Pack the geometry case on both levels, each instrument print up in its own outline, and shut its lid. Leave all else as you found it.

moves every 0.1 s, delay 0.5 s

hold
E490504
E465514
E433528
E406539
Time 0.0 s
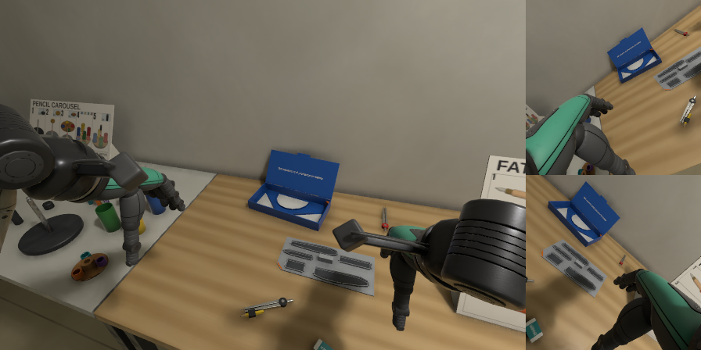C533 R542593309499600500527500596096t515488623i521606624m504606625r487607622l472604602e608567243 L451574321499600500473499404096t515512623i521394624m504394625r487393622l472396602e400591271 E516523

E396543
E407539
E436526
hold
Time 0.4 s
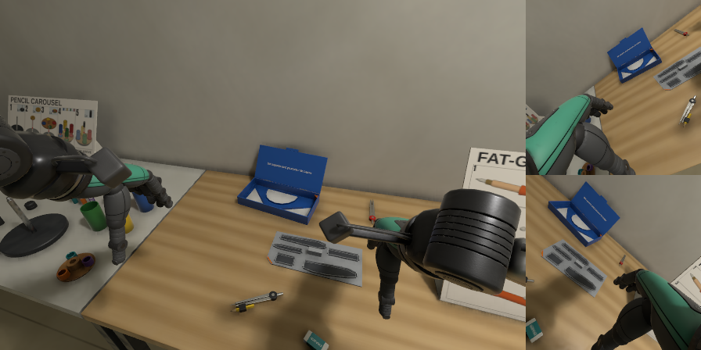C535 R536593312499600500520500598096t515488623i521606624m504606625r487607622l472604602e606567251 L444573318499600500480499402096t515512623i521394624m504394625r487393622l472396602e397590264 E512524

hold
hold
hold
hold
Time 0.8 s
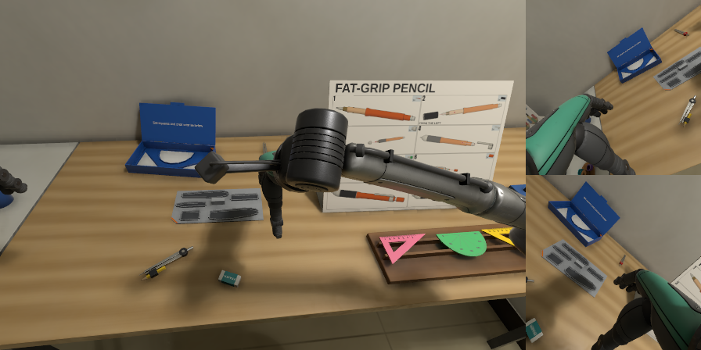C545 R499589321499600500480500598096t515488623i521606624m504606625r487607622l472604602e588563293 L413569290499600499520499402096t515512623i521394624m504394625r487393622l472396602e390587222 E488534

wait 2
Ri499500500m500496500
Ri497500500m500476497r500484501l500495502
Ri496500500m501449480r500456492l502471507
Ri495500500m502444456r502437465l506442492
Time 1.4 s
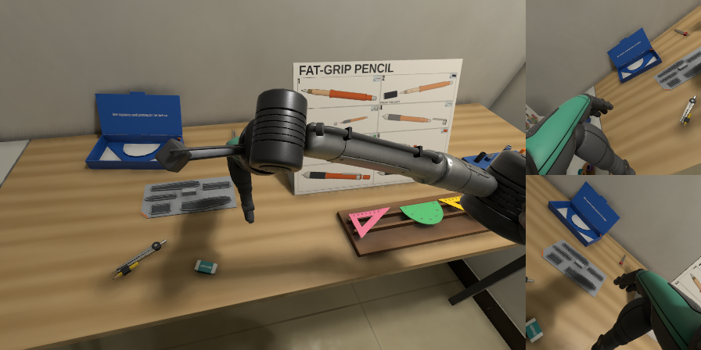C546 R492588321500600500472500596096t515488623i521606624m504606625r487607622l472604602e582563300 L408569284499600499528499404096t515512623i521394624m504394625r487393622l472396602e391586214 E484536

Rm502464456r503451448l507441464
Rm501486472r503476456l505465455
Rm501497491r501496478l501492466
Rm500499495l500500485
Rm500500496r500501496l501500494
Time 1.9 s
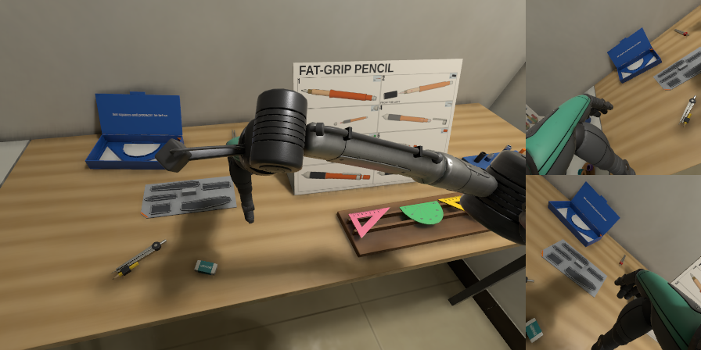C546 R492588321500600500472500596084t515488623i518605624m505568616r487576620l473587608e582563300 L408569284499600499528499404096t515512623i521394624m504394625r487393622l472396602e391586214 E484536

hold
Rt500502501i500492502l500500499
R497498499500499500500t500507502i500487502 L495498498500499500500e495495494
R493497498t500512501i500484497 L488496495500498500500e490490486
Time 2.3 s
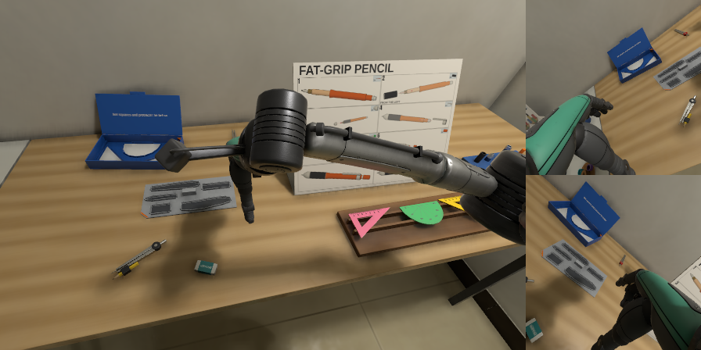C546 R492588321500600500472500596072t515488623i515605624m506543578r490539570l478539564e582563300 L408569284499600499528499404096t515512623i521394624m504394625r487393622l472396602e391586214 E484536

R488496497500498500500t500513501i500488494 L477495491500496500500e488487477
R484496495500497500500t500510500i500489487 L467495487500494499500e490486470
R480496494500496500500i501489485 L457496483500493499500e493487464
R477496494500495500500t500501498i501489489 L451498481500492500500e496488462
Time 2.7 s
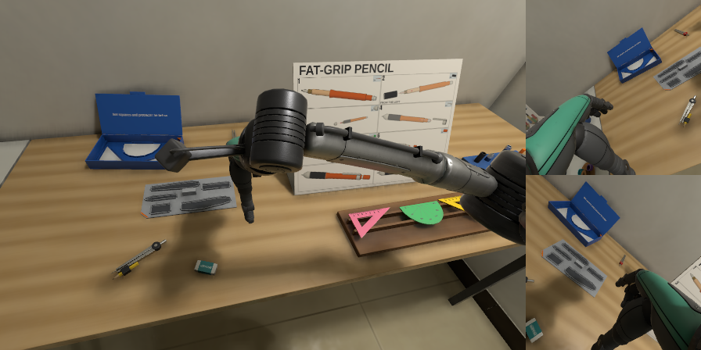C546 R492588321499600500472500596069t515488623i515601625m506544575r490540567l479539560e582563300 L408569284499600499528499404096t515512623i521394624m504394625r487393622l472396602e391586214 E484536

R472497493500495500500t500505493i501490494 L450504481500491500500e500491462
R468497492500494500500t500510486i501491499 L453510482500491500500e506497468
R466499491500494501500t501511483i501495500 L461516485500492500500e511506478
R466500491500494501500t501510487i501496500 L470520488500493500500
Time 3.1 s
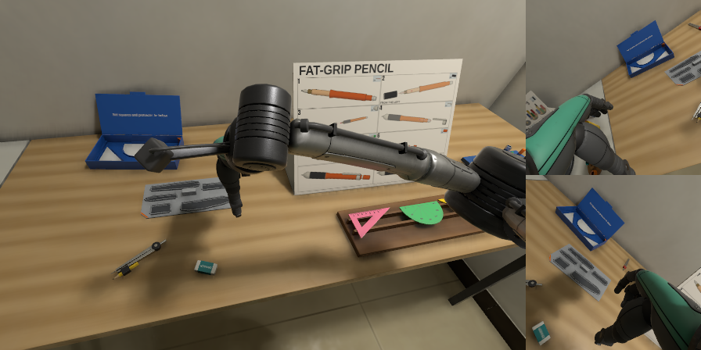C546 R486587320500600500468500595045t515503626i515583616m506544575r490540567l479539560e578563302 L397567280500600499534499406096t515512623i521394624m504394625r487393622l472396602e387581205 E484536

R468503491500493500500t501509494i500498500 L481519492499495501500
R469504492500493500500t501510498 L489515496499497501500
R473510493500494501500t500502499i500497499m500500499r500500499 L495509498
R478516494500494501500t501507498i502490496m500500497r500500497l500501498 L499503499
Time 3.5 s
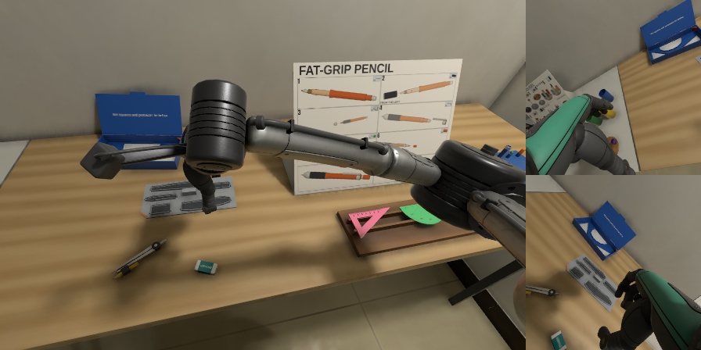C546 R474586316500600500461500592030t516512616i517570608m506544575r490540567l479539560e567563305 L377569272501600500545499411096t515512623i521394624m504394625r487393622l472396602e387578190 E484536

R483521495500493501500t500499500i500499500m501500500r500500499l501500500
R486525496500493501500t500503500i499502501m500500501
R488529497500494500500t500501501r500500501l500500501e499508497
R490531497500494500500
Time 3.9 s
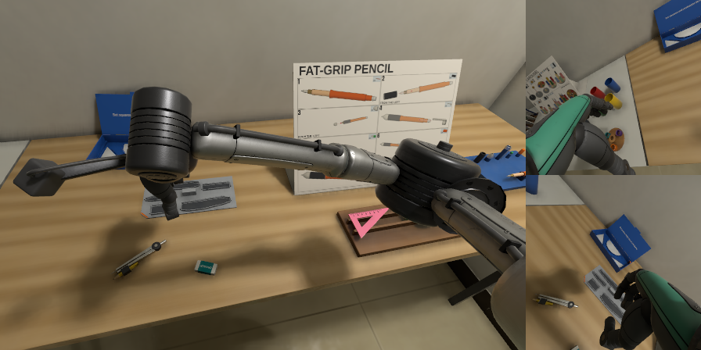C546 R460587313500600499452501588018t517523607i517568608m506544575r490540567l479539560e554564306 L369576269501600499551499414096t515512623i521394624m504394625r487393622l472396602e392582185 E484536

R493530497500494501500i500501500
R495527498500495501500
R496522499500496500500
R496518499500497500500
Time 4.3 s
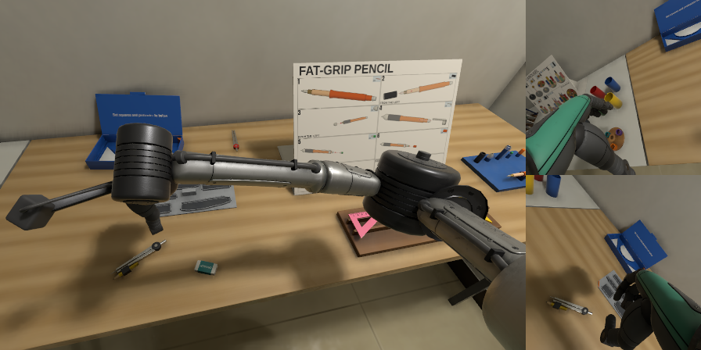C546 R453597311499600499444501583015t517525606i517566607m506544574r490540565l479539560e550567305 L369577269500600499551499414096t515512623i521394624m504394625r487393622l472396602e392582185 E484536

R497515499500498501500
R498511498500498501500
R499505500
hold
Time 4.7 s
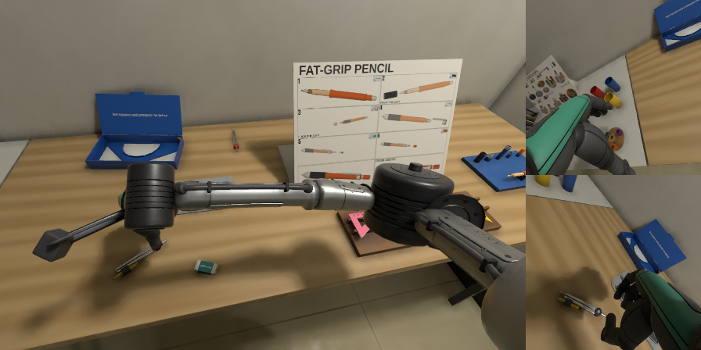C546 R450609310499600499437501578014t517526607i517567608m506544574r490540566l478539560e550571303 L369577269500600499551499414096t515512623i521394624m504394625r487393622l472396602e392582185 E484536

R500500500
hold
hold
R499501499
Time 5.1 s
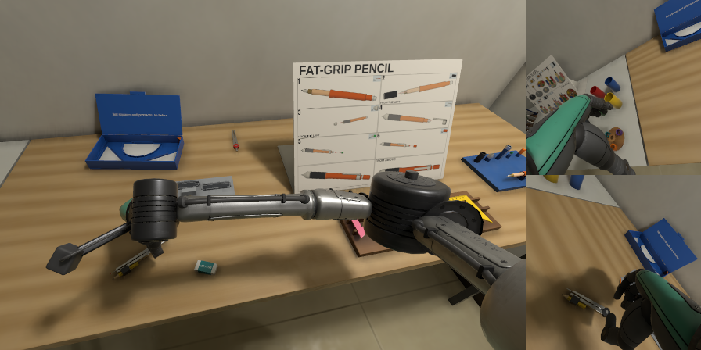C546 R448615309499600499435500576014t517526607i517567608m506544574r490540566l478539560e550574302 L369577269500600499551499414096t515512623i521394624m504394625r487393622l472396602e392582185 E484536

R498503498500499500500
R498504498
R498504498
R497505497
R497505497501499500500
R498504498
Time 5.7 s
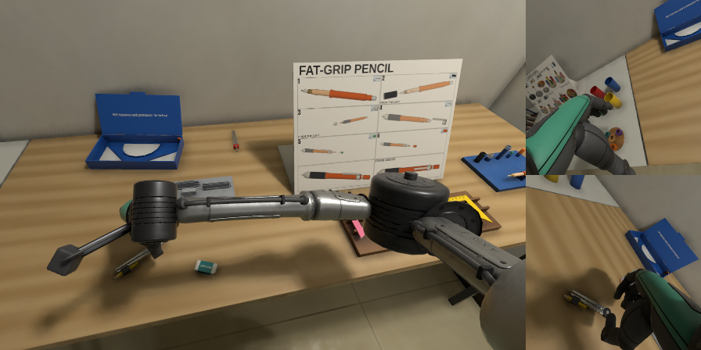C546 R448616309499600499435500576014t517526607i517567608m506544574r490540566l478539560e550574301 L369577269500600499551499414096t515512623i521394624m504394625r487393622l472396602e392582185 E484536

R498504498
R498504498e497498501
R498505498500499500500
R498504498
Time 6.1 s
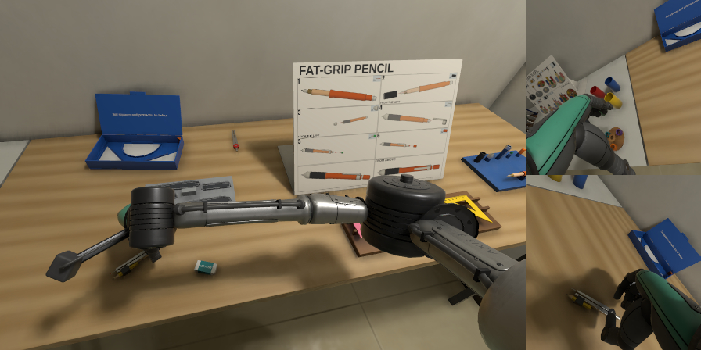C546 R447618308499600499434500575014t517526607i517567608m506544574r490540566l478539560e549575301 L369577269500600499551499414096t515512623i521394624m504394625r487393622l472396602e392582185 E484536

R498505497
R497504498
R498505498
R499505499
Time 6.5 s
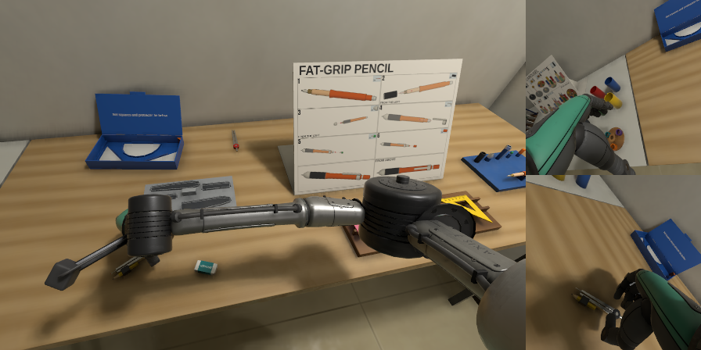C546 R446620308499600500433499575014t517526607i517567608m506544574r490540566l478539560e548575301 L369577269500600499551499414096t515512623i521394624m504394625r487393622l472396602e392582185 E484536

R500505500
R500505500
R500506500
R500506500
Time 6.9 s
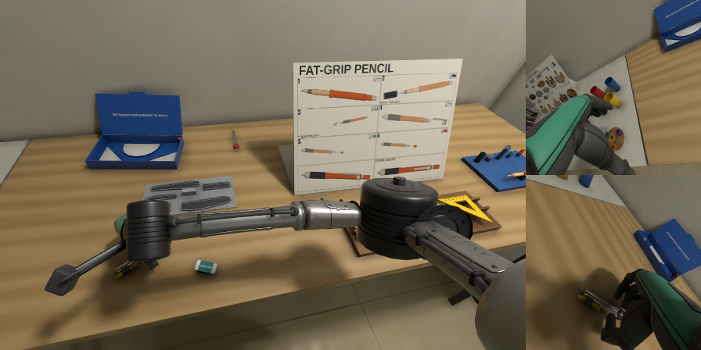C546 R445622307499600500433500574014t517526607i517567608m506544574r490540566l478539560e548576300 L369577269500600499551499414096t515512623i521394624m504394625r487393622l472396602e392582185 E484536

R500505499
R500499500
R500499500
hold
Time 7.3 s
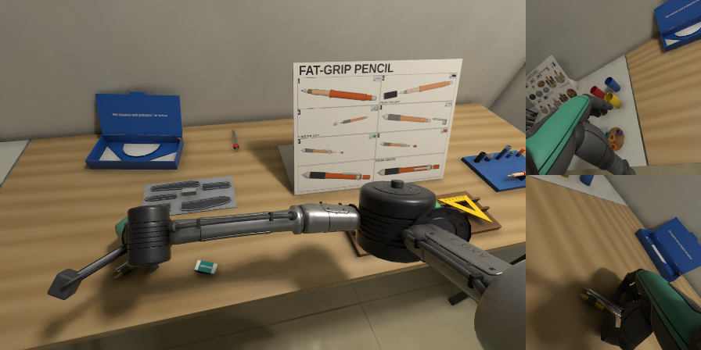C546 R445624306499600500433500574014t517526607i517567608m506544574r490540566l478539560e547577300 L369577269500600499551499414096t515512623i521394624m504394625r487393622l472396602e392582185 E484536

hold
hold
hold
R500501499
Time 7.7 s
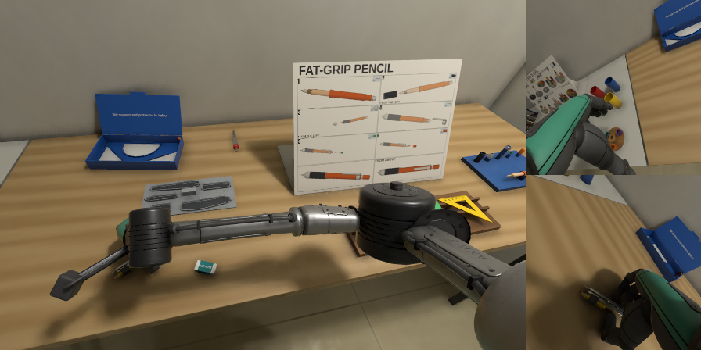C546 R444625307499600500433500574014t517527606i517567608m506544574r490540566l478539560e547577299 L369577269500600499551499414096t515512623i521394624m504394625r487393622l472396602e392582185 E484536

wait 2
R501501500t500503500i500498500
Rt500505500i500495500
hold
Ri501496501
Ri501496501
Rt501502500i501495500
Ri500495500
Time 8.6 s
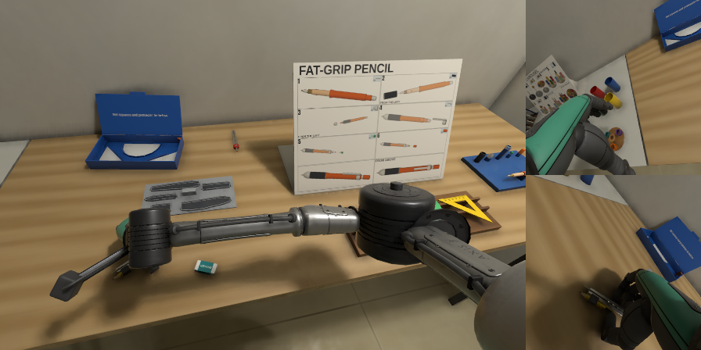C546 R444625307499600500433499574012t517527606i517566607m506544574r490540566l478539560e547577299 L369577269500600499551499414096t515512623i521394624m504394625r487393622l472396602e392582185 E484536

Rt500503500i500495500
Rt500503500i500498500
Rt500501499i500499499m500500499
Rt501502498i501497498m500500497r500500497l501500497
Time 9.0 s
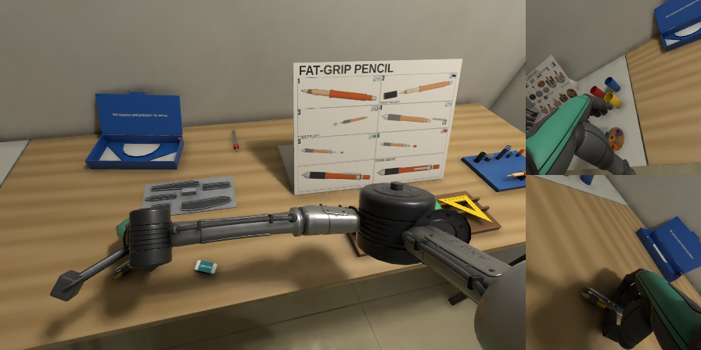C546 R444625307499600500433499574006t517532607i518561608m506544574r490540566l478539560e547577299 L369577269500600499551499414096t515512623i521394624m504394625r487393622l472396602e392582185 E484536

hold
R500500500t500503499i500496499m500500497
R500498499i500496499m500500497r500500497l500500498
R500494500m500500497l500500498
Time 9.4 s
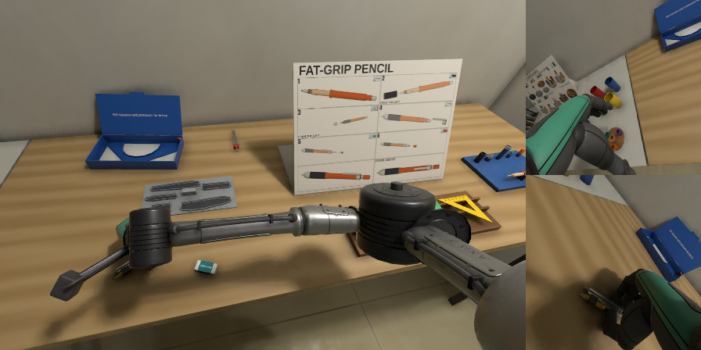C546 R444625307499600500433499574002t517533607i518558608m506544574r490540566l478539560e547577299 L369577269500600499551499414096t515512623i521394624m504394625r487393622l472396602e392582185 E484536

R503489504500501500500m500500497r500500497l500500498
R508485509500504500500m500500497r500500497l500501498
R514484517499508500500
R520486524499512500500m500500497r499501498l500501498
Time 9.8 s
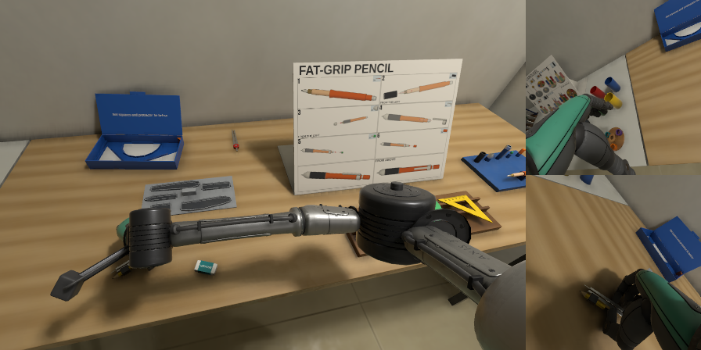C546 R445625306499600500433500574002t518534606i518558607m506544571r490540563l479539557e548577299 L369577269500600499551499414096t515512623i521394624m504394625r487393622l472396602e392582185 E484536

R527491532500515499500
R531495536500518499500e518494503
R532499538500519500500m500501499r500502499l500501499e518494502
R532501539500518500500
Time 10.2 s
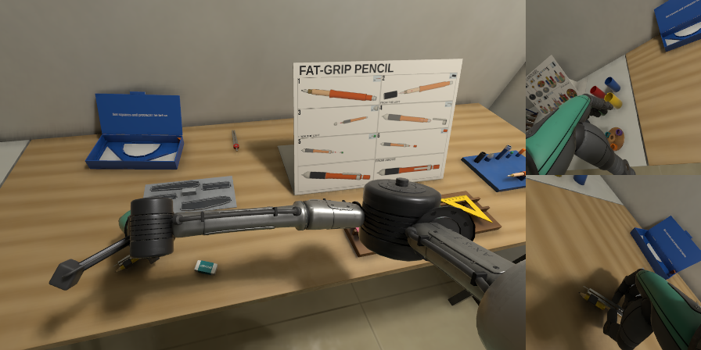C546 R447621309499600499436500577002t518534606i518558608m506544567r491540559l479540554e549576300 L369577269501600499551499414096t515512623i521394624m504394625r487393622l472396602e392582185 E484536

R529504534500516500500
R524505528500514500500
R517505520500510499500
R511504513500507500500
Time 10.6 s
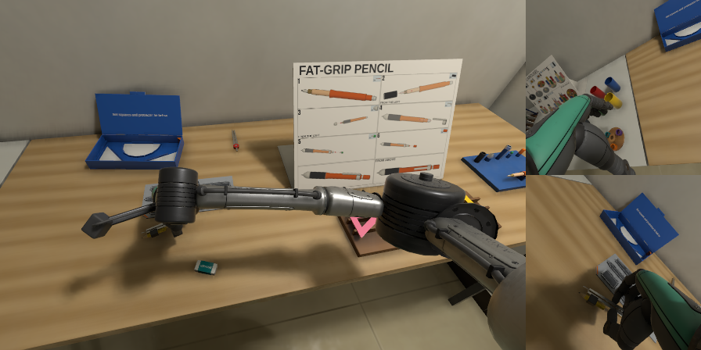C546 R458617323499600499456501590002t518534606i518558608m506544565r490541558l478541553e555574301 L369577269500600499551499414096t515512623i521394624m504394625r487393622l472396602e392582185 E484536

R505502506
hold
hold
hold
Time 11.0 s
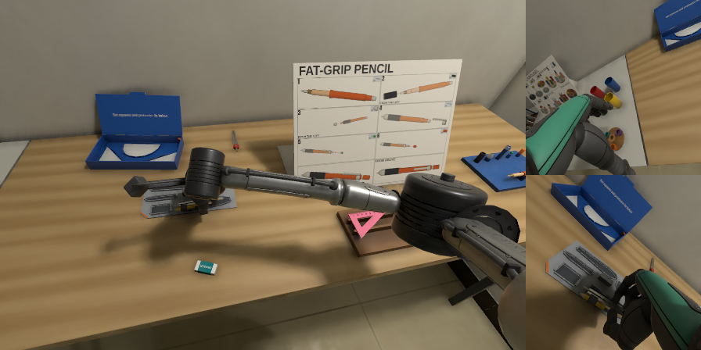C546 R470619337499600498477501597002t518534606i518558608m506545564r490543557l478542552e561574301 L369577269500600499551499414096t515512623i521394624m504394625r487393622l472396602e392582185 E484536

hold
R500501500
R501502501
R501504502
R501504503501499500500
R501505502
R501505502
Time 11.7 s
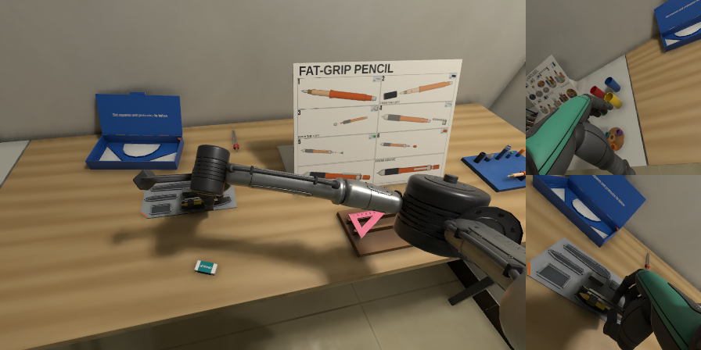C546 R472620339498600499481501598002t518534606i518558608m506545564r490543557l478542552e562574301 L369577269500600499551499414096t515512623i521394624m504394625r487393622l472396602e392582185 E484536

R500505501
R500505501
R500505500
R500499499
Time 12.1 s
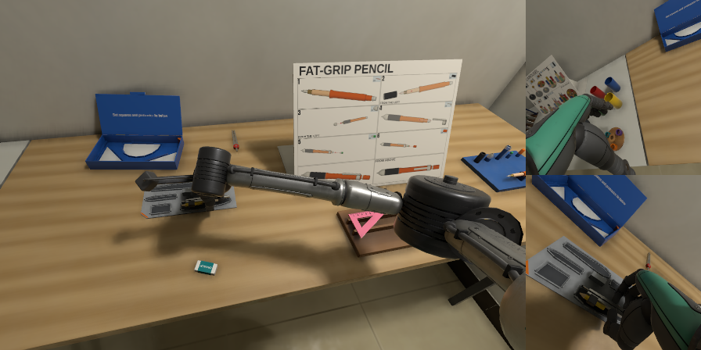C546 R472622340498600499480501598002t518534606i518558608m506545564r490543557l478542552e563574300 L369577269500600499551499414096t515512623i521394624m504394625r487393622l472396602e392582185 E484536

hold
hold
hold
hold
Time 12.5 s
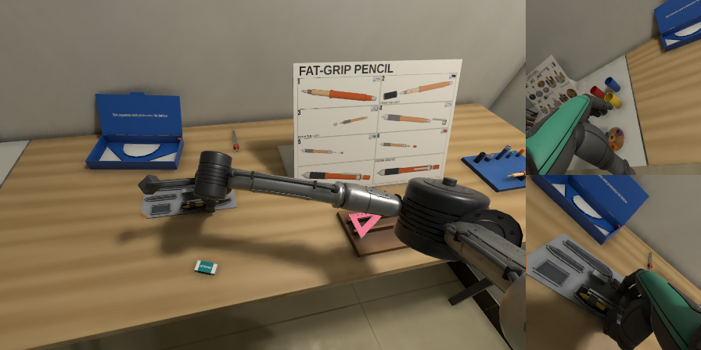C546 R472624341498600500480500598003t518533606i518558607m506545564r490543557l478542552e563575300 L369577269500600499551499414096t515512623i521394624m504394625r487393622l472396602e392582185 E484536

hold
hold
R500499501
hold
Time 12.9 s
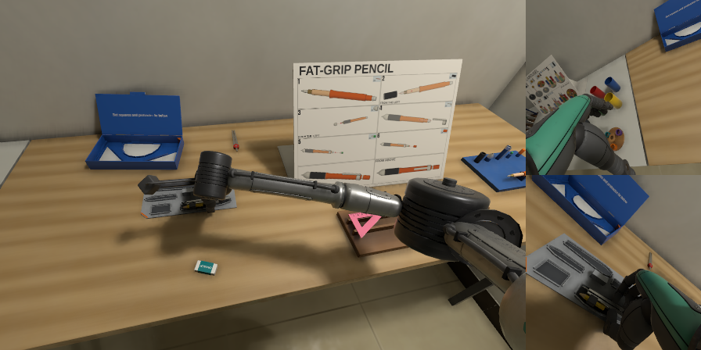C546 R472624340498600499480500598003t518533606i518558608m506545564r490543557l478542552e563575300 L369577269501600499551499414096t515512623i521394624m504394625r487393622l472396602e392582185 E484536

hold
hold
Rt500502499i500498499
R501499499t501500500i500499500
R501498499t500499500i500501500
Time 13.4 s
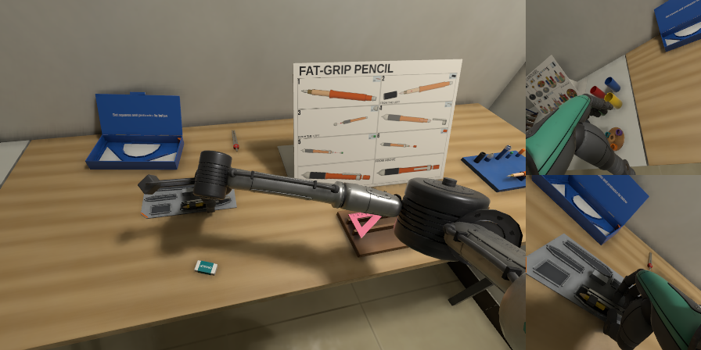C546 R472623341498600499480500598003t518533606i518558608m506545564r490543557l478542552e563575300 L369577269500600499551499414096t515512623i521394624m504394625r487393622l472396602e392582185 E484536

R500498500t500498500i500502500
R500496501t500497500i500503500
R501493500t499496500i499505500m500500502r500499501l500499501
R503487499t500496500i499506500m500499505r500498503l500498504
R506481499m500499507r500498504l500499503
R508478499t500499500m500499507r500497504l500500503
R509479500m500500505r500500505l500501503
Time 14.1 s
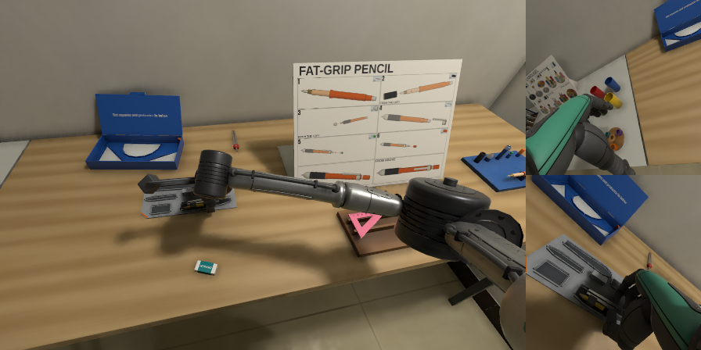C546 R472623340498600499480500598004t518532607i518559608m506545564r490543557l478542552e563575300 L369577269500600499551499414096t515512623i521394624m504394625r487393622l472396602e392582185 E484536

R509484499m500500503r500500504l501500502
R507489499r500501503
Rm500500501r500500502l501500501
R501498500l500500501
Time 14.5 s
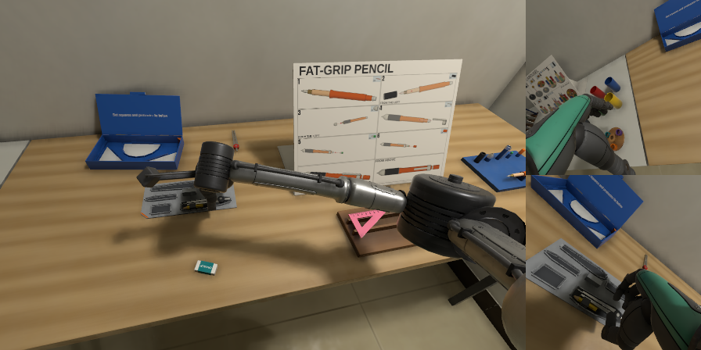C546 R473618340498600500480500598011t517528606i517565608m506544569r490541560l478540555e564573301 L369577269501600499551499414096t515512623i521394624m504394625r487393622l472396602e392582185 E484536

hold
Rl500499501
hold
Rt500498504i499504506
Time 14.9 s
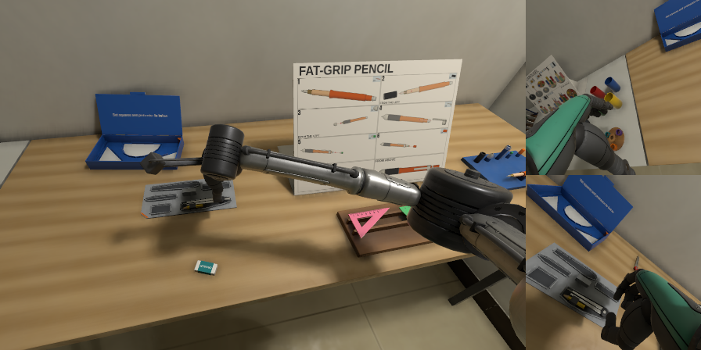C546 R477611340498600500480500598012t517528607i517566608m506543574r490540565l478540557e567571301 L369577269500600499551499414096t515512623i521394624m504394625r487393622l472396602e392582185 E484536

Rt501488514i498516515
Rt501473517i497530516
Rt499468513i499534509
R500500500t499472504
Rt497485499i501510498
Rt498493498
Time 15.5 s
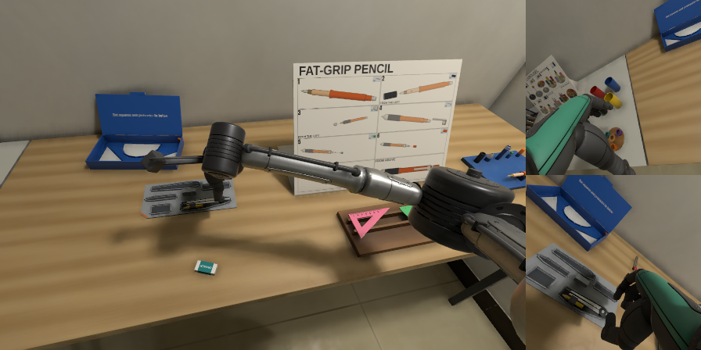C546 R477610340498600500480500598014t517527609i517568612m506543574r490540566l478539559e567571301 L369577269500600499551499414096t515512623i521394624m504394625r487393622l472396602e392582185 E484536

hold
hold
R507497499t500508501i500498500
R516493499t500514501i500492500
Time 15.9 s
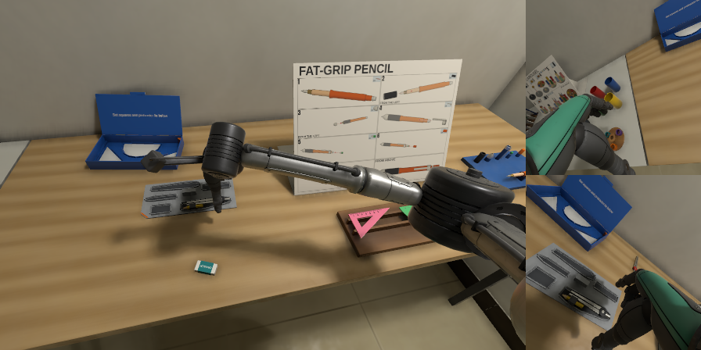C546 R477610340498600500480500598066t517492624i515604624m506543574r490540566l478539559e567571301 L369577269500600499551499414096t515512623i521394624m504394625r487393622l472396602e392582185 E484536

R528488498t500517501i500490500e528490496
R540485497t500512500
R552485496i500493499
R560488495t500507500i500497500
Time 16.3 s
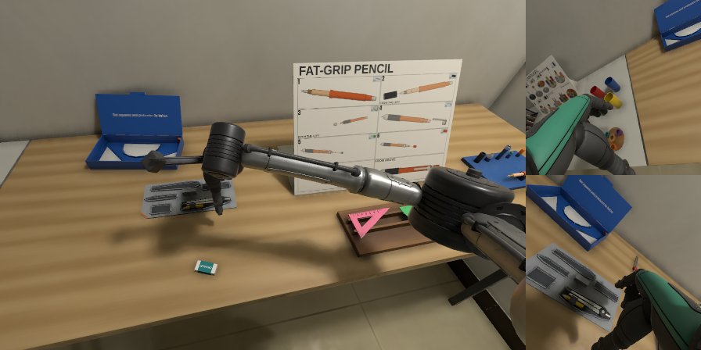C546 R477610340498600499480500598069t515488623i515601625m506543574r490540566l478539559e567571301 L369577269500600499551499414096t515512623i521394624m504394625r487393622l472396602e392582185 E484536

R564492495499499500500t500501501i500499500
R565496495i500499500
R566499495i500498500
R566499494
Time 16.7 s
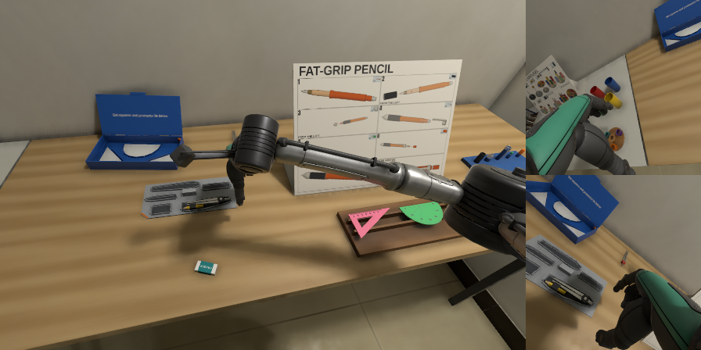C546 R491605339498600500480500598046t515506624i515590626m506543574r490540566l478539559e579568299 L369577269501600499551499414096t515512623i521394624m504394625r487393622l472396602e392582185 E484536

R566499494
R566499495
R566500495
R566500495e513455450
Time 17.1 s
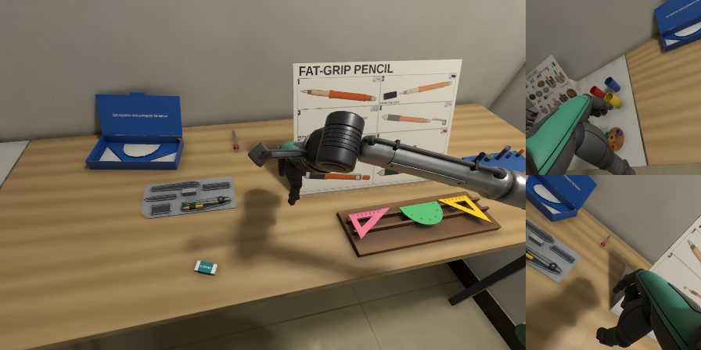C546 R518603337498600500479500598042t516508625i515587625m506543574r490540566l478539559e603559286 L369577269501600499551499414096t515512623i521394624m504394625r487393622l472396602e392582185 E484536

R566499495
R566499495
R565501495500499500500
R562503495
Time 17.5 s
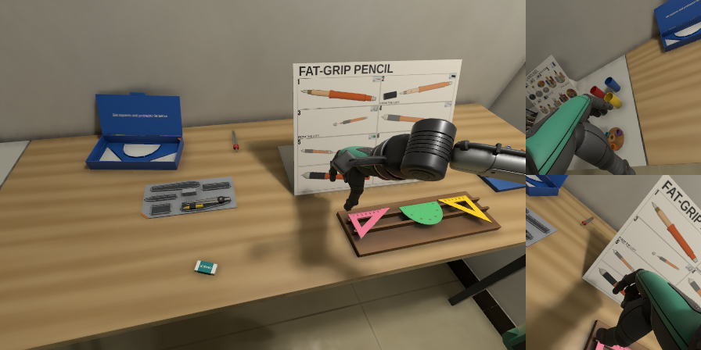C546 R546603335498600499479500598042t515507625i515586625m506543574r490540566l478539559e620540265 L369577269501600499551499414096t515512623i521394624m504394625r487393622l472396602e392583185 E484536

R552505496e497486485
R540508497e499496492
R525510498
R514510498
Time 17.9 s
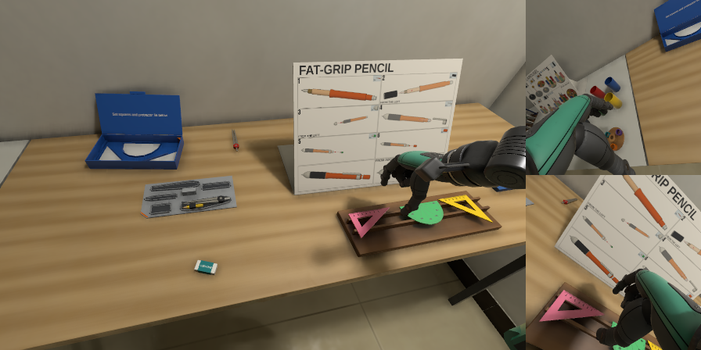C546 R574602333498600499479500598042t515507625i515586625m506543574r490540566l478539559e623521246 L369576269501600499551499414096t515512623i521394624m504394625r487393622l472396602e392582185 E484536

R505505500
hold
hold
hold
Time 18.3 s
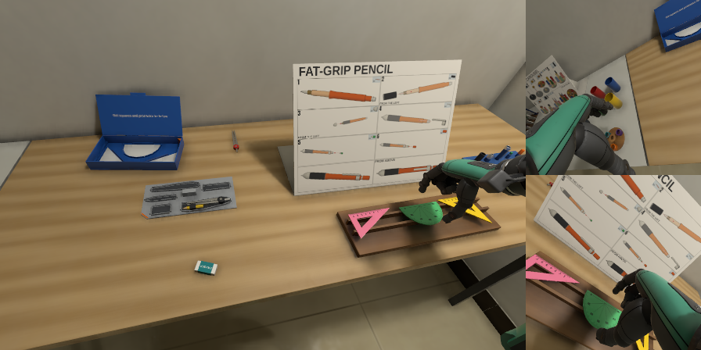C546 R595606332498600500478500598042t515507625i515586625m506543574r490540566l478539559e622514238 L369577269500600499551499414096t515512623i521394624m504394625r487393622l472396602e392582185 E484536

hold
R498502500
R496505501
R495509502
R494512502
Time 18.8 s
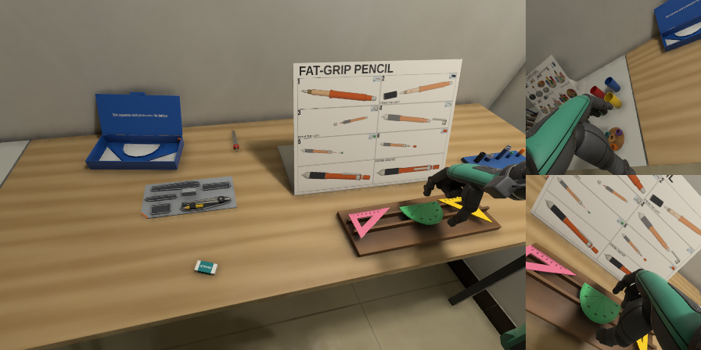C546 R597607331498600500478500598042t515507625i515586625m506543574r490540566l478539559e622515239 L369577269500600499551499414096t515512623i521394624m504394625r487393622l472396602e392582185 E484536

R495513501499500500500
R496512501
R498508501
R499505500
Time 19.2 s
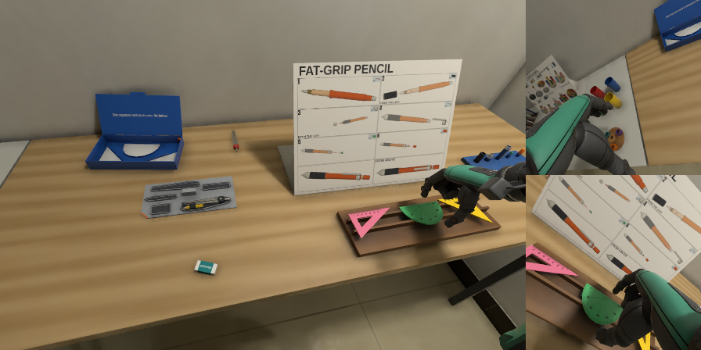C546 R596609332498600499478500598042t515507625i515586625m506543574r490540566l478539559e622515240 L369577269500600499551499414096t515512623i521394624m504394625r487393622l472396602e392582185 E484536

R501502500
hold
hold
hold
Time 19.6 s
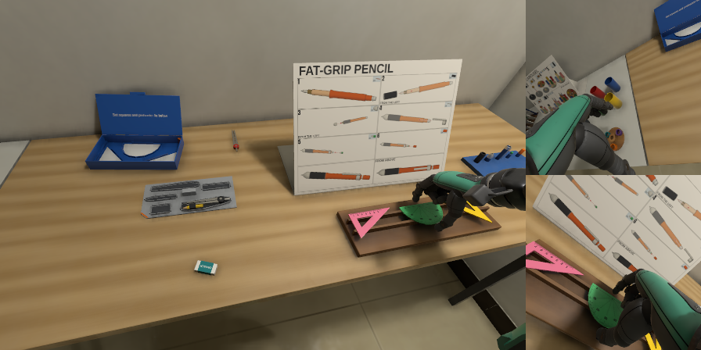C546 R594614332498600498478501598042t515507625i515586625m506543574r490540566l478539559e622518243 L369577269500600499551499414096t515512623i521394624m504394625r487393622l472396602e392582185 E484536

Rt500503500i500495500
Rt500508500
Rt500509500i500495500
Rt500502500i500495500
Rt500497500i500499500
Rt500501499i500495499m500500499r500500499
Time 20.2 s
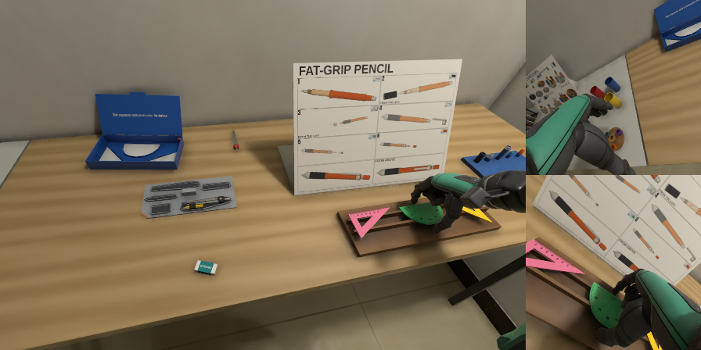C546 R594615332498600499478501598042t515507625i515586625m506543574r490540566l478539559e623519244 L369577269500600499551499414096t515512623i521394624m504394625r487393622l472396602e392582185 E484536

Rt500505499m500500497r500500497l501500498
Rt500506499i500495499
Rt500506500i500494500m500500497r500500497l501500497
Rm500500497r500500497
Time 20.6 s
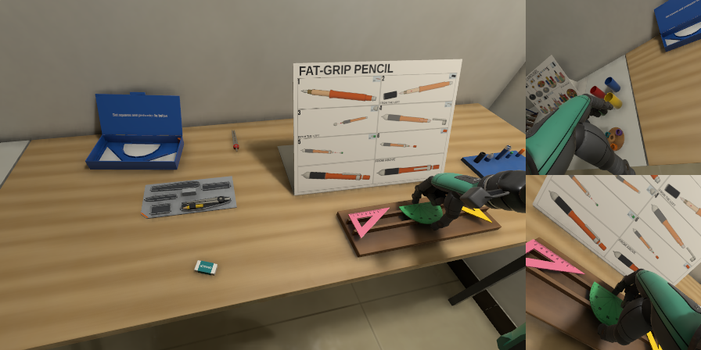C546 R594615332498600499478501598034t515513625i515581626m506543574r490540566l478539559e623519244 L369577269500600499551499414096t515512623i521394624m504394625r487393622l472396602e392582185 E484536

Rm500500497l500500498
R500498500m500500497r500501498l500501498
R500495500
R497489500
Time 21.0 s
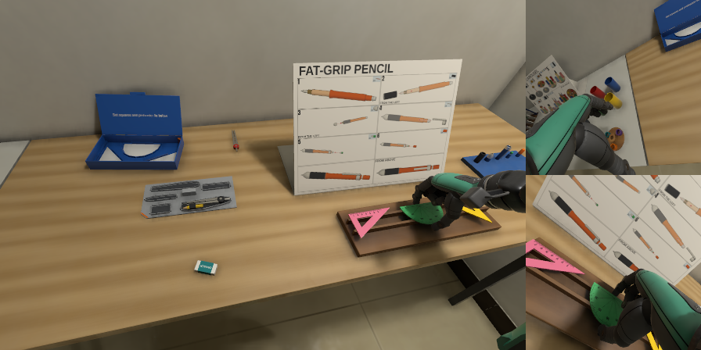C546 R594615332498600499478501598034t515513624i515579625m506543572r490540564l479539558e623519244 L369577269500600499551499414096t515512623i521394624m504394625r487393622l472396602e392582185 E484536

R493481502t500506499m500501499r499501498l500500499
R486472504500501500500
R479463507500503500500
R470458508500503500500
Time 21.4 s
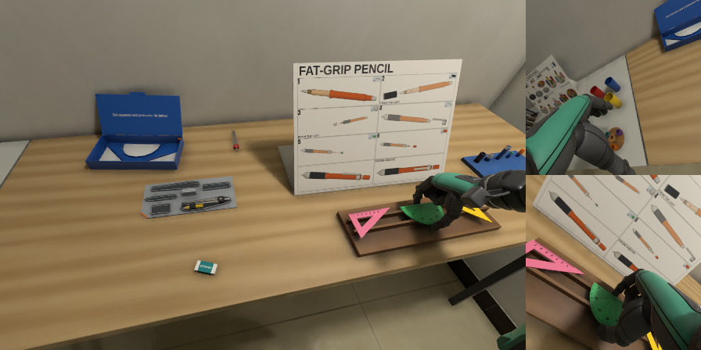C546 R594615332498600499478501598034t515512625i515578625m506544568r490540561l479540555e623519243 L369577269500600499551499414096t515512623i521394624m504394625r487393622l472396602e392582185 E484536

R462458507500504501500
R455465504500504501500
R449475499500504500500
R444485496500504500500
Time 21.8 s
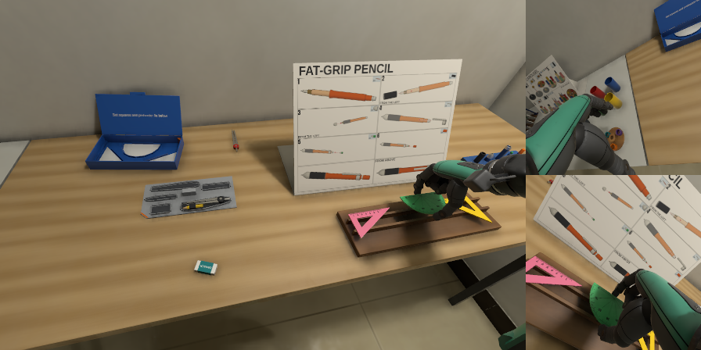C546 R590605334498600499479501598034t515513624i515579625m506544567r490541559l478540554e622516241 L369577269500600499551499414096t515512623i521394624m504394625r487393622l472396602e392582185 E484536

R439494495500504500500
R437499497500504500500
R436500502500504500500
R437500509500504500500e470570567
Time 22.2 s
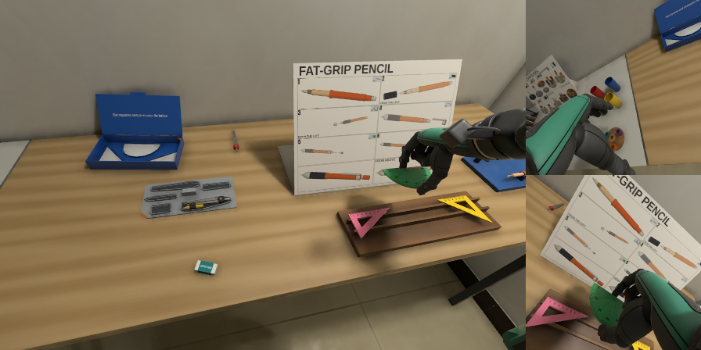C546 R573589336498600499485501599034t515513624i515579625m506544567r490541559l478540554e622517242 L369577269500600499551499414096t515512623i521394624m504394625r487393622l472396602e392582185 E484536

R437501514500504500500e455564566
R438500519500504500500e444550560
R439501523500504500500e439537552
R441500528500504500500e437524544
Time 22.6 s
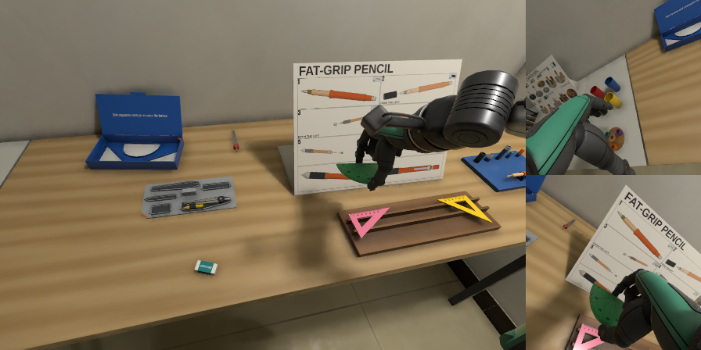C546 R547586334498600499491501600034t515513624i515579625m506544567r490541559l478540554e622530258 L369577269500600499551499414096t515512623i521394624m504394625r487393622l472396602e392582185 E484536

R443501531500504500500e437514537
R445501534501504500500e439505529
R447501537501504500500e441500523
R453506535501504500500e446498517
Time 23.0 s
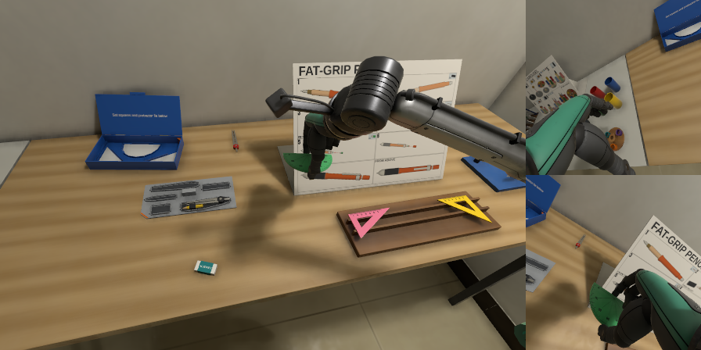C546 R521586341497600499497501600034t515513624i515579625m506544567r490541559l478540554e605557285 L369577269500600499551499414096t515512623i521394624m504394625r487393622l472396602e392583185 E484536

R461516531501504501500e455500510
R471524524501503501500
R482530516501503501500
R491530508501503501500
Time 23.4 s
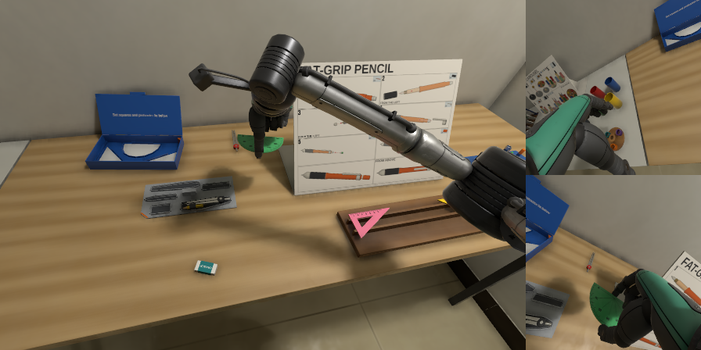C546 R496587354498600499504501600034t515513624i515579625m506544567r490541559l478540554e578563302 L369577269500600499551499414096t515512623i521394624m504394625r487393622l472396602e392583185 E484536

R498526503
R500516501
R501508500
hold
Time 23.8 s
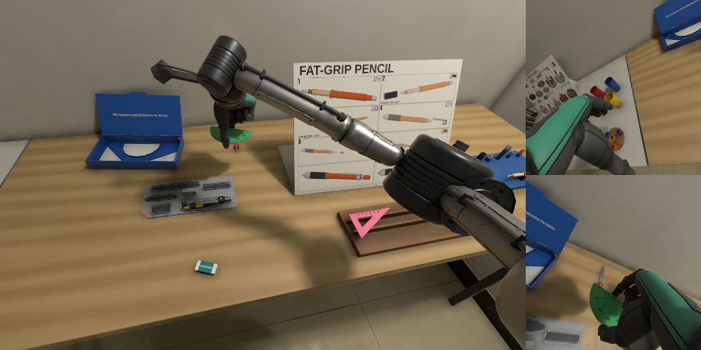C546 R481593366498600499509501600034t515513624i515579625m506544567r490541559l478540554e558563306 L369577269500600499551499414096t515512623i521394624m504394625r487393622l472396602e392582185 E484536

Rt499506500i501494500
hold
B502500503
B509500514
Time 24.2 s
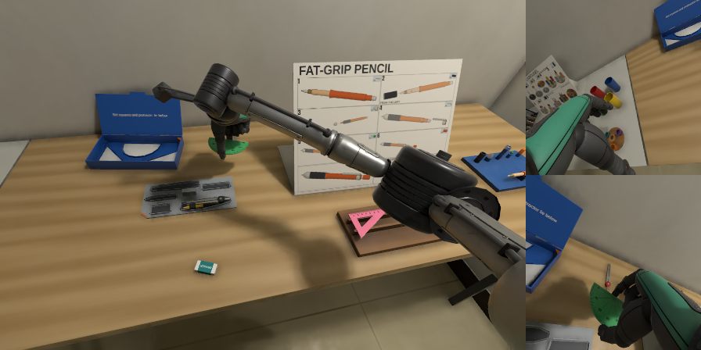C546 R479602368497600500512501599034t515513624i515579625m506544567r490541559l478540554e554566305 L369577269500600499551499414096t515512623i521394624m504394625r487393622l472396602e392582185 E484536

B518501528
B526501539
B531501546
B532501548
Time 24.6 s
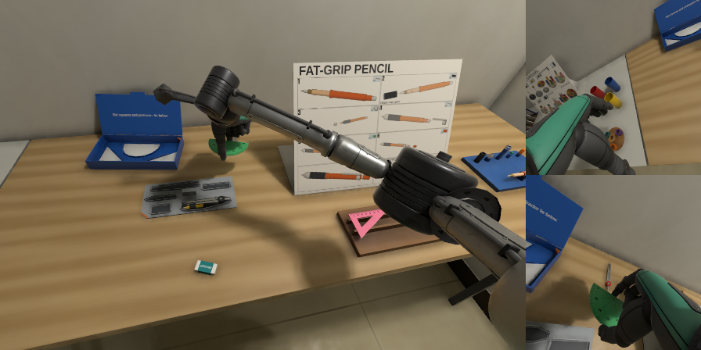C546 R479603368497600500512501599034t514513624i515579626m506544567r490541559l478540554e555567305 L369577269500600499551499414096t515512623i521394624m504394625r487393622l472396602e392582185 E484536

B530502545
B524501536
B515501524
Rt501506500
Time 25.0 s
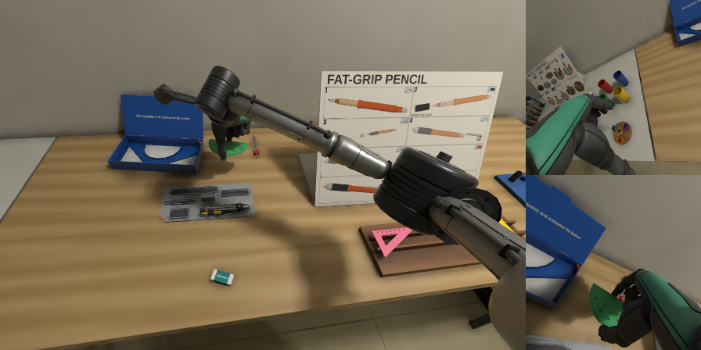C546 R479603368497600500512501599034t514513624i515579626m506544567r490541559l478540554e557567303 L369577269500600499551499414096t515512623i521394624m504394625r487393622l472396602e392582185 E484536

hold
hold
hold
hold
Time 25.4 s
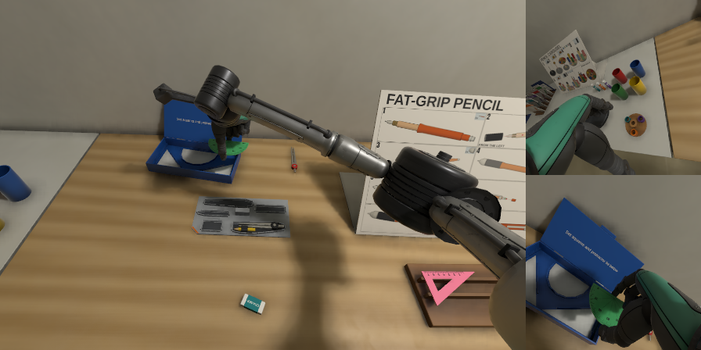C546 R480603367497600499512501599034t514513624i515579626m506544567r490541559l478540554e556567303 L369577269501600499551499414096t515512623i521394624m504394625r487393622l472396602e393582185 E484536

hold
hold
hold
R496498501
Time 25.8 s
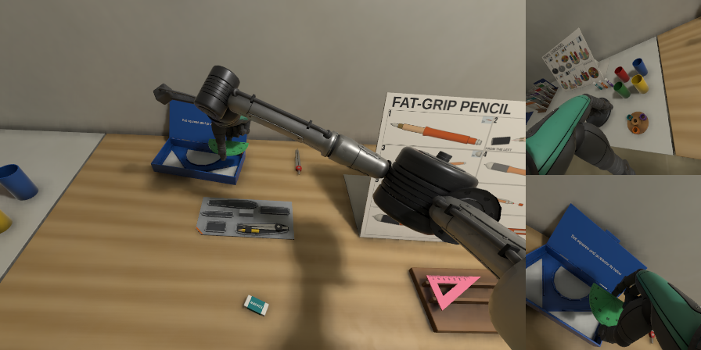C546 R479602368497600500512501599034t515513625i515579626m506544567r490541559l478540554e554567306 L369576269500600499551499414096t515512623i521394624m504394625r487393622l472396602e392583186 E484536

R489498504500501500500
R480497507
R474498509500502500500
R470503510501503500500
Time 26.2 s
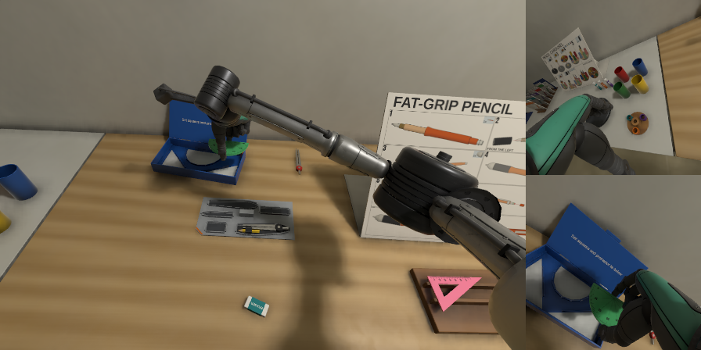C546 R479603368497600500512501599034t515513625i515579626m506544567r490541559l478540554e555567305 L369577269501600499551499414096t515512623i521394624m504394625r487393622l472396602e392582185 E484536

R469510510501503499500t502506500i500494499
R474516508501502499500
R481518506501502500500
R490517504
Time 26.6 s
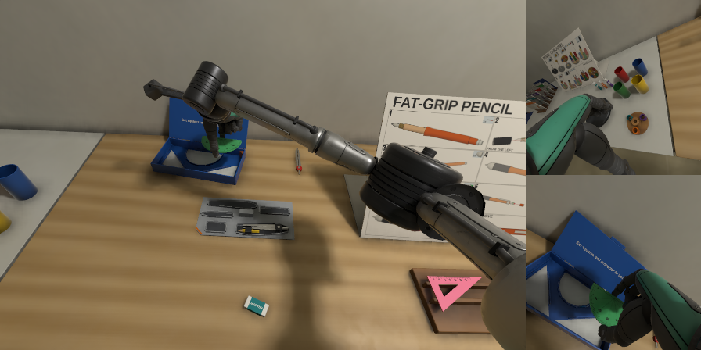C546 R473602370497600499513501599034t515513625i515579626m506544567r490541559l478540554e549566306 L369577269500600499551499414096t515512623i521394624m504394625r487393622l472396602e392582185 E484536

R495513502
R498507501
hold
R501500500500501500500
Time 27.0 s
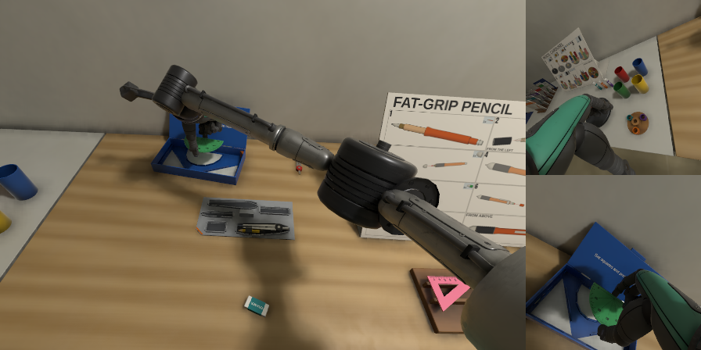C546 R462607374498600500517501599034t516512625i515578625m506544567r490541559l478540554e533563304 L369577269500600499551499414096t515512623i521394624m504394625r487393622l472396602e392582185 E484536

Rt499506499
hold
R500500499
R500501498502498500500
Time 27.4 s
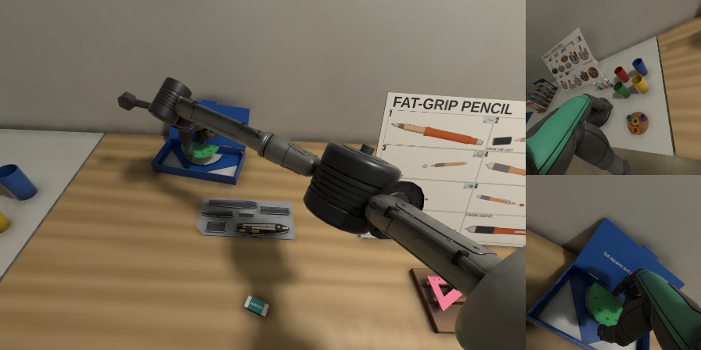C546 R459612374498600500517500598034t516512625i515578625m506544567r490541559l478540554e528563302 L369577269500600499551499414096t515512623i521394624m504394625r487393622l472396602e392582185 E484536

R500502497503497499500
R500503497503497499500
R500504498502498500500
R501505498502498500500
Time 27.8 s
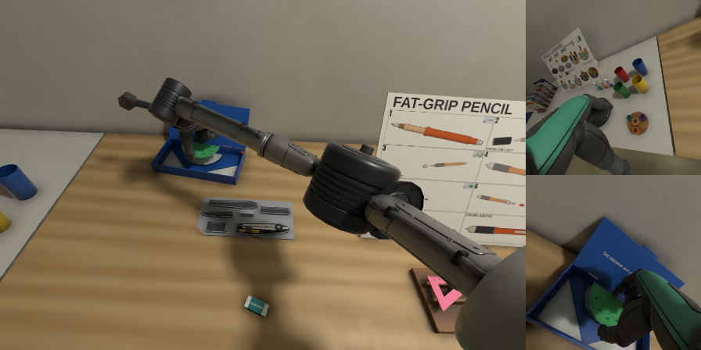C546 R459612375498600500518500598034t515512624i515578625m506544567r490541559l478540554e528563302 L369577269500600499551499414096t515512623i521394624m504394625r487393622l472396602e392582185 E484536

R501506498
R500506499
R500497500
hold
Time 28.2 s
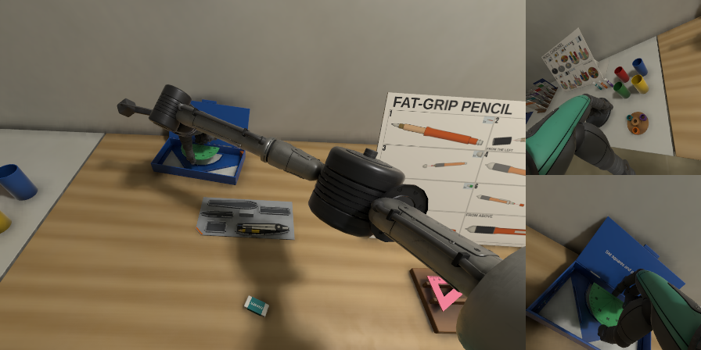C546 R459613374499600504515496599034t515512624i515578625m506544567r490541559l478540554e530565302 L369577269500600499551499414096t515512623i521394624m504394625r487393622l472396602e392582185 E484536

hold
hold
hold
hold
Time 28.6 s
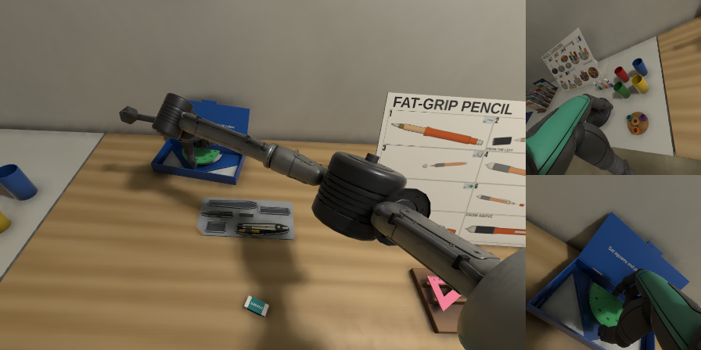C546 R460615373499600505513495599034t515512624i515578625m506544567r490541559l478540554e531567302 L369577269500600499551499414096t515512623i521394624m504394625r487393622l472396602e392582185 E484536

R500499500
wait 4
R500499500500501500500
R500500500501502500500
R499503500
R500505500
R500505500
R501505500
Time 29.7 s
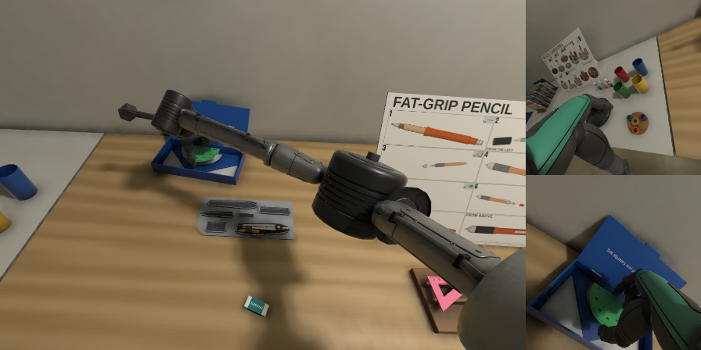C546 R460614373499600505513495599034t515512624i515578625m506544567r490541559l478540554e532566302 L369577269500600499551499414096t515512623i521394624m504394625r487393622l472396602e392582185 E484536

R500506499
R500506500
R500506500
R500505500
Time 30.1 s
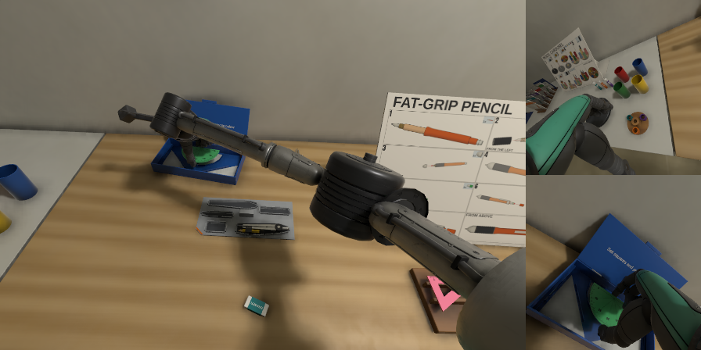C546 R459615373499600506515494599034t515512624i515578625m506544567r490541559l478540554e531567302 L369577269500600499551499414096t515512623i521394624m504394625r487393622l472396602e392582185 E484536

R500505499
R500505499
R501505500
R501499500
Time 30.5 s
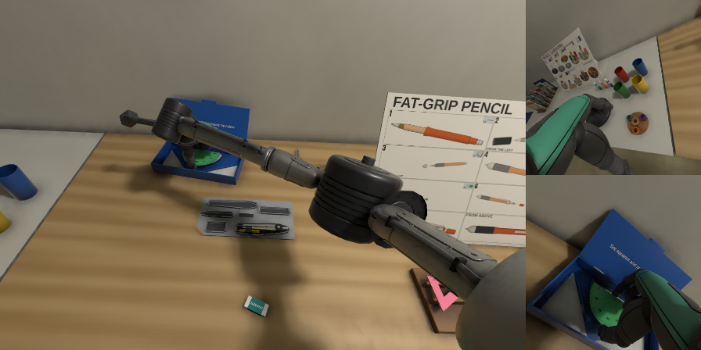C546 R459618373499600506515494599034t515512624i515578625m506544567r490541559l478540554e530568301 L369577269500600499551499414096t515512623i521394624m504394625r487393622l472396602e392582185 E484536

hold
hold
R500500500
hold
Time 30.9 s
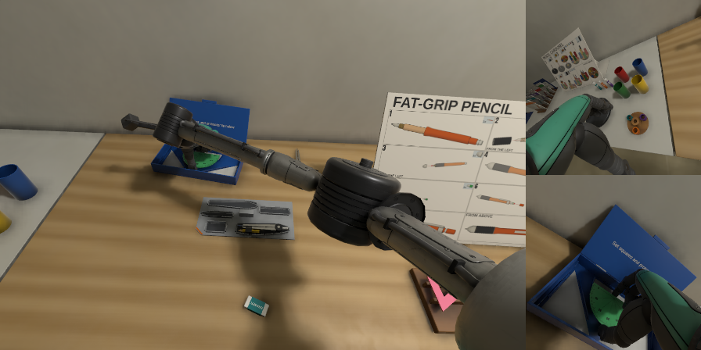C546 R459619373498600506515494599034t515512624i515578625m506544567r490541559l478540554e530568301 L369577269500600499551499414096t515512623i521394624m504394625r487393622l472396602e392582185 E484536

hold
Rt500503500i500497500
Rt500499500i500499500
Ri500501500
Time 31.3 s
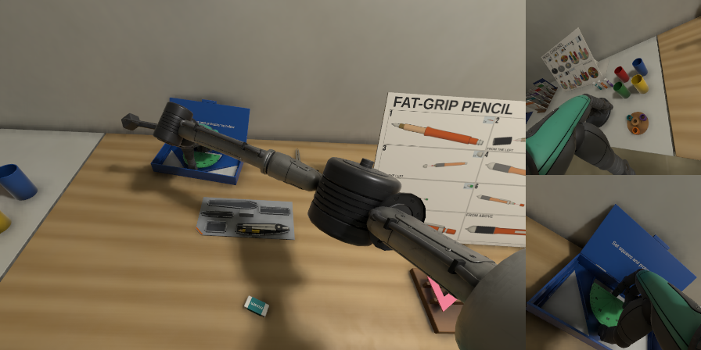C546 R459619373499600506515495599034t515512624i515578625m506544567r490541559l478540554e530568301 L369577269501600499551499414096t515512623i521394624m504394625r487393622l472396602e392582185 E484536

Rt500498500i500502500
Rt500498500i500502500
hold
R500498499502500499500t500498500
R500496499507500499500t500498500
R501495500510500499500t501500500i500501500m500499503r500500502l500500502
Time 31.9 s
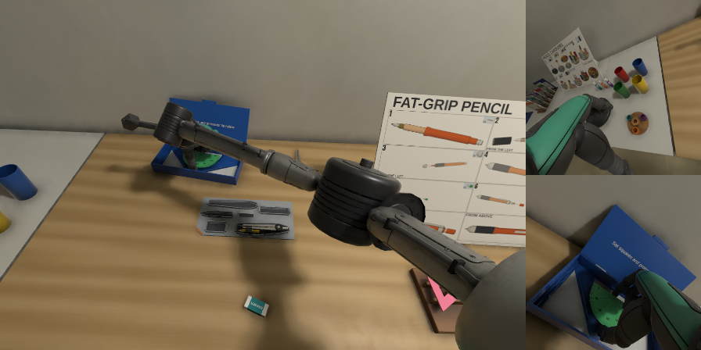C546 R459619373499600506515494599035t515512624i515579625m506544567r490541559l478540554e530568301 L369577269500600499551499414096t515512623i521394624m504394625r487393622l472396602e392582185 E484536

R501496501510500498500t500501500m500499504l500499503
R500496502509500498500m500499505l501499504
R500497502509500498500m500500504r500500502l501499503
R501498502509500499500t500501500m500500503r500500502l501499502
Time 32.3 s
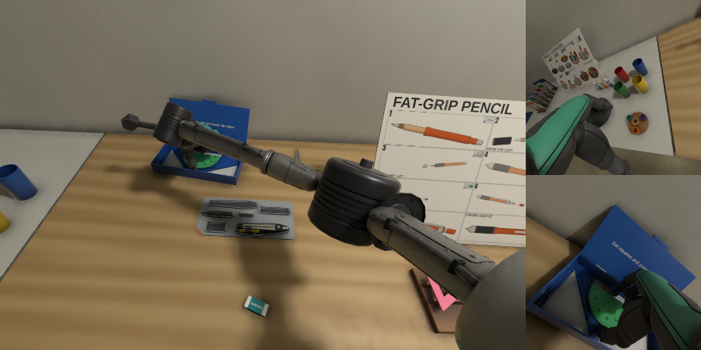C546 R459619373499600507515493599037t515510624i514581625m506544567r490541559l478540554e530568301 L369577269500600499551499414096t515512623i521394624m504394625r487393622l472396602e392582185 E484536

R501498502508500499500m500500502r500500502l500500502
R501498503507500499500r500500502
R500498502506500499500m500500501r500500502
R500499502504500499500r500500502
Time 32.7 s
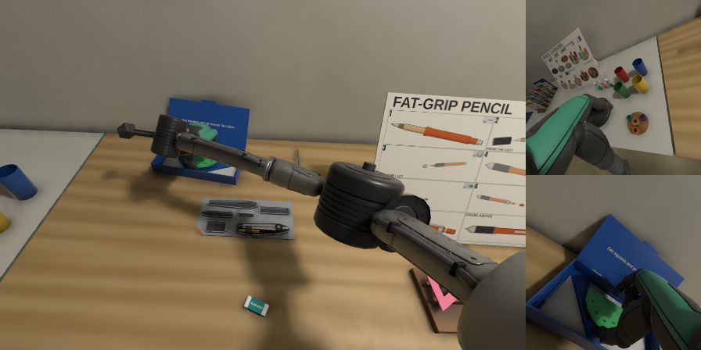C546 R460617374501598521515479597037t515510624i514582625m506543570r490541561l478540556e532570301 L369577269500600499551499414096t515512623i521394624m504394625r487393622l472396602e392582185 E484536

R500499502503500500500
Rr500499501
Rr500499501
hold
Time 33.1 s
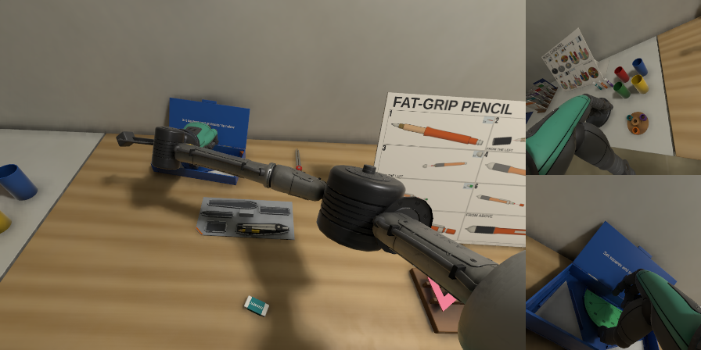C546 R460616376503595532515467593037t515511624i514582625m506543573r490541563l478539559e533571300 L369577269500600499551499414096t515512623i521394624m504394625r487393622l472396602e392582185 E484536

hold
R501497500t500506500i501494500
R501493500t500511500i501489500
R501488499500499500500t500512500i500488500
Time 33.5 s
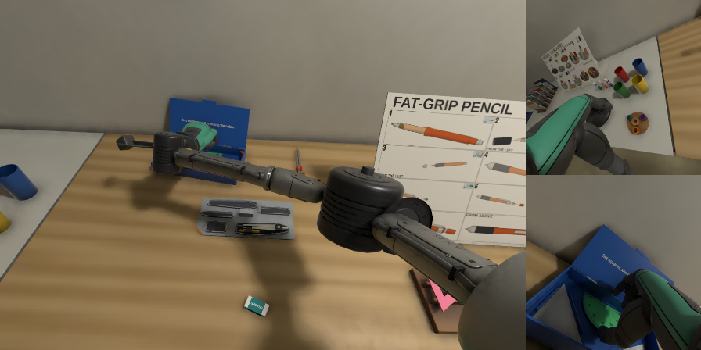C546 R460616377503593537514463592037t515511624i514582625m506543574r490541565l478539559e533571300 L369577269500600499551499414096t515512623i521394624m504394625r487393622l472396602e392582185 E484536

R503485497500497500500t500510500i500495500
R510483494499492500500t500502500i500496500
R517484489498487500500t500502500i500497500e543497509
R525486483498480500500t500500499e560496506
R531489478497474500500t500505499i500494499m500500498r500501498l501500498e571495501
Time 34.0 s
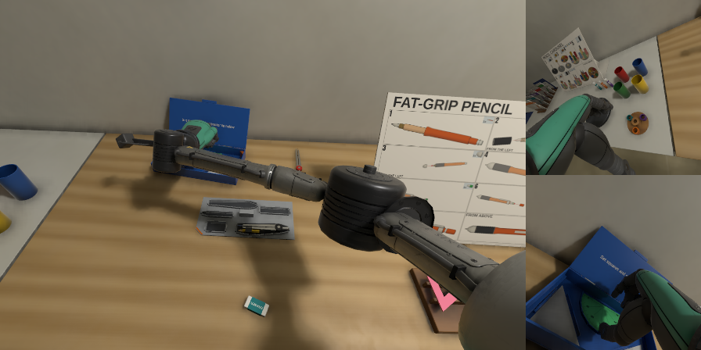C546 R460614377503593537514463592026t515518624i515575625m506543574r490540566l478539559e534571301 L369577269500600499551499414096t515512623i521394624m504394625r487393622l472396602e392582185 E484536

R535491475496470499500t500499500i500499500m500500501r500500501l501500500
R535493472496469499500t500503500i500495499m500500499r500500499
R533494471496469499500t500499501i500502500m500500501r500500501
R533497469496468499500l500500501
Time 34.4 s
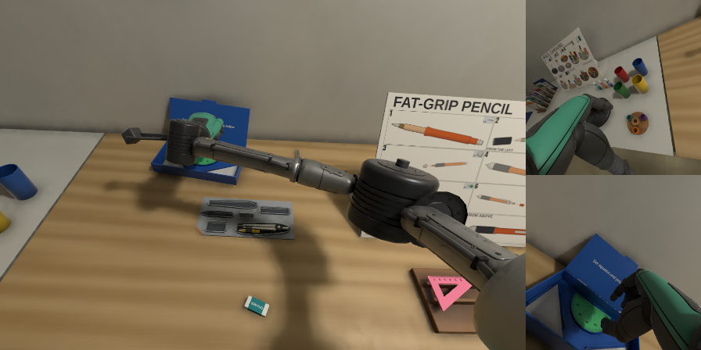C546 R465607373498593536501464593018t515523624i515569626m506543574r490540566l478539559e545570303 L369577269501600499551499414096t515512623i521394624m504394625r487393622l472396602e392582185 E484536

R532499468496468498500
R531499468497468498500e544469480
R530499468497469498500
R530499470497470498500
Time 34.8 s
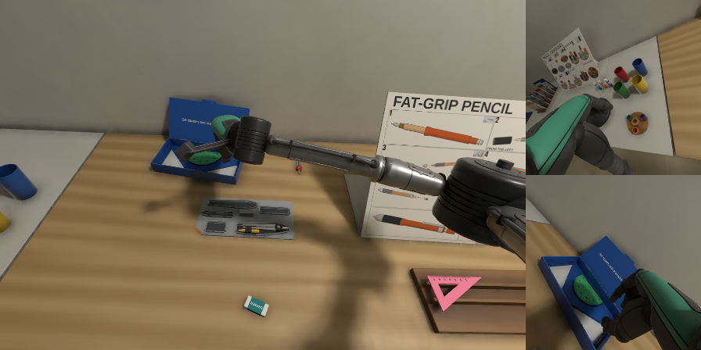C546 R479603362485595529461468586014t515526624i515566625m506543573r490540565l479539559e574567301 L369576269501600499551499414096t515512623i521394624m504394625r487393622l472396602e392582185 E484536

R529500471497471498500
R528499472497471498500
R529499471498470498500
R530500471498469498500
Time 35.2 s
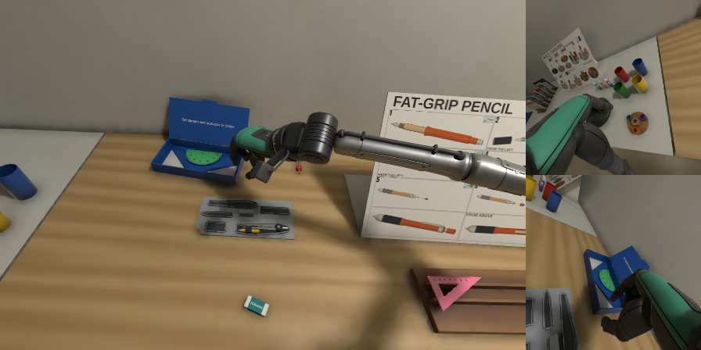C546 R492603348479596517425473560016t515525624i515568625m506543574r490540566l479539560e597556293 L369576269501600499551499414096t515512623i521394624m504394625r487393622l472396602e392582185 E484536

R531499471499468497500
R532499471499468497500
R533499471499468497500
R534500472500469497500
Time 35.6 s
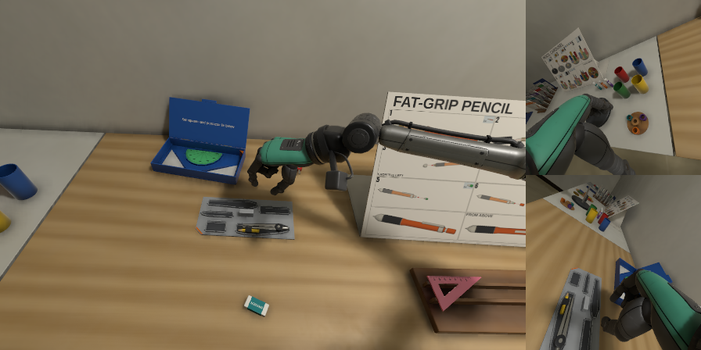C546 R504603335478597504406477524016t515525624i515568625m506543574r490540566l479539560e607548285 L369576269501600499551499414096t515512623i521394624m504394625r487393622l472396602e392582185 E484536

R535500473500469497500
R536500474500468497500
R536500476501468497500
R537500477501468497500
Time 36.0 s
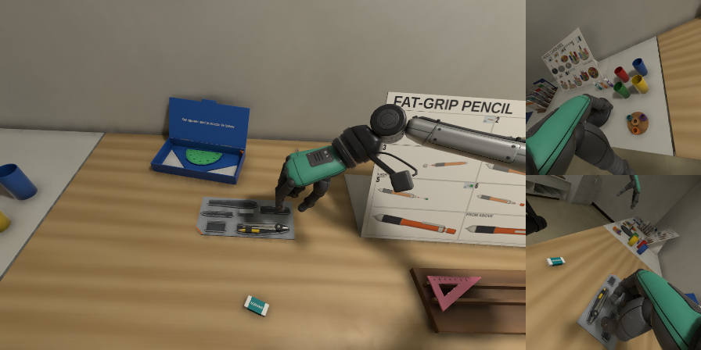C546 R518603322482598495404481480016t515525624i515568625m506543574r490540566l479539560e612547279 L369576269501600499551499414096t515512623i521394624m504394625r487393622l472396602e392582185 E484536

R539500479501468497500
R540499482502468497500
R541500484502469498500
R542500486502469498500
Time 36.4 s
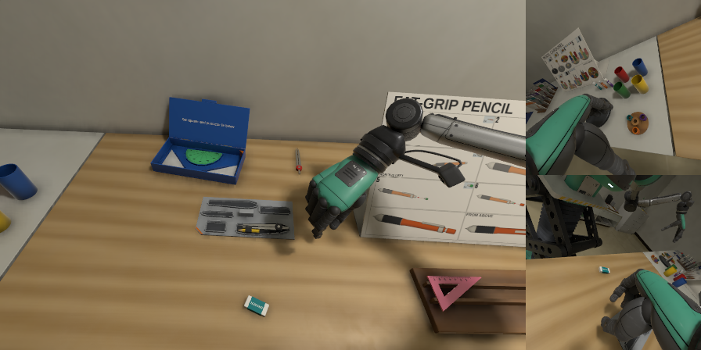C546 R533603310489599491422486439016t515525624i515568625m506543574r490540566l479539560e614546276 L369576269500600499551499414096t515512623i521394624m504394625r487393622l472396602e392582185 E484536

R541502485502468498500
R540503483502468498500
R539505480503469499500
R537507477503469500500
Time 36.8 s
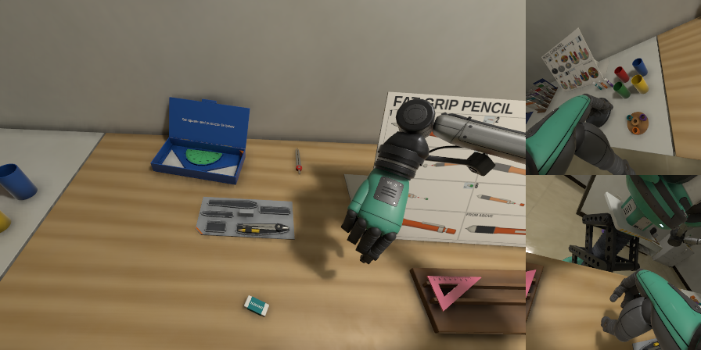C546 R550603302497600492458491410016t515525624i515568625m506543574r490540566l479539560e616544273 L369576269500600499551499414096t515512623i521394624m504394625r487393622l472396602e392582185 E484536

R534508477502471500500
R529507479502475500500e507488474
R522505484501481500500
R514503489501487500500
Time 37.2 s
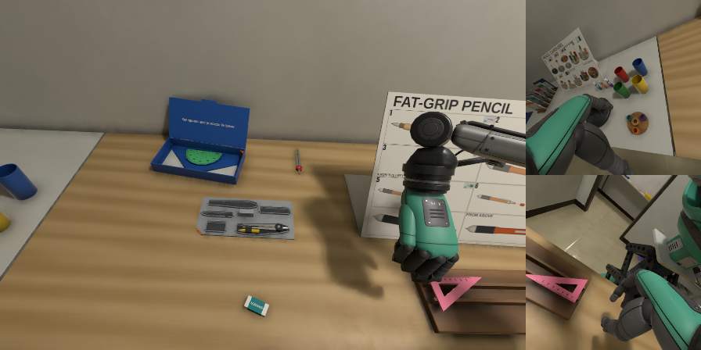C546 R567604295501600495502495400016t515525624i515568625m506543574r490540566l479539560e619541267 L369576269501600499551499414096t515512623i521394624m504394625r487393622l472396602e392582185 E484536

R508502494500493499500
R503501498500497499500
hold
hold
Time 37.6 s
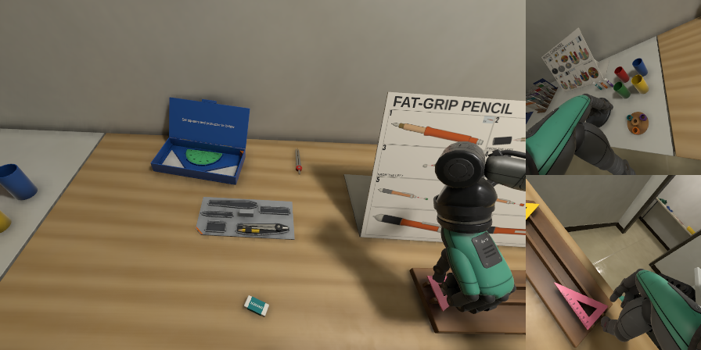C546 R581607286501600500540500409016t515525624i515568625m506543574r490540566l479539560e623534256 L369576269500600499551499414096t515512623i521394624m504394625r487393622l472396602e392582185 E484536

R501501501
R503503502
R505506504500499500500
R506509505
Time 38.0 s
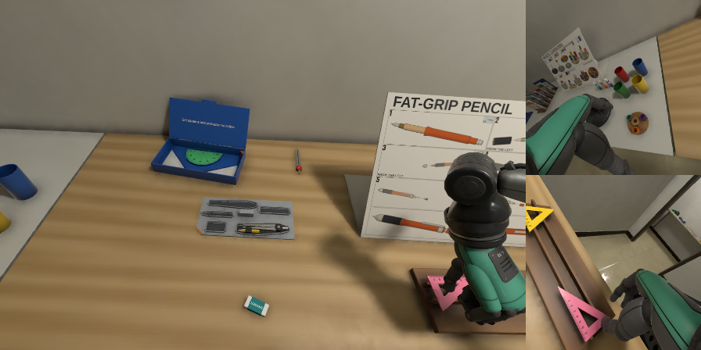C546 R583608284502600501549500413016t515525624i515568625m506543574r490540566l479539560e624532251 L369577269500600499551499414096t515512623i521394624m504394625r487393622l472396602e392582185 E484536

R506510504
R505510503501499500500
R503509502
R501508501
R500505500
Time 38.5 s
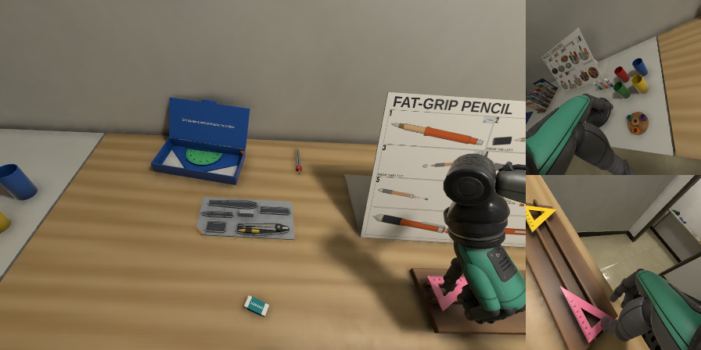C546 R585609285502600501550500413016t515525624i515568625m506543574r490540566l479539560e624533252 L369577269500600499551499414096t515512623i521394624m504394625r487393622l472396602e392582185 E484536

R500503501
R500502501
hold
hold
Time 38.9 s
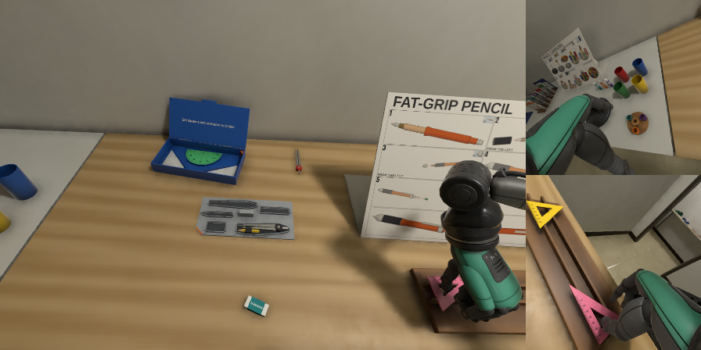C546 R587614286502600501551500414016t515525624i515568625m506543574r490540566l479539560e624533253 L369577269500600499551499414096t515512623i521394624m504394625r487393622l472396602e392582185 E484536

hold
Rt501504500i500496500
Rt500510500i500490500
Ri500489500
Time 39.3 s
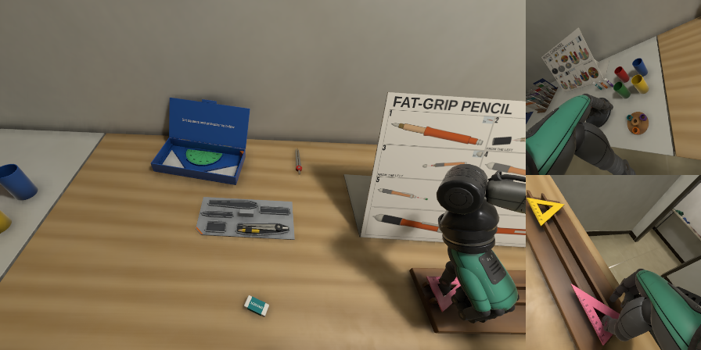C546 R587615286502600501551500414013t514527624i515568625m506543574r490540566l479539560e624534254 L369577269500600499551499414096t515512623i521394624m504394625r487393622l472396602e392582185 E484536

Rt500502499i500498499l500500499
Rt501503499i501497499m500500498r500500498l500500498
Rt501505499i501496499m500500497r500500497l500500497
hold
Rm500500497r500500497l501500498
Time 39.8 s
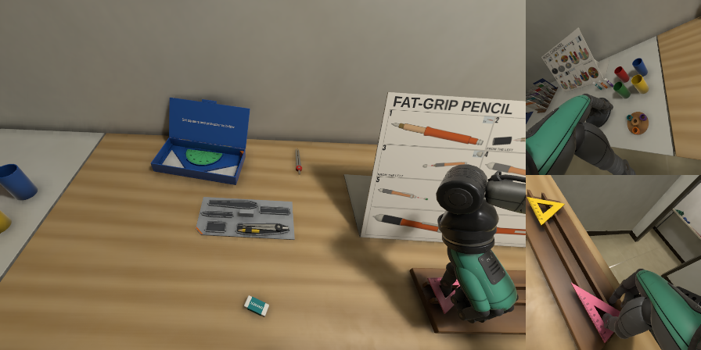C546 R587615287502600502551501414005t515533624i515562625m506543574r490540566l479539560e624534253 L369577269500600499551499414096t515512623i521394624m504394625r487393622l472396602e392582185 E484536

Rm500500497l501501498
Rr500501498
hold
R500498500
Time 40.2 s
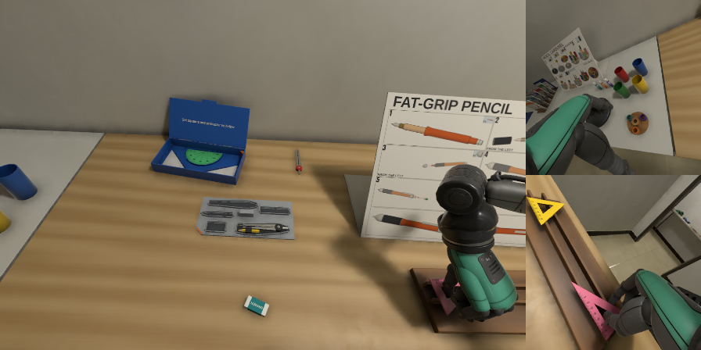C546 R587615287502600501551500414002t515535624i516560625m506543572r490540564l478539557e624534254 L369577269500600499551499414096t515512623i521394624m504394625r487393622l472396602e392582185 E484536

R500495500
R498492501500502500500
R494488504500506500500
R487486510500511500500
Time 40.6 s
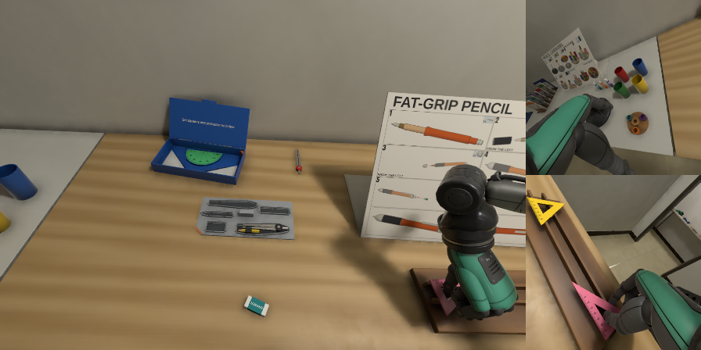C546 R587615287502600501551500414002t515535624i516560626m507543569r490541561l479540555e624534254 L369577269500600499551499414096t515512623i521394624m504394625r487393622l472396602e392582185 E484536

R480485516500517500500
R473487520499524500500
R466489522500529500500
R461492521500531500500
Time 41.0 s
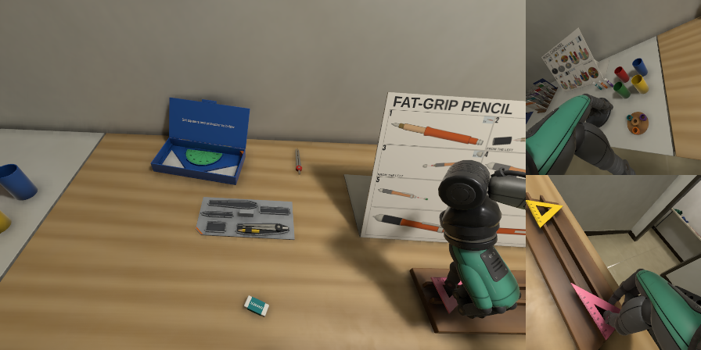C546 R586613287502600501549501413002t515535624i516560626m507543569r490541561l479540555e624533253 L369577269500600499551499414096t515512623i521394624m504394625r487393622l472396602e392582185 E484536

R458495516500531500500
R456497513501532500500
R455499512501532501500
R456500515501532501500
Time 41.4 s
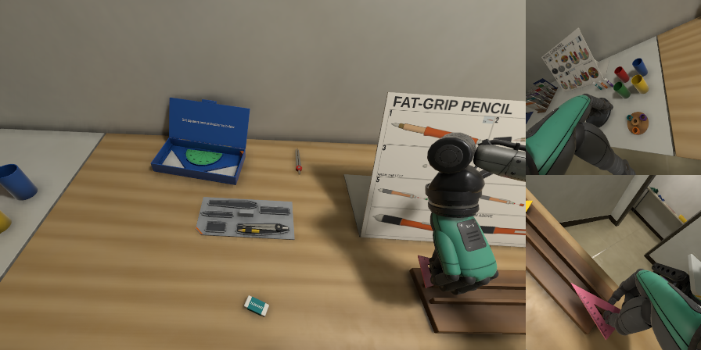C546 R576607294502600500521500402002t515535624i516560626m507543569r490541561l479540555e622537260 L369577269500600499551499414096t515512623i521394624m504394625r487393622l472396602e392582185 E484536

R457501518501532501500
R459501521501532501500e492503513
R461501524501532501500
R462500528501532500500
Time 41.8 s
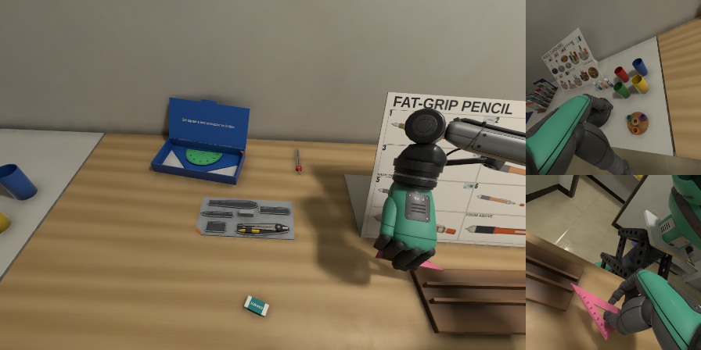C546 R558605301503600499475500403002t515535624i516560626m507543569r490541561l479540555e618542269 L369577269500600499551499414096t515512623i521394624m504394625r487393622l472396602e392582185 E484536

R463501530501532500500
R465501532501533501500
R466501532502533501500
R467500533502532500500
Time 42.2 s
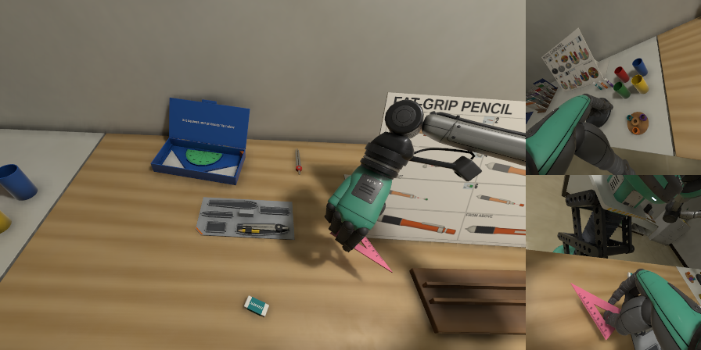C546 R540605309502600498434500425002t515535624i516560626m507543569r490541561l479540555e614545276 L369577269500600499551499414096t515512623i521394624m504394625r487393622l472396602e392583185 E484536

R468500535502532500500
R469500536502532501500e485501516
R470501536502532501500
R470500537502532500500
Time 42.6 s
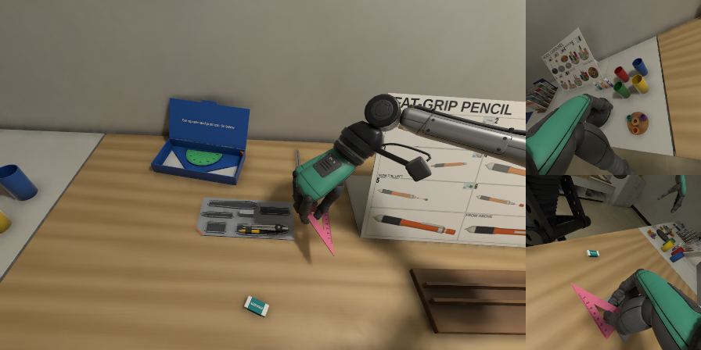C546 R524605321501600497407500464002t515535624i516560626m507543569r490541561l479540555e610547282 L369577269500600499551499414096t515512623i521394624m504394625r487393622l472396602e392582185 E484536

R471500537502532500500
R471502537502532500500
R470504536502533500500
R468507534502533499500e464504521
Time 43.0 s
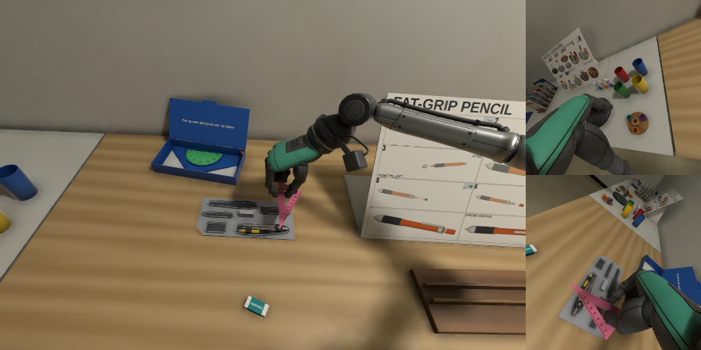C546 R510605336500600497401500510002t515535624i516560626m507543569r490541561l479540555e604549289 L369577269500600499551499414096t515512623i521394624m504394625r487393622l472396602e392582185 E484536

R467510531502532499500e458505521
R468511528502530500500
R471512523502527500500
R478510518502521499500
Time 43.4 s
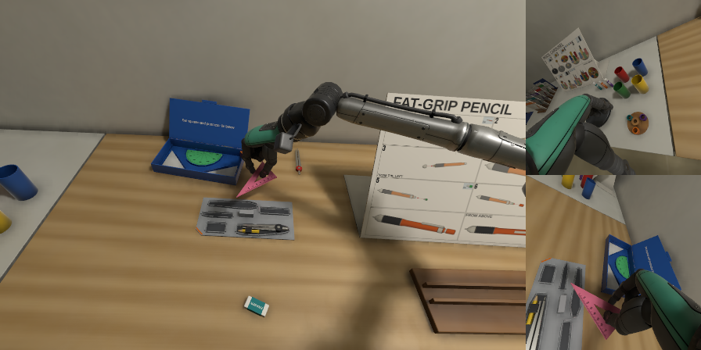C546 R497605352498600497416500554002t515535624i516560626m507543569r490541561l479540555e594551297 L369577269500600499551499414096t515512623i521394624m504394625r487393622l472396602e392582185 E484536

R485507512502514499500
R492504507502508499500
hold
R500500501501501500500
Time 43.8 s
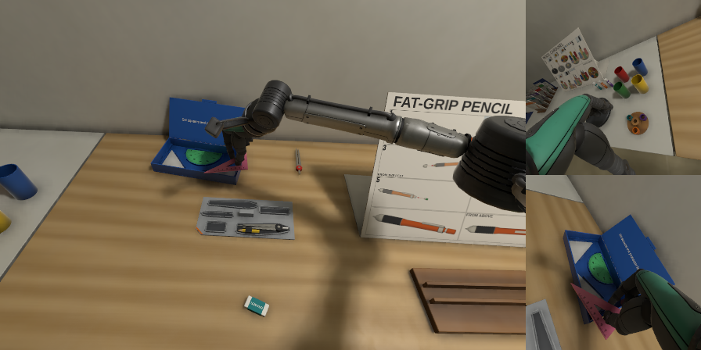C546 R484609364497600498449501586002t515535624i516560626m507543569r490541561l479540555e576553305 L369577269500600499551499414096t515512623i521394624m504394625r487393622l472396602e392582185 E484536

hold
hold
R500501499500501500500
R500503498
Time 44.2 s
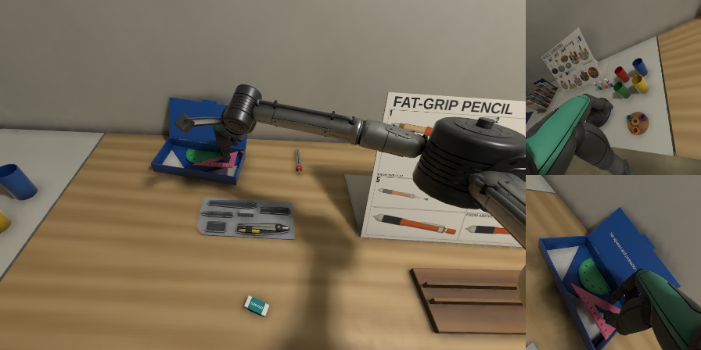C546 R478612369498600499466500594002t515535624i516560626m507543569r490541561l479540555e564556308 L369577269500600499551499414096t515512623i521394624m504394625r487393622l472396602e392582185 E484536

R500506497500502500500
R500508496500503500500
R499510496500503500500
R499510498
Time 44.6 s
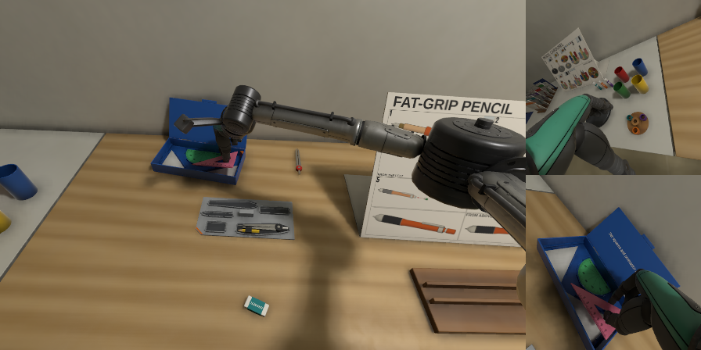C546 R478612369498600500466499594002t515535624i516560626m507543569r490541561l479540555e564556308 L369577269500600499551499414096t515512623i521394624m504394625r487393622l472396602e392582185 E484536

R500509499
R501508500
R501506500
R500504500
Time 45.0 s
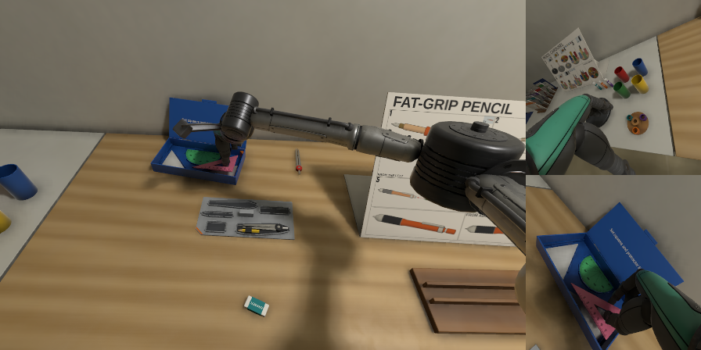C546 R477615367498600500470499595002t515535624i516560626m507543569r490541561l479540555e564557308 L369577269500600499551499414096t515512623i521394624m504394625r487393622l472396602e392582185 E484536

hold
hold
hold
Rt501502499i500498499
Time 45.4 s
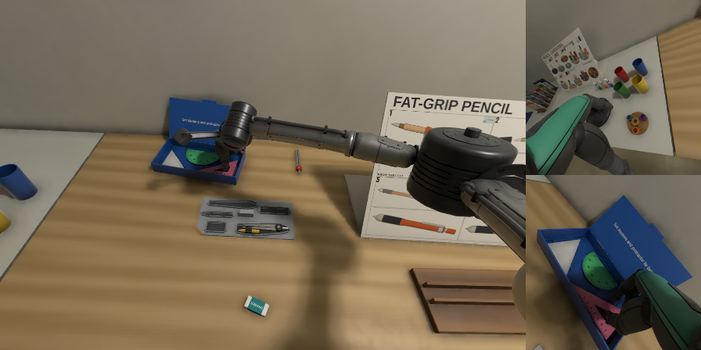C546 R477619367498600500470499596002t515535624i516560626m507543569r490541561l479540555e563559307 L369577269500600499551499414096t515512623i521394624m504394625r487393622l472396602e392582185 E484536

R500499501t500499500i500499500
Ri500501500
Rt500498500i500502500
Rt500498500i500503500
Rt500498500
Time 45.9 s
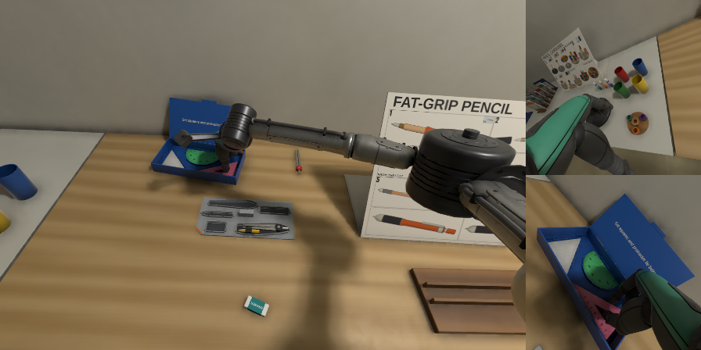C546 R477619367498600500470499596001t515535624i516560626m507543569r490541561l479540555e563559307 L369577269500600499551499414096t515512623i521394624m504394625r487393622l472396602e392582185 E484536

Ri500501500
Rt500498500m500500502r500500501l500500501
Ri499500500r500500502l500499502
Rm500499503l500499503
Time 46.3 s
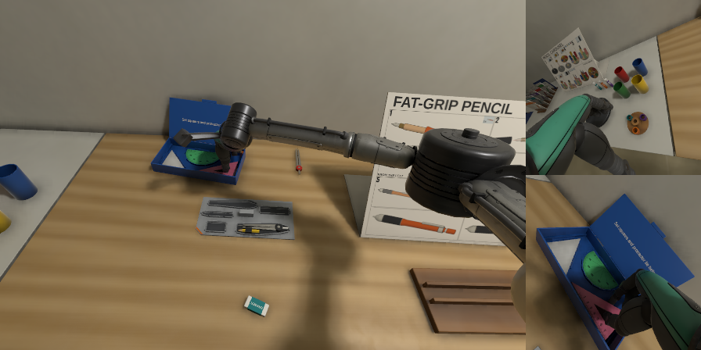C546 R477619368498600500470499596004t515533624i516562626m507543569r490541561l479540555e563559307 L369577269500600499551499414096t515512623i521394624m504394625r487393622l472396602e392582185 E484536

Rm500500502r500500502l500499503
Rm500500502r500500502
R501499499m500500502r500500502
R501499498m500500502r500500502l500500501
R501499498
R501500499m499501501r500499501e500496501
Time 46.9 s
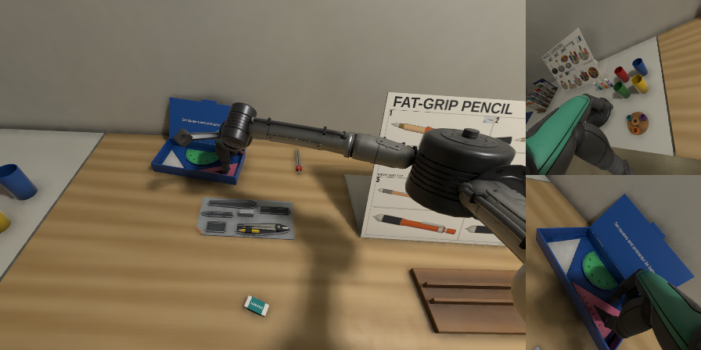C546 R477619368498600500470499596007t515531624i515564626m507543571r490541563l479539557e563559307 L369577269500600499551499414096t515512623i521394624m504394625r487393622l472396602e392582185 E484536

hold
R501499500500501500500
hold
hold
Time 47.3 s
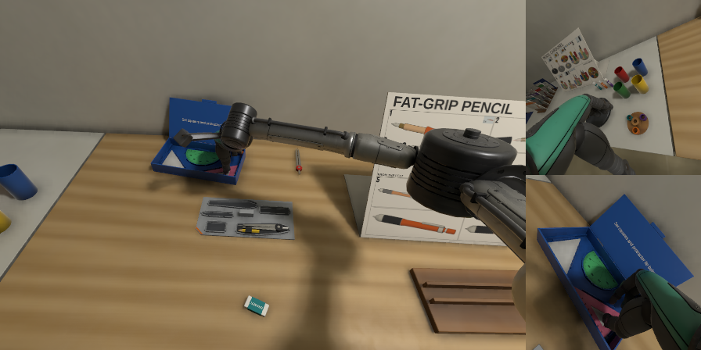C546 R477619367498600500470499595007t515531624i515564626m507543573r490541565l478539559e563559307 L369577269500600499551499414096t515512623i521394624m504394625r487393622l472396602e392582185 E484536

R500497500t500498500i500501500
R500495500
R500493500
R500492500
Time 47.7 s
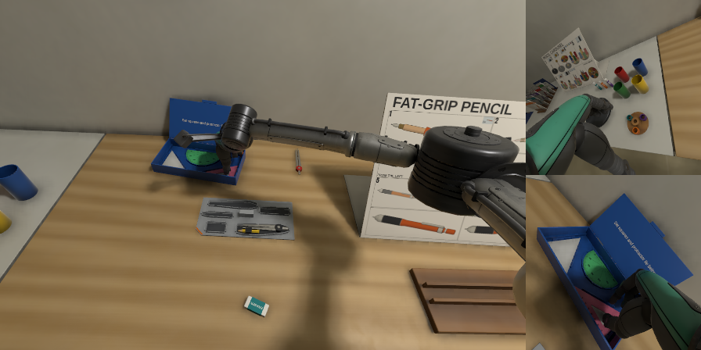C546 R478619367498600500471500596008t515531624i515564626m506543574r490540566l478539559e563558307 L369577269500600499551499414096t515512623i521394624m504394625r487393622l472396602e392582185 E484536

R502488499500499500500
R506484497500497500500
R516481492499494500500
R527480486499491500500
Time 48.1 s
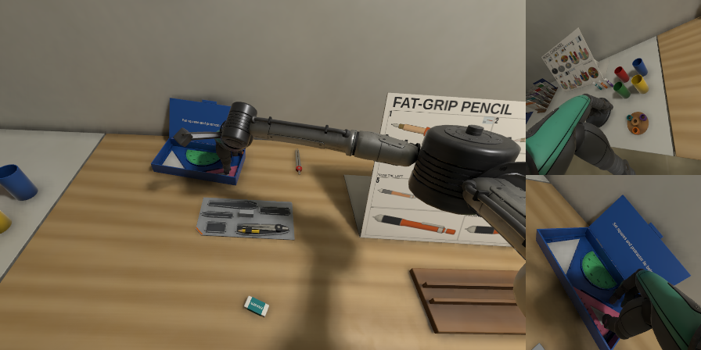C546 R478618367498600500471500596010t515529624i515564626m506544574r490540566l478539559e563558307 L369577269500600499551499414096t515512623i521394624m504394625r487393622l472396602e392582185 E484536

R539481480500487500500
R548483475500483500500
R552488468499480500500
R552491463499479500500e558483464
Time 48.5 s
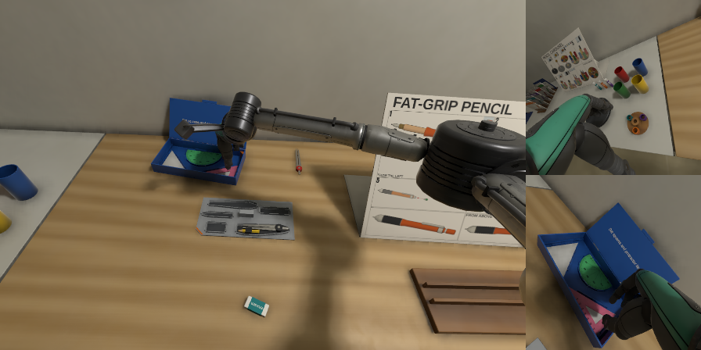C546 R480613366498600500468499595010t515529624i515564626m506544574r490540566l478539559e566556307 L369577269501600499551499414096t515512623i521394624m504394625r487393622l472396602e392582185 E484536

R550495459499479500500
R549497456499479500500
R549499455498479500500
R549500455498479500500
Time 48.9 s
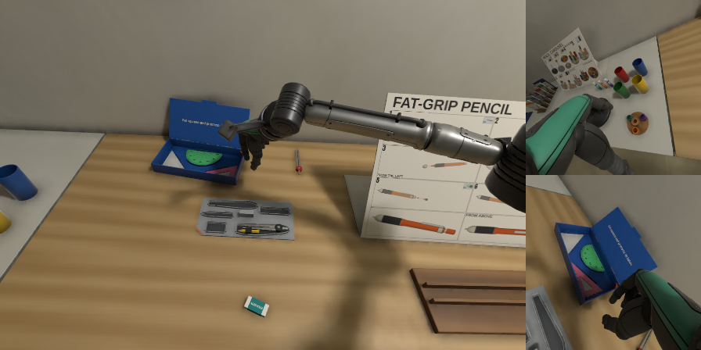C546 R497605357498600500449499586010t515529624i515564626m506544574r490540566l478539559e585552302 L369577269501600499551499414096t515512623i521394624m504394625r487393622l472396602e392582185 E484536

R550500456499479500500
R552500459499479500500
R554500462499479500500
R555500464499479500500e511484448
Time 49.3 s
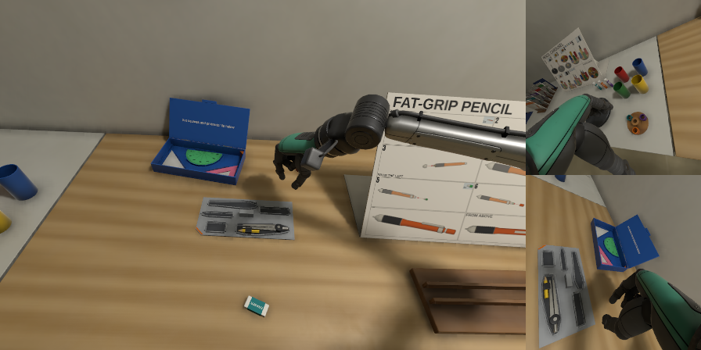C546 R518603340499600500426499567010t515529624i515564626m506544574r490540566l478539559e608546284 L369577269501600499551499414096t515512623i521394624m504394625r487393622l472396602e392582185 E484536

R557500466499479500500e506489452
R559500469498479500500e503492458
R561500473498479499500e501494465
R562501476499479500500
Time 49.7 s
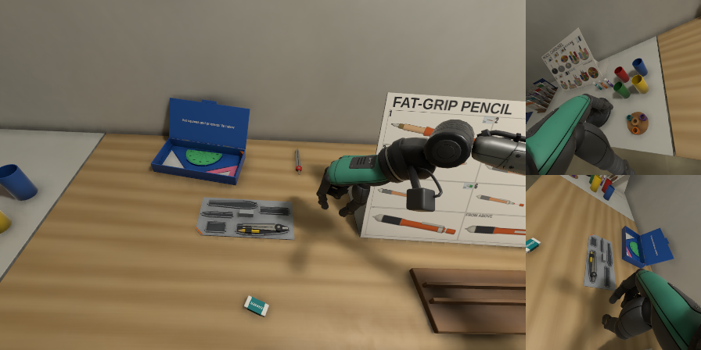C546 R540603322499600499409499541010t515529624i515564626m506544574r490540566l478539559e622538261 L369577269501600499551499414096t515512623i521394624m504394625r487393622l472396602e392582185 E484536

R563501480499479500500
R564500484499479499500
R565500489499479499500
R566501491498480499500
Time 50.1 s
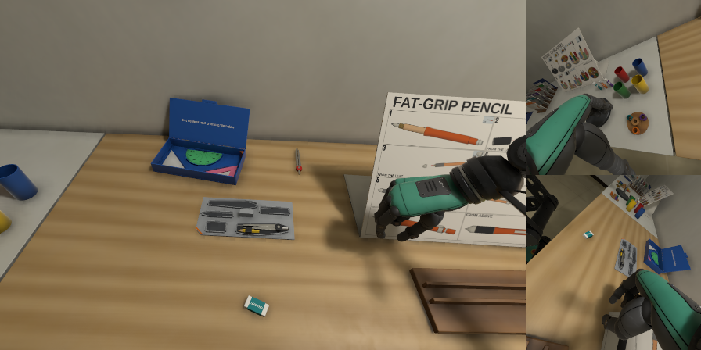C546 R564603308500600499401500512010t515529624i515564626m506544574r490540566l478539559e625532239 L369577269501600499551499414096t515512623i521394624m504394625r487393622l472396602e392583185 E484536

R566502492498480499500
R566503490499479499500
R564505485499479499500e501505511
R561507481499479499500
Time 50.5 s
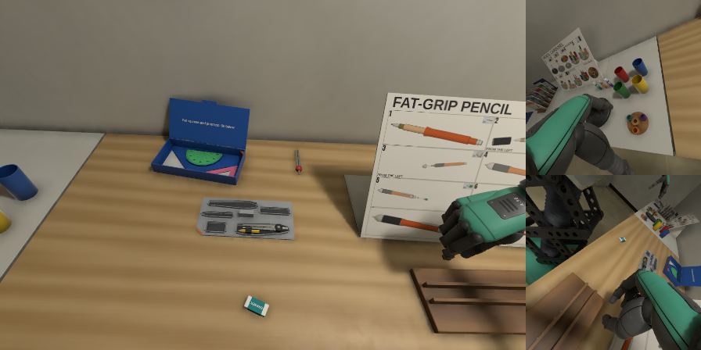C546 R591603301500600500402500482010t515529624i515564626m506544574r490540566l478539559e625530231 L369577269501600499551499414096t515512623i521394624m504394625r487393622l472396602e392582185 E484536

R554508479499481499500
R545508479499484499500
R532507484499488499500
R521504489500492499500
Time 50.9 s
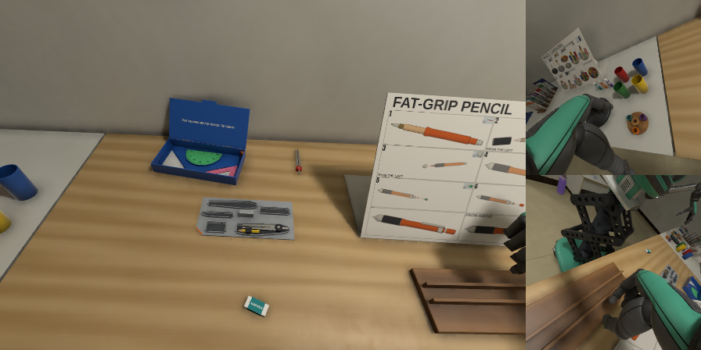C546 R619604297500600499411500454010t515529624i515564626m506544574r490540566l478539559e625531234 L369577269501600499551499414096t515512623i521394624m504394625r487393622l472396602e392582185 E484536

R511502495
hold
R501500500
hold
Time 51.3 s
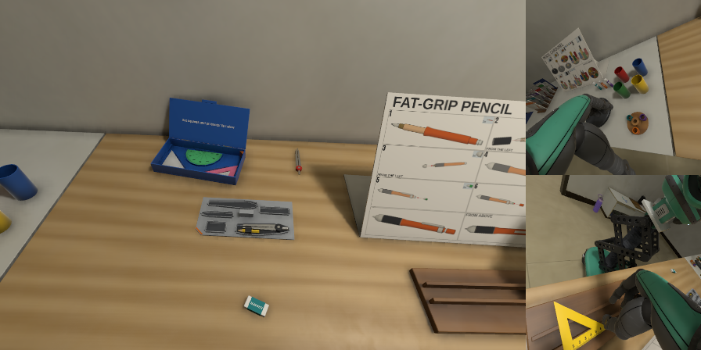C546 R639607289500600499426500433010t515529624i515564626m506544574r490540566l478539559e625532237 L369577269500600499551499414096t515512623i521394624m504394625r487393622l472396602e392582185 E484536

Rt500498500i500502500
R501501500t500497500i500504500
R503503500499500500500t500497500
R505505500499499500500
R506507500
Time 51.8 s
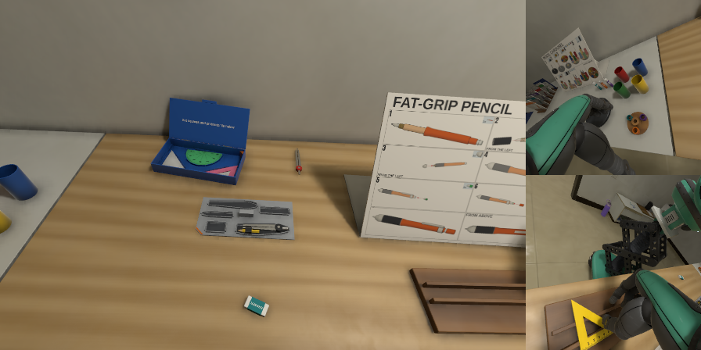C546 R644608287501600499429501430010t515529624i515564626m506544574r490540566l478539559e625532238 L369577269500600499551499414096t515512623i521394624m504394625r487393622l472396602e392582185 E484536

R507509500
R506510500
R504510500
R502509500
R501507500
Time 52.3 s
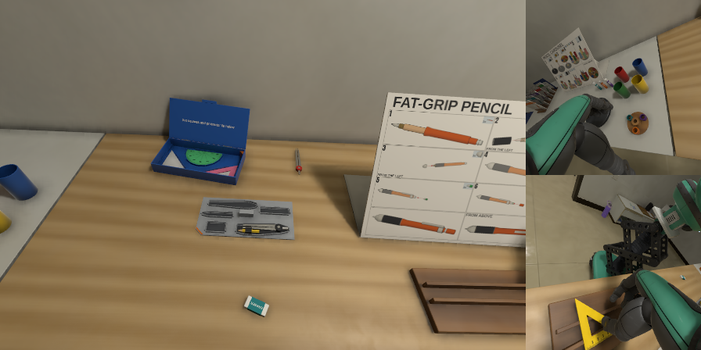C546 R645610287501600499430500429015t515526624i516568626m506544574r490540566l478539559e625532239 L369577269500600499551499414096t515512623i521394624m504394625r487393622l472396602e392582185 E484536

R500504500
R500502500
hold
hold
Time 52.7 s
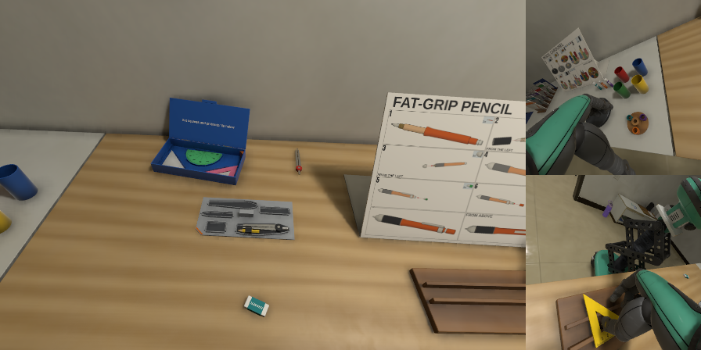C546 R647614287501600498430500429015t515525624i516568626m506544574r490540566l478539559e625533242 L369577269500600499551499414096t515512623i521394624m504394625r487393622l472396602e392582185 E484536

hold
Rt500506500i500493500
Rt500512500i500489500
Rt501505499i500495499m500500499r500500499
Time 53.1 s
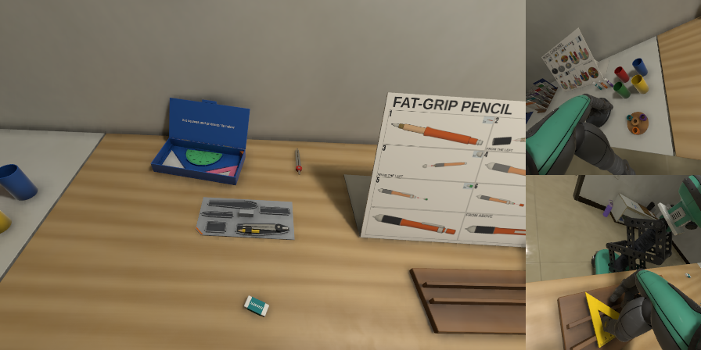C546 R647616287501600499430500429015t515525624i516568626m506544574r490540566l478539559e625534243 L369577269500600499551499414096t515512623i521394624m504394625r487393622l472396602e392582185 E484536

Rt500501500i500497499m501500500r500501500
R500500500499499500500t501501499i501497499
Rt501505499i501494499m500500499r500500499l501500499
R500499500500500500500t501506499i501494499m500500497r500500497l501500497
hold
Rm500500497r500500497
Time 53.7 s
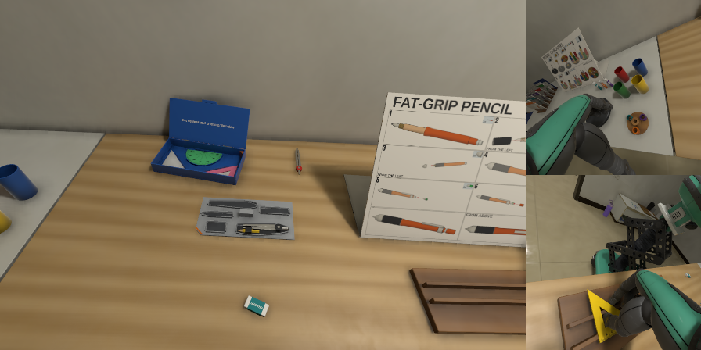C546 R647616287501600499430500429004t514533625i516560626m506544574r490540566l478539559e625534243 L369577269500600499551499414096t515512623i521394624m504394625r487393622l472396602e392582185 E484536

Rm500500497r500501498l500501498
hold
R500498500r500501499
R500496500
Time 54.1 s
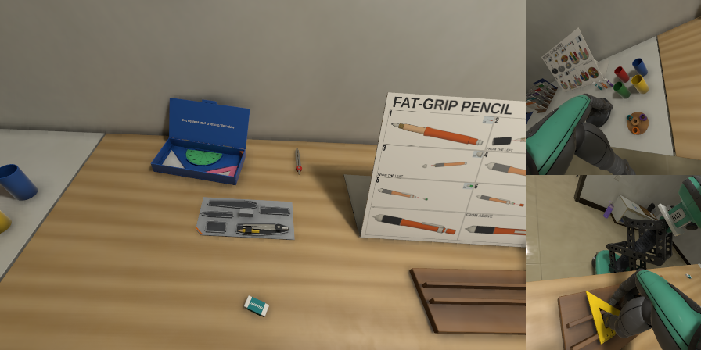C546 R647616287501600498430499428003t515532624i516558625m506544573r490540565l479539558e625534244 L369577269500600499551499414096t515512623i521394624m504394625r487393622l472396602e392582185 E484536

R499489500500502500500
R497479502500504500500
R494468504500508500500
R491457507500513500500
R488448509500518500500
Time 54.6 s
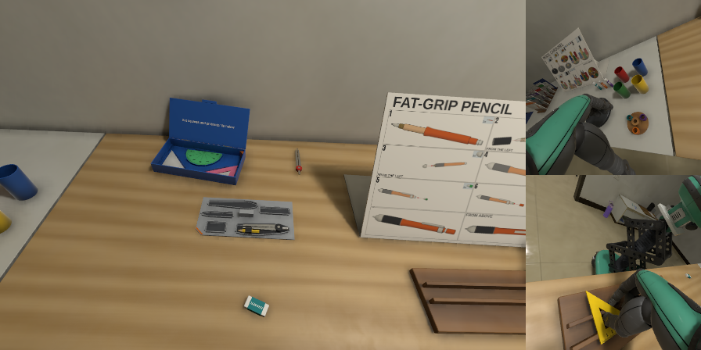C546 R647615287501600498430500429003t515533624i516558625m507544569r490541561l479540555e625534243 L369577269500600499551499414096t515512623i521394624m504394625r487393622l472396602e392582185 E484536

R486442510500522500500e498485486
R484438511500524500500m500500499r499500499e496474489
R483437513500524500500t500506499i500495499l500500499e495473491
R483438514500524500500m500500498r500500498e495481491
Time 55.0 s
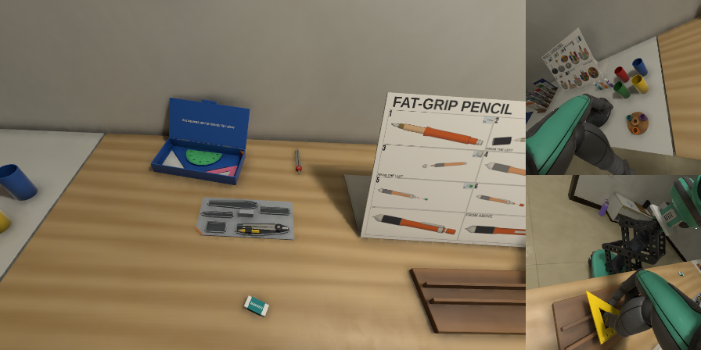C546 R646607288501600498426500433003t515533624i516558625m507544569r490541561l479540555e625532240 L369577269500600499551499414096t515512623i521394624m504394625r487393622l472396602e392582185 E484536

R483439513500525501500l500500499
R480445515500525501500t501505498i501494498
R475453519501525500500
R467466525500525500500
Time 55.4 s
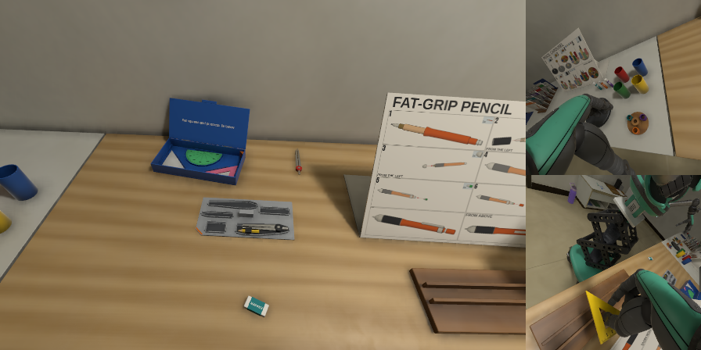C546 R640583292501600498409500458003t515533624i516558625m507544569r490541561l479540555e624525234 L369577269500600499551499414096t515512623i521394624m504394625r487393622l472396602e392582185 E484536

R459480530500524501500
R453491535501524501500
R449497538501525500500
R447499538501525500500
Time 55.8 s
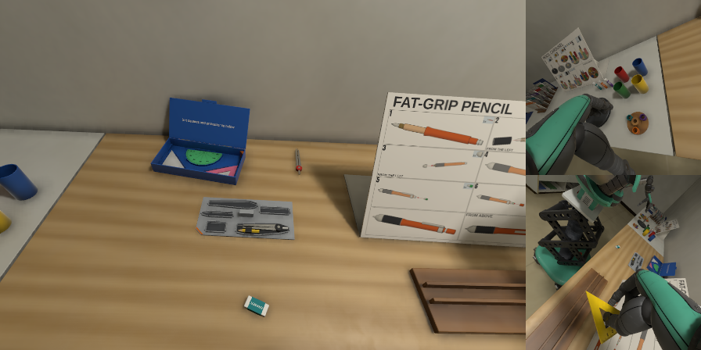C546 R633557297500600497400500493003t514533625i516558626m507544567r490541559l478540554e622519231 L369577269500600499551499414096t515512623i521394624m504394625r487393622l472396602e392582185 E484536

R446500539501524501500
R446500539502524501500
R447501540502525500500
R447501540501525500500
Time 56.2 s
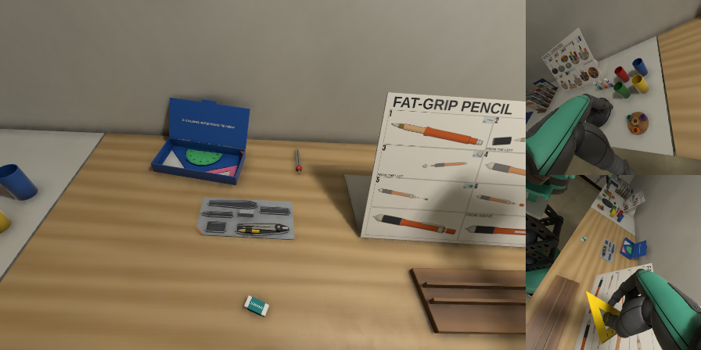C546 R616547309500600497404500528003t515533624i516557625m507544567r490541559l478540554e622516229 L369577269500600499551499414096t515512623i521394624m504394625r487393622l472396602e392582185 E484536

R446501540501524500500e492482530
R447500539502524500500e487475532
R449500537502523500500e484478537
R450500536502523501500e476472538
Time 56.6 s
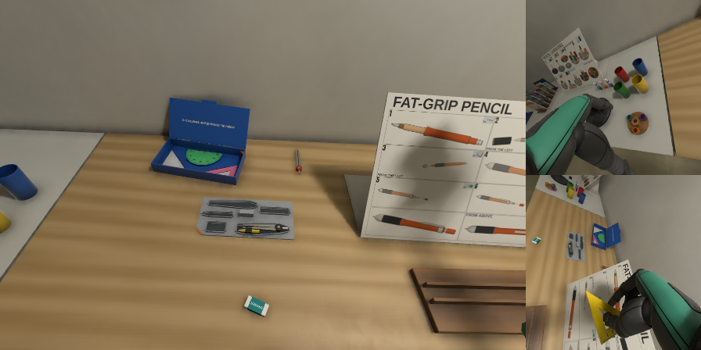C546 R593547326499600497420501560003t515533624i516557625m507544567r490541559l478540554e621513233 L369577269500600499551499414096t515512623i521394624m504394625r487393622l472396602e392582185 E484536

R450500538502524501500e460458538
R449502538502524500500e449454538
R452511533502524500500e450469539
R461522527502524501500e460486538
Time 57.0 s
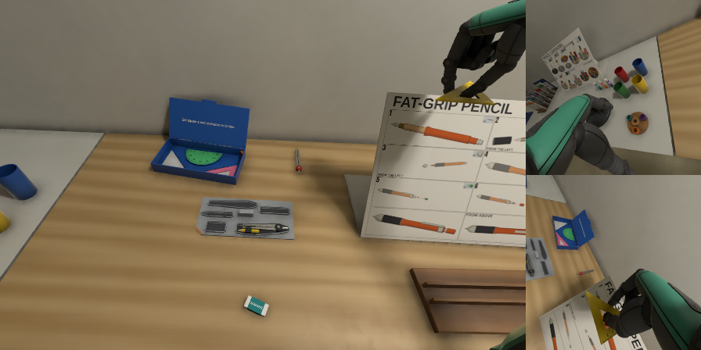C546 R571547342499600497446502584003t515533624i516557625m507544567r490541559l478540554e617505246 L369577269500600499551499414096t515512623i521394624m504394625r487393622l472396602e392582185 E484536

R474535519501524501500e470499535
R485547512501524501500e479509534
R494558506501524500500e489521535
R498563502502524500500e495531536
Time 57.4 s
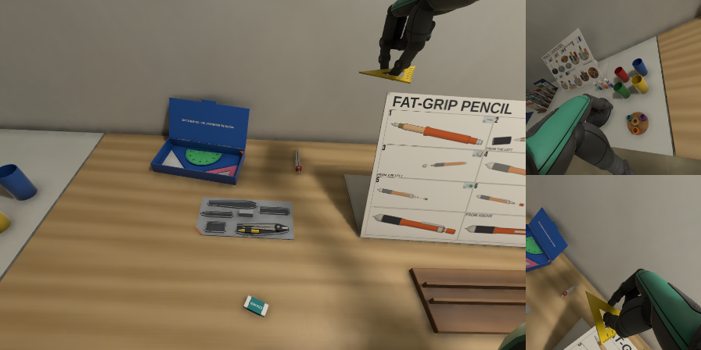C546 R550547357498600499478501598003t515533624i516557625m507544567r490541559l478540554e601489263 L369577269500600499551499414096t515512623i521394624m504394625r487393622l472396602e392582185 E484536

R500566500501524500500e496538536
R500563500501523501500e494543535
R500555500501521501500e494541529
R500544499501517500500e491532522
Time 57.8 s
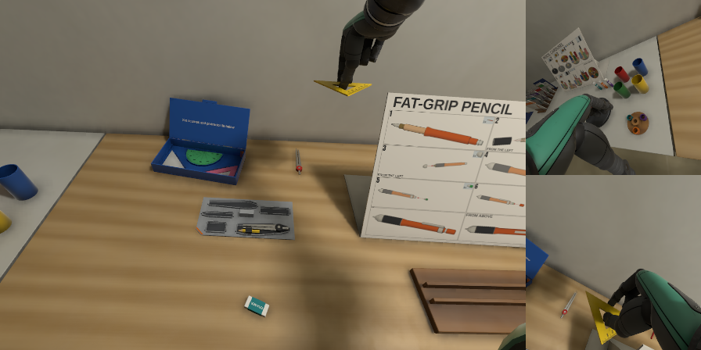C546 R537561365498600499514501599003t515533624i516557625m507544567r490541559l478540554e588488278 L369577269500600499551499414096t515512623i521394624m504394625r487393622l472396602e392582185 E484536

R501531499500512500500
R500518500500507500500
R500508500500503500500
hold
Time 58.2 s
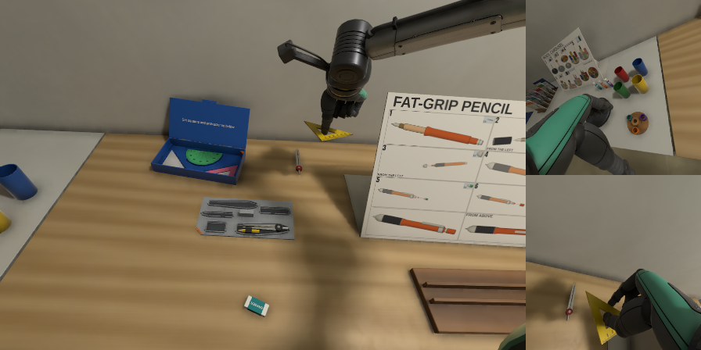C546 R537588366498600501547500588003t515533624i516557625m507544567r490541559l478540554e585503293 L369577269500600499551499414096t515512623i521394624m504394625r487393622l472396602e392582185 E484536

hold
R500499499
B501505508
B504515523
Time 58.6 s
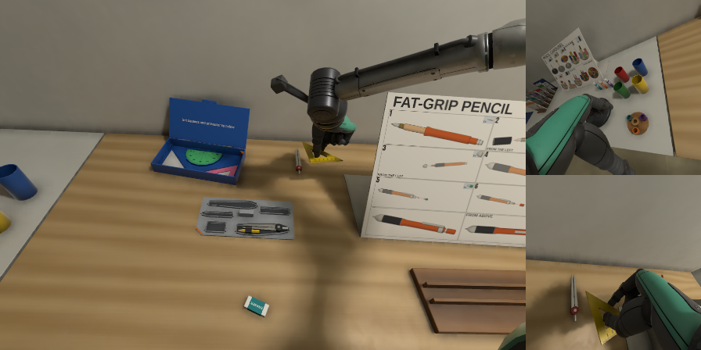C546 R537603366498600501563500578003t515533624i516557625m507544567r490541559l478540554e581512300 L369577269500600499551499414096t515512623i521394624m504394625r487393622l472396602e392582185 E484536

B507526541
B509535554
B509540561
B509539560
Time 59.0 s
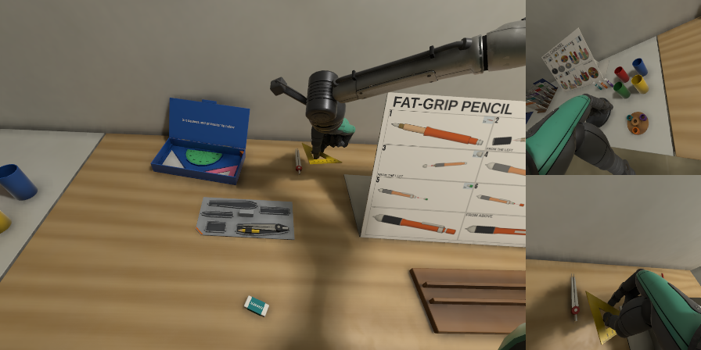C546 R537603366498600501563500578003t515533624i516557625m507544567r490541559l478540554e581512300 L369577269500600499551499414096t515512623i521394624m504394625r487393622l472396602e392582185 E484536

B508533552
B506524537
B503512519
hold
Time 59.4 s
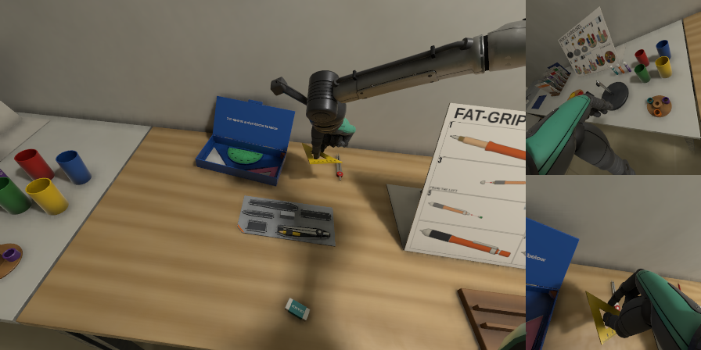C546 R537603366498600501563500578003t515533624i516557625m507544567r490541559l478540554e585512298 L369577269500600499551499414096t515512623i521394624m504394625r487393622l472396602e394582187 E484536

hold
hold
hold
hold
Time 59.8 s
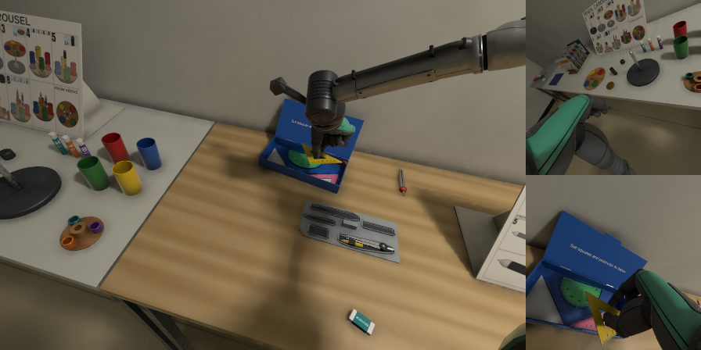C546 R537603366499600501563499578003t515533624i516557625m507544567r490541559l478540554e583512300 L369577269501600499551499414096t515512623i521394624m504394625r487393622l472396602e394582186 E484536

hold
hold
hold
hold
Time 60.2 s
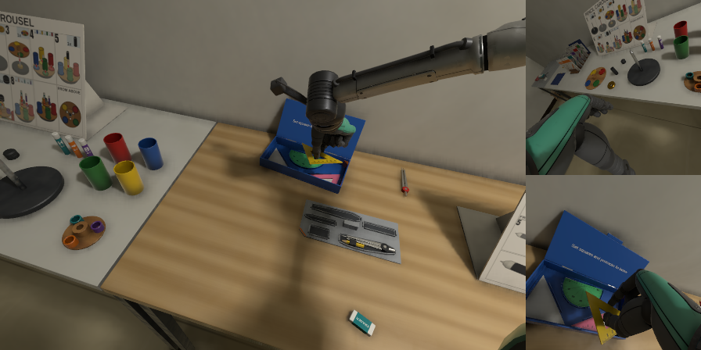C546 R537603366498600501563500577003t515533624i516557625m507544567r490541559l478540554e580512300 L369576269500600499551499414096t515512623i521394624m504394625r487393622l472396602e391582185 E484536

hold
E488504
E464512
E438521
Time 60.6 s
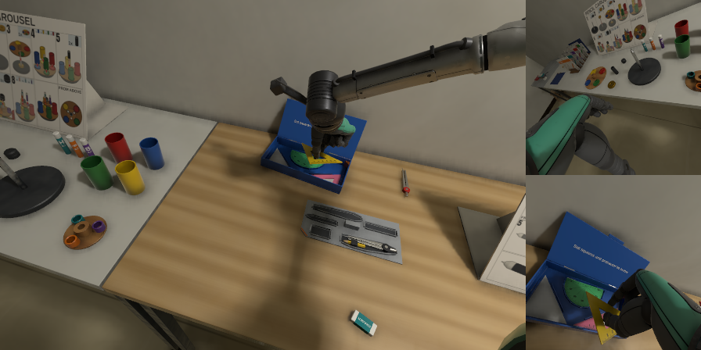C546 R537603366498600501563500578003t515533624i516557625m507544567r490541559l478540554e581512301 L369577269500600499551499414096t515512623i521394624m504394625r487393622l472396602e392582185 E484536

E427524
E438520
hold
hold
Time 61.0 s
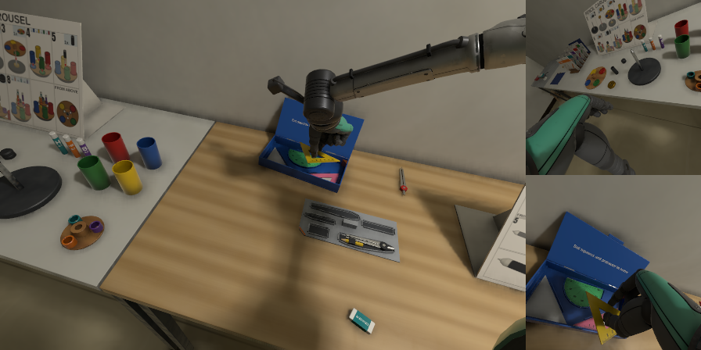C547 R534603367498600501561500579003t515533624i516557625m507544567r490541559l478540554e579512302 L368577266501600499553499415096t515512623i521394624m504394625r487393622l472396602e393582183 E483536

hold
hold
hold
hold
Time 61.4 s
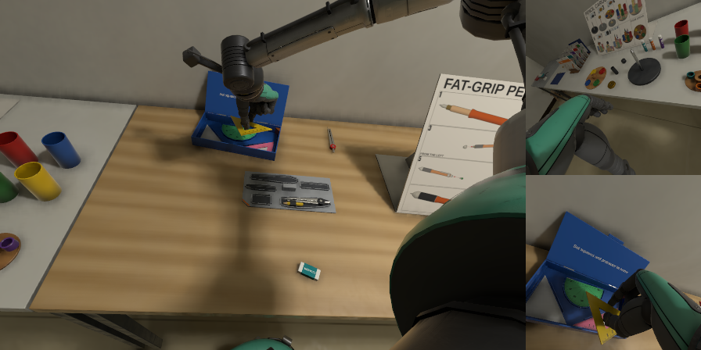C550 R495602372498600501538500593003t515533624i516557625m507544567r490541559l478540554e556511322 L362575230501600499574499432096t515512623i521394624m504394625r487393622l472396602e409581157 E467542

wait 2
R502500500 B500500501
R503500500 B500500502
R504499500500501500500 B500500503
R505499501 B500500504
R506499501500501500500 B500501505
R507500501500501500500 B500501506
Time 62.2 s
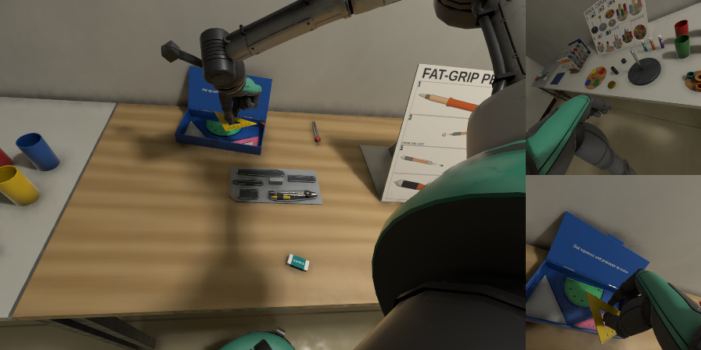C551 R490602372498600501535500594003t515533624i516557625m507544567r490541559l478540554e552511324 L362575226501600499576499435096t515512623i521394624m504394625r487393622l472396602e411581154 E465542

R508500500500502500500 B500500507
R509500500 B501500508
R511500501500502500500 B501501508
R512500501500502500500 B500501509
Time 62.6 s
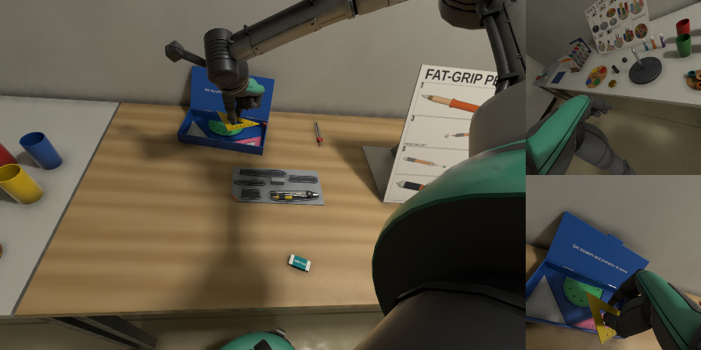C551 R492602372498600501536500593003t515533624i516557625m507544567r490541559l478540554e554511324 L362575226501600499576499435096t515512623i521394624m504394625r487393622l472396602e411581154 E465542

R512499501500502500500 B500500510
R514498500500502500500 B500500511
R515500501500502500500 B500501512
R516501501500503500500 B500501513
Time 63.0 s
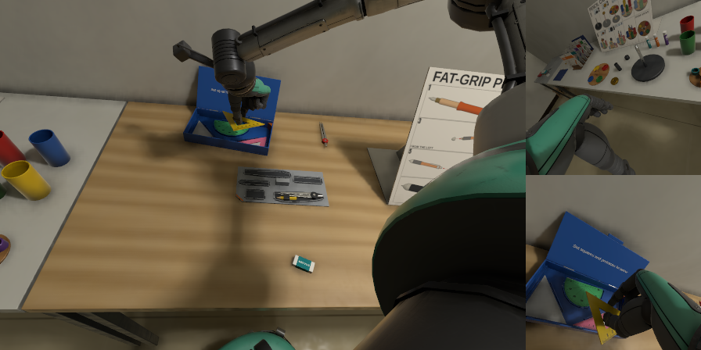C551 R495602373498600501538500593003t515533624i516557625m507544567r490541559l478540554e556511324 L362575226501600499576499435096t515512623i521394624m504394625r487393622l472396602e411581154 E465542

R515499500500503500500 B501501513
R517499500500503499500 B501501514
R518500500500503499500 B500501515
R518500500500503500500 B500501515
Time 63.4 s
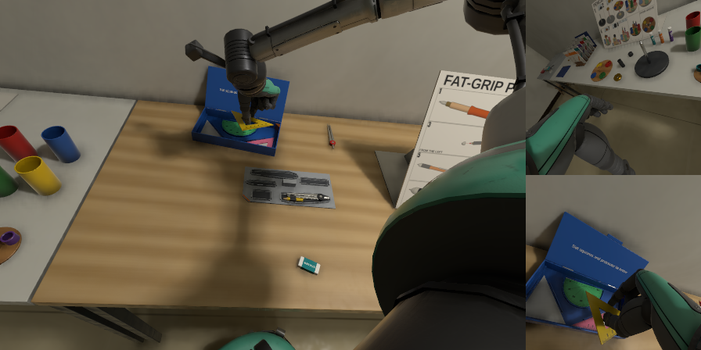C551 R501601373498600501540500591003t515533624i516557625m507544567r490541559l478540554e561511323 L362575226501600499576499435096t515512623i521394624m504394625r487393622l472396602e411581155 E465542

R519499500500503500500 B500501515
R519500500500503500500 B501501516
R520500499500503500500 B501501517
R520500499500504500500 B501501516
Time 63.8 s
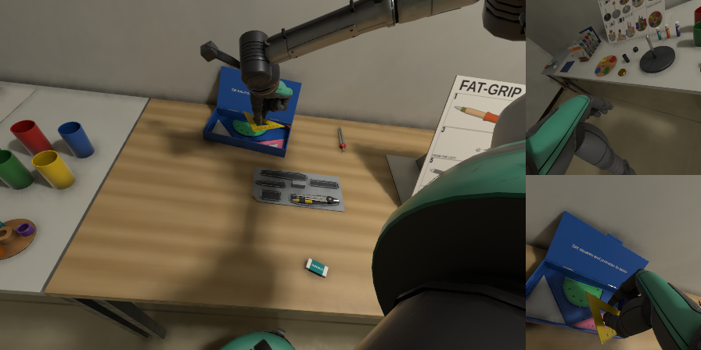C551 R508602373498600501544500590003t515533624i516557625m507544567r490541559l478540554e567511322 L362575226501600499576499435096t515512623i521394624m504394625r487393622l472396602e411581155 E465542

R520499499500504500500 B500501516
R521499498500504500500 B500501517
R521500498500503499500 B500501518
R521500498500503499500 B501501517
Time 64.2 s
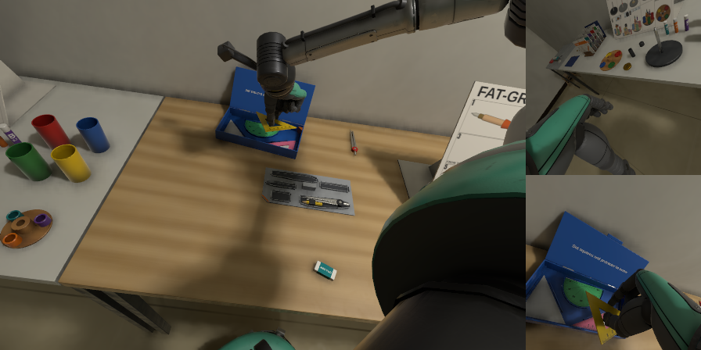C551 R516602373498600501548500588003t515533624i516557625m507544567r490541559l478540554e573513320 L362575226501600499576499435096t515512623i521394624m504394625r487393622l472396602e411581155 E465542

R521500498500504500500 B501501517
R521500498500504500500 B500501517
R520500497500503500500 B500501517
R521499496500503500500 B500501517
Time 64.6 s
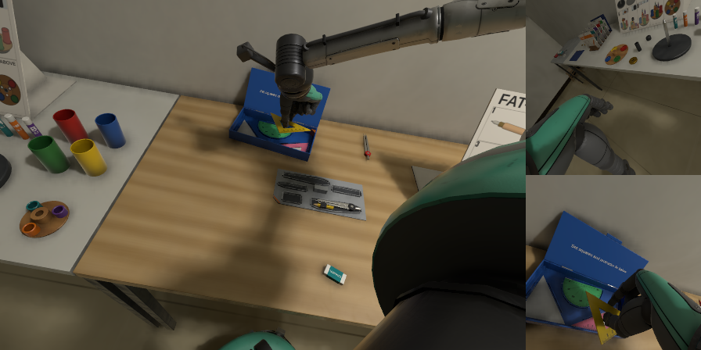C551 R525601373498600501553500585003t515533624i516557625m507544567r490541559l478540554e581515317 L362575226501600499576499435096t515512623i521394624m504394625r487393622l472396602e411581155 E465542

R520499496500504500500 B501501517
R520500497500504499500 B501501517
R520500497500503499500 B501501516
R519501496500503500500 B500501516
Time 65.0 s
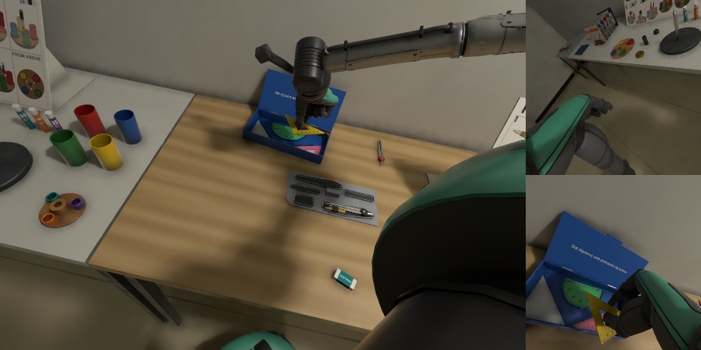C551 R533602372498600501557500582003t515533624i516557625m507544567r490541559l478540554e589519312 L362575226501600499576499435096t515512623i521394624m504394625r487393622l472396602e411581155 E465542

R516501495500503500500 B500501515
R516501495500503500500 B500501515
R516500495500503499500 B500500514
R517500495500503499500 B500500514
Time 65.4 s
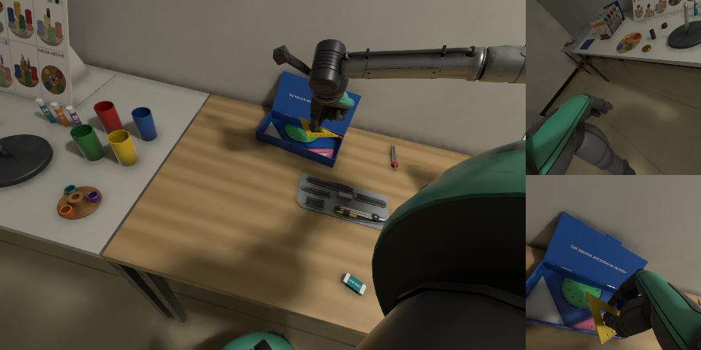C551 R542601371499600502561500579003t515533624i516557625m507544567r490541559l478540554e597527307 L362575226501600499576499435096t515512623i521394624m504394625r487393622l472396602e411581155 E465542

R516500496500503500500 B501501513
R515500496500503500500 B501501512
R513500496 B500501511
R512500497500502500500 B500501511
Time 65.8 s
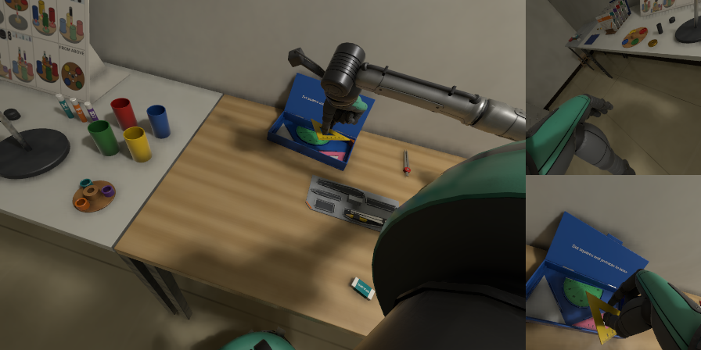C551 R549601369498600502565500576003t515533624i516557625m507544567r490541559l478540554e603548299 L362575226501600499576499435096t515512623i521394624m504394625r487393622l472396602e411581155 E465542

R512500497500502500500 B500501510
R510499497500502500500 B500500509
R509500497 B500500508
R508500497500502500500 B501500508
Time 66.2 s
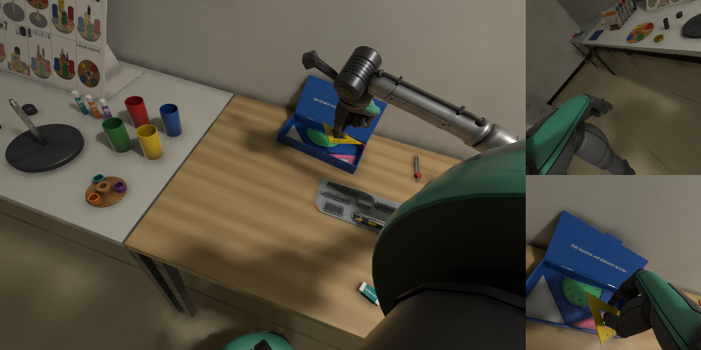C551 R556601367499600502568500573003t515533624i516557625m507544567r490541559l478540554e605557293 L362575226501600499576499435096t515512623i521394624m504394625r487393622l472396602e411581154 E465542

R507500497 B501500507
R506499498500501499500 B500500506
R505500498 B500501504
R504500498500501500500 B500501503
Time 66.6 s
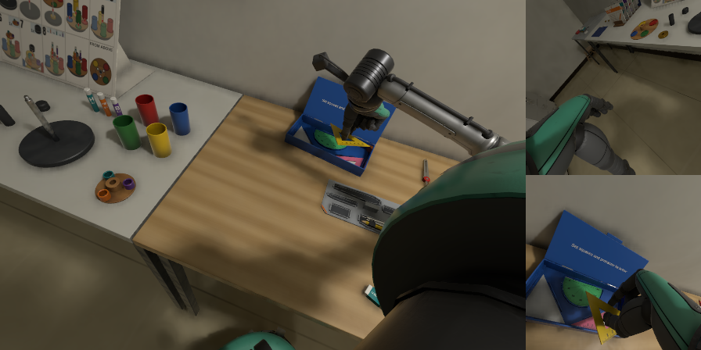C551 R561601366498600502570500572003t515533624i516557625m507544567r490541559l478540554e606561288 L362575226501600499576499435096t515512623i521394624m504394625r487393622l472396602e411581154 E465542

R503500499 B500500502
hold
B500500501
R501500500
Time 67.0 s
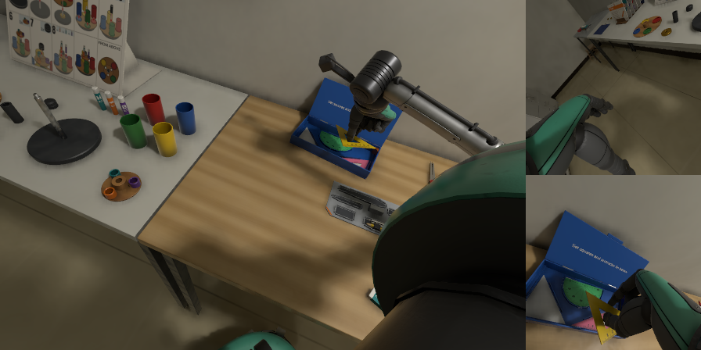C551 R564601365499600502571500570003t515533624i516557625m507544567r490541559l478540554e607563286 L362575226501600499576499435096t515512623i521394624m504394625r487393622l472396602e411581154 E465542

hold
hold
hold
hold
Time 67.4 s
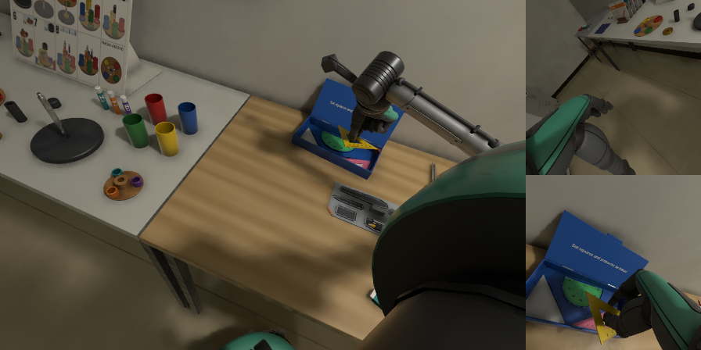C551 R565602365499600502572500570003t515533624i516557625m507544567r490541559l478540554e607564285 L362575226501600499576499435096t515512623i521394624m504394625r487393622l472396602e411581154 E465542

R497499503500502500500
R493497506500505500500
R487496512500508500500
R482497516500510500500
R483497515500510500500e490453536
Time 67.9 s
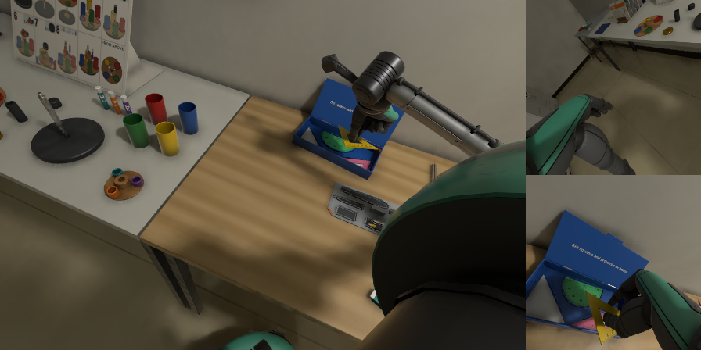C551 R565602365499600502572500570003t515533624i516557625m507544567r490541559l478540554e607564285 L362575226501600499576499435096t515512623i521394624m504394625r487393622l472396602e411581154 E465542

R492497512500509500500e491437529
R496498510500508500500e484420527
R493498510500508500500e474427525
R487501510500508500500e468451523
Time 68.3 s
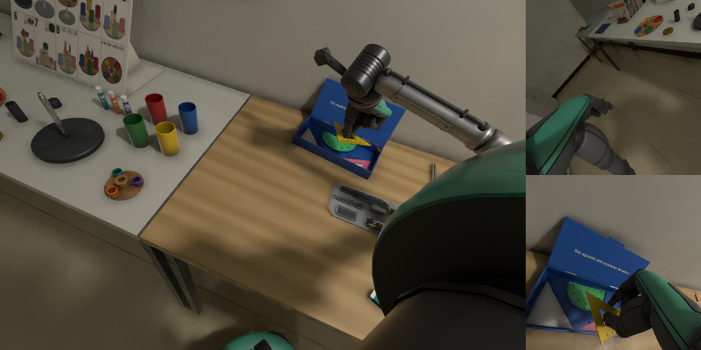C551 R560601368499600501577500563003t515533624i516557625m507544567r490541559l478540554e605560291 L362575226501600499576499435096t515512623i521394624m504394625r487393622l472396602e411581154 E465542

R483505514500511501500e462467524
R483512516500515501500
R484517514500515501500
R488519510500514500500
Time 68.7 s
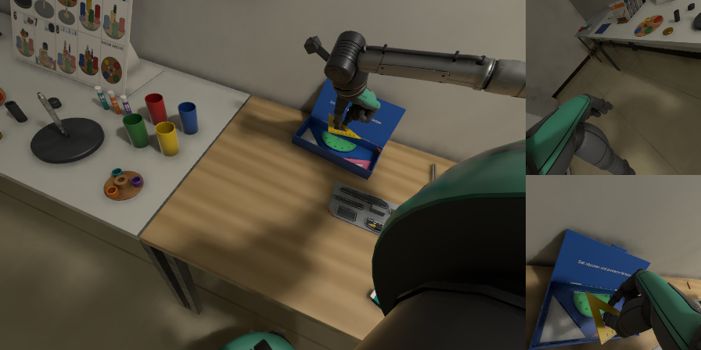C551 R557600373500600502585499552003t515533624i516557625m507544567r490541559l478540554e600533305 L362575226501600499576499435096t515512623i521394624m504394625r487393622l472396602e411581154 E465542

R493516506500510500500
R497511503501506500500
R499506501501503501500
hold
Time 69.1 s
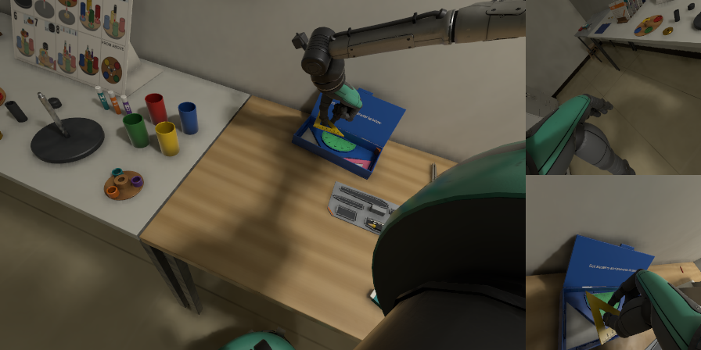C551 R550604379500600501593500536003t515533624i516557625m507544567r490541559l478540554e583517316 L362575226501600499576499435096t515512623i521394624m504394625r487393622l472396602e411581154 E465542

R500499500500500500500
hold
R500500500
R500501499
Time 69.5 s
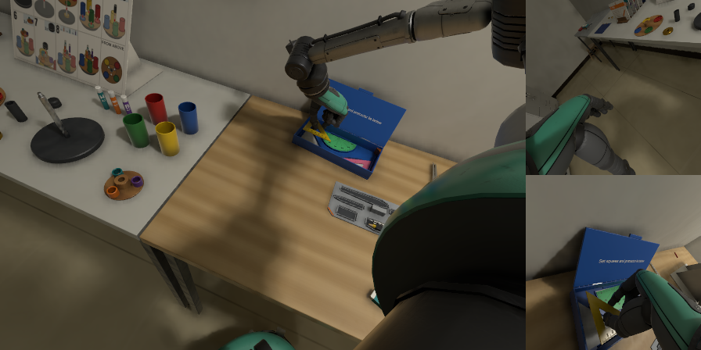C551 R547611381500600502597500523003t515533624i516557625m507544567r490541559l478540554e572518322 L362575226501600499576499435096t515512623i521394624m504394625r487393622l472396602e411581154 E465542

R499503498500501500500
R498505497
R497508497500501500500
R498510496
R499511497500501500500
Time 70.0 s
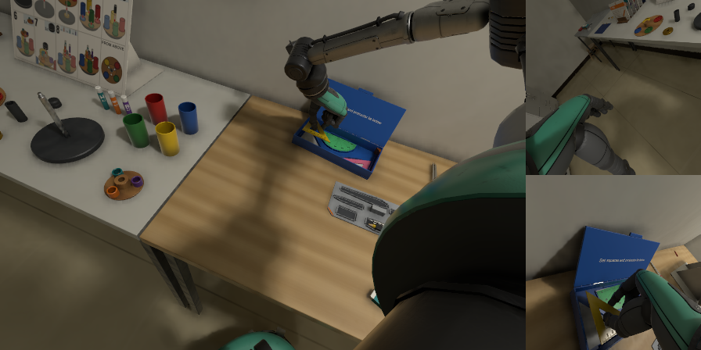C551 R547611381500600502597500522003t515533624i516557625m507544567r490541559l478540554e572518322 L362575226501600499576499435096t515512623i521394624m504394625r487393622l472396602e411581154 E465542

R500510498
R500508500
R500505500
R500503500
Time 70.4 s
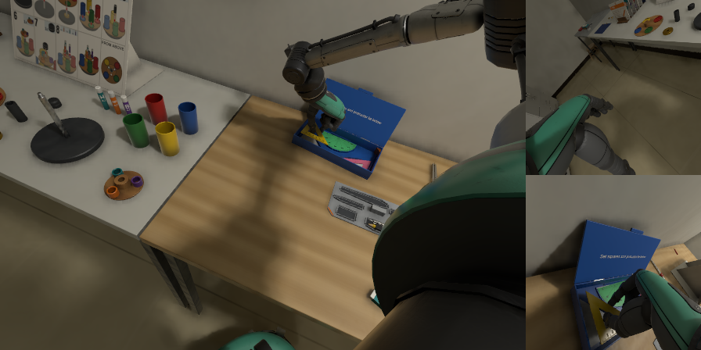C551 R546613380500600502598500521003t515533624i516557625m507544567r490541559l478540554e571519323 L362575226501600499576499435096t515512623i521394624m504394625r487393622l472396602e411581154 E465542

hold
hold
Rt500504499
R501500500t500502500i500498500
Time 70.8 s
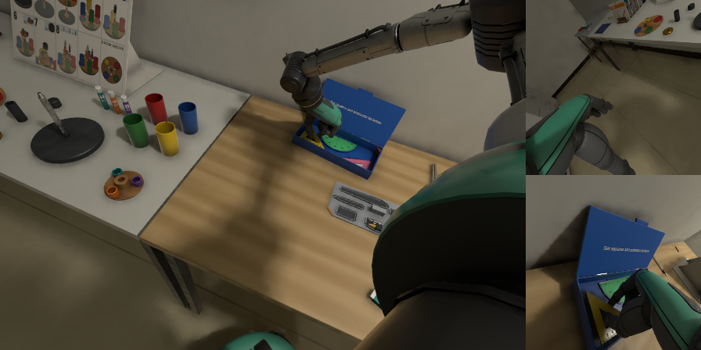C551 R546617380500600502598500520003t515533624i516557625m507544567r490541559l478540554e569520324 L362575226501600499576499435096t515512623i521394624m504394625r487393622l472396602e411581154 E465542

Rt500499500i500501500
Rt500499500
Rt500498500i500502500
Rt500498500i499503500
hold
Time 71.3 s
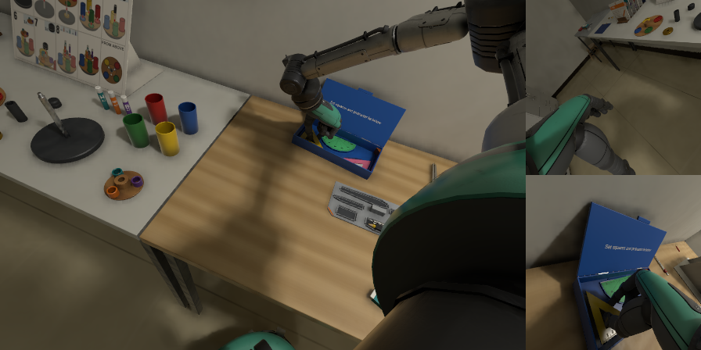C551 R546618380500600502598500520003t515532624i516557625m507544567r490541559l478540554e569521324 L362575226501600499576499435096t515512623i521394624m504394625r487393622l472396602e411581154 E465542

Ri499504500m500500502r500500502l500500502
Rt501501500m500501503r500498503l501499503
Rm500501504r500498503l501498503
R500499500r500499503l501499503
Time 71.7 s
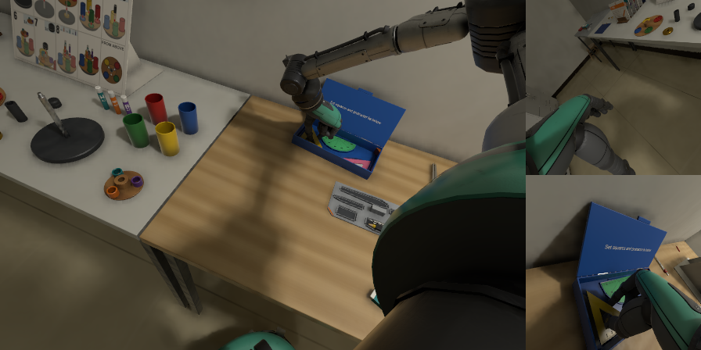C551 R546618380500600502598500520005t514531624i516558625m507544567r490541559l478540554e569521324 L362575226501600499576499435096t515512623i521394624m504394625r487393622l472396602e411581154 E465542

R499499499i500501500m500500502l500500502
R498499498m500500502
R497499498r500500502l500500501
R497499499l500500501
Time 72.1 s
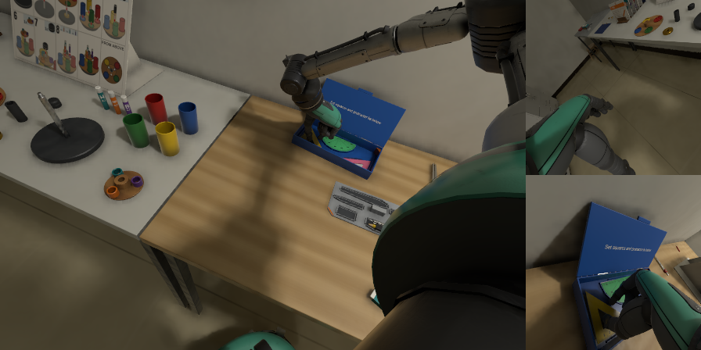C551 R546618380500600502598500520009t514529624i515562625m507544568r490541561l478540556e569521324 L362575226501600499576499435096t515512623i521394624m504394625r487393622l472396602e411581154 E465542

Rm499499501
hold
Rm500499501
Rm500500501
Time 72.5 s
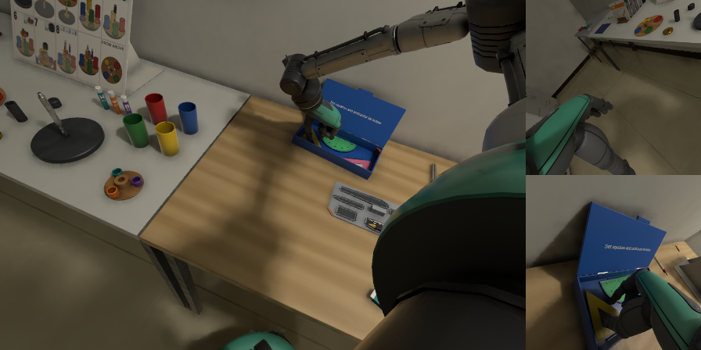C551 R546618379500600502598500520009t515530624i515563625m507545571r490540564l479539558e569521324 L362575226501600499576499435096t515512623i521394624m504394625r487393622l472396602e411581154 E465542

R500500499m500500501
hold
R499500499
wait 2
R499499500
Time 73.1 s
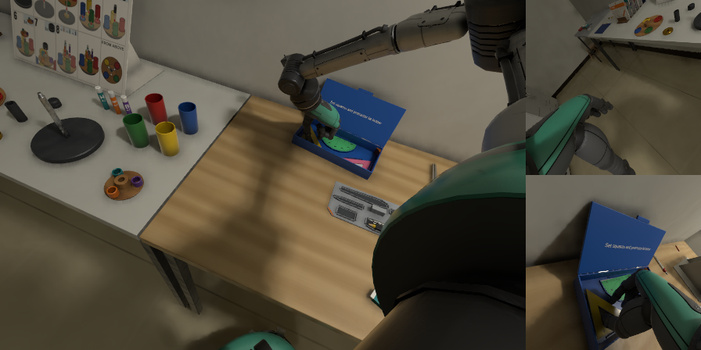C551 R545618379500600502598500520008t515530624i515563625m506544573r490540565l479539559e568521324 L362575226501600499576499435096t515512623i521394624m504394625r487393622l472396602e411581154 E465542

hold
hold
hold
R500498500
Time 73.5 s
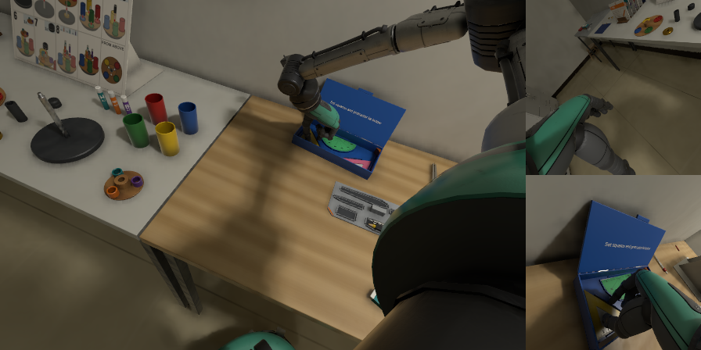C551 R545618379500600502598500520008t515530624i515564625m506544574r490540565l479539559e568521324 L362575226501600499576499435096t515512623i521394624m504394625r487393622l472396602e411581154 E465542

R500495500
R501494499
R501494499
R500491500
R500487499
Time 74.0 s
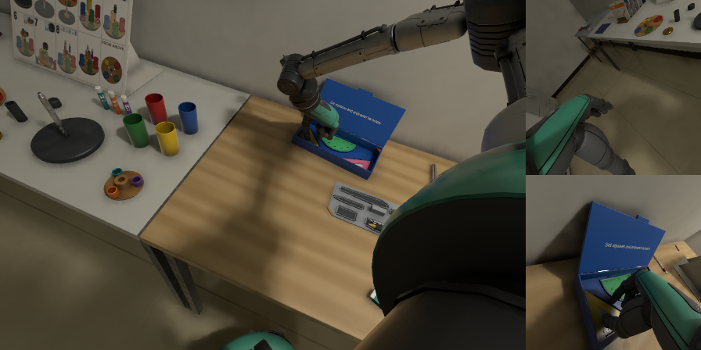C551 R544618379500600502598500520008t515530624i515564625m506544574r490540565l479539559e568520324 L362575226501600499576499435096t515512623i521394624m504394625r487393622l472396602e411581154 E465542

R499483497
R499482494
R498483492
R498486491
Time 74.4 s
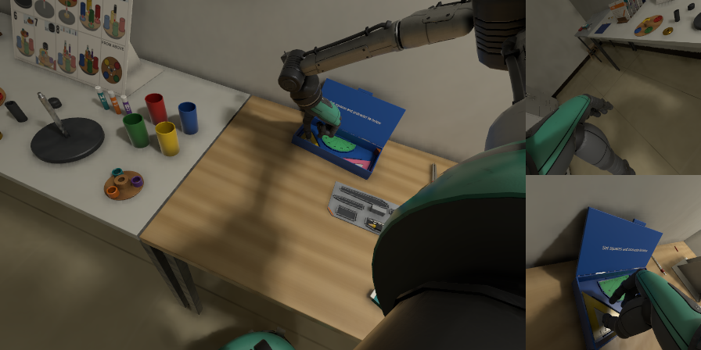C551 R545615379500600502598500520008t515530624i515564625m506544574r490540565l479539559e569520323 L362575226501600499576499435096t515512623i521394624m504394625r487393622l472396602e411581154 E465542

R498489492
R499493494
hold
R500499499
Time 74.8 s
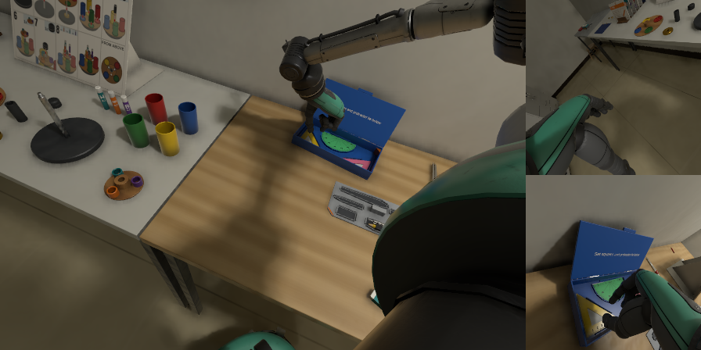C551 R544608377500600502598500520008t515530624i515564625m506544574r490540565l479539559e572517322 L362575226501600499576499435096t515512623i521394624m504394625r487393622l472396602e411581154 E465542

hold
hold
hold
R501499500
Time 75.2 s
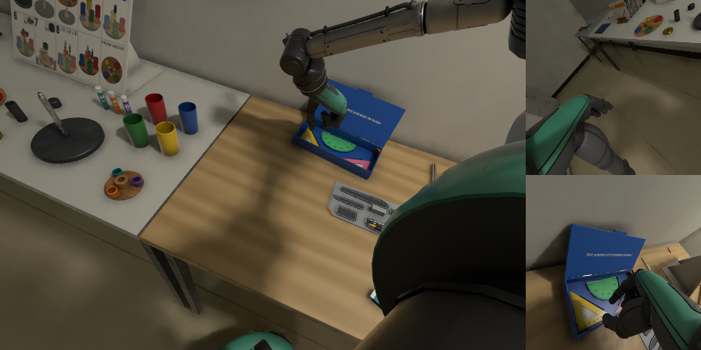C551 R543604374500600502598500520008t515530624i515564625m506544574r490540565l479539559e575515320 L362575226501600499576499435096t515512623i521394624m504394625r487393622l472396602e411581154 E465542

R502498500499499500500
R503496499498498501500
R505494499497497501500e506497496
R507493498496496502500e506494495
R508493498496495502500e509494493
R508493497495494503500e512494491
R508493495494492504500e514496490
R508492494494491504500e516497489
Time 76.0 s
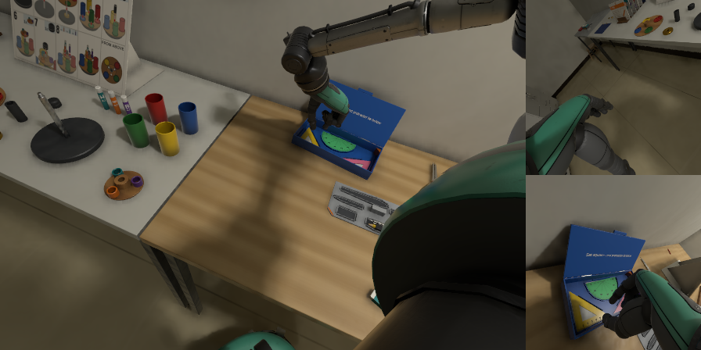C551 R544603374499600500598501522008t515530624i515564625m506544574r490540565l479539559e576515319 L362575226501600499576499435096t515512623i521394624m504394625r487393622l472396602e411581154 E465542

R508493493493490505500e516497488
R506493492493489506500e517499487
R504494490493488507500e518502487
R501496489492486508500e519504486
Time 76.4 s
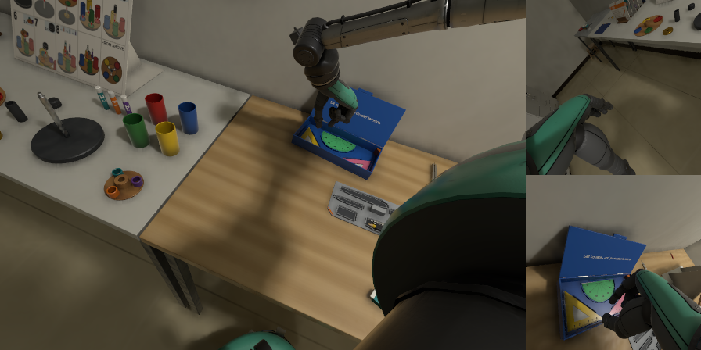C551 R547601373496600494596505529008t515530624i515564625m506544574r490540565l479539559e580513316 L362575226501600499576499435096t515512623i521394624m504394625r487393622l472396602e411581154 E465542

R499497487492484509500e517505487
R495499485492482509500e517508487
R490498485493480511500
R486499484494478512500
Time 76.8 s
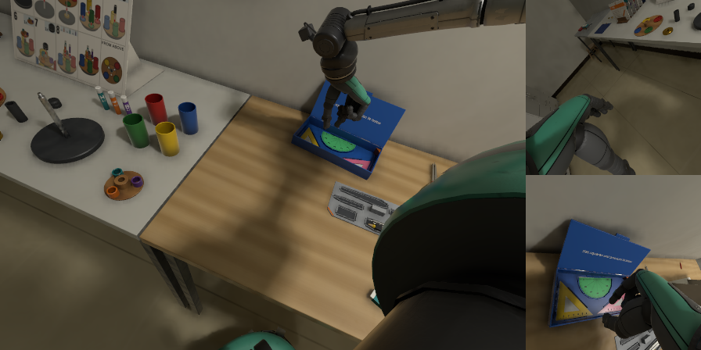C551 R550597369490598483589516542008t515530624i515564625m506544574r490540565l479539559e587512311 L362575226501600499576499435096t515512623i521394624m504394625r487393622l472396602e411581154 E465542

R482499484495476512500e514515490
R478499483495474512500e512519493
R473498483496473513500e511521494
R469496482498472514500e507518496
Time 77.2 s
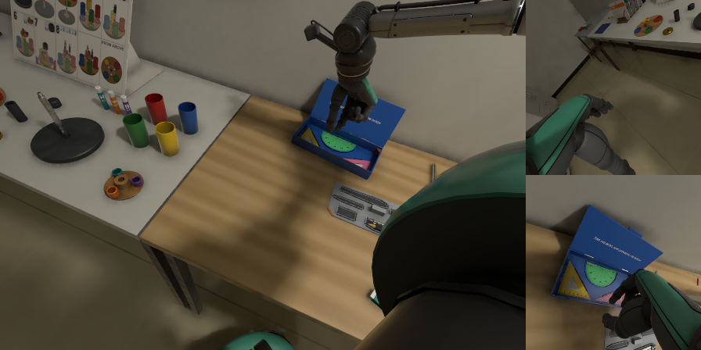C551 R549596363483594469574532559008t515530624i515564625m506544574r490540565l479539559e595514305 L362575226501600499576499435096t515512623i521394624m504394625r487393622l472396602e411581154 E465542

R466494482500470514500e505519498
R464492482502469513500e501519502
R462490482504468513500e501519503
R462489480505468513500e498517506
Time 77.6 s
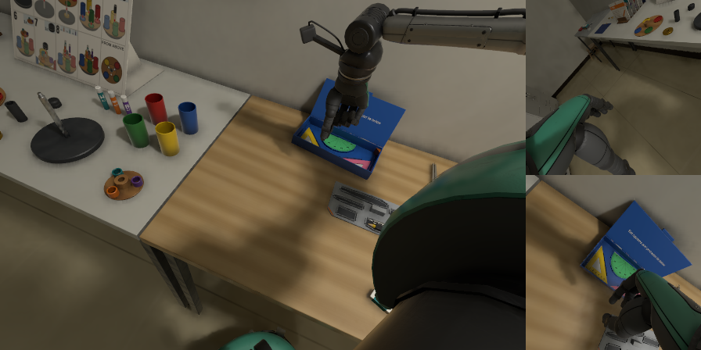C551 R541595356481587455543549576008t515530624i515564625m506544574r490540565l479539559e601521301 L362575226501600499576499435096t515512623i521394624m504394625r487393622l472396602e411581154 E465542

R461486481507468512500
R462485480508468511500
R464483480509468511500
R466483480510470510500e492508510
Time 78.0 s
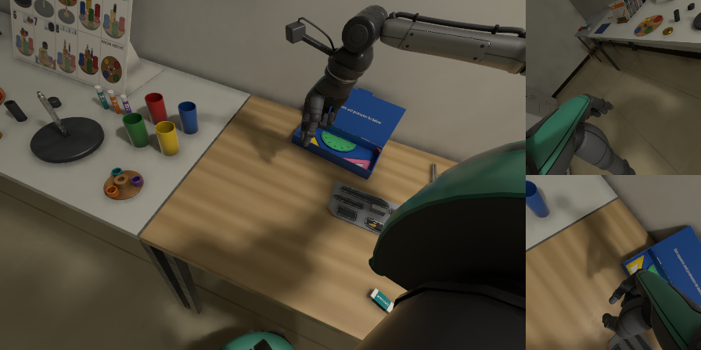C551 R527593348486584447496553585008t515530624i515564625m506544574r490540565l479539559e603529300 L362575226501600499576499435096t515512623i521394624m504394625r487393622l472396602e411581154 E465542

R469483480511471509500e491505511
R471483481511472509500e490501511
R474485481511473507500e490499511
R476484483512476507500e490499509
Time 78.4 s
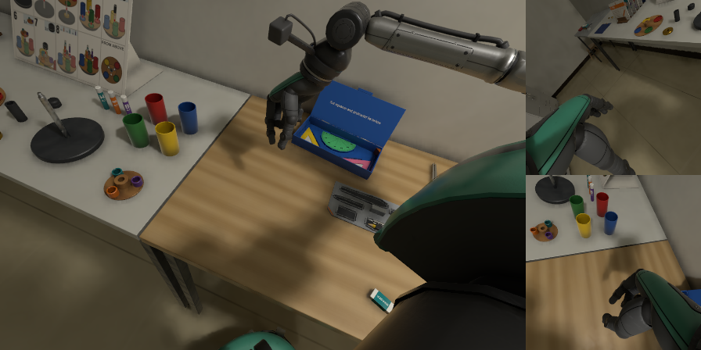C551 R511587339496587451448540576008t515530624i515564625m506544574r490540565l479539559e601536303 L362575226501600499576499435096t515512623i521394624m504394625r487393622l472396602e411581154 E465542

R480485483511478506500e492498508
R483487484510479505500e491496508
R485488486510481504500e493495507
R487490487509484504500e492496506
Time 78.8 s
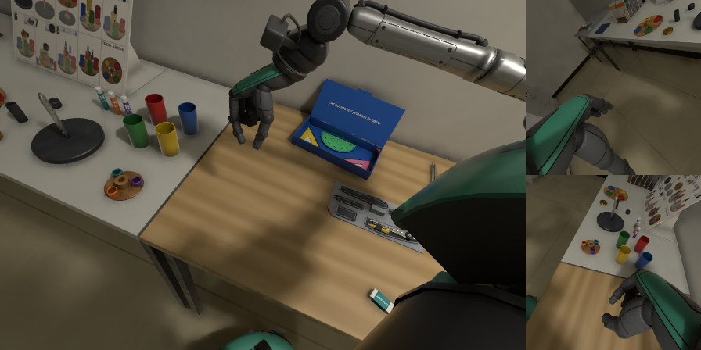C551 R498581331502594465416520549008t515530624i515564625m506544574r490540565l479539559e597538308 L362575226501600499576499435096t515512623i521394624m504394625r487393622l472396602e411581154 E465542

R490491489508486503500e493496505
R492493491506488502500e496495504
R494494493505491502500
R495496495504494502500
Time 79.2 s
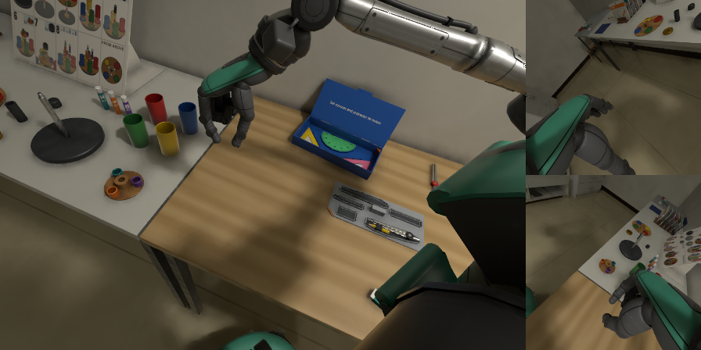C551 R489575324503598483402507520008t515530624i515564625m506544574r490540565l479539559e593537312 L362575226501600499576499435096t515512623i521394624m504394625r487393622l472396602e411581154 E465542

R497497496503496501500
hold
R500500499500499500500
R500500500
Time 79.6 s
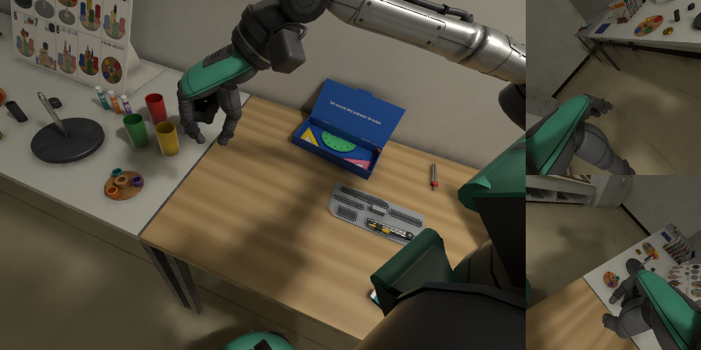C551 R484571320501600496400501499008t515530624i515564625m506544574r490540565l479539559e590535314 L362575226501600499576499435096t515512623i521394624m504394625r487393622l472396602e411581154 E465542

hold
hold
B499499500
B498497498
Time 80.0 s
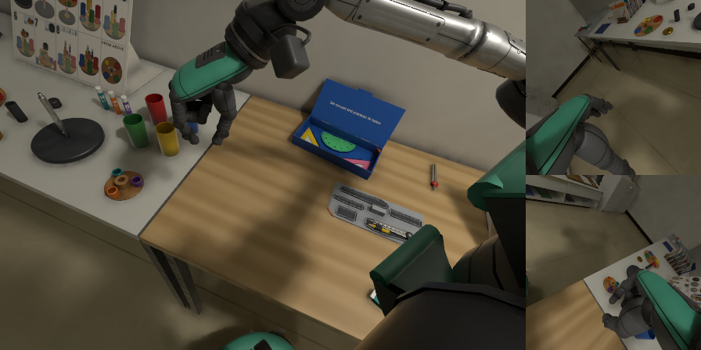C551 R483570319500600500400500492008t515530624i515564625m506544574r490540565l479539559e589535315 L362575226501600499576499435096t515512623i521394624m504394625r487393622l472396602e411581154 E465542

B495494496
B492491494
B489488492
B486485490
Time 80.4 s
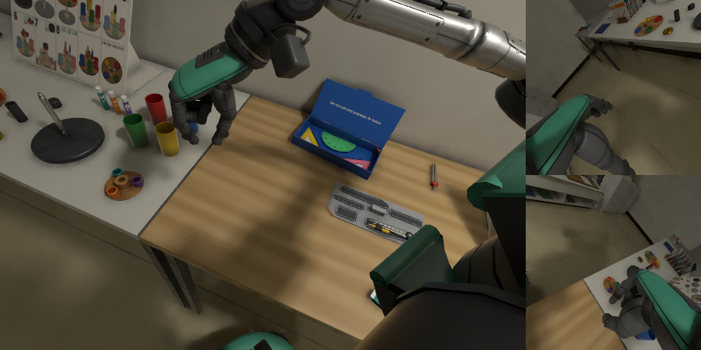C551 R483570319500600500400500492008t515530624i515564625m506544574r490540565l479539559e589535315 L362575226501600499576499435096t515512623i521394624m504394625r487393622l472396602e411581154 E465542

B483481488
B480478486
B478476483
B475474482
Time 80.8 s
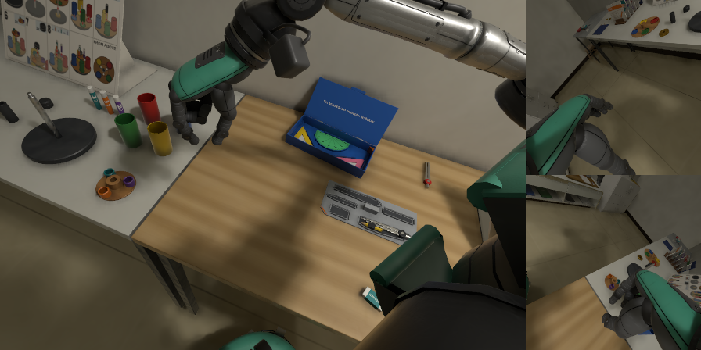C551 R483570319500600500400500492008t515530624i515564625m506544574r490540565l479539559e588535315 L362575226501600499576499435096t515512623i521394624m504394625r487393622l472396602e411581154 E465542

B473471480
B471468479
B469466477
B467464476
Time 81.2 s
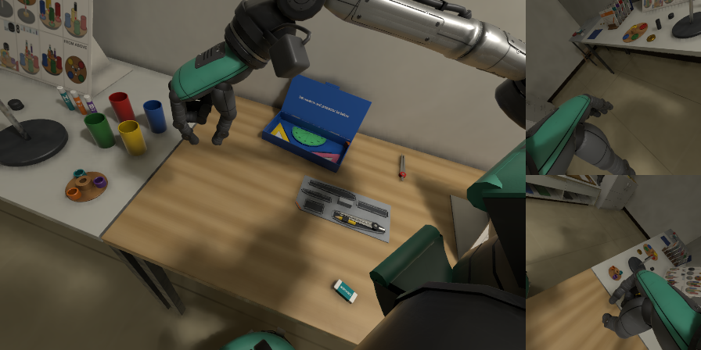C551 R483570319500600500400500492008t515530624i515564625m506544574r490540565l479539559e587535315 L362575226501600499576499435096t515512623i521394624m504394625r487393622l472396602e410581154 E465542

B465462475
B464461474
B462460473
B461459472
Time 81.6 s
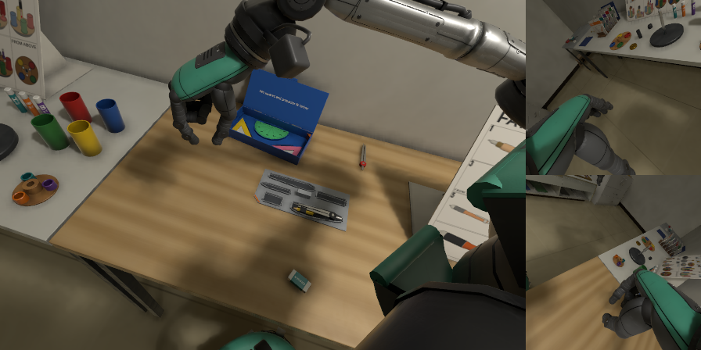C551 R483570319500600500400500492008t515530624i515564625m506544574r490540565l479539559e586535316 L362575226501600499576499435096t515512623i521394624m504394625r487393622l472396602e410581154 E465542

B461458471
B460457471
B460457471
B459457471
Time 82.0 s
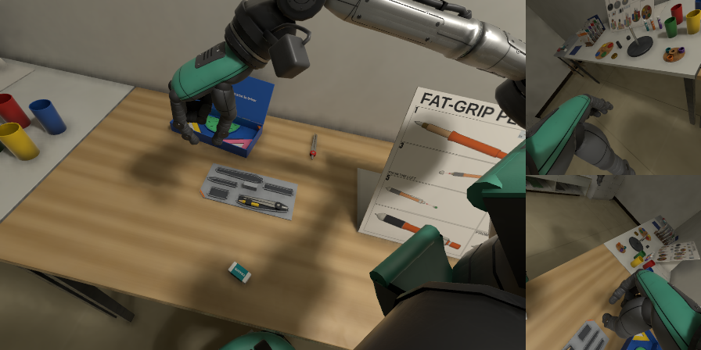C551 R483570319500600500400500492008t515530624i515564625m506544574r490540565l479539559e585535316 L362575226501600499576499435096t515512623i521394624m504394625r487393622l472396602e409581153 E465542

B460457470
B460457471
B460457471
B461458472
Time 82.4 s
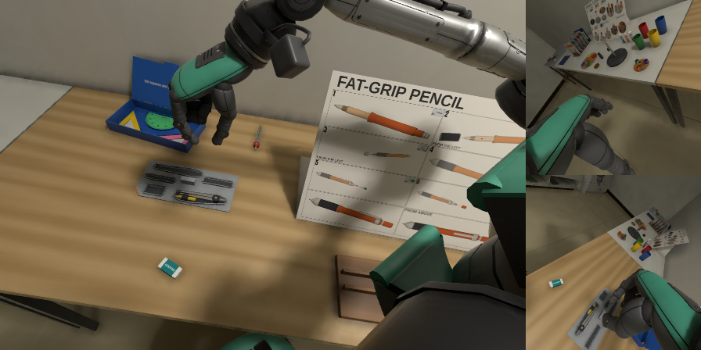C551 R483570319500600500400500492008t515530624i515564625m506544574r490540565l479539559e585535316 L362575226501600499576499435096t515512623i521394624m504394625r487393622l472396602e409581153 E465542

B462459472
B464461473
B465462475
B467464476
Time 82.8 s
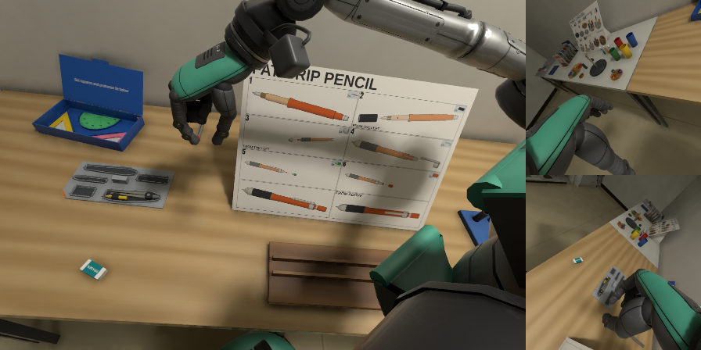C551 R483570319500600500400500492008t515530624i515564625m506544574r490540565l479539559e585535316 L362575226501600499576499435096t515512623i521394624m504394625r487393622l472396602e409581153 E465542

B468466477
B470468478
B472470480
B475473482
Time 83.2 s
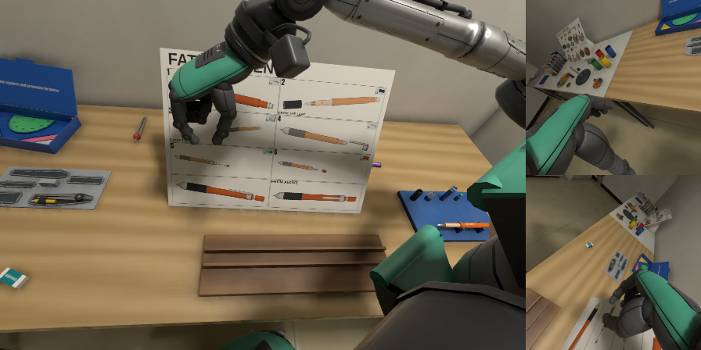C551 R483570319500600500400500492008t515530624i515564625m506544574r490540565l479539559e585535316 L362575226501600499576499435096t515512623i521394624m504394625r487393622l472396602e409581153 E465542

B478475483
B480478485
B482481487
B485484489
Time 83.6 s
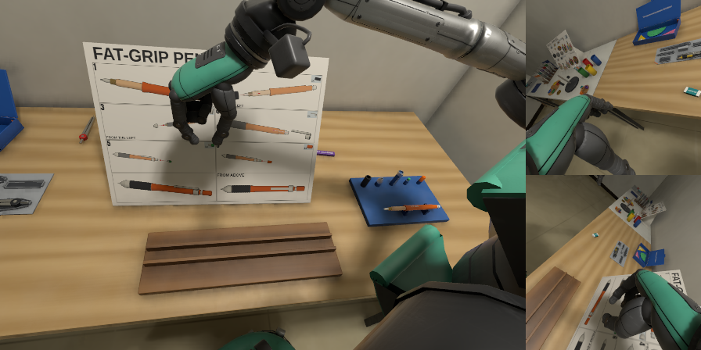C551 R483570319500600500400500492008t515530624i515564625m506544574r490540565l479539559e586535316 L362575226501600499576499435096t515512623i521394624m504394625r487393622l472396602e409581154 E465542

B489486491
B491490494
B494493496
hold
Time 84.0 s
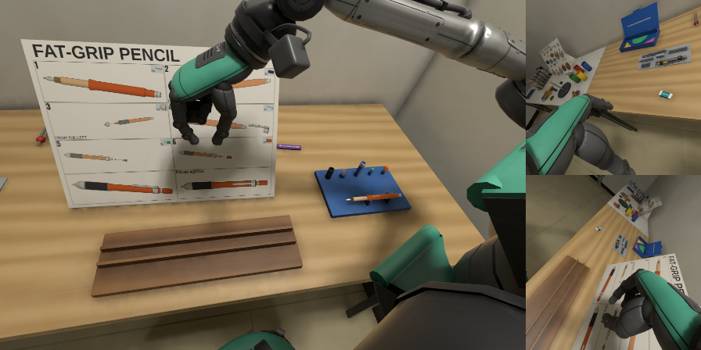C551 R483570319500600500400500492008t515530624i515564625m506544574r490540565l479539559e587535315 L362575226501600499576499435096t515512623i521394624m504394625r487393622l472396602e410581154 E465542

hold
hold
hold
hold
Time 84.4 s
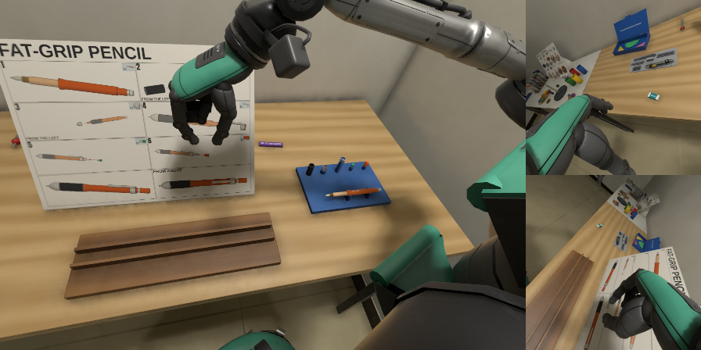C551 R483570318500600500400500492008t515530624i515564625m506544574r490540565l479539559e588535315 L362575226501600499576499435096t515512623i521394624m504394625r487393622l472396602e411581154 E465542

hold
E494493
E481478
E471466
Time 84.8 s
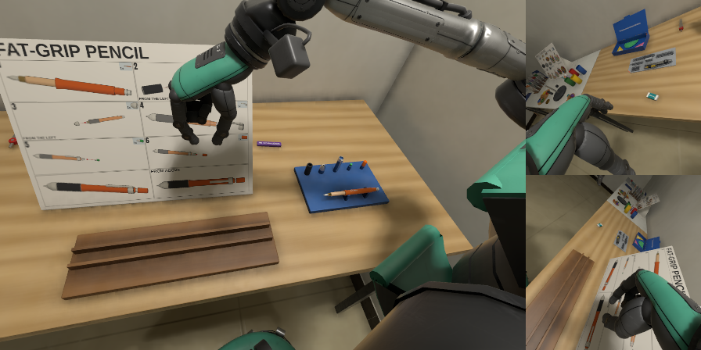C551 R483570319500600500400500492008t515530624i515564625m506544574r490540565l479539559e590535315 L362575226501600499576499435096t515512623i521394624m504394625r487393622l472396602e412581154 E465542

E472467
hold
hold
hold
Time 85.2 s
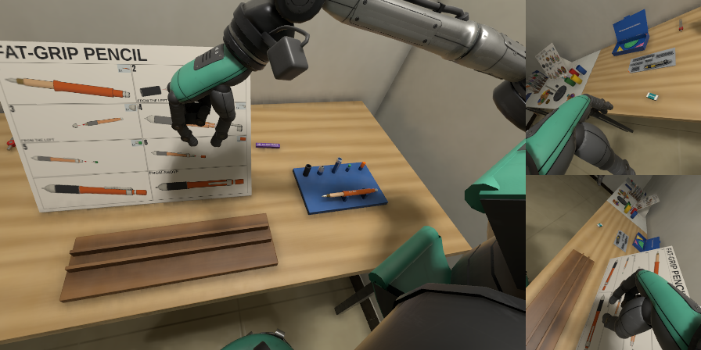C550 R482570318500600500400500491008t515530624i515564625m506544574r490540565l479539559e588535316 L362575224501600499577499436096t515512623i521394624m504394625r487393622l472396602e412581153 E464541

hold
hold
hold
hold
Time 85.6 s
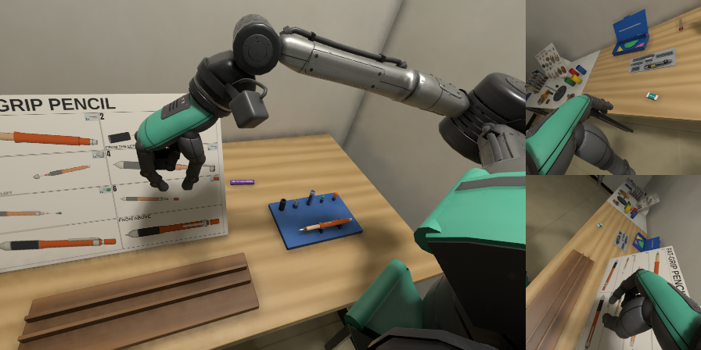C542 R473573315500600500402500480008t515530624i515564625m506544574r490540565l479539559e579538323 L364578209501600499583499444096t515512623i521394624m504394625r487393622l472396602e421584144 E458534

Rt500498501i500503501
Rt500488502i499514502
Rt500474502i499529501
Rt500464499i500536498
Rt500468497i501529496
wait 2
Ri500502499
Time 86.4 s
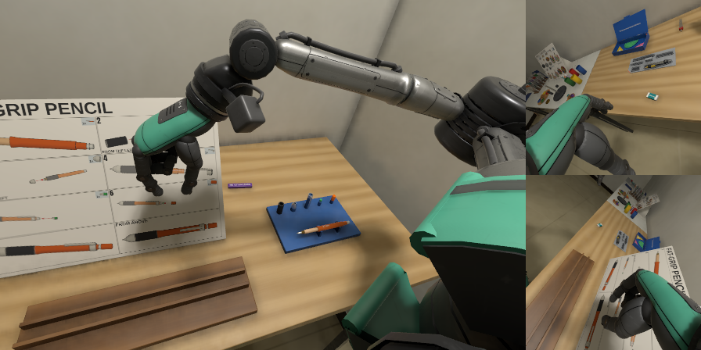C542 R472573315500600500402500480018t515524626i515571627m506544574r490540565l479539559e579538324 L364579209501600499583499445096t515512623i521394624m504394625r487393622l472396602e421584143 E458534

hold
hold
hold
hold
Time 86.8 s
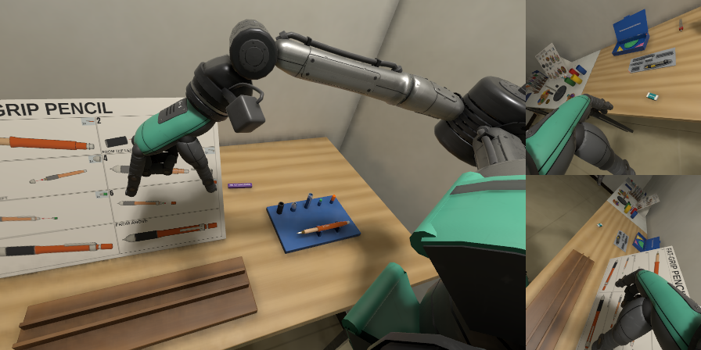C542 R472573315500600500402500480069t515489623i516604624m506544574r490540565l479539559e579538324 L364579209501600499583499445096t515512623i521394624m504394625r487393622l472396602e421584143 E458534

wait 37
R505502502t500508501i499497500
R512505505500501500500t500514501i499491500
R522508509500503500500t500515500i500490500
R531511513499504500500t500512494
R539515517499504500500t500512488i500493491
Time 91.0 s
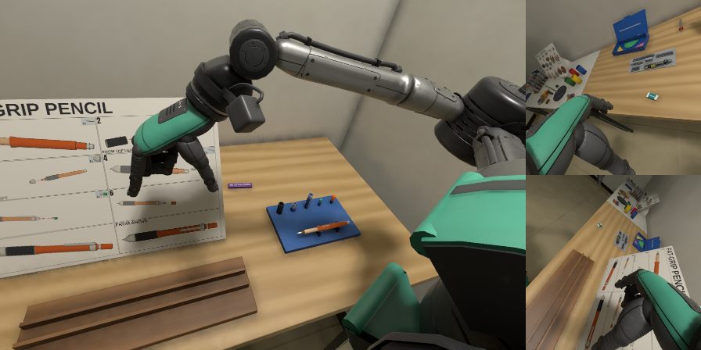C542 R472573315500600500402500480070t515488623i516601625m506544574r490540565l479539559e579538324 L364579209501600499583499445096t515512623i521394624m504394625r487393622l472396602e421584143 E458534

R544517519499504500500t500511484i500489484
R545518522499505500500t501510487i501489483
R542518525500505499500t501512492i501490489
R536517531500505499500t501511497i501490496
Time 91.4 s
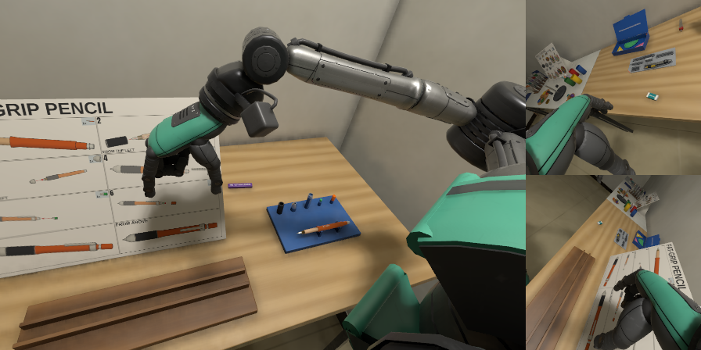C542 R477576317500600500402500482053t515500624i515592626m506544574r490540565l479539559e584539321 L364579209501600499583499445096t515512623i521394624m504394625r487393622l472396602e421584143 E458534

R530517536500506499500t501511499i501490499e509502488
R523516542500506500500t500501500i500499499
R518515546500506500500i500499499m500500498r500501498l500500498
R514516548500506499500i501496500m500499500r500501501l501500500
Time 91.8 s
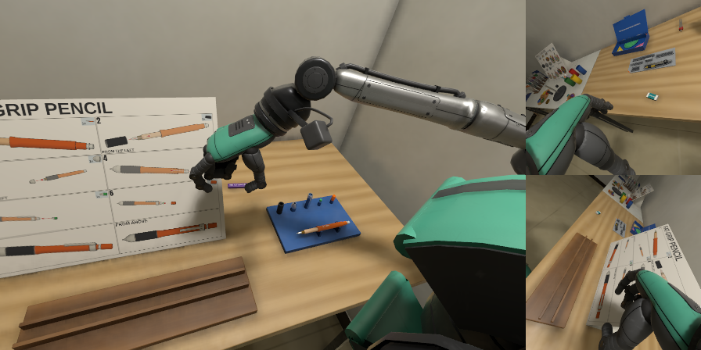C542 R495583325499600498401499488032t516515609i515579611m506544574r490540565l479539559e599538307 L364578209501600499583499445096t515512623i521394624m504394625r487393622l472396602e421584143 E458534

R510517548500506499500t500502500i500496501m500500501l500500501
R503517547501506500500t501504500i501496501m500500501l500500501
R496517547501506500500i500498500
R489518547501506500500t501503500
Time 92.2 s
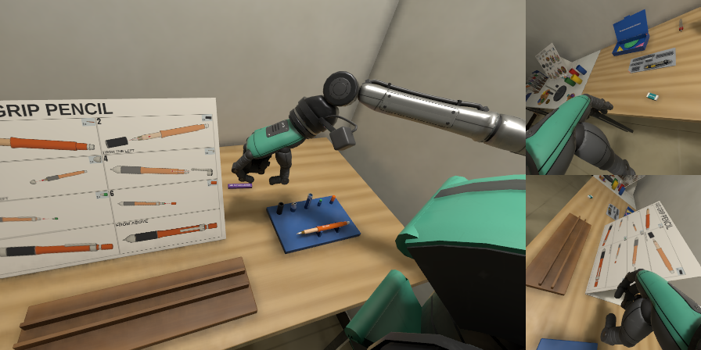C542 R508590341499600498400499497015t517526606i517569607m506544574r490540565l479539559e603538301 L364579209501600499583499445096t515512623i521394624m504394625r487393622l472396602e421584143 E458534

R483519546501506500500t500500499i500498499m500500499r500500499
R480519544501506500500t500499500i500499500m500500501r499500500
R478518542501506500500t500499500i500499500m500500501
R475517536501505500500t500502499i500497499m500500498r500500498l500500498
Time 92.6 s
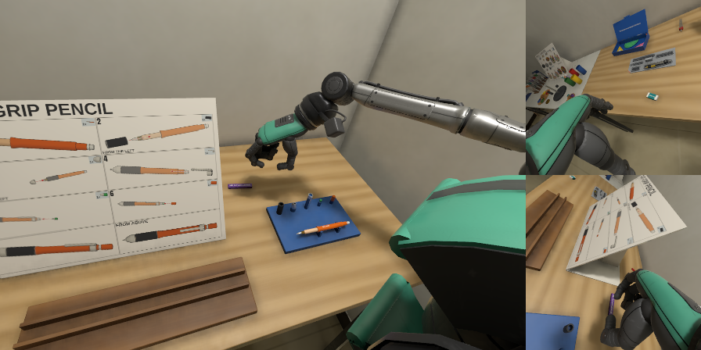C542 R512597361500600498400500506015t517525606i517567608m506543574r491541566l479539560e598539308 L364579209501600499583499445096t515512623i521394624m504394625r487393622l472396602e421584143 E458534

R471516529501504500500t500501500i500499500m500501500r500499500l501500500
R467514520501504500500t500503499i500498499m500500499r500500499l501500499
R464513514501504500500t500500501i500502501m500500502r500500501l500500501e466506513
R463511508m500500501l500500501
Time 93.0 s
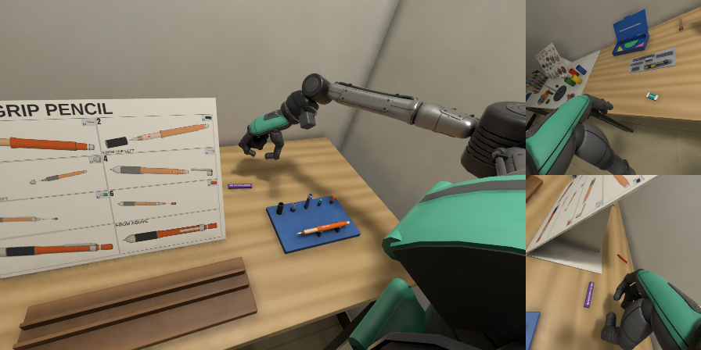C542 R506605381499600498401500514012t517527606i518565607m506543574r490541566l479539559e585543320 L364579209501600499583499445096t515512623i521394624m504394625r487393622l472396602e421584143 E458534

R464509505501502500500
R466508501
R468506498501501500500
R470503494
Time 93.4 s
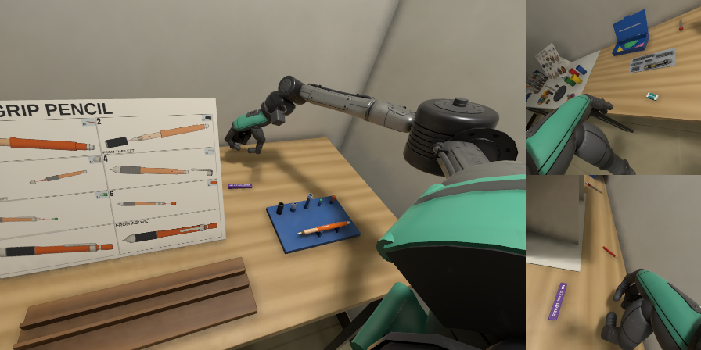C542 R495613394499600497402500521010t517529606i518564607m506544573r490540565l479539559e569547328 L364579209501600499583499445096t515512623i521394624m504394625r487393622l472396602e421584143 E458534

R472502493
R475501493
R479501494
R485501496
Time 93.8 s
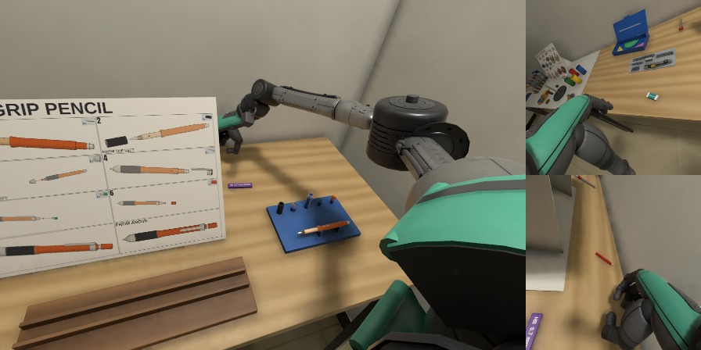C542 R480617396499600498403500524011t517529606i518565608m506544574r490540566l479539560e556550332 L364578209501600499583499445096t515512623i521394624m504394625r487393622l472396602e421584143 E458534

R491500497
R496500498
hold
R500500500
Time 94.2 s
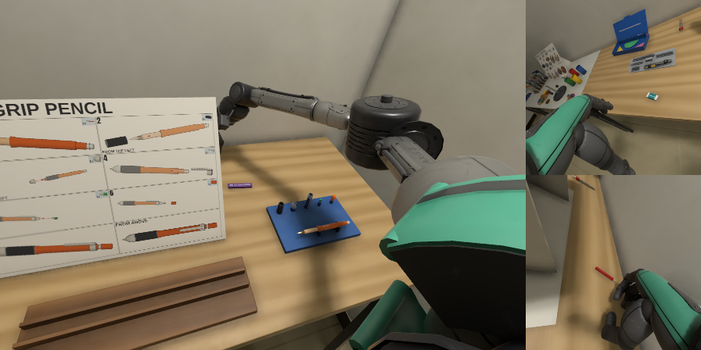C542 R468618394500600498403500524011t517529606i518565608m506544574r490540566l479539560e548551332 L364579209501600499583499445096t515512623i521394624m504394625r487393622l472396602e421584143 E458534

hold
hold
R497500500
R494502499
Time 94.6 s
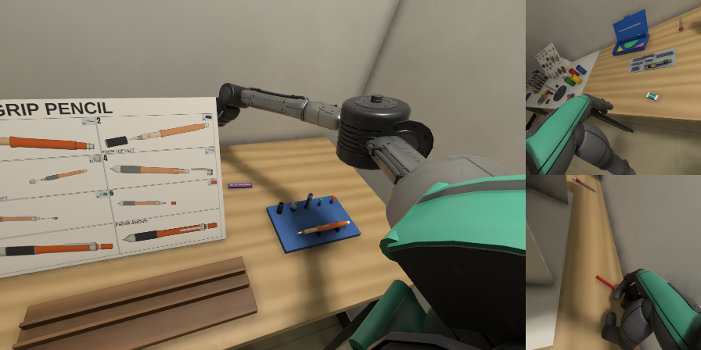C542 R463619392500600498403500524011t517529606i518565608m506544574r490540566l479539560e545551333 L364579209501600499583499445096t515512623i521394624m504394625r487393622l472396602e421584143 E458534

R488504498
R483506498e483501500
R479508498e478502499
R477509498501499500500
R479510497
R484510498
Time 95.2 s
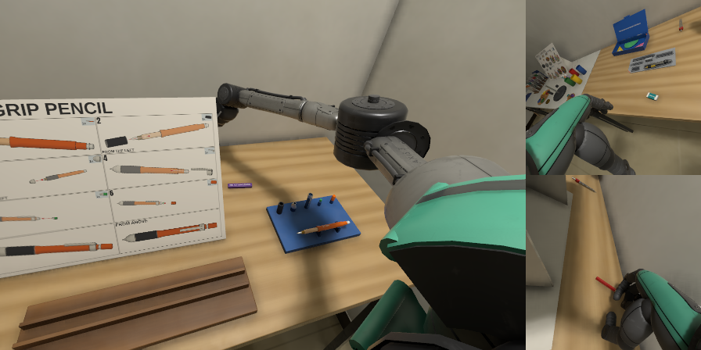C542 R462619392499600498403500524011t517529606i518565608m506544574r490540566l479539560e544552333 L364578209501600499583499445096t515512623i521394624m504394625r487393622l472396602e421584143 E458534

R490510499
R494510499500500500500
R498507500
R499504500
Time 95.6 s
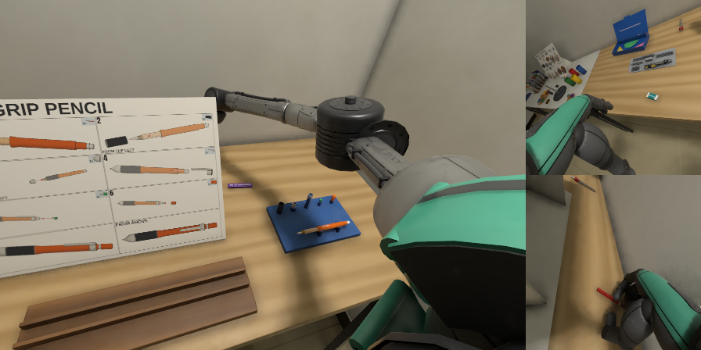C542 R453623391499600498403500524011t517529606i518565608m506544574r490540566l479539560e535553332 L364578209501600499583499445096t515512623i521394624m504394625r487393622l472396602e421584143 E458534

hold
Ri499501501
hold
hold
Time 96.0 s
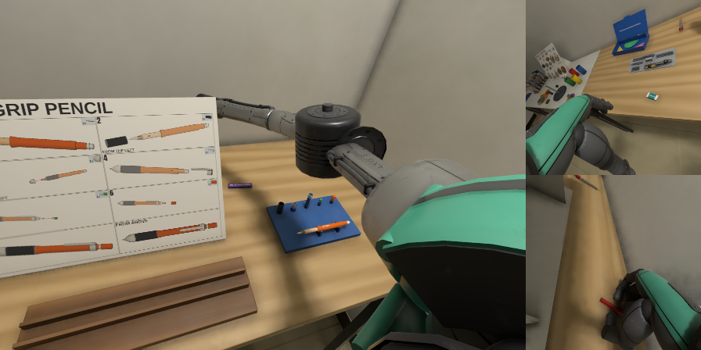C542 R448627391500600498403500523011t517529606i518565608m506544574r490540566l479539560e528556330 L364578209501600499583499445096t515512623i521394624m504394625r487393622l472396602e421584143 E458534

Rt500505500i500496501
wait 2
Rt500503500i500495500
hold
Ri500495500
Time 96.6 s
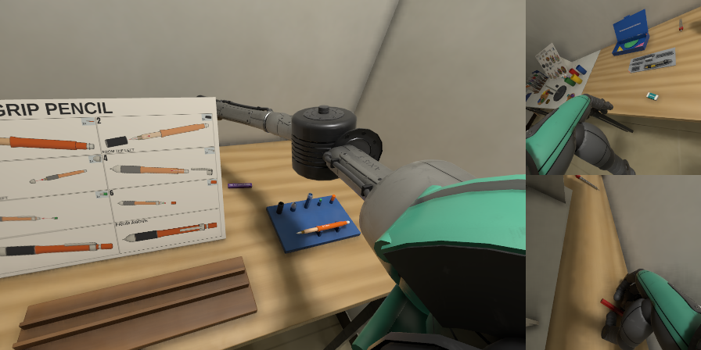C542 R448627391499600498403500523010t517529606i518564607m506544574r490540566l479539560e527557330 L364579209501600499583499445096t515512623i521394624m504394625r487393622l472396602e421584143 E458534

Rt500502500i500496501
Rt500502500i500496501
Rt500503500i500496501
Rt500501500i500498500
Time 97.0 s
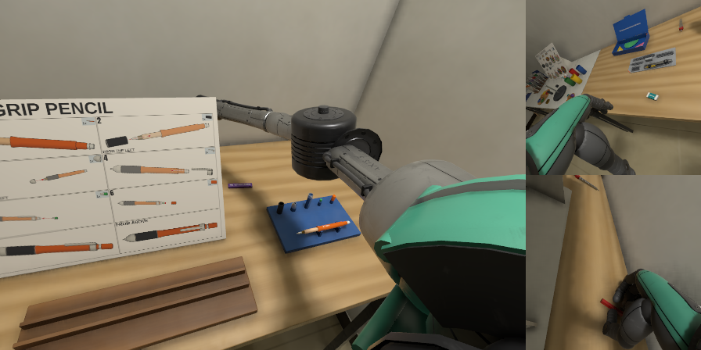C542 R447627391499600499403499523003t517534606i518560607m506544574r490540566l479539560e527557330 L364579209501600499583499445096t515512623i521394624m504394625r487393622l472396602e421584143 E458534

Rt500500499i500498499m500500499l500500499
Rt501502498i501497498m500500497r500500497l501500497
R502502500
R502499500t501504498i501497499m500500497r500500497
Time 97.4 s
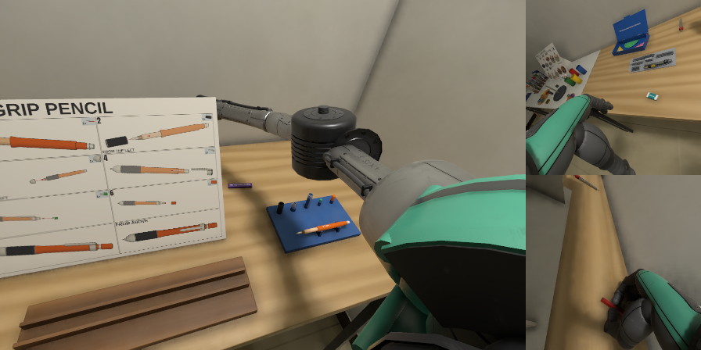C542 R447627391499600499403499523000t517536607i519556608m506544574r490540566l479539560e527557330 L364579209501600499583499445096t515512623i521394624m504394625r487393622l472396602e421584143 E458534

R504496500m500500497r500500497l500500497
R507492500t500503499i500497499m500500497
R512489501m500500497r500500497
R518488502t500503499m500500497r500500497l500501498
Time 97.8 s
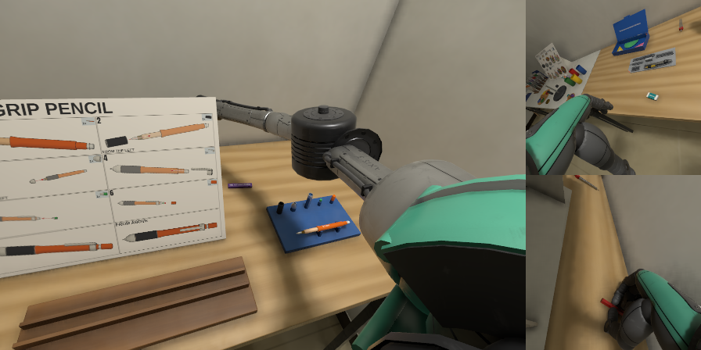C542 R447627391499600498403499523000t518536606i519555607m506544572r490540564l479539558e527557330 L364579209501600499583499445096t515512623i521394624m504394625r487393622l472396602e421584143 E458534

R525489503m500500497
R530491505
R534493507499499500500i501496499m500501498r500501499l500501499
R537494508e524494501
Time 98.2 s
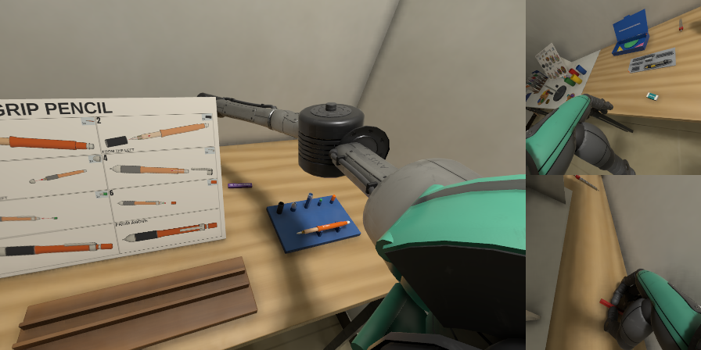C542 R450625391500600498403500523000t518537606i519554607m506544569r490540561l479539555e530556331 L364578209501600499583499445096t515512623i521394624m504394625r487393622l472396602e421584143 E458534

R539494508
R540493506500498500500i500497498r499501499
R543491503500497499500
R546489499500496499500
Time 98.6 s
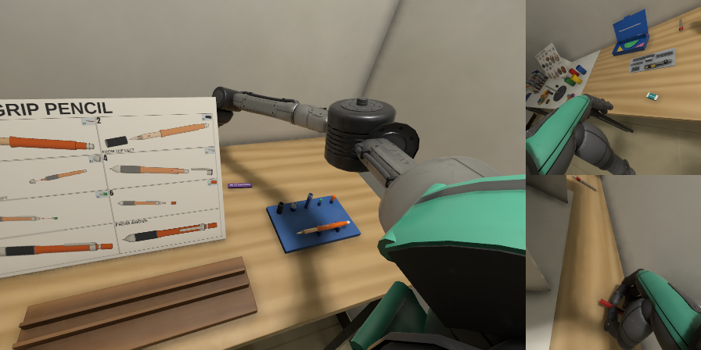C542 R461621393499600499403500523000t518537606i519554608m506544566r490540559l479540553e541553332 L364578209501600499583499445096t515512623i521394624m504394625r487393622l472396602e421584143 E458534

R546486493499495500500
R545485485499493500500
R541483477499491500500
R535482469499489500500
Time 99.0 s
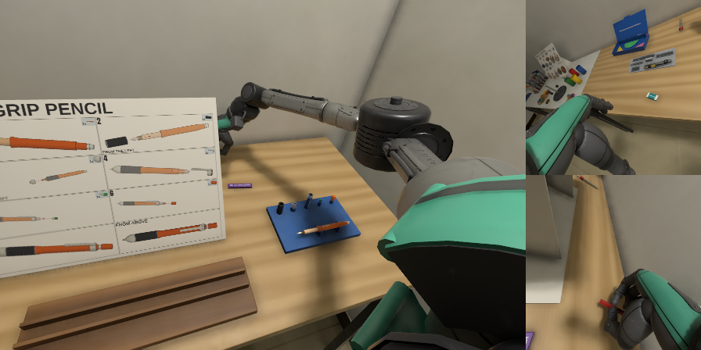C542 R477618396500600499402500521000t518537606i519554608m506545565r490541558l478541552e552551332 L364579209501600499583499445096t515512623i521394624m504394625r487393622l472396602e421584143 E458534

R528481462499487500500
R523482456499486500500
R518482452499485500500
R515482451499484500500
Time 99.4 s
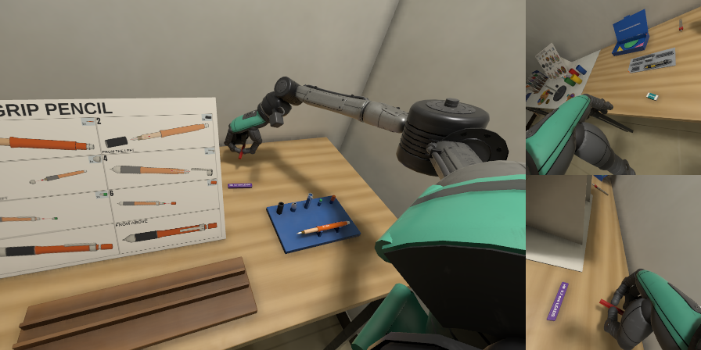C542 R497613392500600499401500513000t518537606i519554608m506545565r490542558l478541552e569548328 L364579209501600499583499445096t515512623i521394624m504394625r487393622l472396602e421584143 E458534

R509483450499484500500
R502485450499483500500
R494487449499482500500
R487488449498481500500
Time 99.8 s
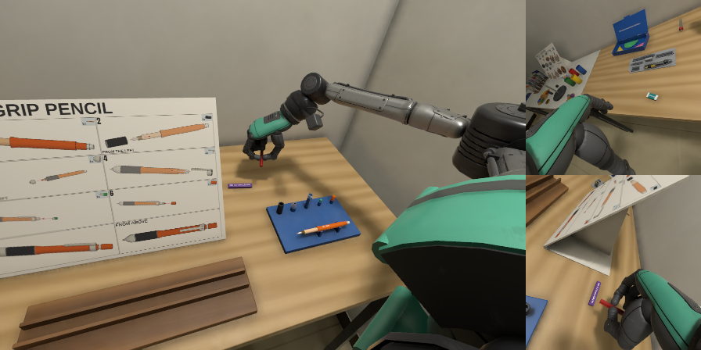C542 R509605375500600499400500494000t518537606i519554608m506545565r490542558l478541552e585543320 L364579209501600499583499445096t515512623i521394624m504394625r487393622l472396602e421584143 E458534

R482489449498481499500
R479490450499481500500
R475491453499480500500
R470493458499480500500
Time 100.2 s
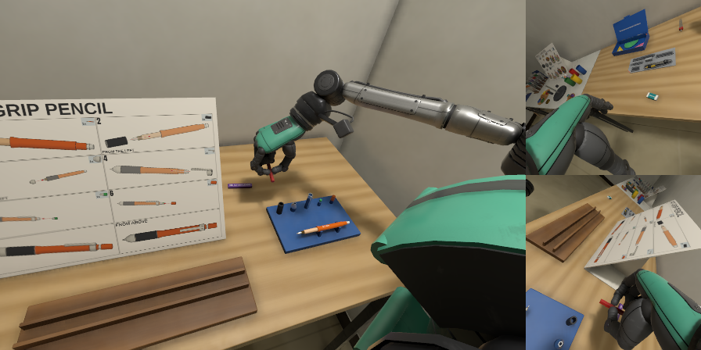C542 R512598354500600500405500470000t518537606i519554608m506545565r490542558l478541552e595539311 L364579209501600499583499445096t515512623i521394624m504394625r487393622l472396602e421584143 E458534

R463495465499480500500
R456498471499480500500t500503499i501496497r500501500e459508533
R455499475499481500500
R459499480500483500500
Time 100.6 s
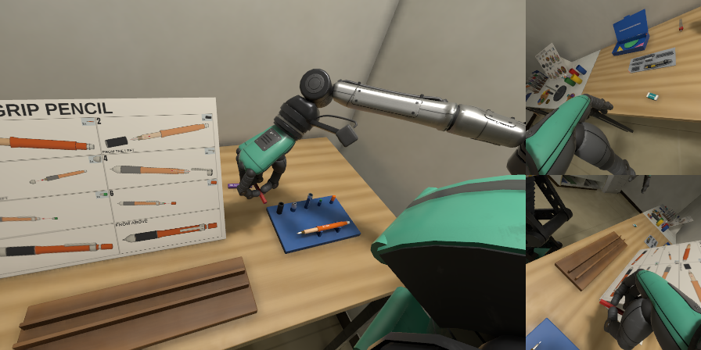C542 R505593332501600499417501444000t518537606i519554608m506545565r490542558l478541552e596538310 L364579209501600499583499445096t515512623i521394624m504394625r487393622l472396602e421584143 E458534

R468500484500487501500
R478500489500491501500
R488500494500495501500
hold
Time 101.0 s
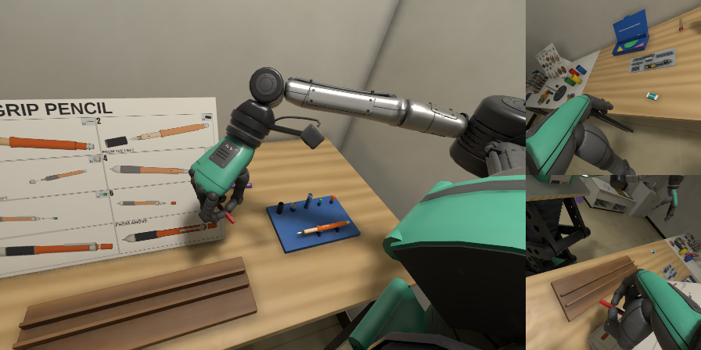C542 R488592318502600499437501422000t518536606i519554608m506545565r490542558l478541552e584542320 L364578209501600499583499445096t515512623i521394624m504394625r487393622l472396602e421584143 E458534

hold
hold
B501502500
B504507501
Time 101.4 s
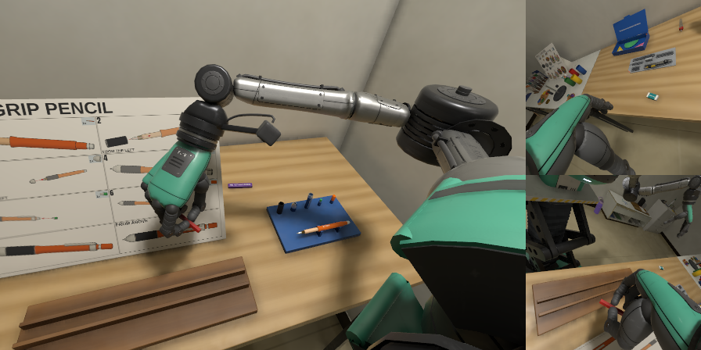C542 R476592312502600499452500412000t518536606i519554608m506545565r490542558l478541552e568543329 L364578209501600499583499445096t515512623i521394624m504394625r487393622l472396602e421584143 E458534

B508514503
B513521505
B517529506
B521536508
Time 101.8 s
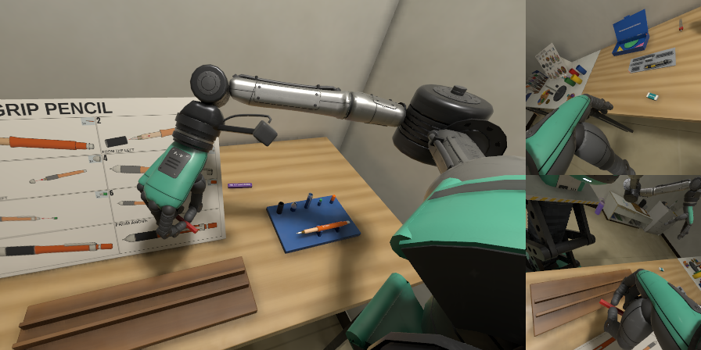C542 R476592311501600499452500412000t518536606i519554608m506545565r490542558l478541552e566544329 L364578209501600499583499445096t515512623i521394624m504394625r487393622l472396602e421584143 E458534

R498499499 B524541509
B527546510
B529551511
B531555512
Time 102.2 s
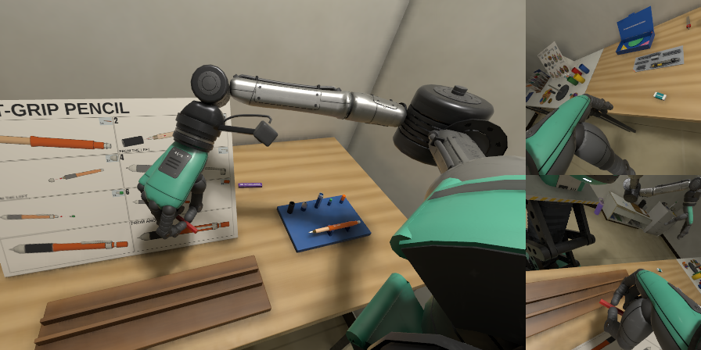C542 R476592311501600499452500412000t518536606i519554608m506545565r490542558l478541552e568544329 L363578209501600499583499445096t515512623i521394624m504394625r487393622l472396602e422584144 E458534

B533558512
B535561513
B536562513
B536562513
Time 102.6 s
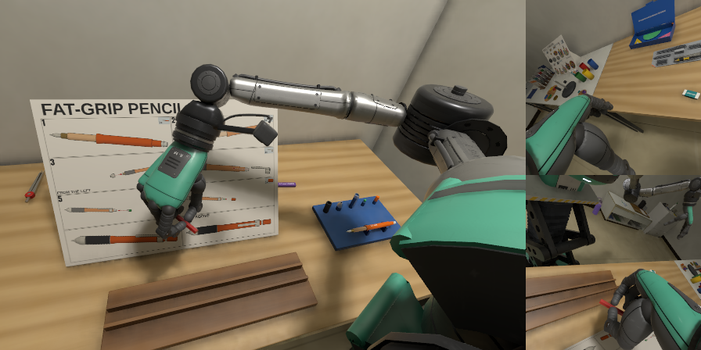C542 R476592311501600499452500412000t518536606i519554607m506545565r490542558l478541552e570544330 L364578208501600499583499445096t515512623i521394624m504394625r487393622l472396602e424584144 E458534

B535561513
B534560513
B532557512
B531554512
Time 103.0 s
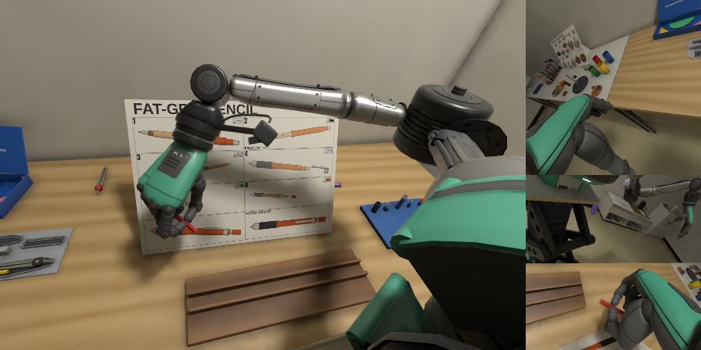C542 R476592311501600499452500412000t518536606i519554607m506545565r490542558l478541552e571544330 L364578209501600499583499445096t515512623i521394624m504394625r487393622l472396602e424584144 E458534

B529550511
B526545510
B522539508
B519532507
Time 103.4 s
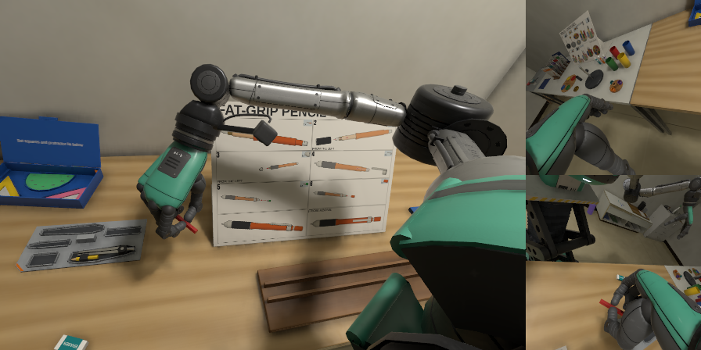C542 R476592311502600499452500412000t518536606i519554607m506545565r490542558l478541552e571544330 L364579209501600499583499445096t515512623i521394624m504394625r487393622l472396602e424584144 E458534

B515526505
B511519504
B507512503
hold
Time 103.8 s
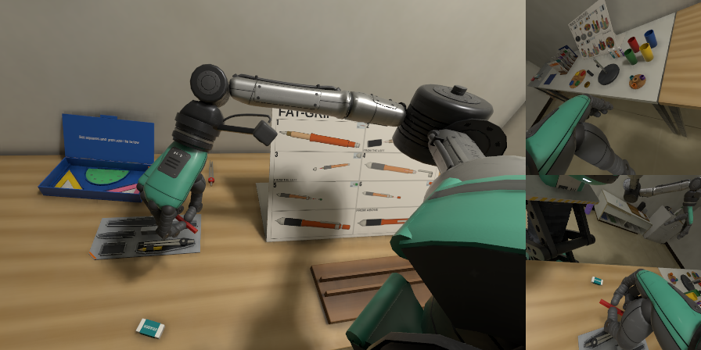C542 R476592311502600499452500412000t518536606i519554607m506545565r490542558l478541552e570544330 L364579208501600499583499445096t515512623i521394624m504394625r487393622l472396602e424584144 E458534

hold
hold
hold
hold
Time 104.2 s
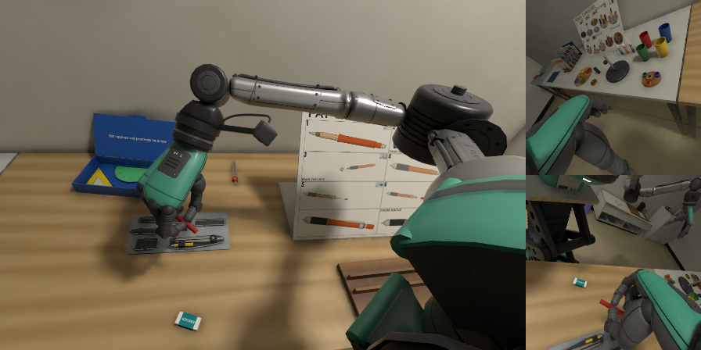C542 R476592311502600499452500412000t518536606i519554607m506545565r490542558l478541552e568544329 L364579209501600499583499445096t515512623i521394624m504394625r487393622l472396602e422584144 E458534

hold
hold
R501500500
hold
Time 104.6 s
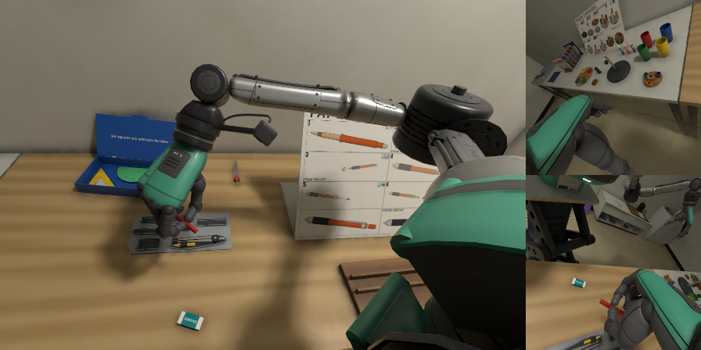C542 R476592311501600499452500412000t518536606i519554607m506545565r490542558l478541552e566544329 L364578209501600499583499445096t515512623i521394624m504394625r487393622l472396602e421584143 E458534

hold
E503502
E520515
E545534
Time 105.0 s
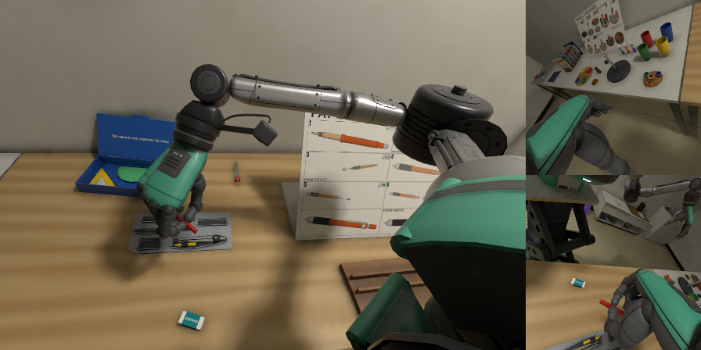C542 R476592311501600499452500412000t518536606i519554607m506545565r490542558l478541552e566544329 L364579209501600499583499445096t515512623i521394624m504394625r487393622l472396602e421584143 E458534

E566549
E567550
E548535
hold
hold
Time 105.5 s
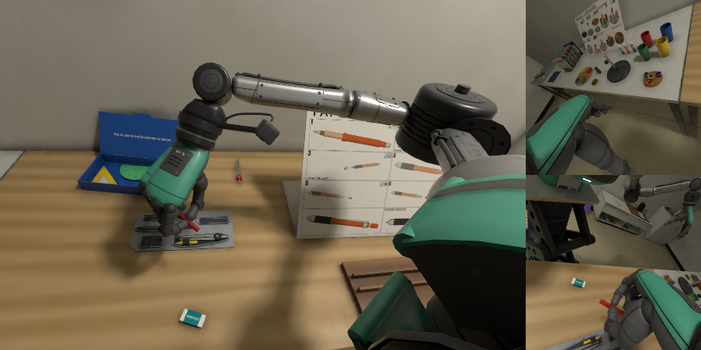C543 R477591312501600499451500413000t518536606i519554607m506545565r490542558l478541552e568543328 L363578211501600499582499443096t515512623i521394624m504394625r487393622l472396602e420584145 E459535

hold
hold
hold
hold
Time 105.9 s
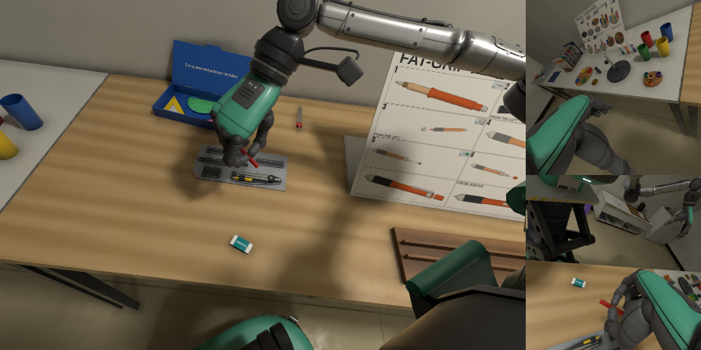C555 R499587316501600499430500428000t518536606i519554607m506545565r490542558l478541552e591539309 L363573247501600499565499424096t515512623i521394624m504394625r487393622l472396602e401579169 E474546

R497498505500498500500
R493496511500496500500
R487496521500492500500
R481497529500489500500
R478501535500486500500
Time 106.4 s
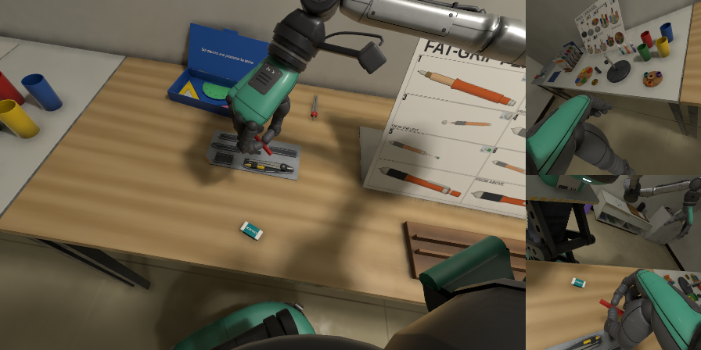C557 R502586316501600499428500431000t518536606i519554607m506545565r490542558l478541552e594538306 L364573252501600499563499422096t515512623i521394624m504394625r487393622l472396602e399579172 E476547

R477507537500484500500e451502521
R480518532500483500500
R485529524501482500500
R491542516501482500500
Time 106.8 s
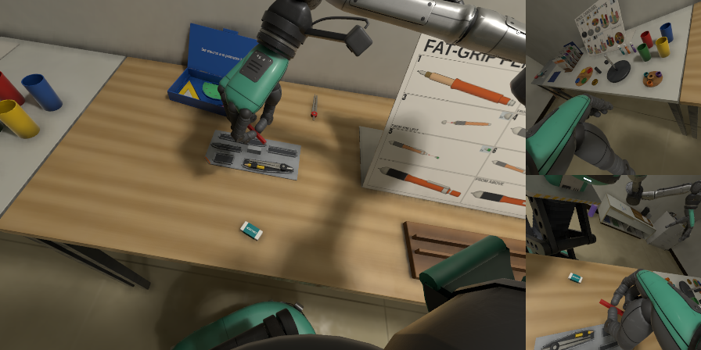C557 R498585323501600499434500425000t518536606i519554607m506545565r490542558l478541552e588539310 L364573252501600499563499422096t515512623i521394624m504394625r487393622l472396602e399579173 E476547

R495549510501483500500
R497547506501485500500e473515501
R497540505501487500500
R498529503501491500500
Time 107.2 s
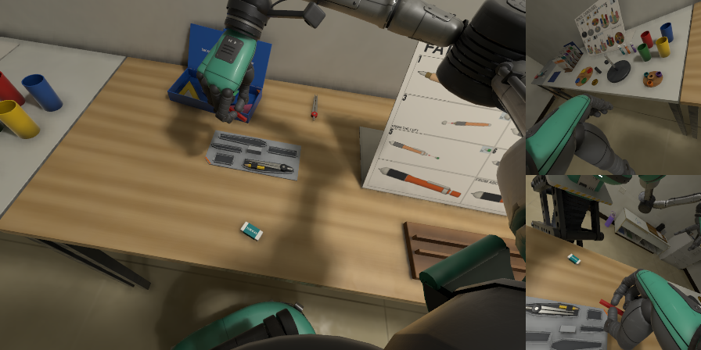C557 R489590337501600498454499411000t518536606i519554607m506545565r490542558l478541552e569541318 L364573252501600499563499422096t515512623i521394624m504394625r487393622l472396602e399579172 E476547

R499519501501494500500
R500509501
hold
hold
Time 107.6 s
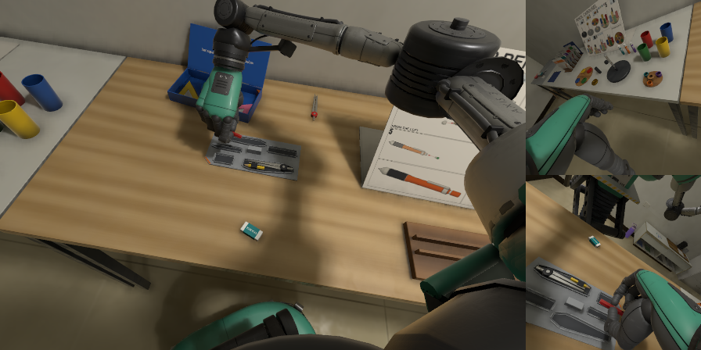C557 R486610341501600499476499403000t518536606i519554607m506545565r490542558l478541552e555548319 L364573252501600499563499422096t515512623i521394624m504394625r487393622l472396602e399579172 E476547

hold
R500500500500500499500
R499500499499500497500
R499501499499500495500
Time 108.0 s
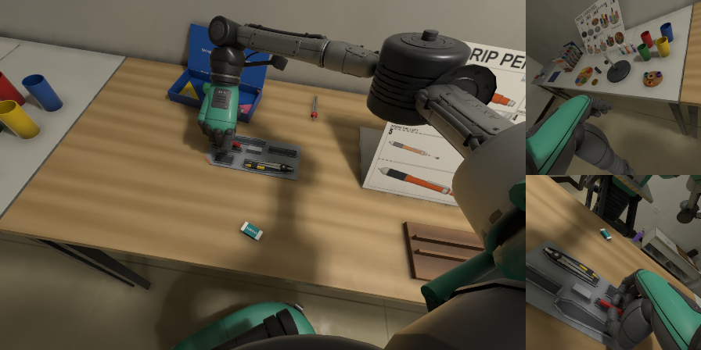C557 R486617342501600500483500401000t518536606i519554607m506545565r490542558l478541552e549551319 L364573252501600499563499422096t515512623i521394624m504394625r487393622l472396602e399579172 E476547

R499502498499500494500
R500503498499501493500
R500504498499501493500
R500505499500500495500
R500505499
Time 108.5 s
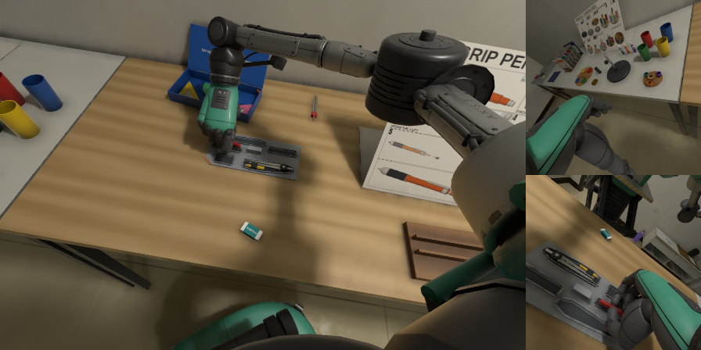C557 R486617342503600499484500401000t518536606i519554607m506545565r490542558l478541552e548551319 L364573252501600499563499422096t515512623i521394624m504394625r487393622l472396602e399579172 E476547

R500505500500500499500
R500506500
R500506500
R500499500
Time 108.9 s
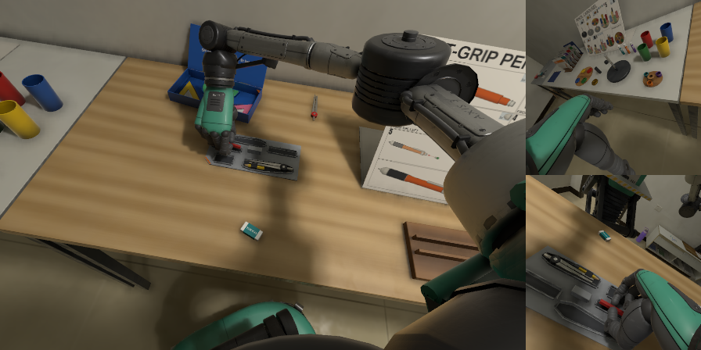C557 R486618341513599498483500402000t518536606i519554607m506545565r490542558l478541552e543552318 L364573252501600499563499422096t515512623i521394624m504394625r487393622l472396602e399579172 E476547

hold
hold
hold
hold
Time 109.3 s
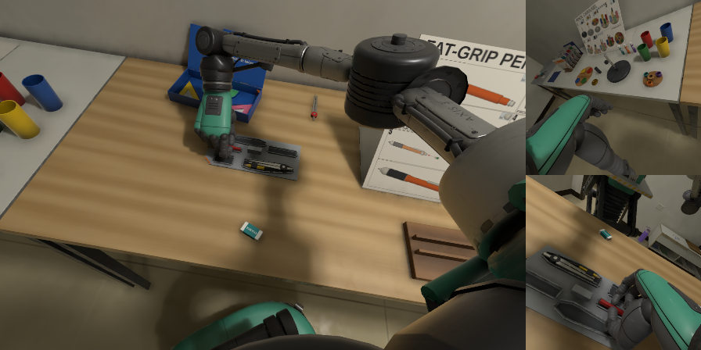C557 R486620341515599498483500401000t518536606i519554607m506545565r490542558l478541552e541553318 L364573252501600499563499422096t515512623i521394624m504394625r487393622l472396602e399579173 E476547

hold
hold
hold
hold
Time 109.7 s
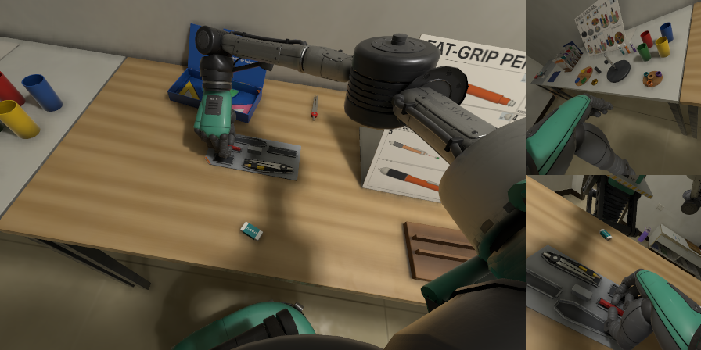C557 R486620341515599498483500401000t518536606i519554607m506545565r490542558l478541552e541553318 L364573252501600499563499422096t515512623i521394624m504394625r487393622l472396602e399579172 E476547

R500499499t500502499i500498499
Rt500501500i500499500
R500498500t500499500i500501500
R500497500t500498500i500502500
R500496500t500497500i500503500
R500493500t500496500i499505500m500500501r500500501l500500501
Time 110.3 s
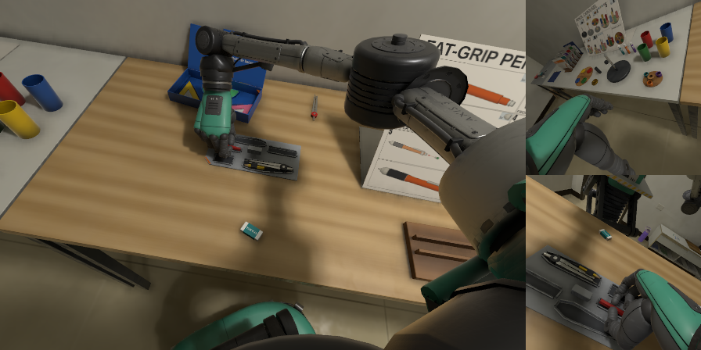C557 R486620341515599498483500401000t518536606i519554607m506545565r490542558l478541552e541553318 L364573252501600499563499422096t515512623i521394624m504394625r487393622l472396602e399579172 E476547

R500485499t500496500i499506500m500499505r500498503l501498503
R500475498t500498500i499505500m500499507r500498504
R500465497t500499500m500499507r500499502l501498503
R501458496m500499504r500500502l501499503
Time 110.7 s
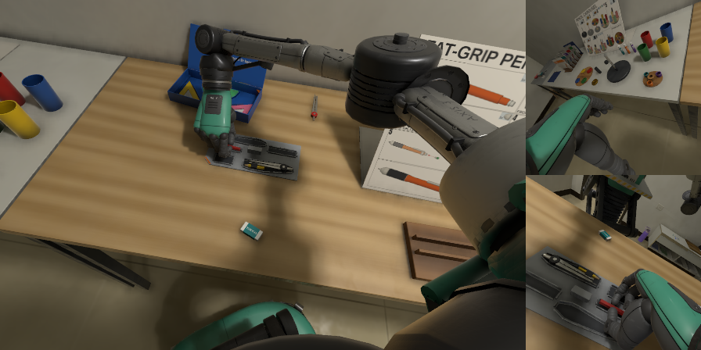C557 R486619341515599498483500401000t518535606i519555608m506545565r490542558l478541552e542552318 L364573252501600499563499422096t515512623i521394624m504394625r487393622l472396602e399579172 E476547

R501453494m500500502r500500502l500500502e512479504
R501454490m500500502l500500502e513479503
R502461482r500500502e516485501
R503471474r500500502l500500502e519491500
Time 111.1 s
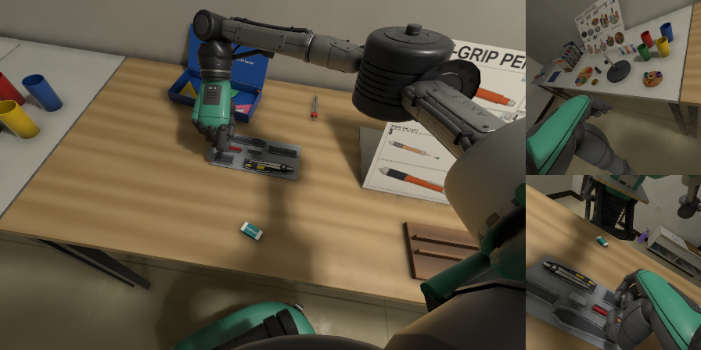C557 R486611340515599498483500401006t518532606i518562608m506544570r490540561l479539555e544550319 L364573252501600499563499422096t515512623i521394624m504394625r487393622l472396602e399579172 E476547

R505484470r500500502e520496499
R504495469r500500502e519501498
R503500475l501501501e514502498
R502502482
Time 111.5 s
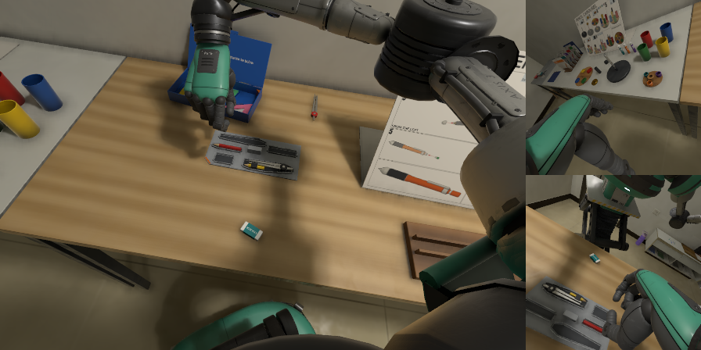C557 R486592337515599498483501401006t518531606i518562608m506543573r490540563l478538558e549542320 L364573252501600499563499422096t515512623i521394624m504394625r487393622l472396602e399579172 E476547

R501502491
hold
R500500500
hold
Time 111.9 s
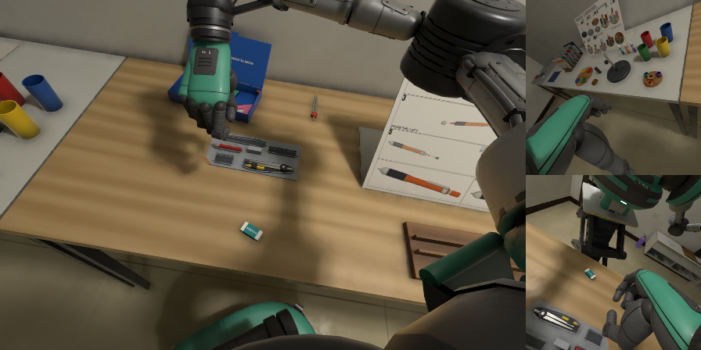C557 R488587324515599498483501401006t518531606i518562608m506543574r490540565l478538559e557540320 L364573252501600499563499422096t515512623i521394624m504394625r487393622l472396602e399579172 E476547

hold
B498497500
B495492500
B491486500
B488481500
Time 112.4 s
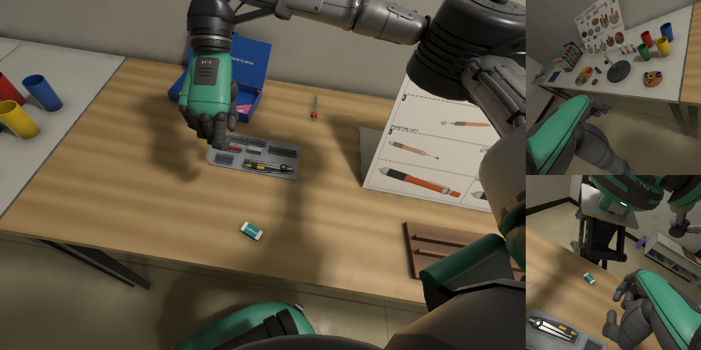C557 R488587321515599498483500401006t518531606i518562608m506543574r490541566l479539560e559541320 L364573252501600499563499422096t515512623i521394624m504394625r487393622l472396602e399579172 E476547

B484475500
B481470500
B479466500
B477462500
B474458500
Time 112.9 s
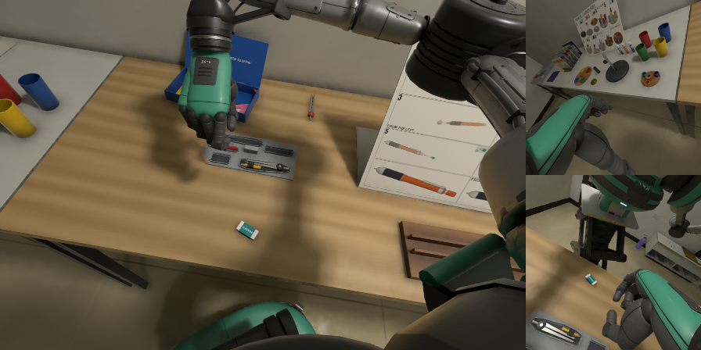C557 R489587321516599498483500401006t518531606i518562608m506543574r490541566l479539560e560541320 L364574252501600499563499422096t515512623i521394624m504394625r487393622l472396602e400579172 E476547

B472455500
B470454499
B469452499
B469451500
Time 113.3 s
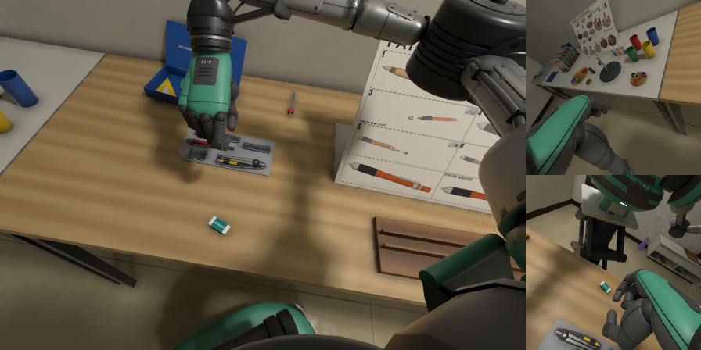C557 R488587321516599498483500401006t518531606i518562608m506543574r490541566l479539560e559541320 L364573252501600499563499422096t515512623i521394624m504394625r487393622l472396602e399579172 E476547

B470450500
B470451500
B470452500
B471455500
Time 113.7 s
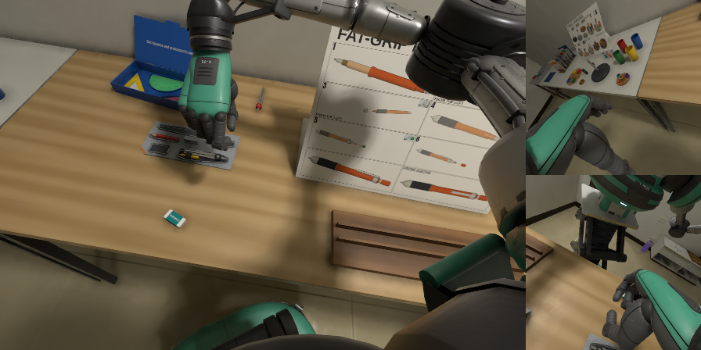C557 R488587321515599498483500401006t518531606i518562608m506543574r490541566l479539560e559541320 L364573252501600499563499422096t515512623i521394624m504394625r487393622l472396602e399579172 E476547

B473457500
B475460500
B477464500
B480468500
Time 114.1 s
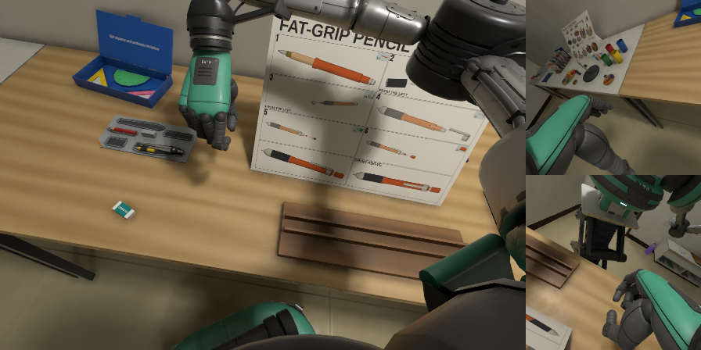C557 R488587321515599498483500401006t518531606i518562608m506543574r490541566l479539560e559541320 L364573252501600499563499422096t515512623i521394624m504394625r487393622l472396602e399579172 E476547

B483472500
B486478500
B489484499
B493489499
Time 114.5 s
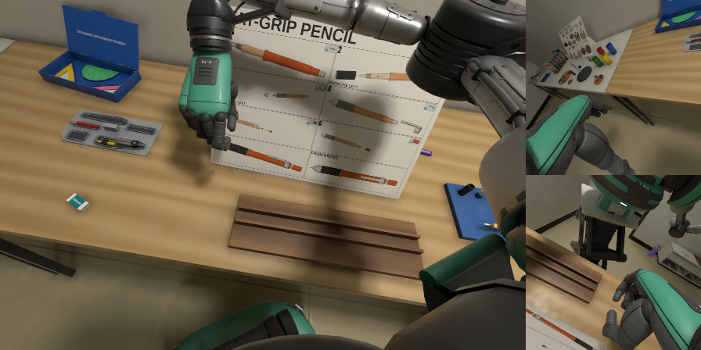C557 R488587321515599498483500401006t518531606i518562608m506543574r490541566l479539560e559541320 L364573252500600499563499422096t515512623i521394624m504394625r487393622l472396602e399579173 E476547

B497494500
hold
hold
hold
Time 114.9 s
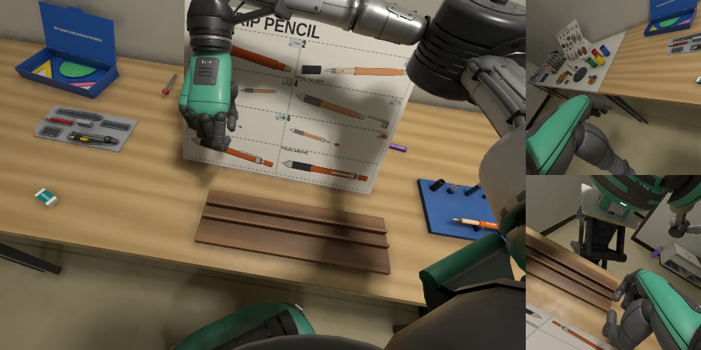C557 R488587321515599498483500401006t518531606i518562608m506543574r490541566l479539560e559541320 L364573252500600499563499422096t515512623i521394624m504394625r487393622l472396602e398579172 E476547

hold
hold
hold
hold
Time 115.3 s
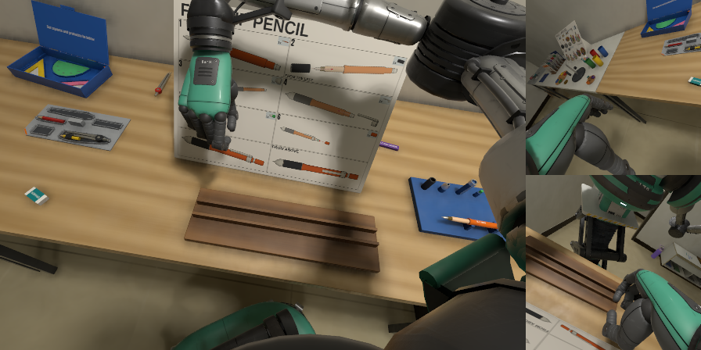C557 R488587321515599498483500401006t518531606i518562608m506543574r490541566l479539560e559541320 L364573252500600499563499422096t515512623i521394624m504394625r487393622l472396602e399579172 E476547

R507500498t500499500i500501500
R516500496500501501500t500495501i500505500
R529500493500502503500t500495500
R541500491501502503500
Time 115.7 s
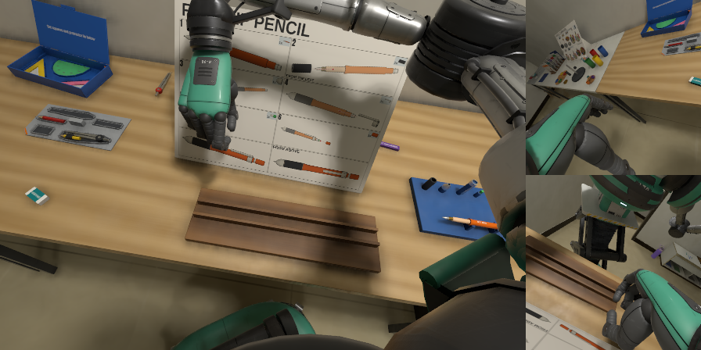C557 R488587321515599498483500401006t518531606i518562608m506543574r490541566l479539560e559541320 L364573252501600499563499422096t515512623i521394624m504394625r487393622l472396602e399579173 E476547

R552500488501503504500
R559501486500504504500
R562500486500504504500e561492464
R563501486500503504500e558489457
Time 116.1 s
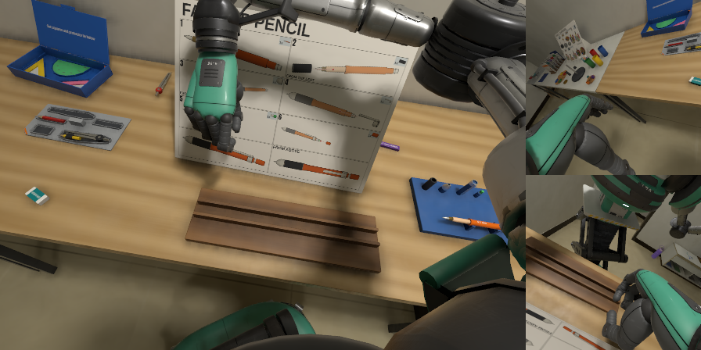C557 R492587320515599498482500402008t518530606i518564608m506543574r490541566l479539560e563541319 L364573252501600499563499422096t515512623i521394624m504394625r487393622l472396602e399579172 E476547

R562501487500503504500
R563501488500504503500
R563501491500504502500
R563501494500504501500
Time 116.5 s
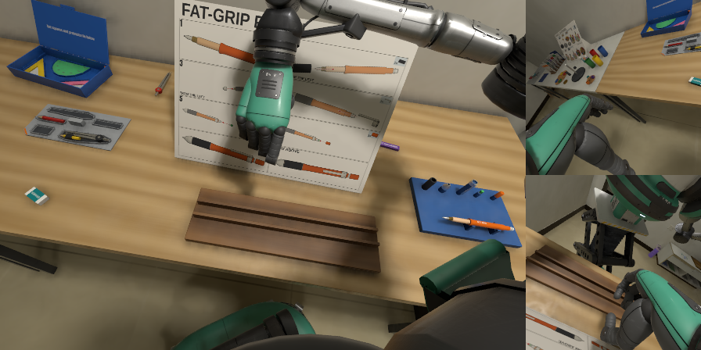C557 R512588316509600499478501402014t518527606i518567608m506543574r490541566l479539560e586541311 L364573252501600499563499422096t515512623i521394624m504394625r487393622l472396602e399579172 E476547

R563502497500504500500
R562502500500504500500e515492460
R557503508499504500500
R552505518499503499500
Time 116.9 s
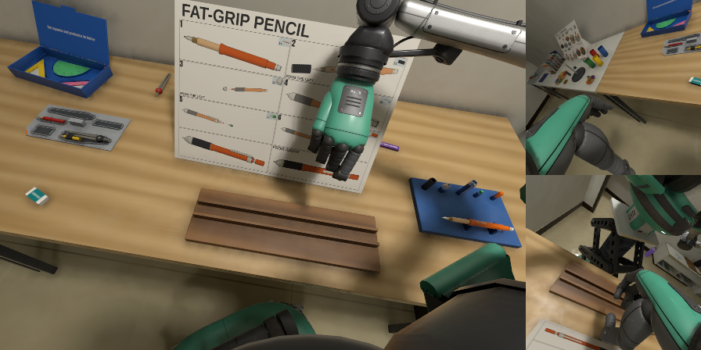C557 R538588311503600500473500404014t518527606i518567608m506543574r490541566l479539560e609536291 L364573252501600499563499422096t515512623i521394624m504394625r487393622l472396602e399579172 E476547

R545508531500502499500
R536511541500502499500
R527514548
R519515549
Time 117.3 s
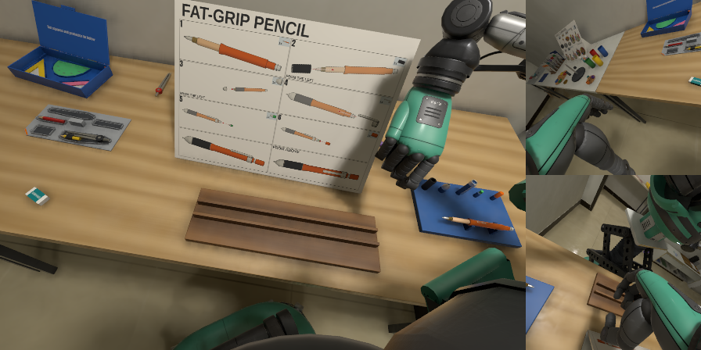C557 R565589309501600500467500406014t518527606i518567608m506543574r490541566l479539560e619531270 L364573252501600499563499422096t515512623i521394624m504394625r487393622l472396602e399579173 E476547

R510518546500499499500
R502521541501498499500
R494522535501497499500
R488522529501497499500
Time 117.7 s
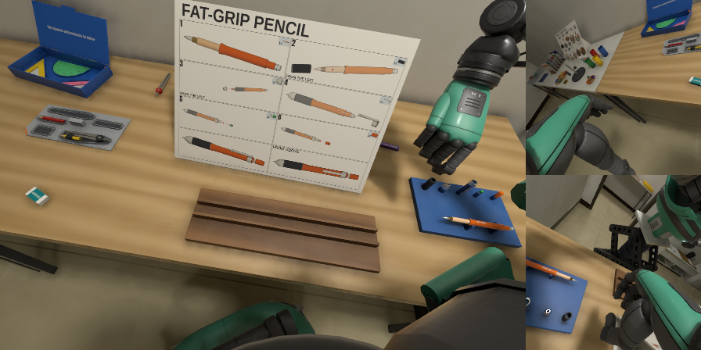C557 R584592321500600499463500407014t518527606i518567608m506543574r490541566l479539560e619531271 L364573252501600499563499422096t515512623i521394624m504394625r487393622l472396602e399579173 E476547

R482521523501497499500
R480519518501497499500
R480516513501497500500
R482512508
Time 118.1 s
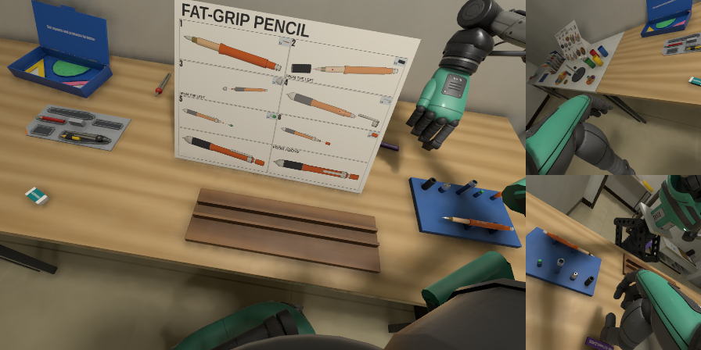C557 R588600340500600499464499407014t518527606i518567608m506543574r490541566l479539560e611536287 L364573252501600499563499422096t515512623i521394624m504394625r487393622l472396602e399579172 E476547

R487508505500498500500
R492505503
R495502501
hold
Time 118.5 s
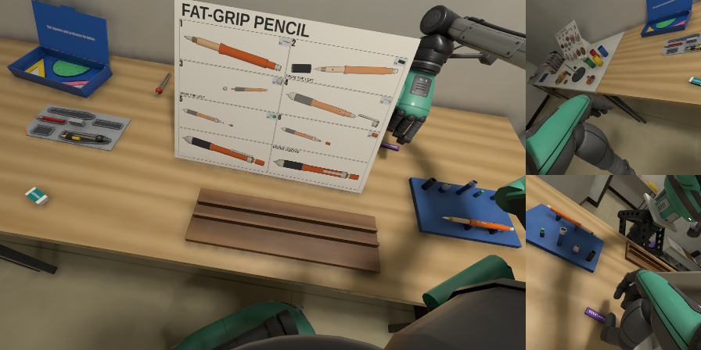C557 R582609350501600499468500405014t518527606i518567608m506543574r490541566l479539560e602541298 L364573252501600499563499422096t515512623i521394624m504394625r487393622l472396602e399579172 E476547

hold
hold
R502502500
R505504499
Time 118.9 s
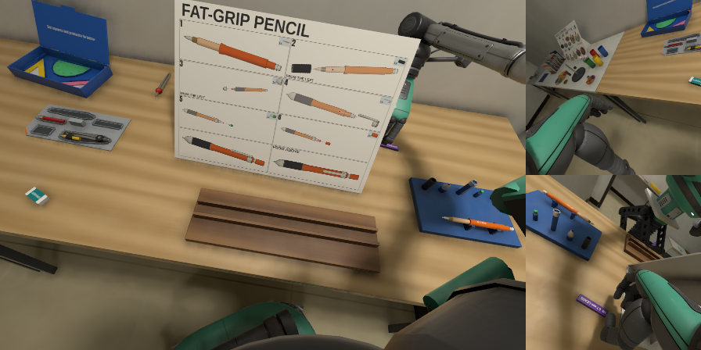C557 R576613353501600499470500405014t518527606i518567608m506543574r490541566l479539560e598544302 L364573252501600499563499422096t515512623i521394624m504394625r487393622l472396602e399579172 E476547

R508508498
R510510498e501498499
R511512498
R510513498501500500500
R506513498
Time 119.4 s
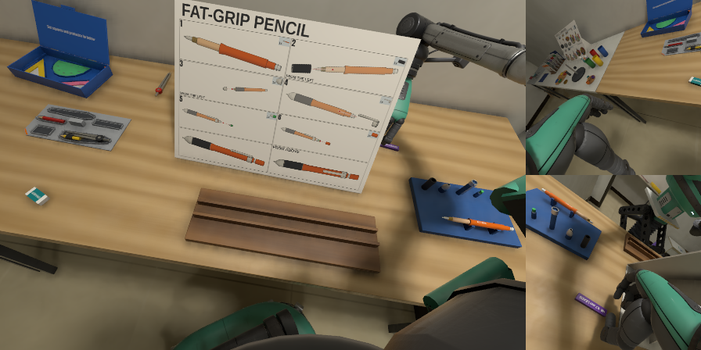C557 R576613353501600499470500405014t518527606i518567608m506543574r490541566l479539560e598544302 L364573252501600499563499422096t515512623i521394624m504394625r487393622l472396602e399579172 E476547

R504509499
R501506499
R500504499
hold
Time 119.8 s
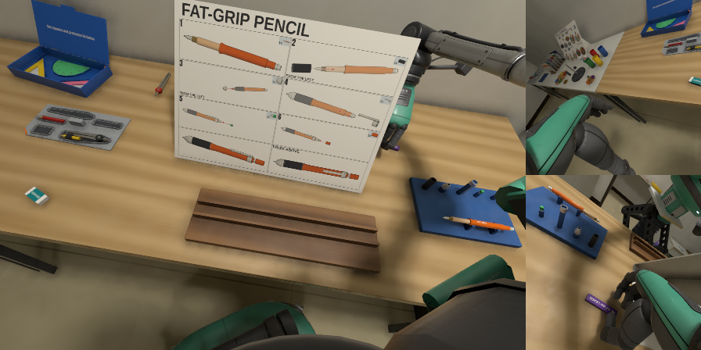C557 R580617352501600500470500405014t518527606i518567608m506543574r490541566l479539560e598544301 L364573252501600499563499422096t515512623i521394624m504394625r487393622l472396602e399579172 E476547

Ri499500500
hold
hold
Rt500505500i501495500
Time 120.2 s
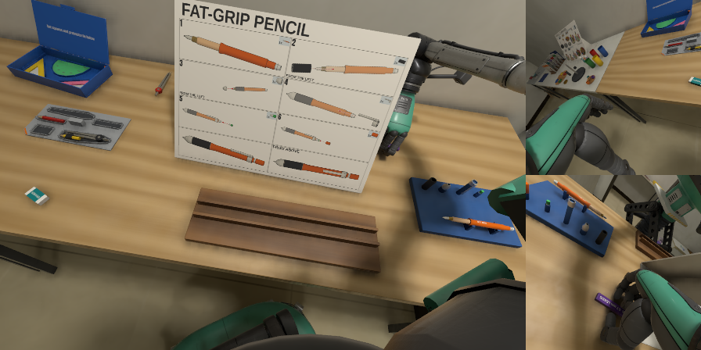C557 R582622352501600500470500405014t518527606i518567608m506543574r490541566l479539560e598545301 L364573252501600499563499422096t515512623i521394624m504394625r487393622l472396602e399579172 E476547

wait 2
Ri500495500
R500500500t500501500i500495500
Rt500501500
Rt500503500i501495500
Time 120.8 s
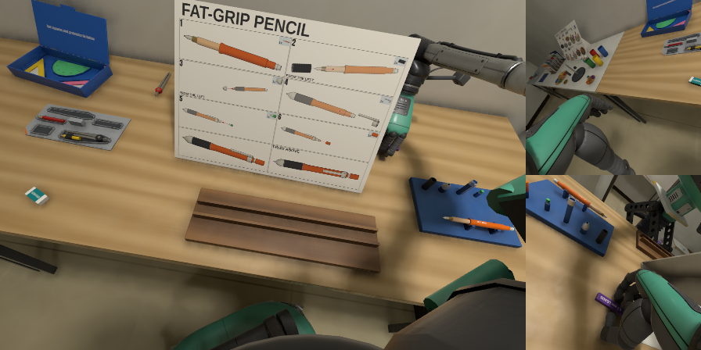C557 R581622352501600500470500405011t518528606i518565608m506543574r490541566l479539560e598545301 L364573252501600499563499422096t515512623i521394624m504394625r487393622l472396602e399579172 E476547

Rt500504500i501495500
Rt500500499i500499500
Rt500502498i500498498m500500498r500500498l500500498
R500499501t500503498m500500497r500500497l500500497
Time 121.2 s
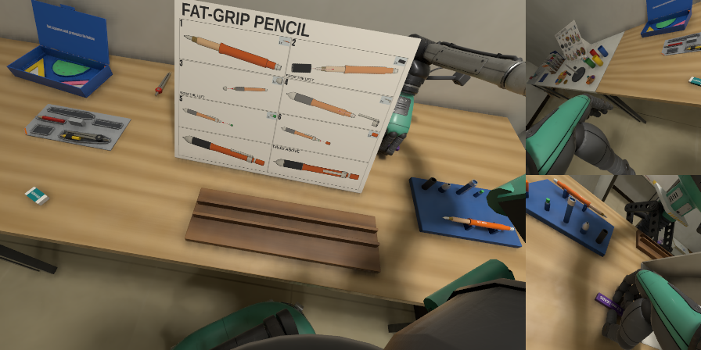C557 R581622352501600500470500405004t518532606i518559608m506543574r490541566l479539560e598545301 L364573252501600499563499422096t515512623i521394624m504394625r487393622l472396602e399579172 E476547

R500496500t501505498i501496498m500500497
R501490499m500500497r500500497l501500497
R504484497t500503499m500500497r500500497
R507478494500501500500m500500497l501501498
R510472491499502500500m500500497r500500497l500500498
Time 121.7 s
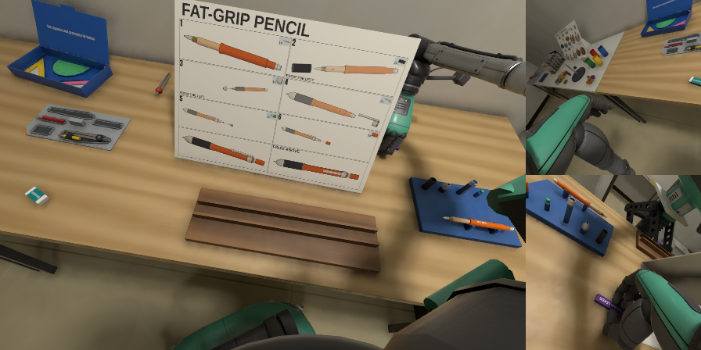C557 R581622352501600500470500405002t518533606i518558608m506543573r490541565l479539559e598545301 L364573252501600499563499422096t515512623i521394624m504394625r487393622l472396602e399579172 E476547

R513468485499503500500
R515466477499503500500m500500497r500501498l500500498
R513466469500503500500
R508468461500503500500
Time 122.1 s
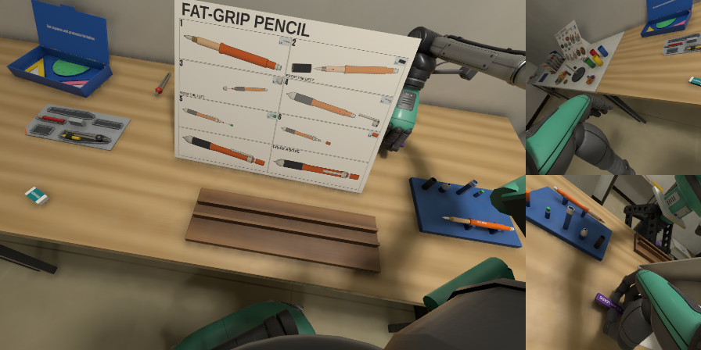C557 R582617351501600500470501405002t518534606i519558608m507543569r490540561l479539556e600544300 L364573252501600499563499422096t515512623i521394624m504394625r487393622l472396602e399579172 E476547

R501473455499503500500m500501499r500501499l500501499
R492478451499503500500
R484483450
R477487450e511494464
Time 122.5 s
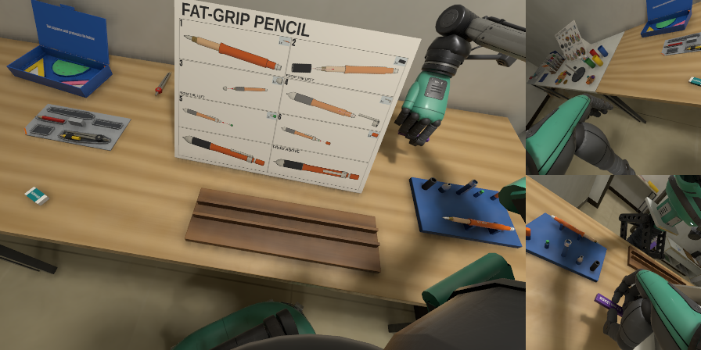C557 R588603343501600500466500406002t518534606i519558608m507543566r490541559l479540553e608539292 L364573252501600499563499422096t515512623i521394624m504394625r487393622l472396602e399579172 E476547

R470490456
R463493466
R456495479
R448497492499499501500
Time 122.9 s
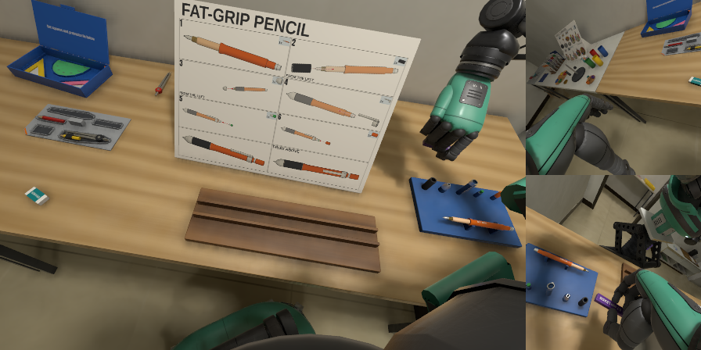C557 R587593324502600500463501407002t518534606i519558608m507544565r490542558l478541552e618532274 L364573252501600499563499422096t515512623i521394624m504394625r487393622l472396602e399579172 E476547

R443499500
R440501504
R439501506
R439500506
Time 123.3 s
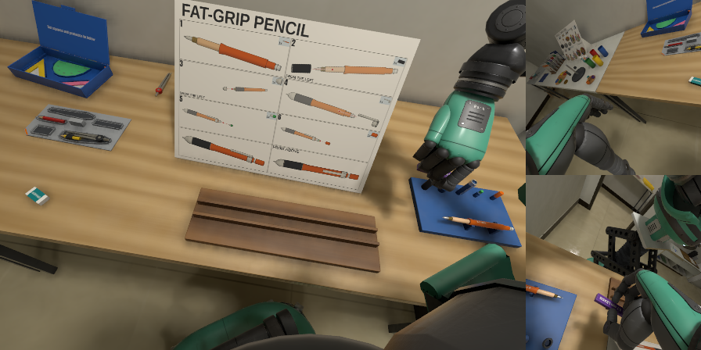C557 R574589307503600500463501407002t518534606i519558608m507544565r490542558l478541552e621529262 L364573252501600499563499422096t515512623i521394624m504394625r487393622l472396602e399579173 E476547

R442500506500499501500
R449500505
R460501504
R472500503
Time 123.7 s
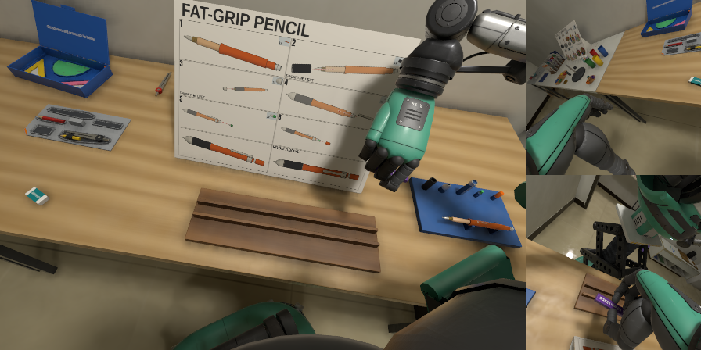C557 R550588306502600499464500407002t518534606i519558608m507544565r490542558l478541552e618532275 L364573252501600499563499422096t515512623i521394624m504394625r487393622l472396602e399579172 E476547

R484500502
R493500501e497497504
hold
R500500500500500501500
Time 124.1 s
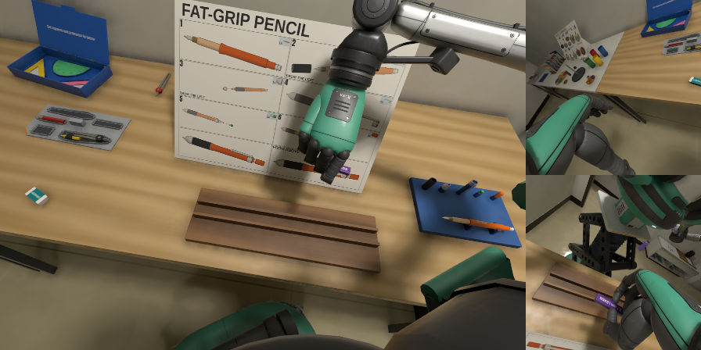C557 R528588308502600499465500406002t518534606i519558608m507544565r490542558l478541552e606537294 L364573252501600499563499422096t515512623i521394624m504394625r487393622l472396602e399579172 E476547

hold
hold
B501502500
B503506500
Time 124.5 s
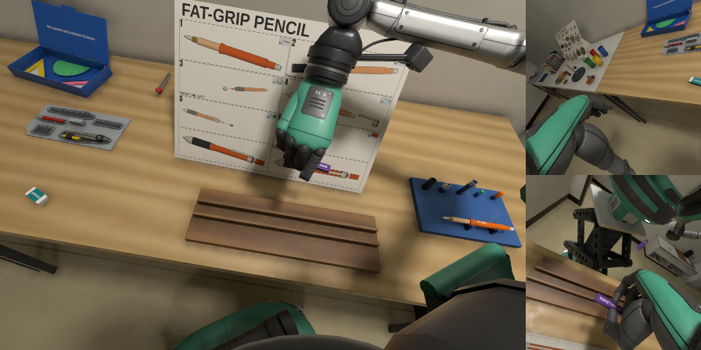C557 R522588309502600499465500406002t518534606i519558608m507544565r490542558l478541552e601538300 L364573252501600499563499422096t515512623i521394624m504394625r487393622l472396602e399579172 E476547

B507513500
B510521500
R497499500 B514529500
B517536500
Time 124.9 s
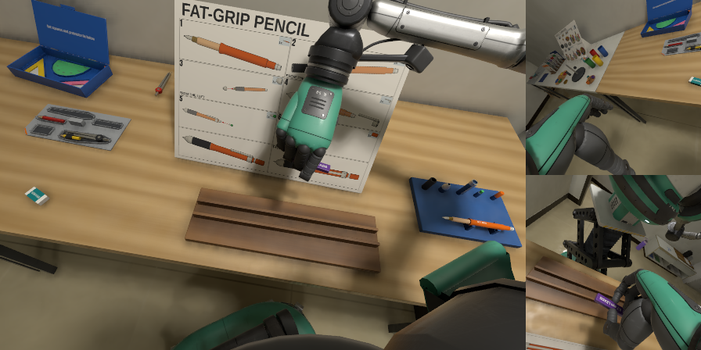C557 R522588309501600499465500406002t518534606i519558608m507544565r490542558l478541552e601538299 L364573252501600499563499422096t515512623i521394624m504394625r487393622l472396602e399579172 E476547

B520541500
Rt501502499 B523546500
B525551500
B527556499
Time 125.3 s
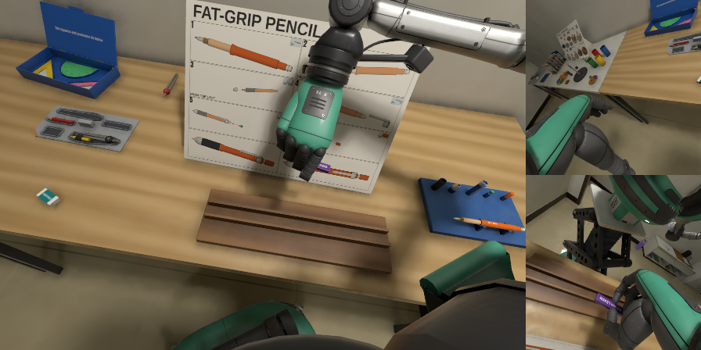C557 R521588309501600499465499406002t518534606i519558608m507544565r490542558l478541552e602538299 L364573252500600499563499422096t515512623i521394624m504394625r487393622l472396602e400579172 E476547

B529559499
B531562500
B531563500
B531564500
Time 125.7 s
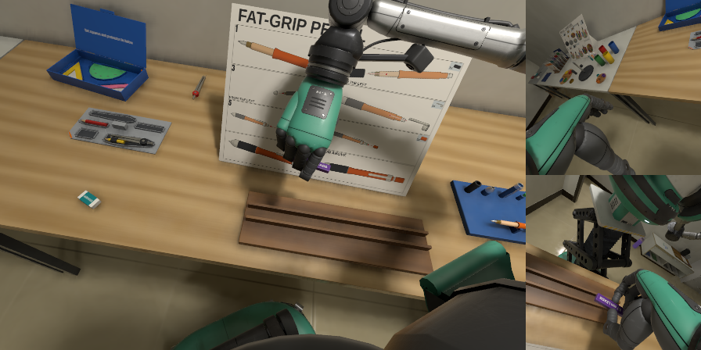C557 R521588309501600499465499406002t518534606i519558608m507544565r490542558l478541552e604538299 L364573252500600499563499422096t515512623i521394624m504394625r487393622l472396602e402579172 E476547

B532565500
B532565500
B531563499
B529560500
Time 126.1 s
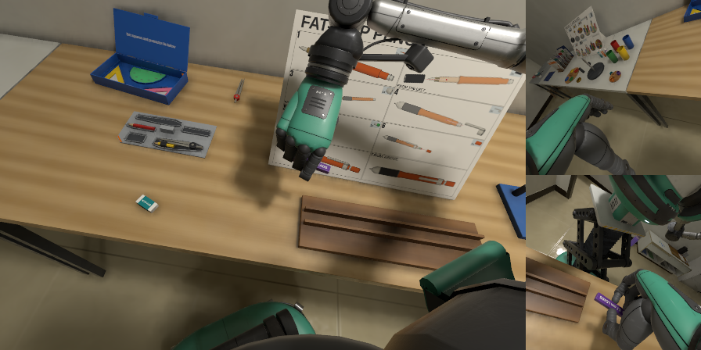C557 R522588309501600499465500406002t518534606i519558608m507544565r490542558l478541552e605538299 L364573252501600499563499422096t515512623i521394624m504394625r487393622l472396602e403579172 E476547

B528557500
B526553500
B524548500
B521543500
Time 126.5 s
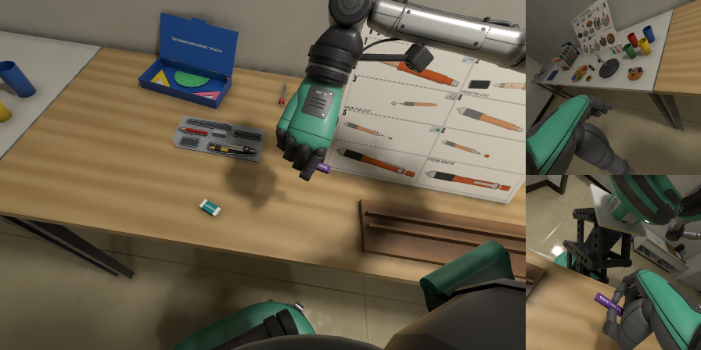C557 R522588309501600499465500406002t518534606i519558608m507544565r490542558l478541552e605538299 L364573252501600499563499422096t515512623i521394624m504394625r487393622l472396602e403579172 E476547

B518538500
B515531500
B512524500
B509517500
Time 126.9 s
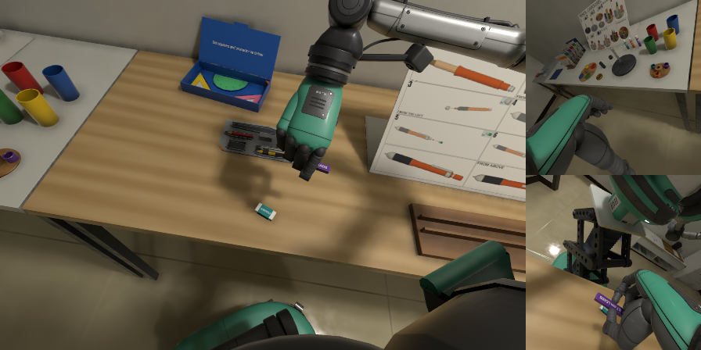C557 R522588309501600499465500406002t518534606i519558608m507544565r490542558l478541552e604538299 L364573252501600499563499422096t515512623i521394624m504394625r487393622l472396602e402579172 E476547

B505510500
hold
hold
hold
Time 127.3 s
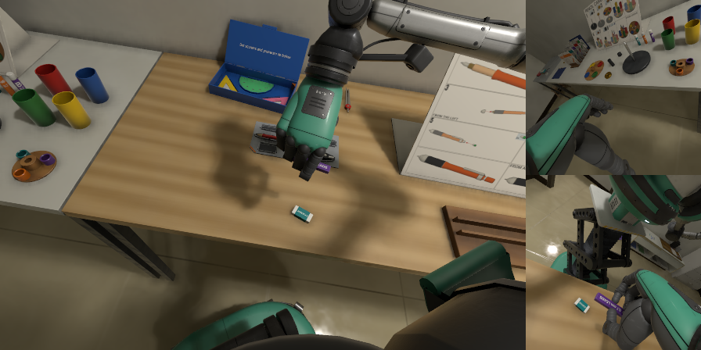C557 R522588309501600499465500406002t518534606i519558608m507544565r490542558l478541552e603538300 L364574252501600499563499422096t515512623i521394624m504394625r487393622l472396602e401579173 E476547

hold
hold
hold
hold
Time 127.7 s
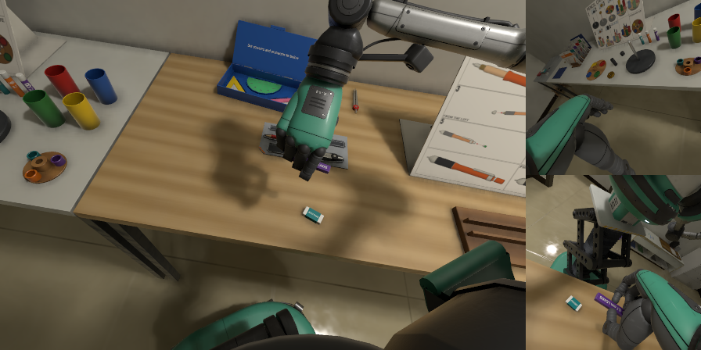C557 R522588309501600499465500406002t518534606i519558608m507544565r490542558l478541552e602538299 L364573252501600499563499422096t515512623i521394624m504394625r487393622l472396602e399579172 E476547

hold
R503498504
R506495510500499500500
R511494519500498500500
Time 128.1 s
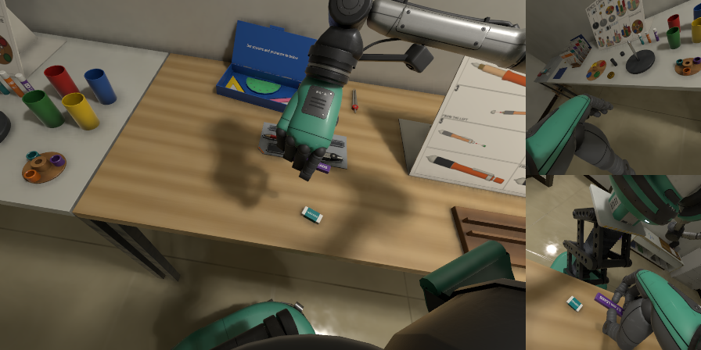C557 R522588309501600499465500406002t518534606i519558608m507544565r490542558l478541552e601538299 L364573252501600499563499422096t515512623i521394624m504394625r487393622l472396602e399579172 E476547

R516494526500498500500
R520495534500497500500
R523496539500497499500
R525498541500497499500
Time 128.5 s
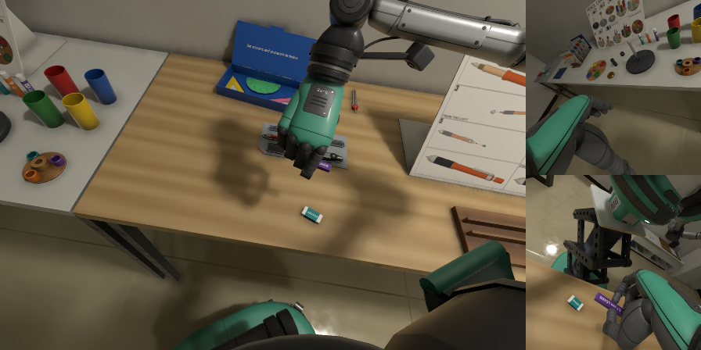C557 R522588310501600499465500406002t518534606i519558608m507544565r490542558l478541552e601538299 L364573252501600499563499422096t515512623i521394624m504394625r487393622l472396602e399579172 E476547

R525500541501496500500
R523506538501496500500
R520513533500496499500
R515524526500496499500e488502510
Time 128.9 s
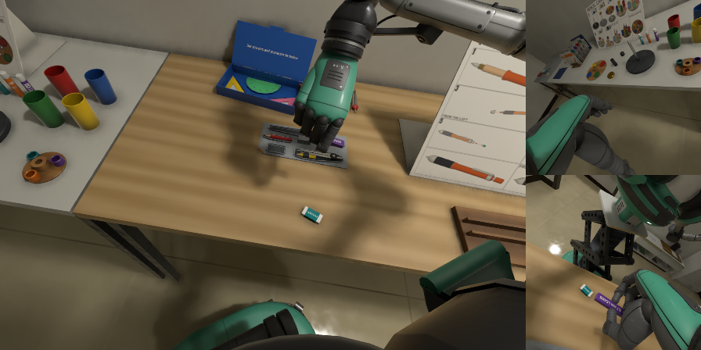C557 R529585323501600499468499405002t518534606i519558608m507544565r490542558l478541552e601538300 L364573252501600499563499422096t515512623i521394624m504394625r487393622l472396602e399579173 E476547

R512533520501496499500e490506507
R509540515501497499500e490510506
R507545510501497499500i501495497e490512506
R505543508501497500500
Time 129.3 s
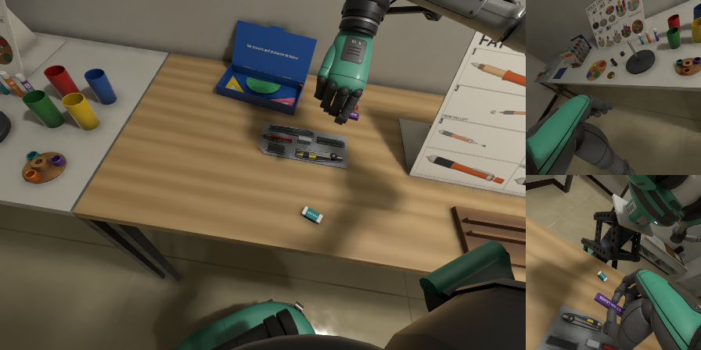C557 R539587340500600499473499404002t518534606i519558608m507544565r490542558l478541552e597538303 L364573252501600499563499422096t515512623i521394624m504394625r487393622l472396602e399579172 E476547

R504536507501497500500
R503525505501498500500
R502516503
R501507501500499500500
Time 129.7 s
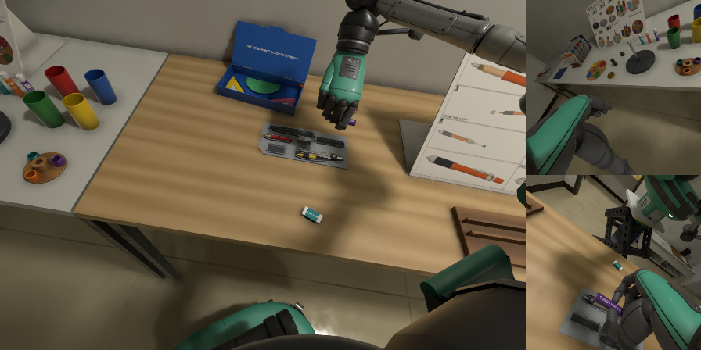C557 R544602348501600499478499403002t518534606i519558608m507544565r490542558l478541552e592541307 L364573252501600499563499422096t515512623i521394624m504394625r487393622l472396602e399579172 E476547

R500502500
hold
hold
hold
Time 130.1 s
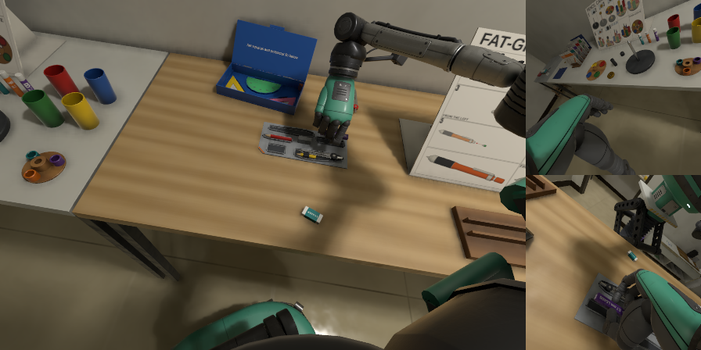C557 R546615350501600499481500402002t519534606i519558608m507544565r490542558l478541552e588546308 L364573252501600499563499422096t515512623i521394624m504394625r487393622l472396602e399579172 E476547

R500501500
R500503500501499500500
R500504500
R500505500500499500500
R499506500
R500506500
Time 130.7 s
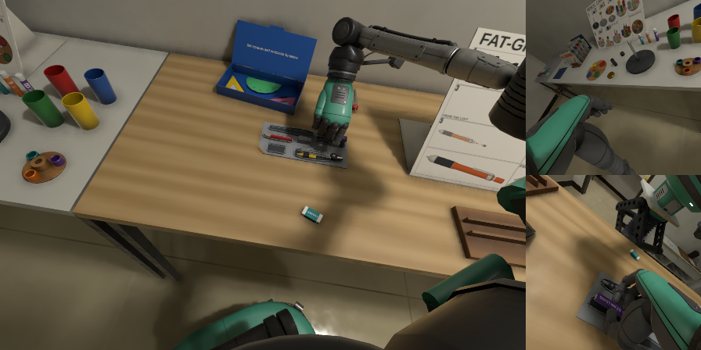C557 R546617351501600499482500402002t519534606i519558608m507544565r490542558l478541552e587547309 L364573252501600499563499422096t515512623i521394624m504394625r487393622l472396602e399579172 E476547

R500505500
R500505500
R500505500
R500499500
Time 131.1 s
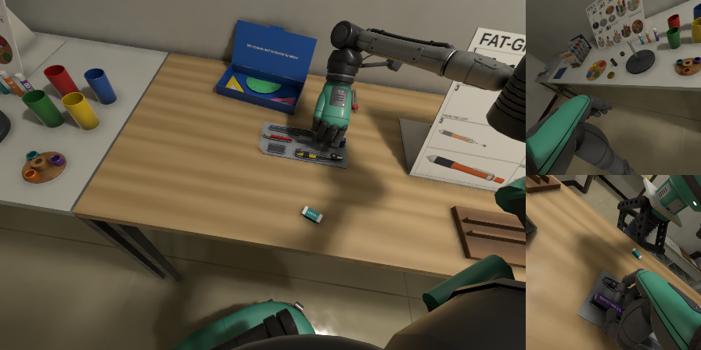C557 R546619351501600500483500401002t519534606i519558608m507544565r490542558l478541552e587547309 L364573252501600499563499422096t515512623i521394624m504394625r487393622l472396602e399579172 E476547

hold
hold
hold
hold
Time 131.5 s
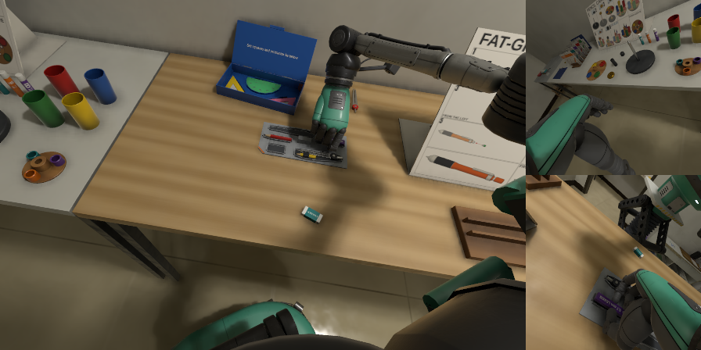C557 R546620351501600500483500401002t519534606i519558607m507544565r490542558l478541552e586548309 L364573252501600499563499422096t515512623i521394624m504394625r487393622l472396602e399579173 E476547

hold
hold
hold
hold
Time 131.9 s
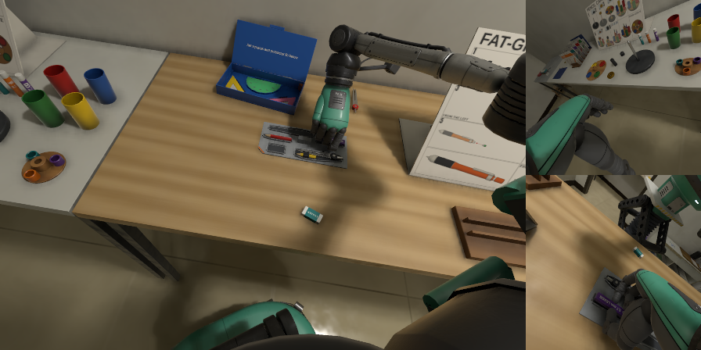C557 R546620351501600500483500401002t519534606i519558607m507544565r490542558l478541552e586548309 L364573252501600499563499422096t515512623i521394624m504394625r487393622l472396602e399579172 E476547

R500499500t500501500i500498499
R500498500t500500499i500499500
Rt500499500i500501500
R500498500t500498500i500502500
R500496500t500497500i500503499
R500493500t500497500i500503500
R499490500500502500500t499494501i499507500m500499504r500500502l500499502
R499487501500506500500t499496500m500500506l501498503
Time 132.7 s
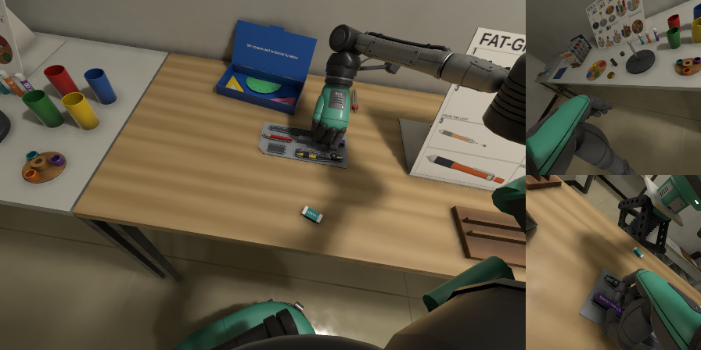C557 R546620351501600500483500401003t519533606i519558608m507544565r490542558l478541552e587548309 L364573252501600499563499422096t515512623i521394624m504394625r487393622l472396602e399579172 E476547

R498485503500513499500t499498500m500499507r500499506l500499505
R498485505500519499500i499502500m500500506
R497487507500524500500r500499505l500500503
R496489508500528501500
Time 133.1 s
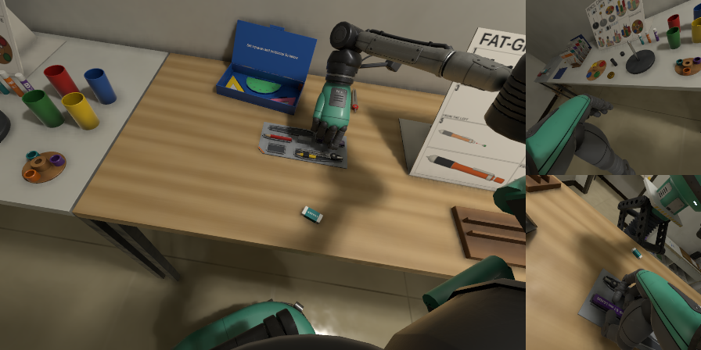C557 R546618351501600500483500401007t519530606i519561607m507544565r490542558l478541552e587548309 L364573252501600499563499422096t515512623i521394624m504394625r487393622l472396602e399579172 E476547

R496491508500531500500l501500502
R496491508500531500500
R497492509501531500500e516492489
R499494509501531500500
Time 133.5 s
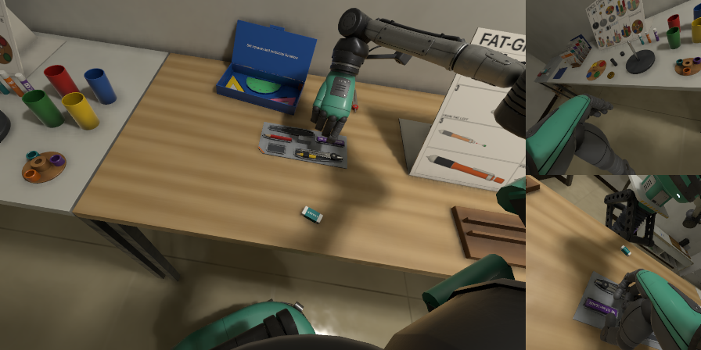C557 R545612352502600500467500406013t518527606i518567608m507543572r490541563l478539557e589546308 L364573252501600499563499422096t515512623i521394624m504394625r487393622l472396602e399579172 E476547

R500496510501531501500
R501497510500531501500
R502499510500531500500
R502499510501531500500
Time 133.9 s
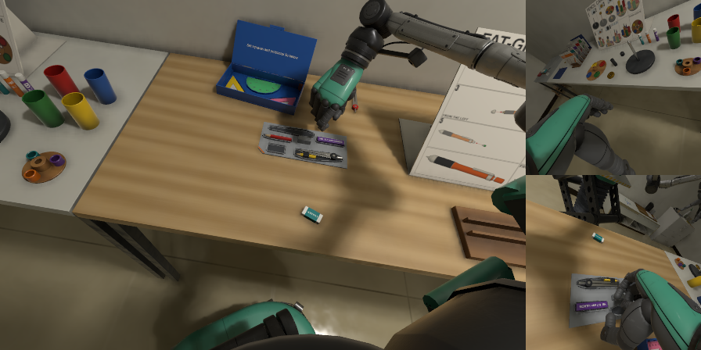C557 R543608355502600498430500429013t518527606i517567608m507543574r490540566l479539559e594545305 L364573252501600499563499422096t515512623i521394624m504394625r487393622l472396602e399579172 E476547

R502498510501531500500
R502498510501531500500
R502499510501531500500
R503499510500531500500
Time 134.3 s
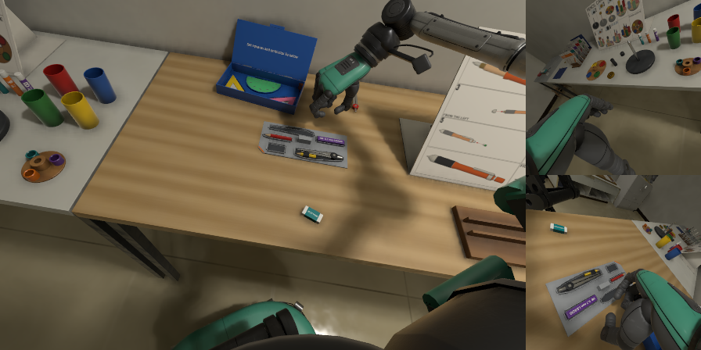C557 R543606360501600498405500468013t518527606i517567608m507543574r490540566l479539559e601542299 L364573252501600499563499422096t515512623i521394624m504394625r487393622l472396602e399579172 E476547

R505499509500531501500
R506500509501531500500
R508501508501531500500
R509501508500531500500
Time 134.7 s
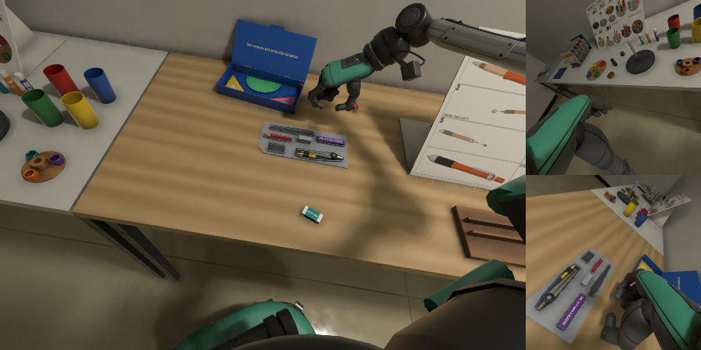C557 R543605364500600498401501514013t518527606i517567608m507543574r490540566l479539559e607540293 L364573252501600499563499422096t515512623i521394624m504394625r487393622l472396602e399579172 E476547

R511501508500531500500
R511502508500531500500
R511502508501531500500
R510501508501531500500
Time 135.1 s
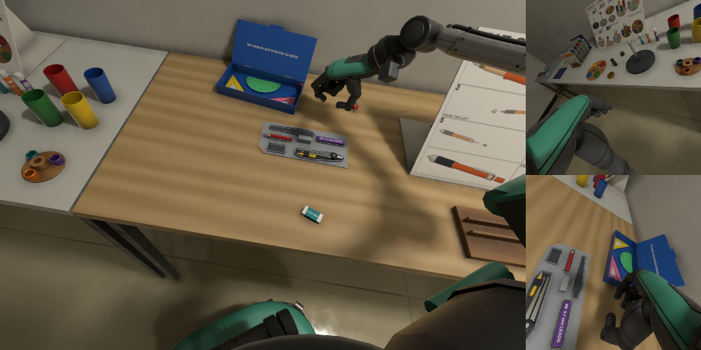C557 R545605368499600498417500556013t518527606i517567608m507543574r490540566l479539559e610538288 L364573252501600499563499422096t515512623i521394624m504394625r487393622l472396602e399579172 E476547

R510501508500532500500
R510501508500532500500
R511502508500532500500
R511502508500531499500e491503513
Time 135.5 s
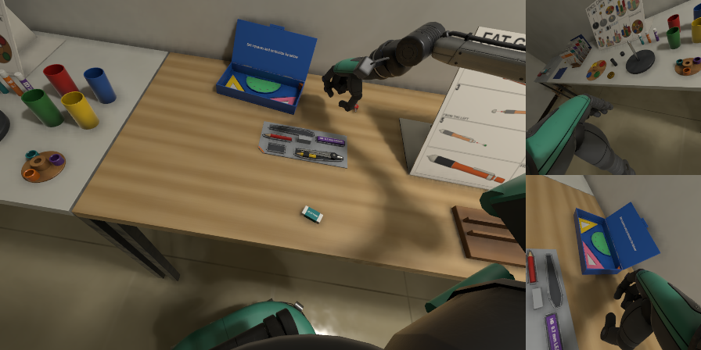C557 R550606372499600499451501587013t518527606i517567608m507543574r490540566l479539559e612537286 L364573252501600499563499422096t515512623i521394624m504394625r487393622l472396602e399579172 E476547

R511502507501531499500e489502515
R510501506501531500500e488504515
R511503504500531500500
R511503504500531500500
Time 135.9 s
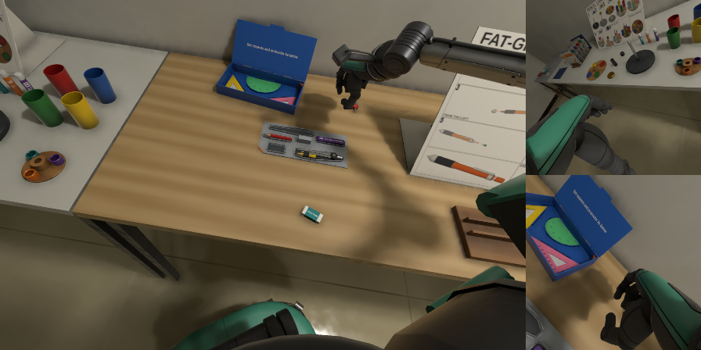C557 R554607375498600499495500600013t518527606i517567608m507543574r490540566l479539559e611538288 L364573252501600499563499422096t515512623i521394624m504394625r487393622l472396602e399579172 E476547

R511503504500531499500
R511502504500531499500
R510502504500531500500
R510503504500531500500
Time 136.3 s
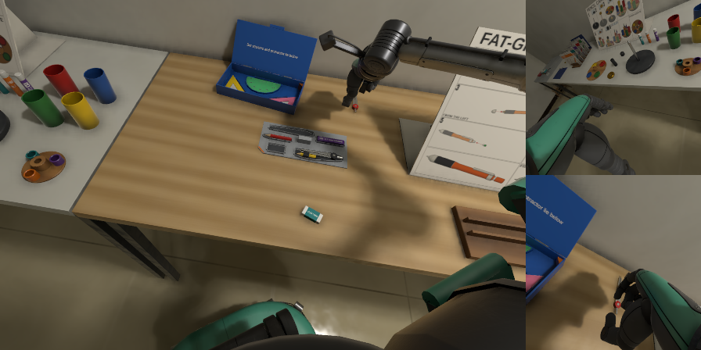C557 R559608378498600501540500592013t518527606i517567608m507543574r490540566l479539559e607539293 L364573252501600499563499422096t515512623i521394624m504394625r487393622l472396602e399579172 E476547

R509504505500531500500
R508505505500530500500
R507505505500527499500e477505515
R506504505500523499500e479503513
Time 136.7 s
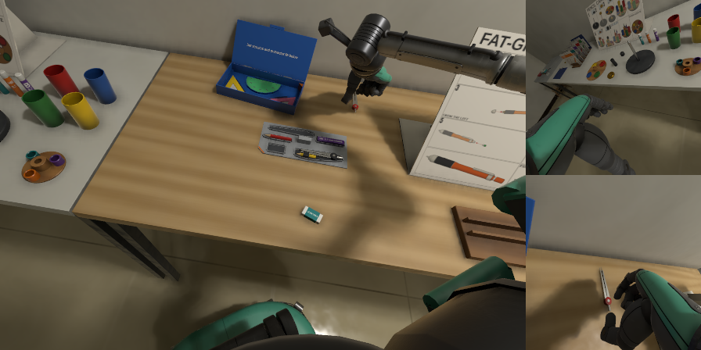C557 R564609380499600501577500564013t518527606i517567608m507543574r490540566l479539559e600543300 L364573252501600499563499422096t515512623i521394624m504394625r487393622l472396602e399579172 E476547

R504502504500517500500
R503502502500511500500
hold
hold
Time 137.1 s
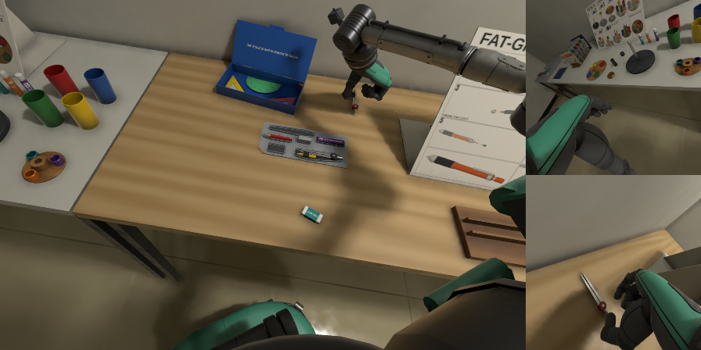C557 R567611382499600502597501524013t518527606i517567608m507543574r490540566l479539559e592546306 L364573252501600499563499422096t515512623i521394624m504394625r487393622l472396602e399579172 E476547

R500500500500500500500
hold
hold
R501502502
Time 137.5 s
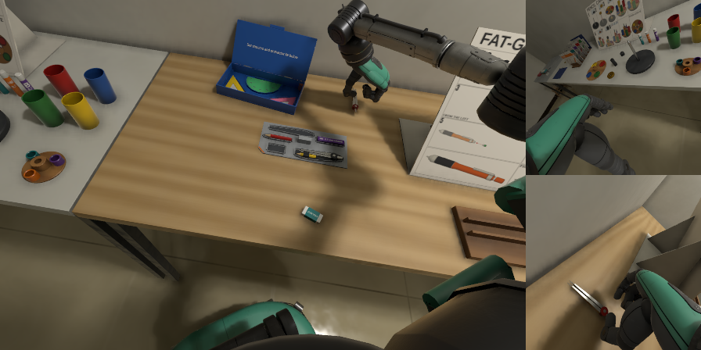C557 R569612384500600502600500497013t518527606i517567608m507543574r490540566l479539559e585548310 L364573252501600499563499422096t515512623i521394624m504394625r487393622l472396602e399579172 E476547

R501504504
R501507508
R501510511500500499500
R501513511
R500514510
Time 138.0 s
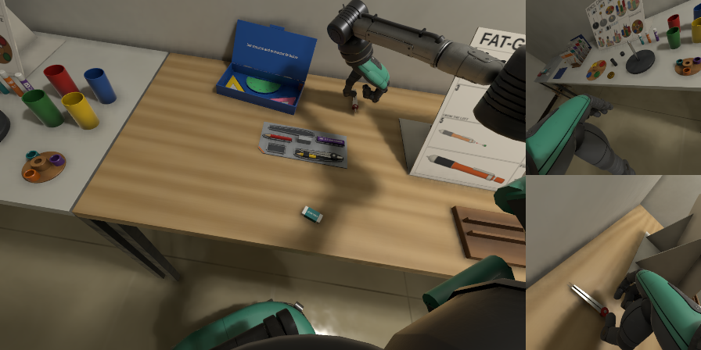C557 R569613384500600502600500496013t518527606i517567608m507543574r490540566l479539559e584548311 L364573252501600499563499422096t515512623i521394624m504394625r487393622l472396602e399579172 E476547

R501512507
R501509504
R500506501
R500504500
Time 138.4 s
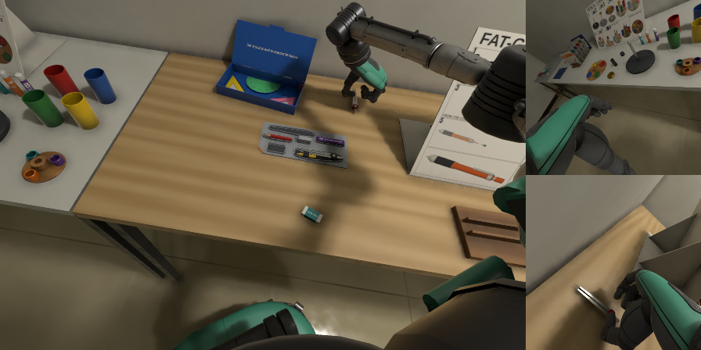C557 R570616387500600501600500496013t518527606i517567608m507543574r490540566l479539559e580549312 L364573252501600499563499422096t515512623i521394624m504394625r487393622l472396602e399579172 E476547

hold
hold
R500501500
hold
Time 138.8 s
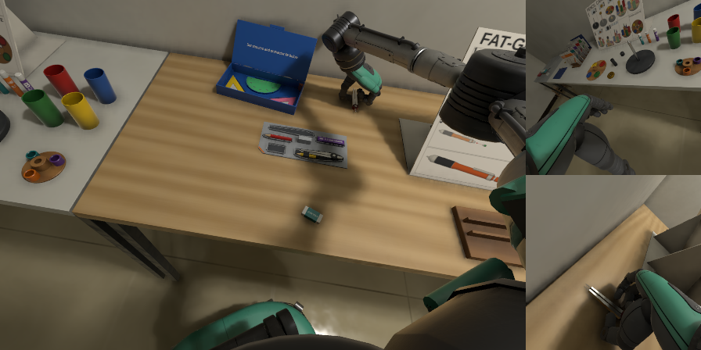C557 R570621390500600501600500496013t518527606i517567608m507543574r490540566l479539559e575552314 L364573252501600499563499422096t515512623i521394624m504394625r487393622l472396602e399579172 E476547

Rt499500500
hold
hold
Rt500505500i500495500
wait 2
Ri500496500
R500501500i500496500
Rt500501500i500496500
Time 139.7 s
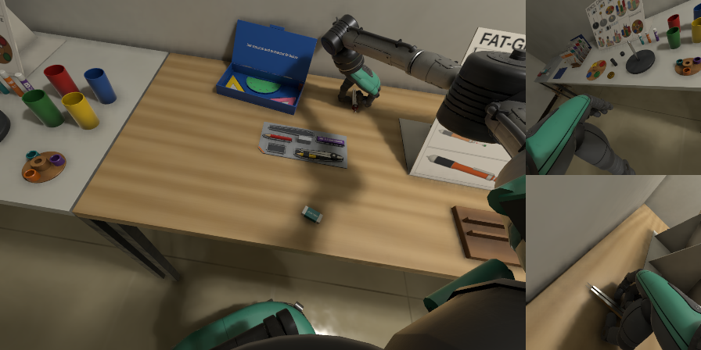C557 R570622391500600502600500496013t517527606i517567607m507543574r490540566l479539559e575552314 L364573252501600499563499422096t515512623i521394624m504394625r487393622l472396602e399579172 E476547

Rt500503500i500496500
Ri500496501
Rt501500500i500500501
Rt500501499i500498499m500500499l500500499
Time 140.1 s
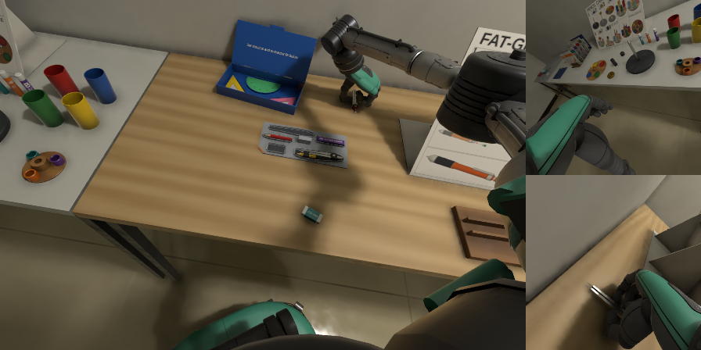C557 R570622391500600502600500496006t517532606i518562607m507543574r490540566l479539559e575552314 L364573252501600499563499422096t515512623i521394624m504394625r487393622l472396602e399579172 E476547

Rt501503498i501498498m500500497r500500497l500500497
hold
R500499500t500503499i500497499m500500497
R500497500m500500497r500500497l501501498
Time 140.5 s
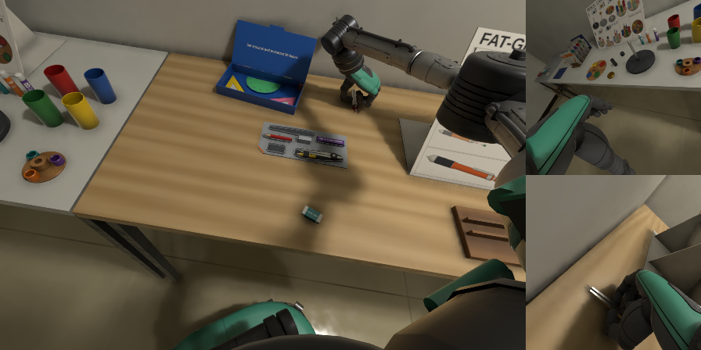C557 R570622391501600502600499496003t517533606i518558608m507543574r490540566l479539559e575552314 L364573252501600499563499422096t515512623i521394624m504394625r487393622l472396602e399579173 E476547

R498492498500498500500i500496499m500500497l501501498
R494486496500495500500m500500497r500500497l500501498
R490484491500490500500
R484484483499484500500t501504498i501496498m500500497r499501498l500500498
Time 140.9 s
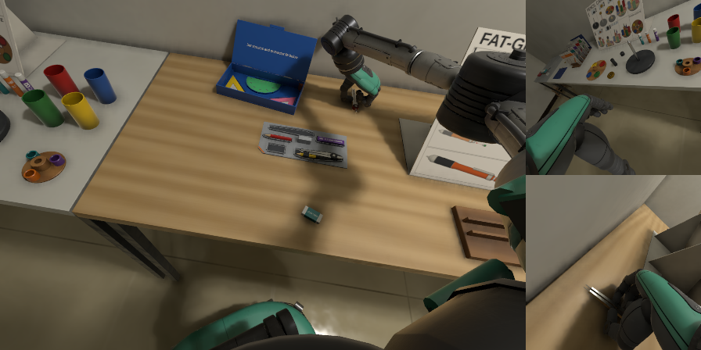C557 R570622391501600502600499496002t518534606i519558607m507544571r490540563l479539557e575552314 L364573252501600499563499422096t515512623i521394624m504394625r487393622l472396602e399579172 E476547

R480487475499478500500
R477491467499473501500e534487482
R476495461499470501500m500501499r500501498l500501499
R475498458499470501500
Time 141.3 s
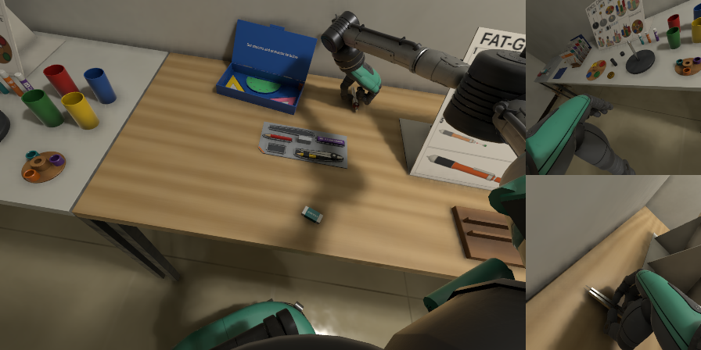C557 R569619390501600502600499499002t517534606i518558608m507544568r491540561l479540555e577551313 L364573252501600499563499422096t515512623i521394624m504394625r487393622l472396602e399579172 E476547

R474500459499470500500
R472501461499469500500
R469500466499469501500
R465500473499470501500
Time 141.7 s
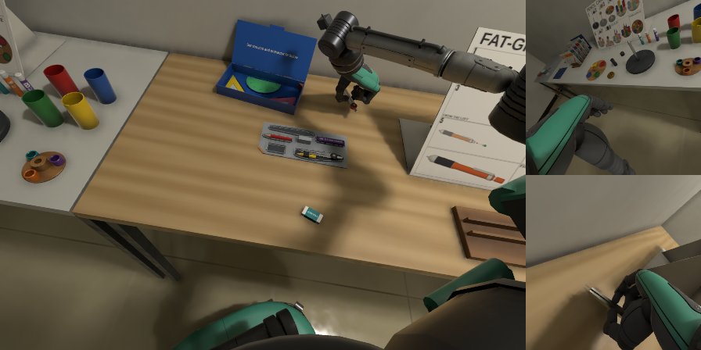C557 R561614380500600501596499530002t518534606i519558608m507544565r490541559l479540553e590547307 L364573252501600499563499422096t515512623i521394624m504394625r487393622l472396602e399579172 E476547

R462501483499470500500
R460502494500469500500
R463504503500471501500
R470506508499475501500
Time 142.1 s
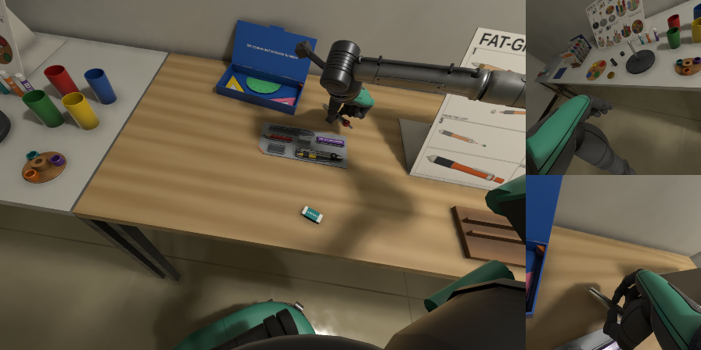C557 R550613362500600501573499568002t518534606i519558608m507545564r490542557l478541552e601544299 L364573252501600499563499422096t515512623i521394624m504394625r487393622l472396602e399579172 E476547

R480507510500481500500e494500506
R489507507500487500500
R495504504500492501500
hold
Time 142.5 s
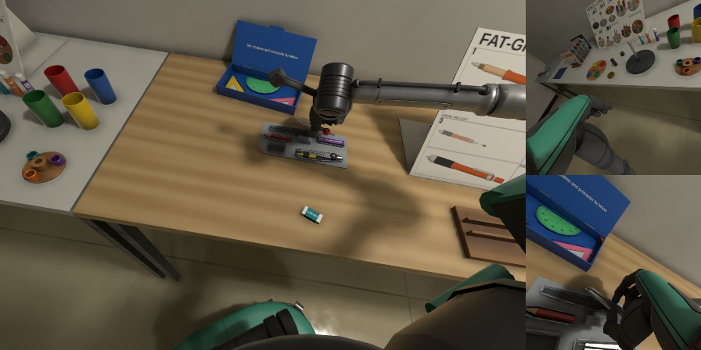C557 R534614354500600501535499594002t518534606i519558608m507545564r490542557l478541552e602544298 L364573252501600499563499422096t515512623i521394624m504394625r487393622l472396602e399579173 E476547

R500500501
hold
R500500500
R500500500500501500500t500503499r500501500
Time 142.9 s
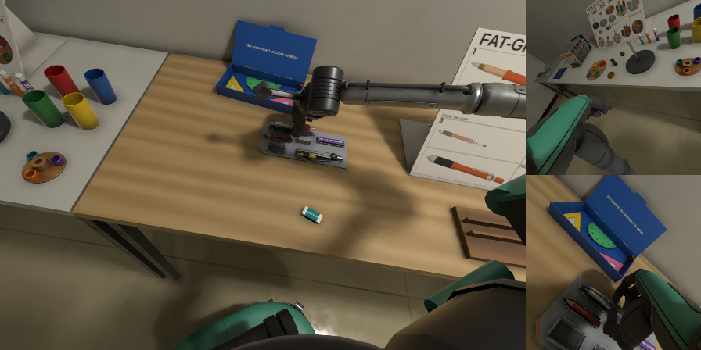C557 R525617357500600500506500600002t518534606i519558608m507545564r490542557l478541552e600545300 L364573252501600499563499422096t515512623i521394624m504394625r487393622l472396602e399579172 E476547

R501501500500503500500
R501503500501505500500
R502505500501506501500
R502505500500505501500
R501505500500503500500
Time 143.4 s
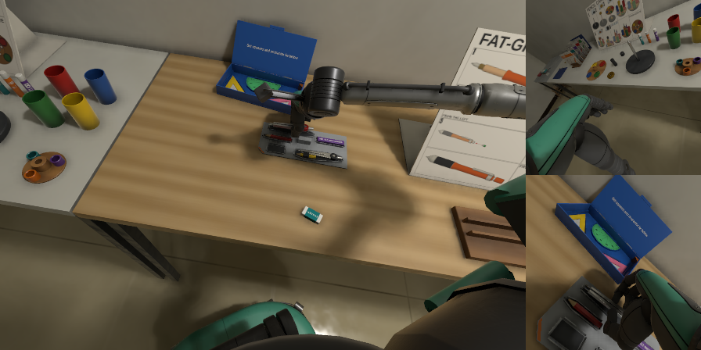C557 R524617358499600500503500600002t518534606i519558608m507545564r490542557l478541552e600545300 L364573252501600499563499422096t515512623i521394624m504394625r487393622l472396602e399579172 E476547

R500505500500502500500
R501506500
R500500500
hold
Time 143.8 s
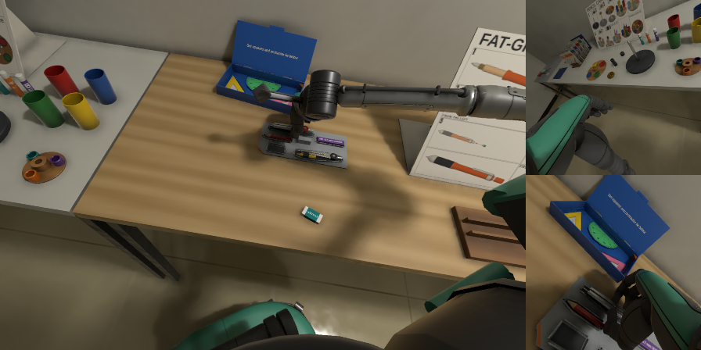C557 R524619358498600501509499600002t518534606i519558608m507545564r490543557l478541552e599546300 L364573252501600499563499422096t515512623i521394624m504394625r487393622l472396602e399579172 E476547

R500500500
hold
hold
hold
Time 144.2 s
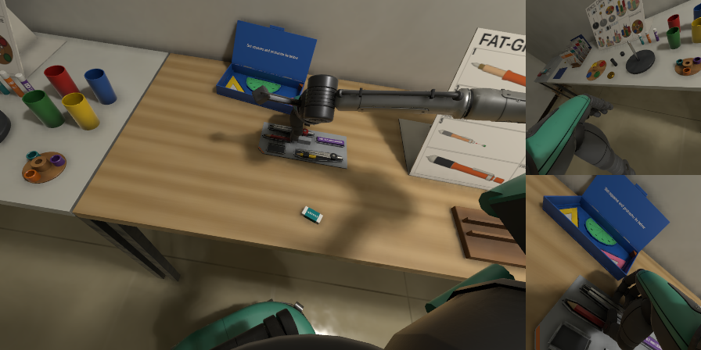C557 R525620358498600501513499599002t518534606i519558607m507545564r490543557l478541552e598547301 L364573252501600499563499422096t515512623i521394624m504394625r487393622l472396602e399579173 E476547

hold
hold
R500499500
hold
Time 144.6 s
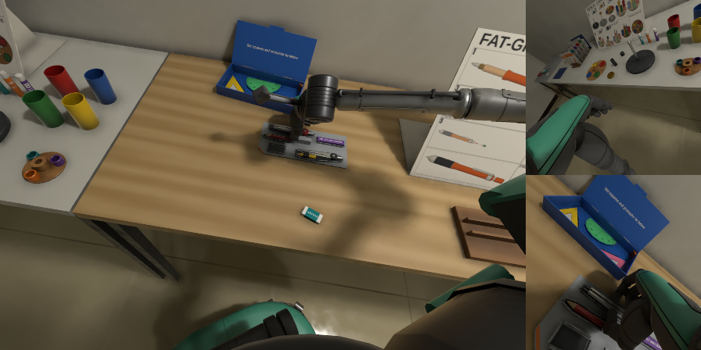C557 R525620358498600501513500599002t518534606i519558607m507545564r490543557l478541552e598547301 L364573252501600499563499422096t515512623i521394624m504394625r487393622l472396602e399579172 E476547

hold
Rt500503499i500497499
R500499500t500501500i500499500
R500498500t500499500i500501500
R500497500t500498500
R500495500t500498500i500502499
R500493499t500497500i500503500
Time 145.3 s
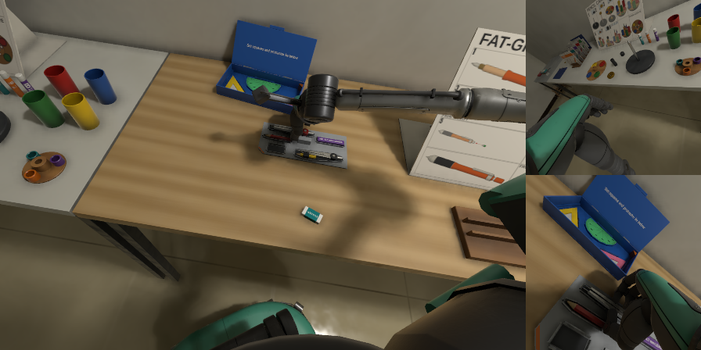C557 R525620358498600500513500599002t518534606i519558608m507545564r490543557l478541552e598547301 L364573252501600499563499422096t515512623i521394624m504394625r487393622l472396602e399579172 E476547

R501487497t500496500i499506500m500499504r500500502l500499502
R501482494m500499507r500497504l500498505
R501479491i499504500m500499507r500497504
R500479490m500500506r500499503l500500503
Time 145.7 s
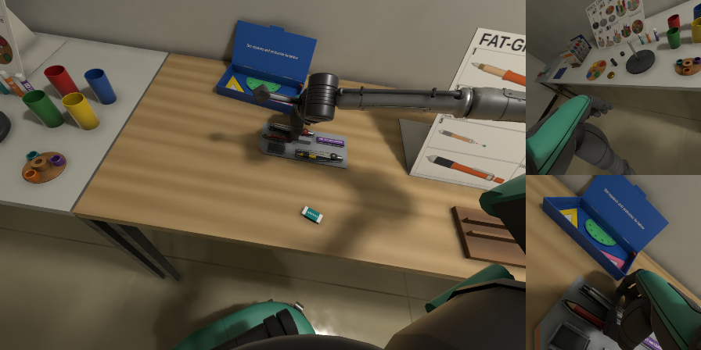C557 R525619358498600501513500599004t517532606i519559608m507545564r490543557l478541552e599546301 L364573252501600499563499422096t515512623i521394624m504394625r487393622l472396602e399579172 E476547

R501484492r500500502l501500502
R501489494r500500502l501499502
Rr500500502l501499502
R500498499r500500502
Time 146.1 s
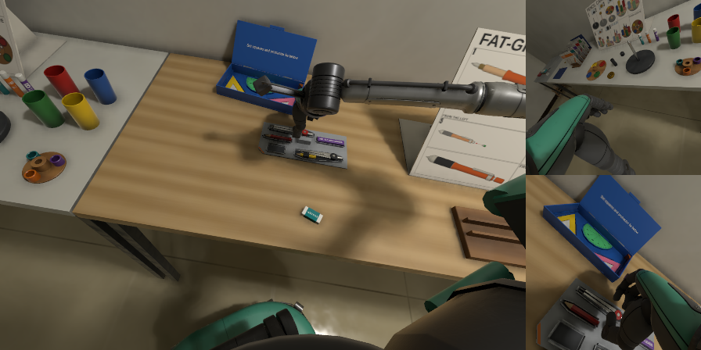C557 R525613356498600501513500599010t517528606i518564608m507543569r490541560l478540555e600545300 L364573252501600499563499422096t515512623i521394624m504394625r487393622l472396602e399579172 E476547

Rr500500502l500500501
Rr500500502
hold
Rt500498504i499504506
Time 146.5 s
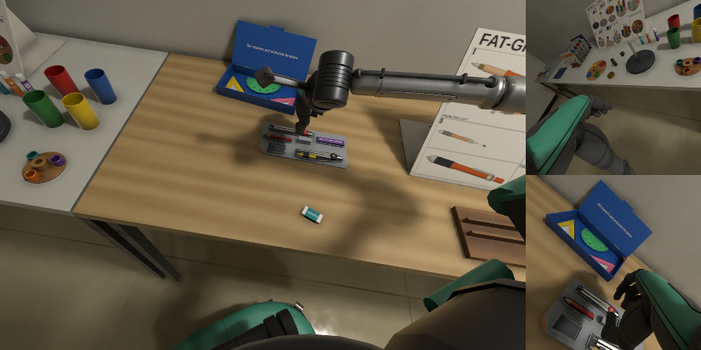C557 R525607353498600501513499599011t517528606i517566608m507543574r490540563l479539558e602543298 L364573252501600499563499422096t515512623i521394624m504394625r487393622l472396602e399579172 E476547

Rt500487514i497516515
Rt501473518i497530517
Rt498467513i499534509
Rt499472504
Rt497484498i501510498
hold
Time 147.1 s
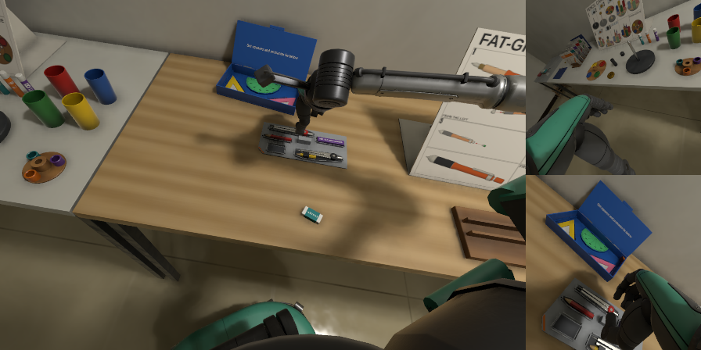C557 R525607353498600501513500599014t517527608i517568611m507543574r490540566l479539560e602543298 L364573252501600499563499422096t515512623i521394624m504394625r487393622l472396602e399579172 E476547

hold
hold
Rt500502501i500499500
R500499497500497500500t500512502i500494502
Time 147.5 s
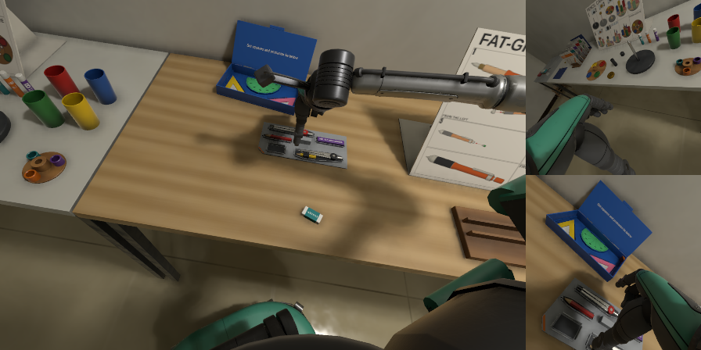C557 R525607353498600501513500599067t516492624i515604624m507544574r490540566l479539560e602543298 L364573252501600499563499422096t515512623i521394624m504394625r487393622l472396602e399579172 E476547

R500497495500492500500t500517501i500489501
R500496491500486500500i500489500
R501495488500481500500t500510500i500490500
R501494484500475500500t500510500i500490500
R501494482500471500500t500514500i500488500
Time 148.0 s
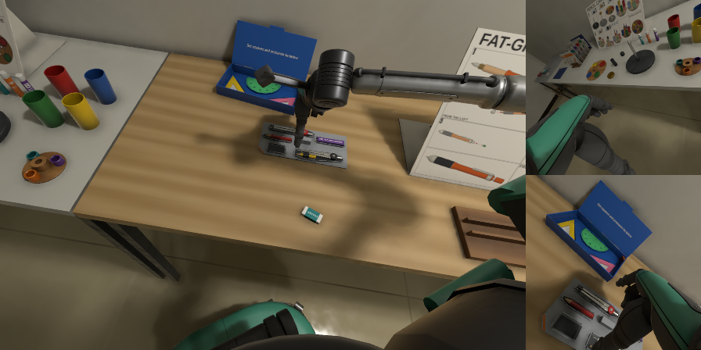C557 R525607353498600501513500599071t515488623i515605624m507544574r490540566l479539560e602543298 L364573252501600499563499422096t515512623i521394624m504394625r487393622l472396602e399579172 E476547

R501495480499470500500t500512500i500490500
R501497480499470500500t500510500i500490500
R501499480500469501500t500498500i500498500
R501500479500469501500t500503499i500494499m500500499r500500499l500500499
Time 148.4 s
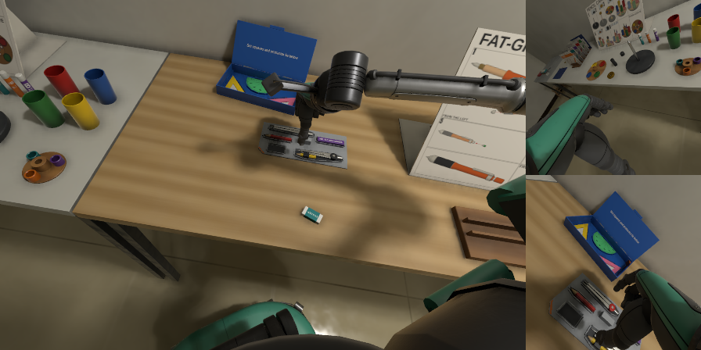C557 R525606349498600500494500600047t515505624i515591625m507544574r490540566l479539560e607540293 L364573252501600499563499422096t515512623i521394624m504394625r487393622l472396602e399579172 E476547

R501500479499470500500t500501500i500496500m499500501r499500500l501500500
R501499480499470500500t500504500i500495500r500500501
R501500480499469500500t500499500i500499500r500500501
R501500480500469500500t500504499i500495499m500500499r500500499l500500499
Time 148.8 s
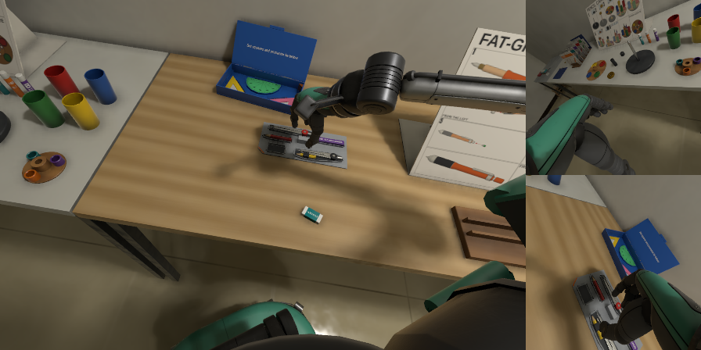C557 R526604341499600499452500588027t515519624i515578626m507544574r490540566l479539560e613536284 L364573252501600499563499422096t515512623i521394624m504394625r487393622l472396602e399579172 E476547

R501500479500469500500t500501500i500498500m501500500r500500499l499500500
R500500479499469500500t500503500i500497500l500500499
R500500479499469500500t501506499i501494499m500500498r500501498l500501498
R500500480499469500500t500501500i500501500m499500500r500500501l501500500
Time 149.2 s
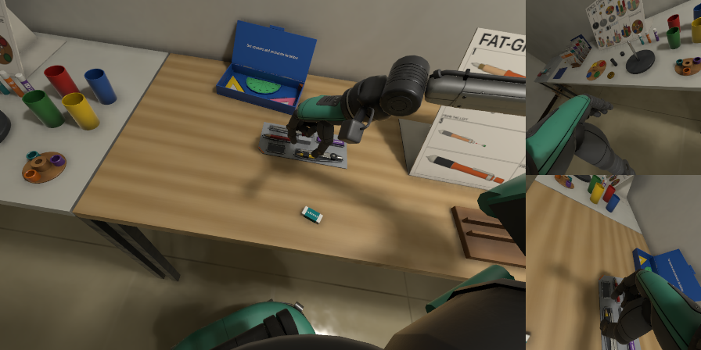C557 R526604332499600499419500558023t515521624i515573626m506543574r490540566l479539559e617533277 L364573252501600499563499422096t515512623i521394624m504394625r487393622l472396602e399579172 E476547

R501500480500469500500i500502500
R501500480500469500500t499497501
R501502479499469500500l500500501
R501504480499469500500
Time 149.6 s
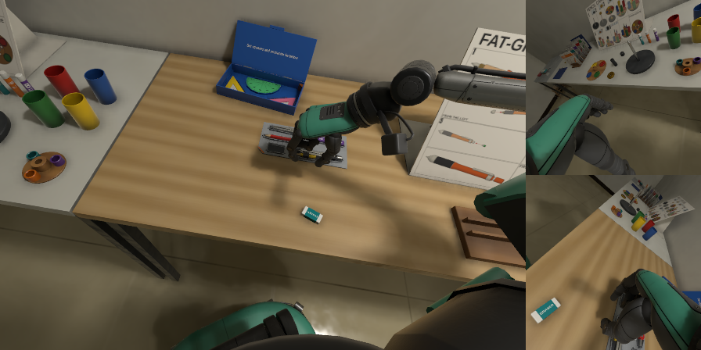C557 R527604323500600499401500517019t515522624i515570625m507543574r490540565l478539559e617532277 L364573252501600499563499422096t515512623i521394624m504394625r487393622l472396602e399579173 E476547

R501506482500469500500
R500508483500470500500
R500509484500473499500
R500508487500477499500e490506515
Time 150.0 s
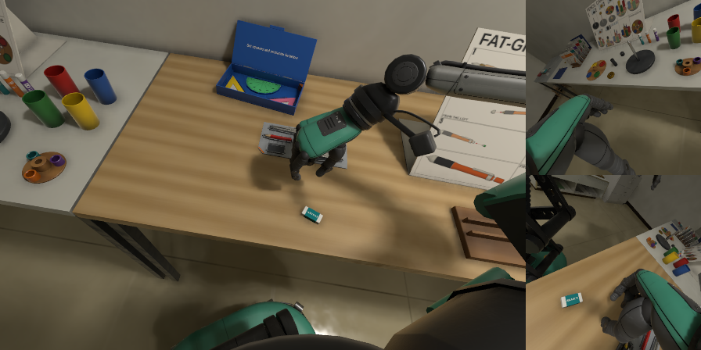C557 R527604315500600499404500471018t515524624i516570625m506543574r490540566l479539559e615534280 L364573252501600499563499422096t515512623i521394624m504394625r487393622l472396602e399579172 E476547

R500506491499484500500e493502511
R500503495499490500500
R501502497500495500500
hold
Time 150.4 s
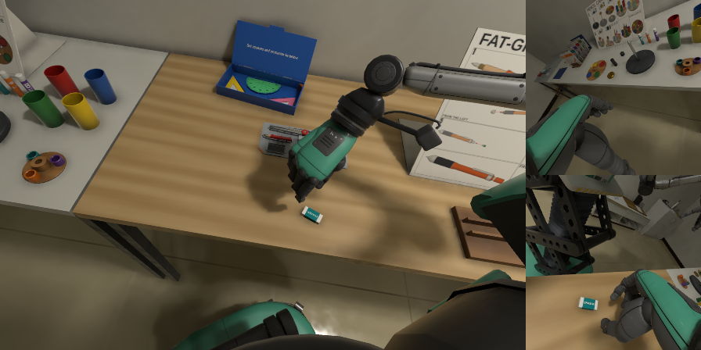C557 R527606307500600499427500432019t515523624i516571625m506543574r490540566l479539560e612537286 L364573252501600499563499422096t515512623i521394624m504394625r487393622l472396602e399579172 E476547

hold
hold
R501503500
R503506499499499499500
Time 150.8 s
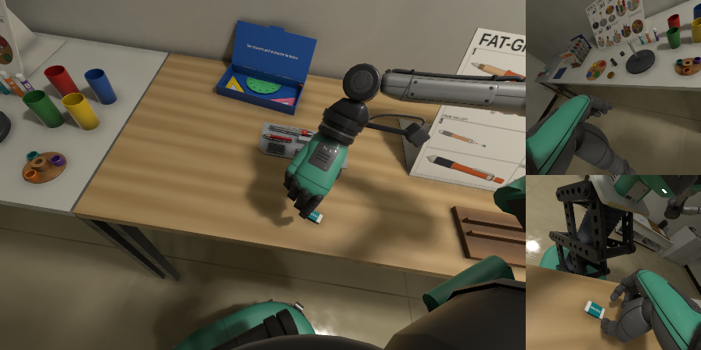C557 R527609302501600499447500415019t515523624i516571625m506543574r490540566l479539560e609539291 L364573252501600499563499422096t515512623i521394624m504394625r487393622l472396602e399579172 E476547

R505509498
R505512498500499500500
R505513498500499500500
R504512498500499500500
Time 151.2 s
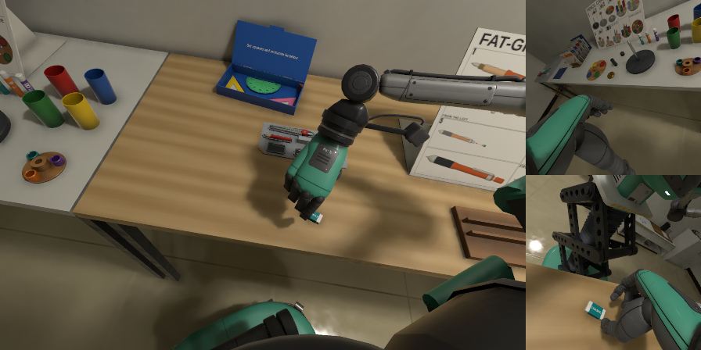C557 R528609302501600499448500415019t515523624i516571625m506543574r490540566l479539560e609539291 L364573252501600499563499422096t515512623i521394624m504394625r487393622l472396602e399579173 E476547

R502509499
R500505500
R500502500
hold
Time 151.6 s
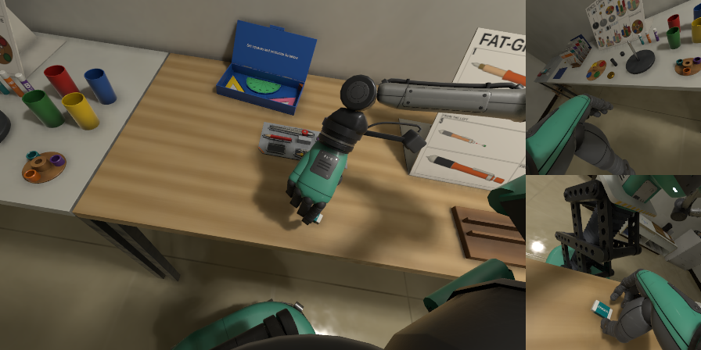C557 R529614301502600499449500414019t515523624i516571625m506543574r490540566l479539560e609540291 L364573252501600499563499422096t515512623i521394624m504394625r487393622l472396602e399579172 E476547

hold
hold
Rt500506500i499496500
hold
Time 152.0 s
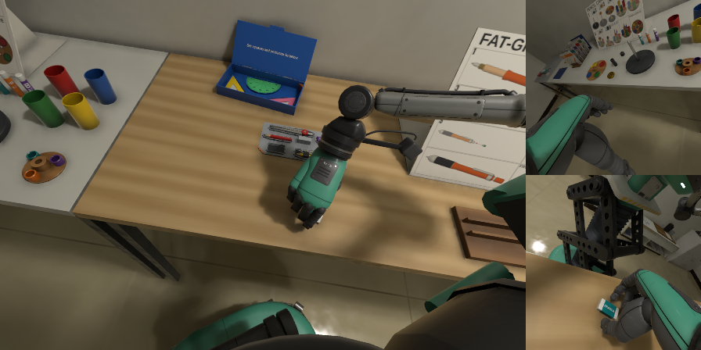C557 R530617301501600499450500414019t515523624i516571625m506543574r490540566l479539560e608541291 L364573252501600499563499422096t515512623i521394624m504394625r487393622l472396602e399579172 E476547

hold
Rt500505500i500496500
Rt500504500i500495500
Rt500504500
Rt500505500i500495500
Rt500501500i500499500
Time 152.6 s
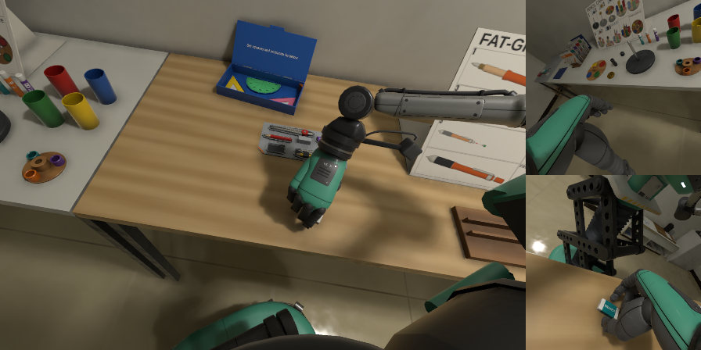C557 R530617301502600499450500414014t515526624i515569625m506543574r490540566l479539560e608541291 L364573252501600499563499422096t515512623i521394624m504394625r487393622l472396602e399579172 E476547

Rt501504499i501495499r500500499l500500499
Rt501507498i501493498m501500497r500500497l501500497
R500499500
R500496500t500508498i501492498m500500497r500500497
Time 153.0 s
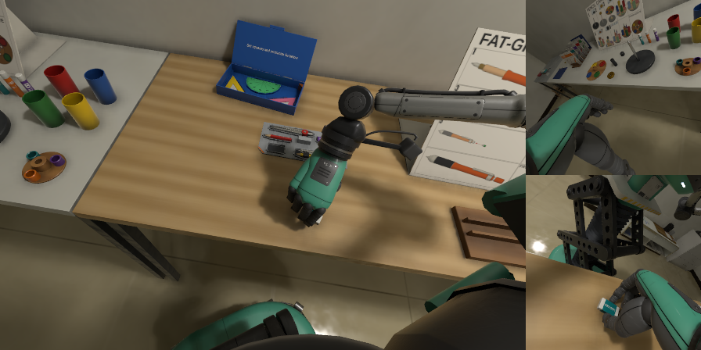C557 R530617301502600499450500414008t515531625i515565625m506543574r490540566l479539560e608541291 L364573252501600499563499422096t515512623i521394624m504394625r487393622l472396602e399579172 E476547

R499491503500499500500m500500497r500500497l500500497
R497486508500498500500m500500497
R493484516500496500500m500500497r500500497
R489485526500493500500m500500497r500500497l500501498
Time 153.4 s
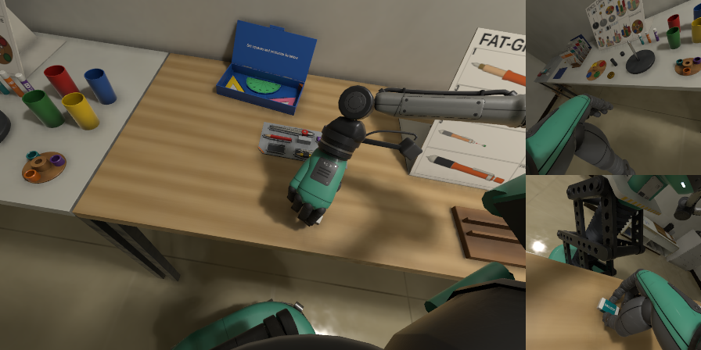C557 R530617301502600499450500414006t515532625i515563625m506543572r490540564l479539558e608541291 L364573252501600499563499422096t515512623i521394624m504394625r487393622l472396602e399579172 E476547

R485488537500491500500
R482493545500489500500
R480497549500488499500t501508498m500501498r500501499l500501499
R480501549500487499500e456507532
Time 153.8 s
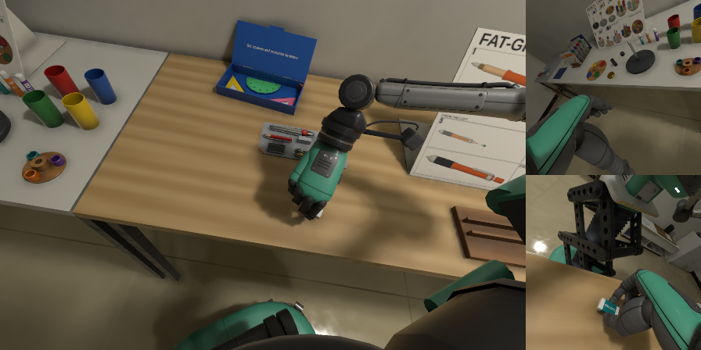C557 R529613304502600499452500413006t515532625i515563625m507543569r490540561l479539555e608540291 L364573252501600499563499422096t515512623i521394624m504394625r487393622l472396602e399579173 E476547

R481503546501488500500e457503527
R483505541501490500500r499501499
R488505532501492500500
R492505522501494500500
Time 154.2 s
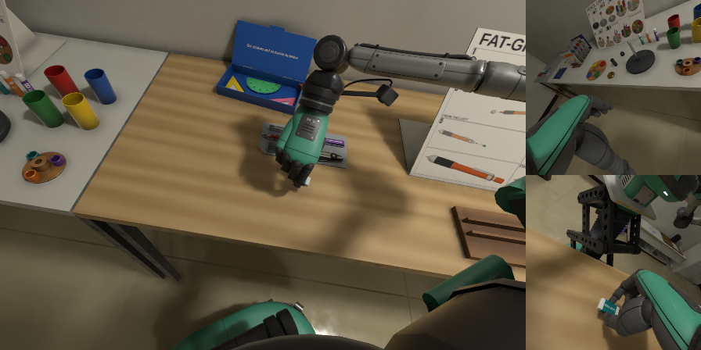C557 R523609320502600499465499406006t515533625i515563625m507543566r490540559l479540553e598543301 L364573252501600499563499422096t515512623i521394624m504394625r487393622l472396602e399579172 E476547

R496504512
R498502504501499500500
R500501501
hold
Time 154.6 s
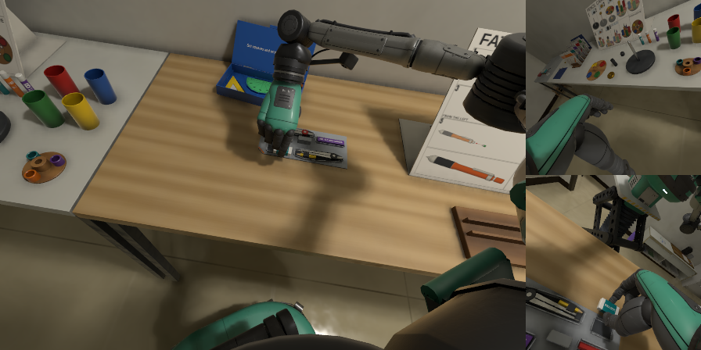C557 R515610338502600498480499402006t515533625i515563625m507544565r490541558l478541552e580546313 L364573252501600499563499422096t515512623i521394624m504394625r487393622l472396602e399579172 E476547

hold
hold
R501502501500501500500
R501504501500502500500
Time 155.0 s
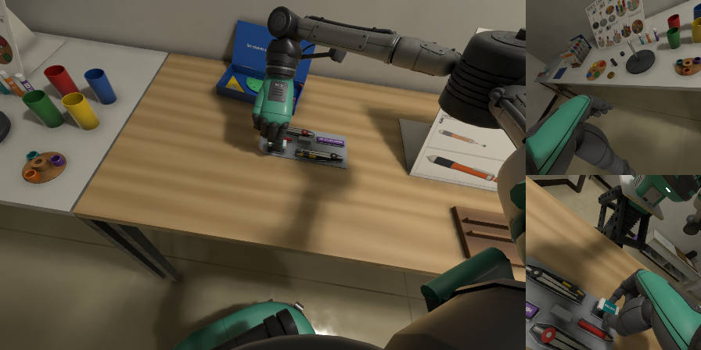C557 R513611343502600499484499401006t515533625i515563625m507544565r490541558l478541552e573547316 L364573252501600499563499422096t515512623i521394624m504394625r487393622l472396602e399579172 E476547

R500505501501502500500
R500505501501502500500
R500505501
R500506501
R500506500
R500505500
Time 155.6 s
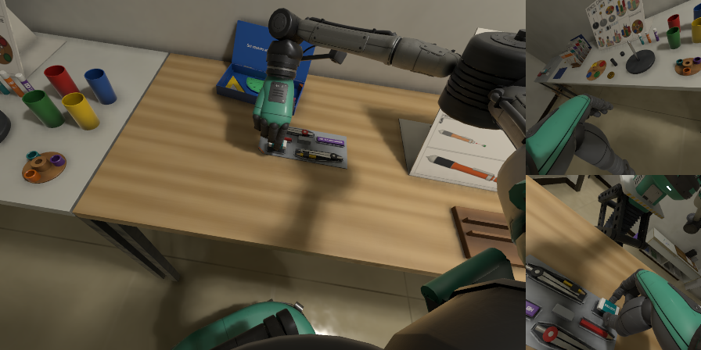C557 R513612344502600499483500402006t515533625i515563625m507544565r490541558l478541552e573548316 L364573252501600499563499422096t515512623i521394624m504394625r487393622l472396602e399579172 E476547

R500504500
R500500500
hold
R500500500
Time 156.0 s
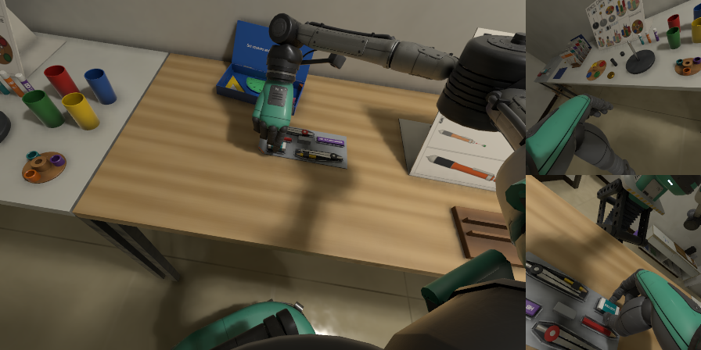C557 R513615344502600500481500402006t515533625i515563625m507544565r490541558l478541552e573549315 L364573252501600499563499422096t515512623i521394624m504394625r487393622l472396602e399579172 E476547

hold
hold
hold
R500499500t501504499i500496499r500501500
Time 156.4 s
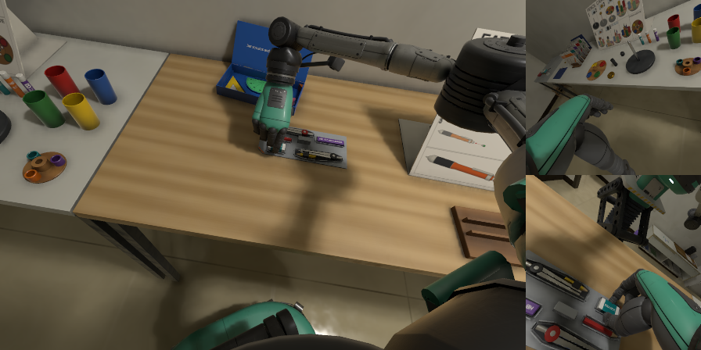C557 R513616344502600500481500402006t515532625i515563625m507544565r490541558l478541552e572549316 L364573252501600499563499422096t515512623i521394624m504394625r487393622l472396602e399579173 E476547

Rt500501500i500499500r500500499
R500498500t500499500i500501500r500499500
R500497500t500498500i500502500r500499500
R500495500t500498500i500502500
R501493500t500497500i500503500r500501500
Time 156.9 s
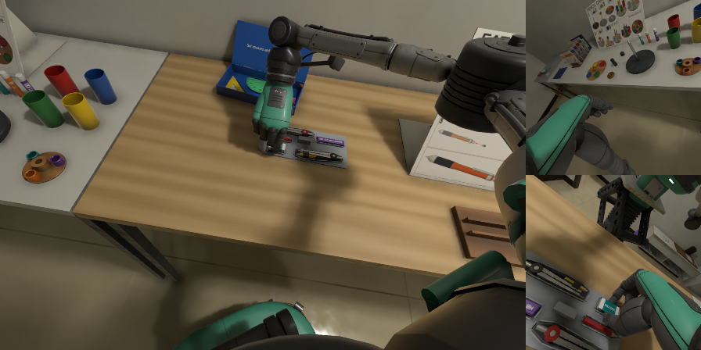C557 R513616344502600500481500402006t515533625i515563625m507544565r490541558l478541552e573549315 L364573252501600499563499422096t515512623i521394624m504394625r487393622l472396602e399579172 E476547

R503487501t500495500i500504500m500500502r500500502l500500502
R506482502i500502500m500501504r500500504l500500503
R508479502m500499506r500498504l500499503
R509479502m500498505r500498503l500500503
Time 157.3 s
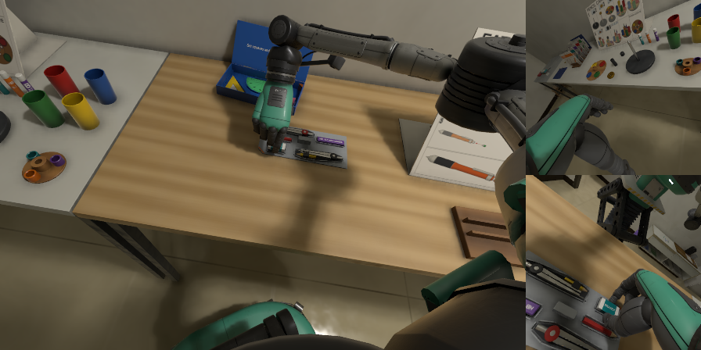C557 R513615344502600500481500402009t515531625i515565626m507544565r490541558l478541552e573549315 L364573252501600499563499422096t515512623i521394624m504394625r487393622l472396602e399579172 E476547

R508483502m500499505r500499503
R506489502l500500502
hold
Rm499500502r500500502
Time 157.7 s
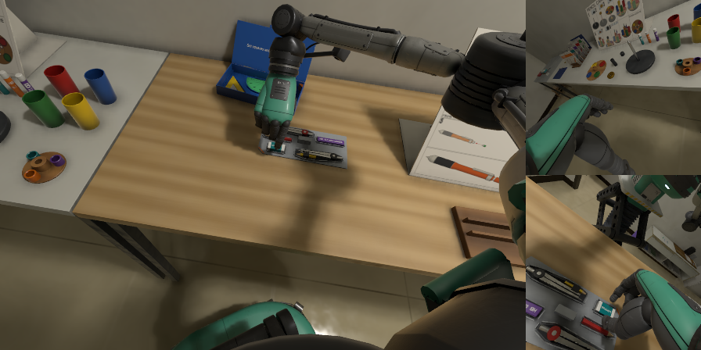C557 R514610344502600500481501402015t515526625i515568626m507544566r490541559l478541554e574547315 L364573252501600499563499422096t515512623i521394624m504394625r487393622l472396602e399579172 E476547

Rl501500501
Rr500501501
Rr500501501
Rt500496500i500506501m500500504l500499501
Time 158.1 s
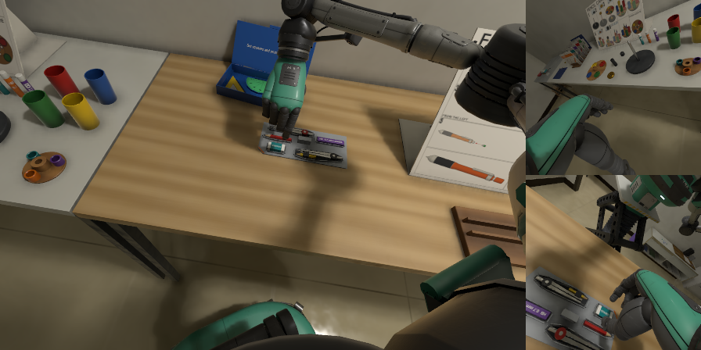C557 R517603345502600500481501402015t515526625i515568626m507543573r490539563l478541557e577545315 L364573252501600499563499422096t515512623i521394624m504394625r487393622l472396602e399579172 E476547

Rt500485502i502517502m499504521
Rt500472501i504528501m499527543
Rt500468498i504529498m499552546
Rt500476496i503520496m501554529
Ri505511497m501540509
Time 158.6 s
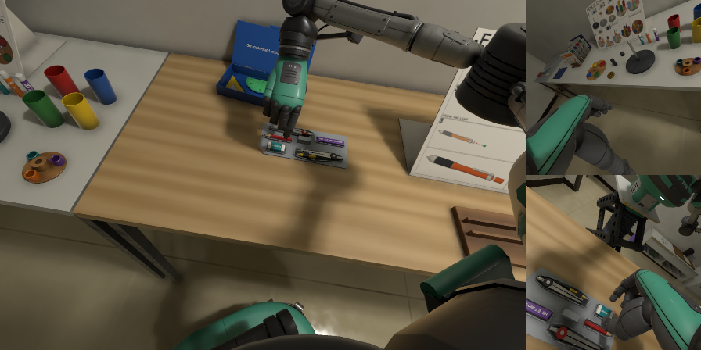C557 R518603346502600500481501402015t515525625i515568626m506543574r490540566l479540558e577545315 L364573252501600499563499422096t515512623i521394624m504394625r487393622l472396602e399579172 E476547

Rm501520500
hold
hold
R501499500t500509502i500496501m500496500
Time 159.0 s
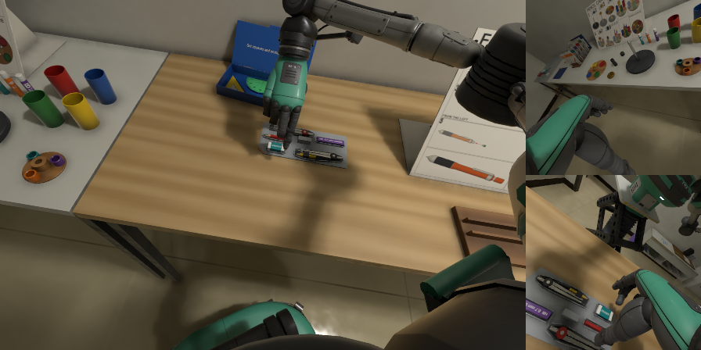C557 R518603346502600500481501402076t515496625i519599626m505577623r490540566l478539559e577545315 L364573252501600499563499422096t515512623i521394624m504394625r487393622l472396602e399579172 E476547

R501498501t500515502i500490501m500489500
R501498502t500516501i500488500m500488500
Rt500512500m500488500
R501498501t500510500i500492499m500488500
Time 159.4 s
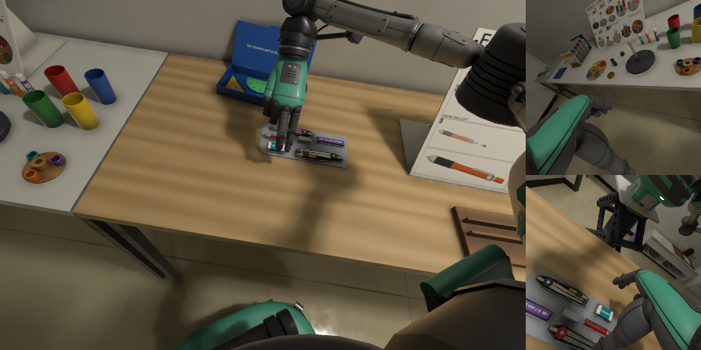C557 R518603346502600500481501402096t515488623i523605625m506606625r490540566l478539559e577545315 L364573252501600499563499422096t515512623i521394624m504394625r487393622l472396602e399579172 E476547

R501498501t500512500i500489500m500488500
R501498502499500501500t500515500i500487500m501488500
Ri500488500m501488500
R501499502500499500500t500509500i500488500m500488500
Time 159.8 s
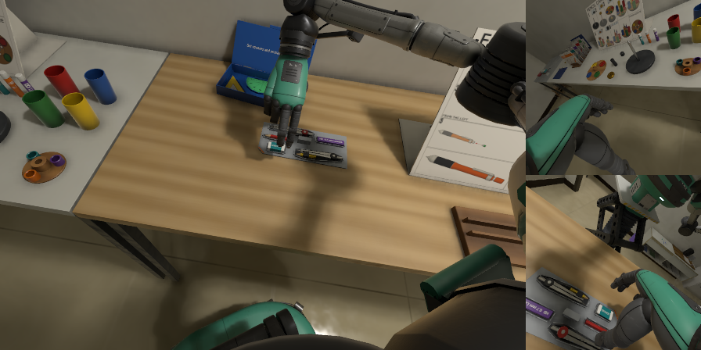C557 R518602346502600500481500402076t515503625i523593626m506596625r490540566l478539559e577545315 L364573252501600499563499422096t515512623i521394624m504394625r487393622l472396602e399579172 E476547

R501499502t500509500i500488500m500488500
R502498503t500509500i500488500m500489500
Rt501503499i500499499m500498499l501500500
R501499503t501500500i500499500m500498500
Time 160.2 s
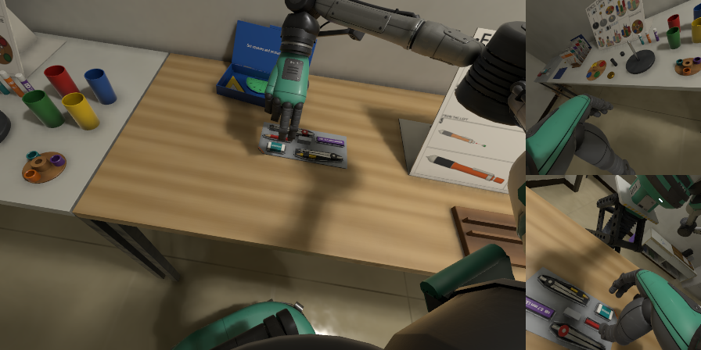C557 R518602347501600499481500402048t515517625i523580625m506581625r490540566l478539559e577545315 L364573252501600499563499422096t515512623i521394624m504394625r487393622l472396602e399579172 E476547

R501499503500499500500t501500500i500499500m500499500
R502498503t500505499i500495500m500496499r500500499l500500499
R502499502t500501500i500499500m500498500r500500501l500500501
R501499502t500501500m500499500r500500501
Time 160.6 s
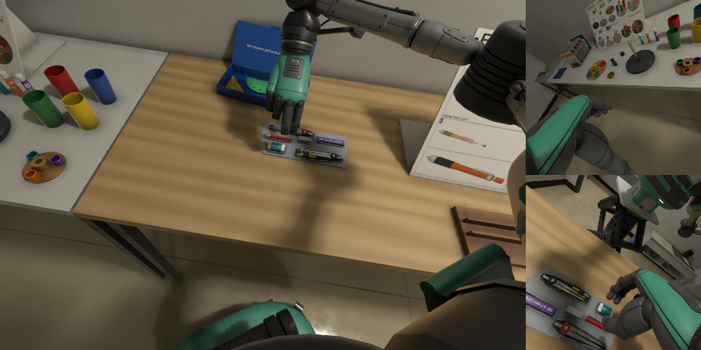C557 R519601348501600500482500402024t515528625i523566625m507567626r490540566l478539559e576544315 L364573252501600499563499422096t515512623i521394624m504394625r487393622l472396602e399579172 E476547

R501499502t500504500i500499500m500498500r500500499l500500499
R501499502500499500500t499500500i500499500m500499500r500500499l500499500
R501500502t500504499i500497499m500498499r500500498l500500499
R501500502t500498500i500499500m500500501r500500501l500500501
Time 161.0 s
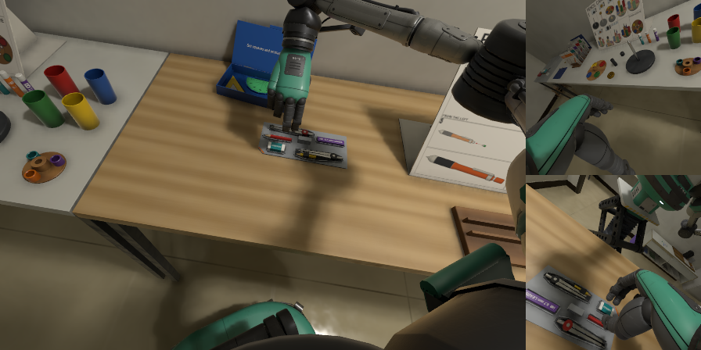C557 R519601349501600500483500401020t515529624i523565625m506565625r490540566l479539559e576544315 L364573252501600499563499422096t515512623i521394624m504394625r487393622l472396602e399579172 E476547

hold
R502499501m500501501
R502499502
hold
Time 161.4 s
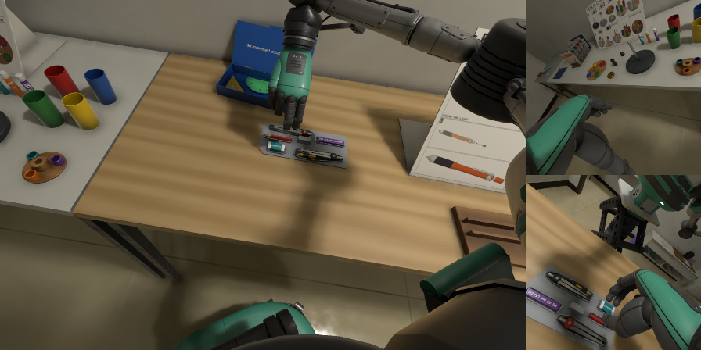C557 R520601350501600500484500401018t515531624i523564625m506564625r490540565l478539559e575544315 L364573252501600499563499422096t515512623i521394624m504394625r487393622l472396602e399579172 E476547

hold
hold
R502502499
R504504499
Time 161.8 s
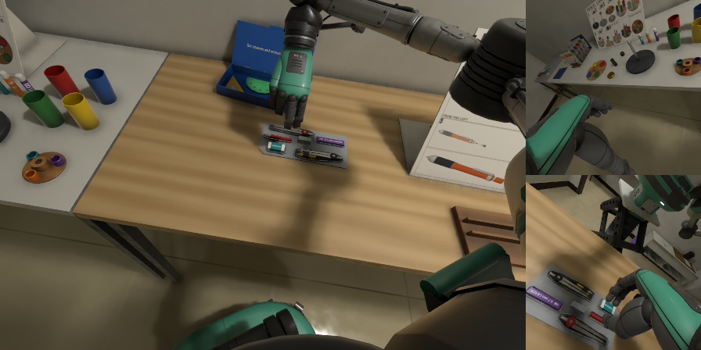C557 R520600351501600500484500401019t515530624i523564625m506564626r490540566l478539560e575544316 L364573252501600499563499422096t515512623i521394624m504394625r487393622l472396602e399579172 E476547

R508507498
R512510498499499501500
R514513497e509500496
R515515497
R513515498
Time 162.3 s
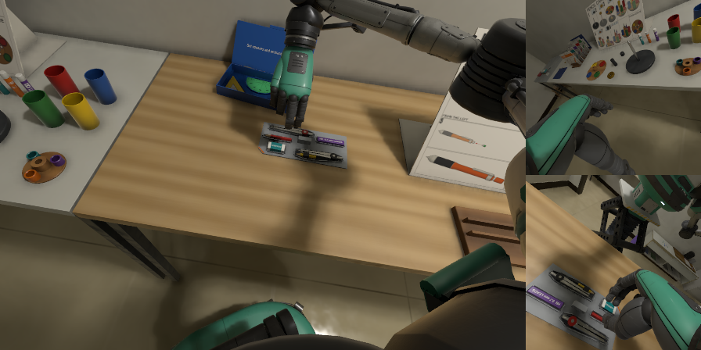C557 R521601351501600500484500401019t515530624i523564625m506564626r490540566l478539560e575544316 L364573252501600499563499422096t515512623i521394624m504394625r487393622l472396602e399579172 E476547

R511514499
R507513499
R503512499
R501511499
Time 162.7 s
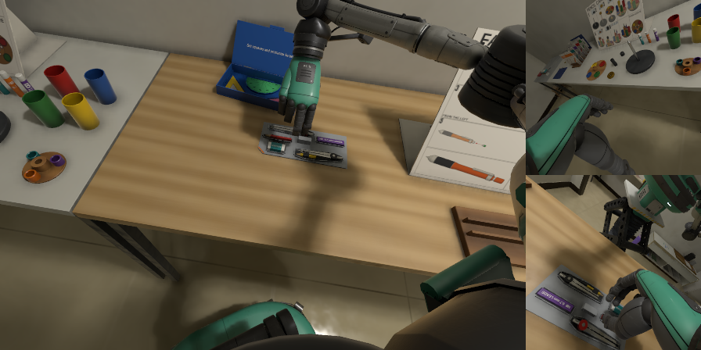C557 R526606350500600499484499401019t515530624i523563625m506564626r490540566l478539560e578545314 L364573252501600499563499422096t515512623i521394624m504394625r487393622l472396602e399579172 E476547

R500509500
R500506500
R500503500
hold
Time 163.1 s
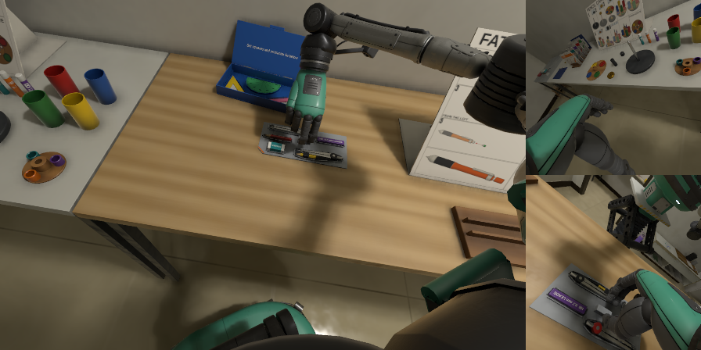C557 R530612349500600499484499401019t515530624i523563625m506564626r490540566l478539560e580546313 L364573252501600499563499422096t515512623i521394624m504394625r487393622l472396602e399579172 E476547

hold
R501501500t500499500i500496500m500494499
hold
Ri500496500
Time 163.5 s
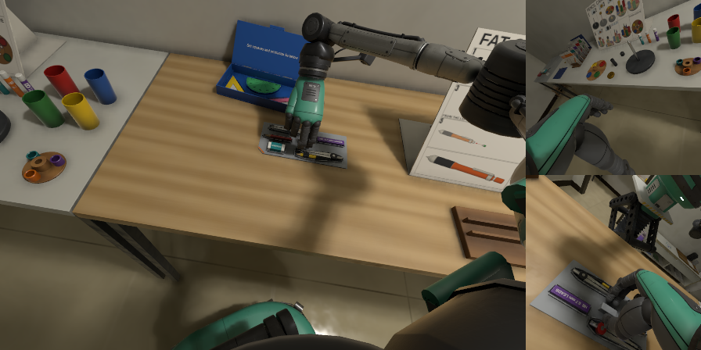C557 R530615349500600499484499401019t515530624i523563625m506564626r490540566l478539560e580548313 L364573252501600499563499422096t515512623i521394624m504394625r487393622l472396602e399579172 E476547

Ri500496500m500495500
Ri500496500
R500500500i500495500m500496500
Ri500495500m500501500
Ri500495500m500501500
Rt500504499i500499499m500498499r500500499
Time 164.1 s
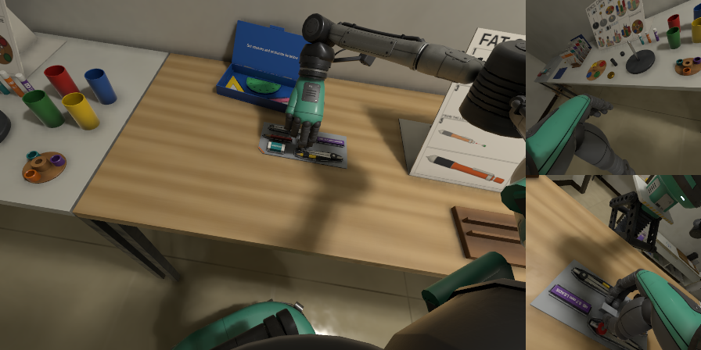C557 R530616349500600499484499401014t515530624i523560625m506558625r490540566l478539560e580548313 L364573252501600499563499422096t515512623i521394624m504394625r487393622l472396602e399579173 E476547

Rt501511498i499497498m499494498r500500498l501500498
Rt502518495i498494496m499491496r500500497
Ri498492497r500500497l501500497
R500499500r500500497
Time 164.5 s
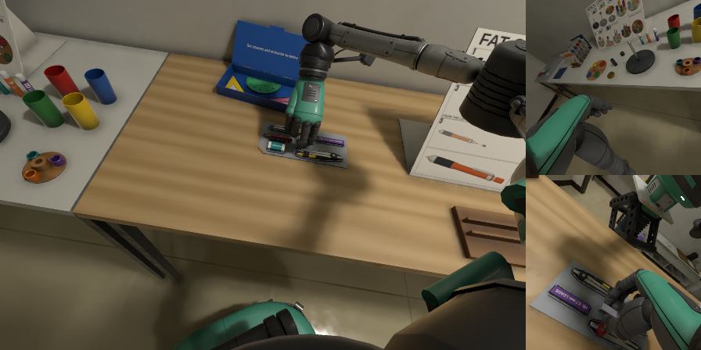C557 R530616349500600499484499401012t515529624i524555626m507556625r490540566l478539560e580548313 L364573252501600499563499422096t515512623i521394624m504394625r487393622l472396602e399579173 E476547

R500496500r500500497l501500497
R500492500500501500500t501516495i498492497m500492496r500500497
R500487499500504500500r500500497l500500498
R500484499500507500500t501515496r500500497l500500498
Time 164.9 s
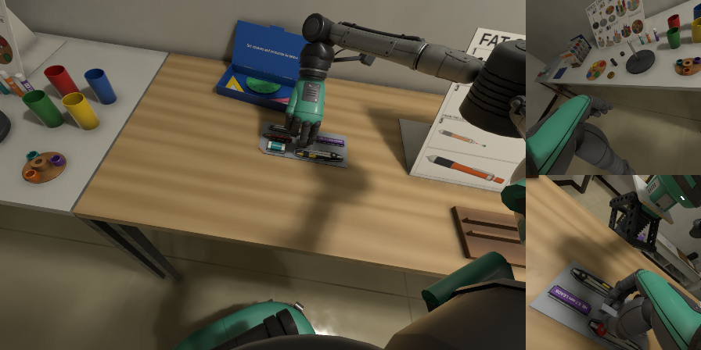C557 R530616349500600499484499401010t515530624i524555625m506555625r490540565l479539558e580548313 L364573252501600499563499422096t515512623i521394624m504394625r487393622l472396602e399579172 E476547

R500483500500512500500
R500485500500516500500r500501498l500501498
R500487500500519500500
R500488500500520500500
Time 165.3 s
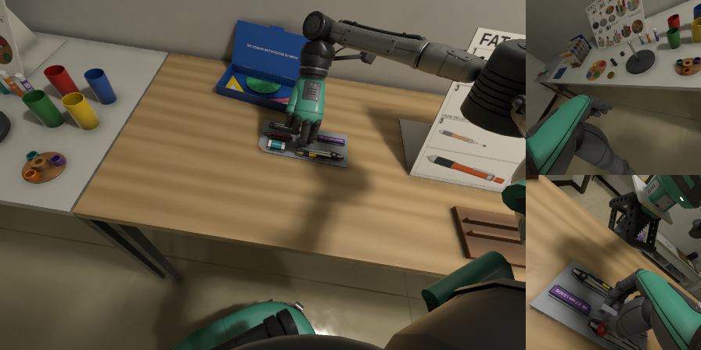C557 R530614349500600499484499401007t515532624i523554625m506554625r490540561l479539555e580548313 L364573252501600499563499422096t515512623i521394624m504394625r487393622l472396602e399579172 E476547

R500488500500521500500r500501499l500501499e516492491
R499488500500521500500
R498490501500521500500
R497493502500521501500r499501499l500501499
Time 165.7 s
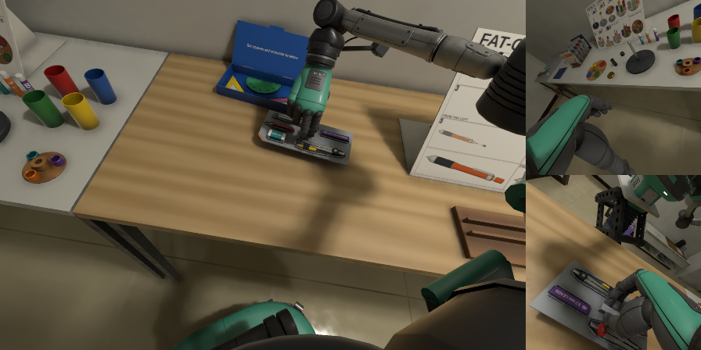C557 R530608349500600499468499405007t515532624i523554625m507554625r490540558l479540553e584546311 L364573252501600499563499422096t515512623i521394624m504394625r487393622l472396602e399579172 E476547

R495495504500521501500
R494497505500521500500
R492498506500521500500r500502499
R491499507501521500500
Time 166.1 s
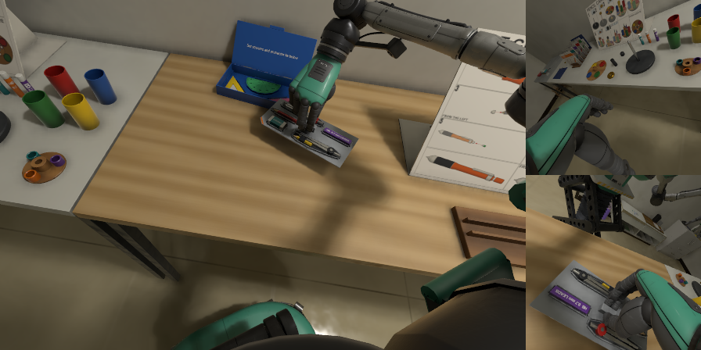C557 R530603349501600499441499420007t515532624i523554625m507554625r490541557l478541552e591543307 L364573252501600499563499422096t515512623i521394624m504394625r487393622l472396602e399579172 E476547

R491499507501521500500
R492499507500521500500
R492499507500521500500
R492500507501521500500
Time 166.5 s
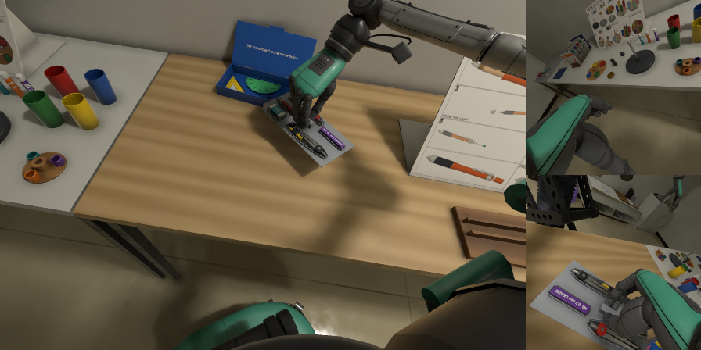C557 R528601351500600498419499442007t515532624i523554625m507554625r490542556l478542551e596542304 L364573252501600499563499422096t515512623i521394624m504394625r487393622l472396602e399579172 E476547

R491499506501521500500e506495495
R491499506500521500500e505494496
R491499507501521501500
R491500507501521500500
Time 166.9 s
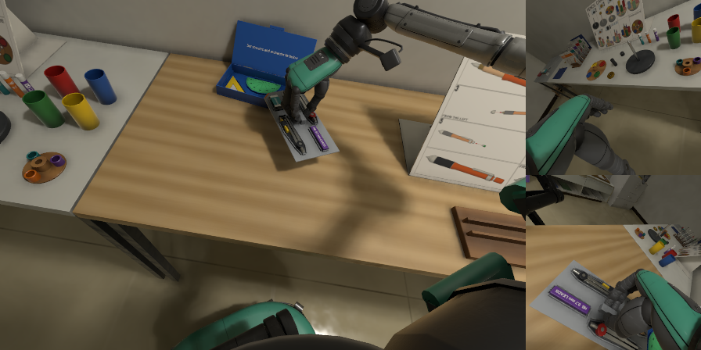C557 R524601354500600498405499470007t515532624i523554625m507554625r490543556l478542551e598542302 L364573252501600499563499422096t515512623i521394624m504394625r487393622l472396602e399579172 E476547

R491499507500521500500
R491499507500521500500
R492499507500521500500
R491498507501521500500
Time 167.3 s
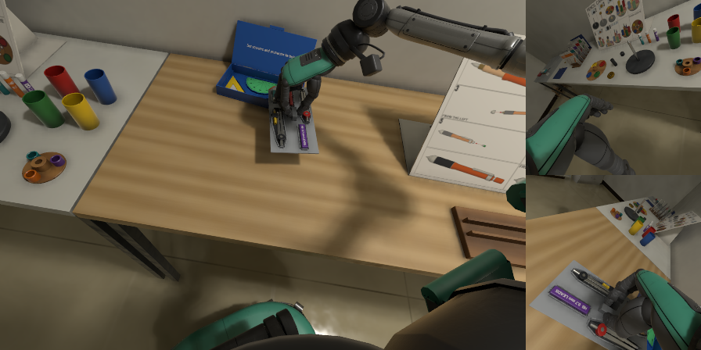C557 R520601357500600498400500501007t515532624i523554625m507554625r490543556l478542551e601540300 L364573252501600499563499422096t515512623i521394624m504394625r487393622l472396602e399579172 E476547

R491499507501521500500
R491499506500521500500
R491499506500521500500
R491499507500521500500
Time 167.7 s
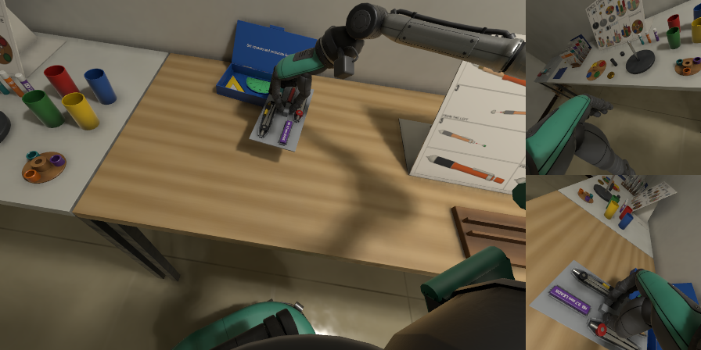C557 R516601360499600499405500532007t515532624i523554625m507554625r490543556l478542551e601540299 L364573252501600499563499422096t515512623i521394624m504394625r487393622l472396602e399579172 E476547

R491499507500522500500
R491499507501522500500e490499509
R491499507501521500500
R491499507500521500500
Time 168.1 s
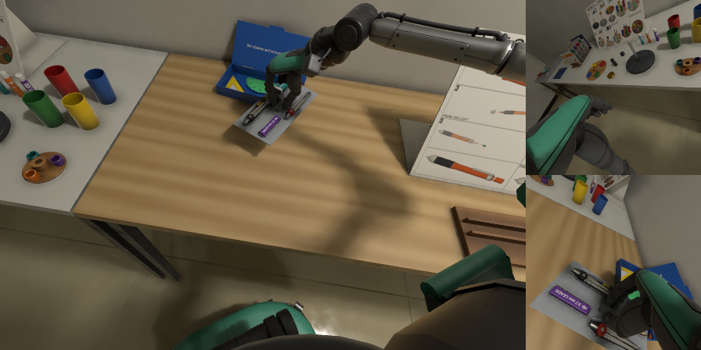C557 R513601363499600499420500559007t515532624i523554625m507554625r490543556l478542551e600540300 L364573252501600499563499422096t515512623i521394624m504394625r487393622l472396602e399579172 E476547

R491499507500521500500
R492499507500522500500
R491500506500522500500
R491501506501521500500
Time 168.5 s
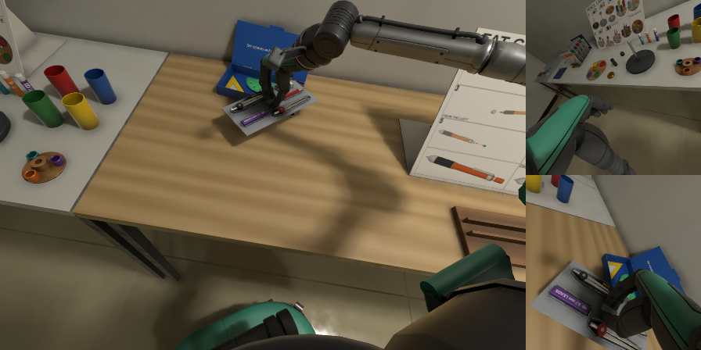C557 R509601366499600499442500581007t515532624i523554625m507554625r490543556l478542551e596540303 L364573252501600499563499422096t515512623i521394624m504394625r487393622l472396602e399579172 E476547

R491501507501521500500
R492502506500521500500
R492503506500521500500e475502511
R492503506500519500500e476501510
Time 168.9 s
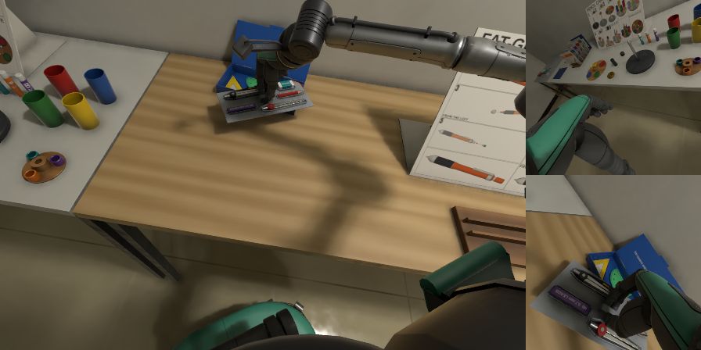C557 R505601369499600499470500595007t515532624i523554625m507554625r490543556l478542551e590541308 L364573252501600499563499422096t515512623i521394624m504394625r487393622l472396602e399579172 E476547

R493502505500517500500
R495503504500514499500
R497501503501510500500
R498500501501505500500
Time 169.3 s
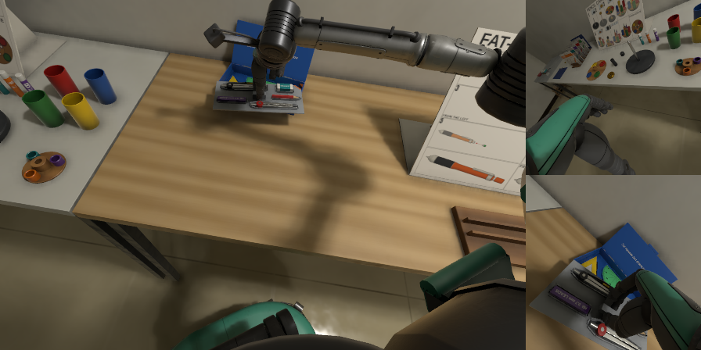C557 R501601372499600500501500600007t515532624i523554625m507554625r490543556l478542551e581544313 L364573252501600499563499422096t515512623i521394624m504394625r487393622l472396602e399579172 E476547

hold
hold
hold
R502499504500500499500
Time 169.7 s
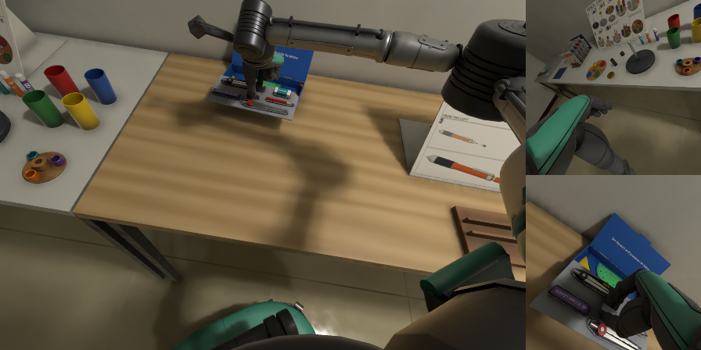C557 R498603374499600500527500596007t515532624i523554625m507554625r490543556l478542551e572545317 L364573252501600499563499422096t515512623i521394624m504394625r487393622l472396602e399579172 E476547

R503499509501500498500
R505498514503499497500
R506498517504499497500
R507498519504500496500
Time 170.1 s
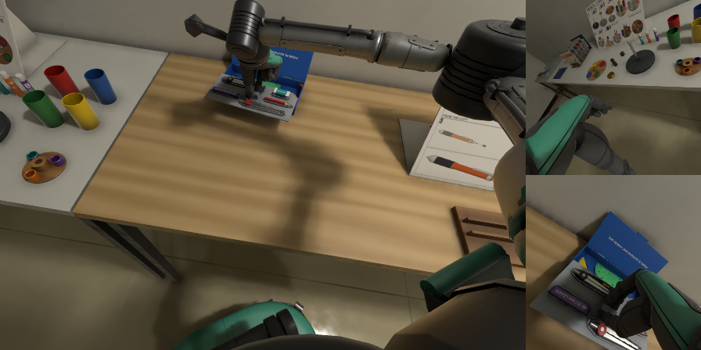C557 R498603375499600501531500595007t515532624i523554625m507554625r490543556l478542551e570545317 L364573252501600499563499422096t515512623i521394624m504394625r487393622l472396602e399579172 E476547

R506498519504500496500
R506497519504499496500
R506497519504499496500
R507497519504500496500
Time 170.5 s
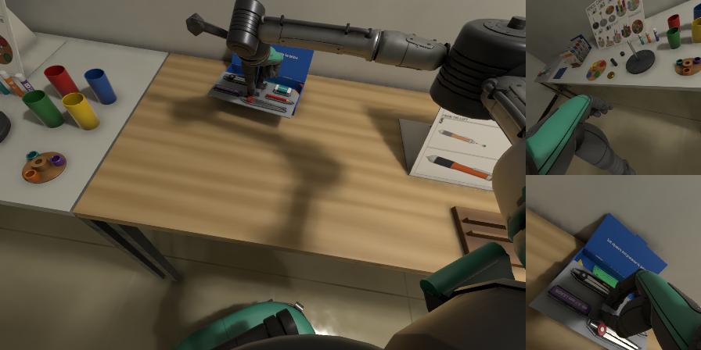C557 R499603378501600503531497595007t515532624i523554625m507554625r490543556l478542551e569545317 L364573252501600499563499422096t515512623i521394624m504394625r487393622l472396602e399579172 E476547

R507498517504500497500
R504501512503500498500e496497501
R501503507502500498500
R500504502
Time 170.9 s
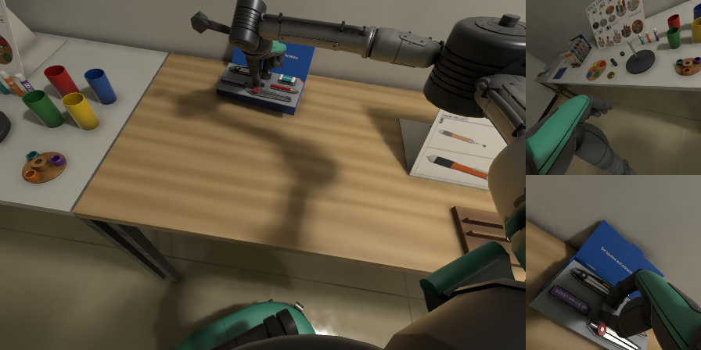C557 R502603387507599508530490595007t515532624i523554625m507554625r490543556l478542551e566545318 L364573252501600499563499422096t515512623i521394624m504394625r487393622l472396602e399579172 E476547

R500506499
R499506498
R498505498
R496502498
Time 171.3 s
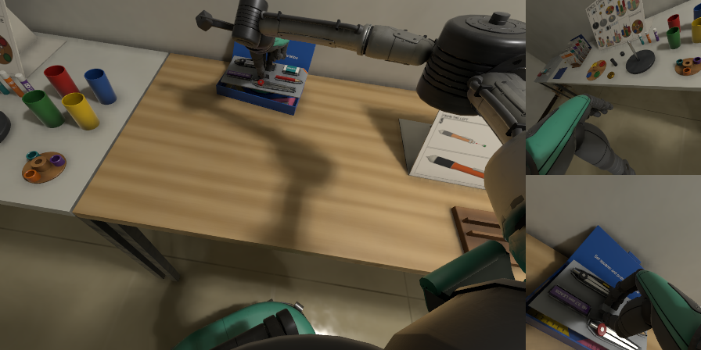C557 R505603394512598513529484594007t515532624i523554625m507554625r490543556l478542551e564545318 L364573252501600499563499422096t515512623i521394624m504394625r487393622l472396602e399579172 E476547

R495500497
R494499496
R495500496
R497501497500500502500
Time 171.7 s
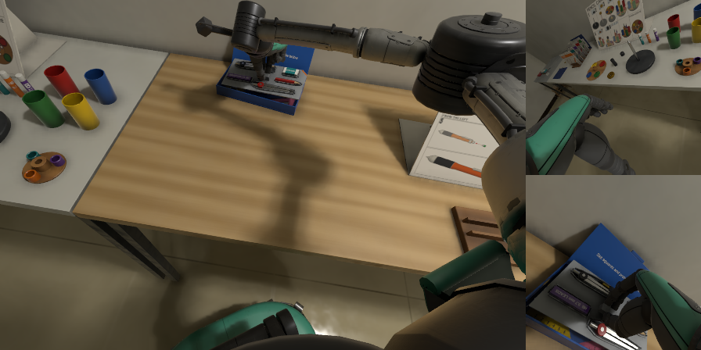C557 R504605395513598514529483594007t515532624i523554625m507554625r490543556l478542551e563546319 L364573252501600499563499422096t515512623i521394624m504394625r487393622l472396602e399579172 E476547

R499503498501500504500
R501505498501500505500
R502505499500500505500
R502505500499500504500
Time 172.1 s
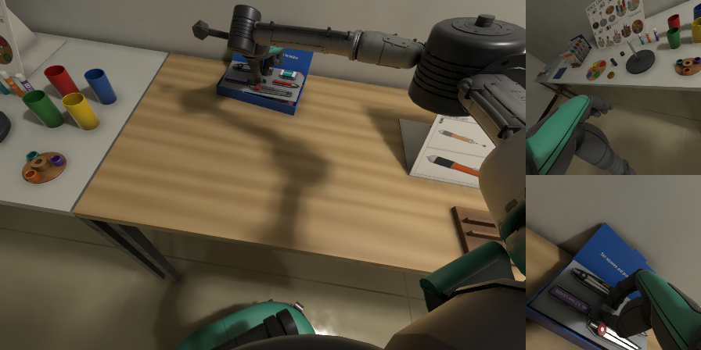C557 R502606393513598514529483594007t515532624i523554625m507554625r490543556l478542551e562546319 L364573252501600499563499422096t515512623i521394624m504394625r487393622l472396602e399579172 E476547

R501504500498500504500
R501504501497500503500
R501504501495500502500
R501504502495500502500
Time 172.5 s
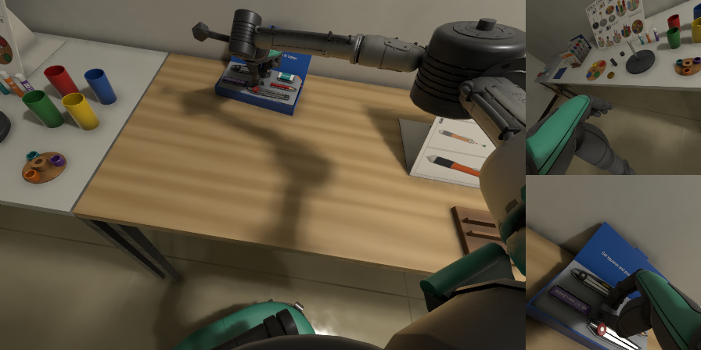C557 R502607393508599515530484594007t515532624i523554625m507554625r490543556l478542551e563547318 L364573252501600499563499422096t515512623i521394624m504394625r487393622l472396602e399579172 E476547

R501504502495500502500
R502505502495500502500
R502505502495500501500
R502504502497500501500
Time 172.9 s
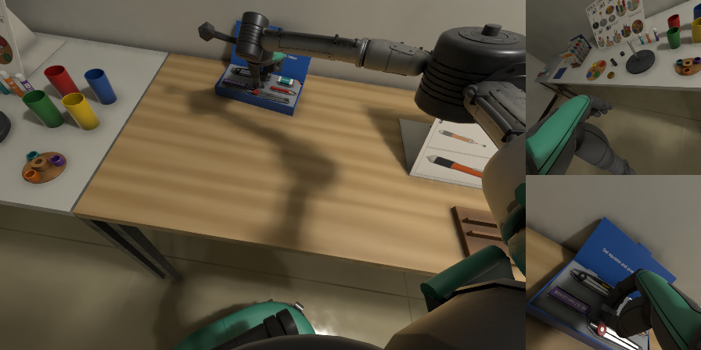C557 R502610393502599512530488595007t515532624i523554625m507554625r490543556l478542551e565548318 L364573252501600499563499422096t515512623i521394624m504394625r487393622l472396602e399579172 E476547

R501502501498500501500
hold
hold
hold
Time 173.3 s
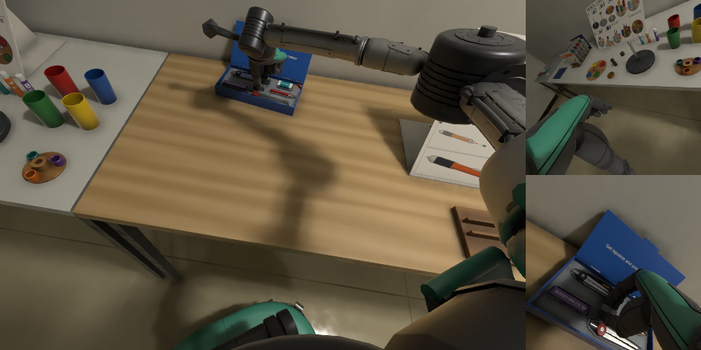C557 R502612393500600504530496595007t515532624i523554625m507554625r490543556l478542551e564549318 L364573252501600499563499422096t515512623i521394624m504394625r487393622l472396602e399579172 E476547

R500501500t501508498i500496499m499496499
Rt500501500i500500501m500499500
R500500500t500499500i500501500m500501500
R500500500t500498500i499502500m500502500
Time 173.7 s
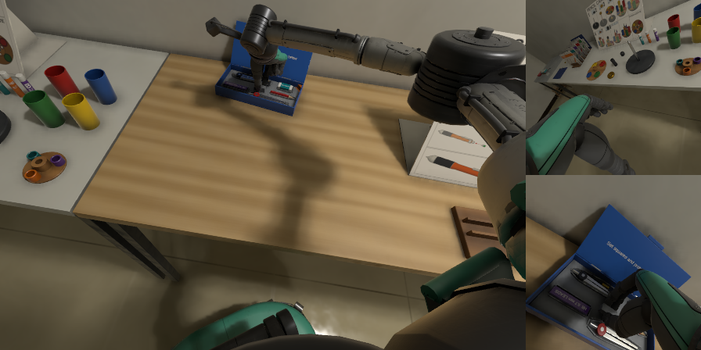C557 R503613394498600500531500595007t515532624i523554625m507554625r490543556l478542551e563549318 L364573252501600499563499422096t515512623i521394624m504394625r487393622l472396602e399579173 E476547

R500498500i500502499m500502499
R500494500t500497500i500503500m500503500
R500488500t500494500i500508500m500509500r500498504l500499503
R501483500500501501500t500496500i500508500
R503479500501503503500t500499500i501506500r500498507l501498506e508490500
R505476500502504505500t500502500i501503500r500500504l501499503e512489499
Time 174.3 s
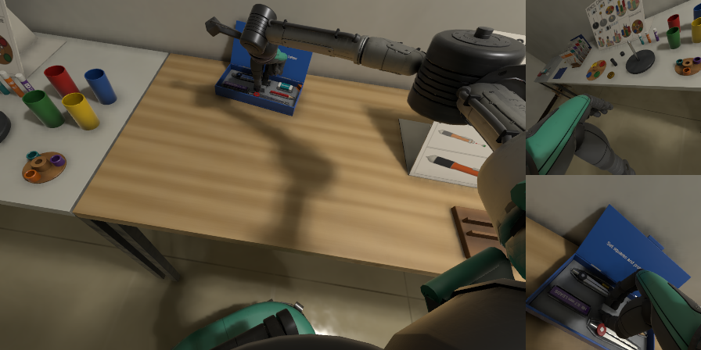C557 R503613394499600500531500595010t515531624i523556625m507556625r490543556l478542551e563549318 L364573252501600499563499422096t515512623i521394624m504394625r487393622l472396602e399579172 E476547

R507473500502506508500m499501500r500500504e517491497
R510472500503508511500t500502500r500500502l500500502e521493495
R512473500505510513500r500500502e523494494
R514475501505511513500r500500502
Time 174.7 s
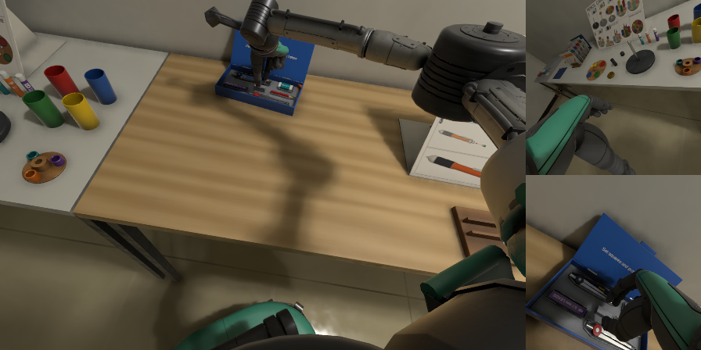C557 R503608394497600500532500595023t515526624i523563625m507564625r490541559l478541553e564548318 L364573252501600499563499422096t515512623i521394624m504394625r487393622l472396602e399579172 E476547

R518482501505511513500l500500501
R522488501506510513500r500499501
R526494502507510512500r500499501l501500501
R529498502508511512500
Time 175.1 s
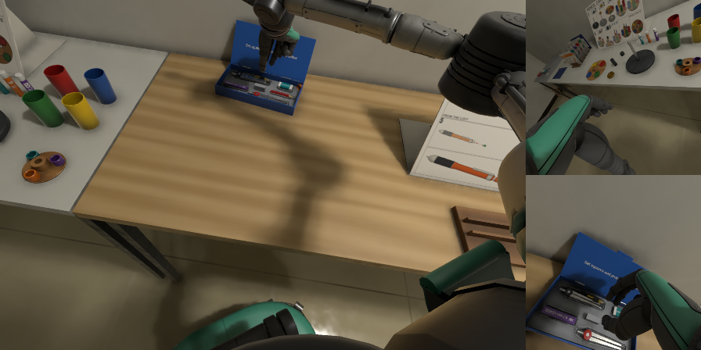C557 R506596394485599506541501591022t515528624i524565625m506565625r490541564l478540557e571543317 L364573252501600499563499422096t515512623i521394624m504394625r487393622l472396602e399579172 E476547

R530500502508511512500
R531501502508511511500l500499501
R530502502509511511500
R529503502509510511500
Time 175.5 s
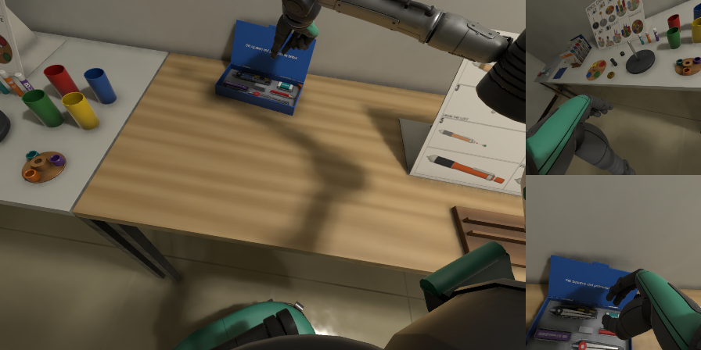C557 R513589395468593518554503584022t515528624i524565625m506566625r490541565l478540558e582542313 L364573252501600499563499422096t515512623i521394624m504394625r487393622l472396602e399579172 E476547

R526505502508509509500
R522506501507508507500
R515505501506506505500
R509503501504504503500
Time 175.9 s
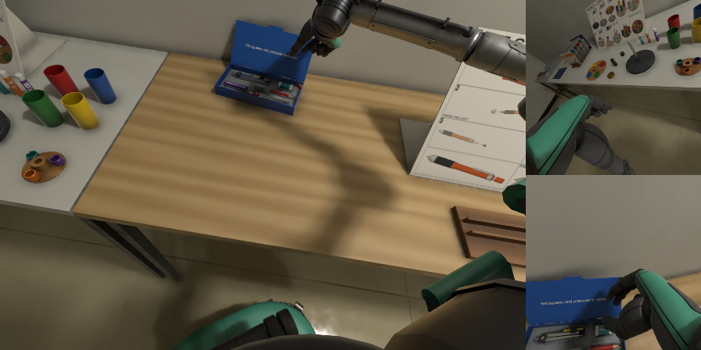C557 R526588397457583535567504574022t515528624i524565625m506566625r490540566l479539559e593543306 L364573252501600499563499422096t515512623i521394624m504394625r487393622l472396602e399579172 E476547

R504502500502502502500
hold
hold
hold
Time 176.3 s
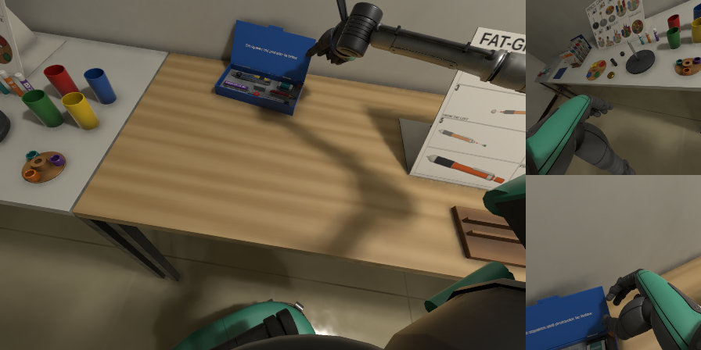C557 R536590398453572550576505565022t515528624i524565625m506566625r490540566l479539560e600543300 L364573252501600499563499422096t515512623i521394624m504394625r487393622l472396602e399579172 E476547

R501502502
R501504505
R500508507
R500510509
R498512511e491502508
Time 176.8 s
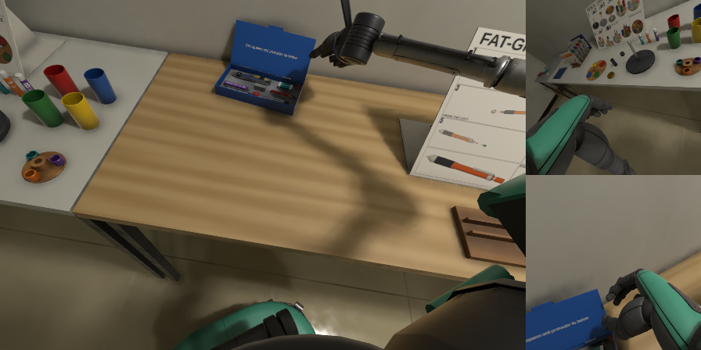C557 R538591399452570553577505563022t515528624i524565625m506566625r490540566l479539560e602544298 L364573252501600499563499422096t515512623i521394624m504394625r487393622l472396602e399579172 E476547

R496511511
R492508509
R489506506500500499500
R487500503500499497500
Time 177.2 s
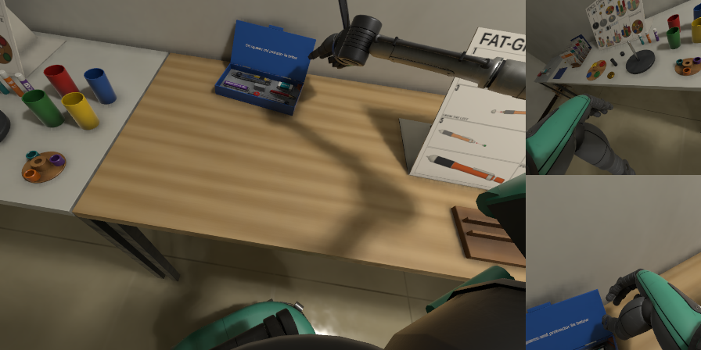C557 R538593401452570553577505563022t515528624i524565625m506566625r490540566l479539560e601544299 L364573252501600499563499422096t515512623i521394624m504394625r487393622l472396602e399579172 E476547

R487495499500498495500
R488492495500497492500
R489490492499496488500
R490488490499495485500
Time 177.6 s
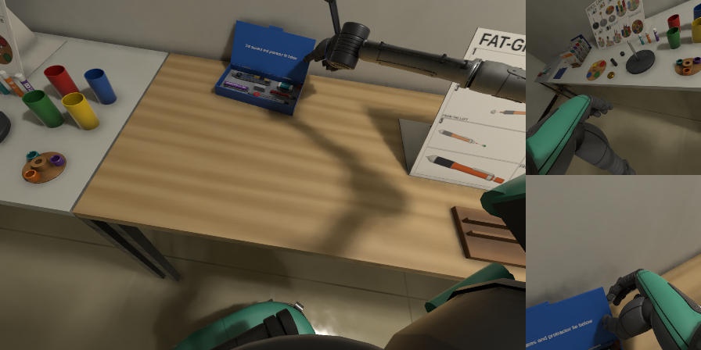C557 R535598405452570553577505563022t515528624i524565625m506566625r490540566l479539560e597546302 L364573252501600499563499422096t515512623i521394624m504394625r487393622l472396602e399579172 E476547

R490488488499494484500
R490490487500494483500
R490492488500494483500
R490494488501495483500
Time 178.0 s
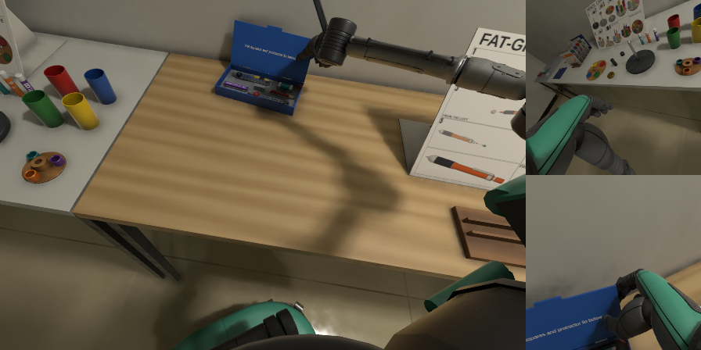C557 R530596404457574551575498566022t515528624i524565625m506566625r490540566l479539560e593547305 L364573252501600499563499422096t515512623i521394624m504394625r487393622l472396602e399579172 E476547

R489495487501496483500
R488497485502497484500e490498507
R488499485503498484500
R487503484503498484500
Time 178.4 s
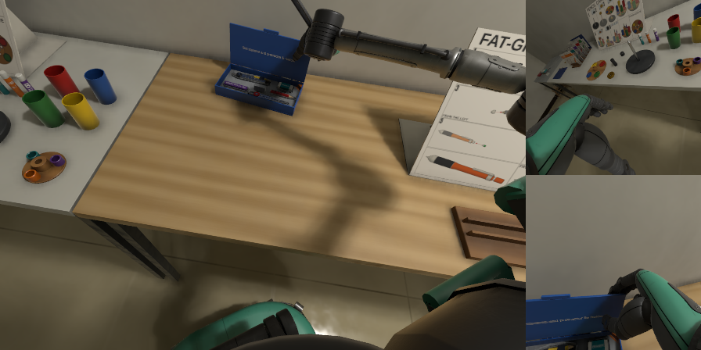C557 R527592399472583548567481572022t515528624i524565625m506566625r490540566l479539560e592546306 L364573252501600499563499422096t515512623i521394624m504394625r487393622l472396602e399579172 E476547

R486507482503499484500
R485511481503500486500
R485513481504500487500
R486517481504501490500
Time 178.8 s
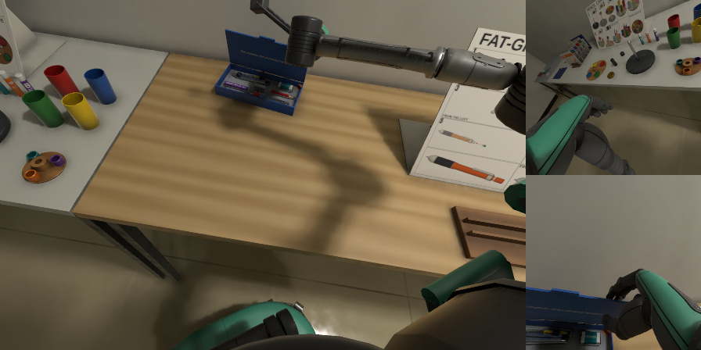C557 R523590393491587549556464575022t515528624i524565625m506566625r490540566l479539560e588545309 L364573252501600499563499422096t515512623i521394624m504394625r487393622l472396602e399579172 E476547

R487520482503501493500
R490520485501501495500e484509504
R492519488501501497500e487507503
R494517491
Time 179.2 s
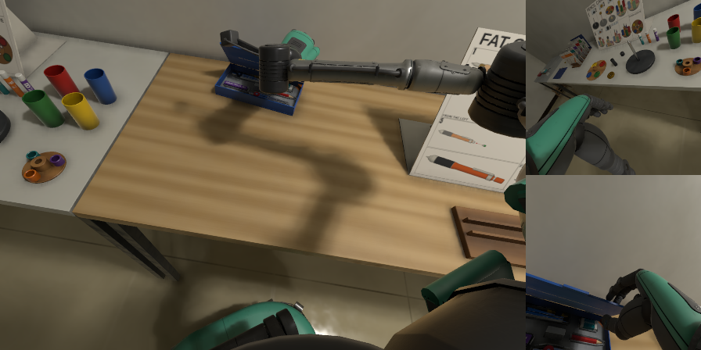C557 R518594386509584553545449573022t515528624i524565625m506566625r490540566l479539560e582547312 L364573252501600499563499422096t515512623i521394624m504394625r487393622l472396602e399579172 E476547

R497516493500500499500
R498513495
R499512496
R499511497
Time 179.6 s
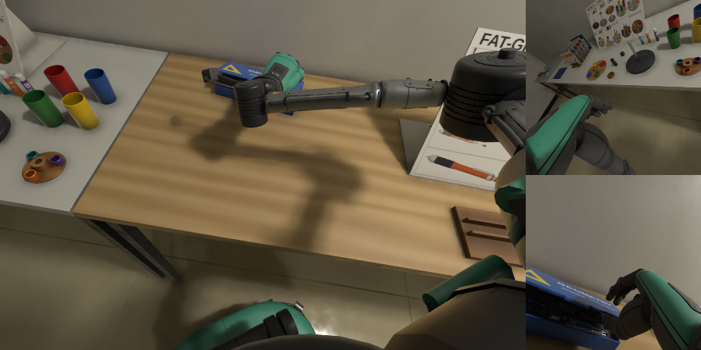C557 R513602379519581556540442571022t515528624i524565625m506566625r490540566l479539560e574552314 L364573252501600499563499422096t515512623i521394624m504394625r487393622l472396602e399579172 E476547

R499509498
R499508499
R500507499
R500508499
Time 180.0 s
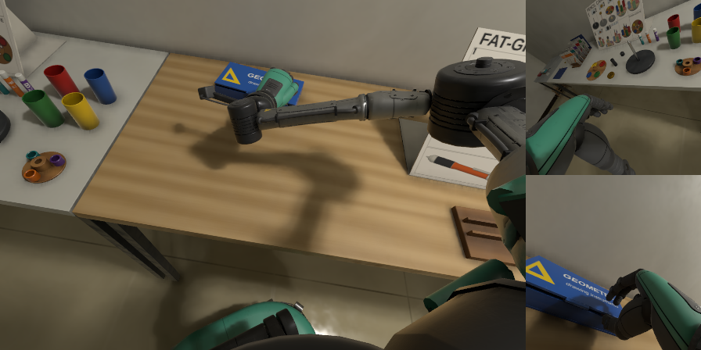C557 R512608376520580557540441570022t515528624i524565625m506566625r490540566l479539560e571555314 L364573252501600499563499422096t515512623i521394624m504394625r487393622l472396602e399579172 E476547

R501508500m500497500
R501508501
Rm500495500
R501506501m500494501
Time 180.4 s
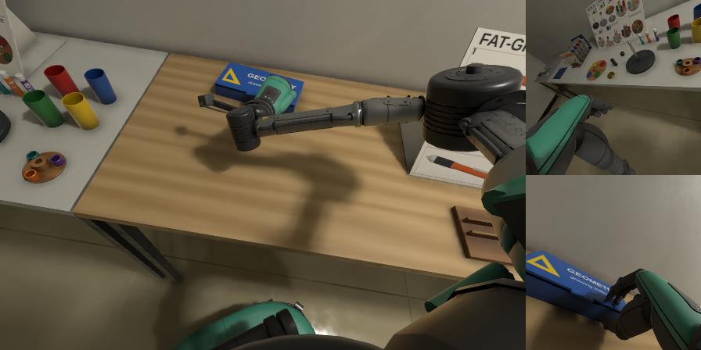C557 R511611375520580557540440570023t515528624i524565625m506567625r490540566l479539560e570557314 L364573252501600499563499422096t515512623i521394624m504394625r487393622l472396602e399579173 E476547

hold
Rm500493500
hold
Rt500497500i500503500m500496499
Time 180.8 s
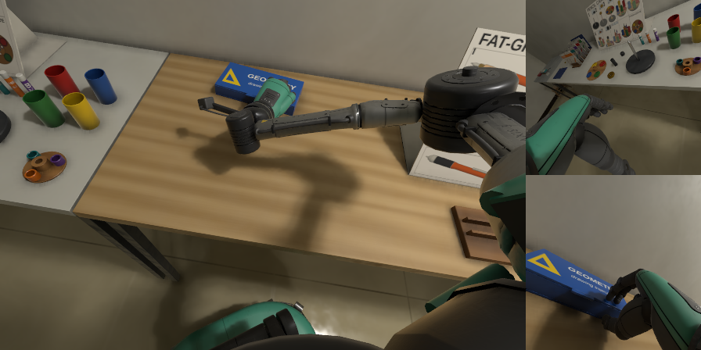C557 R511612375520579557540440569024t515528624i524565625m506569625r490540566l479539560e570558314 L364573252501600499563499422096t515512623i521394624m504394625r487393622l472396602e399579173 E476547

R501504502t500496500i500504500m500497499
R501501501
R500494500498500502500
R498485497497500502500m500498500e505490502
R495476492495500503500m500501500e505487502
R492471486493500504500m500503500e506487502
R489468481491500505500m500503500e505488502
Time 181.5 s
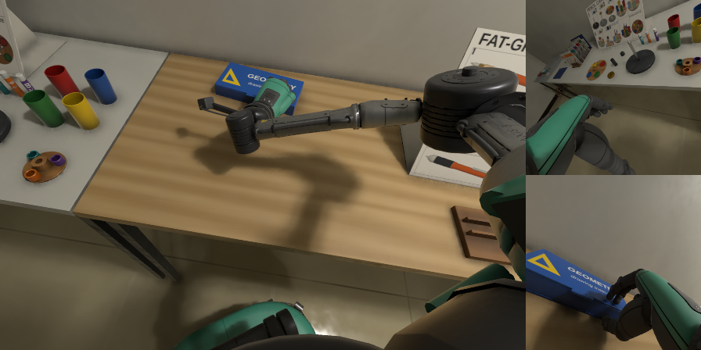C557 R511612375520579557540440569027t515526624i524568625m506568625r490540566l479539560e569558314 L364573252501600499563499422096t515512623i521394624m504394625r487393622l472396602e399579173 E476547

R487468477489500506500e503489502
R486466476488500507500m500501500e501488502
R486467476488500507500e498489503
R487470478489501506500
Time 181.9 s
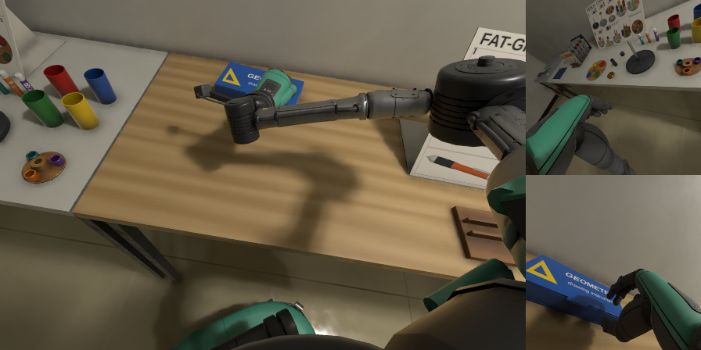C557 R510605372517583553541445573028t515524624i524569625m506566625r490540566l479539560e571555314 L364573252501600499563499422096t515512623i521394624m504394625r487393622l472396602e399579172 E476547

R489475481491500505500
R492482487493500504500
R495489491495500502500
R497494496498500501500
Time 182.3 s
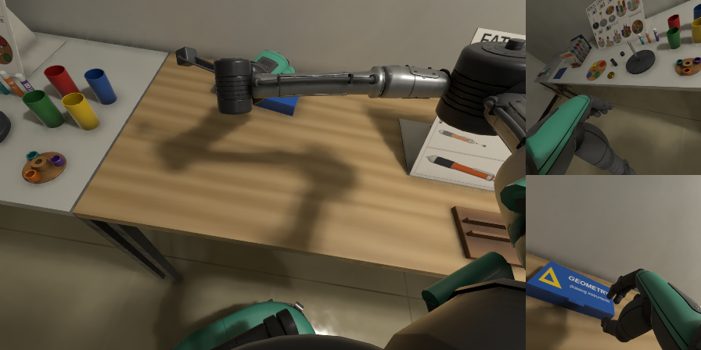C557 R504592362509592539546461580030t515524624i524569625m506569625r490540566l479539560e573550315 L364573252501600499563499422096t515512623i521394624m504394625r487393622l472396602e399579172 E476547

hold
hold
hold
hold
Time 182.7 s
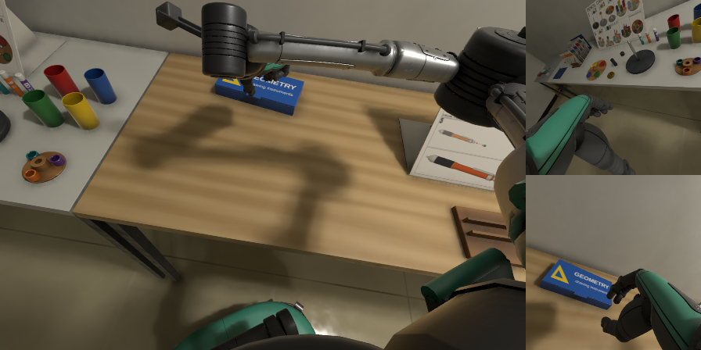C557 R500582354503596527548475584030t515524624i524569625m506569625r490540566l479539560e572547316 L364573252501600499563499422096t515512623i521394624m504394625r487393622l472396602e399579172 E476547

hold
hold
hold
hold
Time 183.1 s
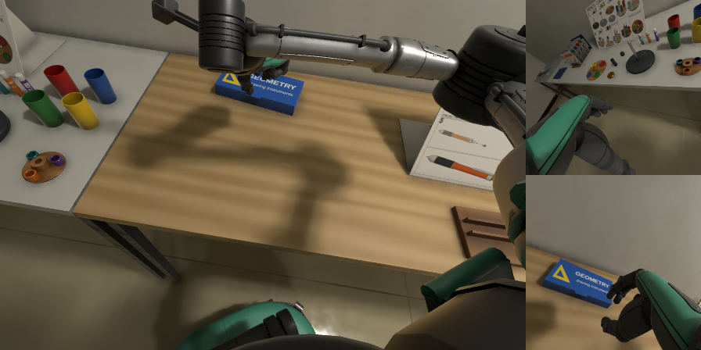C557 R499581354502596527548476584030t515524624i524569625m506569625r490540566l479539560e571547316 L364573252501600499563499422096t515512623i521394624m504394625r487393622l472396602e399579172 E476547

hold
hold
hold
hold
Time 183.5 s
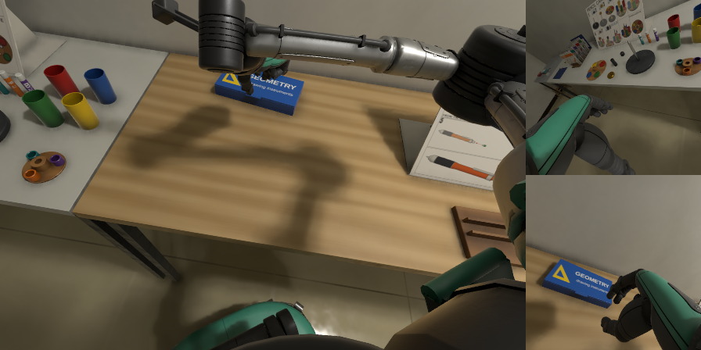C557 R499581354502596527548476584030t515524624i524569625m506569625r490540566l479539560e571547316 L364573252501600499563499422096t515512623i521394624m504394625r487393622l472396602e399579172 E476547

done
